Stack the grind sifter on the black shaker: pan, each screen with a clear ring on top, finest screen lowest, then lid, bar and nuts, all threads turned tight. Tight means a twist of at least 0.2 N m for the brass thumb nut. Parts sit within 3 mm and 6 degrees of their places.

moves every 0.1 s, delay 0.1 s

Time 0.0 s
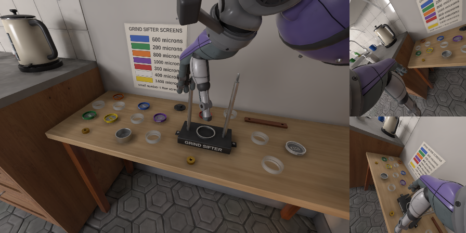C535 R511536318500600500465500594096t515488623i521606624m504606625r487607622e591513299 L408542294500600500535500406096t515512623i521394624m504394625r487393622e384533216

hold
R500494500
R500484500
R500470500
R500458500
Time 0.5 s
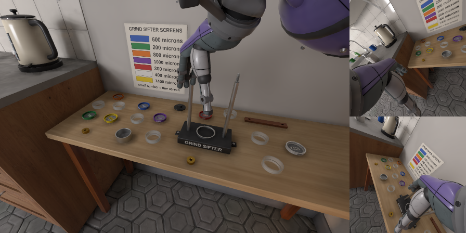C535 R511531318500600500465500594096t515488623i521606624m504606625r487607622e591512299 L408542294500600500535500406096t515512623i521394624m504394625r488393622e384533216

R500455500
R500458499
R500472500
R500489500
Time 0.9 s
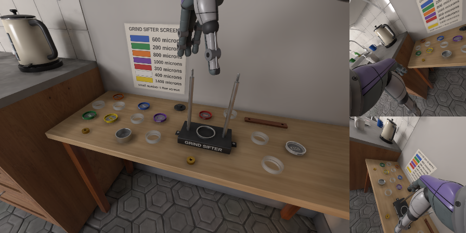C535 R511514318500600500465500594096t515488623i521606624m504606625r487607622e585504299 L408542294500600500535500406096t515512623i521394624m504394625r488393622e384533216

hold
R500500500
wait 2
R500501500499500501500
R500502499497499503500e506501497
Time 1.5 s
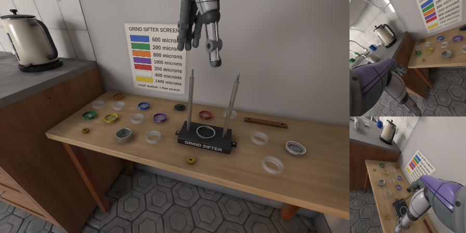C535 R511511318500600500465500594096t515488623i521606624m504606625r487607622e584502299 L408542294500600500535500406096t515512623i521394624m504394625r487393622e384533216

R500502499495499506500
R501501498493499509500
R500502498491499511500
R501501497489499513500
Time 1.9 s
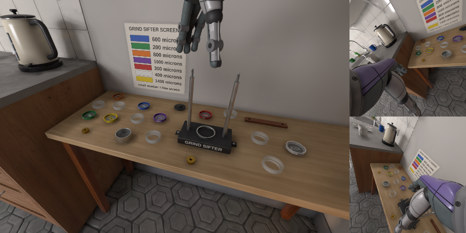C535 R511512317492599493463504593096t515488623i521606624m504606625r487607622e588504298 L408542294500600500535500406096t515512623i521394624m504394625r488393622e384533216

R501499496487500516500
R502496496486500519500
R504491496485501521500
R507486497484502524500
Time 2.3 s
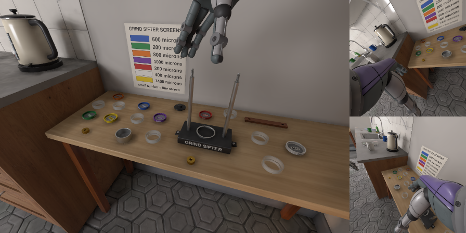C535 R511510315466590472460513591096t515488623i521606624m504606625r487607622e594511296 L408542294500600500535500406096t515512623i521394624m504394625r487393622e384533216

R510481498483503527500e526516482
R515475500481504529500
R520467502481506531500
R527460505481508534500
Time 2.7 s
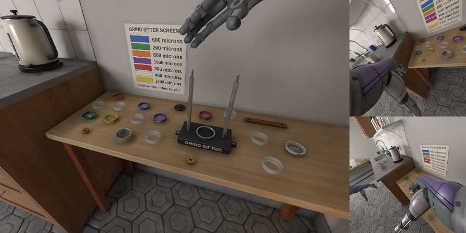C535 R514500313433558454458521588096t515488623i521606624m504606625r487607622e605518290 L408543295500600500535500406096t515512623i521394624m504394625r488393622e384533216

R535454507482510535500
R544450510481512536500
R548453511478511535500
R541469509474507528500
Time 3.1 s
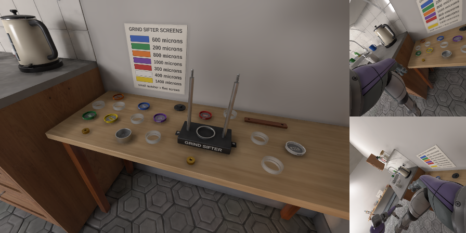C535 R527481316410510457460524588096t515488623i521606624m504606625r487607622e617524276 L408543294500600500535500406096t515512623i521394624m504394625r487393622e384533216

R524493505469501517500
R505515500466494506500
R495527496464489501500
R492531493463487499500e501500497
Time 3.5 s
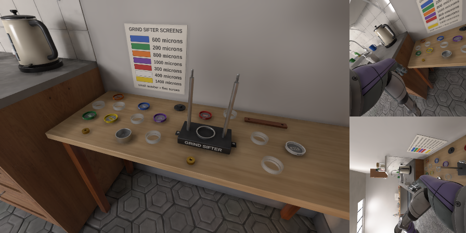C535 R538475319412466466452554569096t515488623i521606624m504606625r487607622e622524266 L408543294500600500535500406096t515512623i521394624m504394625r487393622e384533216

R492531490461486498500e500500499
R492528489460486498500e500500500
R493518490456487501500
R494496494448491507500
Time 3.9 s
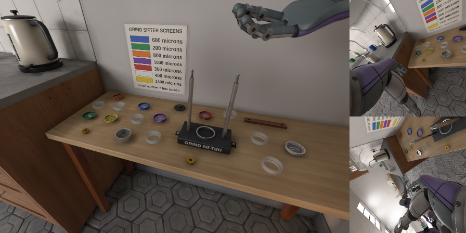C535 R535487315418449475444581516096t515488623i521606624m504606625r487607622e623525264 L408543295500600500535500406096t515512623i521394624m504394625r487393622e384533216

R496471503443496514500e502478489 Le499500500
R498457511441500518500e502471485
R498446518427499523500e501467485
R496444523417496526500e499466487
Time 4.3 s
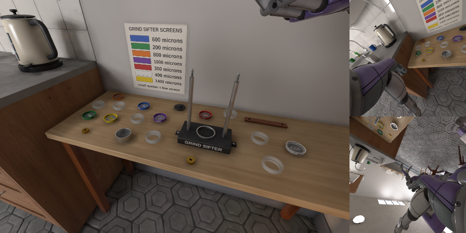C535 R535480317426433506434569469096t515488623i521606624m504606625r487607622e624522261 L408542294500600500535500406096t515512623i521394624m504394625r487393622e384532215

R496462523424493524500e498473490
R498480521433492521500
R496490518433490522500
R492498514434489522500
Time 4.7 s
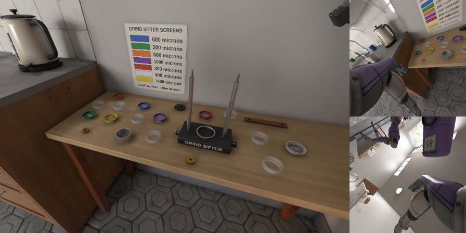C535 R534463330443465574433467433096t515488623i521606624m504606625r487607622e623509257 L408542294500600500535500406096t515512623i521394624m504394625r487393622e384532216

R488506511433488522500
R484512507434488522500
R480518502434489523500
R478523498434490522500e494485499
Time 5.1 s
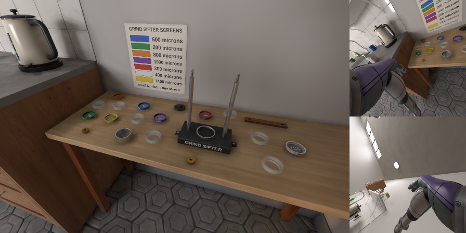C535 R527468333431523569462408493096t515488623i521606624m504606625r487607622e621501254 L408542294500600500535500406096t515512623i521394624m504394625r488393622e384532216

R476527492435491521500e492481497
R475529487435494520500e491481497
R475531482437496517500e491483499
R475534478437499514500e491483500
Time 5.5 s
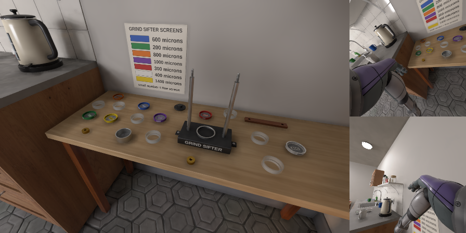C535 R518479329416546528483427567096t515488623i521606624m504606625r487607622e618494253 L408542294500600500535500406096t515512623i521394624m504394625r487393622e384532216

R478536475441502508500e490484501
R485538476451503498500e490485501
R499535484471500485500e490487502
R513528496495495474500
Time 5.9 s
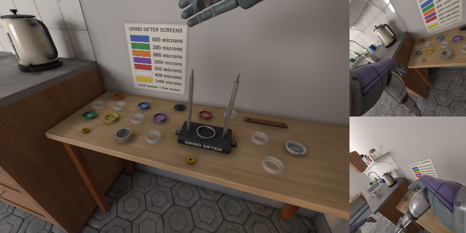C535 R508497316412546487490508599096t515488623i521606624m504606625r487607622e614487253 L408542294500600500535500406096t515512623i521394624m504394625r487393622e384532216

R523520505509491471500
R526514510514489472500e497496502
R527511512515489474500e497495501
R526509511513489476500e497496501
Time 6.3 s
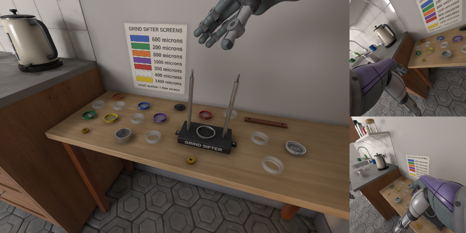C535 R517506317435575485482504598096t515488623i521606624m504606625r487607622e611484255 L408542294500600500535500406096t515512623i521394624m504394625r487393622e384532216

R525506510511490479500e498498501
R525505509510491480500e498498501
R523504508508491482500e498498501
R522503507506491483500
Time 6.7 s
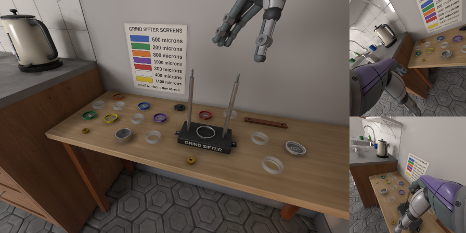C535 R531510323468594493465495594096t515488623i521606624m504606625r487607622e611483255 L408542294500600500535500406096t515512623i521394624m504394625r487393622e384532216

R520502506505493485500
R517501505504494487500
R515501504503494489500
R513501503502495491500
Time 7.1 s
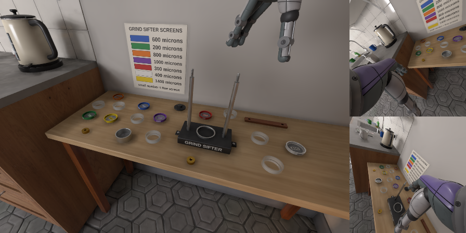C535 R539511325487599497455497589096t515488623i521606624m504606625r487607622e610483255 L408542294500600500535500406096t515512623i521394624m504394625r488393622e384532216

R510500502502497493500
R507500501501498494500
R505500501501498496500
hold
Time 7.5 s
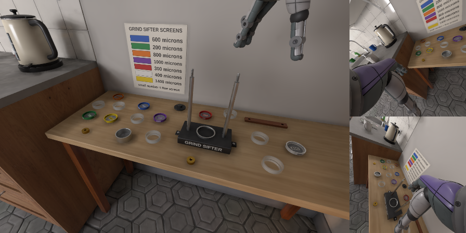C535 R544511326499600500450500586096t515488623i521606624m504606625r487607622e610482256 L408542294500600500535500406096t515512623i521394624m504394625r487393622e384532216

hold
hold
hold
B503502494
B508506483
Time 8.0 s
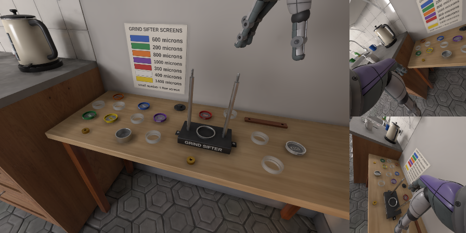C535 R545511326500600500449500586096t515488623i521606624m504606625r487607622e610482256 L408542294500600500535500406096t515512623i521394624m504394625r487393622e384532215

B514510470
B521514457
R499500501 B526517447
B530519438
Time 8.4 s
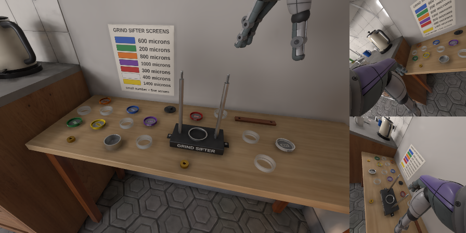C535 R545511326500600500449500586096t515488623i521606624m504606625r487607622e610482257 L408542294500600500535500406096t515512623i521394624m504394625r487393622e385532212

B533521432
B535522427
B537523425
B537523425
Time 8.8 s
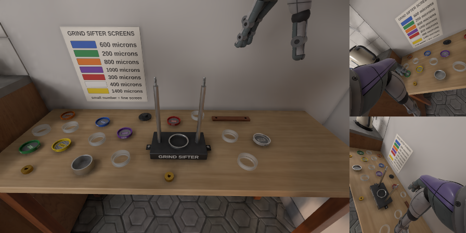C535 R545511326500600500449500586096t515488623i521606624m504606625r487607622e610482257 L408542294500600500535500406096t515512623i521394624m504394625r488393622e385532211

B535522427
B533520431
B529518439
B524516449
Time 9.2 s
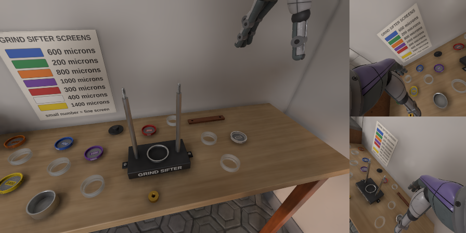C535 R545511326500600500449500586096t515488623i521606624m504606625r487607622e610482256 L408542294500600500535500406096t515512623i521394624m504394625r488393622e384532216

B520513459
B514509471
B508505484
hold
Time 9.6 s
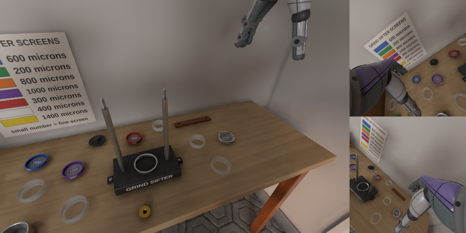C535 R545511326500600500449500586096t515488623i521606624m504606625r487607622e610482256 L408542294500600500535500406096t515512623i521394624m504394625r488393622e384532214

hold
hold
hold
hold
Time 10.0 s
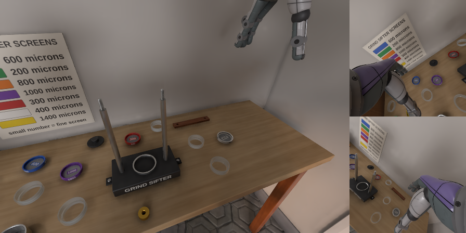C535 R545511326500600500449500586096t515488623i521606624m504606625r487607622e609482256 L408542294500600500535500406096t515512623i521394624m504394625r488393622e384532216

R500503500
R500508501
R500511501e504507504
R500509501e504507504
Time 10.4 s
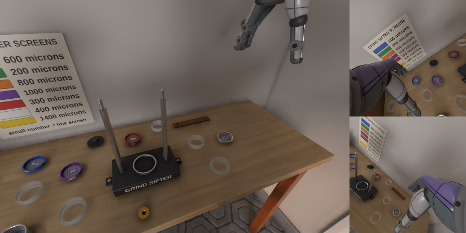C535 R545514327500600500449500586096t515488623i521606624m504606625r487607622e610483256 L408542294500600500535500406096t515512623i521394624m504394625r488393622e384532216

hold
hold
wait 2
Li501500500r500505501
Lm501500500r500528499
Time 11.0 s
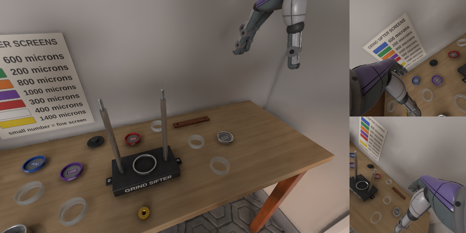C535 R545515327500600500449500586096t515488623i521606624m504606625r487607622e611485257 L408542294500600500535500406096t515512623i521394624m504394625r488393622e384532215

Li502500500m502500500r501560478
Lr502559452
Lr504535447
Lr502509470
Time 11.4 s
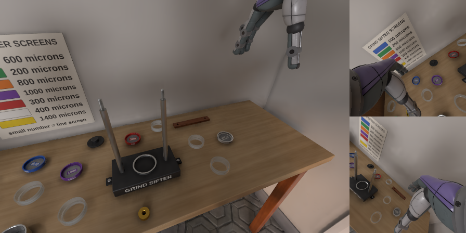C535 R545515327500600500449500586096t515488623i521606624m504606625r487607622e611485257 L408542294500600500535500406096t515512623i523395624m506394625r488452601e384532216

Lr500501491
Lr500499496
Lr500499496
Ri501500500r500495501
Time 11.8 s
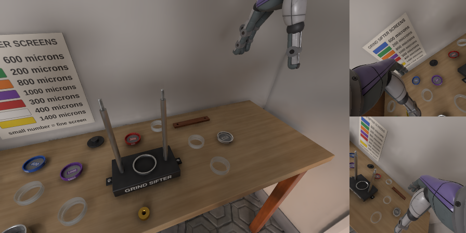C535 R545515327500600500449500586096t515488623i521606624m504606625r487607622e611485257 L408542294500600500535500406096t515512623i523394624m506394625r490460568e384532216

Rm501500500r500472499
Ri502500500m502500500r501440477
Ri502500500r502441452
Rr505466447
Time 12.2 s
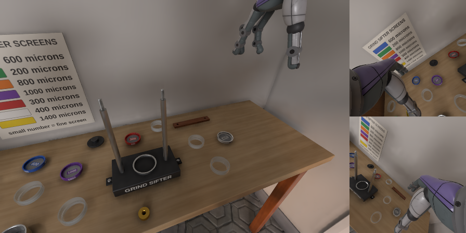C535 R545515327500600500449500586096t515488623i523606624m505606625r485559611e611485257 L408542294500600500535500406096t515512623i523394624m506394625r490460566e384532216

hold
Rr500499491
Rr500500497
R501500500
R505501502500501501500
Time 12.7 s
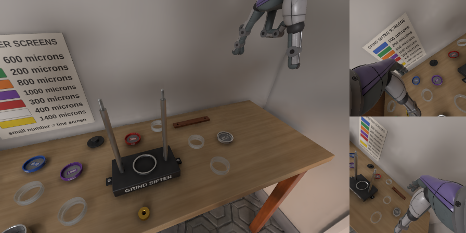C535 R545515327500600500449500586096t515488623i524605624m506606625r490540568e611485257 L408542294500600500535500406096t515512623i523394624m506394625r490460566e384532216

R513503506500503502500
R523507511501505502500
R532512514502507503500e515522497
R537518517501507504500e517529497
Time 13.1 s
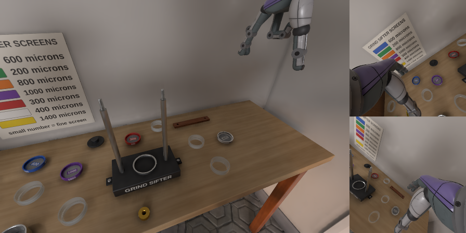C535 R550517329498600501453498588096t515488623i524605624m506606625r490540566e614489257 L408542294500600500535500406096t515512623i523394624m506394625r490460566e384532216

R539525519501507505500
R535534521500507504500
R528541522499506503500e512544510
R518547523498503502500e507547517
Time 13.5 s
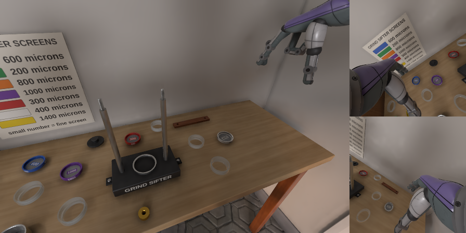C535 R564525336491600503461494592096t515488623i524605624m506606625r490540566e621504257 L408542294500600500535500406096t515512623i523394624m506394625r490460566e384532216

R505549523498500501500e501545521
R493550523498498499500e496543526
R481545521498496498500e490538529 Le499500500
R473539519499494496500e486533530
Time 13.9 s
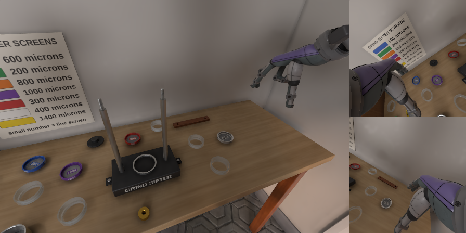C535 R569548348488599499464496593096t515488623i524606624m506606625r490540566e622524266 L408542294500600500535500406096t515512623i523394624m506394625r490460566e384532216

R469531518501493495500e482523531
R469526515501493494500e483517526
R472518512502494495500e484511522
R477512508502495496500e487506517
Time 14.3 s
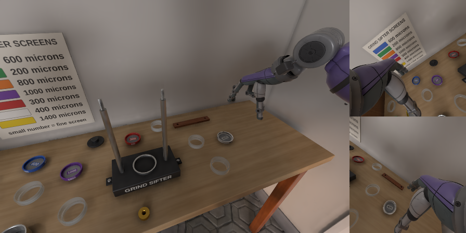C535 R558561354494600498456499590096t515488623i524606624m506606625r490540566e615535279 L408542294500600500535500406096t515512623i523394624m506394625r490460566e384533216

R485507505501496497500e491503511
R492503503501498498500
hold
hold
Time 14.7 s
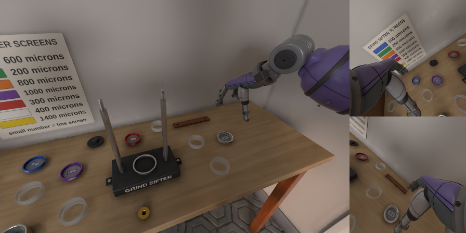C535 R550566358500600500450500586096t515488623i524606624m506606625r490540566e610537284 L408542294500600500535500406096t515512623i523394624m506394625r490460566e384533216

hold
R500493500t500505501i500492501m500495500 L501493499t500495501i501508501m500505500
R500487500t500510501i500486501m500489500 L501489497500501500500t500490501m500511500
R500490499t500511501i500487501m500488500 L504500491500504500500t500492501i500507501m500512500
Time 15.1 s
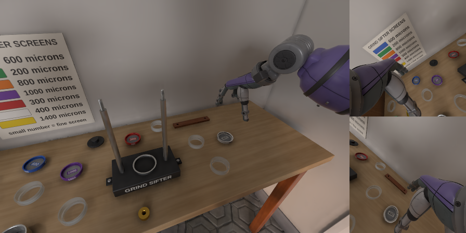C535 R549566358500600500450500586096t515488623i524605624m506606625r490540566e610537284 L408542294500600500535500406096t515512623i523395624m506394625r490460566e384532216

R500500499t500506500i500496500m500489500 L506516486500506500500t500494500i500505500m500505500
R500514500t500505500i500498500m500495500 L508532481500507500500t500498500i500501500
R501527500t500504501m500499500 L509543478500508500500t500490501i500505500m500503500r500500499
R501539500t500514501i500493500m500495500r500500498 L510549476500509500500t500498500i500502500m500502500r500501500
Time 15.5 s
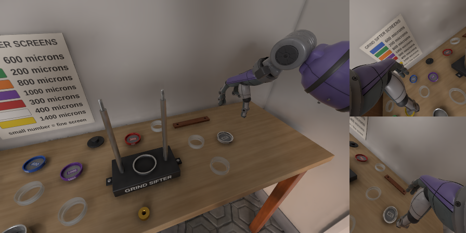C535 R549564358500600500450500586078t515499624i524592626m506592625r490540566e610537284 L410545290500600500529500404082t515502624i524405626m506405625r490460566e383534208

R501543499t500503500i500499500m500499500r499500500 L510549476500509499500t500493500i500503500m500503500r500500499
R500536500t500509500i500497500m500495500r500500499 L510550478500509499500t500503500i500499500m501500500r500500501
R500528500t500495499i500503500m500501500r500500501 L509551480500508500500i500499500
R500517500 L506542487500505500500
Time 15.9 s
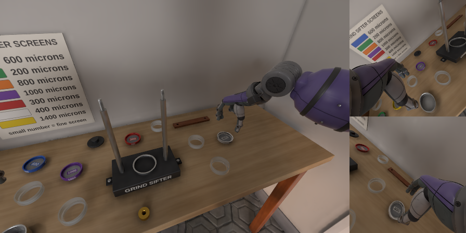C535 R550582358500600500450500586066t515508625i524588626m506589625r490540565e612540282 L415569279500600500515500401074t515496625i524407626m506407625r490460566e383534189

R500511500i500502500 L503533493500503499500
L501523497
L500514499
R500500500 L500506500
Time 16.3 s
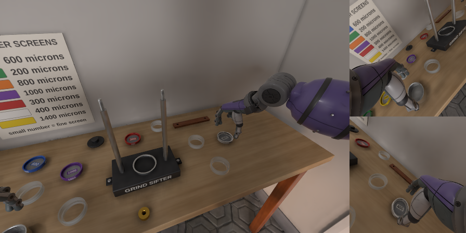C535 R550587358500600500450500586071t515504624i524590626m506590625r490540566e612542281 L417584275500600500509500400078t515500625i524407626m507407625r490460567e384533183

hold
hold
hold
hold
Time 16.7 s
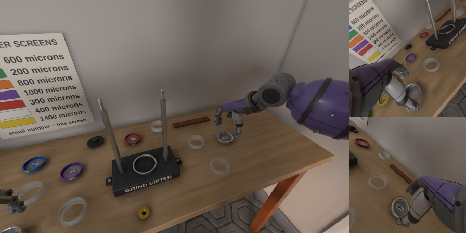C535 R550587358500600500450500586071t515504624i524590626m506590625r490540566e612542281 L417585275500600500509500400078t515500625i524407626m507407625r490460567e384533183

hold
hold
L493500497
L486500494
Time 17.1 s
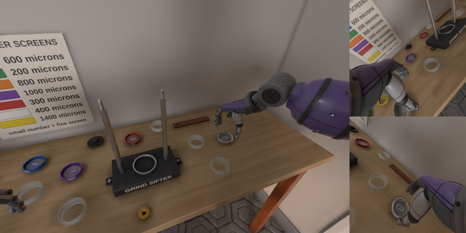C535 R550587358500600500450500586071t515504624i524590626m506590625r490540566e612542281 L417585275500600500509500400078t515500625i524407626m507407625r490460567e384533183

L479500490
L475500488
L478500489
L485500493
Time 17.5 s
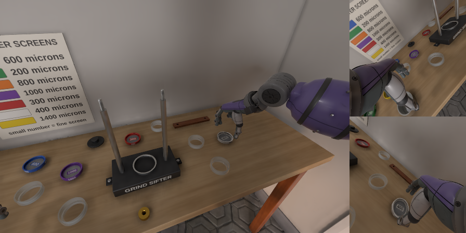C535 R550587358500600500450500586071t515504624i524590626m506590625r490540566e612542281 L409585271500600500509500400078t515500625i524407626m507407625r490460567e386526176

L492500497
L497500499
hold
hold
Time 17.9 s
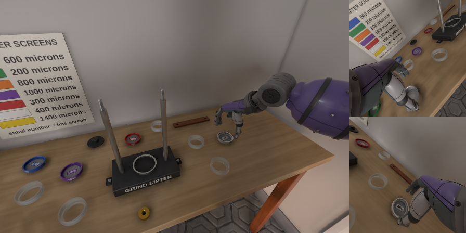C535 R550587358500600500450500586071t515504624i524590626m506590625r490540566e612542281 L404585269500600500509500400078t515500625i524407626m507407625r490460567e387523173

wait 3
L496500498e501502496
L491500495
L489500494
L491501495
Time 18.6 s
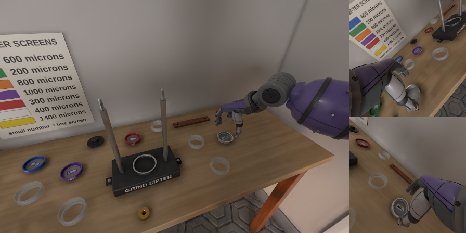C535 R550587358500600500450500586071t515504624i524590626m506590625r490540566e612542281 L403585268500600500509500400078t515500625i524407626m507407625r490460567e388523171

L494501498
hold
hold
hold
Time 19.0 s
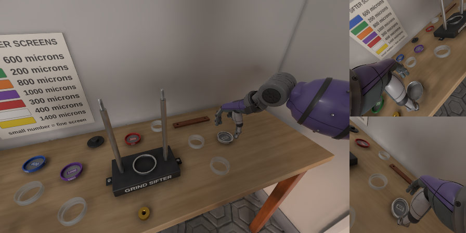C535 R550587358500600500450500586071t515504624i524590626m506590625r490540566e612542281 L400585267500600500509500400078t515500625i524407626m507407625r490460567e389522170

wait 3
L501507500
L502514500
L501515500
L501513500t500499500i500502500m499503500
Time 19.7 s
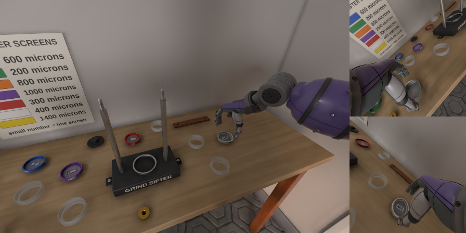C535 R550587358500600500450500586071t515504624i524590626m506590625r490540566e612542281 L400589267500600500509500400078t515500625i524407626m507407625r490460567e388522171

L501514500t500494500i500508500m499508500
L500515500t500490500i500511500m500512500
L499510500t500490500i500511500m500512500
Lt500491500i500511500m500511500
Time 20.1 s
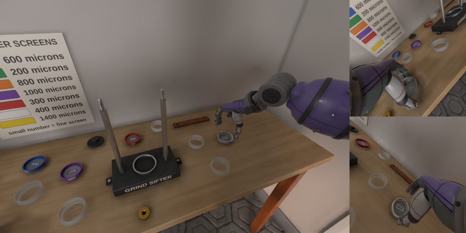C535 R550587358500600500450500586071t515504624i524590626m506590625r490540566e612542281 L400595267500600500509500400062t515493625i524416626m506416625r490460567e388524172

Lt500491500i500505500m500505500
Lt500503500i500505500m500499500
Lt500495500i500502500m500503499r500500499
Lt501488499i499505499m500507498r500500497
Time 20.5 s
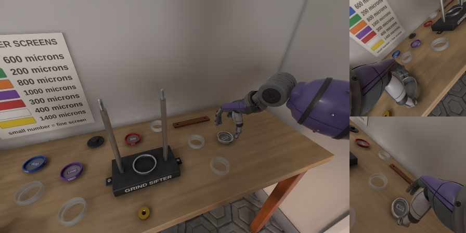C535 R550587358500600500450500586071t515504624i524590626m506590625r490540566e612542281 L400595267500600500509500400056t515491625i524422626m506420626r490460567e387524172

Lt501480498i499507499m500510498
Lr500500497
Lt501480497i499510499m500511498r500500497
Lr500500497
L500499500r500500497
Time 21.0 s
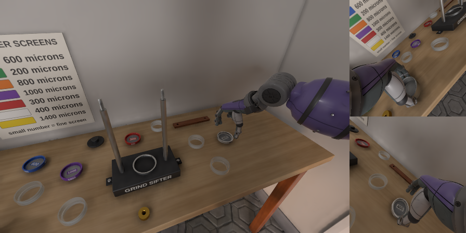C535 R550587358500600500450500586071t515504624i524590626m506590625r490540566e612542281 L400595267500600500509500400052t515489625i524422625m506421625r490460563e387524172

L500493500r500500497
L501486500
L503483502r500499497
L508483505
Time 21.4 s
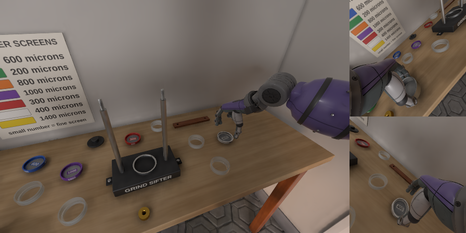C535 R550587358500600500450500586071t515504624i524590626m506590625r490540566e612542281 L400592267500600500509500400052t516489625i524423626m506422625r490460559e388523172

L521484513
L533485522t500480498r500499499
L542488527500499500500
L545492528
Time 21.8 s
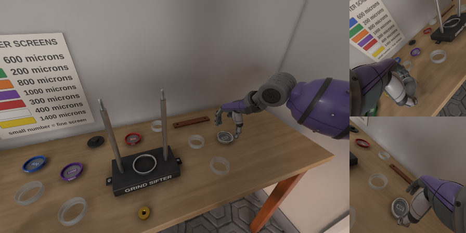C535 R550587358500600500450500586071t515504624i524590626m506590625r490540566e612542281 L409586272500600500509500400052t516489625i524423626m506422625r490459557e386528177

L547494527500499501500r500499499
L548495525500498500500e502535562
L548496522500498500500e508528563
L549495519500498500500
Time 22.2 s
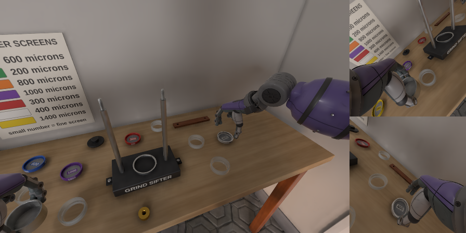C535 R550587358500600500450500586071t515504624i524590626m506590625r490540566e612542281 L429583284500600500512500401052t515490625i524423626m506422625r490457556e384545202

L552495515500498500500
L553495512500497500500
L553495510500497500500
L554495509500496500500e537501561
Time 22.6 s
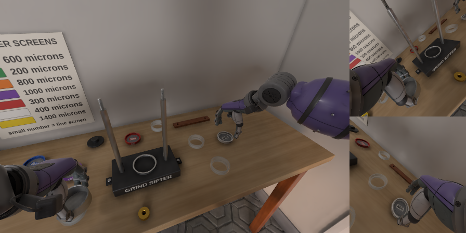C535 R550587358500600500450500586071t515504624i524590626m506590625r490540566e612542281 L451580291500600500516500401052t515490625i524423626m506422625r490457555e392554229

L553494513500495500500e537483559
L550493519500495500500e536471554
L542494529500495500500e535465545
L531495539500494500500e531461535
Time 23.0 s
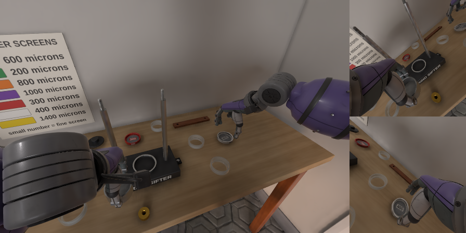C535 R550587358500600500450500586071t515504624i524590626m506590625r490540566e612542281 L473578297500600500523500403052t515490625i524423626m506422625r490457555e408550255

L515497546500493499500e522468522
L500501547500493499500e513485511
L493508536500495499500
L493514522
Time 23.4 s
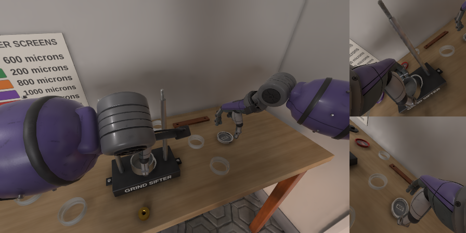C535 R549587358500600500450500586071t515504624i524590626m506590625r490540566e612542281 L481577313499600500531500405052t515490625i524423626m506422625r490457555e418537266

L495515510
L497512503501500500500
L499506500
hold
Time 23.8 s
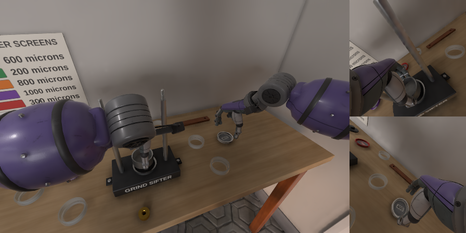C535 R550587358500600500450500586071t515504624i524590626m506590625r490540566e612542281 L479583322500600500534500406052t515490625i524423626m506422625r490457555e419540266

L500500500
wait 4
L501501501
L501503503
L501506502
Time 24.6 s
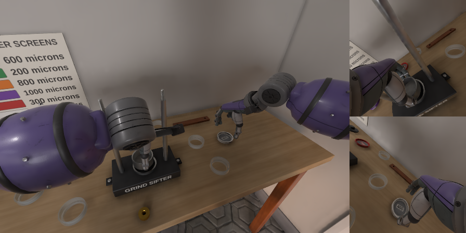C535 R550587358500600500450500586071t515504624i524590626m506590625r490540566e612542281 L479583322500600500534500406052t515490625i524423626m506422625r490457555e419541266

L500508501
L500507500
L500506500
L500505500
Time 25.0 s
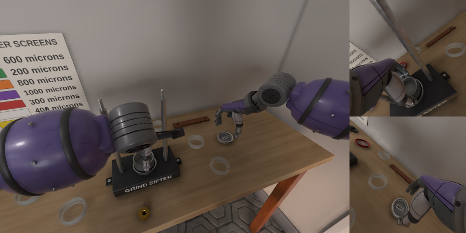C535 R550587358500600500450500586071t515504624i524590626m506590625r490540566e612542281 L479586322500600500534500406052t515490625i524423626m506422625r490457555e420543266

L500504500
L500503500
hold
hold
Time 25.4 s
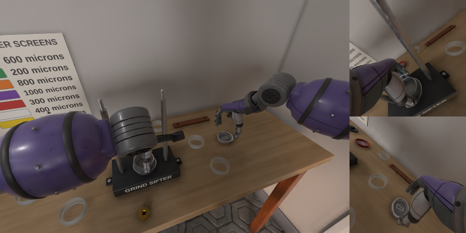C535 R550587358500600500450500586071t515504624i524590626m506590625r490540566e612542281 L479588322500600500534500406052t515490625i524423626m506422625r490457555e420544266

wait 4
Lt501490499i500504499m500505499
Lt500499500i500501500m500501500
Lt500501500i500499500m500499500
Lt500501500i500498500m500498500
Lt500502500i500498500m500498500
Lt500502500i500497500m500497500
Lt500507500i500489500m500491500r500501504
Lt500505500m500491500r500501505
Lt500502500r500501505
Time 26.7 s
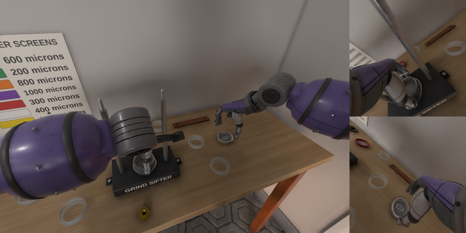C535 R550587358500600500450500586071t515504624i524590626m506590625r490540566e612542281 L479588322500600500534500406062t515495625i524418626m506417625r490457556e420544265

Lr500501506
L500496500t500502500i500496500m500496500r500501505
L500489500r500501504
L501484498e499489502
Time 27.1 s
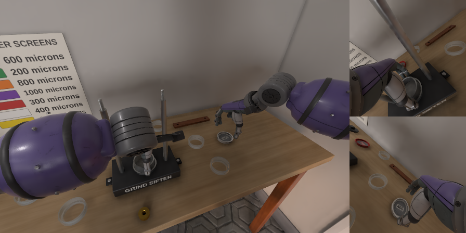C535 R550587358500600500450500586071t515504624i524590626m506590625r490540566e612542281 L479588322500600500534500406073t515497625i524409626m506410625r490459564e420543265

L502483493
L503484481r500500501
L506486465500502500500
L501489453500503500500e487494492
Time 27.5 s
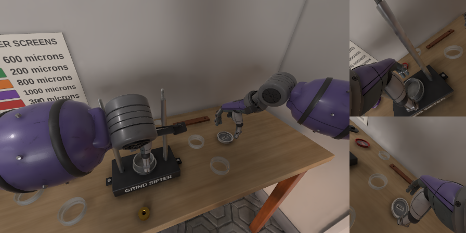C535 R550587358500600500450500586071t515504624i524590626m506590625r490540566e612542281 L480580318500600500534500406078t515500625i524407626m507407625r490460566e419539266

L491494450499503500500e479485487
L476497455499503500500e468485477
L461499465499503500500t500495500i500502500m500503500r500500499e458492464
L450500477499502500500t500499500i500501500m500502500r500501500e454497453
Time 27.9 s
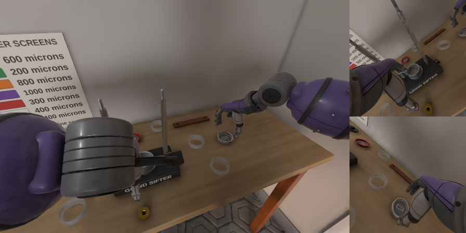C535 R550587358500600500450500586071t515504624i524590626m506590625r490540566e612542281 L477577299500600501530501405078t515500625i524407626m507407625r490460566e410535260

L447500487499502500500t500497500m500502500r500500499e457498446
L445500492t500490500i499505500m500506499r500500498e461498441
L444501495500501500500t500499500i499500500m500501500r500499500e467497438
L444501495500501500500t500493500i500504500m500504500r500500499
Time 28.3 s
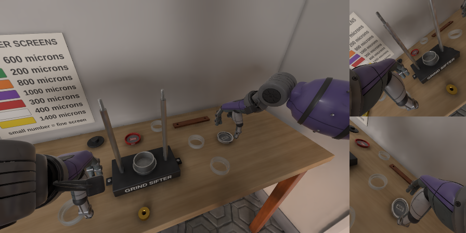C535 R550587358500600500450500586071t515504624i524590626m506590625r490540566e612542281 L454577291500600500527500404070t515495625i524409626m506410625r490460565e391534237

L444500495500502501500t500505500i500499500m500497501r500500502
L443501494m500498500
L444501492500501500500r500500501
L444501491500501500500
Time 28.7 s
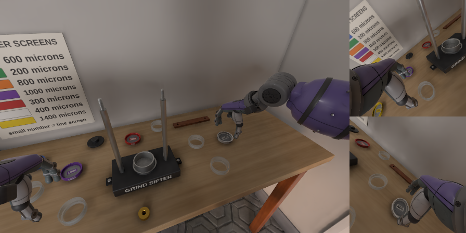C535 R550587358500600500450500586071t515504624i524590626m506590625r490540566e612542281 L430577289500600500524500403069t515494625i523410626m506411626r490460566e383533211

L445500491500502500500
L444501490
L446502489500501500500
L445502489500501501500
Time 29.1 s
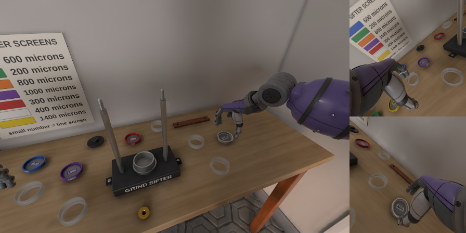C535 R550587358500600500450500586071t515504624i524590626m506590625r490540566e612542281 L406578285501600500522500403072t515496625i523410626m507410625r490460566e383531191

L445502488500501501500
L445502488500502500500
L446503488
L445505488500501501500
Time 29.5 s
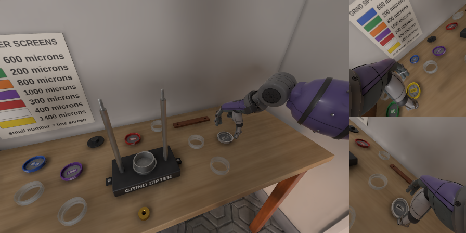C535 R550587358500600500450500586071t515504624i524590626m506590625r490540566e612542281 L385578280500600500521500402072t515496625i523410626m507410625r490460566e385530181

L446507488500501501500
L453510489
L467515492500501501500
L481517495500501501500
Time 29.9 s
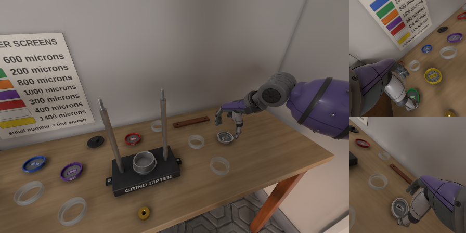C535 R550587358500600500450500586071t515504624i524590626m506590625r490540566e612542281 L360581274501600500519500402072t515496625i523410626m507410625r490460566e385529180

L492514498
L498509500
hold
hold
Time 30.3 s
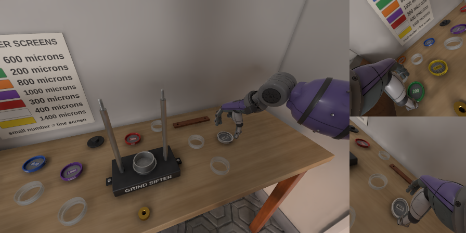C535 R550587358500600500450500586071t515504624i524590626m506590625r490540566e612542281 L355587273500600500518500402072t515496625i523410626m506410625r490460566e385530181

hold
hold
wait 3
L501507500
L501514500
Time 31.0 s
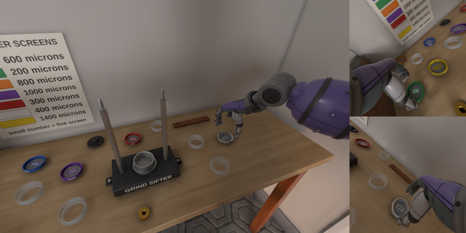C535 R550587358500600500450500586071t515504624i524590626m506590625r490540566e612542281 L355587273500600500518500402072t515496625i523410626m506410625r490460566e385530181

L501515499
L501513500t500499500i500501500m500503500
L500514500t500493500i500507500m500508500
L500515500t500490500i500511500m500512500
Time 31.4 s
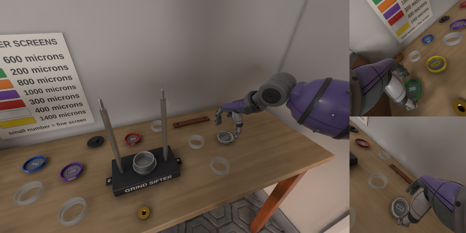C535 R550587358500600500450500586071t515504624i524590626m506590625r490540566e612542281 L355593273500600500518500402071t515496625i523410626m506410625r490460566e385531181

L500510500t500490500i500511500m500512500
L500504500t500491500i500505500m500505500
Lt500501500i501500500m500501500
Lt500495499i500502499m500503499r500500499
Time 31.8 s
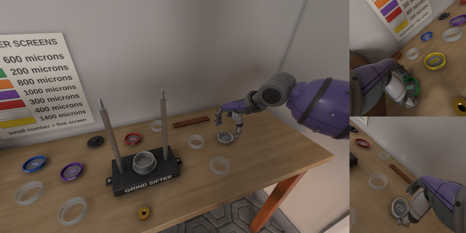C535 R550587358500600500450500586071t515504624i524590626m506590625r490540566e612542281 L355597273500600500518500402055t515490625i523420626m506420626r490460566e384532182

Lt501489498i500505499m500506498r500500497
Lt501483498i499507499m500508498
Lt501484499r500500497
Lt500483498i499509499m500510498r500500497
hold
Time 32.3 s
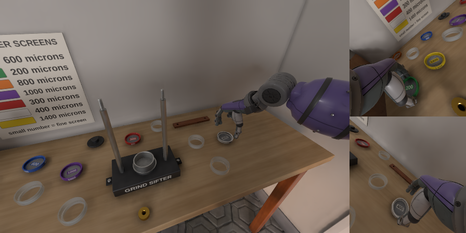C535 R550587358500600500450500586071t515504624i524590626m506590625r490540566e612542281 L355597273500600500518500402053t516489624i523421625m507420625r490460563e384532182

Lr500500497
L500499500
L500493500r500499497
L501487500
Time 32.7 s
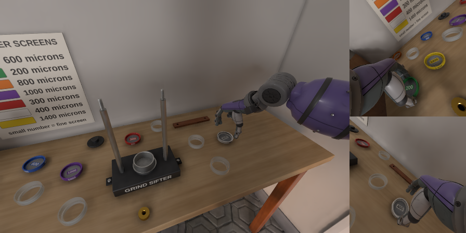C535 R550587358500600500450500586071t515504624i524590626m506590625r490540566e612542281 L355597273500600500518500402053t515489624i523421625m507421625r490460559e384532182

L504483501
L510482503t501483498r500499498
L526483506
L541484509500499500500
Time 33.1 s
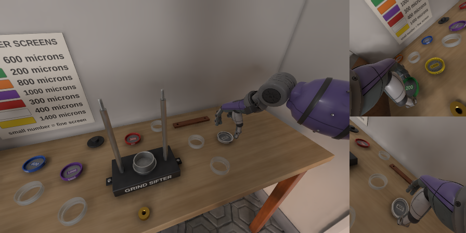C535 R550587358500600500450500586071t515504624i524590626m506590625r490540566e612542281 L357591273500600500518500402053t515489624i523421625m507421625r490458557e385531180

L550487511
L553491511500499499500
L553492512500499499500
L555493512
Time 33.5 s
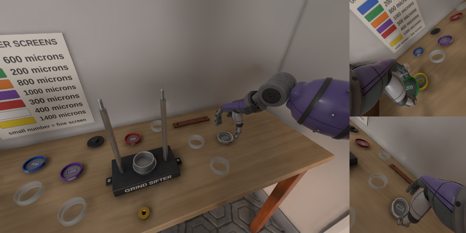C535 R550587358500600500450500586071t515504624i524590626m506590625r490540566e612542281 L377585278500600500520500402053t515489624i523421625m507421625r490458556e385530179

L554494511500499500500
L554495511
L554494511500499499500e496506530
L554494511499498499500e496507535
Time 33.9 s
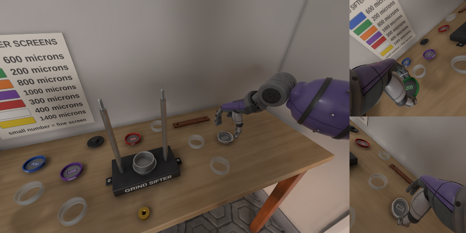C535 R550587358500600500450500586071t515504624i524590626m506590625r490540566e612542281 L401582283499600500521500402053t515489624i523421625m507421625r490458556e383532187

L554494510e498507541
L555496509500499499500
L555495509
L554494508500499500500
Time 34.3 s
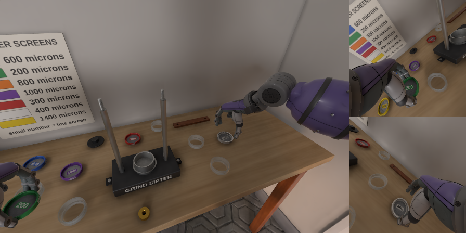C535 R550587358500600500450500586071t515504624i524590626m506590625r490540566e612542281 L425580287500600500523500403053t515489624i523421625m507421625r490458556e383536204

L556494507500498500500e516508562
L554495507e521504561
L554495508499499500500e527503562
L554495509499498500500e535502562
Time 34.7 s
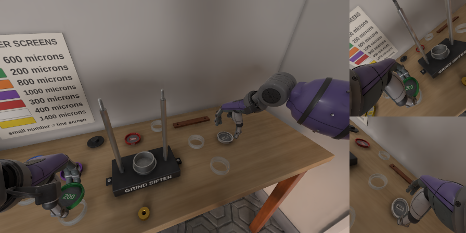C535 R550587358500600500450500586071t515504624i524590626m506590625r490540566e612542281 L448577291500600500525500403053t515489624i523421625m507421625r490458556e389539230

L554495512500498500500e541499558
L553495516500498500500e543485553
L547494526500498500500e540472544
L536494536500497500500t502483498r500499500e537477533
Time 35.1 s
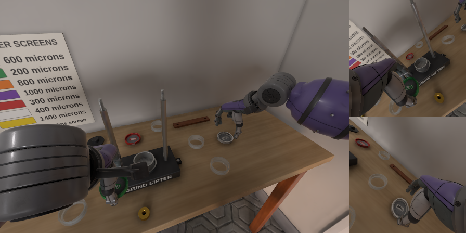C535 R550587358500600500450500586071t515504624i524590626m506590625r490540566e612542281 L471575296500600500528500404053t515489624i523421625m507421625r490458556e405537255

L518497545500497499500e527490520
L504501549500497499500e516499511
L495508539501497499500e508504505
L493515525
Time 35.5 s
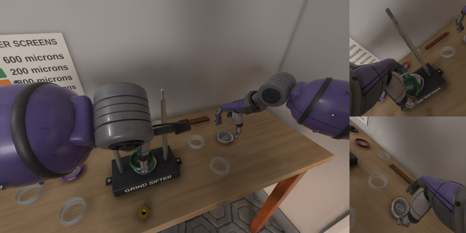C535 R550587358500600500450500586071t515504624i524590626m506590625r490540566e612542281 L481574315500600499533499406053t516489624i523421625m507421625r490457556e418531266

L494516513
L497512504
hold
L500502500
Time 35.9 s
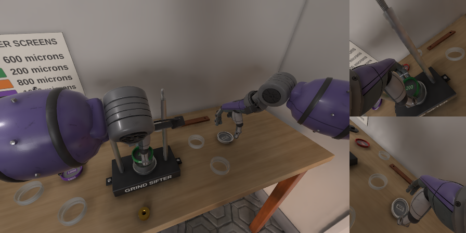C535 R550587358500600500450500586071t515504624i524590626m506590625r490540566e612542281 L479579321500600500534500406053t516489624i523421625m507421625r490457556e419534266

hold
hold
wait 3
L500502501
L500504502t500483498i500508499
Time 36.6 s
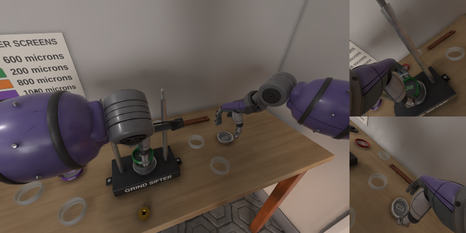C535 R550587358500600500450500586071t515504624i524590626m506590625r490540566e612542281 L479580322500600500534500406053t516489624i523421625m507421625r490457556e418534266

L500506501
L500507500
L500506500
L500505500
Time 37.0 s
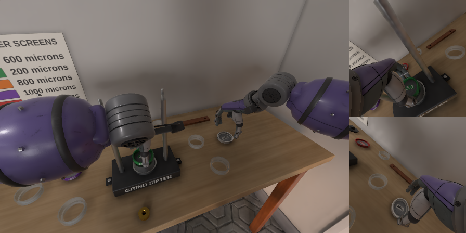C535 R550587358500600500450500586071t515504624i524590626m506590625r490540566e612542281 L479582322500600500534500406053t516489624i524422625m507421625r490457556e419536266

L500504500
L500503500
L500502500
L500502500
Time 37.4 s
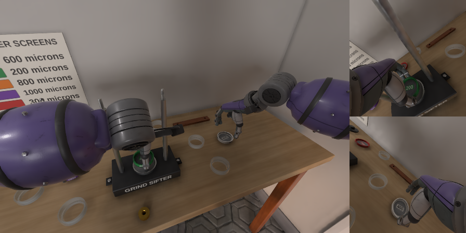C535 R550587358500600500450500586071t515504624i524590626m506590625r490540566e612542281 L479584322500600500534500406053t516489624i524422625m507421625r490457556e419537266

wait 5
Lt500491500i499504500m500505500
Lt500501500i500501500m500501500
L500500500i500499500m500499500
Lt500501500i500498500m500498500
Lt500501500i500497500m500497500
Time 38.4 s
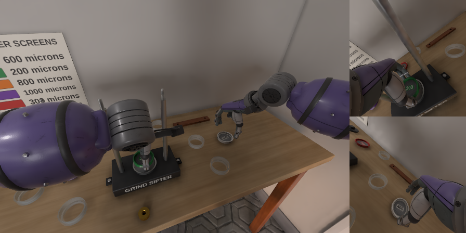C535 R550587358500600500450500586071t515504624i524590626m506590625r490540566e612542281 L479584322500600500534500406056t516491624i524421625m507420625r490457556e419537266

Lt500502500i500497500m500497500
Lt500504500i500494500m500495500r500502504
Lt500502500r500501505
Lr500501505
Lr500501505
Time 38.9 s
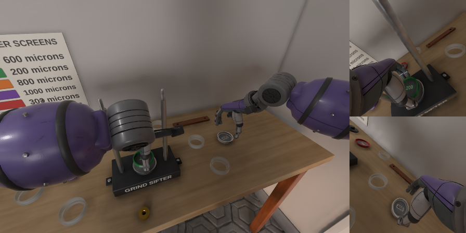C535 R550587358500600500450500586071t515504624i524590626m506590625r490540566e612542281 L479584322500600500534500406065t516494624i524414625m507415625r490458559e419537266

L500496500t500503500i500496500m499496500r500501505
L500490500r500501504
L500485499
L501484498
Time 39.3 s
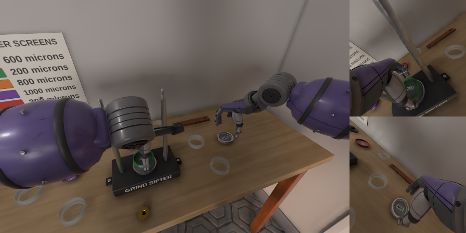C535 R550587358500600500450500586071t515504624i524590626m506590625r490540566e612542281 L479583322500600500534500406069t515495624i524412625m506412625r490459564e419536266

L504484491e501488501
L510486479500502501500
L508490466500504501500
L501495456500504500500
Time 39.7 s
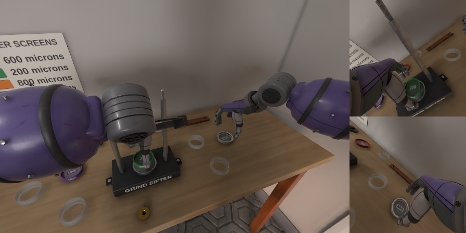C535 R550587358500600500450500586071t515504624i524590626m506590625r490540566e612542281 L481576317500600500533500406072t515497624i524410625m506410625r490460566e419532266

L489499453499505499500
L477502456499505500500e468500476
L465503466499504500500e461499466
L456504477499504500500e457500456
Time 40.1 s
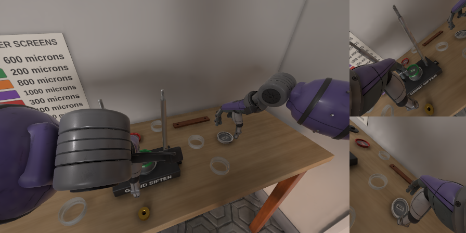C535 R550587358500600500450500586071t515504624i524590626m506590625r490540566e612542281 L477575299500600501526500404072t515497624i524410625m506410625r490460566e410532260

L451504488499504500500e459501449
L448505494499503500500e462502444
L450507497500503500500e471502445
L452510498e476503446
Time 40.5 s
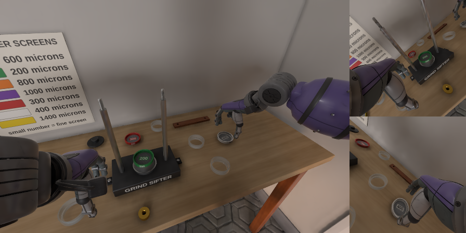C535 R550587358500600500450500586071t515504624i524590626m506590625r490540566e612542281 L460576292500600500521500402072t515497624i524410625m506410625r490460566e392533238

L460514498500502500500
L476518498
L489518500
L496514501
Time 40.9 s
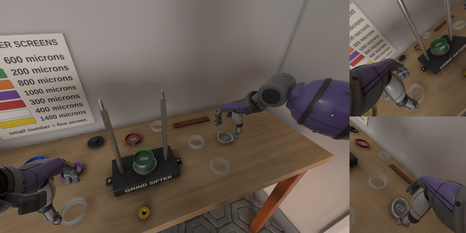C535 R550587358500600500450500586071t515504624i524590626m506590625r490540566e612542281 L441583291501600500518500402072t515497624i524410625m506410625r490460566e385535220

L499508500
L500503499
hold
hold
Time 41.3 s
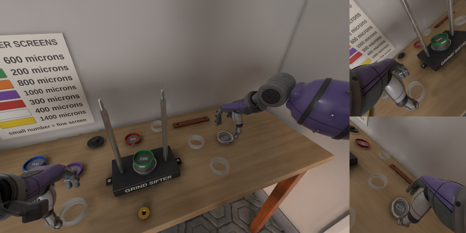C535 R550587358500600500450500586071t515504624i524590626m506590625r490540566e612542281 L440587291500600500518500402072t515497624i524410625m506410625r490460566e385537218

hold
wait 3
L501507501
L502514501
L501516500
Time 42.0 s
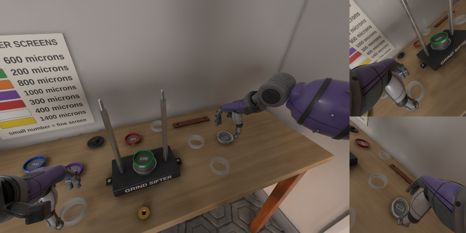C535 R550587358500600500450500586071t515504624i524590626m506590625r490540566e612542281 L440589291500600500518500402072t515497624i524410625m506410625r490460566e385537219

L501513500t500496500i500503500m500503500
L500514500t500491500i500509500m500508500
L500515500t500487500i500513500m500512500
L500510500t499488500i500512500m500511500
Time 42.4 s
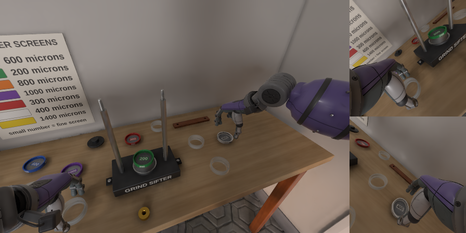C535 R549587358500600500450500586071t515504624i524590626m506590625r490540566e612542281 L440595291500600500518500402061t516491624i524416625m506415625r490460566e385541219

Lt500496500i499501500m500501500
Lt500490499i499502500m500502499r500500498
Lt501484498i499504499m500504498r500500497
Li499507500m500506499
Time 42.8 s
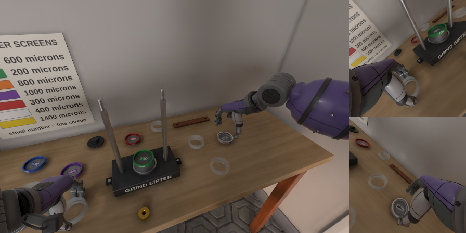C535 R550587358500600500450500586071t515504624i524590626m506590625r490540566e612542281 L440596291500600500518500402055t515488624i524419625m506418625r490460565e385542219

Lt501484498i499510499m500509499r500500497
Lm500510499r500500497
hold
Lr500500497
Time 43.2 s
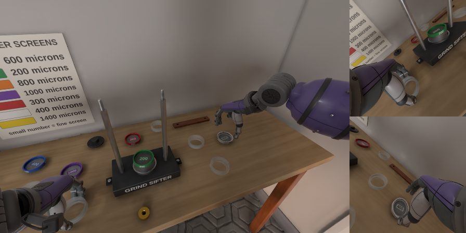C535 R550587358500600500450500586071t515504624i524590626m506590625r490540566e612542281 L440596291500600500518500402053t515487624i524419625m506419625r490460561e385542219

hold
L500500499
L500494500m500508498r500499498e499495501
L500488500e499491502
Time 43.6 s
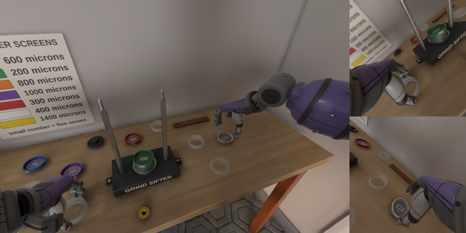C535 R550587358500600500450500586071t515504624i524590626m506590625r490540566e612542281 L440596291500600500518500402053t515487624i524419625m506419625r490459558e385542219

L502483500
L506482500r500499499
L518480501500499500500
L532478502
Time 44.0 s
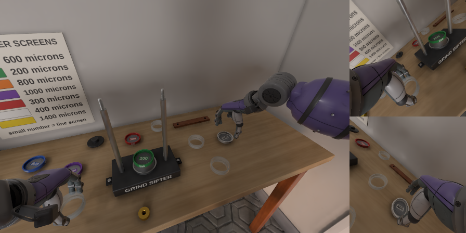C535 R550587358500600500450500586071t515504624i524590626m506590625r490540566e612542281 L441590291500600500518500402053t515487624i524419625m505419625r490458557e385538220

L543479502500498501500e519494549
L548482503500497501500e527494556
L550484506500497500500e534494557
L548486511499497500500e538494553
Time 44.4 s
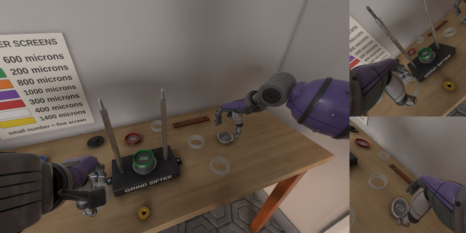C535 R550587358500600500450500586071t515504624i524590626m506590625r490540566e612542281 L458581292500600500521500402053t515487624i524419625m505419625r490458556e393536239

L545485519500496500500e541493548
L539485528500496500500e542492540
L530486537500496500500e535491530
L520487543500495499500e530491522
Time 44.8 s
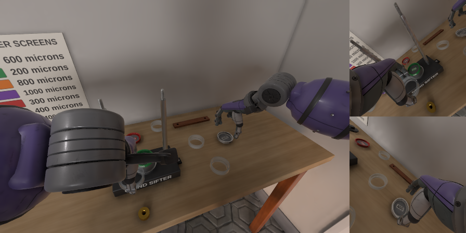C535 R550587358500600500450500586071t515504624i524590626m506590625r490540566e612542281 L479574302499600499527500404053t515487624i524419625m505419625r490458556e410533260

L506491544501495499500e517493512
L494497539501496500500
L490506526
L492514514501499500500
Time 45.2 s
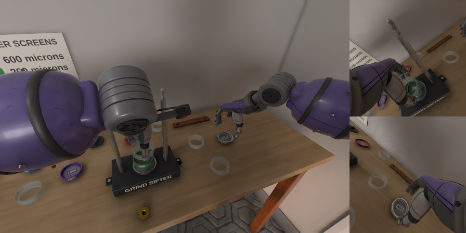C535 R550587358500600500450500586071t515504624i524590626m506590625r490540566e612542281 L481571319500600499534499406053t515487624i524419625m505419625r490458556e419530267

L495515506
L498511502
L499506500
hold
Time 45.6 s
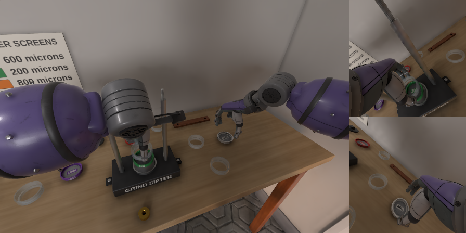C535 R550587358500600500450500586071t515504624i524590626m506590625r490540566e612542281 L479576322500600500534500406053t515487624i524419625m505419625r490458556e419533266

hold
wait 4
L501502500
L501505500
L501506500
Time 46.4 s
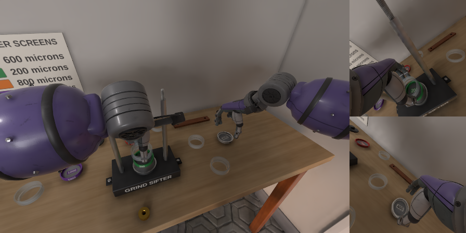C535 R550587358500600500450500586071t515504624i524590626m506590625r490540566e612542281 L479577322500600500534500406053t515487624i524419625m505419625r490458556e419534266

L501507500
L500506500
L500505500
L500503500
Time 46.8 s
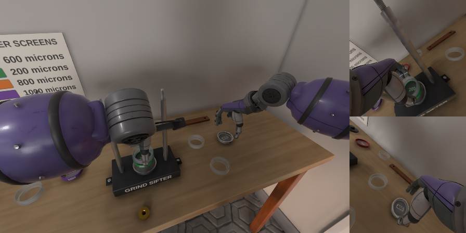C535 R550587358500600500450500586071t515504624i524590626m506590625r490540566e612542281 L479579322500600500534500406053t515487624i524419625m505419625r490458556e419536266

L501502500
L500502500
L500502500
hold
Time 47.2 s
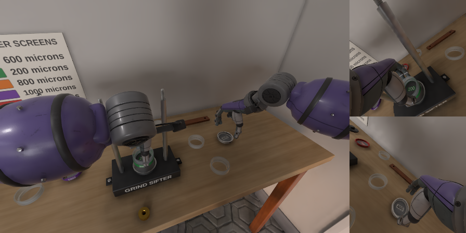C535 R550587358500600500450500586071t515504624i524590626m506590625r490540566e612542281 L480581322500600500534500406053t515487624i524419625m505419625r490458556e419536266

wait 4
Lt500492500i499504500m500504500
Lt499500500i500501500m500501500
Lt500501500i500499500m500499500
Lt500501500i500498500m500498500
Lt500501500i500497500m500497500
Lt500502500i500497500m500497500
Lt500504500i500496500m500496500r500501504
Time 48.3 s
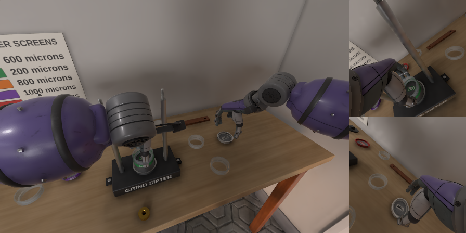C535 R550587358500600500450500586071t515504624i524590626m506590625r490540566e612542281 L480581322500600500534500406058t515489624i524417625m505417625r490458556e419536266

Lr500501505
Lm501499500r500501505
Lm501500500r500501505
L500496500t500504500i500496500m501496500r500501505
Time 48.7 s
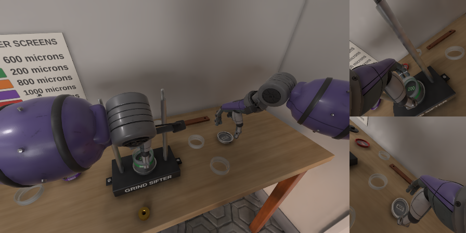C535 R550587358500600500450500586071t515504624i524590626m506590625r490540566e612542281 L480581322500600500534500406065t515493624i524413625m506413625r490459561e419536266

L500490500
L500485500m500497500
L501484501
L502480508500502500500e502486502
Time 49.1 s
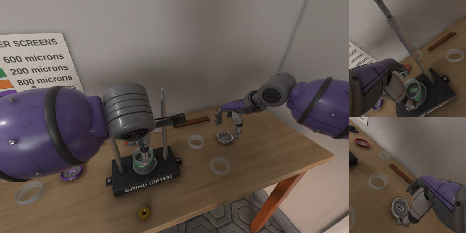C535 R550587358500600500450500586071t515504624i524590626m506590625r490540566e612542281 L480576322500600500534500406072t515496624i524410625m506410625r490460566e419535266

L503474519500507500500e504482503
L502470529500511500500e505482503
L497474535500514500500
L491480537500517500500
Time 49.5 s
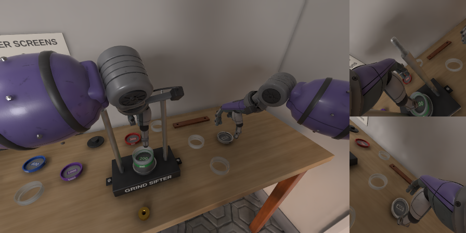C535 R550587358500600500450500586071t515504624i524590626m506590625r490540566e612542281 L480566331500600500523500403072t515497624i524410625m506410625r490460566e421528268

L486487535500518500500
L482496531501517500500
L478505529501517500500
L477515526500517499500
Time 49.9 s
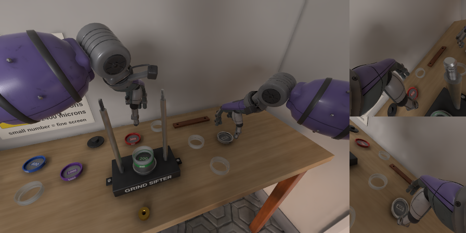C535 R550587358500600500450500586071t515504624i524590626m506590625r490540566e612542281 L474561346499600499497499400072t515497624i524410625m506410625r490460566e421527268

L476525523500517499500
L477535518501516500500e495518496
L481542512501513500500
L487541507501509500500
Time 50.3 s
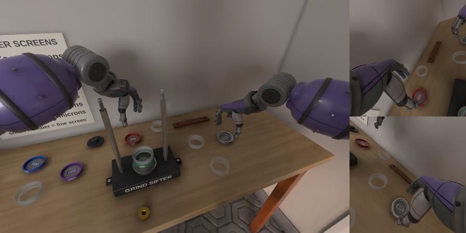C535 R550587358500600500450500586071t515504624i524590626m506590625r490540566e612542281 L465571354500600499475499403072t515497624i524410625m506410625r490460566e420533267

L494533503501505500500
L498522500500502501500
L499515499
L500509500
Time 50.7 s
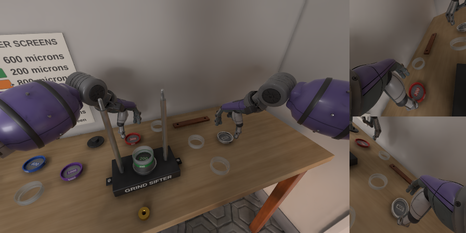C535 R550587358500600500450500586071t515504624i524590626m506590625r490540566e612542281 L461586356500600500467499406072t515497624i524410625m506410625r490460566e420541266

hold
hold
hold
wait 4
L501507499
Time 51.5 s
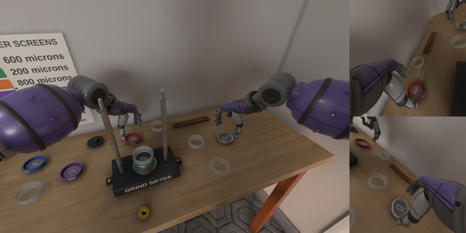C535 R550587358500600500450500586071t515504624i524590626m506590625r490540566e612542281 L461587356500600500467499406072t515497624i524410625m506410625r490460566e420542266

L502514499
L502515499
L501513500t500497500i500503500m500503500
L500514500t500492500i500508500m500508500
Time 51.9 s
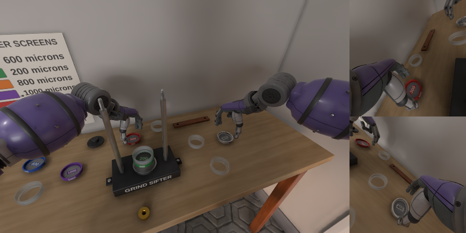C535 R550587358500600500450500586071t515504624i524590626m506590625r490540566e612542281 L462592355500600500467499406072t515497624i524410625m506410625r490460566e421544266

L500515500t500488500i500512500m500512500
L500510500t500489500i500512500m500512500
Lt500498500i500501500m500501500
Lt501492500i499501500m500502500r500500498
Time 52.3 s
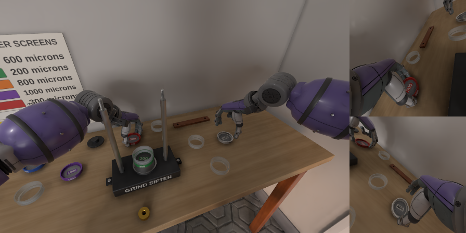C535 R550587358500600500450500586071t515504624i524590626m506590625r490540566e612542281 L462597355500600500467500406054t515489625i524420626m506420626r490460566e421547266

Lt501485499i499503500m500504499r500500497
Lt501484498i499506499m500506498
Lt500484498i499509499m500509498r500500497
Lm500510498r500500497
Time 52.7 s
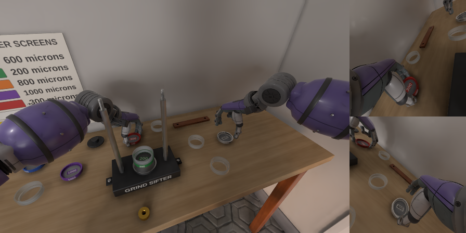C535 R550587358500600500450500586071t515504624i524590626m506590625r490540566e612542281 L462597355500600500467500406053t515487625i524419625m506418625r490460563e421547266

hold
Lt501484498r500500497
hold
L500500500r500499497
L500494500
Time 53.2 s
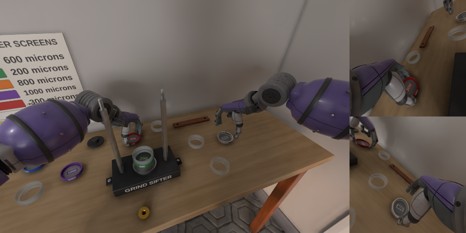C535 R550587358500600500450500586071t515504624i524590626m506590625r490540566e612542281 L462597355500600500467500406053t515487625i524420625m506419625r490460559e421547266

L500487500e497491500
L500482500r500499499e497488501
L500479501
L501469502500498499500
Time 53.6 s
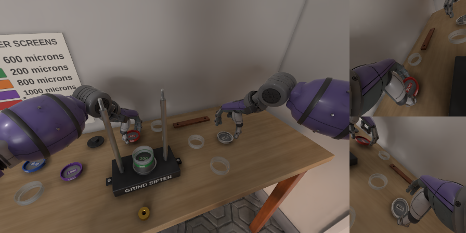C535 R550587358500600500450500586071t515504624i524590626m506590625r490540566e612542281 L462592355499600500467500406053t515487625i524420625m506419625r490459557e421544266

L503457502500496500500r499499499
L509451498500492500500
L514452492500489500500e501471504
L519460483500486500500
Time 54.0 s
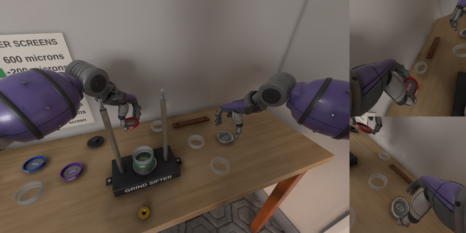C535 R550587358500600500450500586071t515504624i524590626m506590625r490540566e612542281 L464576355500600500473500404053t515487625i524420625m506419625r489457556e421536267

L523468476500483500500
L524479471500482500500
L523488468500482500500
L520498466499482500500
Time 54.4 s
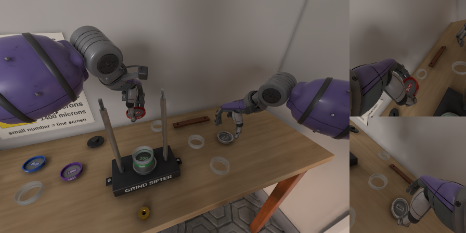C535 R550587358500600500450500586071t515504624i524590626m506590625r490540566e612542281 L472562348500600500493500400053t515487625i524420625m506419625r489457556e420527267

L516505464499482500500e504496502
L509514460499482500500e498501499
L502519461499484500500e494507497
L498524471499488500500e494512497
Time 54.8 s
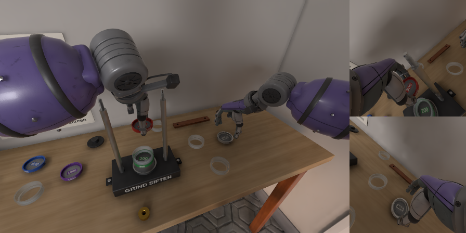C535 R550587358500600500450500586071t515504624i524590626m506590625r490540566e612542281 L480563330500600501523501403053t515487625i524420625m506419625r489457556e421526268

L498523484499494500500e497512498
L499519493499498500500e499510499
L500513498e498506499
L500507500
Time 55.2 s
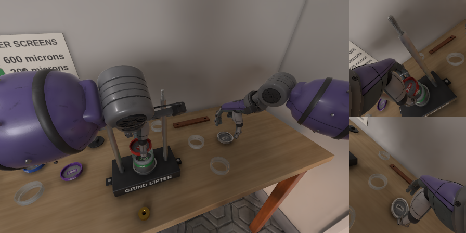C535 R550587358500600500450500586071t515504624i524590626m506590625r490540566e612542281 L479572321500600500534500406053t515487625i524420625m506419625r489457556e419531267

hold
hold
hold
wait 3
L501502501
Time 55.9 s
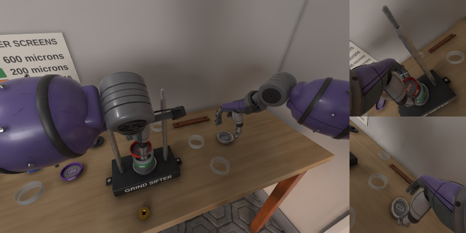C535 R550587358500600500450500586071t515504624i524590626m506590625r490540566e612542281 L479574321500600500534500406053t515487625i524420625m506419625r489457556e419531266

L502504501
L502507501
L501508500
L500507500
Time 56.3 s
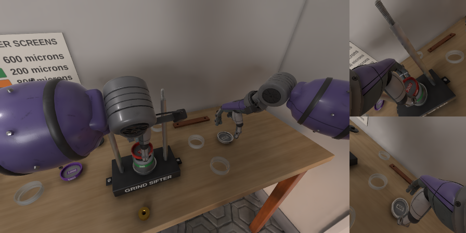C535 R550587358500600500450500586071t515504624i524590626m506590625r490540566e612542281 L480575322500600500534500406053t515487625i524420625m506419625r489457556e419532267

L500504500
L500503500
L500503500
hold
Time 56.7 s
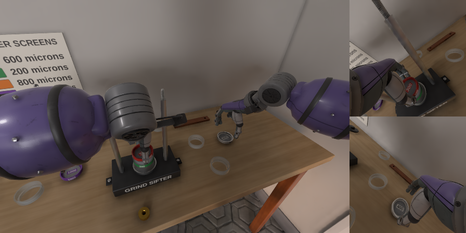C535 R550587358500600500450500586071t515504624i524590626m506590625r490540566e612542281 L480578322500600500534500406053t515487625i524420625m506419625r489457556e419533267

L500502500
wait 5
Lt500492500i500504500m500504500
Lt500501500i500501500m500501500
Li500499500m500499500
Lt500501500i500498500m500498500
Lt500501500i500497500m500497500
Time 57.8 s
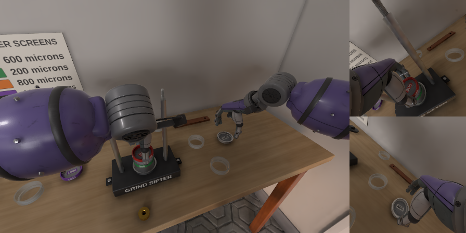C535 R550587358500600500450500586071t515504624i524590626m506590625r490540566e612542281 L480578322500600500534500406056t515489625i524419625m506418625r489457556e419534267

L500500500t500502500i500497500m500497500
Lt500504500i500496500m500496500r500501504
Lm500498500r501502506
Lr501503507
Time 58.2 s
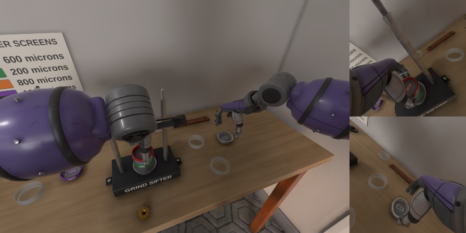C535 R550587358500600500450500586071t515504624i524590626m506590625r490540566e612542281 L480578322500600500534500406061t515491625i524416625m507414625r489457556e419534267

Li500499500r500501505
L500496500t500504500i500496500m500496500r500500504
L500489500
L501484498r500500502
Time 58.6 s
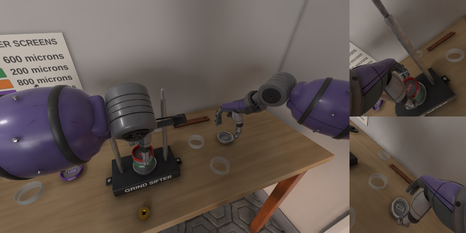C535 R550587358500600500450500586071t515504624i524590626m506590625r490540566e612542281 L480577322500600500534500406068t515495625i524412625m507412625r490460565e419534267

L502483494
L503485483500501500500
L505488467500502500500e493492496
L501494455500504500500e486495491
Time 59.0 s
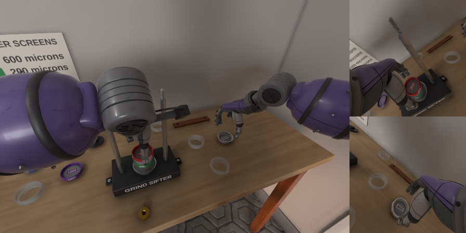C535 R550587358500600500450500586071t515504624i524590626m506590625r490540566e612542281 L481570316500600500533500406072t515497625i524410625m507410625r490460566e419530267

L491499449500504500500e477490484
L477503455499504500500e467489475
L463506464499504500500e460495464
L453506477499503500500e455503454
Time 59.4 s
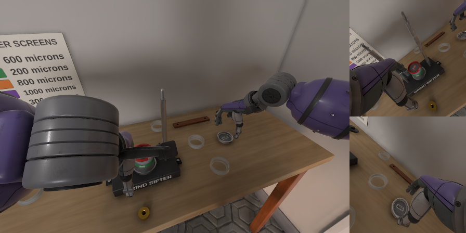C535 R550587358500600500450500586071t515504624i524590626m506590625r490540566e612542281 L475570297500600501527501404072t515497625i524410625m507410625r490460566e409527260

L446507488499503500500e456506445
L445506497499503500500e461510442
L444506503
L445506508500502500500
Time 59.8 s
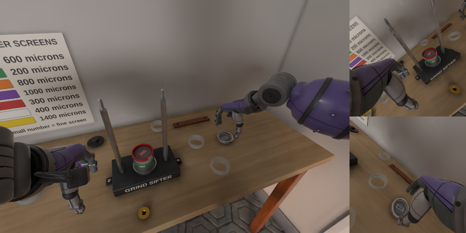C535 R550587358500600500450500586071t515504624i524590626m506590625r490540566e612542281 L455572292500600500524500403072t515497625i524410625m507410625r490460566e391529237

L446505510500502500500
L445506510500502500500
L446507511
L446508512500501501500
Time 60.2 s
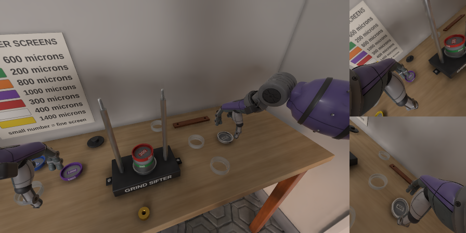C535 R550587358500600500450500586071t515504624i524590626m506590625r490540566e612542281 L428575296501600499520499402072t515497625i524410625m507410625r490460566e384532216

L448510513500502501500e497499481
L454514511
L468518507501501500500
L483519504
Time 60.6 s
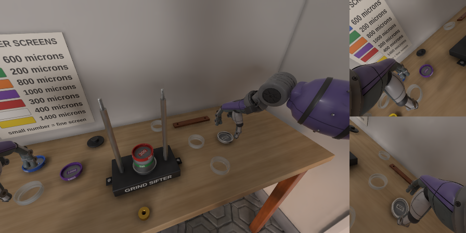C535 R550587358500600500450500586071t515504624i524590626m506590625r490540566e612542281 L409579301500600499518499402072t515497625i524410625m507410625r490460566e383532208

L493515502
L499510500
hold
hold
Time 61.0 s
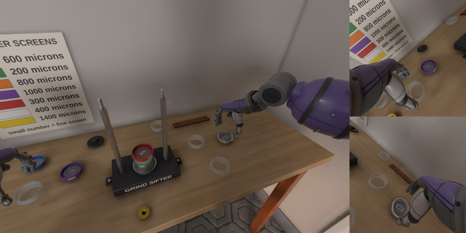C535 R550587358500600500450500586071t515504624i524590626m506590625r490540566e612542281 L405586301500600500518500402072t515497625i524410625m507410625r490460566e383534207

hold
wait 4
L501507501
L502514501
L502515500
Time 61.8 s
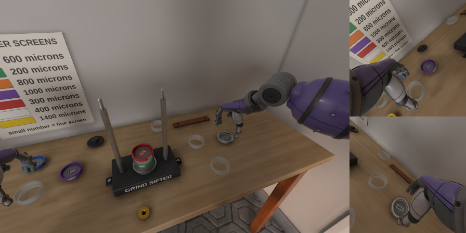C535 R550587358500600500450500586071t515504624i524590626m506590625r490540566e612542281 L405587302500600500518500402072t515497625i524410625m507410625r490460566e383534207

L501513500t500498500i500503500m500503500
L500514500t500493500i500508500m500508500
L500515500t500489500i500512500m500512500
L500510500t500490500i500511500m500512500
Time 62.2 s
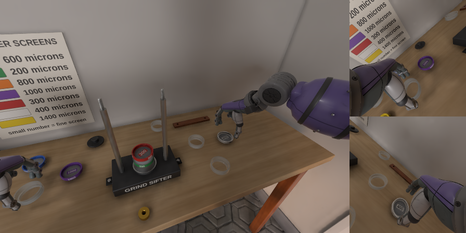C535 R550587358500600500450500586071t515504624i524590626m506590625r490540566e612542281 L405593302500600500518500402067t515495625i524413625m507413625r490460566e383537207

Lt500491500i500505500m500505500
L501501500t501498500i499500500m499500500
Lt501491499i499503499m500502499r500500498
Lt501485498i499506499m500506498r500500497
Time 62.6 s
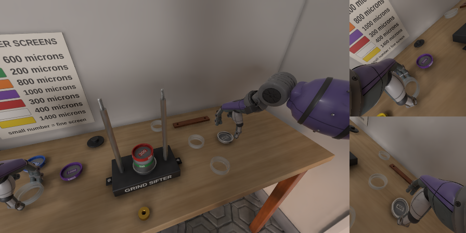C535 R550587358500600500450500586071t515504624i524590626m506590625r490540566e612542281 L405596302500600500518500402055t515490625i524420626m506419625r490460566e383537208

Li500508499m500507498
Lt501484498i499510499m500509498r500500497
Li499510499m500509499r500500497
hold
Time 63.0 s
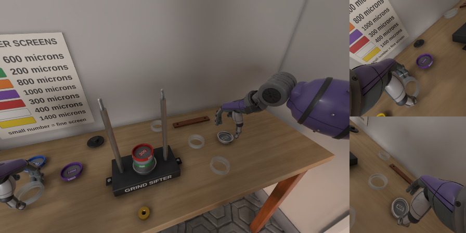C535 R550587358500600500450500586071t515504624i524590626m506590625r490540566e612542281 L405596302500600500518500402053t515488624i524421625m506420625r490460562e383537208

Lt500484498r500499497
L500499500
L500494500
L500487500r500499497
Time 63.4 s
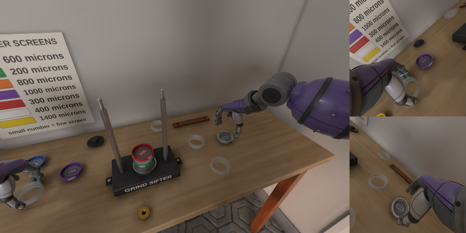C535 R550587358500600500450500586071t515504624i524590626m506590625r490540566e612542281 L405595302500600500518500402053t515488624i524421625m506420625r490459559e383537208

L503482499
L509479498
L524479495500499500500e500491505
L540480492500498500500
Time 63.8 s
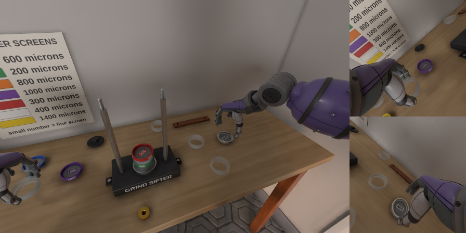C535 R550587358500600500450500586071t515504624i524590626m506590625r490540566e612542281 L409588301500600500518500402053t514488624i524421625m506420625r490458556e383536207

L549482490
L553484489499498500500
L553486489499498500500
L553487490500498500500
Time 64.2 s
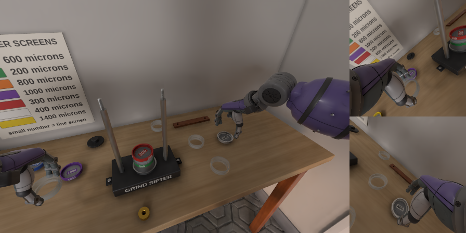C535 R550587358500600500450500586071t515504624i524590626m506590625r490540566e612542281 L430580297500600500521500402053t514488624i524421625m506420625r490458556e384534214

L555488491500498500500e513495544
L555488493500498500500e520493551
L554488496499498500500e526493554
L555487500499497499500e535493557
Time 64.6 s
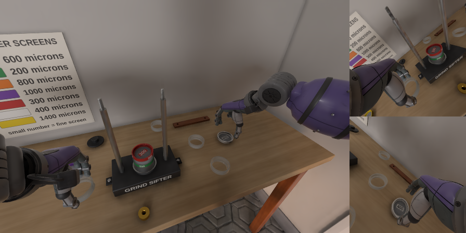C535 R550587358500600500450500586071t515504624i524590626m506590625r490540566e612542281 L450575293499600500524501403053t514488624i524421625m506420625r490458556e389532233

L554486507500497499500e541491555
L551486516500497500500e544489550
L542486528499497500500e544483540
L532487538500497500500e536478528
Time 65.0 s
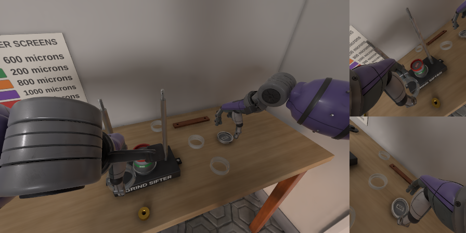C535 R550587358500600500450500586071t515504624i524590626m506590625r490540566e612542281 L476569298500600500529500404053t514488624i524421625m506420625r490458556e406528257

L516489546500497500500e525484517
L501493549500497499500e515492509
L493503537501498499500e504503503
L492512523501499500500e500508501
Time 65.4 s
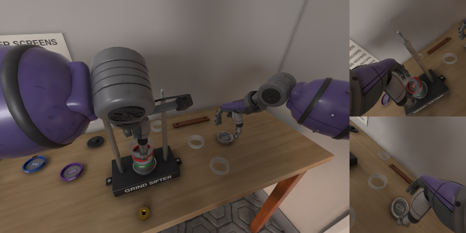C535 R549587358500600500450500586071t515504624i524590626m506590625r490540566e612542281 L481565315500600499533499406053t514488624i524421625m506420625r490458556e418522266

L494514511501499500500
L497511504
L499507500
hold
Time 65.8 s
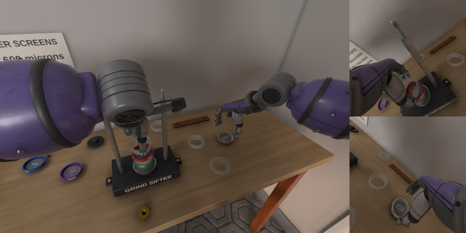C535 R550587358500600500450500586071t515504624i524590626m506590625r490540566e612542281 L479570322500600499535499406053t514488624i524421625m506420625r490458556e419525266

L500500500
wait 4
R500507500 L500502501
R500514500 L501505502
R500516499 L501507501
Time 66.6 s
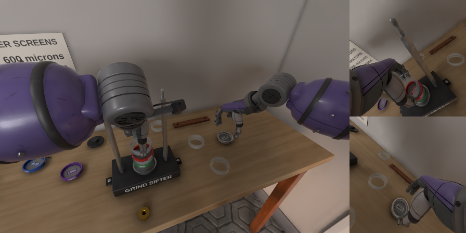C535 R550588358500600500450500586071t515504624i524590626m506590625r490540566e612542281 L479571322500600500535500406053t514488624i524421625m506420625r490458556e419525266

R500514499t500504500i500498500m500497500 L501507500
R500514500t500510500i500493500m500492500 L500507500
R500515500t500513500i500489500m500488500 L500506500
R500510500t500511500i500489500m501488500 L500504500
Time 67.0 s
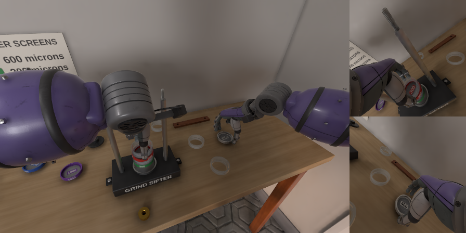C535 R550595358500600500450500586065t515507624i524588626m506587625r490540566e612544281 L479574322500600500535500406053t514488624i524421625m506420625r490458556e419527267

R500504500t500499500i500496500m501500500 L500502499
Rt500503500i500500499m500499500 L500502499
Rt500510500i499498500m500496499r500500498
Rt501517498i499495499m500492498r500500497
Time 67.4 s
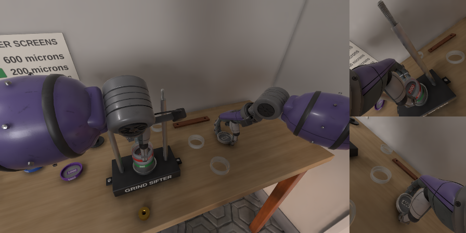C535 R549597358500600500450500586055t515511624i524580626m507582626r490540566e612544281 L479575322500600500535500406053t514488624i524421625m506420625r490458556e419528267

Rt501517498i499493500
Rt501517498i500492499m500490498r500500497
Rr500500497
hold
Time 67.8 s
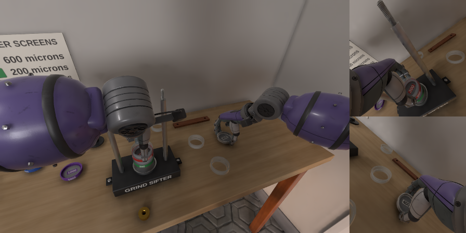C535 R549597358500600500450500586053t515513624i524581625m506582625r490540563e612544281 L479575322500600500535500406053t514488624i524421625m506420625r490458556e419528267

Rr500500497
hold
hold
Rr500501498 Lt500492500i500504500m500504499
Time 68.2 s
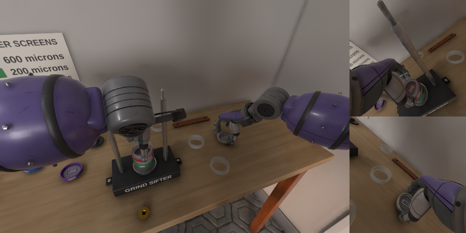C535 R549597358500600500450500586053t515513624i524580625m506581625r490540559e611544281 L479575322500600500535500406053t514488624i524421625m506420625r490458556e419528267

Lt500499500i500501500m500501500
Lt500501500i500499500m500499500
Rt502517498r500501499 Lt500501500i500498500m500498500
Lt500502500i500497500m500497500
Lt500502500i500497500m500497500
Rr500501499 Lt500507500i500491500m500492500r500501504
Lt501506500r500501505
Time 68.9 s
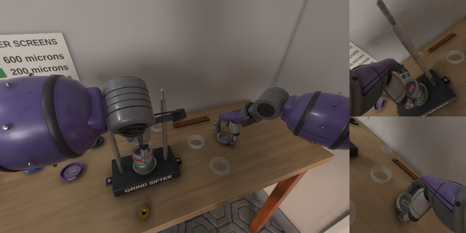C535 R549597358500600500450500586053t516513624i524580625m506581625r490542556e611544281 L479575322500600500535500406060t514492624i524417625m506416625r490458556e419528267

Lt501504500r500500506
Lr500501506
hold
Lr500501503
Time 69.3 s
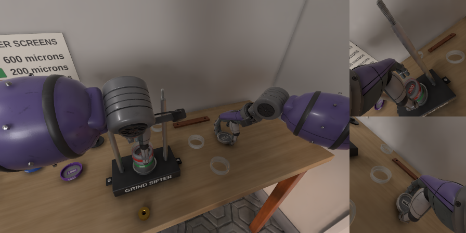C535 R550597358500600500450500586053t516513624i524580625m506581625r490543556e611544281 L479575322500600500535500406072t515497624i524410625m506410625r490459564e419528267

R500497500
R500490500
R499484499
R498483497
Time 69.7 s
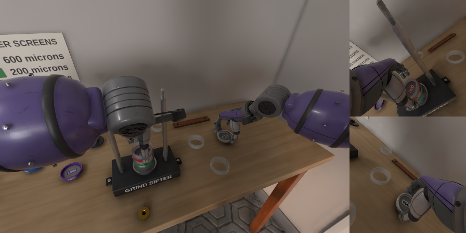C535 R549594358500600500450500586053t516513625i524580625m506581625r490543556e612544281 L479575322500600500535500406072t515497624i524410625m506410625r490460566e419528267

R491481490 L500496500
R482478478500501500500 L500490500
R473477469500502500500 L500485498
R469480465 L501484495
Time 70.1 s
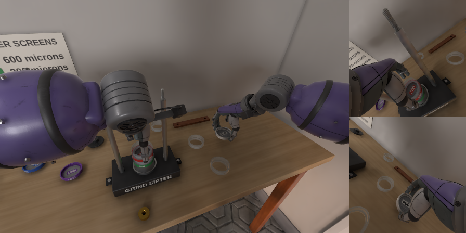C535 R545587352500600500450500587053t516513625i524580625m506581625r490543556e613542280 L479573322500600500535500406072t515497624i524410625m506410625r490460566e419527266

R466482462499502500500 L504486486500501500500
R467483463499503500500 L506489471500502500500e495490496
R465482463500503500500 L503493458500503500500
R465481464500502500500e480506521 L495499452500504500500
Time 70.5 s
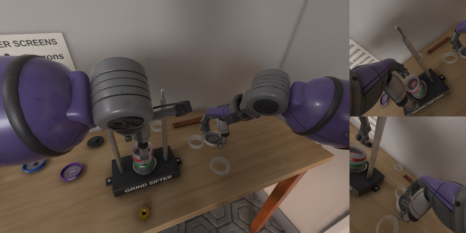C535 R532579337500600500454500589053t516513625i524580625m506581625r490543556e610542283 L481567315500600500533500406072t515497624i524410625m506410625r490460566e418523266

R464481464499502500500e473506526 L482503454499504500500
R464480465499503500500 L468505461499503500500
R462481466499503500500 L457505472499503500500
R461482467500502500500e449502534 L451506483e457506451
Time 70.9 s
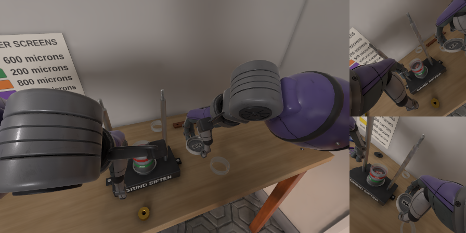C535 R517570321500600500457500590053t516513625i524580625m506581625r490543556e599545293 L474568296500600501528501404072t515497624i524410625m506410625r490460566e407524257

R458484470500502500500e446489533 L448505491499502500500e460505446
R456487474499502500500e445476530 L447505497500502500500e467506443
R454490484499502500500e448468524 L447505501500502500500e473506444
R456494500500502500500e458465516 L448505504e481505449
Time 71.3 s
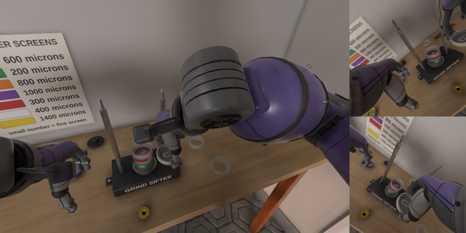C535 R496563307500600500461500592053t516513625i524580625m506581625r490543556e577541307 L449570291500600500525500403072t515497624i524410625m506410625r490460566e390527234

R462497518500502500500e471468508 L448504506500501500500
R470498534500503500500e482481504 L447504508500501500500
R480504536e491497502 L447505509500501501500
R490512527500501501500e497507500 L448506509500501501500
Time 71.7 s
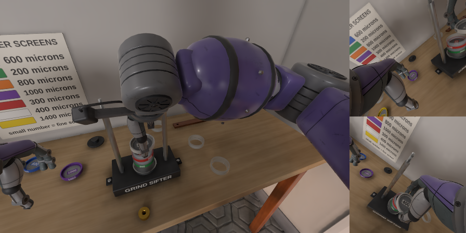C535 R481562316501600500465500594053t516513625i524580625m506581625r490543556e562529312 L427572294500600500523500403072t515497624i524410625m506410625r490460566e383529214

R496515516500501501500e502509500 L449505509500501500500
R499513507 L448504510501501500500
R500509502 L449505510500502500500
L449505511
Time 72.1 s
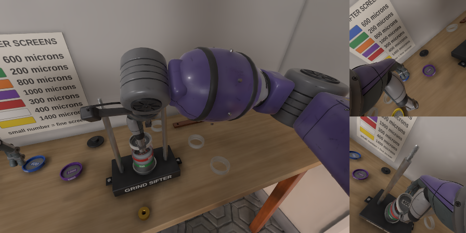C535 R479567321500600500465500594053t516513625i524580625m506581625r490543556e561531312 L404574298500600500521500402072t515497624i524410625m506410625r490460566e382529204

L449506511
L450506511501501501500
L450509511
L450511511500501501500e501501511
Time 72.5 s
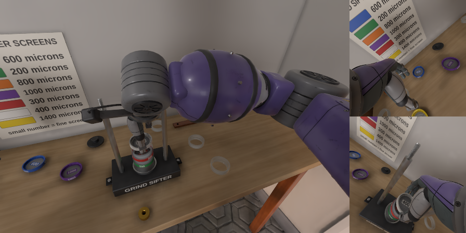C535 R479567321500600500465500594053t516513625i524580625m506581625r490543556e562532312 L382577302500600500519500402072t515497624i524410625m506410625r490460566e382531204

Rt500517498 L458514509500501501500e501500513
L472516506e501503510
L485516503
L494513502
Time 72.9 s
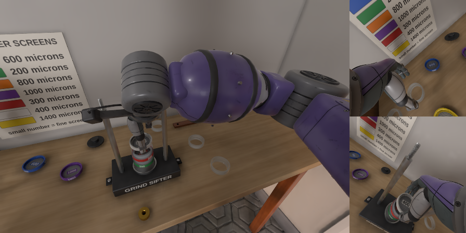C535 R479567321500600500465500594053t516513625i524580625m506581625r490543556e562532312 L366583306500600499518499402072t515497624i524410625m506410625r490460566e383532209

L499509501
hold
hold
hold
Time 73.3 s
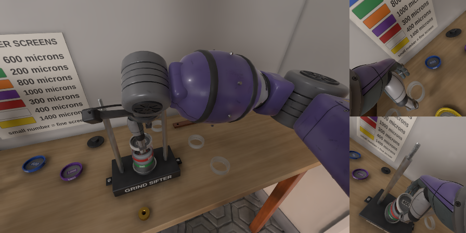C535 R479568321500600500465500594053t516513625i524580625m506581625r490543556e562532312 L366586306500600500518500402072t515497624i524410625m506410625r490460566e383533209

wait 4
R500503499 L501507499
R500506499 L501514499
R500507500 L501516500
R500507500 L501513501t500497500i500503500m500503500
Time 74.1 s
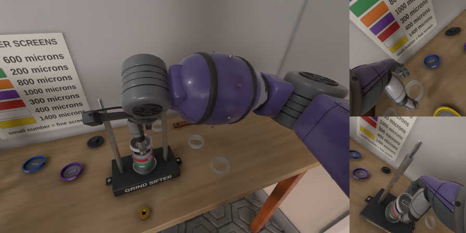C535 R479569321500600500465500594053t516513625i524580625m506581625r490543556e562533312 L366589306500600500518500402072t515497624i524410625m506410625r490460566e383534209

R500507500 L500514500t500491500i500509500m500508500
R500505500 L500515500t500488500i500512500m500512500
R500503500 L500510500t500488500i500511500m500511500
R500503500 L500503500t500498500i499501500m500501500
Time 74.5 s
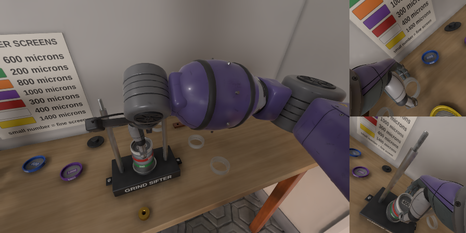C535 R479571321500600500465500594053t516513625i524580625m506581625r490543556e562534311 L366595306500600500518500402057t515490624i524418625m506417625r490460566e383536210

Lt500492500i499501500m500502500r500500499
R500502500 Lt501485499i499504500m500504499r500500497
Lt501484498i499507499m500507498
Lt501484498i499509499m500509498r500500497
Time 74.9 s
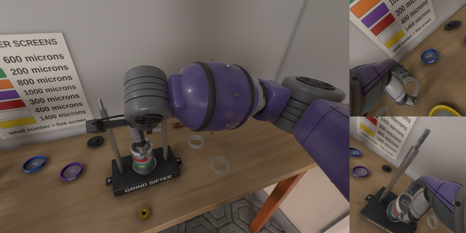C535 R479572321500600500465500594053t516513625i524580625m506581625r490543556e562535311 L366596306500600500518500402054t515487625i524419626m506418626r490460565e383537210

Li499510499m500510498r500500497
hold
Lt500484498r500499497
hold
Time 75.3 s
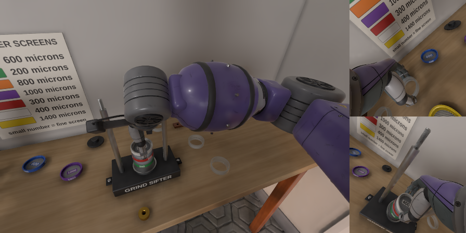C535 R479572321500600500465500594053t515513625i524580625m506581625r490543556e562535311 L366596306500600500518500402052t515487625i524420625m506419625r490460561e383537210

hold
Rt501509499i499497500m500496499 L500494500i500508499r500499497
Rt501500500i500499500m500499500 L500486500
Rt500499500i500501500m500501500 L503481502
Rt500499500i500502500m500502500 L509480504
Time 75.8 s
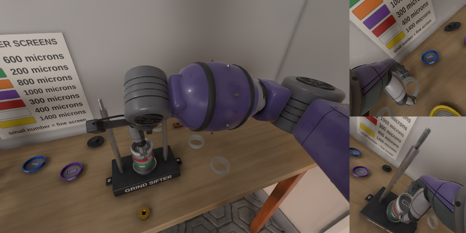C535 R479572321500600500465500594053t515513624i524580625m506581625r490543556e562535311 L366594306500600500518500402052t515487625i524421625m506419625r490458557e383536210

Rt500499500i500503500m500502500 L521478509
Rt500498500i500503500m500503500 L533474515500498500500
Rt500492500i500508500m500508500r500499504 L543474518e502490515
R500498500m500507500r500497506 L546477519500498500500e503490518
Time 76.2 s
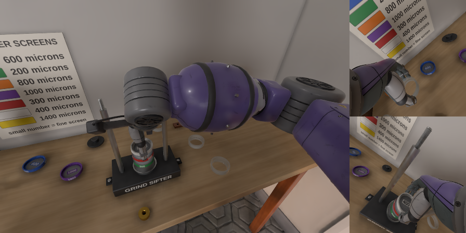C535 R479573321500600500465500594059t516510625i524583625m506584625r490543556e562535311 L375584310500600500519500402052t515487625i524421625m506419625r490458556e383533212

R500492500t499495500m500504500r500497507 L547479520500498499500e505492524
R500486500r500499506 L549479521500498499500e507493528
R501483497r500500504 L548479520500497500500e509492530
R504483490i499500500 L547481519e510491529
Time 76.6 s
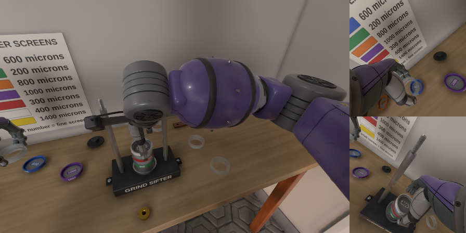C535 R479570321500600500465500594072t515503625i524590625m506590625r490540562e562533312 L392575317500600500522500402052t515487625i524421625m506419625r490458556e385530221

R510483476500501500500r500500501 L549481519500498500500e513491533
R518486464r500500501e506485499 L549482519500498500500e516490534
R528489465500502500500e517478496 L549481518500498500500e518488533
R537492474500503500500e531475492 L550481518500498500500
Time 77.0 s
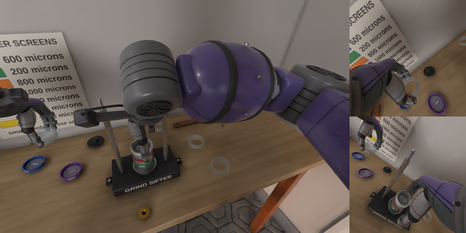C535 R482563314500600500466500594072t515503625i523590625m506590625r490540565e563528311 L413567326500600500526500403052t515487625i524421625m506419625r490458556e390525235

R544497493e546486486 L550483517500497500500t502483498i499508499r500499499
R546501512499501499500e554498480 L549484516
R544509525499499499500 L551484514500498500500
R540518532499496500500 L553485512500498500500
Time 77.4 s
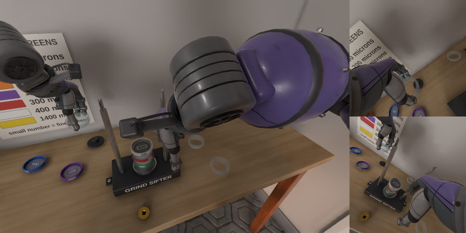C535 R501561308500600501469499595072t515503625i523590625m506590625r490540566e581523306 L437558335500600500530500404052t515487625i524421625m506419625r490457555e401520250

R534525537500493500500 L553488508500498500500
R528527540500492500500 L553490503500498500500
R521526543500491500500 L553495494501498500500e529490519
R515522547501492500500 L548501484501498500500e523492513
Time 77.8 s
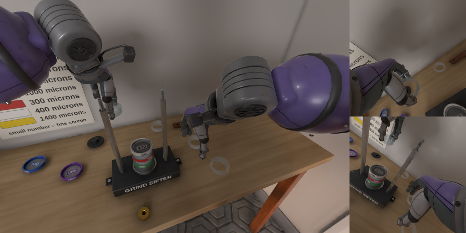C535 R516571324500600499461501592072t515503625i523590625m506590625r490540566e601530294 L461553338500600499533500405052t516487625i524421625m506419625r490457555e415516263

R510518552501493500500 L539510470e512499507
R506514549501495500500 L526517463e500505501
R503517538500497500500 L514523468e496507499
R501520525500498500500 L505524479e495511499
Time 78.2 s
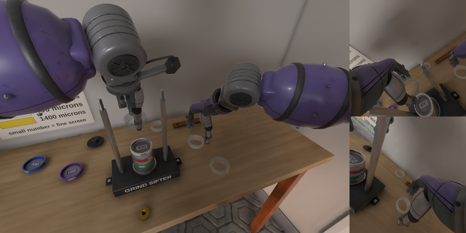C535 R521579344500600500451500587072t515503625i523590625m506590625r490540566e602533293 L478556327499600501534501406052t516487625i524421625m506420625r490457555e420515266

R499518512 L501519490e497511500
R499512503 L500513497e498507500
R499506500
L500502500499500500500
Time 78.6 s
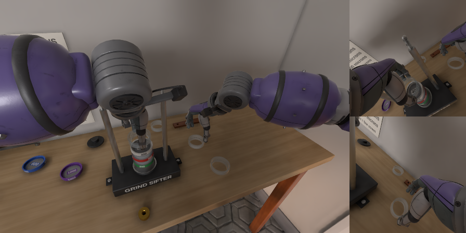C535 R521585351501600499449501586072t515503625i523590625m506590625r490540566e600535294 L479564321500600501534501406052t516487625i524421625m506420625r490457555e419519266

hold
hold
hold
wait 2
L501502501
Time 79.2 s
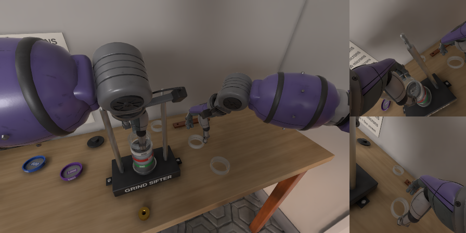C535 R521586351500600500450501586072t515503625i523590625m506590625r490540566e600535294 L479565321500600500534500406052t516487625i524421625m506420625r490457555e419519266

L501504501
L501506501
L501507500
L500506500t500483498m500508499
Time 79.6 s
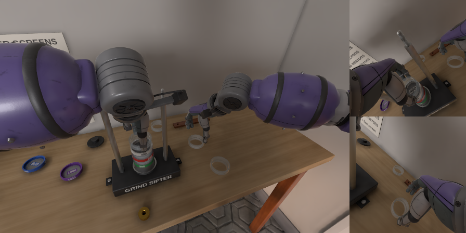C535 R521586351500600500450500586072t515503625i523590625m506590625r490540566e600535295 L480566322500600500534500406052t516487625i524421625m506420625r490457555e419520266

L500505500
L500504500
L500504500
hold
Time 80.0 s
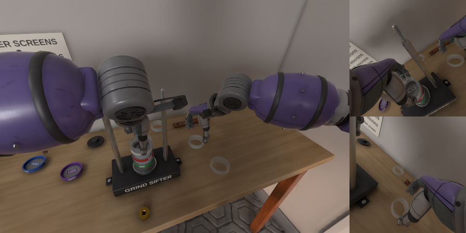C535 R521586351500600500450500586072t515503625i523590625m506590625r490540566e600535295 L480569322500600500534500406052t515487625i524421625m506419625r490457555e419521266

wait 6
Lt501492499i500504499m500504499
Lt501500500i500501500m500501500
Lt500501500i500499500m500499500
Lt500501500i500498500m500498500
Lt500501500i500497500m500497500
Lt500502500i500497500m500497500
Lt500504500i500495500m500495500r500502504
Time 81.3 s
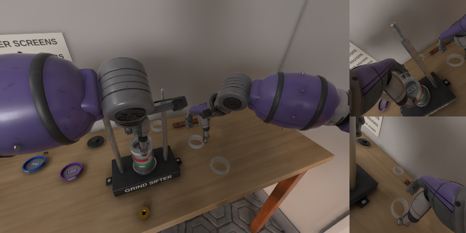C535 R521586351500600500450500586072t515503625i523590625m506590625r490540566e600535295 L480569322500600500534500406058t515490624i524418625m506417625r490457555e419522266

Li499496500m500497500r500503506
Lr500503507
Lr500501506
L500496500t500504500i500496500m500496500r500500505
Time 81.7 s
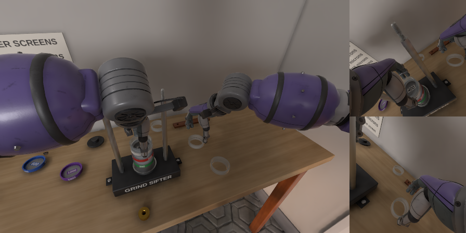C535 R521586351500600500450500586072t515503625i523590625m506590625r490540566e600535295 L480569322500600500534500406065t515493625i524414625m507413625r490460562e419522266

L500489500
L500484500m500497500
L501481500t500501500
L501474500500501500500
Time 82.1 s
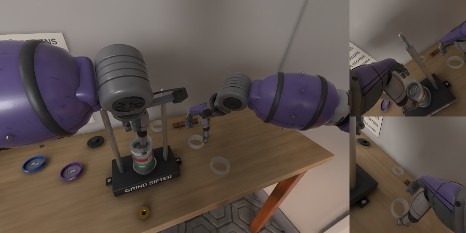C535 R521586351500600500450500586072t515503625i523590625m506590625r490540566e600535295 L480565322500600500534500406072t515497625i524410625m507410625r490460566e419520266

L501462499500502500500e502477497
L495455498500503500500e497474492
L484456495500503500500e488480487
L470465493500504500500e476489480
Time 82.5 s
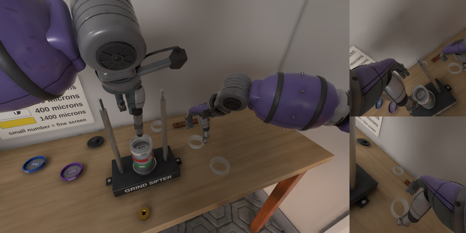C535 R521586351500600500450500586072t515503625i523590625m506590625r490540566e600535295 L479550321500600500532500405072t515497625i524410625m507410625r490460566e419512265

L457480492500504500500e469497475
L450495493500503500500e463507470
L447506495500503500500e465512469
L449514498499503500500e468517470
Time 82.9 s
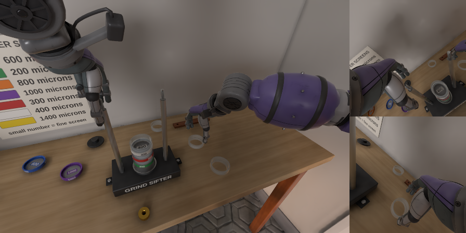C535 R521586351500600500450501586072t515503625i523590625m506590625r490540566e600535295 L460541318500600500526500403072t515497625i524410625m507410625r490460566e407510254

L449519501500502500500e472517470
L451522504500502500500
L452525505
L454525506500501500500
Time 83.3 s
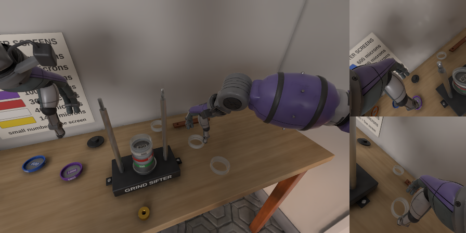C535 R521586351500600500450501586072t515503625i523590625m506590625r490540566e600535295 L440548318500600500523500403072t515497625i524410625m507410625r490460566e395517241

L453527506500501500500
L454527507500502500500
L454528507e492512483
L455529508501501500500e494511487
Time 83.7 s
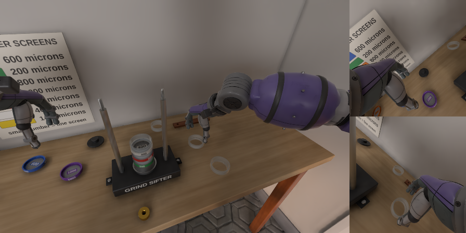C535 R521586351500600500450500586072t515503625i523590625m506590625r490540566e600535295 L420559321500600499521499402072t515497625i524410625m507410625r490460566e389525232

L455530508e495512488
L457531508500501501500
L458532508500501501500
L467532506500501500500
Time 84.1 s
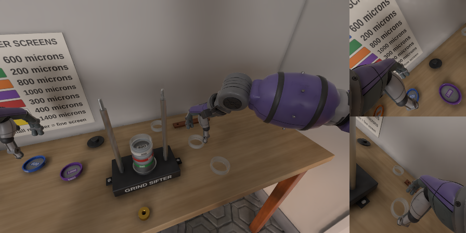C535 R521586351500600500450500586072t515503625i523590625m506590625r490540566e600535295 L398574324500600499519499402072t515497625i524410625m507410625r490460566e387530227

L478529504
L489523502
L496515501
L499509500
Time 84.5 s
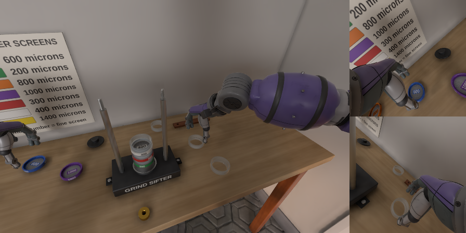C535 R521586351500600500450500586072t515503625i523590625m506590625r490540566e600535294 L390585326500600499518499402072t515497625i524410625m507410625r490460566e387536227

hold
hold
hold
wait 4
L501507501
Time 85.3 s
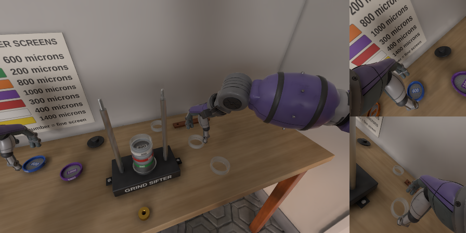C535 R521586351500600500450500586072t515503625i523590625m506590625r490540566e600535295 L390587326500600499518499402072t515497625i524410625m507410625r490460566e387537227

L502514501
L501516501
L500513500t500498500i500503500m500503500
L500514500t500492500i500509500m500508500e501503500
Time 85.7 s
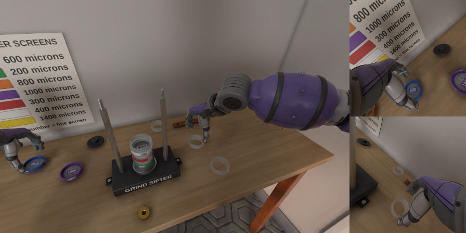C535 R521586351500600500450501586072t515503625i523590625m506590625r490540566e600535294 L390592326500600499518499402072t515497625i524410625m507410625r490460566e388539228

L500515500t500489500i500513500m500512500e501503501
L500510500t500489500i500512500m500512500e500501499
L500504500t500491500i500505500m500505500
Lt500497500i499500500m500500499
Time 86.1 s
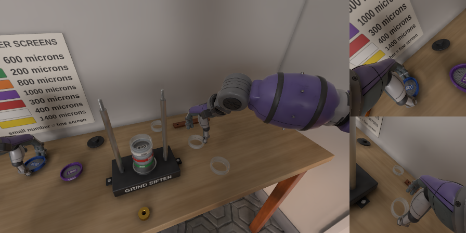C535 R521586351500600500450500586072t515503625i523590625m506590625r490540566e600535295 L390597326500600499518499402055t515489625i524420625m507419626r490460566e388540228

Lt501491499i499502500m500503499r500500498
Lt501485498i499506499m500507498r500500497
Lt501485498i500508499
Lt500484498i500510499m499510498r500500497
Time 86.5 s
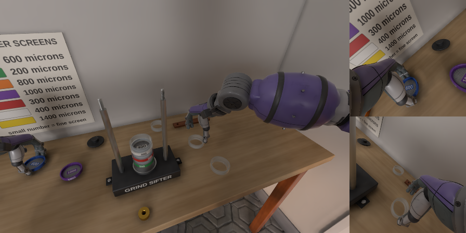C535 R521586351500600500450500586072t515503625i523590625m506590625r490540566e600535295 L390597326500600499518499402053t515488624i523420625m507419625r490460564e388540228

Lr500500497
hold
Lt501484498r500499497
L500500500
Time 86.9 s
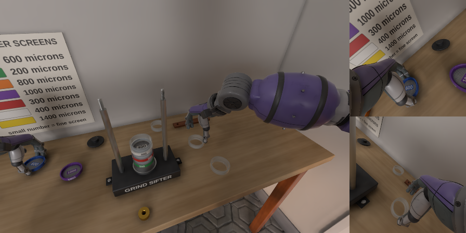C535 R521586351500600500450500586072t515503625i523590625m506590625r490540566e600535295 L390597326500600499518499402052t515488624i524422625m506420625r490460560e388540228

L500494500
L500486500r500499498
L502481501
L507480502
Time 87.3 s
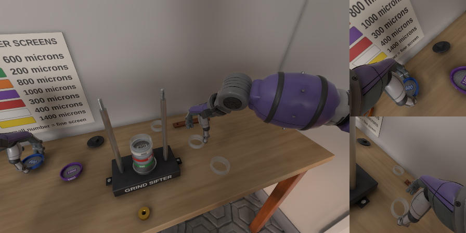C535 R521586351500600500450501586072t515503625i523590625m506590625r490540566e600535294 L390594326500600499518499402052t515488624i524422625m506420625r490459558e388539228

L519474505500499500500t501483498i499508499r500499498
L531468509
L540467511500498500500
L544469512500497500500e509487520
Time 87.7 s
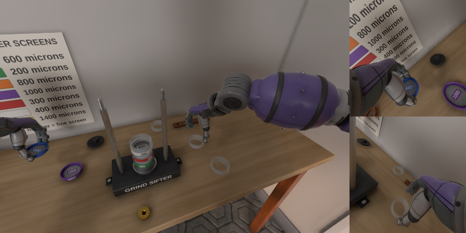C535 R521586351500600500450501586072t515503625i523590625m506590625r490540566e600535295 L400581329500600500519500402052t515488624i524422625m506420625r490457556e388535230

L545471512500497500500e511485522
L546473512500497500500e514485525
L548474511
L548475511500498500500
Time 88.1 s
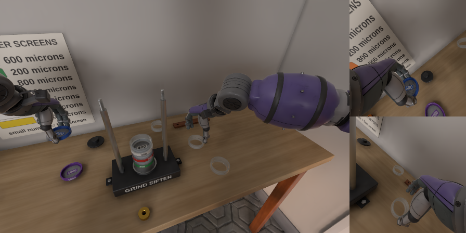C535 R521586351500600500450501586072t515503625i523590625m506590625r490540566e600535295 L417571333500600500524500403052t515488624i524422625m506420625r490457555e393529240

L548476510500497500500
L549477509500497500500e524485528
L550479507500497500500e526485527
L551481504500497500500e528484525
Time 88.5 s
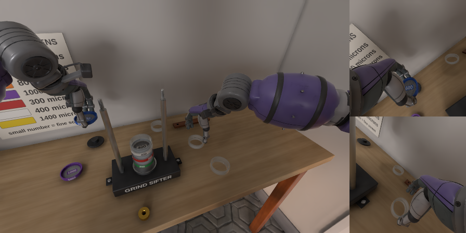C535 R521586351501600500450501586072t515503625i523590625m506590625r490540566e600535295 L441559338500600500528500404052t515488624i524422625m506420625r490457555e402523252

L552483501500497500500
L551487497500497500500
L552492490
L549495482500498500500
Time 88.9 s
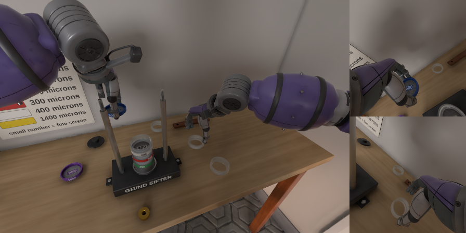C535 R521587351500600500450501586072t515503625i523590625m506590625r490540566e600535295 L463553338500600500532500405052t515488624i524422625m506420625r490457555e415518263

L538503470e511495506
L526511463e502499501
L513519469e497505499
R500500500 L505523480499500499500
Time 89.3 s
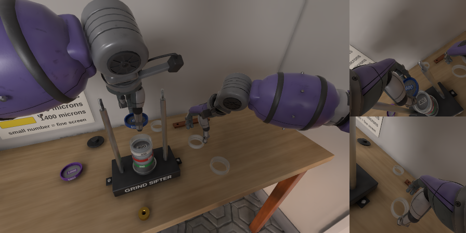C535 R521586351500600500449500586072t515503625i523590625m506590625r490540566e600535295 L479555325499600501534501406052t515488624i524422625m506420625r490457555e421516266

L501519491m501508499
L500512497
L500506500
hold
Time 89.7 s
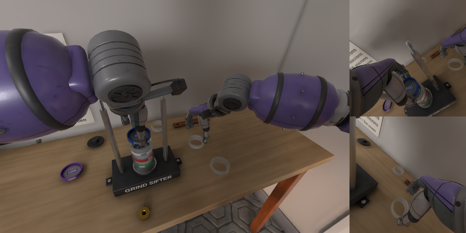C535 R521586351500600500450500586072t515503625i523590625m506590625r490540566e600535294 L479562322500600500534500406052t515488624i524422625m507420625r490457555e419520266

hold
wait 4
L500503500
L501505501
L501507501
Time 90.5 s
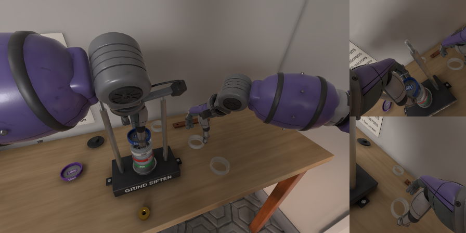C535 R521586351500600500450500586072t515503625i523590625m506590625r490540566e600535295 L479562322500600500534500406052t515488624i524422625m507420625r490457555e419521266

L501507500
L500507500
L500505500
L500503500
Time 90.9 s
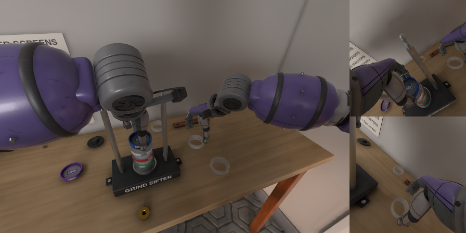C535 R521586351500600500450500586072t515503625i523590625m506590625r490540566e600535295 L480565322500600500534500406052t515488624i524422625m507420625r490457555e419522266

L500502500
L500502500
hold
hold
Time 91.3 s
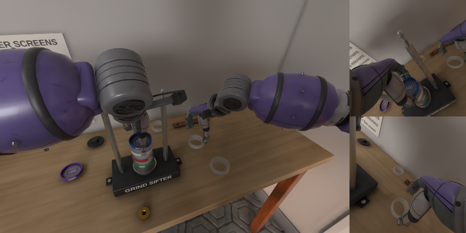C535 R521586351500600500450500586072t515503625i523590625m506590625r490540566e600535295 L480567322500600500534500406052t515488624i524422625m507420625r490457555e419523266

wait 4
Lt501492499i499504499m500504499
Lt499500500i500501500m500501500
Lt500501500i500499500m500499500
Lt500501500i500498500m500498500
Lt500501500i500497500m500497500
Lt500502500i500497500m500497500
Lt500505500i500494500m500495500r500501504
Lt500503500r500501505
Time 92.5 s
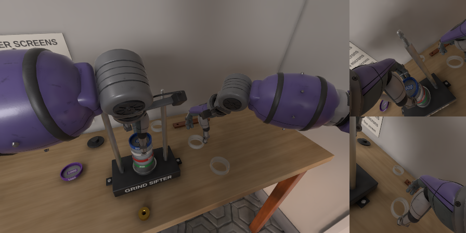C535 R521586351500600500450500586072t515503625i523590625m506590625r490540566e600535295 L480567322500600500534500406059t515491624i524418625m507417625r490457555e419523266

Lt500501500r500501505
Lr500501506
L500496500t500503500i500496500m499497500r500501505
L500489500r500501504
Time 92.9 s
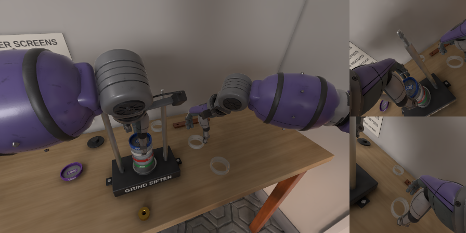C535 R521586351500600500450500586072t515503625i523590625m506590625r490540566e600535295 L480567322500600500534500406066t515494624i524413625m507413625r490458561e419523266

L500483500
L500480500r500500501
L499473501r500500501
L496460501e502476497
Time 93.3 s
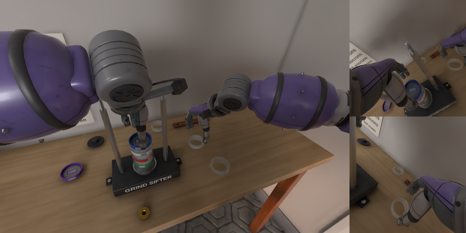C535 R521586351500600500450500586072t515503625i523590625m506590625r490540566e600535295 L480562322500600500534500406071t515496624i524410625m506410625r490460565e419520266

Re500501500 L487457498500501500500e494475491
L473461494
L460474490500501500500
L452488487
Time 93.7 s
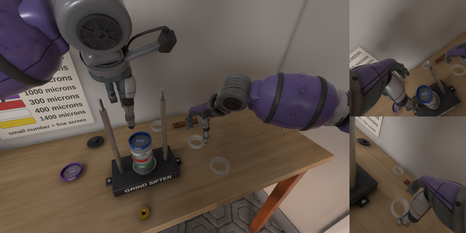C535 R521586351500600500450500586072t515503625i523590625m506590625r490540566e600535294 L473543321500600500533500406072t515497624i524410625m506410625r490460566e416511262

L446498486
L447506486e463509463
L447510487
L447512487
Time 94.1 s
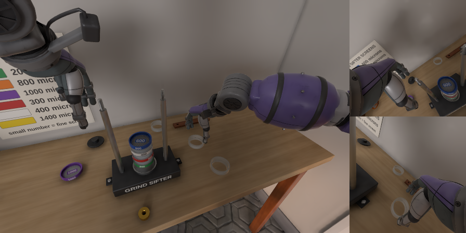C535 R521586351500600500450500586072t515503625i523590625m506590625r490540566e600535294 L452541315500600500533500405072t515497624i524410625m506410625r490460566e401514248

L446514488
L448515488
L448516489e481512460
L448517489e484509459
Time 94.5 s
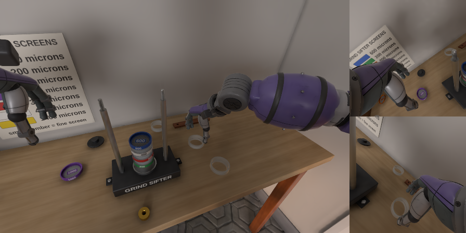C535 R521586351500600500450500586072t515503625i523590625m506590625r490540566e600535294 L432546310500600500532500405072t515497624i524410625m506410625r490460566e389521231

L448516489
L448518490
L448518490500499500500
L447519490
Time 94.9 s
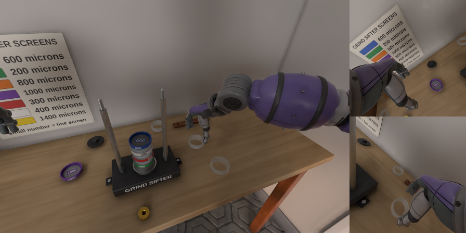C535 R521586351500600500450500586072t515503625i523590625m506590625r490540566e600535294 L407554305500600500532500405072t515497624i524410625m506410625r490460566e384525215

L448519490
L448519490
L448519490500499501500
L449519491
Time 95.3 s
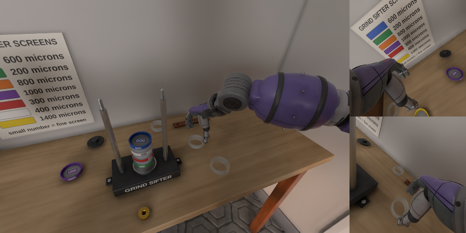C535 R521586351500600500450500586072t515503625i523590625m506590625r490540566e600535294 L384563300501600500533499406072t515497624i524410625m506410625r490460566e382529204

L449520490e500502489
L451520491e500501494
L450521491
L451524491500499500500
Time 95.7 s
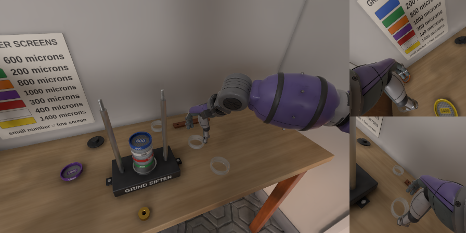C535 R521586351500600500450500586072t515503625i523590625m506590625r490540566e600536294 L364570296500600500534500406072t515497624i524410625m506410625r490460566e382531200

L458525492
L471525495
L484521497
L494515499
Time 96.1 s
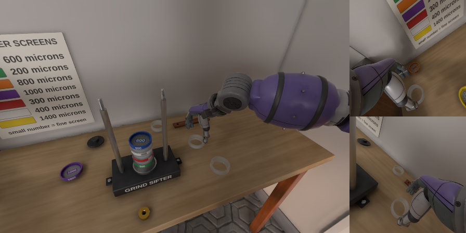C535 R521586351500600500450500586072t515503625i523590625m506590625r490540566e600535294 L345580292501600500535499406072t515497624i524410625m506410625r490460566e382533202

L499509500
hold
hold
hold
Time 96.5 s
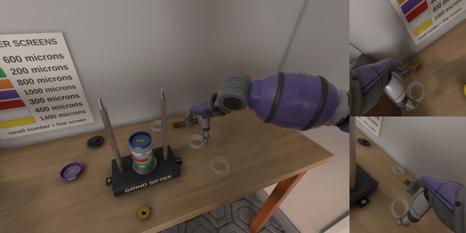C535 R521586351500600500450500586072t515503625i523590625m506590625r490540566e600535294 L342586292500600500535500406072t515497624i524410625m506410625r490460566e382535203

hold
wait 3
L501507500
L502514500
L502515500
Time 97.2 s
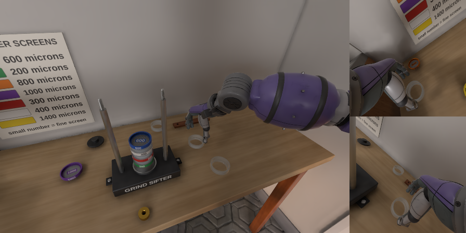C535 R521586351500600500450500586072t515503625i523590625m506590625r490540566e600535294 L343588292500600500535499406072t515497624i524410625m506410625r490460566e382535203

L501514500t500496500i500504500m500503500
L500515500t500491500i500509500m500508500
L500515500t500487500i500513500m500512500
L500510500t500493500i500507500m500508500
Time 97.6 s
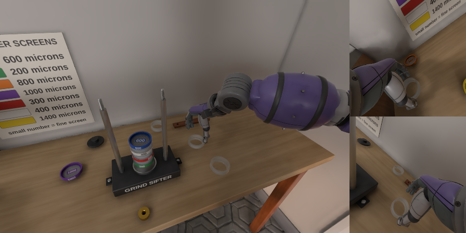C535 R521586351500600500450500586072t515503625i523590625m506590625r490540566e600535294 L343594292500600500535499406065t515493624i524414625m506413625r490460566e383537203

Lt500496500i499502500m500501499r500500499
Lt501490499i499502500m500503499r500500497
Lt501483498i499505499m500506498
Lt501485499i499506500r500500497
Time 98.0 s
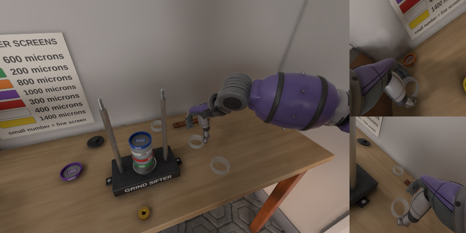C535 R521586351500600500450500586072t515503625i523590625m506590625r490540566e600535294 L343596292500600500535500406054t515488624i524419625m506418625r490460565e383538203

Lt501484498i499509499m500509498r500500497
Lm500509499
Lr500500497
Lt500484498r500499497
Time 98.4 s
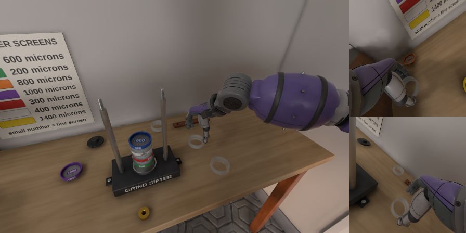C535 R521586351500600500450500586072t515503625i523590625m506590625r490540566e600535294 L343596292500600500535500406053t515487624i524420625m506418625r490460561e383538203

hold
L500500500r500499497
L500494500
L500487500
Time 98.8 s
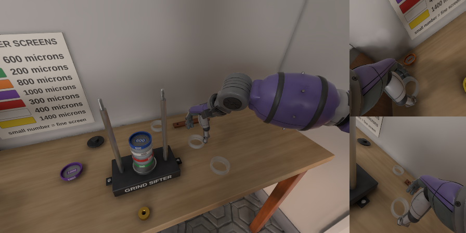C535 R521586351500600500450500586072t515503625i523590625m506590625r490540566e600535294 L343596292500600500535500406053t515487624i524420625m506419625r490459558e383538203

L503482501r500499499
L509479504e500491496
L521475510e499488499
L533472515e500491499
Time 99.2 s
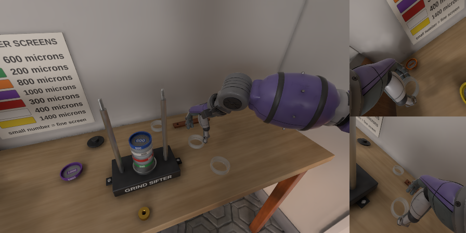C535 R521586351500600500450500586072t515503625i523590625m506590625r490540566e600535294 L346588293500600500535500406053t515487624i524420625m506419625r490457556e382535202

L540472518e500494504
L544473519500499500500e500494508
L545475520e501495511
L546476521e501495517
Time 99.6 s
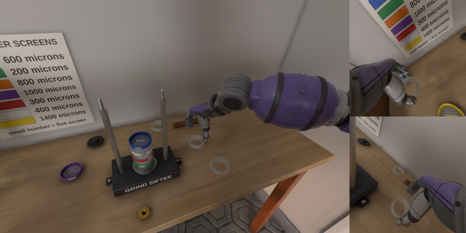C535 R521586351500600500450501586072t515503625i523590625m506590625r490540566e600535295 L364576301500600500536500407053t515487624i524420625m506419625r490457556e382532204

L546477520e502495521
L548477521e503493523
L548476521
L546479520500499500500
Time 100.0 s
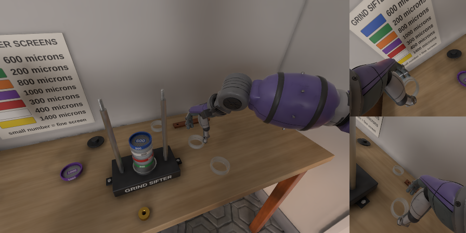C535 R521586351500600500450500586072t515503625i523590625m506590625r490540566e600535294 L384565310500600500536500407053t515487624i524420625m506419625r490457556e383529212

L547479520
L548479520
L549480520e513488534
L549480519500499499500e516487536
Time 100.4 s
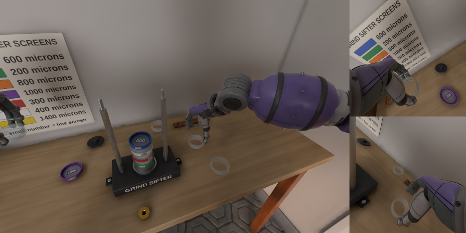C535 R521586351501600500450501586072t515503625i523590625m506590625r490540566e600535294 L402557318500600500537500407053t515487624i524420625m506419625r490457556e386526226

L549481519e518487535
L549483518e521486535
L550482518500500500500
L551483517
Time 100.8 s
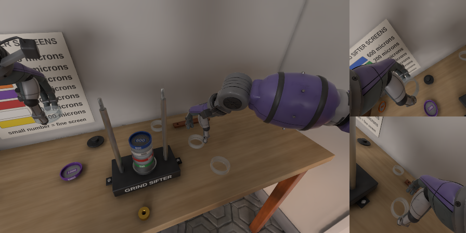C535 R521586351500600500450501586072t515503625i523590625m506590625r490540566e600535294 L426548327500600500538500407053t515487624i524420625m506419625r490457556e394520241

L552485515
L553488513e530485530
L554491509
L554494503
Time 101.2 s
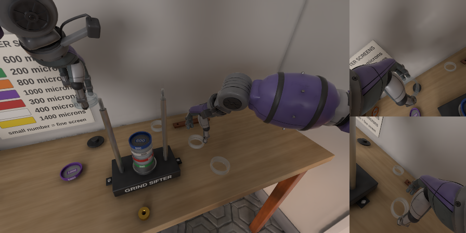C535 R521586351500600500450501586072t515503625i523590625m506590625r490540566e600535294 L448542334500600500538500407053t515487624i524420625m506419625r490457556e407515255

L554502495
L550510486500501500500
L543520477500502500500
L534527472500503500500e507507506
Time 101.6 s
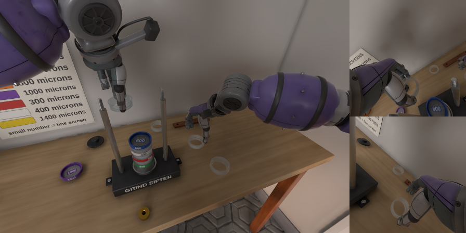C535 R521586351500600500450501586072t515503625i523590625m506590625r490540566e600535294 L471544330500600500537500407053t515487624i524420625m506419625r490457556e418513264

L522530476
L512527484
L505521493
L501513498
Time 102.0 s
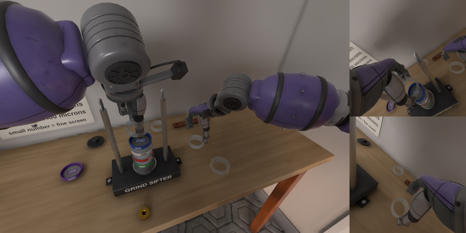C535 R521586351500600500450501586072t515503625i523590625m506590625r490540566e600535294 L479556322500600500535500406053t515487624i524420625m506419625r490457556e420517266

L500506500
L499502500
hold
hold
hold
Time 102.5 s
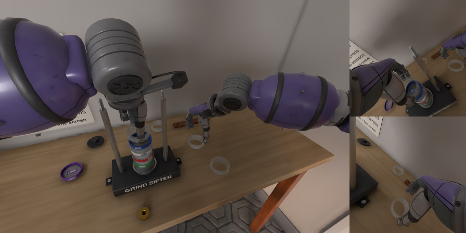C535 R521586351500600500450500586072t515503625i523590625m506590625r490540566e600535294 L479559321500600500535500406053t515487624i524420625m506419625r490457556e419519266

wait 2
L501502501
L502505501
L501507500
L500507500
L500506500
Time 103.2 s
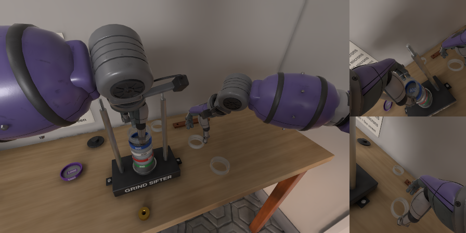C535 R521586351500600500450500586072t515503625i523590625m506590625r490540566e600535294 L480560322500600500535500406053t515487624i524420625m506419625r490457556e420520267

L500505500
L500503500
L500502500
L501502500
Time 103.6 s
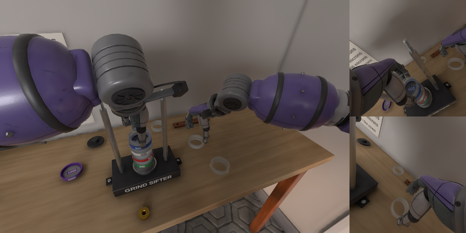C535 R521586351500600500450500586072t515503625i523590625m506590625r490540566e600535294 L480563322500600500535500406053t515487624i524420625m506419625r490457556e420522267

hold
L500501500
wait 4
Lt500492500i500504500m500504500
Lt499500500i500501500m500501500
Lt500501500i500499500m500499500
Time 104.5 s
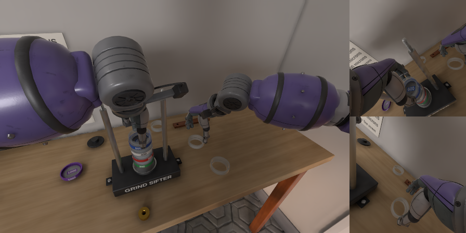C535 R521586351500600500450500586072t515503625i523590625m506590625r490540566e600535295 L480563322500600500535500406053t514487624i524420625m506418625r490457556e420522267

Lt500501500i500498500m500498500
Lt500501500i500497500m500497500
Lt500502500i500497500m500497500
Lt501504500i500496500m500496500r500501504
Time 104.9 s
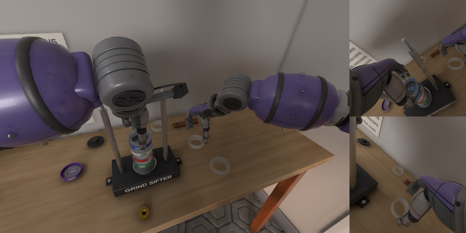C535 R521586351500600500450500586072t515503625i523590625m506590625r490540566e600535294 L480563322500600500535500406057t514489624i524418625m506416625r490457556e420522267

Lm500498500r500501505
Lm501499500r500501505
Lr500501505
L500496500t500504500i500496500m501496500r500501505
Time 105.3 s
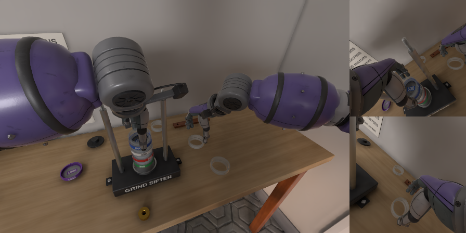C535 R521586351500600500450500586072t515503625i523590625m506590625r490540566e600535294 L480563322500600500535500406064t515493624i524414625m506413625r490459561e420522267

L500489500
L500483502m500497500
L499481505r500500501
L493482514500498500500e503489500
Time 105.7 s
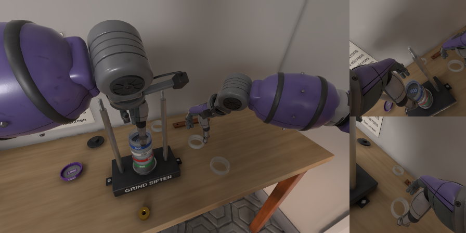C535 R521586351500600500450500586072t515503625i523590625m506590625r490540566e600535295 L480558322500600500535500406071t515496624i524410625m507410625r490460565e420520267

L484482529500496500500e505488501
L472486535500496500500e499493498
L460493530500496500500
L450500522501496500500
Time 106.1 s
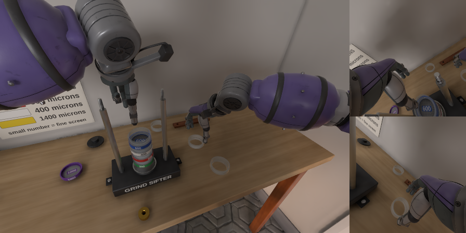C535 R521586351500600500450500586072t515503625i523590625m506590625r490540566e600536294 L471551334500600499539499408072t515497624i524410625m507410625r490460566e421516267

L446506513501497500500
L445507506501498500500
L446509500500498500500e471506477
L446510497500498500500
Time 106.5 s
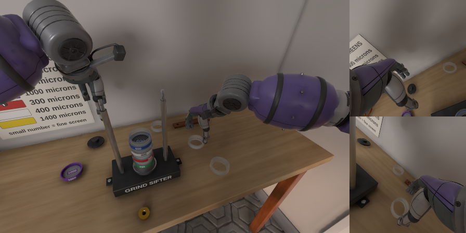C535 R521587351500600500450500586072t515503625i523590625m506590625r490540566e600535294 L447554339500600500543500410072t515497624i524410625m507410625r490460566e411520260

L446510496
L446511494500499500500
L447512493500498500500e479506475
L446512492
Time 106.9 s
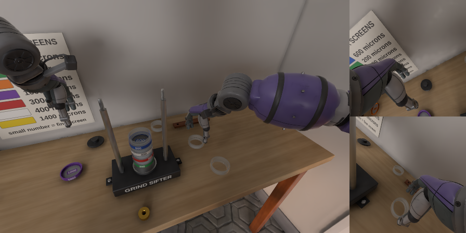C535 R521586351500600500450500586072t515503625i523590625m506590625r490540566e600535294 L424558336501600500545499411072t515497624i524410625m507410625r490460566e400523250

L448512492
L447514491500499501500
L447513491
L446513490500499500500
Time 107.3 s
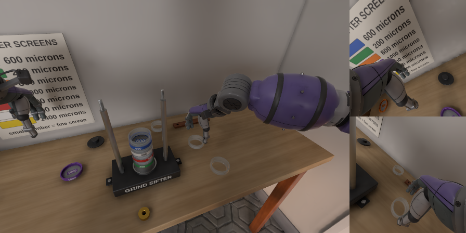C535 R521587351500600500450500586072t515503625i523590625m506590625r490540566e600536294 L404563333500600500546499411072t515497624i524410625m507410625r490460566e393527240

L446513490500498500500e491504483
L447514491e493502485
L447514491
L447515490501499500500
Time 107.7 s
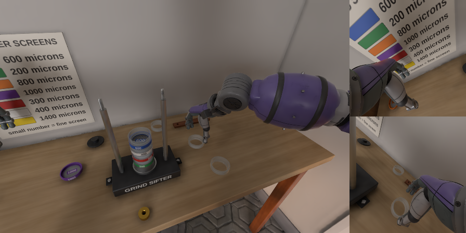C535 R521586351500600500450500586072t515503625i523590625m506590625r490540566e600535294 L377569328500600499548499412072t515497624i524410625m507410625r490460566e389528232

L448515490
L449517490500499500500
L450519491500499501500
L458521492500499501500
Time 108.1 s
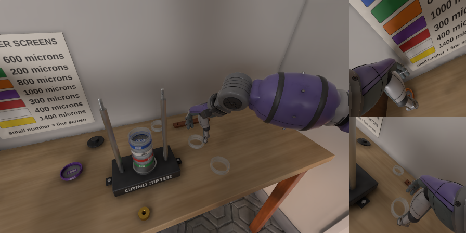C535 R521586351500600500450500586072t515503625i523590625m506590625r490540566e600535294 L355577323501600500549499413072t515497624i524410625m507410625r490460566e388532231

L469523494
L483520497
L493515499
L499508500
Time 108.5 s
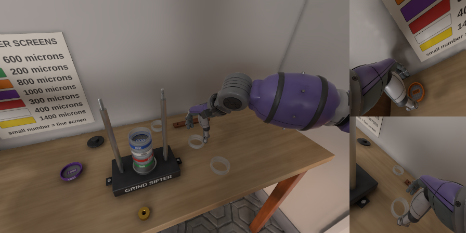C535 R521586351500600500450500586072t515503625i523590625m506590625r490540566e600535294 L343586321500600500550499413072t515497624i524410625m507410625r490460566e391536235

L500504500
L500501500500499500500
hold
hold
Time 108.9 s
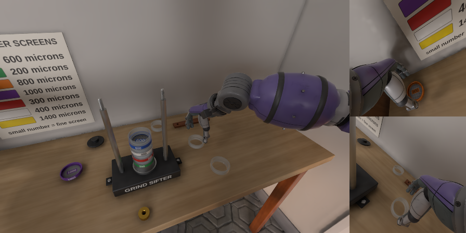C535 R521586351500600500450500586072t515503625i523590625m506590625r490540566e600535294 L343587321500600500550500414072t515497624i524410625m507410625r490460566e391537235

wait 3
L500507500
L501514500
L501516501
L501514501t500497500i500504500m500503500
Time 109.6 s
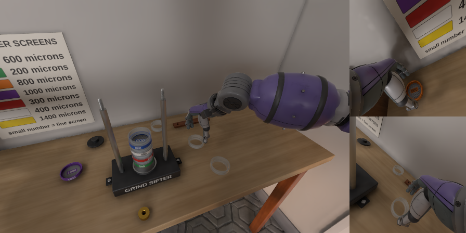C535 R521586351500600500450500586072t515503625i523590625m506590625r490540566e600535294 L343590321500600500550500414072t515497624i524410625m507410625r490460566e391538235

L500514500t500491500i500509500m500508500e502503502
L500514500t500488500i500513500m500512500e502503502
L500510500t500488500i500511500m500512500
Lt500501500i500501500m500505500
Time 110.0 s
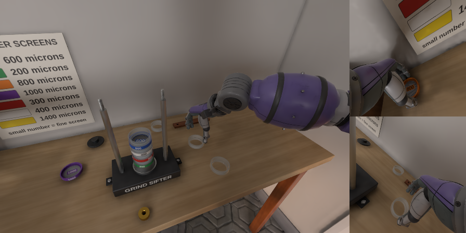C535 R521586351500600500450500586072t515503625i523590625m506590625r490540566e600535294 L343596321500600500550500414061t515491624i524416625m506415625r490460566e392541236

Lt500495500i499501500m500501500
Lt501488499i499503500m500503499r500500497
Lt501482498i499507499m500505498
Lr500500497
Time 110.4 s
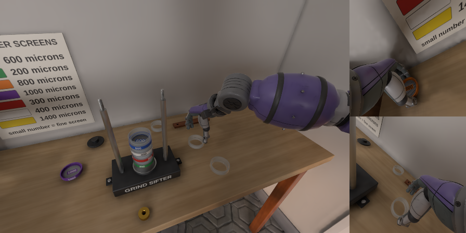C535 R521586351500600500450500586072t515503625i523590625m506590625r490540566e600535295 L343597321500600500550500414055t515490625i524420625m507419626r490460566e392541236

Lt501483498i499510499m500509499r500500497
hold
Lr500500497
Lr500499497
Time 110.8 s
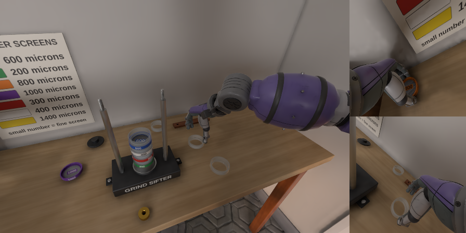C535 R521586351500600500450500586072t515503625i523590625m506590625r490540566e600535295 L343597321500600500550500414053t515487624i524421625m507419625r490459561e392541236

L500500500
L500494500r500499497
L501487500
L504481501
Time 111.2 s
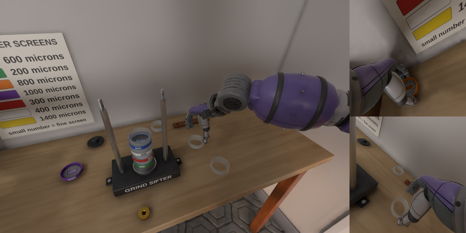C535 R521586351500600500450500586072t515503625i523590625m506590625r490540566e600535295 L343597321500600500550500414052t515488624i524421625m507420625r490459558e392541236

L510480502r500499499
L524478505500501500500
L538476508
L547476510e495488491
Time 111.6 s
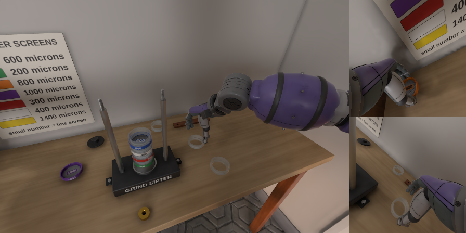C535 R521586351500600500450501586072t515503625i523590625m506590625r490540566e600535294 L347589322500600500550500414052t515488624i524421625m507420626r490458556e390537233

L550479510e497487496
L551482510500501500500
L552483511
L553482512500501499500
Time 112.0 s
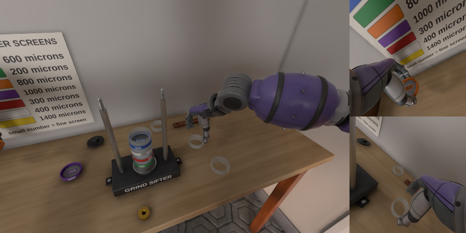C535 R521586351500600500450501586072t515503625i523590625m506590625r490540566e600535294 L367579326499600500550500413052t515488624i524421625m507420626r490457556e388532230

L553483511
L553483510499501499500
L553483510e510490518
L551484510500501500500e512489521
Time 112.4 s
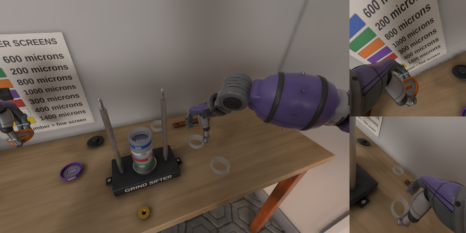C535 R521586351500600500450501586072t515503625i523590625m506590625r490540566e600535294 L393571332500600500548500413052t515488624i524421625m507420626r490457556e391530236

L553483510500502500500e514490522
L554485509e516491523
L553483509e518490524
L554484508500501500500e520489524
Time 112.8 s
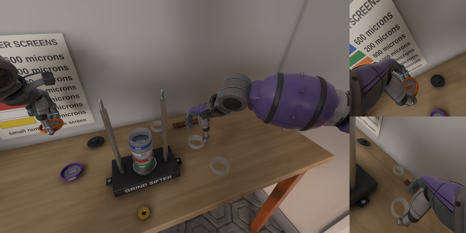C535 R521587351500600500450501586072t515503625i523590625m506590625r490540566e600535295 L412565336500600500547500412052t515488624i524421625m507420626r490457556e396526245

L553484507500502500500
L552484505
L553485503500502500500
L554485500500502500500
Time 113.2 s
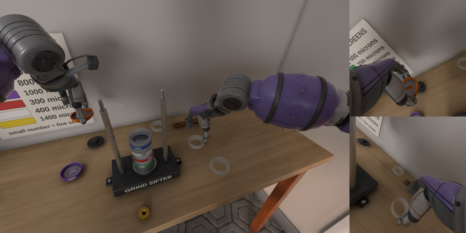C535 R521586351500600500450501586072t515503625i523590625m506590625r490540566e600535295 L438557339500600500546500411052t515488624i524421625m507420626r490457556e406522256

L553485495500502499500e525488518
L552486488500503499500e523485514
L550489481499504500500
L545493472500505500500
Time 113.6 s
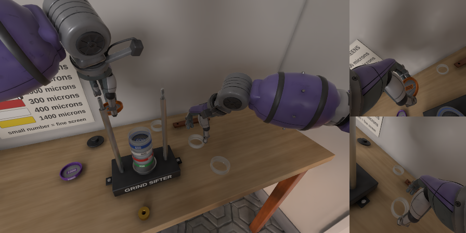C535 R521586351501600500450501586072t515503625i523590625m506590625r490540566e600535294 L462551337500600500542500409052t515488624i524421625m507420626r490457556e417516264

L537502465500506500500
L524510470500505500500
L514516478499503500500
L506516489
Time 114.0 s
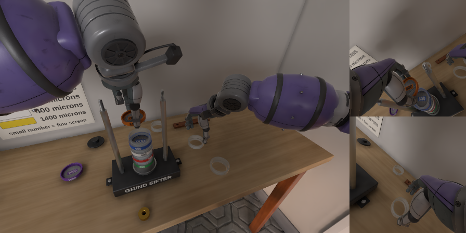C535 R521587351500600500450501586072t515503625i523590625m506590625r490540566e600536295 L477550326500600501536501407052t515488624i524421625m507420626r490457556e420517266

L501512497
L499507500e498500499
hold
hold
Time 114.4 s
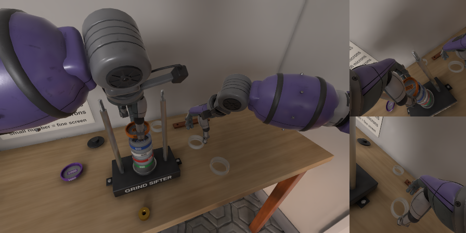C535 R521587351500600500450500586072t515503625i523590625m506590625r490540566e600536295 L479556322500600500535500406052t515488624i524421625m507420626r490457556e420519266

hold
hold
hold
hold
R500507499 L502501501
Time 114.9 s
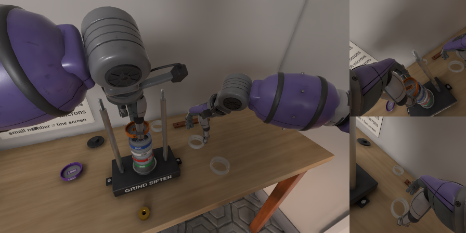C535 R521586351500600500450500586072t515503625i523590625m506590625r490540566e600535294 L479556322500600500535500406052t515488624i524421625m507420626r490457556e420518266

R499514499 L503503501
R499516500 L502506501
R499514500t500502500i500497500m500497500 L500508501
R500513500t500508500i500491500m500492500 L500508500
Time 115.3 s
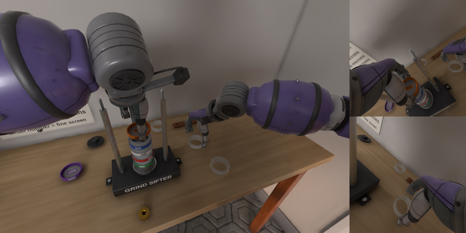C535 R521592351500600500450501586072t515503625i523590625m506590625r490540566e600537294 L480558322500600500535500406052t515488624i524421625m507420626r490457556e420519267

R500514500t500511500i500487500m500488500 L500506500
R500510500t500511500i500488500m500488500 L500504500
Rt500509500i500495500m500495500 L500502500
Rt500503500i500501500m500500499 L500502499
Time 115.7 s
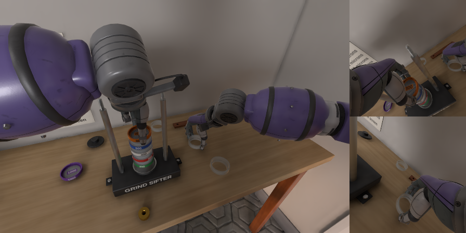C535 R521596351500600500449500586055t515510625i524579625m506580626r490540566e599539295 L480560322500600500535500406052t515488624i524421625m507420626r490457556e420520267

Rt501510499i500498500m500498499r500500498
Rt501515498i499494499m500493498r500500497 L500501500
Rt501515498i499492499
Rt501516498i499490499m500490498r500500497
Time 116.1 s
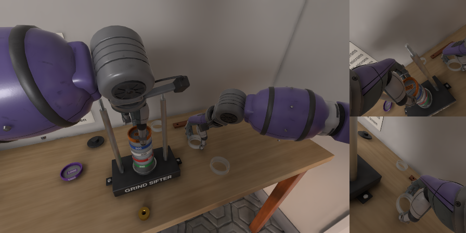C535 R521596351500600500449500586053t515512624i524580625m506581625r490540564e599539295 L480560322500600500535500406052t515488624i524421625m507420626r490457556e420520267

Rr500500497
hold
Rm500491499r500500497
hold
Rr500501497
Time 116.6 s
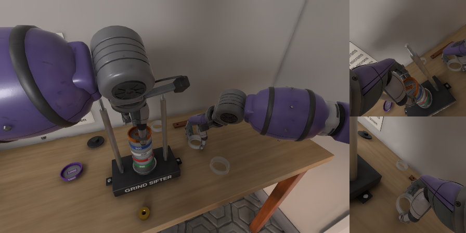C535 R521596351500600500450500586053t515512624i524579625m506580625r490540560e599539295 L480560322500600500535500406052t515488624i524421625m507420626r490457556e420520267

Lt500487499i500506500m499507499
Lt500496500i500502500m500502500
Rr500501499 Lt500501500i500499500m500499500
Lt500501500i500499500
Lt500501500i500498500m500498500
Rr500501499 Lt500502500i500498500m500497500
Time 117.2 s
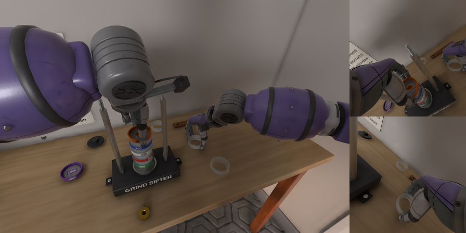C535 R521596351500600500450500586053t515512624i524579625m506580625r490542557e599539295 L480560322500600500535500406057t515490624i524419626m506418626r490457556e420520267

Lt500505500i500494500m500494500r500501502
Lt500508500i500491500m500492500r500501505
Lt500505500r500502506
Lm500497500r500502506
Lr500501505
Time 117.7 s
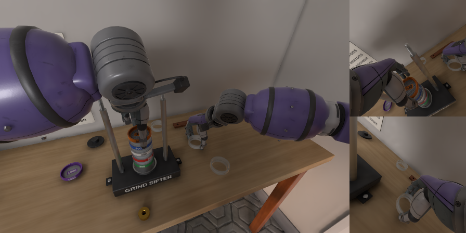C535 R521596351500600500450500586053t515512624i524579625m506580625r490543556e599539295 L480561322500600500535500406071t515497625i524411626m506410626r490459560e420520267

hold
Lr500500502
hold
R500500500
R500494500
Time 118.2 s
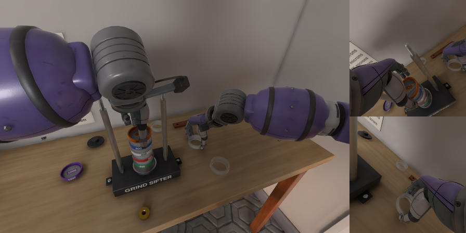C535 R521596351500600500450500586053t515512624i524579625m506580625r490543556e599539295 L480561322500600500535500406072t515497624i524410626m506409626r490460566e420520267

R500487500 L500499500
R499481500 L500493500
R497477500 L500486500
R490467501 L500482500
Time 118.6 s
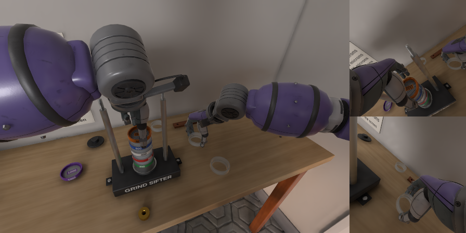C535 R521591351500600500450501586053t515512624i524579625m506580625r490543556e600538294 L480559322500600500535500406072t515497624i524410626m506409626r490460566e420520267

R482458501 L498479500500501500500
R476453501500501500500e483483514 L492471499500503500500
R472453501e478481516 L484464497500504500500
R470454501500502500500e473481517 L471469493500505500500
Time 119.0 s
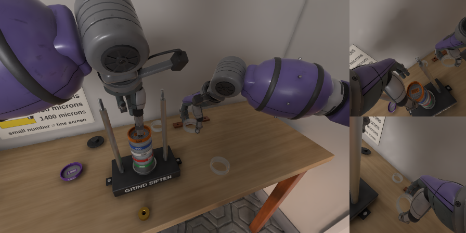C535 R515577351500600500450500586053t515512624i524579625m506580625r490543556e595532299 L479551322500600500533500406072t515497624i524410626m506409626r490460566e419515265

R467455501500503500500e467480518 L459480490500505500500
R464457499500503500500 L452499491500505500500
R463459497500503500500 L451514493500504500500
R462463490501504500500 L454525497500504500500e467521469
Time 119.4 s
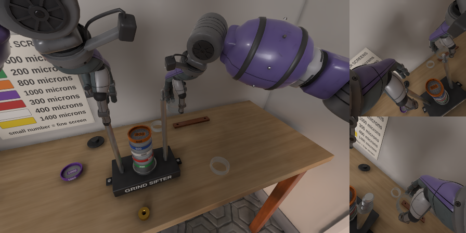C535 R502558351500600500453500588053t515512624i524579625m506580625r490543556e581524306 L465541319500600500527500404072t515497624i524410626m506409626r490460566e407514256

R462468482501505500500 L457532499500503500500e472521470
R467480469500506500500 L460536501500502500500e477521472
R474492458500505500500 L463539503500502500500
R483504453500504500500 L465540503500502500500
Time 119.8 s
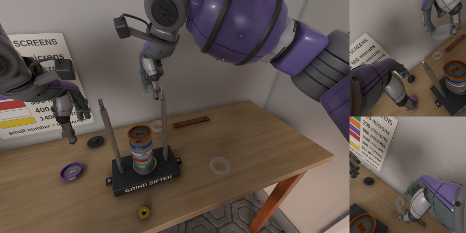C535 R484542343500600500460500592053t515512624i524579625m506580625r490543556e566516310 L444554317500600500521500402072t515497624i524410626m506409626r490460566e395523243

R491515453500504500500e492499502 L466542503
R496522463e496503501 L468544504500501500500e494513487
R498523478499501500500e498507502 L473544503e493518484
R499520490 L481538502501501500500e496519488
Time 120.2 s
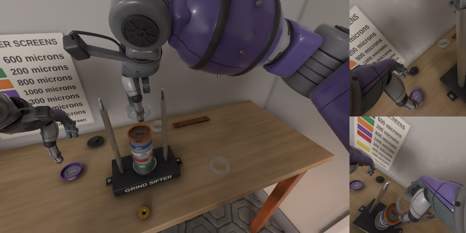C535 R479546324500600501465499594053t515512624i524579625m506580625r490543556e562515310 L429572319500600499519499402072t515497624i524410626m506409626r490460566e390531234

R500513497 L489530501
R501506500 L495520500500500500500
L499513500
L500506500
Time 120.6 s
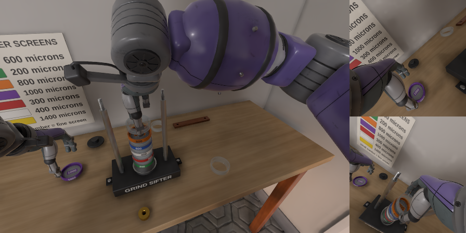C535 R479553321500600500465500594053t515512624i524579625m506580625r490543556e562518311 L423586319500600500518500402072t515497624i524410626m506409626r490460566e389538230

hold
L500500500
hold
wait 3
R499503500 L501507500
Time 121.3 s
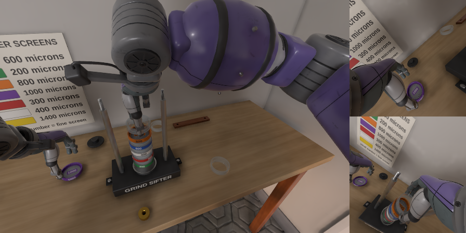C535 R479553321500600500465500594053t515512624i524579625m506580625r490543556e562518311 L423587319500600500518500402072t515497624i524410626m506409626r490460566e389539230

R498505499 L502514501
R498507499 L501515501
R499507500 L500513500t500498500i500502500m500503500
R500506500 L500514500t500492500i500507500m500508500
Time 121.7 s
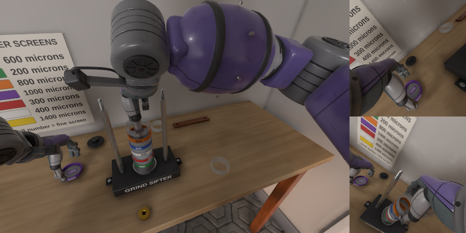C535 R479554321500600500465500594053t515512624i524579625m506580625r490543556e561519311 L424591319500600500518500402072t515497624i524410626m506409626r490460566e389541230

R501505500 L501515500t500489500i500511500m500512500
R500504500 L501511500t500489500i500511500m500512500
R500503501 Lt500499500i499500500m500501500
Lt501494500i499499500m500502499r500500499
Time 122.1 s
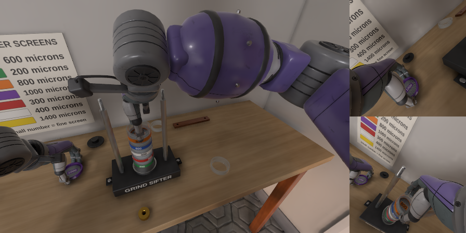C535 R479557321500600500465500594053t515512624i524579625m506580625r490543556e562520311 L424597319500600500518500402055t515489625i524419626m506419626r490460566e389543230

R500501500 Lt501487498i499502499m500504498r500500497
Rt500516498 Lt501485498i500506499m500507498
R500501500 Lt500484498i500508499m500510498r500500497
Li499509499m500511498r500500497
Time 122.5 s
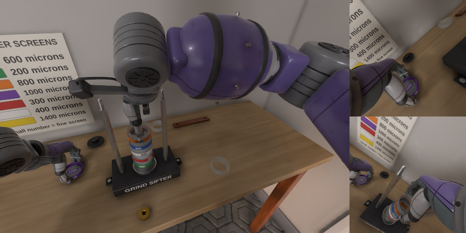C535 R479557321500600500465500594053t515512624i524579625m506580625r490543556e562520311 L424597319500600500518500402054t515487624i524418625m506418625r490460563e390543230

hold
Lr500500497
hold
Lt501484498r500499497
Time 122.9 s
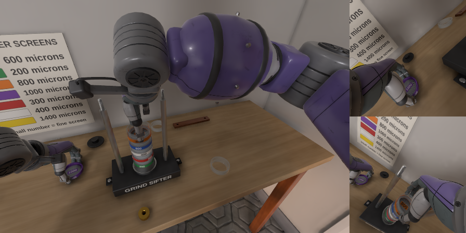C535 R479557321500600500465500594053t515512624i524579625m506580625r490543556e562520311 L424597319500600500518500402053t515487624i524420625m506419625r490460560e390543230

hold
hold
Lr500499499
hold
hold
Lt500484498r500499499
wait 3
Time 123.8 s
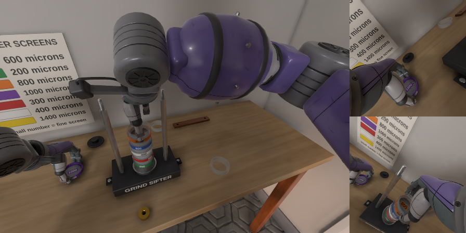C535 R479557321500600500465500594053t515512624i524579625m506580625r490543556e562520311 L424597319500600500518500402053t515487624i524420625m506419625r490458556e390543230

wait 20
Rt502517498i498491499
hold
hold
Rt500509499i500495499m500496499
Rt499500500i501500500m501500500
Rt500499500i500501500m500501500
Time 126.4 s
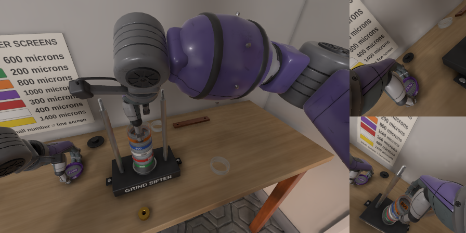C535 R479557321500600500465500594053t515511624i523579625m506580625r490543556e562520311 L424597319500600500518500402053t515487624i524420625m506419625r490457556e390543230

Rt500499500i500502500m500502500
Rt500499500i500502500m500502500
Rt500498500i500503500m500503500
Rt500492500i500509500m500508500r500499504
Rt500494500r500498506
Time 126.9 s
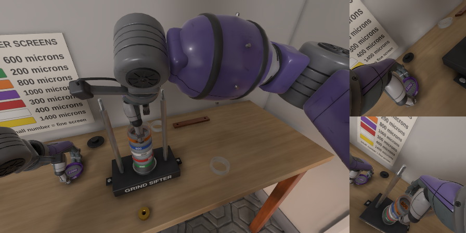C535 R479557321500600500465500594058t515509624i524582625m506583625r490543556e562520311 L424597319500600500518500402053t515487624i524420625m506419625r490457556e390543230

Rr500497507
Rr500499505
Rr500500504
hold
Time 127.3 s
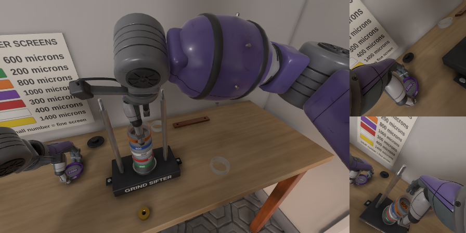C535 R479557321500600500465500594072t515503624i524590625m506590625r490540563e562520311 L424597319500600500518500402053t515487624i524420625m506419625r490457556e390543230

Rr500500502 L499496500
L499489500
L501483501
L502480501e499489502
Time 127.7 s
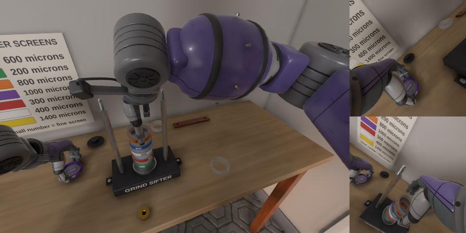C535 R479557321500600500465500594072t515503624i524590625m506590625r490540566e562520311 L424595319500600500518500402053t515487624i524420625m506419625r490457556e389543230

R500496500 L506473504e501486507
R500489500 L512462509e504483514
R500484500 L518455513
R501482500 L522451515500499500500
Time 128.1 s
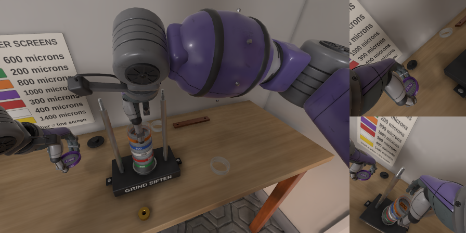C535 R479555321500600500465500594072t515503624i524590625m506590625r490540566e562519311 L426583321500600500518500402053t515487624i524420625m506419625r490457556e390537233

R506477503 L526452517500498500500
R515470506500498500500 L528455518500497500500
R528470510500497500500e528488493 L531457519500497500500e524475532
R540481511500497500500e540494489 L533458518500497500500e527474531
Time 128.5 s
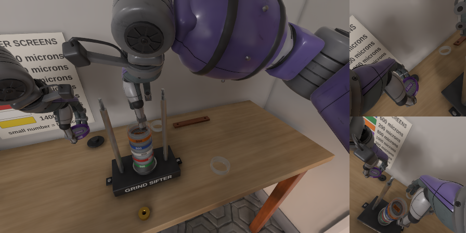C535 R481547322500600500465500594072t515503624i524590625m506590625r490540566e564515310 L435565328500600500520500402053t515487624i524420625m506419625r490457556e397528245

R547496510500497500500 L537460516500496500500e530474529
R549511507500496500500 L542465512500495500500e533476528
R547522504500496500500 L545472503500495500500e531480523
R544530501500497500500 L548482491500495501500e527484519
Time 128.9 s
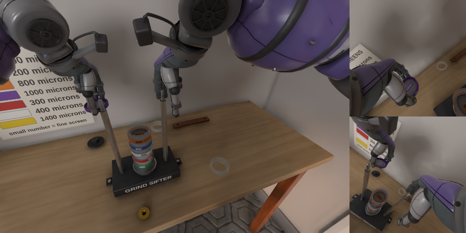C535 R500543327500600500459500591072t515503624i524590625m506590625r490540566e583517304 L453546336500600500526500404053t515487624i524420625m506419625r490457556e409518258

R540535499500497500500 L548491479501496501500e522487513
R538538497500497500500 L544503470500496500500
R536538496500497499500 L533513471
R535540496500497499500 L522520478500498500500
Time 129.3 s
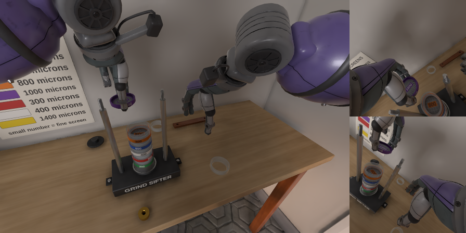C535 R518557327499600500455499589072t515503624i524590625m506590625r490540566e603525292 L473542328500600500533500406053t515487624i524420625m506419625r490457556e419512265

R532540496499497500500 L511520488
R530541496499497500500 L504516495
R524539497500498500500 L501509499
R515533498 L500504501
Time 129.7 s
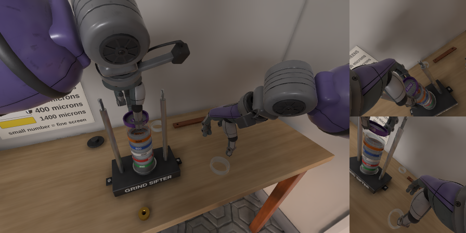C535 R531572325500600500451500587072t515503624i524590625m506590625r490540566e616530277 L479549322499600501535501406053t515487624i524420625m506419625r490457556e421516266

R507525499
R503516500500500500500
R501509500
hold
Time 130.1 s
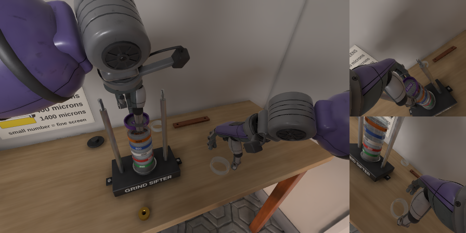C535 R537585325500600500450500587072t515503624i524590625m506590625r490540566e619531273 L479550322500600500534500406053t515487624i524420625m506419625r490457556e421516266

hold
hold
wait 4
R499508500 L500502499
R499514500 L501505499
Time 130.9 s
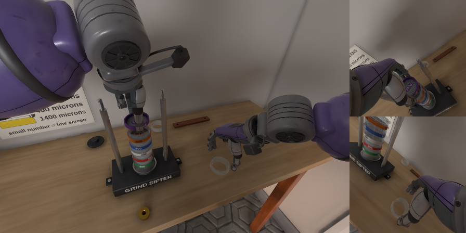C535 R537586325500600500450500587072t515503624i524590625m506590625r490540566e619531273 L479550322500600500534500406053t515487624i524420625m506419625r490457556e421516266

R499515499 L501507500
R499513499t500504500i500496500m500497500 L501507500
R500514500t500509500i500491500m500492500 L500506500
R500515500t500513500i500487500m500488500 L500505500
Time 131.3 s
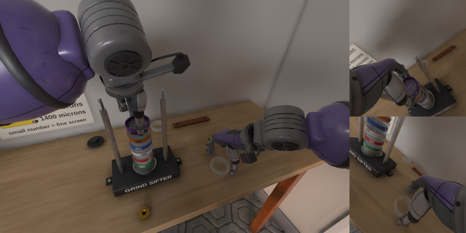C535 R537592324500600500450500587071t515503624i524589625m506590625r490540566e618533274 L480553321500600500534500406053t515487624i524420625m506419625r490457556e420518267

R500510500t500512500i500489500m500488500 L500504500
Rt500504500i500498500m500499500 L500503500
Rt501510499i499498500m500498499r500500497
Rt501517498i499496499m500496498 L500501500
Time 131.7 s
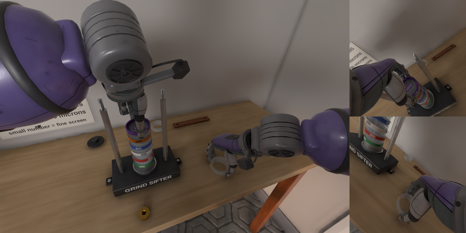C535 R537596325500600500450500587054t515511624i524579625m506581626r490540566e618534274 L480555321500600500534500406053t515487624i524420625m506419625r490457556e420519267

Rt501515498i499494499m500494498r500500497
Rt501516498i500490499m500490498r500500497
hold
Rr500500497 Li499507500m500509499
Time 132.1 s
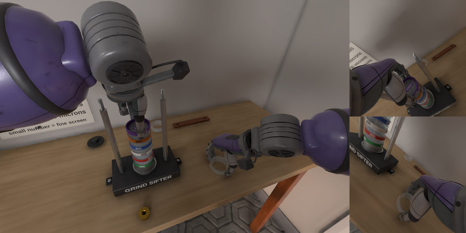C535 R537596325500600500450500587053t515514624i523581625m506582625r490540563e618534274 L480555321500600500534500406053t515487624i524420625m506419625r490457556e420519267

Rr500500497
hold
Ri499492499m499491499r500501497
hold
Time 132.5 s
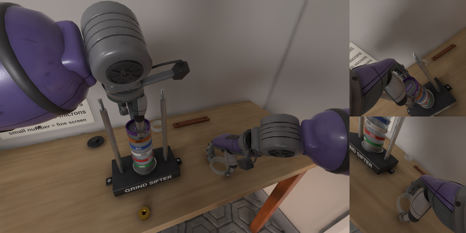C535 R537596325500600500450500587052t515513624i524580625m507581625r490540559e618534274 L480555321500600500534500406053t515487624i523420625m506419625r490457556e420519267

Lt500488499i499506500m500507499
Rr500501499 Lt500496500i500502500m500502500
Lt500501500i500499500m500499500
Lt500501500m500499500
Lt500502500i500498500m500498500
Lt500502500i500497500m500498500
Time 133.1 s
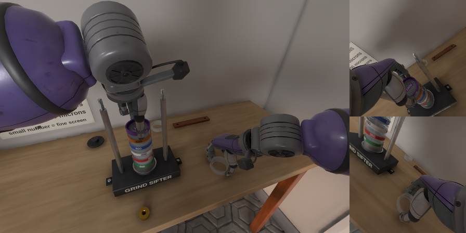C535 R537596325500600500450500587052t515513624i524580625m506581625r490542556e618534274 L480555321500600500534500406057t514489624i524418626m506417626r490457556e420519267

Lt500506500i500494500m500494500r500501502
Lt500507500i500493500m500493500r500501505
Lr500502506
Lr500502506
Lt501501500r500501505
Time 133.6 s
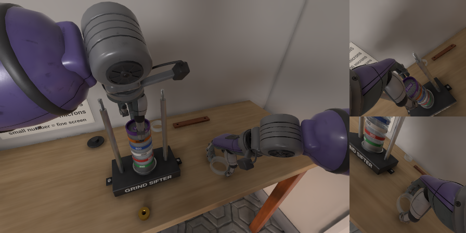C535 R537596325500600500450500587052t515513624i524580625m506581625r490542556e618534274 L480555321500600500534500406070t514496624i524411626m506410626r490459560e420519267

hold
R500500500 Lr500500502
R500494500
R500487500 Lr500500501
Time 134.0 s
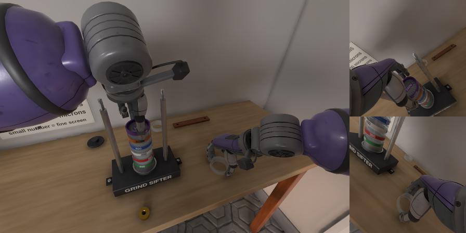C535 R537596324500600500450500587052t515513624i524580625m506581625r490542556e618534274 L480555321500600500534500406072t515497624i524410626m506410626r490460565e420519267

R499481500
R495478499 L500499500
R486469495 L500493500e500493499
R476461492500499500500e490493517 L500487500e500489500
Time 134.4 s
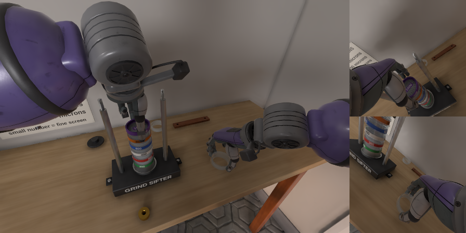C535 R536589324500600500450500587052t515513624i524580625m506581625r490542556e618532274 L480555321500600500534500406072t515497624i524410626m506410626r490460566e420519267

R470458489e484492525 L498483500
R467459487500499500500 L494481500
R466461484 L482478498499502500500
R465460482 L469474494500503499500
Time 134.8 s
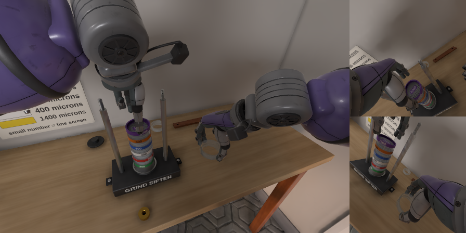C535 R524572320500600500449500586052t515513624i524580625m506581625r490542556e611530284 L479548321500600500534500406072t515497624i524410626m506410626r490460566e420515266

R464462478 L458482490500503499500
R463465476500501500500e457477532 L452494487500503500500
R461468478499503500500 L450505484500503500500
R459470484499505500500 L451512482500503500500
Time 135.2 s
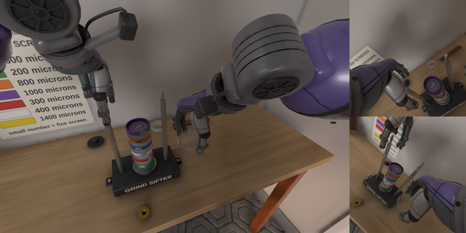C535 R511557312500600500449500586052t515513624i524580625m506581625r490542556e595523298 L465541318500600500531500405072t515497624i524410626m506410626r490460566e407514256

R456474499500506500500 L452517482e466516460
R456478516500507500500 L453519483500502501500e470514458
R460485529500508500500e457487510 L453521482499502501500e473515455
R467491534500508500500 L454521482499502500500e477515454
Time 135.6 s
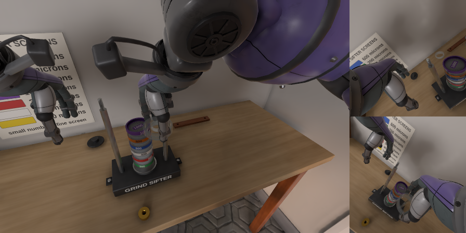C535 R490543309500600500457500590052t515513624i524580625m506581625r490542556e572514308 L441547310500600500527500404072t515497624i524410626m506410626r490460566e393520238

R478503528501505500500 L456521483500502500500
R487513519501503500500 L455523482500502500500
R495514509 L456522482500502500500
R499511503 L455523482
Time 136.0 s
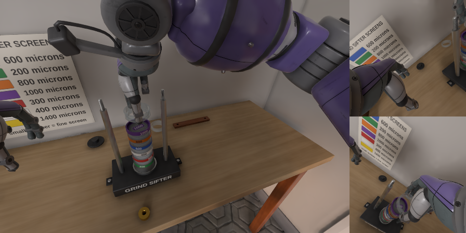C535 R480544321501600500465501594052t515513624i524580625m506581625r490542556e561513310 L422557302500600500523500403072t515497624i524410626m506410626r490460566e384527218

R500506500 L456524482500501500500
L456524483500502500500
R501501500 L457524483500502500500
L456526483500502500500
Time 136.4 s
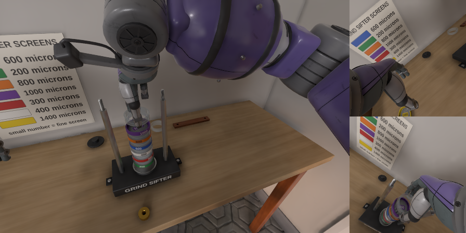C535 R479547321500600500465500594052t515513624i524580625m506581625r490542556e561515310 L402567294500600500521500402072t515497624i524410626m506410626r490460566e382531200

L458527483500502500500
Rt500516498i498491499m501492498r500501500 L462528485
L472528489500501500500
L484524494
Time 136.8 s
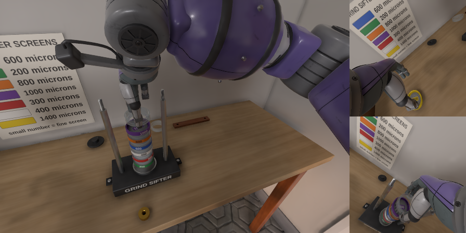C535 R479547322500600500465500594052t515513624i524580625m506581625r490542556e561515310 L384579286500600500518500402072t515497624i524410626m506410626r490460566e383532188

L492519497
L498512499
L501506500
L501502500
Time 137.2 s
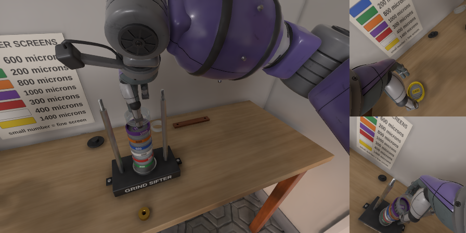C535 R479547322500600500465500594052t514513624i523580625m507581625r490543556e561515310 L380587285500600500518500402072t515497624i524410626m506410626r490460566e383532186

hold
hold
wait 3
R498501499 L501507500
R497503499 L501514500
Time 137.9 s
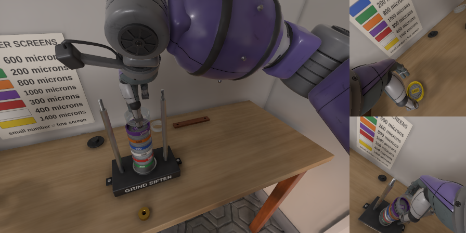C535 R479547322500600500465500594052t514513624i523580625m507581625r490543556e561515310 L380588285500600500518500402072t515497624i524410626m506410626r490460566e383532186

R498506499 L500515500
R499508499 L500514500t500497500i500501500m500503500
R500507500 L501514500t500491500i500507500m500508500
R500505501 L500514500t500488500i500511500m500512500
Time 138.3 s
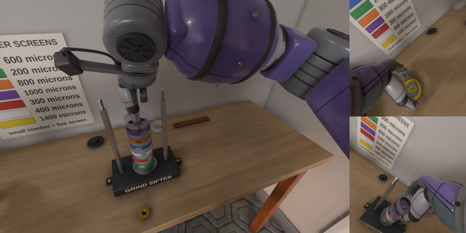C535 R478549321500600500465500594052t514513624i523580625m507581625r490543556e560516311 L380593285500600500518500402071t515497624i524410626m506410626r490460566e383534187

R500504500 L500510500t500488500i500511500m500512500
R500503500 Lt500496500i500504500m500505500
Lt500498500i500500499m500501500
R500502500 Lt500491499i500502499m500503498r500500498
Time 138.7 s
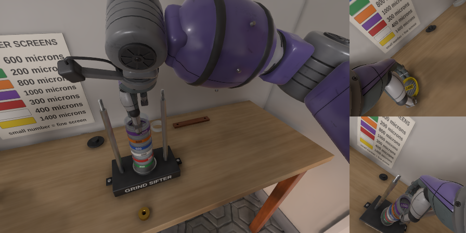C535 R478551321500600500465500594052t514513624i523580625m507581625r490543556e561517311 L380597285500600500518500402054t515489625i524420626m506419626r490460566e383534187

Lt501485498i499506499m500507498r500500497
Lt501484498i499507499m500508498
Lt501484498i499509499m500510498r500500497
Lr500500497
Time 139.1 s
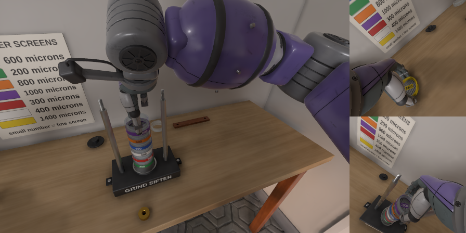C535 R478551321500600500465500594052t514513624i523580625m507581625r490543556e561517311 L380597285500600500518500402053t515487624i524420625m507419625r490460563e383534187

hold
Lr500500497
hold
Lr500499497
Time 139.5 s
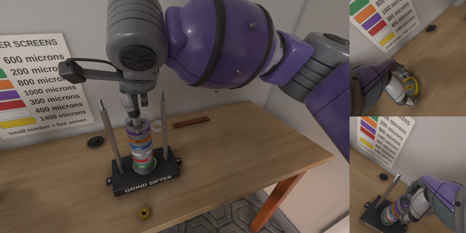C535 R478551321500600500465500594052t514513624i523580625m507581625r490543556e561517311 L380597285500600500518500402053t515487624i524420625m507419625r490460560e383534187

Rt501512499i500494500m500494500 L499500500
Rt500504500i500498500m500498500 L500494500
R500500501t500499500i500501500m500501500 L500487501r500499499
Rt500499500 L503482501
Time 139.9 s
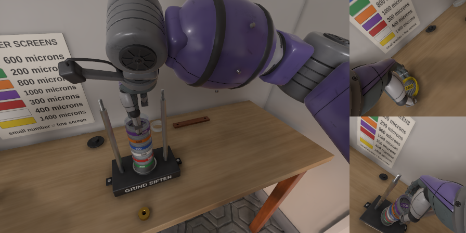C535 R479551321500600500465500594054t514512624i524580625m507582625r490543556e561517311 L380596285500600500518500402053t516487624i524420625m507419625r490459557e383534187

Rt500499500i500502500m500502500 L508480501
Rt500498500i500502500m500502500 L521477501m499509499r500499499
Rt500494500i500506500m500506500r500499501 L534475501
Rt501492500i500508500m500507500r500499505 L544475502
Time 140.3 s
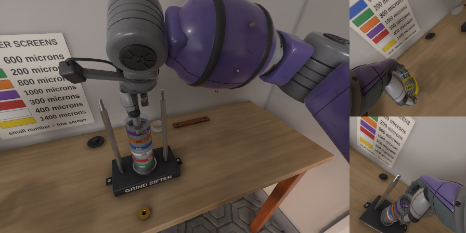C535 R479551321500600500465500594057t514510624i524582625m507584625r490543556e561517311 L385588285500600500518500402053t516487624i524420625m506419625r490458557e383533187

R500499500r500499505 L549476502e498497513
R500493500t501497500r500499505 L549479502500499500500e498496518
R500486500r500499505 L549480502
R500483502r500499504 L550480502
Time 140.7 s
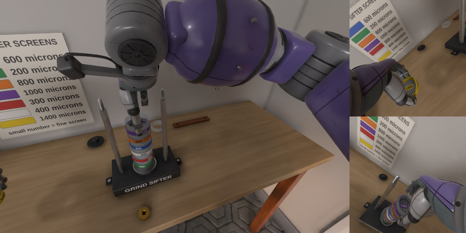C535 R479549321500600500465500594072t515503624i524590625m507590625r490541562e561517311 L407576286500600500519500402053t516487624i524420625m506419625r490457556e383531191

R500484506500498500500r500499503 L551480502
R499488518500495500500 L551480503
R498493532500491500500e507500499 L550481503499499500500e503494546
R498503543500487500500e510507500 L550481504
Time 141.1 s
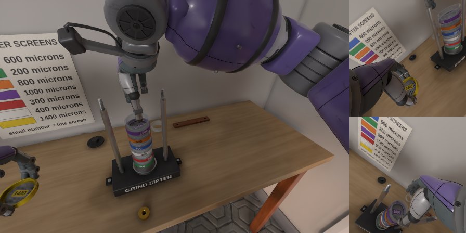C535 R478543327500600500461500592072t515503624i524590625m507590625r490540566e561514310 L429568287500600500519500402053t516487624i524420625m506419625r490457556e382531206

R500512549500485501500e508513501 L551480504t500484498m501509498
R502522548500484501500 L551480505
R503528546501484500500 L551479506500499499500
R505533542501484500500 L549480508500498499500
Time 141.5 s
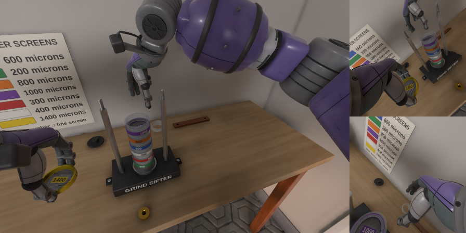C535 R478549347500600499441501581072t515503624i524590625m507590625r490540566e564519311 L451559289500600500520500402053t515487624i524420625m507419625r490457556e388527230

R507537539501484501500 L548479511e535477550
R508539537501484501500 L545478517500498500500e537465541
R508541535500484500500 L542476523500497500500e540466535
R508541531500485500500 L532476532500496500500e536477528
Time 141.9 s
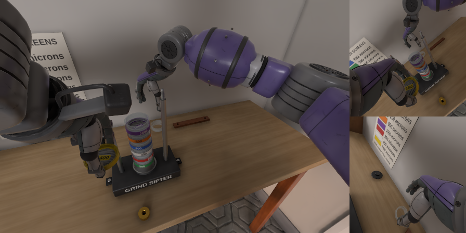C535 R481565364500600500423500564072t515503624i524590625m507590625r490540566e563529311 L472549295500600500523500403053t515487624i524420625m507419625r490457556e403516251

R508542528501487501500 L522478541500495500500e533485523
R505535519501491501500 L511482545500494499500e526489516
R503530509501495500500 L503487545501495499500
R501520503 L498497535501496500500
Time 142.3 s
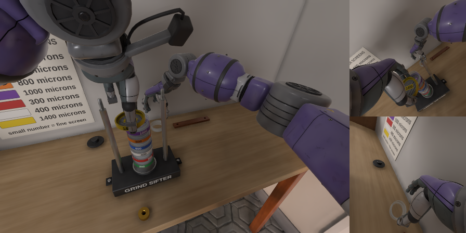C535 R483580373500600499414500551072t515503624i524590625m507590625r490540566e558537312 L480541310500600499530499405053t515487624i524420625m507419625r490457556e417508262

R500513500 L497508523
R500505500 L498512511501499500500
L499511503
hold
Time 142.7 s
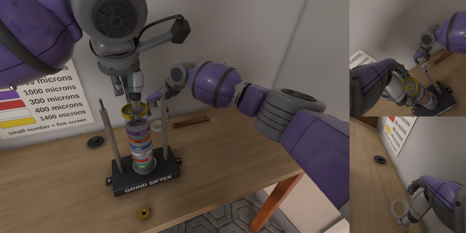C535 R484586374500600500413500550072t515503624i524590625m507590625r490540566e558541311 L479543321500600499534499406053t515487624i524420625m507419625r490457556e421509265

hold
R500500500
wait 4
R499507499 L501503501
R499514499 L501505501
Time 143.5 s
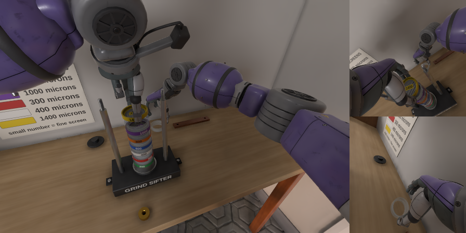C535 R484586374500600500413500550072t515503624i524590625m507590625r490540566e558541311 L479544321500600500534500406053t515487624i524420625m507419625r490457556e421510265

R499516499 L501507501
R499513500t500503500i500497500m499497500 L500508501
R499514499t500509500i500491500m499492500 L500507500
R500515500t500512500i500487500m500488500 L500505500
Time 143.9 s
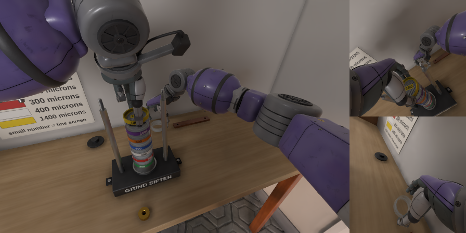C535 R483592374500600500413500550071t515503624i524589625m507590625r490540566e557544311 L480547322500600500534500406053t515487624i524420625m507419625r490457556e421512266

R500510500t500512500i500489500m500488500 L501503500
Rt500503500i500499500m500499500 L501502500
R501502500t500509500i500498500m500499500r500500498 L500502500
Rt501515499i499496500m500496499r500500497 L500502500
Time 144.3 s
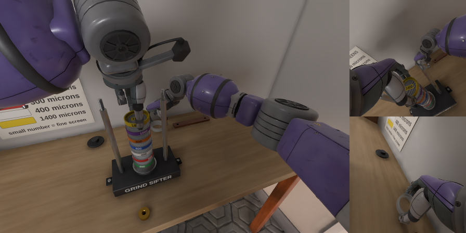C535 R483596374500600500413499550055t515510624i524580625m506581626r490540566e557546311 L480548322500600500534500406053t515487624i524420625m507419625r490457556e421513266

Rt501516498i499493499m500494498
Rt501516498i499490499m500491498r500500497
Rr500500497
hold
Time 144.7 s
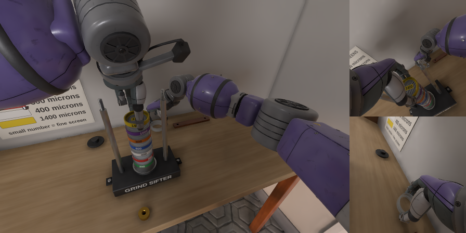C535 R483596374500600500413499550053t515513624i524581625m506582625r490540562e557546311 L480549322500600500534500406053t515487624i524420625m507419625r490457556e421513266

Rt501516498r500500497
Lt502483498i499507500m499509499
hold
Rr500501498
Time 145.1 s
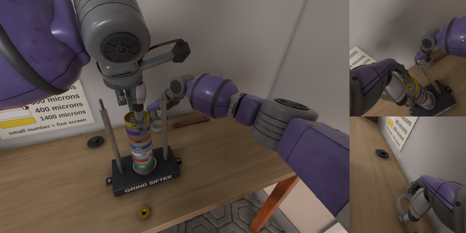C535 R483596374500600500413499550053t515513624i524580625m506581625r490540559e556546311 L480549322500600500534500406053t515487624i524420625m507419625r490457556e421513266

Lt501488499i500506500m500507499
Lt500496500i500502500m500502500
Rr500501499 Lt500501500i500499500m500499500
Lt500501500m500499500
Lt500502500i500498500m500498500
Rt502516498r500501499 Lt500502500i500497500m500498500
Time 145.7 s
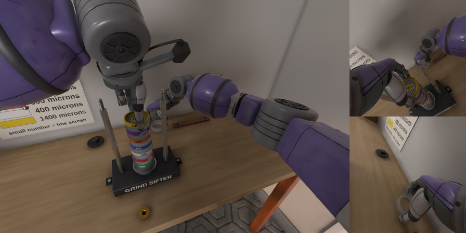C535 R483596374500600500413499550053t515513624i524580625m506581625r490542556e556546311 L480549322500600500534500406056t515489624i524419626m506418625r490457556e421513266

Lt500505500i500495500m500495500r500501502
Lt500503500r500501505
Lm500497500r500501505
Lr500501506
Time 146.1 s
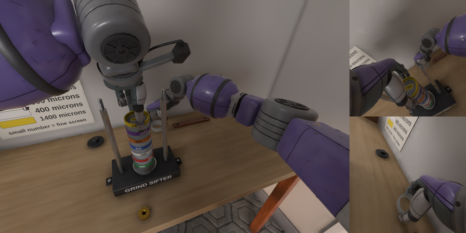C535 R483596374500600500413499550053t516513624i524580625m506581625r490543555e557546311 L480549322500600500534500406064t515493624i524414626m506414625r490458558e421513266

L500499500t500502500i500497500m500498500r500501505
L500493500t500504500i500496500m500497500r500501504
L499486501t500503500
L498482503e503487498
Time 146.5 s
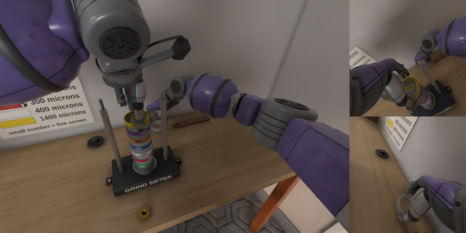C535 R483596374500600500413500550053t516513624i524580625m506581625r490543555e557546311 L480547322500600500534500406070t515496624i524411626m506411625r490460565e421512266

R501500500 L495483507r500500501
R501494500 L485489517500501500500
R500488500e501491502 L475496528500502500500
R499483500 L467507533500502500500
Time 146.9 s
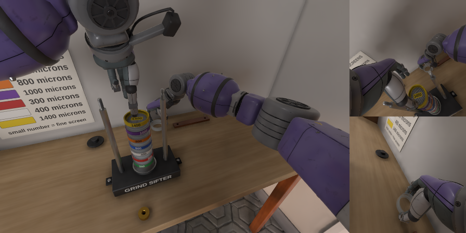C535 R483594374500600500413500550053t516513624i524580625m506581625r490543555e557545311 L475541327500600500533500406071t515496624i524410626m506410625r490460566e421509265

R498480498500501500500 L462516534500503500500t500497500i500502500m500503500
R496472492499505500500 L459524530501504500500t500491500i500508500m500508500
R493462486500509500500 L459529525501504500500t500488500i500511500m500512500
R492457479500512500500 L458533520501504500500t500488500i500511500m500512500e482519490
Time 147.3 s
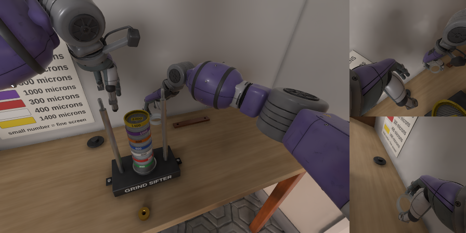C535 R482586372500600500415500553053t516513624i524580625m506581625r490543555e558540311 L461547339500600499529499404066t515494624i524413626m506413625r490460566e416515263

R491457475500513500500 L459535516501504500500t500499500i500500499m500501500
R492456472500514500500 L460537514501504500500t500495499i500502499m500502499r500500499
R493459469499514500500t500516498e505475500 L461538513500504500500t499500500i500503500m500503500r500501500
R496460467499514500500 L462539512500504500500t500496500r500501500
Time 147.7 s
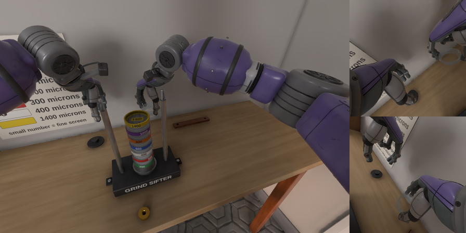C535 R479565360500600501428499570053t516513624i524580625m506581625r490543555e563531311 L441564348500600500522500403048t515484624i524421625m506422625r490460566e409524259

R498462465499514500500 L465539511501503500500t500497500i500504500m500504500r500500501
R498462463499514500500 L475536508501502500500t500496500i500501500r500499500e496516496
R499464462499513500500 L486531504t501490499i499504500m500504499r500499498
R500466460499513500500 L494521502500501500500t500501500i500500501m500501500r500500499
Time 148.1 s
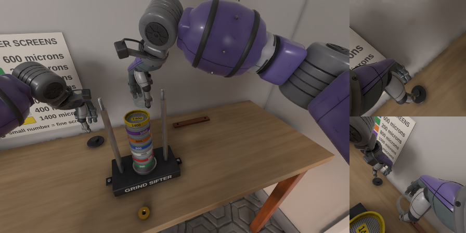C535 R478548345500600500445499583053t515513624i524580625m506581625r490543555e564521311 L428580351500600500518500402039t515480624i524425625m506426625r490460566e406533257

R501470458499512499500e493477497 L498513500t500495500i500504500m500503500
R502477460499511499500e494476496 L501505500t499504501i501500500m500498501r500500501
R502484462499510500500e492482497 Lr500500501
R501498474499507500500 Lt500503500i500499500m500498500
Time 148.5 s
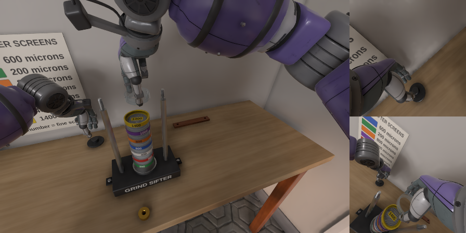C535 R479537328500600501460499592053t515513624i524580625m506581625r490543555e562511310 L427585352500600500517499402035t515477624i524427625m506428625r490460565e406536257

R500509485499504500500
R500513494
R500510498 L500500500
R500506500
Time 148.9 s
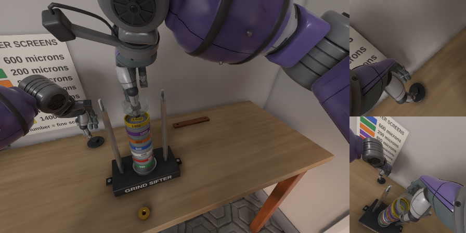C535 R479540322500600500465500594053t515513624i524580625m506581625r490543555e561511310 L427585352500600499518499402038t515479624i524427625m506427625r490460566e406536256

R500502500500500499500
hold
R500500500500500500500
R500500500
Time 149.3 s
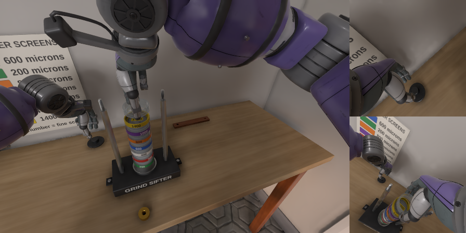C535 R479541322500600500465500594053t515513624i524580625m506581625r490543555e560512310 L427585352500600500518500402038t515480624i524427625m506427625r490460566e406536256

hold
hold
R498501499t501518498 L500507500
R498503499 L500514500
R498506499 L500515500
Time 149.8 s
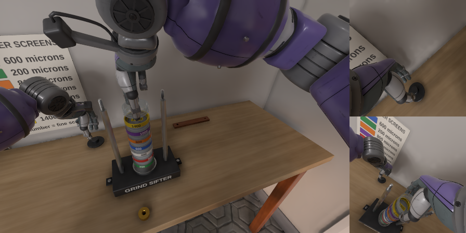C535 R479542321500600500465500594053t515513625i524580625m506581625r490543555e560512310 L427587352500600499518499402038t515480624i524427625m506427625r490460566e406537257

R499507500 L501514500t500497500i500503500m500503500
R500507500 L500514500t500491500i500509500m500508500
R501506500 L500515500t500488500i500512500m500512500
R500505500 L500510500t500489500i500513500m500512500
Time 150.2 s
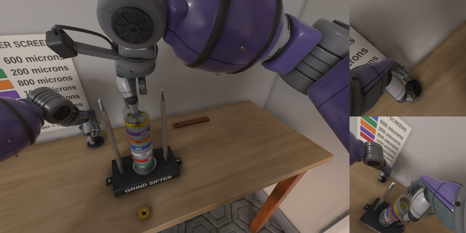C535 R479544321500600500465500594053t515513625i524580625m506581625r490543555e560513310 L427594352500600500518500402028t515474624i524432626m506432625r490460566e407540256

R500503500 Lt500494500i500506500m500505500
R500502500 Lt500498499i499502499m500501499
Lt501490497i499503498m500503498r500500498
Lt502484494i499507497m500506496r500500497
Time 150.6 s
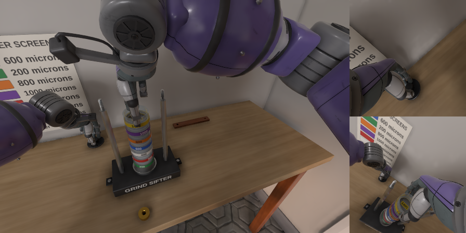C535 R479546321500600500465500594053t515513625i524580625m506581625r490543555e560514310 L428595352500600500518500402018t515471625i524438626m506437626r490460566e407541257

Lt502483494i499508497m500507496
Lt501483495i498509497m500509497r500500497
Lt501484495r500500497
hold
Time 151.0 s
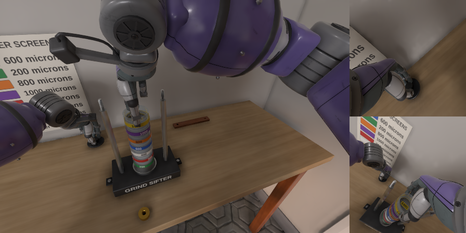C535 R479546321500600500465500594053t515513625i524580625m506581625r490543555e560514310 L428595352500600500518500402016t515469624i524438625m506437625r490460562e407541256

Lr500500497
hold
hold
Rt501509499i499495499m500496499 Lr500499498
Rt501500500i500499500m500499500
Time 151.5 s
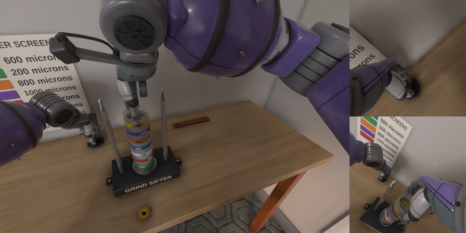C535 R479546321500600500465500594053t515513625i524580625m506581625r490543555e560514310 L428595352500600500518500402016t515469624i524438625m506438625r490460559e407541256

Rt500499500i500501500m500501500
Rt500499500i500502500m500502500 Lr500499498
Rt500499500i500503500m500503500
Rt500498500i500503500m500503500
Rt499495500i500504500m500504500r500499504
Rt499496500m500502500r500499505
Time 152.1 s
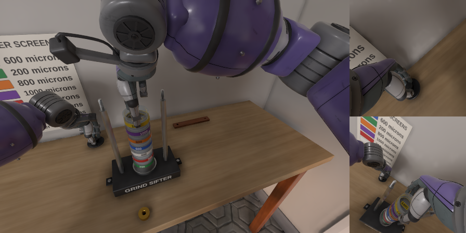C535 R479546321500600500465500594059t516510625i524583625m506584625r490543555e560514310 L427595352500600500518500402016t515469624i524438625m506438625r490458556e407541256

Rr500499505
Rr500499506
R500496500t500497500i500504500m500504500r500499505
R500489500r500499504
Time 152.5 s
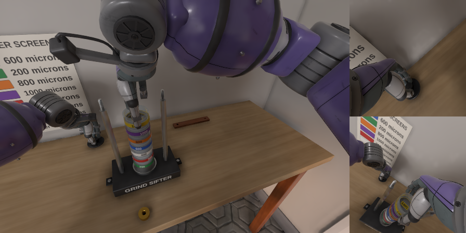C535 R479546321500600500465500594065t515506625i524586625m506587625r490541562e560514310 L427595352500600500518500402016t515469624i524438625m506438625r490458556e407541256

R500484501
R500484503
R501486513500501500500r500500501e501492498 L500497500
R502491527e502497499 L500490500
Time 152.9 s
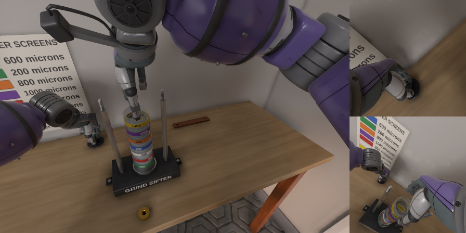C535 R479539323500600500465500594071t515504625i524590625m506590625r490540565e560512310 L428595352500600500518500402016t515469624i524438625m506438625r490458556e407541256

R505499538500501500500e504503500 L500483500
R508508546500502500500e506508501 L502480499
R513515547t500505500i500494500m500494500 L508475497500499500500
R519521544t500510500i500488500m500489500 L517464495500498500500
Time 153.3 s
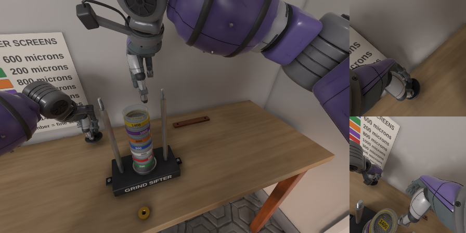C535 R480539337500600499467501595072t515503625i524590625m506590625r490540566e561511310 L428589351500600500518499402016t515469624i524438625m506438625r490458556e406538256

R524526540t500511500i500487500m500488500 L525458492500497500500e502477504
R526527536t500510500i500494500m500489500 L530456490500497500500e504474505
R528529534t500503500i500495500m500495500 L532456488500497500500
R529530531t500502500m500497500 L532459488499496500500
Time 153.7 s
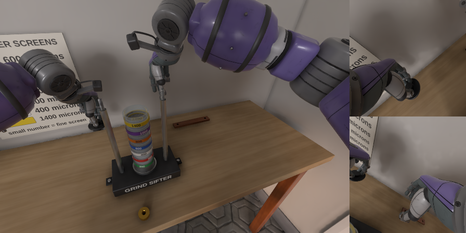C535 R491551357500600499468501595047t515515625i524578625m506576625r490540566e568519310 L439569348500600500522500402016t515469624i524438625m506438625r490458556e407529257

R531530530501499500500t500503500m500499500 L533459487499496500500
R532531529t500501500e520514494 L534458485500497500500
R531531528t500507499i499496500m500496500r500500498e517512494 L535460483500497500500
R531531527500499500500t500502500i500499500m500499500r500499500 L534462480499497500500
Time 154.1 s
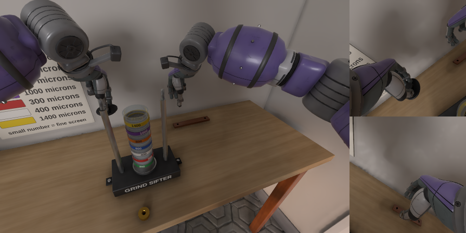C535 R504564370500600500467500594042t515517625i524575625m506575625r490540566e576526308 L454551342500600501527501404016t515469624i524438625m506438625r490458556e411520260

R531534527 L535464477499497500500e517473506
R528534525i500502500m500502500r500500501 L535467475499497500500e516475504
R523533520501499500500 L534471472500497500500e516476503
R514529512 L532477470500497500500
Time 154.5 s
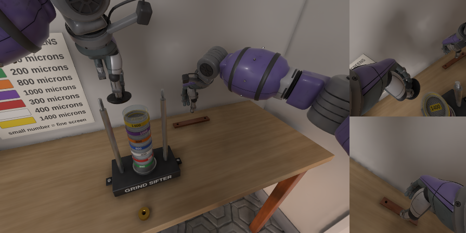C535 R516577380500600499466501594039t515519625i524574625m506574625r490540566e580532307 L467538333500600500531500405016t515469624i524438625m506438625r490458556e418509263

R506522506 L526487474
R502514502 L517502484499499500500
R500509501 L509511491
L503512497
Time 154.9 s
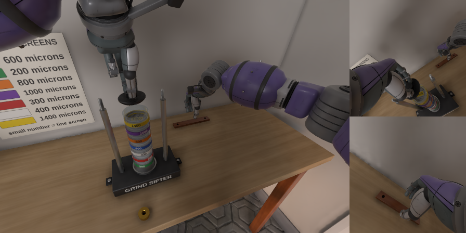C535 R520587383500600500465500594040t515519625i524574625m506575625r490540566e580537306 L479533322500600500535500406016t515469624i524438625m506438625r490458556e423504264

L500508499
L500504500
hold
hold
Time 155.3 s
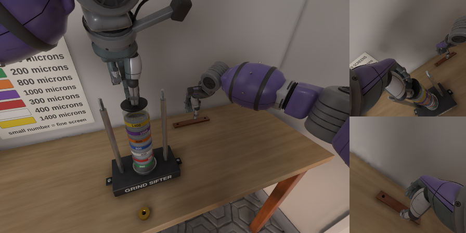C535 R520587384500600500465500594040t515519625i524574625m506575625r490540566e580537306 L479536321500600500535500406016t515469624i524438625m506438625r490458556e422506264

hold
hold
Li499508498m499509496r500499500
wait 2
R500508500 L500502500t501480493i499510497m500511495
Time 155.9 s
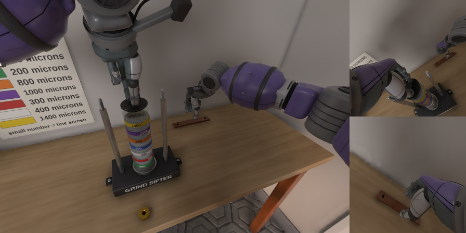C535 R520587384500600500465500594040t515519625i524574625m506575625r490540566e580537306 L479536321500600500534500406016t515469624i524438626m506438625r490457556e422506264

R500515500 L500504499t501479493
R500516500 L500507500t501478493i498511497m500512495
R500513500t500504500i500497500m500497500 L500507500i498510497
R500514500t500510500i500492500m500492500 L500506500
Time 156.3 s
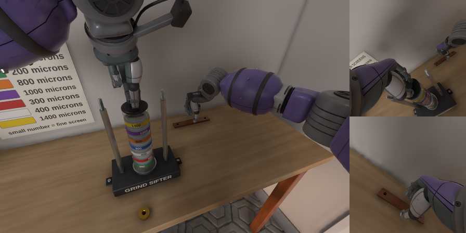C535 R520593384500600500465500594040t515519625i524574625m506575625r490540566e580539306 L479538321500600500534500406015t515469624i525439626m506438625r490457556e422507265

R500515500t500513500i500488500m500488500 L500504500
R500510500t500512500i500488500m500488500 L500503500
Rt500502499i500500499m500500499 L500503500
Rt501511496i499498498m500499498r500500498
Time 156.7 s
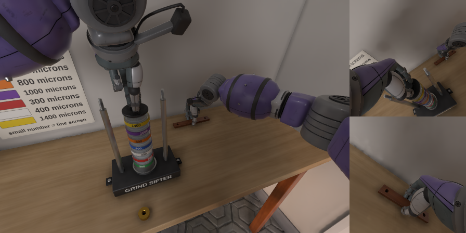C535 R520597384500600500465500594022t515528626i524565626m506565626r490540566e579541306 L479540321500600500534500406015t515469624i525439626m506438625r490457556e422508265

Rt502519493i499494497m500494496r500500497 L500502500
Rt502522492i499491497m499491496
Rt502519493i499490497r500500497
Rt502520493i498489497m499489496r500500497
hold
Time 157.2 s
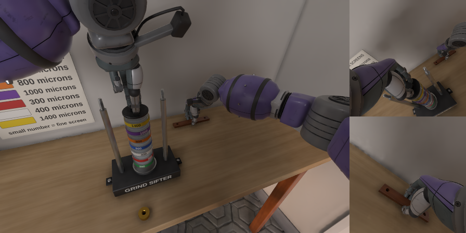C535 R520597384500600500465500594021t515530624i524566625m506566624r490540563e579541306 L479540321500600500535500406015t515469624i525439626m506438625r490457556e421508265

Rm500490497r500500497
hold
Rr500501497
hold
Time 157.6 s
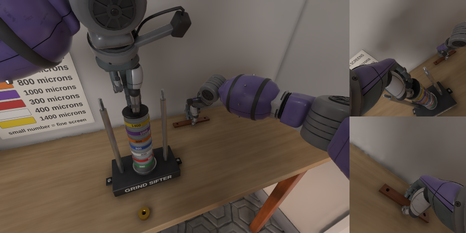C535 R520597384500600500465500594021t515530624i523566625m506566625r490540559e579541306 L479540321500600500534500406015t515469624i525439626m506438625r490457556e421508265

L500499500
Rr500501498 L500496500t502478492
L500491501
L500489501
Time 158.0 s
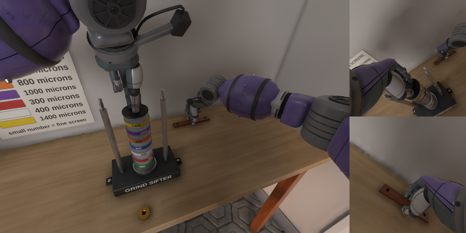C535 R520597384500600500465500594021t515530624i523566625m506566625r490541557e579541306 L479540321500600500534500406015t515469624i525439626m506438625r490457556e422508265

L500490500
hold
hold
hold
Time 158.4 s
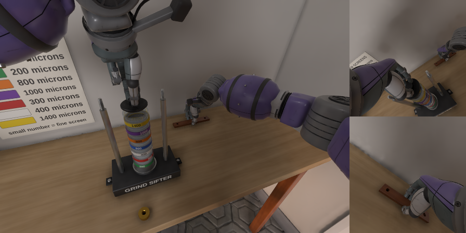C535 R520597384500600500465500594021t515530624i523566625m506566625r490542556e579541306 L479536321500600500535500406015t515469624i525439626m506438625r490457556e422506265

Lt503479492i497511496
hold
hold
hold
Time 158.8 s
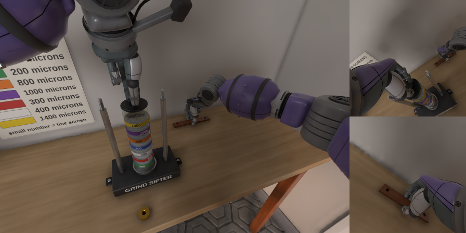C535 R520597384500600500465500594021t515530624i523566625m506566625r490542556e579541306 L479536321500600500534500406015t516469624i524439626m506438625r490457556e422506265

L501502501
L501504501
L500506500
L500507500
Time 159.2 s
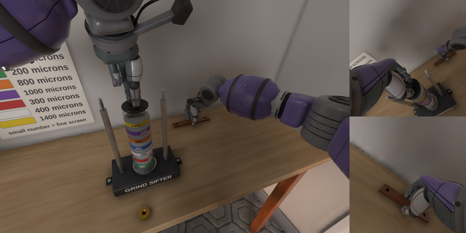C535 R520597384500600500465500594021t515530624i523566625m506566625r490542556e579541306 L480537321500600500534500406015t516469624i524439626m506438625r490457556e422507265

L500506500
L500505500
L500503500
L500503501t501478493m499511495
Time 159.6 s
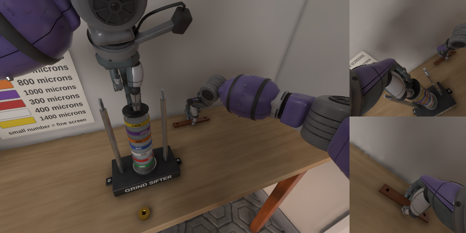C535 R520597384500600500465500594021t515530624i523566625m506566625r490542556e579541306 L480539321500600500534500406015t516469624i524439626m506438625r490457556e422508265

hold
L500501500
L500501500
hold
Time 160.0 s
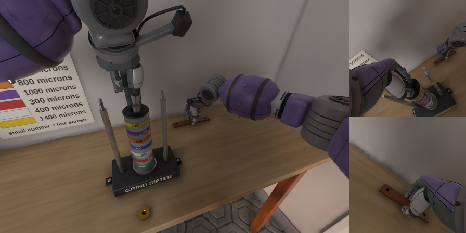C535 R520597384500600500465500594021t515530624i523566625m506566625r490542556e579541306 L480540321500600500534500406015t516469624i524439626m505438625r490457556e422508265

hold
hold
Rt501519494m500490496r499501500
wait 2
L500499500t500489497i499506498m500506498
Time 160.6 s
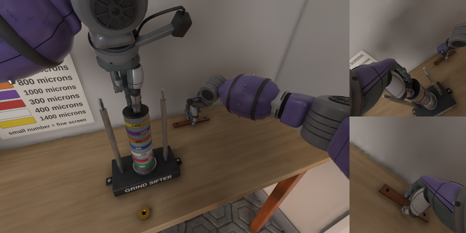C535 R520597384500600500465500594021t515530624i523566625m507566625r489543556e579541306 L480540321500600500534500406015t516469624i524439626m505438625r490457556e422509265

R500500500 Lt500499500i500501500m500501500
R500495500 Lt500501500i500499500m500499500
R500488500e502492500 Lt500501500i500498500m500498500
R500483499e503489500 Lt500501500i500498500m500498500
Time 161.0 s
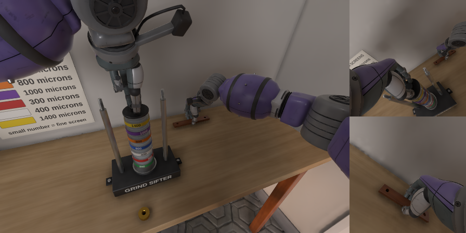C535 R520596384500600500465500594021t515530624i523566625m507566625r489543556e579541306 L480540321500600500534500406019t516471625i524438626m505437626r490457556e422508265

R498480497 Lt500502500i500497500m500497500
R492473491 Lt500508500i500491500m500492500r500502504
R486463484 L500499500i499490500m500491500r500501505
R482460477 L500493500m501494500r500501506
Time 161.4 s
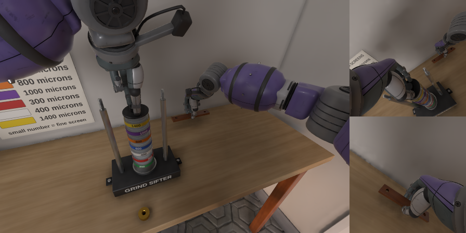C535 R517586381500600500465500594021t514530624i523565625m507566625r489543556e581537306 L480540321500600500534500406029t516476625i524431626m505431626r490458558e422508265

R479461474 L500486500m501497500r500501506e503489498
R477461472 L501483498r500501505
R477462472 L501485494
R477461471e493481503 L503489484500502500500i500501500
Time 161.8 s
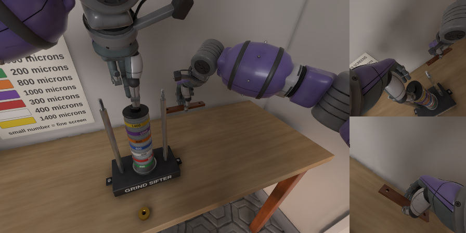C535 R508569369500600501465500594021t514530624i523565625m507566625r489543556e581531306 L480535321500600500535500406038t516479625i523426626m506427626r490459565e423505264

R477463471e491480503 L506495473500503500500t499500500e493493493
R477463470e488481503 L507506463500503500500e490489489
R477463470e486481503 L507519459500504500500e488493489
R478464470e484480503 L505533463500505500500
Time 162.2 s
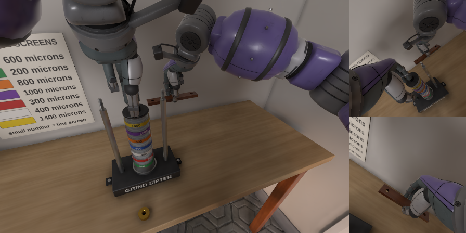C535 R499552357500600501465499594021t514530624i523565625m507566625r489543556e577523308 L482535308500600500531500405038t515480625i523427626m506426626r490459565e420501261

R477464468499501500500e481479503 L504542470499505500500
R478466468e481480502 L501546478499504500500
R479466467t503520494i499490498e480480501 L500548483499503500500
R479467465e480477499 L499550487500504500500
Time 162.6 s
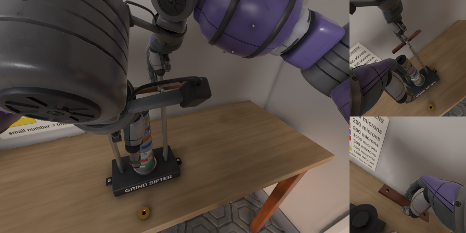C535 R489537343500600500466500594021t514530624i523565625m507566625r489543556e570514308 L484553296500600500524500403038t515480625i523427626m506426626r490459565e415507260

R480468463 L499552489500504500500
R483474465 L499551490500503499500
R485480467 L499549491499503500500
R490493477 L499539495500502500500e499523501
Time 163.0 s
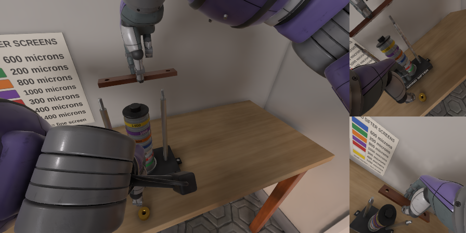C535 R482524327500600500466500594021t515530624i523566625m507566625r489543556e561504308 L483575291500600500519500402038t515480625i523427626m506426626r490459565e413520262

R494505486 L500530498e500516501
R498511494 L500520499
R499510498 L500512500
R500506500 L500506500
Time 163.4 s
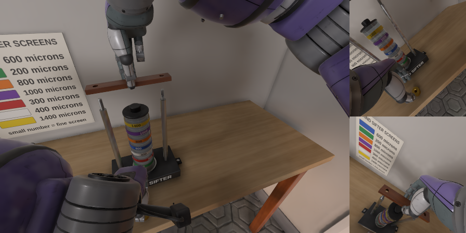C535 R479526321500600500466500594021t515530624i523566625m507566625r489543556e558503308 L483587290500600500518500402038t515480625i523427626m506426626r490459565e412528262

hold
hold
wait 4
R500502500
R500504500500501500500
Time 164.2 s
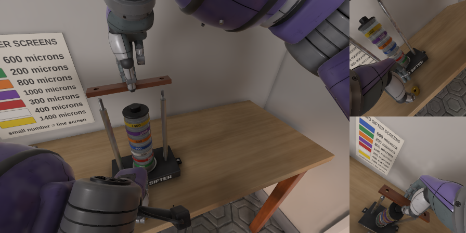C535 R479527321500600500466500594021t515530624i523566625m507566625r489543556e558504308 L483588290500600500518500402038t515480625i523427626m506426626r490459565e413529262

R500506500
R500507500
R500507500
R500506500
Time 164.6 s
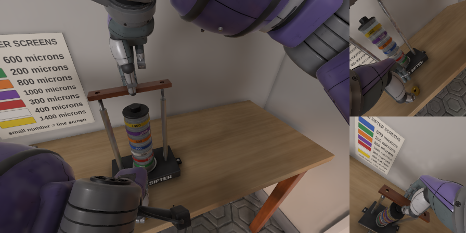C535 R479529321500600500467500594021t515530624i523566625m507566625r489543556e559505308 L483588290500600500518500402038t515480625i523427626m506426626r490459565e413529262

R500505499
R500506499
R500509500
R500511501
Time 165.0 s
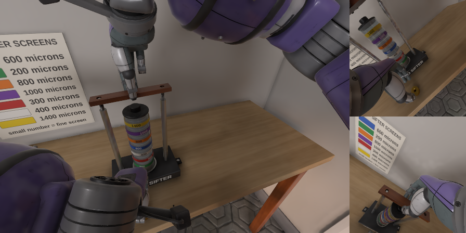C535 R479532321500600500467500594021t515530624i523566625m507566625r489543556e559507309 L483588290500600500518500402038t515480625i523427626m506426626r490459565e412529262

R500510500
R500509500
R500506500
hold
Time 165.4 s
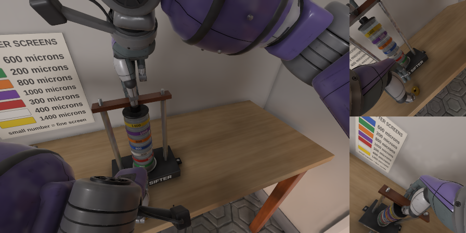C535 R479536321500600500467500594021t515530624i523566625m507566625r489543556e559509309 L483588290500600500518500402038t515480625i523427626m506426626r490459565e412529262

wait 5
Lt500501500i500498500m500501499
Lt500508501i499490501m499510495
Lt500519501i496479501m499522479
Lt500527499i495473499m499527461
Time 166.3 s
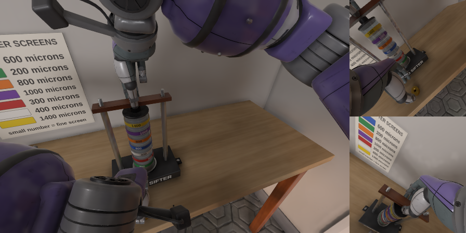C535 R479537321500600500467500594021t515530624i523566625m507566625r489543556e559509309 L483588290500600500518500402040t515481625i523424626m506429624r490459565e412529262

Lt500525497i494478496m500519457
Lm500507475
Li497496498m501501489
Lm501500495
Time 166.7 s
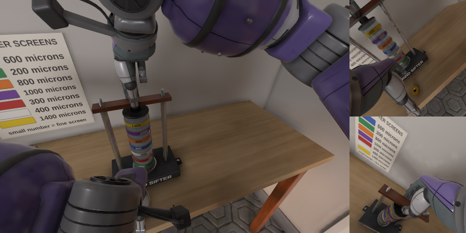C535 R479537321500600500467500594021t515530624i523566625m507566625r489543556e559509309 L483588290500600500518500402069t515511623i516398625m505456578r490459565e412529262

Lm501500496
hold
hold
Lt501500500
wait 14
Rt501513497i500493498m499493498 Lt500491501i500503500
Rt500503499i500498499m500498499 Lt500485501i500509500
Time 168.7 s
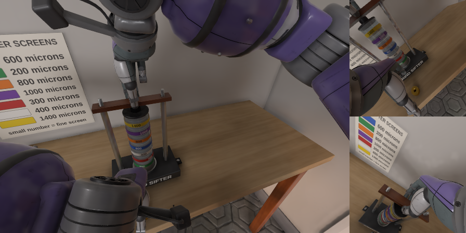C535 R479537321500600500467500594021t515530624i523566625m507566625r489543556e559509309 L483588290500600500518500402069t515512623i516399625m506456574r490459565e412529262

Rt500499500i500501500m500501500 Lt500484501i500510500
Rt500499500i499502500m500502500 Lt500486500
Rt500499500i500503500m500502500 Lt499486500i499507499
Rt500498500i500503500m500503500 Lt499486500i499511500
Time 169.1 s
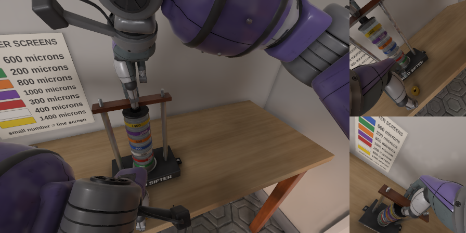C535 R479537321500600500467500594025t515528624i523567625m506567625r489543556e559509309 L483588290500600500518500402045t515493624i516410626m506456574r490459565e412529262

Rt500492500i500506500m500507500r500499502 Lt500489500i500512500
R500499500i500506500r501498506 Lt500497500i500512500
R500493500i500504500m500504500r501497507e501493498 Lt500499500i500505500
R501486500r501498506 Lt500499500i500504500
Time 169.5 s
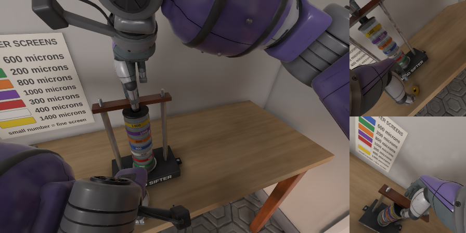C535 R479537321500600500467500594036t515522624i523573625m506573625r489542558e559509309 L483588290500600500518500402027t515482624i515423626m506456574r490459565e413529262

R503482501r500500504 Lt500497500
R507482502r500500503 Lt501496500i501507499
R521484506500498500500 Lt500499500i500501500
R536487511500497500500
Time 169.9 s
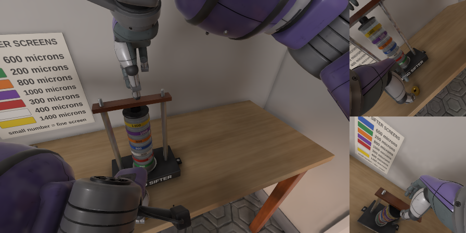C535 R481530322500600500467500594040t515520624i524574625m506574625r490540565e560505308 L483588290500600500518500402023t515480624i515427625m506456574r490459565e413529262

R547493513500497500500
R551498513500496500500e550511487
R554501514500496500500e551513483
R553503514500496500500e549516480
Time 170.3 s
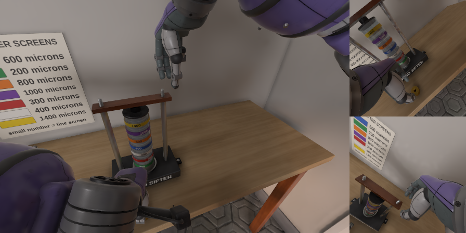C535 R502527328500600500461500592040t515520624i524574625m506574625r490540566e578509304 L483588290500600500518500402023t515480624i515427626m506456574r490459565e412529262

R553505513500496500500e544517478
R553505513500496500500e542517475
R554506512500496500500e539515472
R553508512500496499500e535514471 L500500500
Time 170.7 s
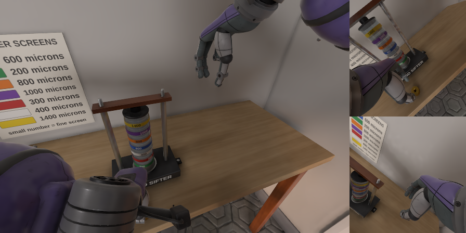C535 R525529334499600500455500590040t515520624i524574625m506574625r490540566e598516295 L483588290500600500518500402023t515480624i515427626m506456574r490459565e412529262

R551510512500496499500
R548513511500496500500
R534518508
R521521505500499500500
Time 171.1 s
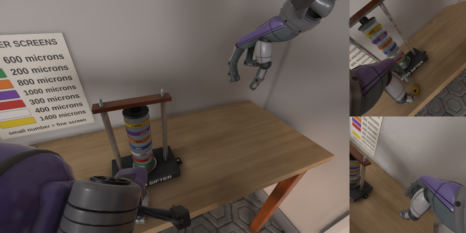C535 R544533338500600500451500587040t515520624i524574625m506574625r490540566e612522283 L483588290500600500518500402023t515480624i515427626m506456574r490459565e412529262

R509518502
R502512500
hold
R500502500
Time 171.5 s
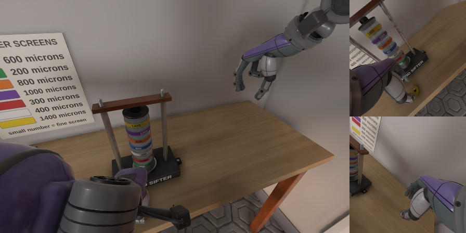C535 R550540339500600500450499587040t515520624i524574625m506574625r490540566e616524277 L483588290500600500518500402023t515480624i515427626m506456574r490459565e412529262

hold
R500500500
L500501500
L500507500
L500514500
L500515500
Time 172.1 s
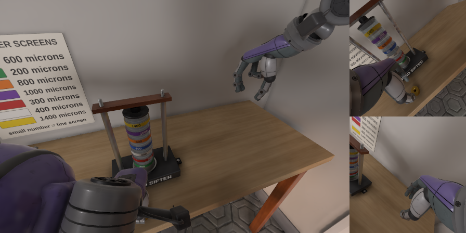C535 R550541339500600500450500587040t515520624i524574625m506574625r490540566e616525277 L483589290500600500518500402023t515480624i515427626m506456574r490459565e413530262

L500513500t500498500i500503500
L500514500t500492500i500509500
L500516500t500489500i500513500
L500510500t500489500i500512500
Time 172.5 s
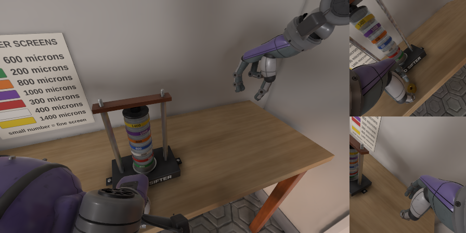C535 R550540339500600500450500587040t515520624i524574625m506574625r490540566e616525277 L483595290500600500518500402020t515478624i515430626m506456574r490459565e413535262

Lt500496500i500502499
Lt501495498i501506497
Lt501490497i502512496m500500497r500500497
Lt502487496i503516495
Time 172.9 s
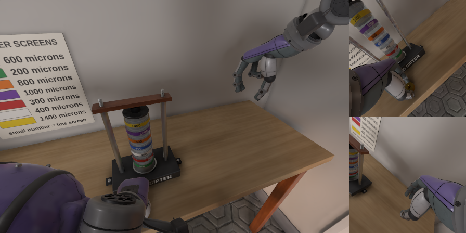C535 R550540339500600500450500587040t515520624i524574625m506574625r490540566e616525277 L483597290500600501518500402012t515473625i515435626m506456574r490459565e413536262

Li502515496m500500497r500500497
Lt501486496m500500497r500500497
Lt501486496m500500497
Lm500500497r500500497
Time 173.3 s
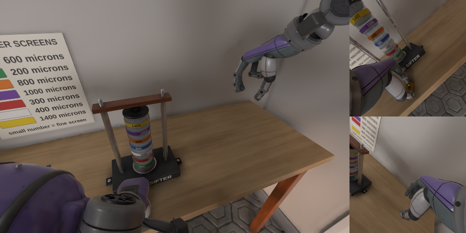C535 R550540339500600500450500587040t515520624i524574625m506574625r490540566e616525277 L483597290500600500518500402011t515473624i515437625m507456571r490459562e413536262

hold
L500500499m500500497r500499497
L500494500e500492501
L500487500
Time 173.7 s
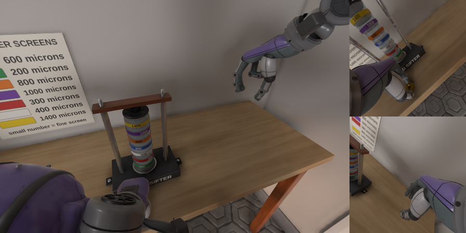C535 R550540339500600500450500587040t515520624i524574625m506574625r490540566e616524277 L483597290500600500518500402011t515472624i515437625m507456567r490459558e413536262

L501482500m500500497r500499498
L501479502500501500500
L502469506
L504457510499502500500e501471500
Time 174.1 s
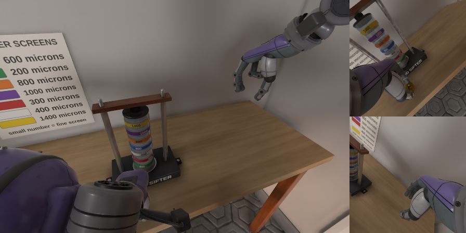C535 R550540339500600500450500587040t515520624i524574625m506574625r490540566e616524277 L484589291500600500517500401011t515472624i515437626m507456564r490457556e413531262

L505451514499503500500e502466499
L506448517500503500500e505467499
L507449518500503500500e505470499
L507449518500503500500
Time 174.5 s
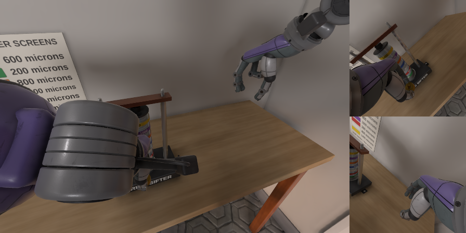C535 R550540339500600500450500587040t515520624i524574625m506574625r490540566e616524277 L486567297500600500513500401011t515472624i515437626m507456563r490457556e414518262

L507450519500503500500
L506451521500504500500
L506450523501504500500
L506452524501503500500e514476500
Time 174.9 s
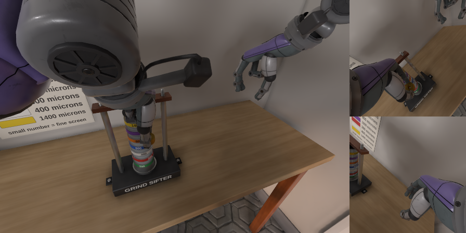C535 R550540339500600500450500587040t515520624i524574625m506574625r490540566e616524277 L489545306500600499508499400011t515472624i515437626m507456563r490457556e417507262

L508455527500503500500
L509458530500504500500
L509468532501503500500
L509477532501503500500
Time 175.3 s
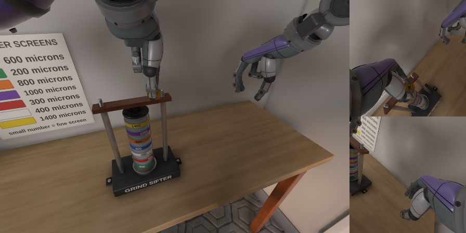C535 R550541339500600500450500587040t515520624i524574625m506574625r490540566e616525277 L492529316500600499503499400011t515472624i515437626m507456563r490457556e425499263

L507493525
L504506515501501500500
L502512507
L500511502
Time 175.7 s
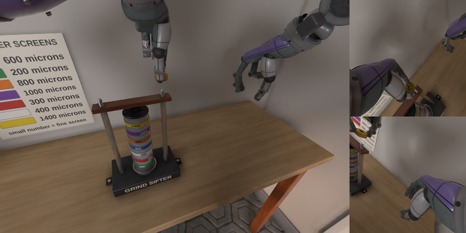C535 R550541339500600500450500587040t515520624i524574625m506574625r490540566e616525277 L495525327500600499500499400011t515472624i515437626m507456563r490457556e432498266

L500506500
hold
hold
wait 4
L499503500
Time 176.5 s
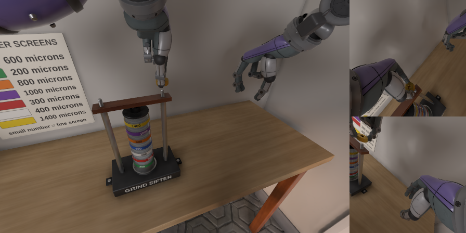C535 R550541339500600500450500587040t515520624i524574625m506574625r490540566e616525277 L495527327500600500500500400011t515472624i515437626m507456563r490457556e431500267

L499506500
L499508501
L500508501
L500507500
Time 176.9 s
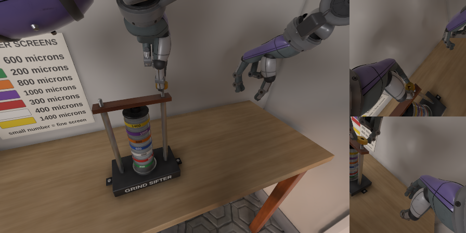C535 R550541339500600500450500587040t515520624i524574625m506574625r490540566e616525277 L494530328500600500500500400011t515472624i515437626m507456563r490457556e431501267

L500506500
L500506500
L500507500e498500499
L500505500
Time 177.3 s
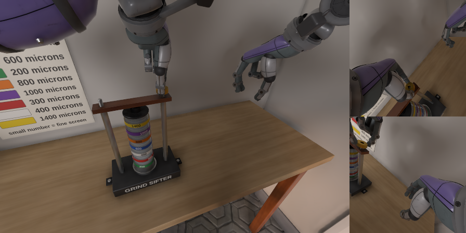C535 R550541339500600500450500587040t515520624i524574625m506574625r490540566e616525277 L494533328500600500500500400011t515472624i515437626m507456563r490457556e430503267

hold
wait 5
L500500499t500493498i501508498
L501500497t499500500i500501500
L505500488t500501500i500499500
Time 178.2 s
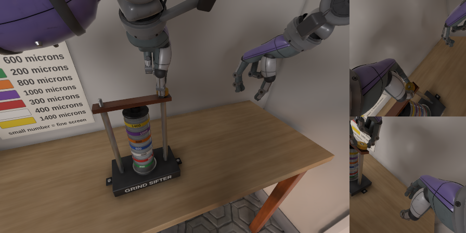C535 R550541339500600500450500587040t515520624i524574625m506574625r490540566e616525277 L495533327500600500500500400011t515472624i515436626m507456563r490457556e430502267

L510500479t500502500i500499499
L510501478t501504500i501503499
L507501481t500504500i501510498
L501501483t500509500i501509498m500501504r500501504
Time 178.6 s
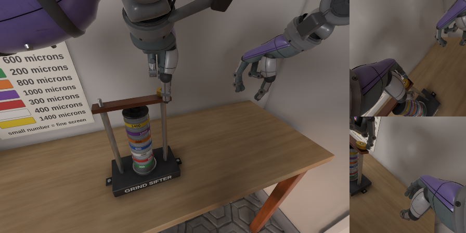C535 R550541339500600500450500587040t515520624i524574625m506574625r490540566e616524277 L498533322500600501500501400022t515474624i514418627m507456563r490457556e430501266

L494501485t500509501i500506498m500500506r500501505
L489500490t500506501m500499507r500501505
L487500495i499497499m499500506r500501506
L488500500m499500505r500501505
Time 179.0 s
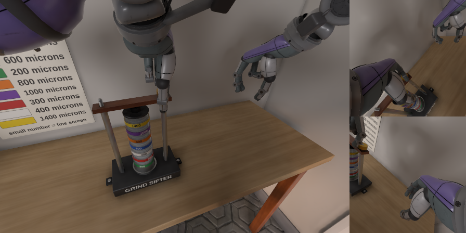C535 R550540339500600500450500587040t515520624i524574625m506574625r490540566e616525277 L496533316500600500500500400027t515483625i516427625m507456570r490459561e427501265

L488500504i499495500r500501504
L490501508i499495501m500500502
L493501512i499493501r500500501
L499501514i499492502e504500502
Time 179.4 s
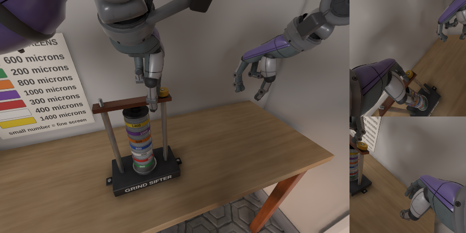C535 R550540339500600500450499587040t515520624i524574625m506574625r490540566e616525277 L491533317500600500500500400026t515483625i515428624m506457574r490460566e423503264

L505501514i499490502e508497503
L510501511i500490501
L515501507i501493500
L516500501i502498500
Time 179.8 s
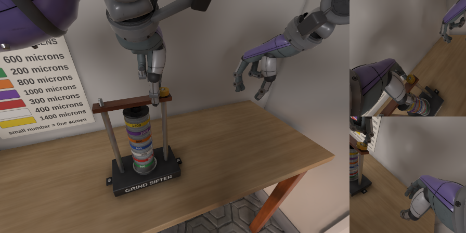C535 R550540339500600500450500587040t515520624i524574625m506574625r490540566e616524277 L493533322500600500501500400031t515483625i513418625m506457574r490460566e426502265

L514500496i502502500
L510500491i502505501
L506500488i501507500
L501500487i500509500
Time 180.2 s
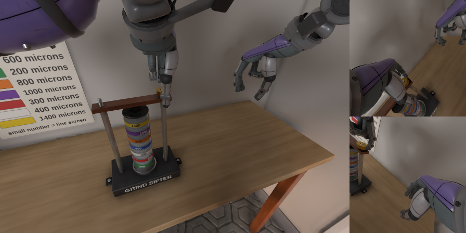C535 R550540339500600500450500587040t515520624i524574625m506574625r490540566e616524277 L498533320500600500500500400033t515483625i516414626m506457574r490460566e430501266

L496500488i500511500
L490500490i499512500
L486500493i499509499
L484500499i497505499
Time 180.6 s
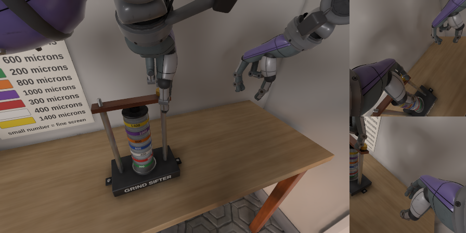C535 R550540339500600500450499587040t515520624i524574625m506574625r490540566e616525277 L496533316500600500499500400027t515483625i517426626m506457574r490460566e427501265

L486500504i498500499
L490501509i498497500
L494501511i499495500
L499501513i499492501
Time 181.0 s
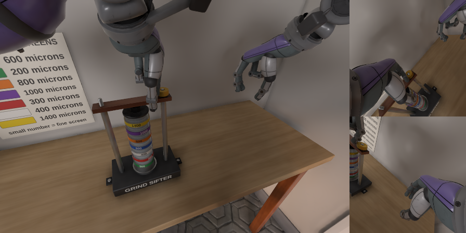C535 R550540339500600500450500587040t515520624i524574625m506574625r490540566e616525277 L491533318500600500500500400025t515483625i515430624m506457574r490460566e423502264

L505501514i500490501
L511501511i500489501
L516500506i501490501
L517500500
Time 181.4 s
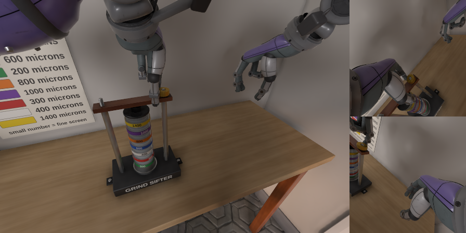C535 R550540339500600500450500587040t515520624i524574625m506574625r490540566e616524277 L492533322500600500501500400029t515483625i513421625m506457574r490460566e426503265

L514500495e508495502
L510500492i501504500e504495500
L506500489i501507500e500498499
L501500487i501509500e496498497
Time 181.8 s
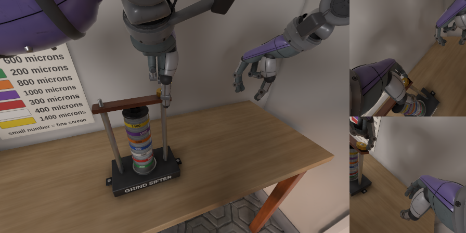C535 R550541339500600500450500587040t515520624i524574625m506574625r490540566e616524277 L498534320500600500500500400033t515483625i515414625m506457574r490460566e430502267

L496500487i500511500
L490500489i499513500
L486500493i499510499
L483501499i497506499
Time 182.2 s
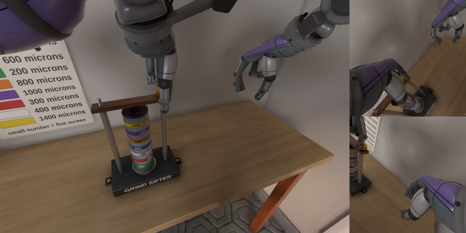C535 R550540339500600500450499587040t515520624i524574625m506574625r490540566e616524277 L496533316500600500499500400028t515483625i517425626m506457574r490460566e427501265

L486501504i498501499
L491500509i498497500
L495500511i499495500
L499501513i499492501
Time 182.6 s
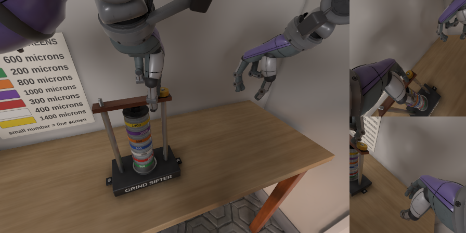C535 R550540339500600500450500587040t515520624i524574625m506574625r490540566e616524277 L491533318500600500500500400025t515483625i515430624m506457574r490460566e423502264

L503501513i500490501
L505501510i500487502
Li500487502
Li501492501
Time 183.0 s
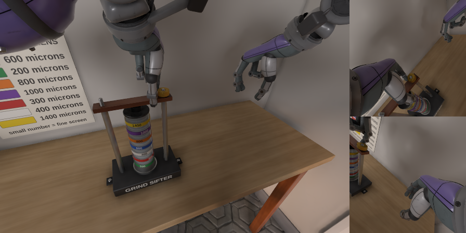C535 R550540339500600500450500587040t515520624i524574625m506574625r490540566e616524277 L491533322500600500501500400029t515483625i514421625m506457574r490460566e425503265

hold
Li502501500
Li501503500
Li501504499
L501500499i501505499
Li501506499
Li501507500
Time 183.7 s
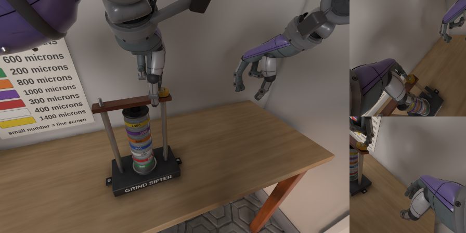C535 R550540339500600500450500587040t515520624i524574625m506574625r490540566e616524277 L492534322500600500500500400032t515483625i515417625m506457574r490460566e425503265

Li501508500
Li501509500
L504499500i501510500
L509499502i501511499
L513499500i501511499
L515499496i502511499
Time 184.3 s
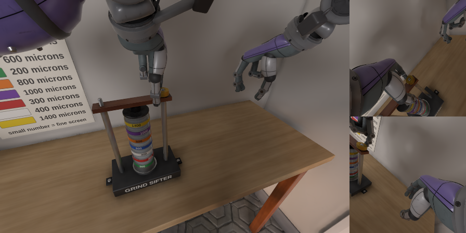C535 R550540339500600500450500587040t515520624i524574625m506574625r490540566e616524277 L493533323500600500501500400031t515483625i514419625m506457574r490460566e427503266

L514499492i502513499
L509499488i502515499
L504499485i501515499
L497500485i500513498e493496495
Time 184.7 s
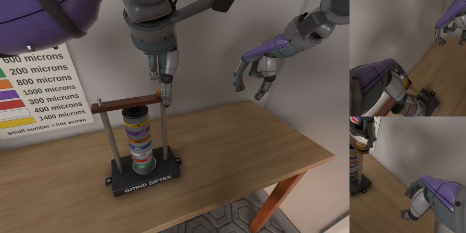C535 R550540339500600500450500587040t515520624i524574625m506574625r490540566e616524277 L498533320500600500500500400030t515483625i516420626m506457574r490460566e430502267

L492500489
L490500493i499494501
L489500497i499491502
L488500501i499491501
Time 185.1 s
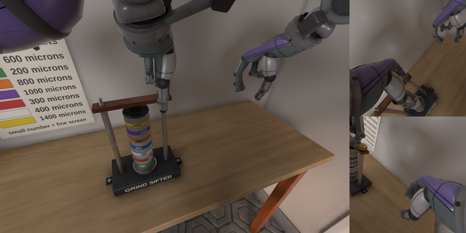C535 R550540339500600500450500587040t515520624i524574625m506574625r490540566e616524277 L496533316500600500500500400024t515483625i516432624m506457574r490460566e426501265

L490500506
L491501511i499495500
L496501513i499493501
L501501514i499489501
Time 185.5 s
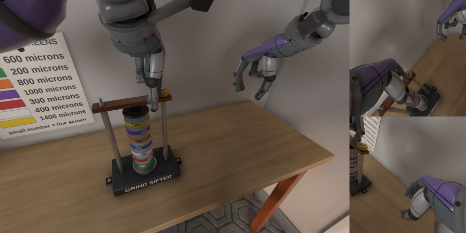C535 R550540339500600500450499587040t515520624i524574625m506574625r490540566e616524277 L492533317500600500500500400025t515483625i516429625m506457574r490460566e424502264

L508501513i499487501
L513501511i499484501
L518501506i500485501
L518500499i502495500
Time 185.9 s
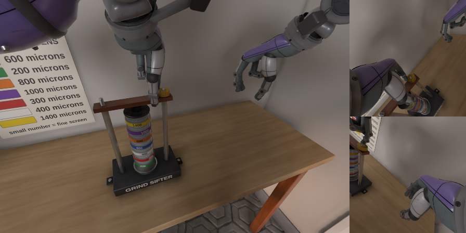C535 R550540339500600500450500587040t515520624i524574625m506574625r490540566e616524277 L493533322500600500501500400030t515483625i513419625m506457574r490460566e427503266

L512499493i502500500
L507500490i501503500
L503501488i501506501e498497498
L499500487i500509501e494497496
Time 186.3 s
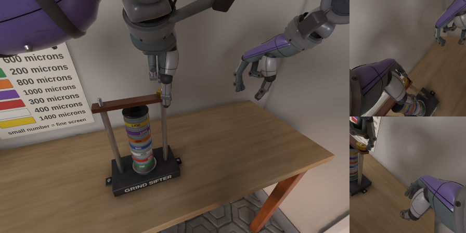C535 R550540339500600500450500587040t515520624i524574625m506574625r490540566e616524277 L498533320500600500500500400034t515483625i515412625m506457574r490460566e430502267

L494500488i500512500e492497495
L488500492i499513500
L484501497i499511499
L483501502i498505499
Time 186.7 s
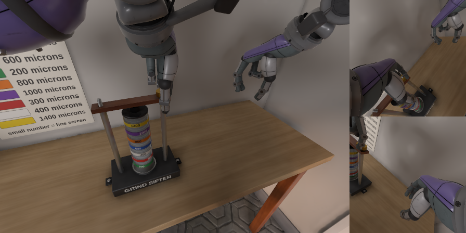C535 R550540339500600500450500587040t515520624i524574625m506574625r490540566e616524277 L498533316500600500499500400031t515483625i518419626m506457574r490460566e426501265

L488501507i498501499
L493500510i497498500
L497500512i498496500
L501501513i498492501
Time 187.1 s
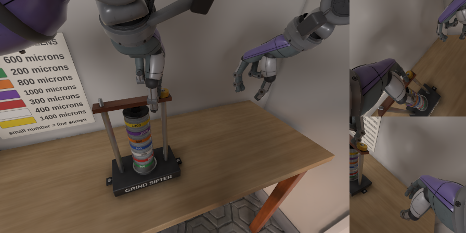C535 R550540339500600500450500587040t515520624i524574625m506574625r490540566e616525277 L492534318500600500500500400024t515483625i516431624m506457574r490460566e424503264

L503501512i499489501
Li499484502
Li499481502
L506500502i499483501
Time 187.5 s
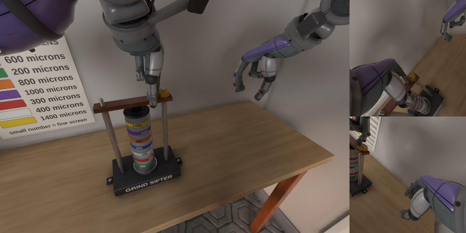C535 R550540339500600500450500587040t515520624i524574625m506574625r490540566e616525277 L491534321500600500501500400023t515483625i515433624m506457574r490460566e425503265

Li501491500
Li501497500
Li501501500
Li501504501
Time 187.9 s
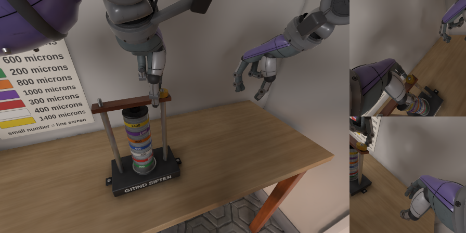C535 R550540339500600500450500587040t515520624i524574625m506574625r490540566e616524277 L492534321500600500500500400033t515483625i514414625m506457574r490460566e426503265

L499500500i501506501
Li501507500
Li501508500
Li501508499
Li501509499
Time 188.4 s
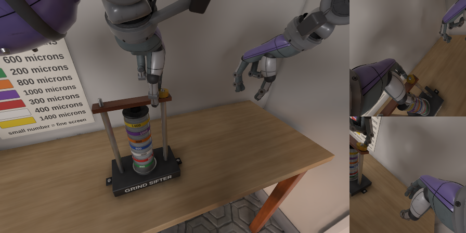C535 R550540339500600500450500587040t515520624i524574625m506574625r490540566e616524277 L492534322500600500500500400032t515483625i515417626m506457574r490460566e425503265

Li501509499
Li501510499
hold
Li501511500
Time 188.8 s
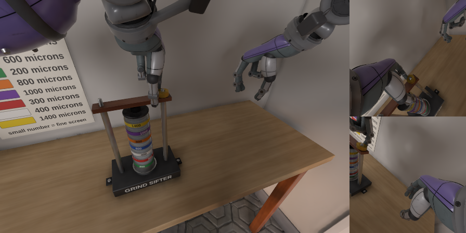C535 R550540339500600500450500587040t515520624i524574625m506574625r490540566e616524277 L492534322500600500500500400031t515483625i515419625m506457574r490460566e425503265

L502500499
L504500499i501511499
L507500500i501511499
L508500500
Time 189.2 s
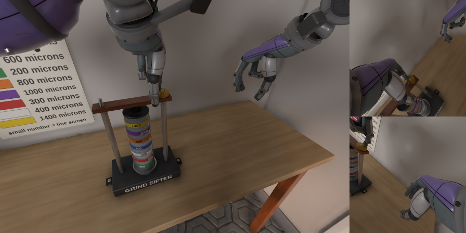C535 R550540339500600500450500587040t515520624i524574625m506574625r490540566e616524277 L492534322500600500501500400030t515483625i514421626m506457574r490460566e426503265

L509500500i502511499
L509500498i503511499
L509500496i503512499
L509500495
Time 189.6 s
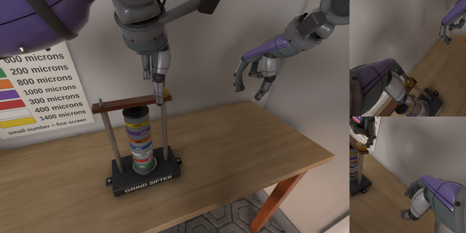C535 R550540339500600500450500587040t515520624i524574625m506574625r490540566e616524277 L494534323500600500501500400030t515483625i514420626m506457574r490460566e428503266

L508500495i503514498
L507500494i502516498
L505500493
L503500492i500515498
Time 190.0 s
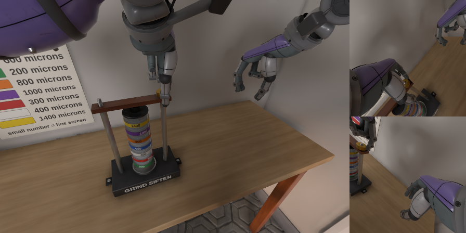C535 R550540339500600500450500587040t515520624i524574625m506574625r490540566e616524277 L498534322500600500500500400029t515483625i517421626m506457574r490460566e429503267

L501500493i500513498
L499500494i499508498
L499500494i499501500
L500500494i498494501
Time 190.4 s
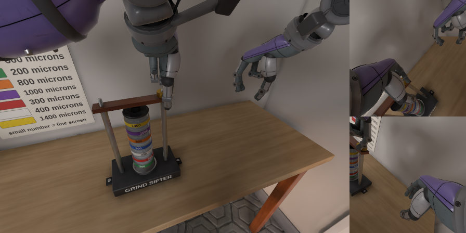C535 R550540339500600500450500587040t515520624i524574625m506574625r490540566e616524277 L498534319500600500500500400022t515483625i517435623m506457574r490460566e430502267

L499500495i499490502
L498500495i499490501e497496497
L497500495i499492501
L496500496i499493500
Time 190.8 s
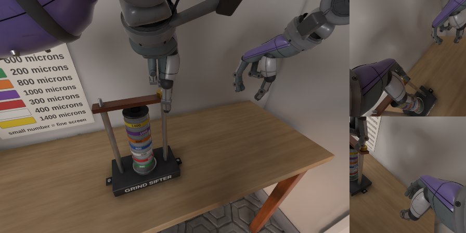C535 R550540339500600500450500587040t515520624i524574625m506574625r490540566e616525277 L498534317500600500500500400027t515483625i516427625m506456574r490460566e428502266

L494500497i498495500
L493500498i498495500
L493500499
L493500500
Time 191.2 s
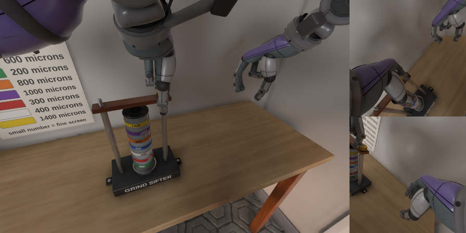C535 R550540339500600500450500587040t515520624i524574625m506574625r490540566e616525277 L497534315500600500500500400028t515483625i516424625m506456574r490460566e427501265

L493500501i498494500
L493500502
L493501503
L493501504
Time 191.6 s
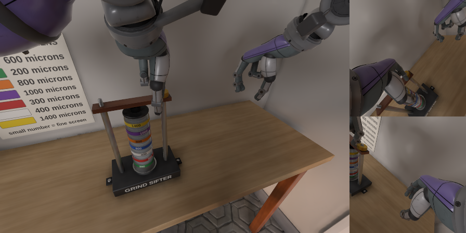C535 R550540339500600500450500587040t515520624i524574625m506574625r490540566e616525277 L494534315500600500500500400028t515483625i515425625m506456574r490460566e425502264

L493501504i498493501
L495501505i498492501
L497500507
L498500507i500493500
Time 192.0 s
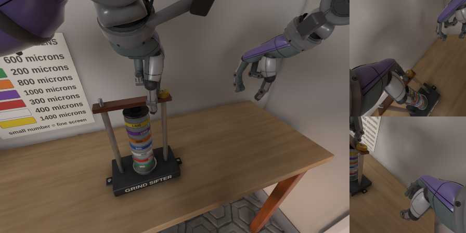C535 R550540339500600500450500587040t515520624i524574625m506574625r490540566e616525277 L492534316500600500500500400028t515483625i514423626m506457574r490460566e423503264

L498501507
L499501507
L501501507i501494500
L503501507i501496500
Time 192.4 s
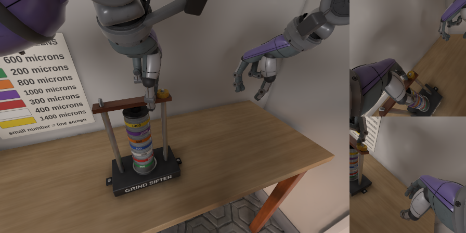C535 R550540339500600500450500587040t515520624i524574625m506574625r490540566e616525277 L491534318500600500500500400030t515483625i514421626m506457574r490460566e423503264

L504500506
L504500505i502499500
L505500505i502501500
L506501504i502502500
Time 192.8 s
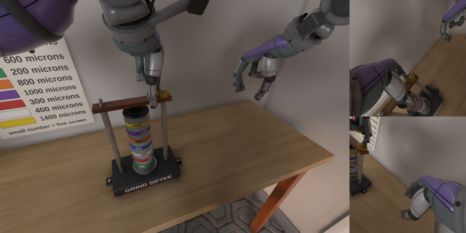C535 R550540339500600500450500587040t515520624i524574625m506574625r490540566e616524277 L491534321500600500501500400032t515483625i514417626m506457574r490460566e425503265

L507501502i501504500
L507500501i501505500
L507500501i502506500
L508500500i502507500
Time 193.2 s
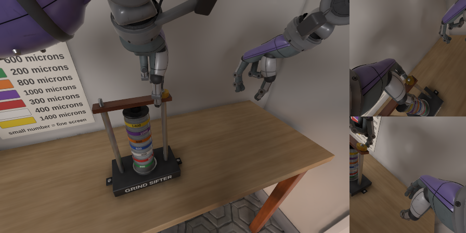C535 R550540339500600500450500587040t515520624i524574625m506574625r490540566e616524277 L493534322500600500501500400032t515483625i514417625m506457574r490460566e427503266

L508500498i502508500
L508500497i502510499
L508500496i502511499
L508500496i502512499
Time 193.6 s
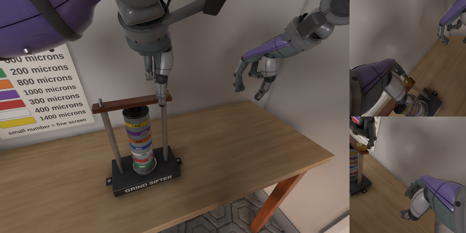C535 R550540339500600500450500587040t515520624i524574625m506574625r490540566e616524277 L496534322500600500501500400032t515483625i515416625m506457574r490460566e429503267

L506500494i502514499
L504500493
L503500492i501514499
L502500493i500513499
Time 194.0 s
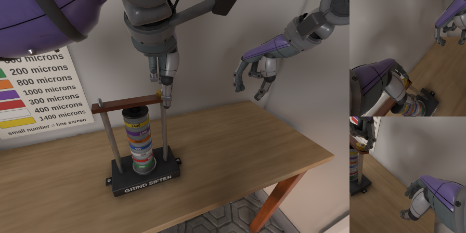C535 R550541339500600500450500587040t515520624i524574625m506574625r490540566e616524277 L498534321500600500500500400030t515483625i517420625m506457574r490460566e430503267

L500500493
L499500494i499504499e497496497
L498500495i498496500
L498500495i498491501
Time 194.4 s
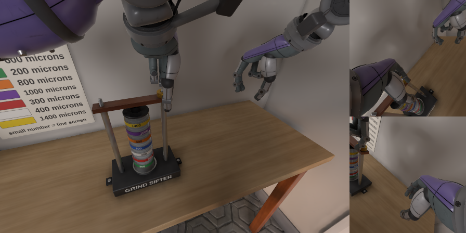C535 R550540339500600500450500587040t515520624i524574625m506574625r490540566e616524277 L498534318500600500500500400024t515483625i517433624m506457574r490460566e429502267

L498500495
L497500496i499493501
L495500497i499494500
L494501498
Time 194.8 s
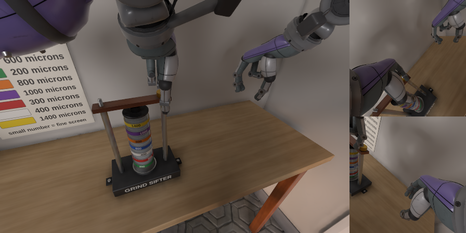C535 R550540339500600500450500587040t515520624i524574625m506574625r490540566e616525277 L497534316500600500500500400027t515483625i516426625m506456574r490460566e428501266

L493501499i499495500
L493500499i498494500
L493500500
L494501502
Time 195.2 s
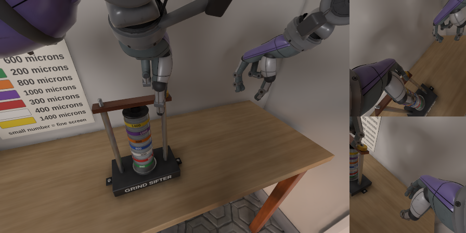C535 R550540339500600500450500587040t515520624i524574625m506574625r490540566e616525277 L495534315500600500500500400028t515483625i515424625m506456574r490460566e425502265

L494501503i499494501
L493501504
L493501504i498493501
L494501506i498492500
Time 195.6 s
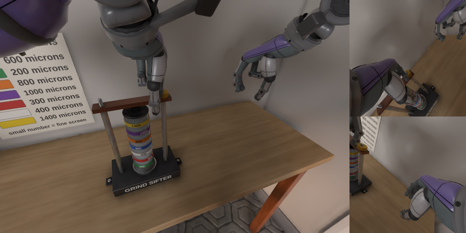C535 R550540339500600500450499587040t515520624i524574625m506574625r490540566e616525277 L493534316500600500500500400028t515483625i515425626m506457574r490460566e424502264

L497500507i499492500
L498500507
L499501507i500492500
L499501507
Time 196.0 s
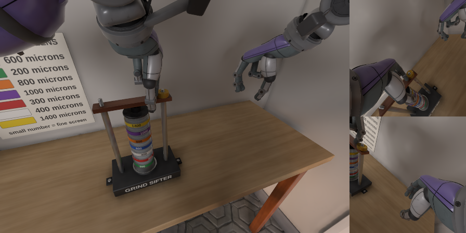C535 R550540339500600500450500587040t515520624i524574625m506574625r490540566e616525277 L491534317500600500500500400028t515483625i514424625m506457574r490460566e423503264

L501501507
L503501507
L504500506i501497500
L504500505i501500500
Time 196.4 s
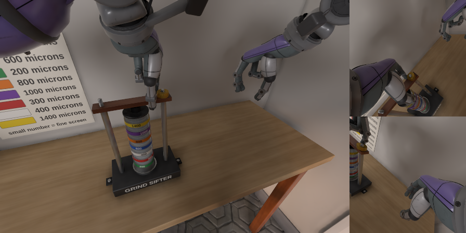C535 R550540339500600500450500587040t515520624i524574625m506574625r490540566e616524277 L491534320500600500501500400032t515483625i514417625m506457574r490460566e424503264

L504500505i502502500
L505501503i502503500
L506501502i501505500
L506500501i501506500
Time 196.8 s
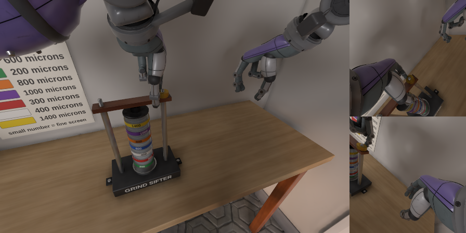C535 R550540339500600500450500587040t515520624i524574625m506574625r490540566e616524277 L493534322500600500500500400032t515483625i514416625m506457574r490460566e426503265

L506500501i501507500
L506500501i502507500
Li502508500
Li502509500
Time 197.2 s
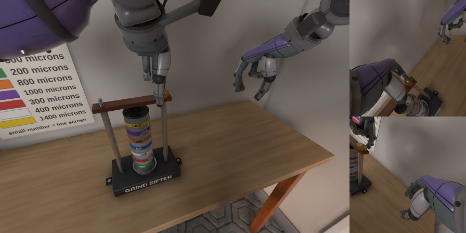C535 R550540339500600500450500587040t515520624i524574625m506574625r490540566e616524277 L495534323500600500501500400031t515483625i514418625m506457574r490460566e428503266

Li502510500
Lt500499500i502504500
L501499504i500502500
L501499512t500495499i500506499m500500499r500500499
L500500513t500490498i500509499m500500497r500500497
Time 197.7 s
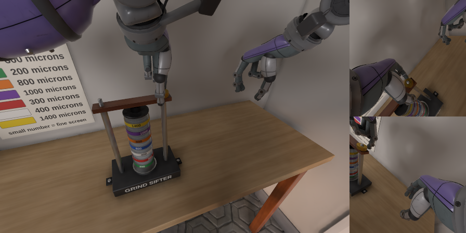C535 R550540339500600500450500587040t515520624i524574625m506574625r490540566e616525277 L495534324500600500500500400029t515483625i515420626m506457574r490460566e428503267

L499500507t501484497i501514498
Lt500502500i500499500m500500499r500500499
Lt500503501i499501501m500500503r500500503
Lt500501501i500501501m500500502r500500502
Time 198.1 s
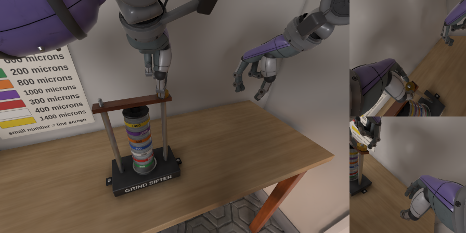C535 R550540339500600500450500587040t515520624i524574625m506574625r490540566e616525277 L495534327500600500500500400017t515475623i516428625m506457572r490460563e430504268

Lt501491499i501510499m500500499r500500499
Lt500501500i500501500m500500499r500500499
Lm500500501r500500501
Li499496501
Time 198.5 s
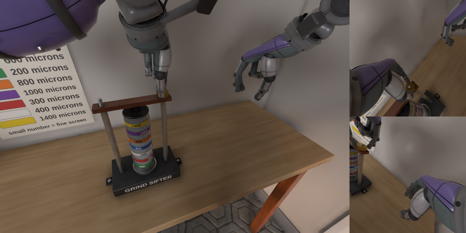C535 R550540339500600500450500587040t515520624i524574625m506574625r490540566e616525277 L495534327500600500500500400013t516473624i516433625m506457572r490460564e430504268

Li499498500
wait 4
L501501501t500498500i500503500
Lt500496500i500505500
Lt500496500i500505500
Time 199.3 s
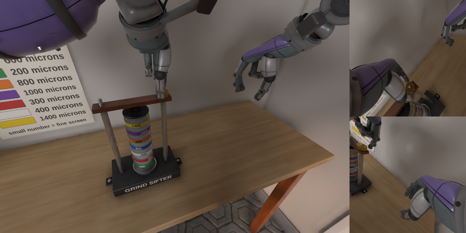C535 R550540339500600500450500587040t515520624i524574625m506574625r490540566e616525277 L495534327500600500500500400019t515477624i515429625m506457574r490460566e430504268

Lt500496500i500505500
Lt500497500i500505500
Lt500501500i500506500
Lt501487497i502514496m500500499r500500499
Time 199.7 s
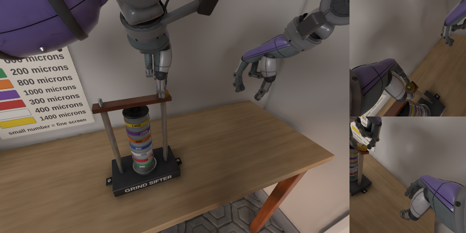C535 R550540339500600500450500587040t515520624i524574625m506574625r490540566e616525277 L495534327500600500500500400013t515473624i515434626m506457574r490460566e430504268

Lt503473490i505527488m500500497r500500497
L500500499t505461483i508537480
Lt504462483m500500497r500500497
Lt504462482i508537480m500500497r500500497
Lm500500497
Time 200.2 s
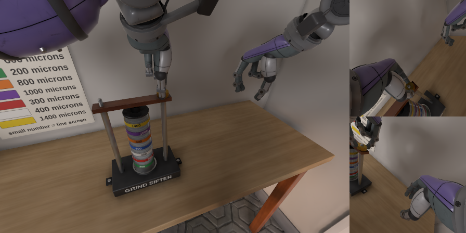C535 R550540339500600500450500587040t515520624i524574625m506574625r490540566e616524277 L495534327500600500500500400010t516471624i515437625m506456571r490460563e430504268

Lm500500497r500500497
L500499500500501500500
L500499500500504500500m500500497r500499497
L500500500500507500500e495501498
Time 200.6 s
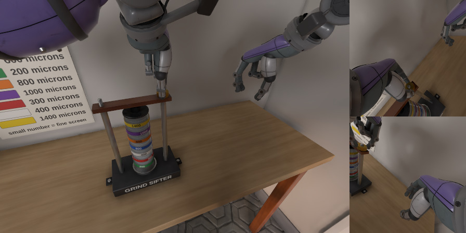C535 R550540339500600500450500587040t515520624i524574625m506574625r490540566e616524277 L495534327500600500500500400009t516471624i515437625m506456568r490460559e430504268

L500500499500509500500m500500497r500499498
L501499499500510500500
L501499500500510499500t502463483m500499498r500499499
L501499500500509499500
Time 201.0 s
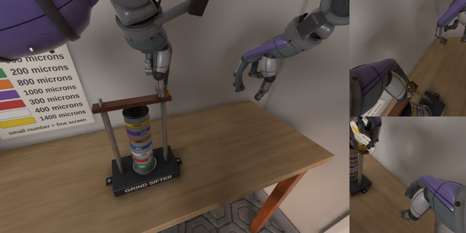C535 R550540339500600500450500587040t515520624i524574625m506574625r490540566e616524277 L495534327499600500488500401009t517471624i515437625m507456564r490458557e428505267

L501500500500509500500
L501500500500510500500
L500499499500510500500
L500499499500509500500
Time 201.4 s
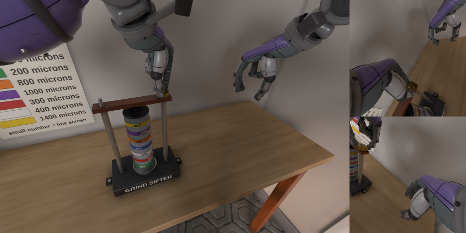C535 R550540339500600500450500587040t515520624i524574625m506574625r490540566e616524277 L495534327500600500474500403010t517471624i515437625m507455563r490458556e426507267

L501500500500509500500
L501500499500510500500
L501499499500508500500
L501499499500505500500
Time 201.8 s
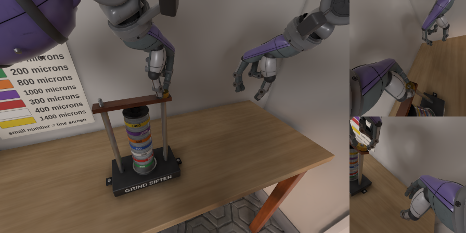C535 R550540339500600500450500587040t515520624i524574625m506574625r490540566e616524277 L495534327500600500461500408010t518471624i515436625m507455563r490458556e424510267

L501500499500503500500
L501500499499503500500t499463483r500499499
L501499499499504500500
L501499499500504500500e499499499
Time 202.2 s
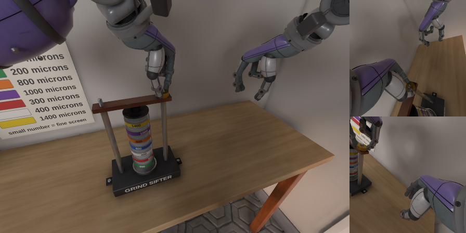C535 R550540339500600500450500587040t515520624i524574625m506574625r490540566e616524277 L495534327500600500457500410010t519471624i515437625m507455563r490458556e424510267

L501500499500504500500e499498499
L501499499500504500500
L501499499500503500500
L501500499500503499500
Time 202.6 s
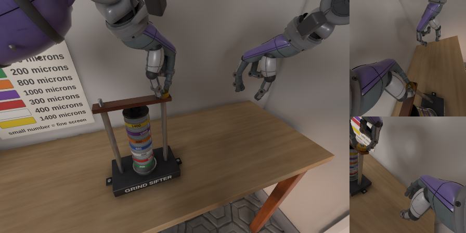C535 R550541339500600500450500587040t515520624i524574625m506574625r490540566e616525277 L495534327499600500452500412010t518471624i515437625m507455563r490457555e424510267

L501500499500504500500t498463483
L501499499500504500500
L501499499500504500500
L501500499500504500500
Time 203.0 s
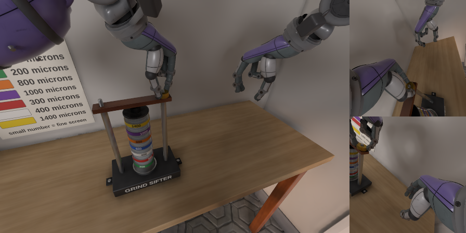C535 R550541339500600500450500587040t515520624i524574625m506574625r490540566e616525277 L495534327500600500448500414010t518471624i515437625m507455563r490457555e423511267

L501500499500503500500t497463482i508538479
L501499499500503500500
L500500500500500500500
hold
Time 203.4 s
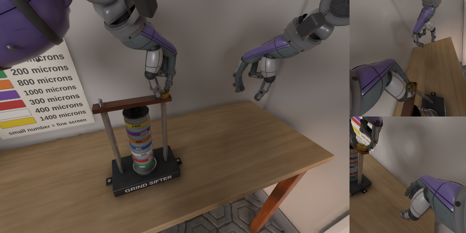C535 R550541339500600500450500587040t515520624i524574625m506574625r490540566e616525277 L495534327500600500444500417010t518471624i515437625m507455563r490457555e423512267

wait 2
Lt496463483
Lt498470488i506532485
Lt498488497i502513496
Lt500501500i500499500
Lt500501500i500499500
Lt500501500i500499500
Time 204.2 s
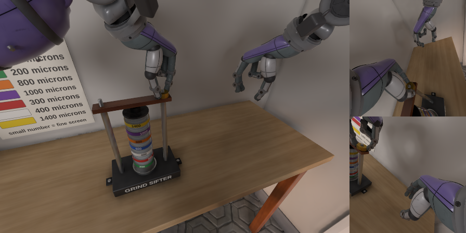C535 R550541339500600500450500587040t515520624i524574625m506574625r490540566e616525277 L495534328500600500446500416011t518472624i515436625m507455563r490457555e423512267

Lt499502500i500499500
L500500500t499505500i500496500m500500501r500501501
Lt497506500i500494500m500500502r500502505
Lt497503500i500496500m500501507r500503506
Lm500502508r500502507
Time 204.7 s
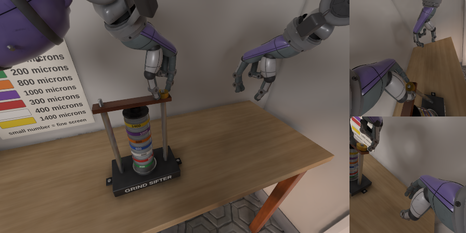C535 R550541339500600500450500587040t515520624i524574625m506574625r490540566e616525277 L495534327500600500445500416019t518477624i515431626m506455564r490458557e423512267

L500499500t499501500i500499500m500501507r500501506
L500493500t499503500i500497500m500500504
L500487500
L497483497500499500500m500499502r500500501
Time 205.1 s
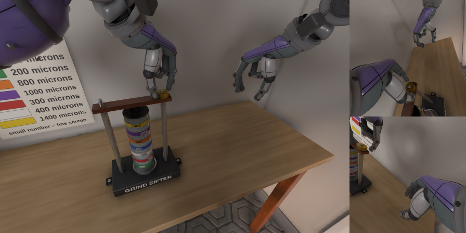C535 R550541339500600500450500587040t515520624i524574625m506574625r490540566e616525277 L495533327500600500445500416022t515479624i515427626m507457572r490460565e424511267

L493484493
L482488483500496500500
L470494472500494500500
L462501466500493500500e462501473
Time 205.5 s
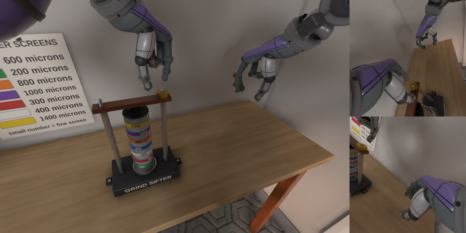C535 R550541339500600500450500587040t515520624i524574625m506574625r490540566e616525277 L491527324500600500448500415025t515481624i515425626m507456574r490460566e421508264

L459508464500492500500t500499500i500502500e460504468
L459514465499492500500i500501500e461510466
L458517466499492500500e462514463
L458519469499492500500e466513460
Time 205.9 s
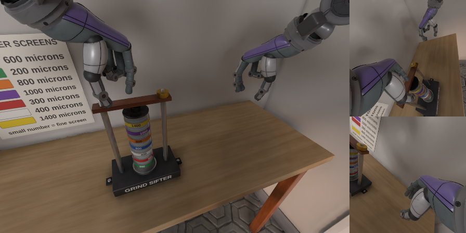C535 R550540339500600500450500587040t515520624i524574625m506574625r490540566e616524277 L476528311500600501457501410025t515481624i515426626m507456574r490460566e404510251

L457521471499492500500
L456522472499493500500
L456521473499493500500
L457522475499492501500
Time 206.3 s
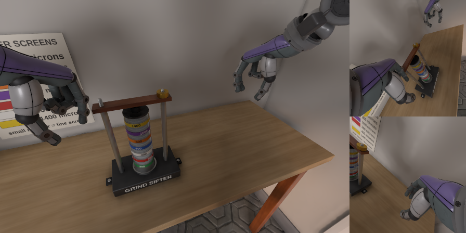C535 R550540339500600500450500587040t515520624i524574625m506574625r490540566e616524277 L455538295500600501469501405024t515480624i515426626m507456574r490460566e390518232

L456523476499492501500
L455523476499492500500
L455523477500492500500
L454524477500492500500
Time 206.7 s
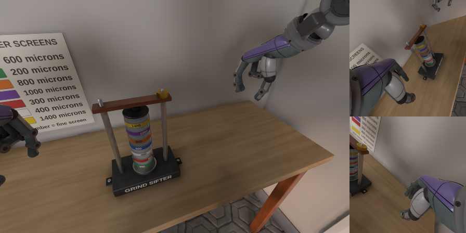C535 R550541339500600500450500587040t515520624i524574625m506574625r490540566e616525277 L436548285500600500480500402024t515480624i515426626m507456574r490460566e383525209

L455524478500492500500
L454524478499491501500
L456523479499492501500
L455524479500492500500
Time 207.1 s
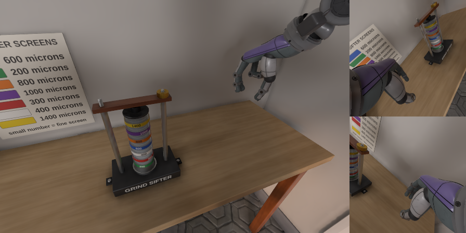C535 R550540339500600500450500587040t515520624i524574625m506574625r490540566e616525277 L417558275500600500493500400024t515480624i515426626m507456574r490460566e384528184

L454525478500492500500
L455525479500492500500e513497467
L455526479500491500500e512501474
L457527480500492501500e511499478
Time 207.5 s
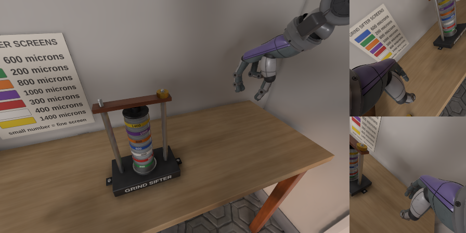C535 R550541339500600500450500587040t515520624i524574625m506574625r490540566e616524277 L400568266500600500503500400024t515480624i515426626m507456574r490460566e390526167

L459529481500493501500
L468529485500494500500
L480526491500496500500
L490520495
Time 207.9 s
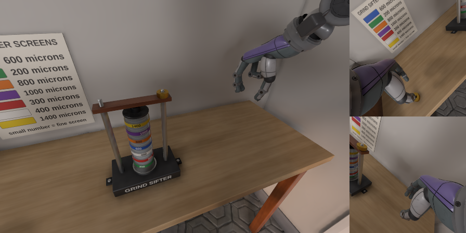C535 R550541339500600500450500587040t515520624i524574625m506574625r490540566e616525277 L382580258500600500514500401024t515480624i515426626m507456574r490460566e393525160

L497513499
L500507500
hold
hold
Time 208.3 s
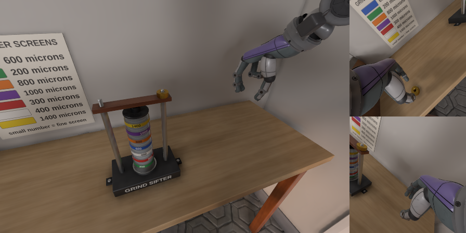C535 R550541339500600500450500587040t515520624i524574625m506574625r490540566e616525277 L378588256500600500517500401024t515480624i515426626m507456574r490460566e393525160

hold
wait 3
L500507500
L500514500
L500516500
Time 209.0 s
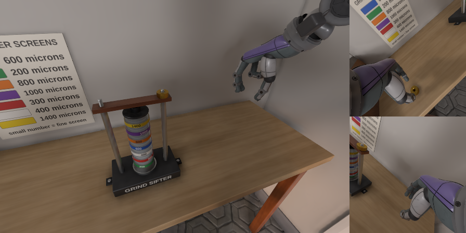C535 R550541339500600500450500587040t515520624i524574625m506574625r490540566e616525277 L378589256500600500517500401024t515480624i515426626m507456574r490460566e393525160

L500513500t500498500i500504500
L500514500t500492500i500509500
L500515500t500489500i501513500
L500510500t500489500i501512500
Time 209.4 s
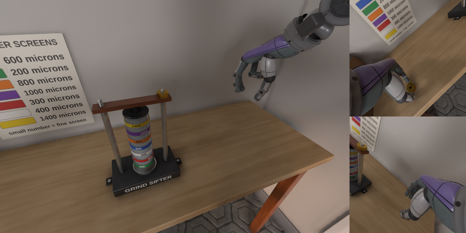C535 R550541339500600500450500587040t515520624i524574625m506574625r490540566e616525277 L378596256500600500517500401017t515476624i515432626m507456574r490460566e392525162

Lt500498500i500503499
Lt501495498i501506497m500500499r500500499
Lt501490497i501511496m500500497r500500497
Lt501487496i502514495
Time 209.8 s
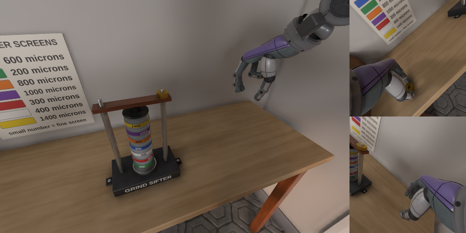C535 R550541339500600500450500587040t515520624i524574625m506574625r490540566e616525277 L378597256500600500517501401013t515473625i515435626m507456574r490460566e392525162

L500501500i502513496m500500497r500500497
Lt501486496i502514496m500500497r500500497
Lm500500497
Lm500500497r500500497
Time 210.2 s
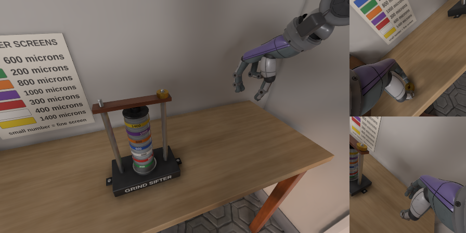C535 R550541339500600500450500587040t515520624i524574625m506574625r490540566e616525277 L378598256500600500517500401012t515473624i515437625m507456571r490460562e392525163

hold
L500500500m500500497r500499497
L500494500
L500487500m500500497r500499498
L502481502
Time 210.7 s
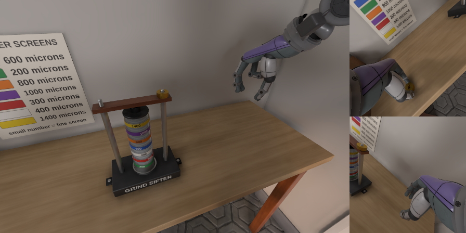C535 R550541339500600500450500587040t515520624i524574625m506574625r490540566e616525277 L378597256500600500517500401011t515473624i515437625m507456566r490459558e392525162

L507477505m500500497r500499499e501502498
L516472511e499504501
L526466518500501500500
L533465523500502500500m500499499r500499499
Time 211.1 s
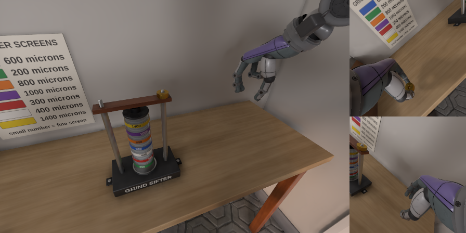C535 R550541339500600500450500587040t515520624i524574625m506574625r490540566e616525277 L380589258500600500517500401011t515473624i515437625m507456564r490458557e392526162

L535467524500502500500
L538467526500503500500
L538468526
L538469526500502500500
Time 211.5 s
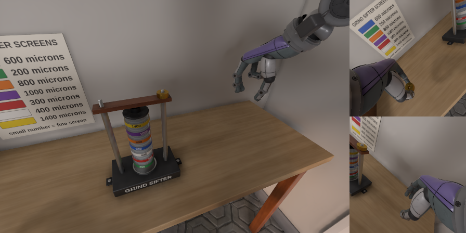C535 R550541339500600500450500587040t515520624i524574625m506574625r490540566e616525277 L397572269499600500513500401012t515473624i515437625m507455562r490457556e388527171

L538469526500502500500
L539469527500503499500
L539470526500503499500
L539469526500502500500e499490557
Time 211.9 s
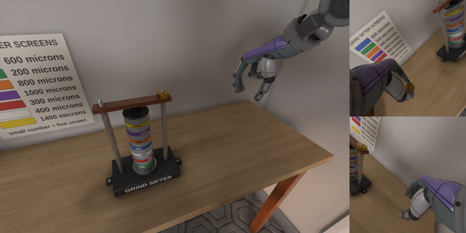C535 R550541339500600500450500587040t515520624i524574625m506574625r490540566e616525277 L413559281500600500510500401012t515473624i515437625m507455562r490457556e383528190

L538469526500502500500e503487555
L539469527500503500500e507484554
L539470527
L538471526500502500500
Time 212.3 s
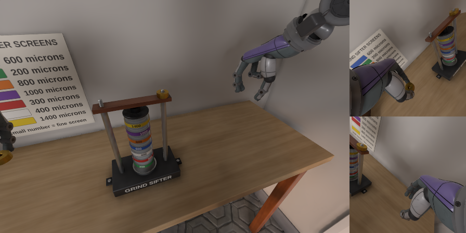C535 R550541339500600500450500587040t515520624i524574625m506574625r490540566e616525277 L428547291500600500507500400012t515473624i515437625m507455562r490457556e384523215

L539470526
L539470527501502500500
L540471527501503500500e528476540
L539475526500503500500
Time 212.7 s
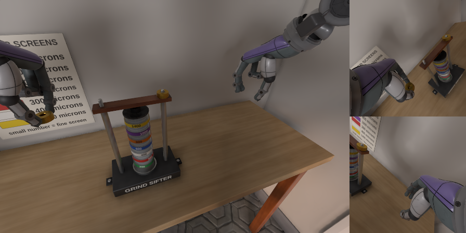C535 R550541339500600500450500587040t515520624i524574625m506574625r490540566e616525277 L447532304499600500504500400012t515473624i515437625m507455562r490457556e393514237

L536479524500502500500
L527491519
L517503512501501500500
L508509506
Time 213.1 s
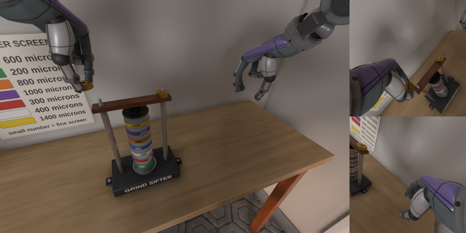C535 R550540339500600500450500587040t515520624i524574625m506574625r490540566e616524277 L462523314499600499501499400012t515472624i515437625m507455562r490457556e405506251

L502510502
L500507500
hold
hold
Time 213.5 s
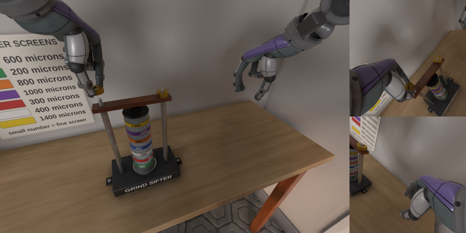C535 R550540339500600500450500587040t515520624i524574625m506574625r490540566e616524277 L464527316499600500500500400012t515472624i515437625m507455562r490457556e406508252

hold
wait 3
L500503501
L500506501
L500507501
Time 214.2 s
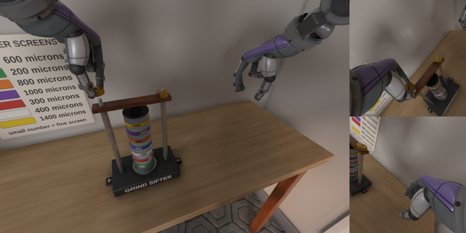C535 R550540339500600500450500587040t515520624i524574625m506574625r490540566e616525277 L464528316499600500500500400012t515472624i515437625m507455562r490457556e406508252

L500507501
L500507500
L500506500
L500506500
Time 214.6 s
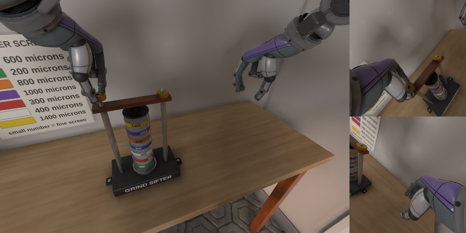C535 R550540339500600500450500587040t515520624i524574625m506574625r490540566e616524277 L464531316499600500500500400012t515472624i515437625m507455562r490457556e405510252

L500507500
L500505500
hold
L500500500
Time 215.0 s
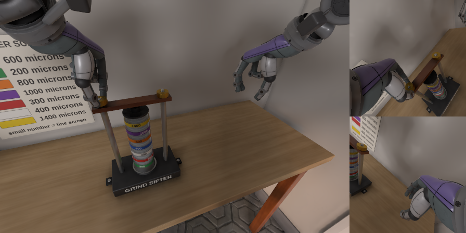C535 R550540339500600500450500587040t515520624i524574625m506574625r490540566e616525277 L464533316499600500500500400012t515473624i515437625m507455562r490457556e405511252

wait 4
L500500499t500493498i501507498
L500500497t500499500i500501500
L504500488t500501500i500499500e498495496
L509500479t500502500i500499500
L510500478t500504500i501503499
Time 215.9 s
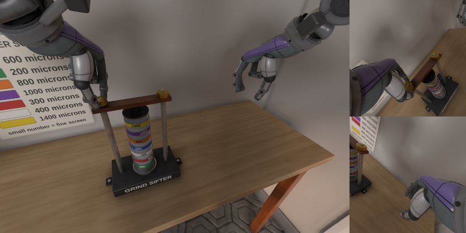C535 R550541339500600500450500587040t515520624i524574625m506574625r490540566e616525277 L465533313499600501501501400017t515472624i514426627m507455562r490457556e404511251

L506501482t500504500i502510498
L500501484t500509500i501507498m500501504r500501504
L493501485t500509500i500502498m500501506r500501505
L490500490t500506501i499496499r500501506
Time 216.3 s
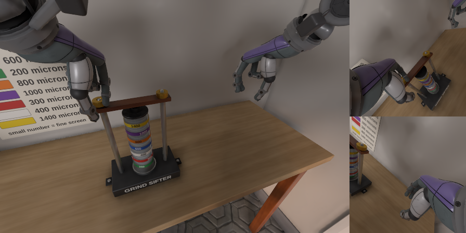C535 R550541339500600500450500587040t515520624i524574625m506574625r490540566e616525277 L467533306499600501500501400023t515479624i516427625m507455564r490458558e403510250

L487500494m499500506r500501505
L487500499i498496500m499500506r500501505
L487501504i498495500r500501504
L490501509i499494501m500501503
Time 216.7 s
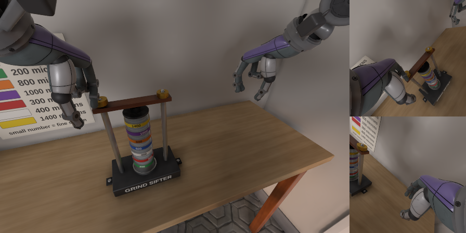C535 R550541339500600500450500587040t515520624i524574625m506574625r490540566e616525277 L462533304499600500500500400027t515483625i515427624m506456572r490459564e400511247

L494501512i499493501
L499501513i499492501m500500501
L505501514i499490501
L511501511i500491501
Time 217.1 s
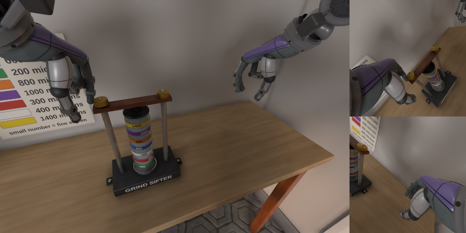C535 R550541339500600500450500587040t515520624i524574625m506574625r490540566e616525277 L460533308499600500501500400027t515483625i514426625m506457574r490460566e400512247

L515501507
L515500501i502499500
L513500496i502503500
L510500491i502505500
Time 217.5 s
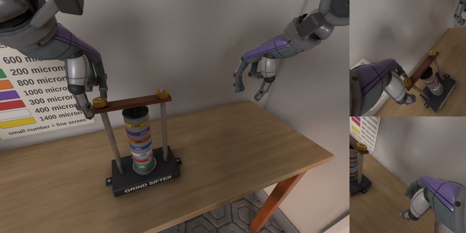C535 R550541339500600500450500587040t515520624i524574625m506574625r490540566e616525277 L464533311499600500501500400033t515483625i514415626m506456574r490460566e403511250

L506500489i501507500e500495498
L501500487i500509500
L495500487i500511500
L490500489i499512500
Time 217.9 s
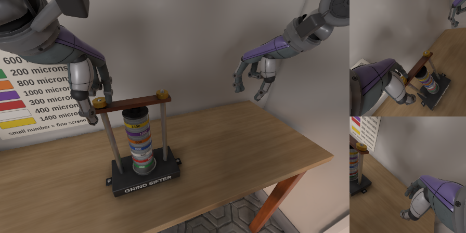C535 R550541339500600500450500587040t515520624i524574625m506574625r490540566e616525277 L467534307499600500500500400033t515483625i516415626m506456574r490460566e403510250

L486501493i499510499
L483501499i498506499
L486500504i498500500
L491500509i498497500
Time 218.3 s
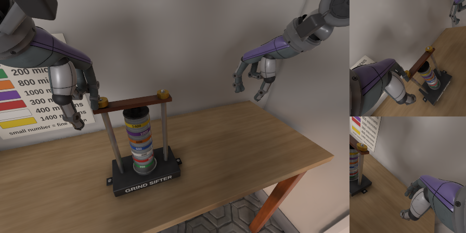C535 R550541339500600500450500587040t515520624i524574625m506574625r490540566e616525277 L462534304499600500500500400026t515483625i516428625m506456574r490460566e400511246

L494500512i499495500
L499501513i499493500
L505501513i500490501
L511501511i500489501
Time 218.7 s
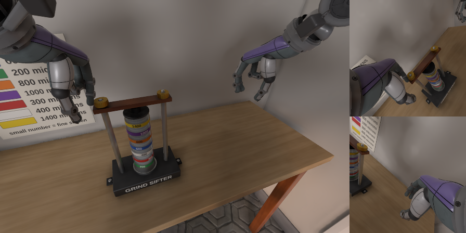C535 R550541339500600500450500587040t515520624i524574625m506574625r490540566e616525277 L460534309499600500501500400025t515483625i515430624m506456574r490460566e400512247

L515501507i501489501
L517500501
L515500496
L511500491i501504500
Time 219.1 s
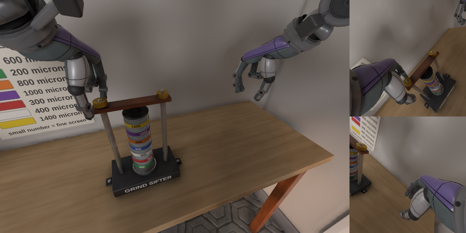C535 R550541339500600500450500587040t515520624i524574625m506574625r490540566e616525277 L465534311499600500501500400033t515483625i515415625m506456574r490460566e403512250

L506500488i501506500
L501500487i501508500e495498494
L495500487i500511500e492497490
L490500489i499512500
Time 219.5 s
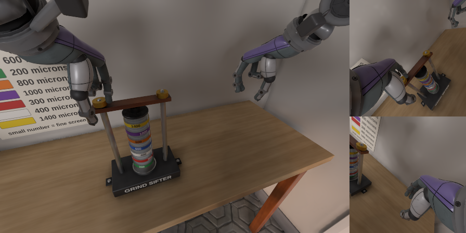C535 R550541339500600500450500587040t515520624i524574625m506574625r490540566e616524277 L467534306500600501500501400033t515483625i517415626m506456574r490460566e403510250

L486500494i499511500
L484501500i498506500
L486501504i498502500
L490500508i497499500
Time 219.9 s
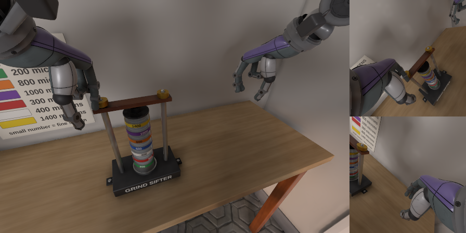C535 R550541339500600500450500587040t515520624i524574625m506574625r490540566e616525277 L462534304499600500500500400026t515483625i517429626m506456574r490460566e400511246

L494500511i498497500
L499500513i498495500
L504501513i499492500
L505501509i499490500
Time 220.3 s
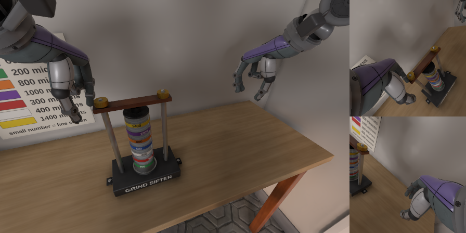C535 R550541339500600500450500587040t515520624i524574625m506574625r490540566e616525277 L460534309499600500501500400024t515483625i515431625m506456574r490460566e400512247

Li499489500
Li500491500
hold
L503500500i502499501
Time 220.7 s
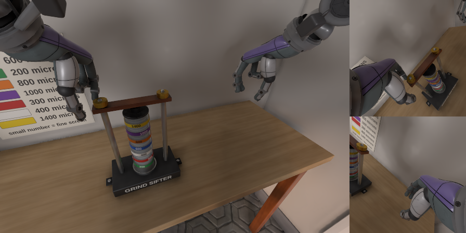C535 R550541339500600500450500587040t515520624i524574625m506574625r490540566e616525277 L461534310499600500501500400031t515483625i513419625m506456574r490460566e401512248

L507500502
L511500503i502502501
L514500500i502504500
L513500496i502506500
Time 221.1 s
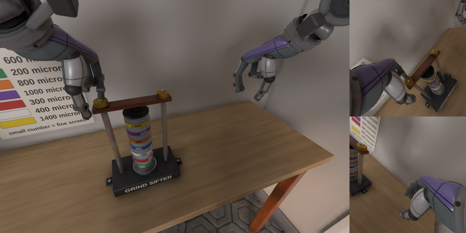C535 R550541339500600500450500587040t515520624i524574625m506574625r490540566e616525277 L464534311499600500501500400032t515483625i514416626m506456574r490460566e402512250

L510500491i502508500
L507500487i501509500
L502500486i500511499
L496500486i499512499
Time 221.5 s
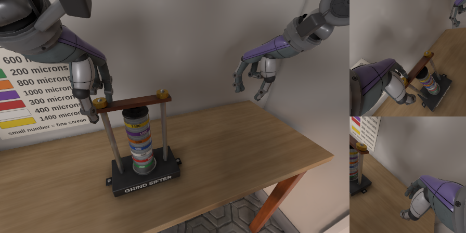C535 R550541339500600500450500587040t515520624i524574625m506574625r490540566e616525277 L467534308500600501500501400032t515483625i516416626m506456574r490460566e404511251

L490500489i499510499
L486500494i499506499
L485501499i499502500
L488501503i499496501
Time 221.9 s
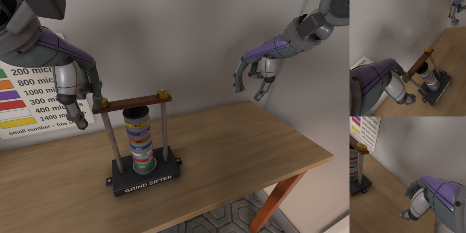C535 R550541339500600500450500587040t515520624i524574625m506574625r490540566e616525277 L464534304499600501500501400026t515483625i516428625m506456574r490460566e401512248

L491500508i499495501
L494500511i499494500e500500500
L499501513i499492500e503497503
L504501514i499489501
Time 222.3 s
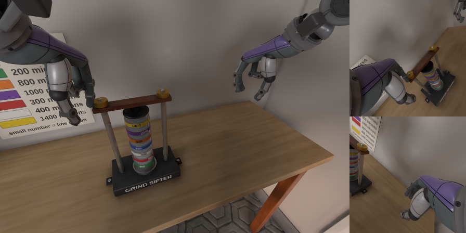C535 R550540339500600500450500587040t515520624i524574625m506574625r490540566e616525277 L460534307499600500500500400025t515483625i515431624m506456574r490460566e399512246

L511501511i499487501
L516501508i500487501
L517500501i502495500
L514500496i502501500
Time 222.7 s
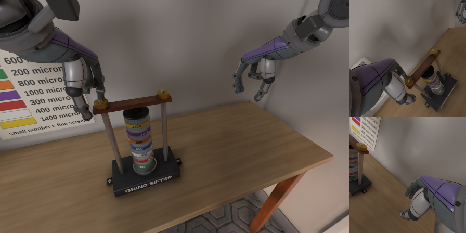C535 R550541339500600500450500587040t515520624i524574625m506574625r490540566e616525277 L464535311499600500501500400032t515483625i514416625m506456574r490460566e402512249

L509500491i502503500
L506500489i501506500
L501500487i500508500
L496500487i500510500
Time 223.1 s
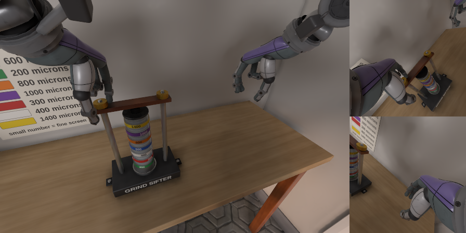C535 R550541339500600500450500587040t515520624i524574625m506574625r490540566e616525277 L467535308499600500500500400033t515483625i516413625m506456574r490460566e404511251

L490500489i499512500
L486500493i499512500
L483501499i497508499
L485501504
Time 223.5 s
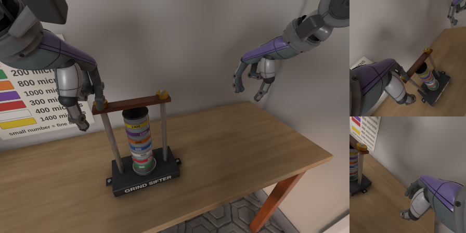C535 R550541340500600500450499587040t515520624i524574625m506574625r490540566e616525277 L465534304499600501499501400028t515483625i517425626m506456574r490460566e400512248

L490500509i498498500
L494500511i499495501
L499501513i499492501
L503501513i499490501
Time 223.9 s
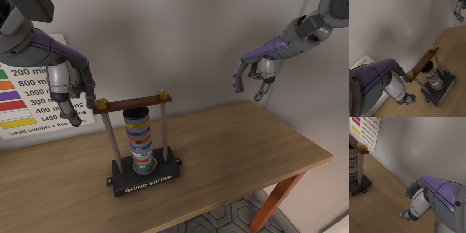C535 R550541340500600500450499587040t515520624i524574625m506574625r490540566e616525277 L460534308499600500500500400025t515483625i515431625m506456574r490460566e399513247

L506501509i499488501
Li500489501
Li501494500
Li502498500
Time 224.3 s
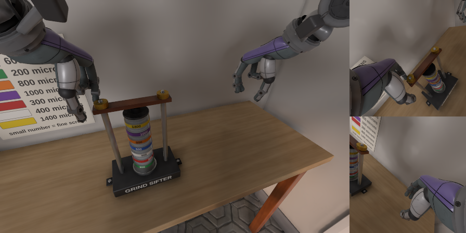C535 R550541340500600500450500587040t515520624i524574625m506574625r490540566e616525277 L461535310499600500501500400031t515483625i513419626m506456574r490460566e401513248

Li502501500
Li502502500
L504499501i502503500
L506499502i502504500
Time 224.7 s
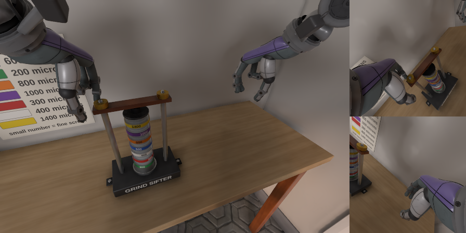C535 R550541340500600500450500587040t515520624i524574625m506574625r490540566e616525277 L461535310499600500501500400032t515483625i514417626m506456574r490460566e401513248

L507499502i502505500
L508499501i502506500
L508499500i502507500
L508499499i501509500
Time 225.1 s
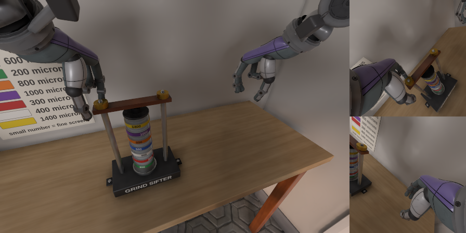C535 R550541339500600500450500587040t515520624i524574625m506574625r490540566e616525277 L463535311499600500501500400032t515483625i515417626m506456574r490460566e402513250

L507499497i501510499
L507500496i501511499
L506500496i501512499e500496499
L505499495i501513499
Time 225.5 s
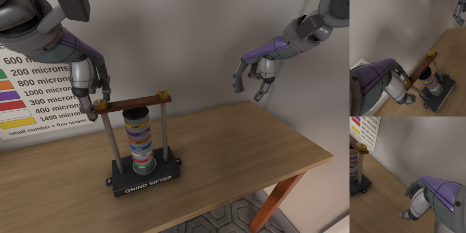C535 R550541339500600500450500587040t515520624i524574625m506574625r490540566e616525277 L466535311500600500500500400031t515483625i516418626m506456574r490460566e404512251

L503499494
L503499493i500513499
L502500492i499512498
L500500493i499511498
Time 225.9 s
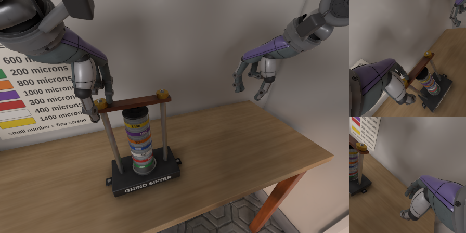C535 R550541339500600500450500587040t515520624i524574625m506574625r490540566e616525277 L468534309499600500500500400028t515483625i517425625m506456574r490460566e404511251

L498500494i499505499
L498500494i499501500
L497500494i498499500
L497500494i499496501
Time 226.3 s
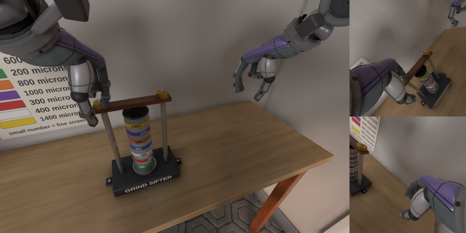C535 R550541339500600500450500587040t515520624i524574625m506574625r490540566e616525277 L467534307499600500500500400025t515483625i516431624m506456574r490460566e403511250

L497500495i499493501
L496500497i500493501
L495500498
L494500498i499494500
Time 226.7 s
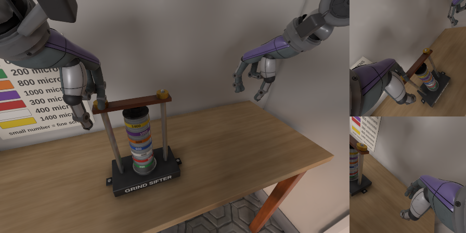C535 R550541339500600500450500587040t515520624i524574625m506574625r490540566e616525277 L466534305499600500500500400027t515483625i515427625m506456574r490460566e402511249

L494500498
L494500499i499494500
L494500501
L494501503i499494501
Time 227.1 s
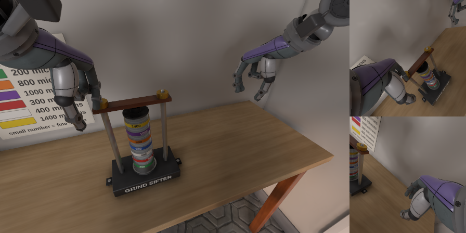C535 R550541339500600500450500587040t515520624i524574625m506574625r490540566e616525277 L464534304499600500500500400028t515483625i515424625m506456574r490460566e400512247

L494501504
L494501504
L494501504i498492500
L496501506i498491500
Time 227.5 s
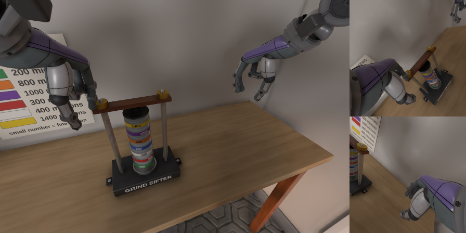C535 R550541339500600500450500587040t515520624i524574625m506574625r490540566e616525277 L462534304499600500500500400027t515483625i516426626m506456574r490460566e399512246

L497500507i499491500
L498500507i499491500
L499501507i500491500
L501501507
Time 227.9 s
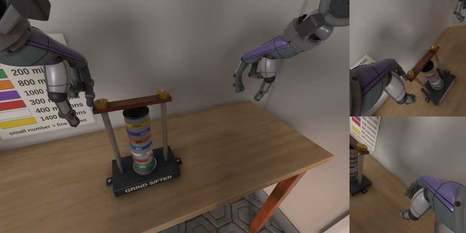C535 R550541339500600500450500587040t515520624i524574625m506574625r490540566e616525277 L460534307499600500501500400029t515483625i514422625m506456574r490460566e399513246

L503500507
L504500506i501499500
L504500505i501501500
L504500505i502503500
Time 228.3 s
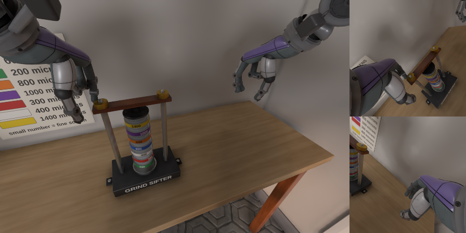C535 R550541339500600500450500587040t515520624i524574625m506574625r490540566e616525277 L460534309499600500500500400032t515483625i514416625m506456574r490460566e400513247

L504500504i502505500
L506500502i502505500
L507500501i501505500
L508500501i502506500
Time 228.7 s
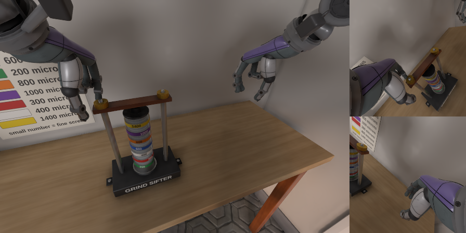C535 R550541339500600500450500587040t515520624i524574625m506574625r490540566e616525277 L462534311499600500501500400031t515483625i514418625m506456574r490460566e402513249

L508500501i502507500
L508500499i503508500
L507500497i502510500
L506500496
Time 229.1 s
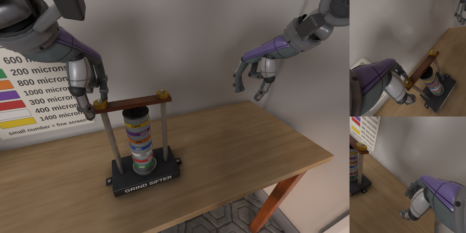C535 R550541339500600500450500587040t515520624i524574625m506574625r490540566e616525277 L464534311499600500501500400031t515483625i515418625m506456574r490460566e403512251

L507500496i501512500
L505500495i501513499
L503500494
L502500493i500513499
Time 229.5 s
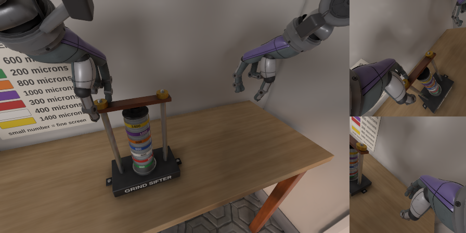C535 R550541339500600500450500587040t515520624i524574625m506574625r490540566e616525277 L467534310500600501500501400030t515483625i516420626m506456574r490460566e404512251

L501500493i499511499
L500500492i499511498
L498500493i499505499
L497500494i499501499e496498495
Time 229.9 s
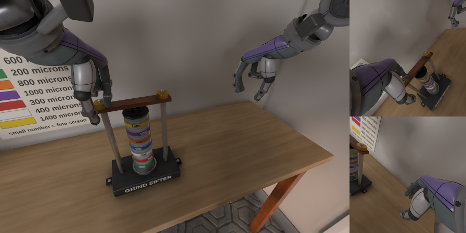C535 R550541339500600500450500587040t515520624i524574625m506574625r490540566e616525277 L468534308499600500500500400025t515483625i516431625m506456574r490460566e404512251

L498500495i499494501e495497494
L498500495i499492501
L497500495i499493501
L495500497i499493501
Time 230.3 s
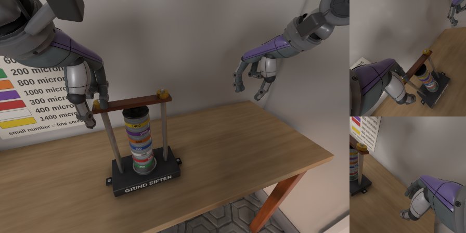C535 R550541339500600500450499587040t515520624i524574625m506574625r490540566e616525277 L467534305499600500500500400026t515483625i515427625m506456574r490460566e402511249

L494500498i499494500
L494500498i499494500
L493500499i499494500
L493500500i499494500
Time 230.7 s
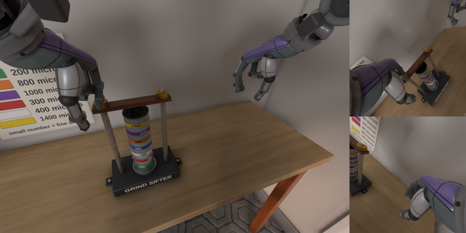C535 R550541339500600500450500587040t515520624i524574625m506574625r490540566e616525277 L465534304499600500500500400028t515483625i516425625m506456574r490460566e401511248

L493501501
L494501503i498494500
L494501504i498493500
L493501504
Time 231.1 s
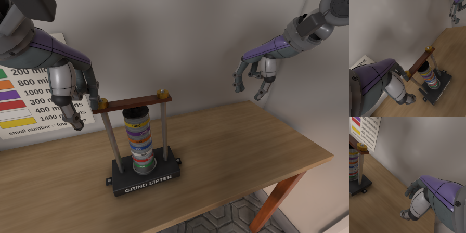C535 R550541339500600500450499587040t515520624i524574625m506574625r490540566e616525277 L463534304499600500500500400027t515483625i516426625m506456574r490460566e399512246

L494501505i498491501
L496500506i498491501
L497500507i499490501
L498501507i499491500
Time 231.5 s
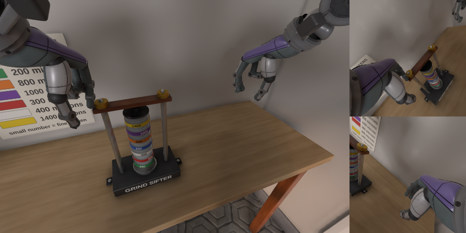C535 R550541339500600500450500587040t515520624i524574625m506574625r490540566e616525277 L460534306499600500500500400028t515483625i514423626m506456574r490460566e399512246

L499501507i500492500
L501501507
L503501507i501496500
L503500506i502500500
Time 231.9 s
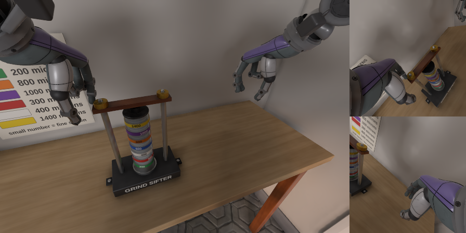C535 R550541339500600500450500587040t515520624i524574625m506574625r490540566e616525277 L460534308499600500501500400032t515483625i513416626m506456574r490460566e399513246

L503500505i502502499
L504500505i502504499
L505500504i501504500
L506500502i501505500
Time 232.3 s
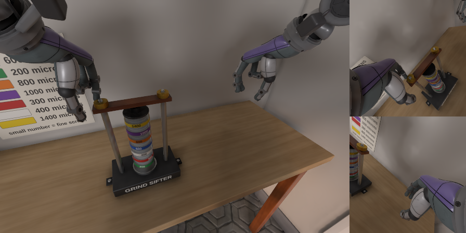C535 R550541339500600500450500587040t515520624i524574625m506574625r490540566e616525277 L461534310499600500501500400032t515483625i514417625m506456574r490460566e401513248

L506500501i501506500
L507500501i502506500
L507500501i502507500
Li502508500
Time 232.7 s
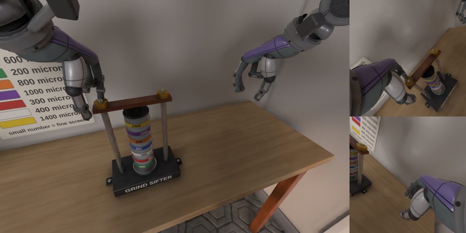C535 R550541339500600500450500587040t515520624i524574625m506574625r490540566e616525277 L463534311499600500501500400031t515483625i514418625m506456574r490460566e402512250

Li501509500
Li501509500
Li501510500
L501500502t500495500i501502500
L501500510t500496499i500504499
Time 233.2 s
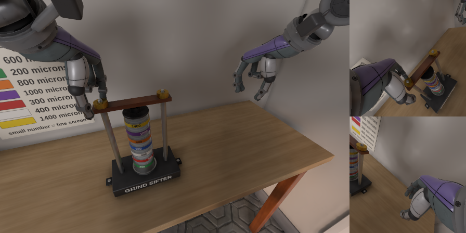C535 R550541339500600500450500587040t515520624i524574625m506574625r490540566e616525277 L464534312499600500501500400030t515483625i515419626m506456574r490460566e403512250

L500500513t501492498i501508499m500500498r500500498
L499500508t501486497i501514498m500500497r500500497
Lt501487497i501513498m500500497r500500497
L500500500t499504501i499500501m500500502r500500502
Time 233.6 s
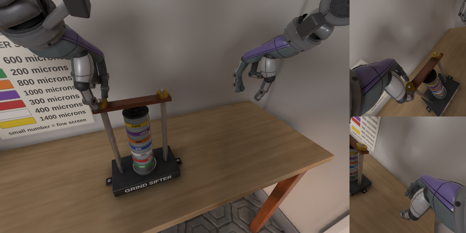C535 R550541339500600500450500587040t515520624i524574625m506574625r490540566e616525277 L464534316499600500500500400017t516475623i516428625m506456572r490459564e404512252

Lt499504501i499497501m500500502r500500502
Lt500498500i500503500m500500499r500499500
Lt500502501i500499500m500500501r500500501
hold
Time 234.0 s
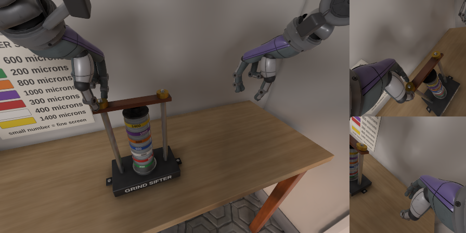C535 R550541339500600500450500587040t515520624i524574625m506574625r490540566e616525277 L464534316499600500500500400014t515473623i516432625m506456572r490459564e404513252

Lt499504501i499497501
Lt500502500
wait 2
Lt500495500i500506500
hold
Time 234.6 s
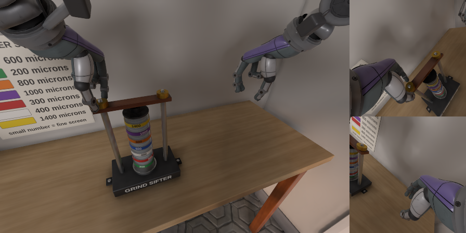C535 R550541339500600500450500587040t515520624i524574625m506574625r490540566e616525277 L464534316499600500500500400019t515477624i515429626m506457574r490460566e404513252

Li500506500
Lt500496500i501507500
Lt500501500i500502499
Lt501487496i502515495m500500499r500500499
Lt503473490i505528488m500500497r500500497
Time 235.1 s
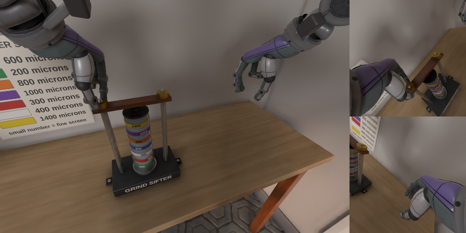C535 R550541339500600500450500587040t515520624i524574625m506574625r490540566e616525277 L464534316499600500500500400012t515473624i515434626m506457574r490460566e404513252

Lt504462482i507538480
Lt504463483m500500497r500500497
Lt504463483m500500497r500500497
Lm500500497
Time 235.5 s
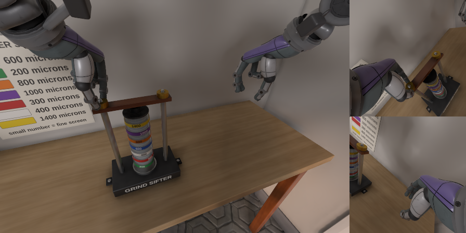C535 R550541339500600500450500587040t515520624i524574625m506574625r490540566e616525277 L464534316499600500500500400009t516470624i516436625m506456571r490460563e404513252

Li507538480m500500497r500500497
hold
L501499500500502500500m500500497r500499497
L501499500500506500500
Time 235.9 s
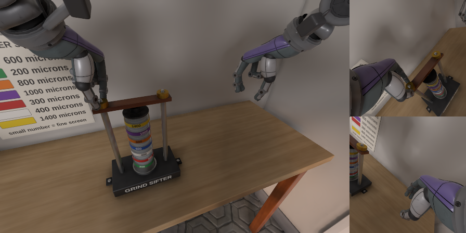C535 R550541339500600500450500587040t515520624i524574625m506574625r490540566e616525277 L464534316499600500500500400009t516470624i515436625m506456568r490460560e404513252

L501499500500508500500m500500497r500499498
L501499500500509500500
L501499500500510500500m500499498r500499498
L501499500500510499500
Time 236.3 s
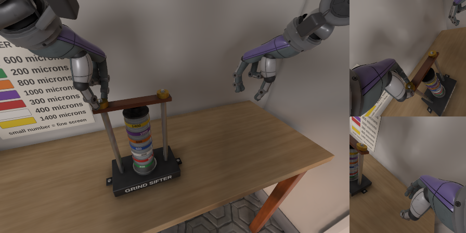C535 R550541339500600500450500587040t515520624i524574625m506574625r490540566e616525277 L464534316499600500490500401009t516470624i515436625m507456564r490458557e403514252

L501499500500509499500e495502496
L501499500500509500500
L501499500500510500500
L501499500500510500500
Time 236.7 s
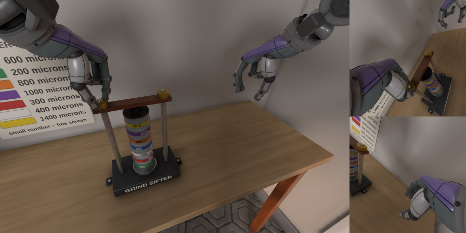C535 R550541339500600500450500587040t515520624i524574625m506574625r490540566e616525277 L464534316499600500474500403010t517470624i515436625m507455563r490458556e402515250

L501500500500510500500
L501499500500510500500
L502499500500509500500
L502500499500509500500
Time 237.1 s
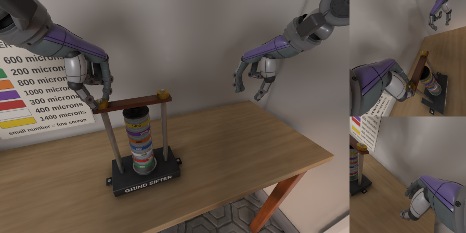C535 R550541339500600500450500587040t515520624i524574625m506574625r490540566e616525277 L463534316499600501463500407010t518470624i515436625m507455563r490458556e401517250

L502499499500510500500
L502499499500510500500
L502499499500510499500t499464483r500499500
L502499499500510499500
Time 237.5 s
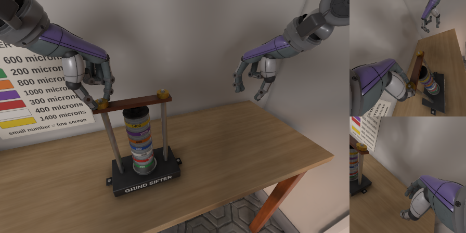C535 R550541339500600500450500587040t515520624i524574625m506574625r490540566e616525277 L463534316499600501449500414010t519470624i515436625m507455563r490458556e401519250

L502500499500509500500
L502499499500507500500
L502499499499505500500
L502499499499504500500
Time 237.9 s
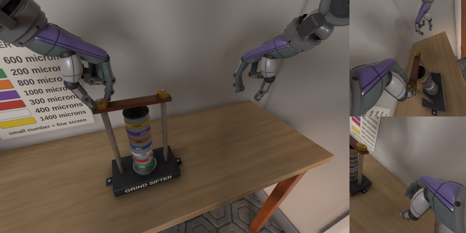C535 R550541339500600500450500587040t515520624i524574625m506574625r490540566e616525277 L463534316500600501440501420010t519470624i515436625m507455563r490457556e401520250

L502499499500504500500t497464483
L502499499500504500500
L502499499500504500500
L501500500500499500500
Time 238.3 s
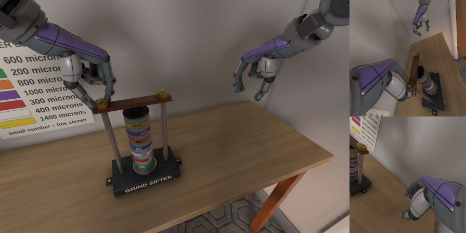C535 R550541339500600500450500587040t515520624i524574625m506574625r490540566e616525277 L463534316500600501437500423010t519470624i515436625m507455563r490457556e402521251

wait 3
Lt496464483
Lt497475491i505527489
Lt499494498i501507498
Lt500501500i500499500
Lt500501500i500499500
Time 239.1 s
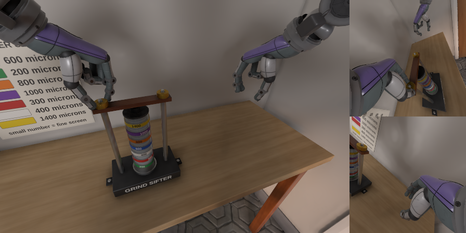C535 R550541339500600500450500587040t515520624i524574625m506574625r490540566e616525277 L463534316500600501438501421011t519472624i515436625m507455563r490457556e401521251

L500499499t500501500i500498500
Lt500501500i500498500
Lt498505500i500495500m500500502r500501502
Lt497504500m500500506r500501505
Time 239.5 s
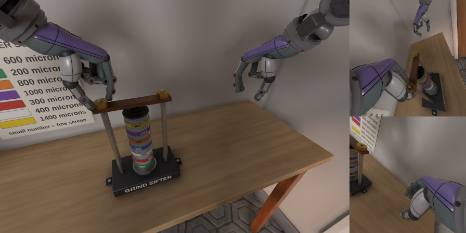C535 R550541339500600500450500587040t515520624i524574625m506574625r490540566e616525277 L463534316500600501438500422015t519474624i515432625m507455563r490457556e401520251

Lt497503500i500498500m500502507r500501505
Lm500501507r500501505
L500499500t498504500i500497500m500500505r500501505
L500492500m500500502r500501504
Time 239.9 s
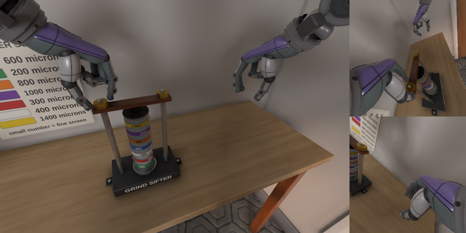C535 R550541339500600500450500587040t515520624i524574625m506574625r490540566e616525277 L463534316500600501438500422019t516477624i515429625m507457571r490458562e401520251

L500485500m500500502r500501503
L498482499500499500500r500501502
L494483497500497500500
L485486492500493500500
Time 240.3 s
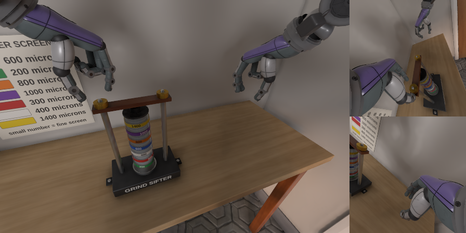C535 R550541339500600500450500587040t515520624i524574625m506574625r490540566e616525277 L463528316500600501439501421024t515481624i515426625m507457574r490460566e402518251

L475492487500488500500
L467497483500484500500
L463502480500482500500e478500468
L461504480500481500500e479500466
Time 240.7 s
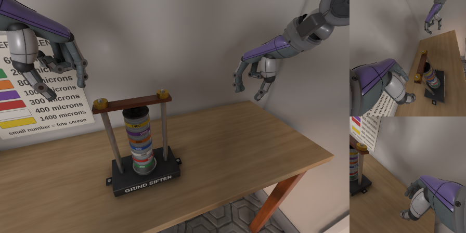C535 R550541339500600500450500587040t515520624i524574625m506574625r490540566e616525277 L451525310500600501455501411024t515481624i515426625m507457574r490460566e397516244

L462505480500481500500
L462507480499482500500
L461508480499482500500
L461508479500481500500
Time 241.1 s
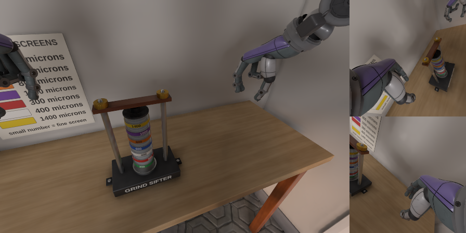C535 R550541339500600500450500587040t515520624i524574625m506574625r490540566e616525277 L435528301500600501481501402024t515481624i515426625m507457574r490460566e389518230

L462509480500481501500
L465511481499483501500
L468514483499485500500
L478519488500490500500
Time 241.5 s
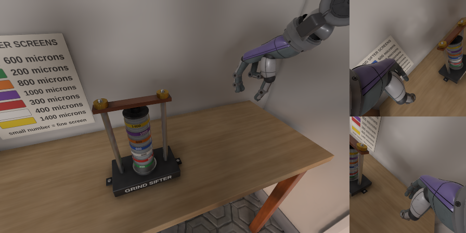C535 R550541339500600500450500587040t515520624i524574625m506574625r490540566e616525277 L419532292499600500509500400024t515481624i515426625m507457574r490460566e384521215

L488521494500494500500
L495517498e498503488
L499511499
L500505500
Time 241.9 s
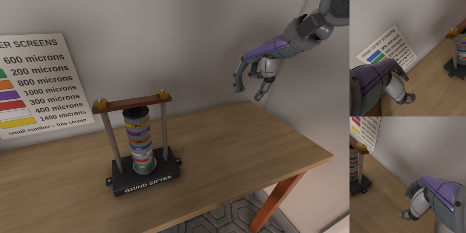C535 R550541339500600500450500587040t515520624i524574625m506574625r490540566e616525277 L414540289500600500517501401024t515481624i515426625m507457574r490460566e383524207

hold
hold
hold
L503491501t500499500i500501500
L507482503
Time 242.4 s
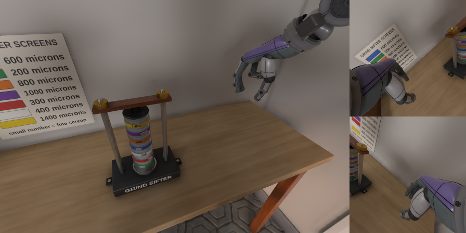C535 R550541339500600500450500587040t515520624i524574625m506574625r490540566e616525277 L414541289500600500517500401024t515481624i515426625m507457574r490460566e383524206

L519478510500502500500
L531477517500503500500
L540479521500504500500
L545483523500504500500e517483545
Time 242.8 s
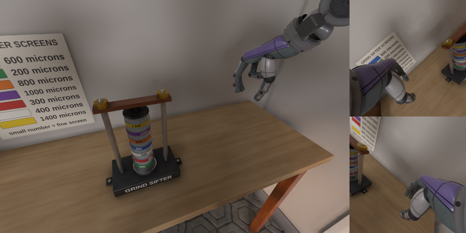C535 R550541339500600500450500587040t515520624i524574625m506574625r490540566e616525277 L420533293500600501515501401023t515480624i515427625m507457574r490460566e385520217

L547485524500504500500e520481543
L547486524500505500500
L547487524501505500500
L546489523501505500500
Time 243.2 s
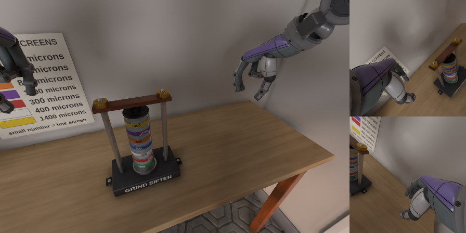C535 R550540339500600500450499587040t515520624i524574625m506574625r490540566e616524277 L441525304500600500508500400023t515480624i515427625m507457574r490460566e393512236

L544492523500504500500
L539497520500504500500
L526507513e515496515
L514514507e505504507
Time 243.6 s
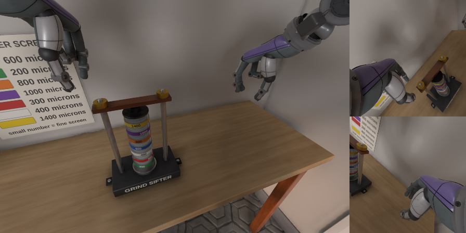C535 R550541339500600500450500587040t515520624i524574625m506574625r490540566e616525277 L458522313499600500502500400023t515480624i515427625m507457574r490460566e405508251

L505515503e500508503
L501512501t500498500i500502500e497508500
L500510500500501500500t500497500i501505499e497505499
L500510500t500499500i500501500
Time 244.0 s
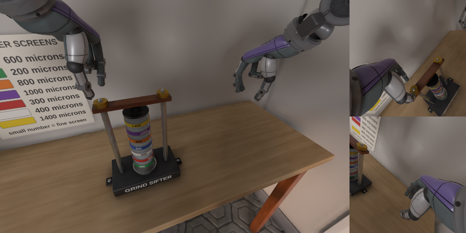C535 R550541339500600500450500587040t515520624i524574625m506574625r490540566e616525277 L464527316499600500501500400023t515480624i515427625m507457574r490460566e406510253

L500511500
L500511500
L499509500
L499508500
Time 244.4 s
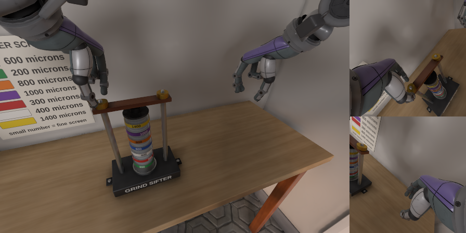C535 R550541339500600500450500587040t515520624i524574625m506574625r490540566e616525277 L464532316499600500500500400021t515478624i515428625m507457574r490460566e405512253

L500505500
L501502500
hold
Lt500499500i500503500
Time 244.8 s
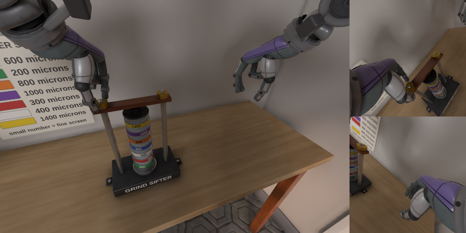C535 R550541339500600500450500587040t515520624i524574625m506574625r490540566e616525277 L464535316499600500500500400021t515478624i515428625m507457574r490460566e404514253

Lt500494499i501507499m500500499r500500499
Lt500499500i500502500m500500501r499500500
Li500499500r500500501
Lr500500501
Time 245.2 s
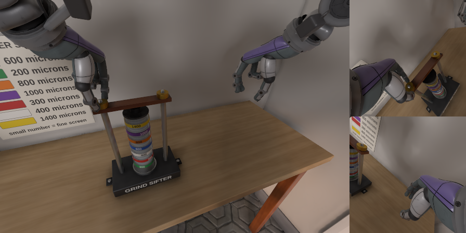C535 R550541339500600500450500587040t515520624i524574625m506574625r490540566e616525277 L464535316499600500500500400016t515475624i516432625m507457573r490460566e405514253

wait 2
L499500500
L499501500500499500500t500498500i500503500
Lt500495500i500505500
hold
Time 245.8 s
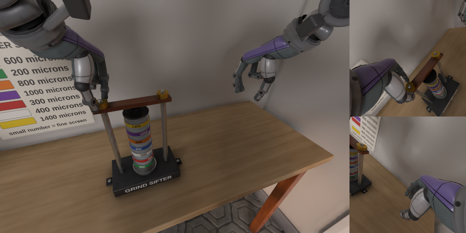C535 R550541339500600500450500587040t515520624i524574625m506574625r490540566e616525277 L464535316499600500500500400019t515477624i515430625m507457575r490460566e404514253

Lt500496500i500505500
Lt500497500i499500500
Lt499500500i500502499
Lt501486496i502516495m500500498r500500498
Lt503472490i505530488m500500497r500500497
Lt504462483i507538481m500500497
L500499500t504463483m500500497r500500497
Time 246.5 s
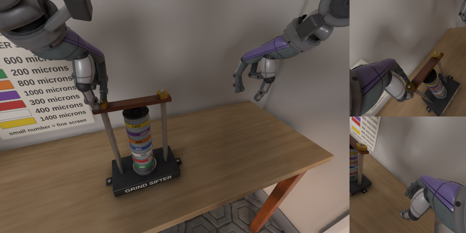C535 R550541339500600500450500587040t515520624i524574625m506574625r490540566e616525277 L463535316499600500501500400010t516471624i517436625m507457572r490460564e405514253

Lm500500497r500500497
Lm500500497
Lm500500497r500500497
hold
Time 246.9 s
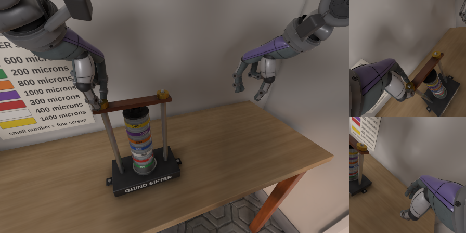C535 R550541339500600500450500587040t515520624i524574625m506574625r490540566e616525277 L463535316499600500501500400009t516470624i516436625m507457569r490460561e405514253

Lm500500497r500499497
hold
L501499501m500500497r500499498
hold
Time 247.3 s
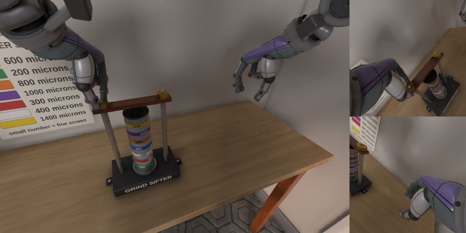C535 R550541339500600500450500587040t515520624i524574625m506574625r490540566e616525277 L464535316499600500501500400009t516471624i516436625m507457565r490459558e405514253

Lt504463482m500499498r500499498
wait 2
L501499500500503500500
L501499501501506500500
L501499501501507500500
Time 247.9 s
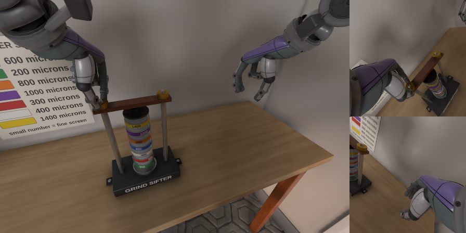C535 R550541339500600500450500587040t515520624i524574625m506574625r490540566e616525277 L464535316499600500500500400010t516470624i516436625m507456563r490458556e405514253

L501499500500507500500
L502499501500508499500
L502499501500508499500
L502499500500508500500
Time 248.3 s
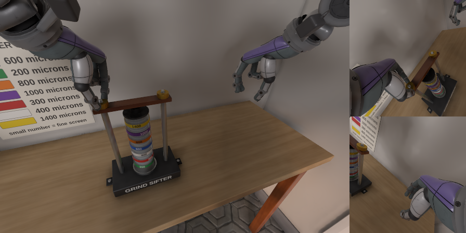C535 R550541339500600500450500587040t515520624i524574625m506574625r490540566e616525277 L464535316499600501489501401010t518471624i515436625m507456563r490458556e403515252

L502499500500507500500t500463482m500499499r500499500
L502499500500506500500
L502499500500504500500
L503499500500503500500
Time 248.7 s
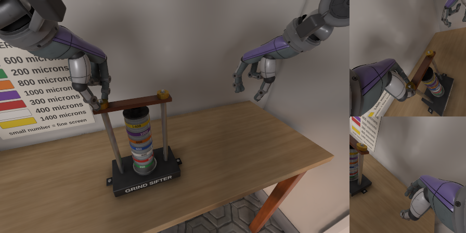C535 R550541339500600500450500587040t515520624i524574625m506574625r490540566e616525277 L463535316499600501480500402010t520471624i515436625m507455563r490457556e403517251

L503499500500503500500
L502499500500504499500t497463482i507537481
hold
L500499501500503500500
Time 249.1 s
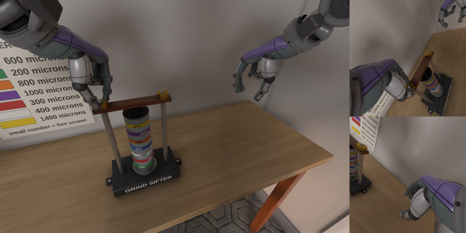C535 R550541339500600500450500587040t515520624i524574625m506574625r490540566e616525277 L464535316499600500476500403010t518470624i516437625m507455562r490457556e402517252

L500499501500503500500
L500499501500503500500
hold
L499499501500502500500
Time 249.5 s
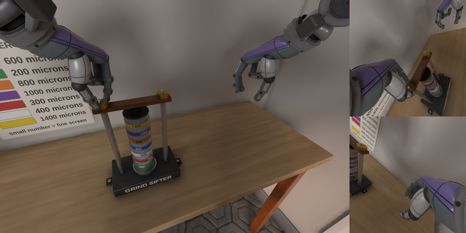C535 R550541339500600500450500587040t515520624i524574625m506574625r490540566e616525277 L464535316500600501472500404010t518470624i516437625m507455562r490457556e402518251

L499499501500503500500
L499500501500505500500
L499499501500506500500
L499499501500505500500
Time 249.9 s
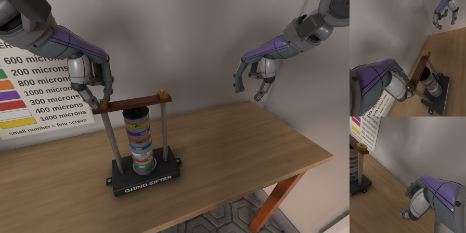C535 R550541339500600500450500587040t515520624i524574625m506574625r490540566e616525277 L464535316500600501468500405010t518470624i516437625m507455562r490457556e402518251

L499500501500504500500
L499499501500503500500
L499499501500503500500
L499500501500503500500t497463482
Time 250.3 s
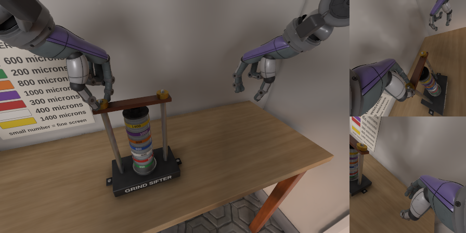C535 R550541339500600500450500587040t515520624i524574625m506574625r490540566e616525277 L464535316500600501463501407010t519470624i516437625m507455562r490457556e402519251

L499499501500503500500
L499499501500503500500
L499500501500503500500
L499500501500503500500t496463483
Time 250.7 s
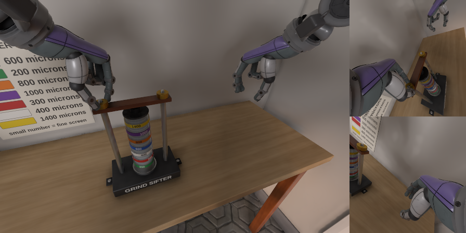C535 R550541339500600500450500587040t515520624i524574625m506574625r490540566e616525277 L464535316500600501460501408010t519470624i515437625m507455562r490457556e402519251

L499499501500503500500
L499499501500503500500e499496498
L499500501500503500500t495463482e499496498
L499500501500505500500e500500500
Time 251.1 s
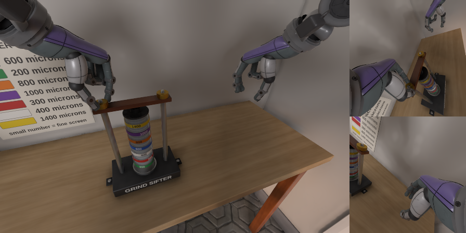C535 R550541339500600500450500587040t515520624i524574625m506574625r490540566e616525277 L464535316500600501457501410010t519471624i515437625m507455562r490457556e401519251

L499500501500507500500e500504501
L499500501500507500500
L499499501500507500500
L500500500500499500500
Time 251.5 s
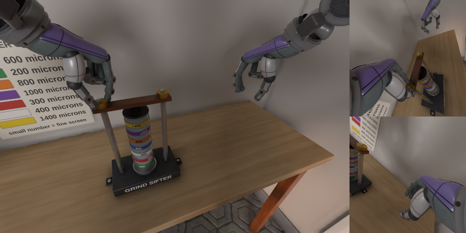C535 R550541339500600500450500587040t515520624i524574625m506574625r490540566e616525277 L464534316500600501450501413010t518471624i515437625m507455562r490457556e401519251

R500501500
hold
hold
hold
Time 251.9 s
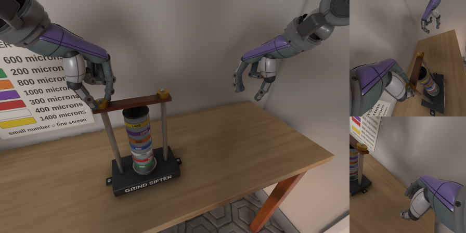C535 R550541339500600500450500587040t515520624i524574625m506574625r490540566e616525277 L464534316500600501451501413010t518471624i516436625m507455562r490457556e401519251

Lt498472489i505529487
Lt498490497i502511497
Lt500501500i500499500
Lt499501500i499499500
Lt499501500i500498500
Lt499501500i500498500
Lt499506500i500495500m500501502r500501502
Lt498506500i500495500m500501505r500501505
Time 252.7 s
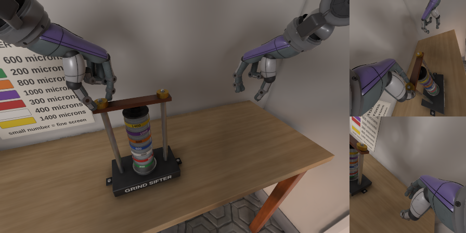C535 R550541339500600500450500587040t515520624i524574625m506574625r490540566e616525277 L464534316500600501451501413015t518474624i515433625m507455562r490457556e401519251

Lt498504500i500497500m500501506r500503506
Lt498500500m499500506r500502506
L500499500t499502500i500497500m499500506r500501505
L500493500m500500505r500500504
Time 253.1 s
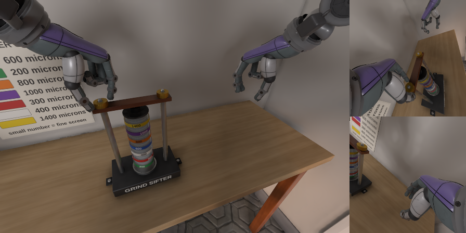C535 R550541339500600500450500587040t515520624i524574625m506574625r490540566e616525277 L464534316500600501451501413021t516478624i515429625m506456569r490460563e401519251

L500486500i500497500m500500502
L498482499m500500502
L495482497500498500500
L484487492500493500500
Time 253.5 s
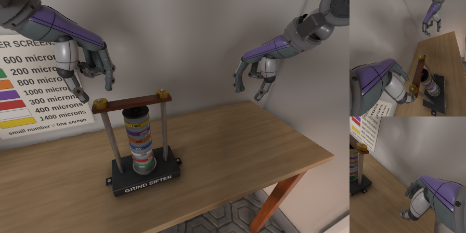C535 R550541339500600500450500587040t515520624i524574625m506574625r490540566e616525277 L464529316500600501451501413025t515480624i515426625m506456573r490460566e402517251

L471490486500489500500
L461497480500485500500
L455503477500482500500e475502463
L453507476500482500500e476502459
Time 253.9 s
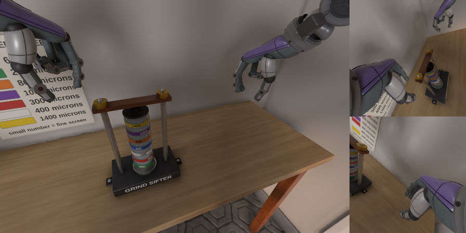C535 R550541339500600500450500587040t515520624i524574625m506574625r490540566e616525277 L453525310500600501465501406025t515481624i515425625m506456574r490460566e396516243

L453507476500482500500e479506461
L453508476499482500500e483508462
L453510476499482500500e485507460
L455512477499483501500
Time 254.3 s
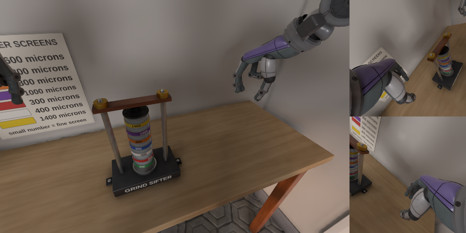C535 R550541339500600500450500587040t515520624i524574625m506574625r490540566e616525277 L429529298500600501495501400025t515481624i515425625m506456574r490460566e387518225

L460515480500484501500
L472519486500489500500
L485522492499494500500
L493518497
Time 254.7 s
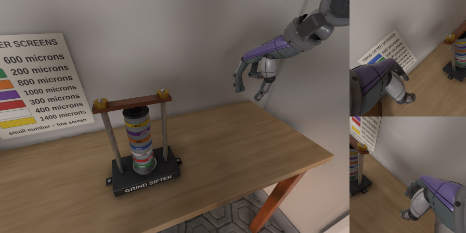C535 R550541339500600500450500587040t515520624i524574625m506574625r490540566e616525277 L415536290500600501515501401025t515481624i515425625m506456574r490460566e383522210

L498512499500499500500
L500506500
hold
hold
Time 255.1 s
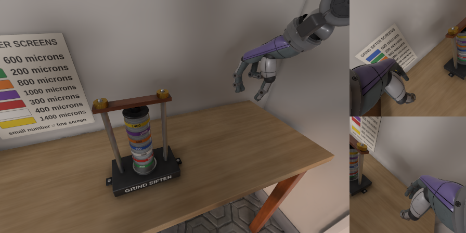C535 R550541339500600500450500587040t515520624i524574625m506574625r490540566e616525277 L414541290500600501517501401025t515481624i515425625m506456574r490460566e383524206

hold
hold
hold
hold
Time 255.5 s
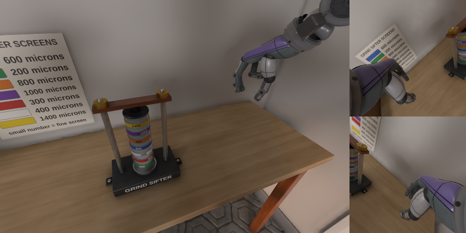C535 R550541339500600500450500587040t515520624i524574625m506574625r490540566e616525277 L414541290500600501517501401025t515481624i515425625m506456574r490460566e383524207

hold
hold
hold
hold
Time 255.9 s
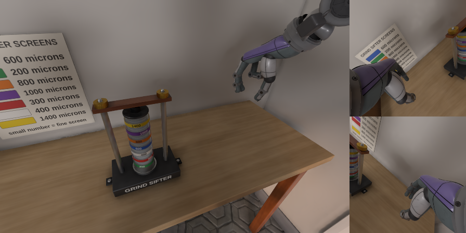C535 R550541339500600500450500587040t515520624i524574625m506574625r490540566e616525277 L414541290500600501517501401025t515481624i515425625m506456574r490460566e383524207

done
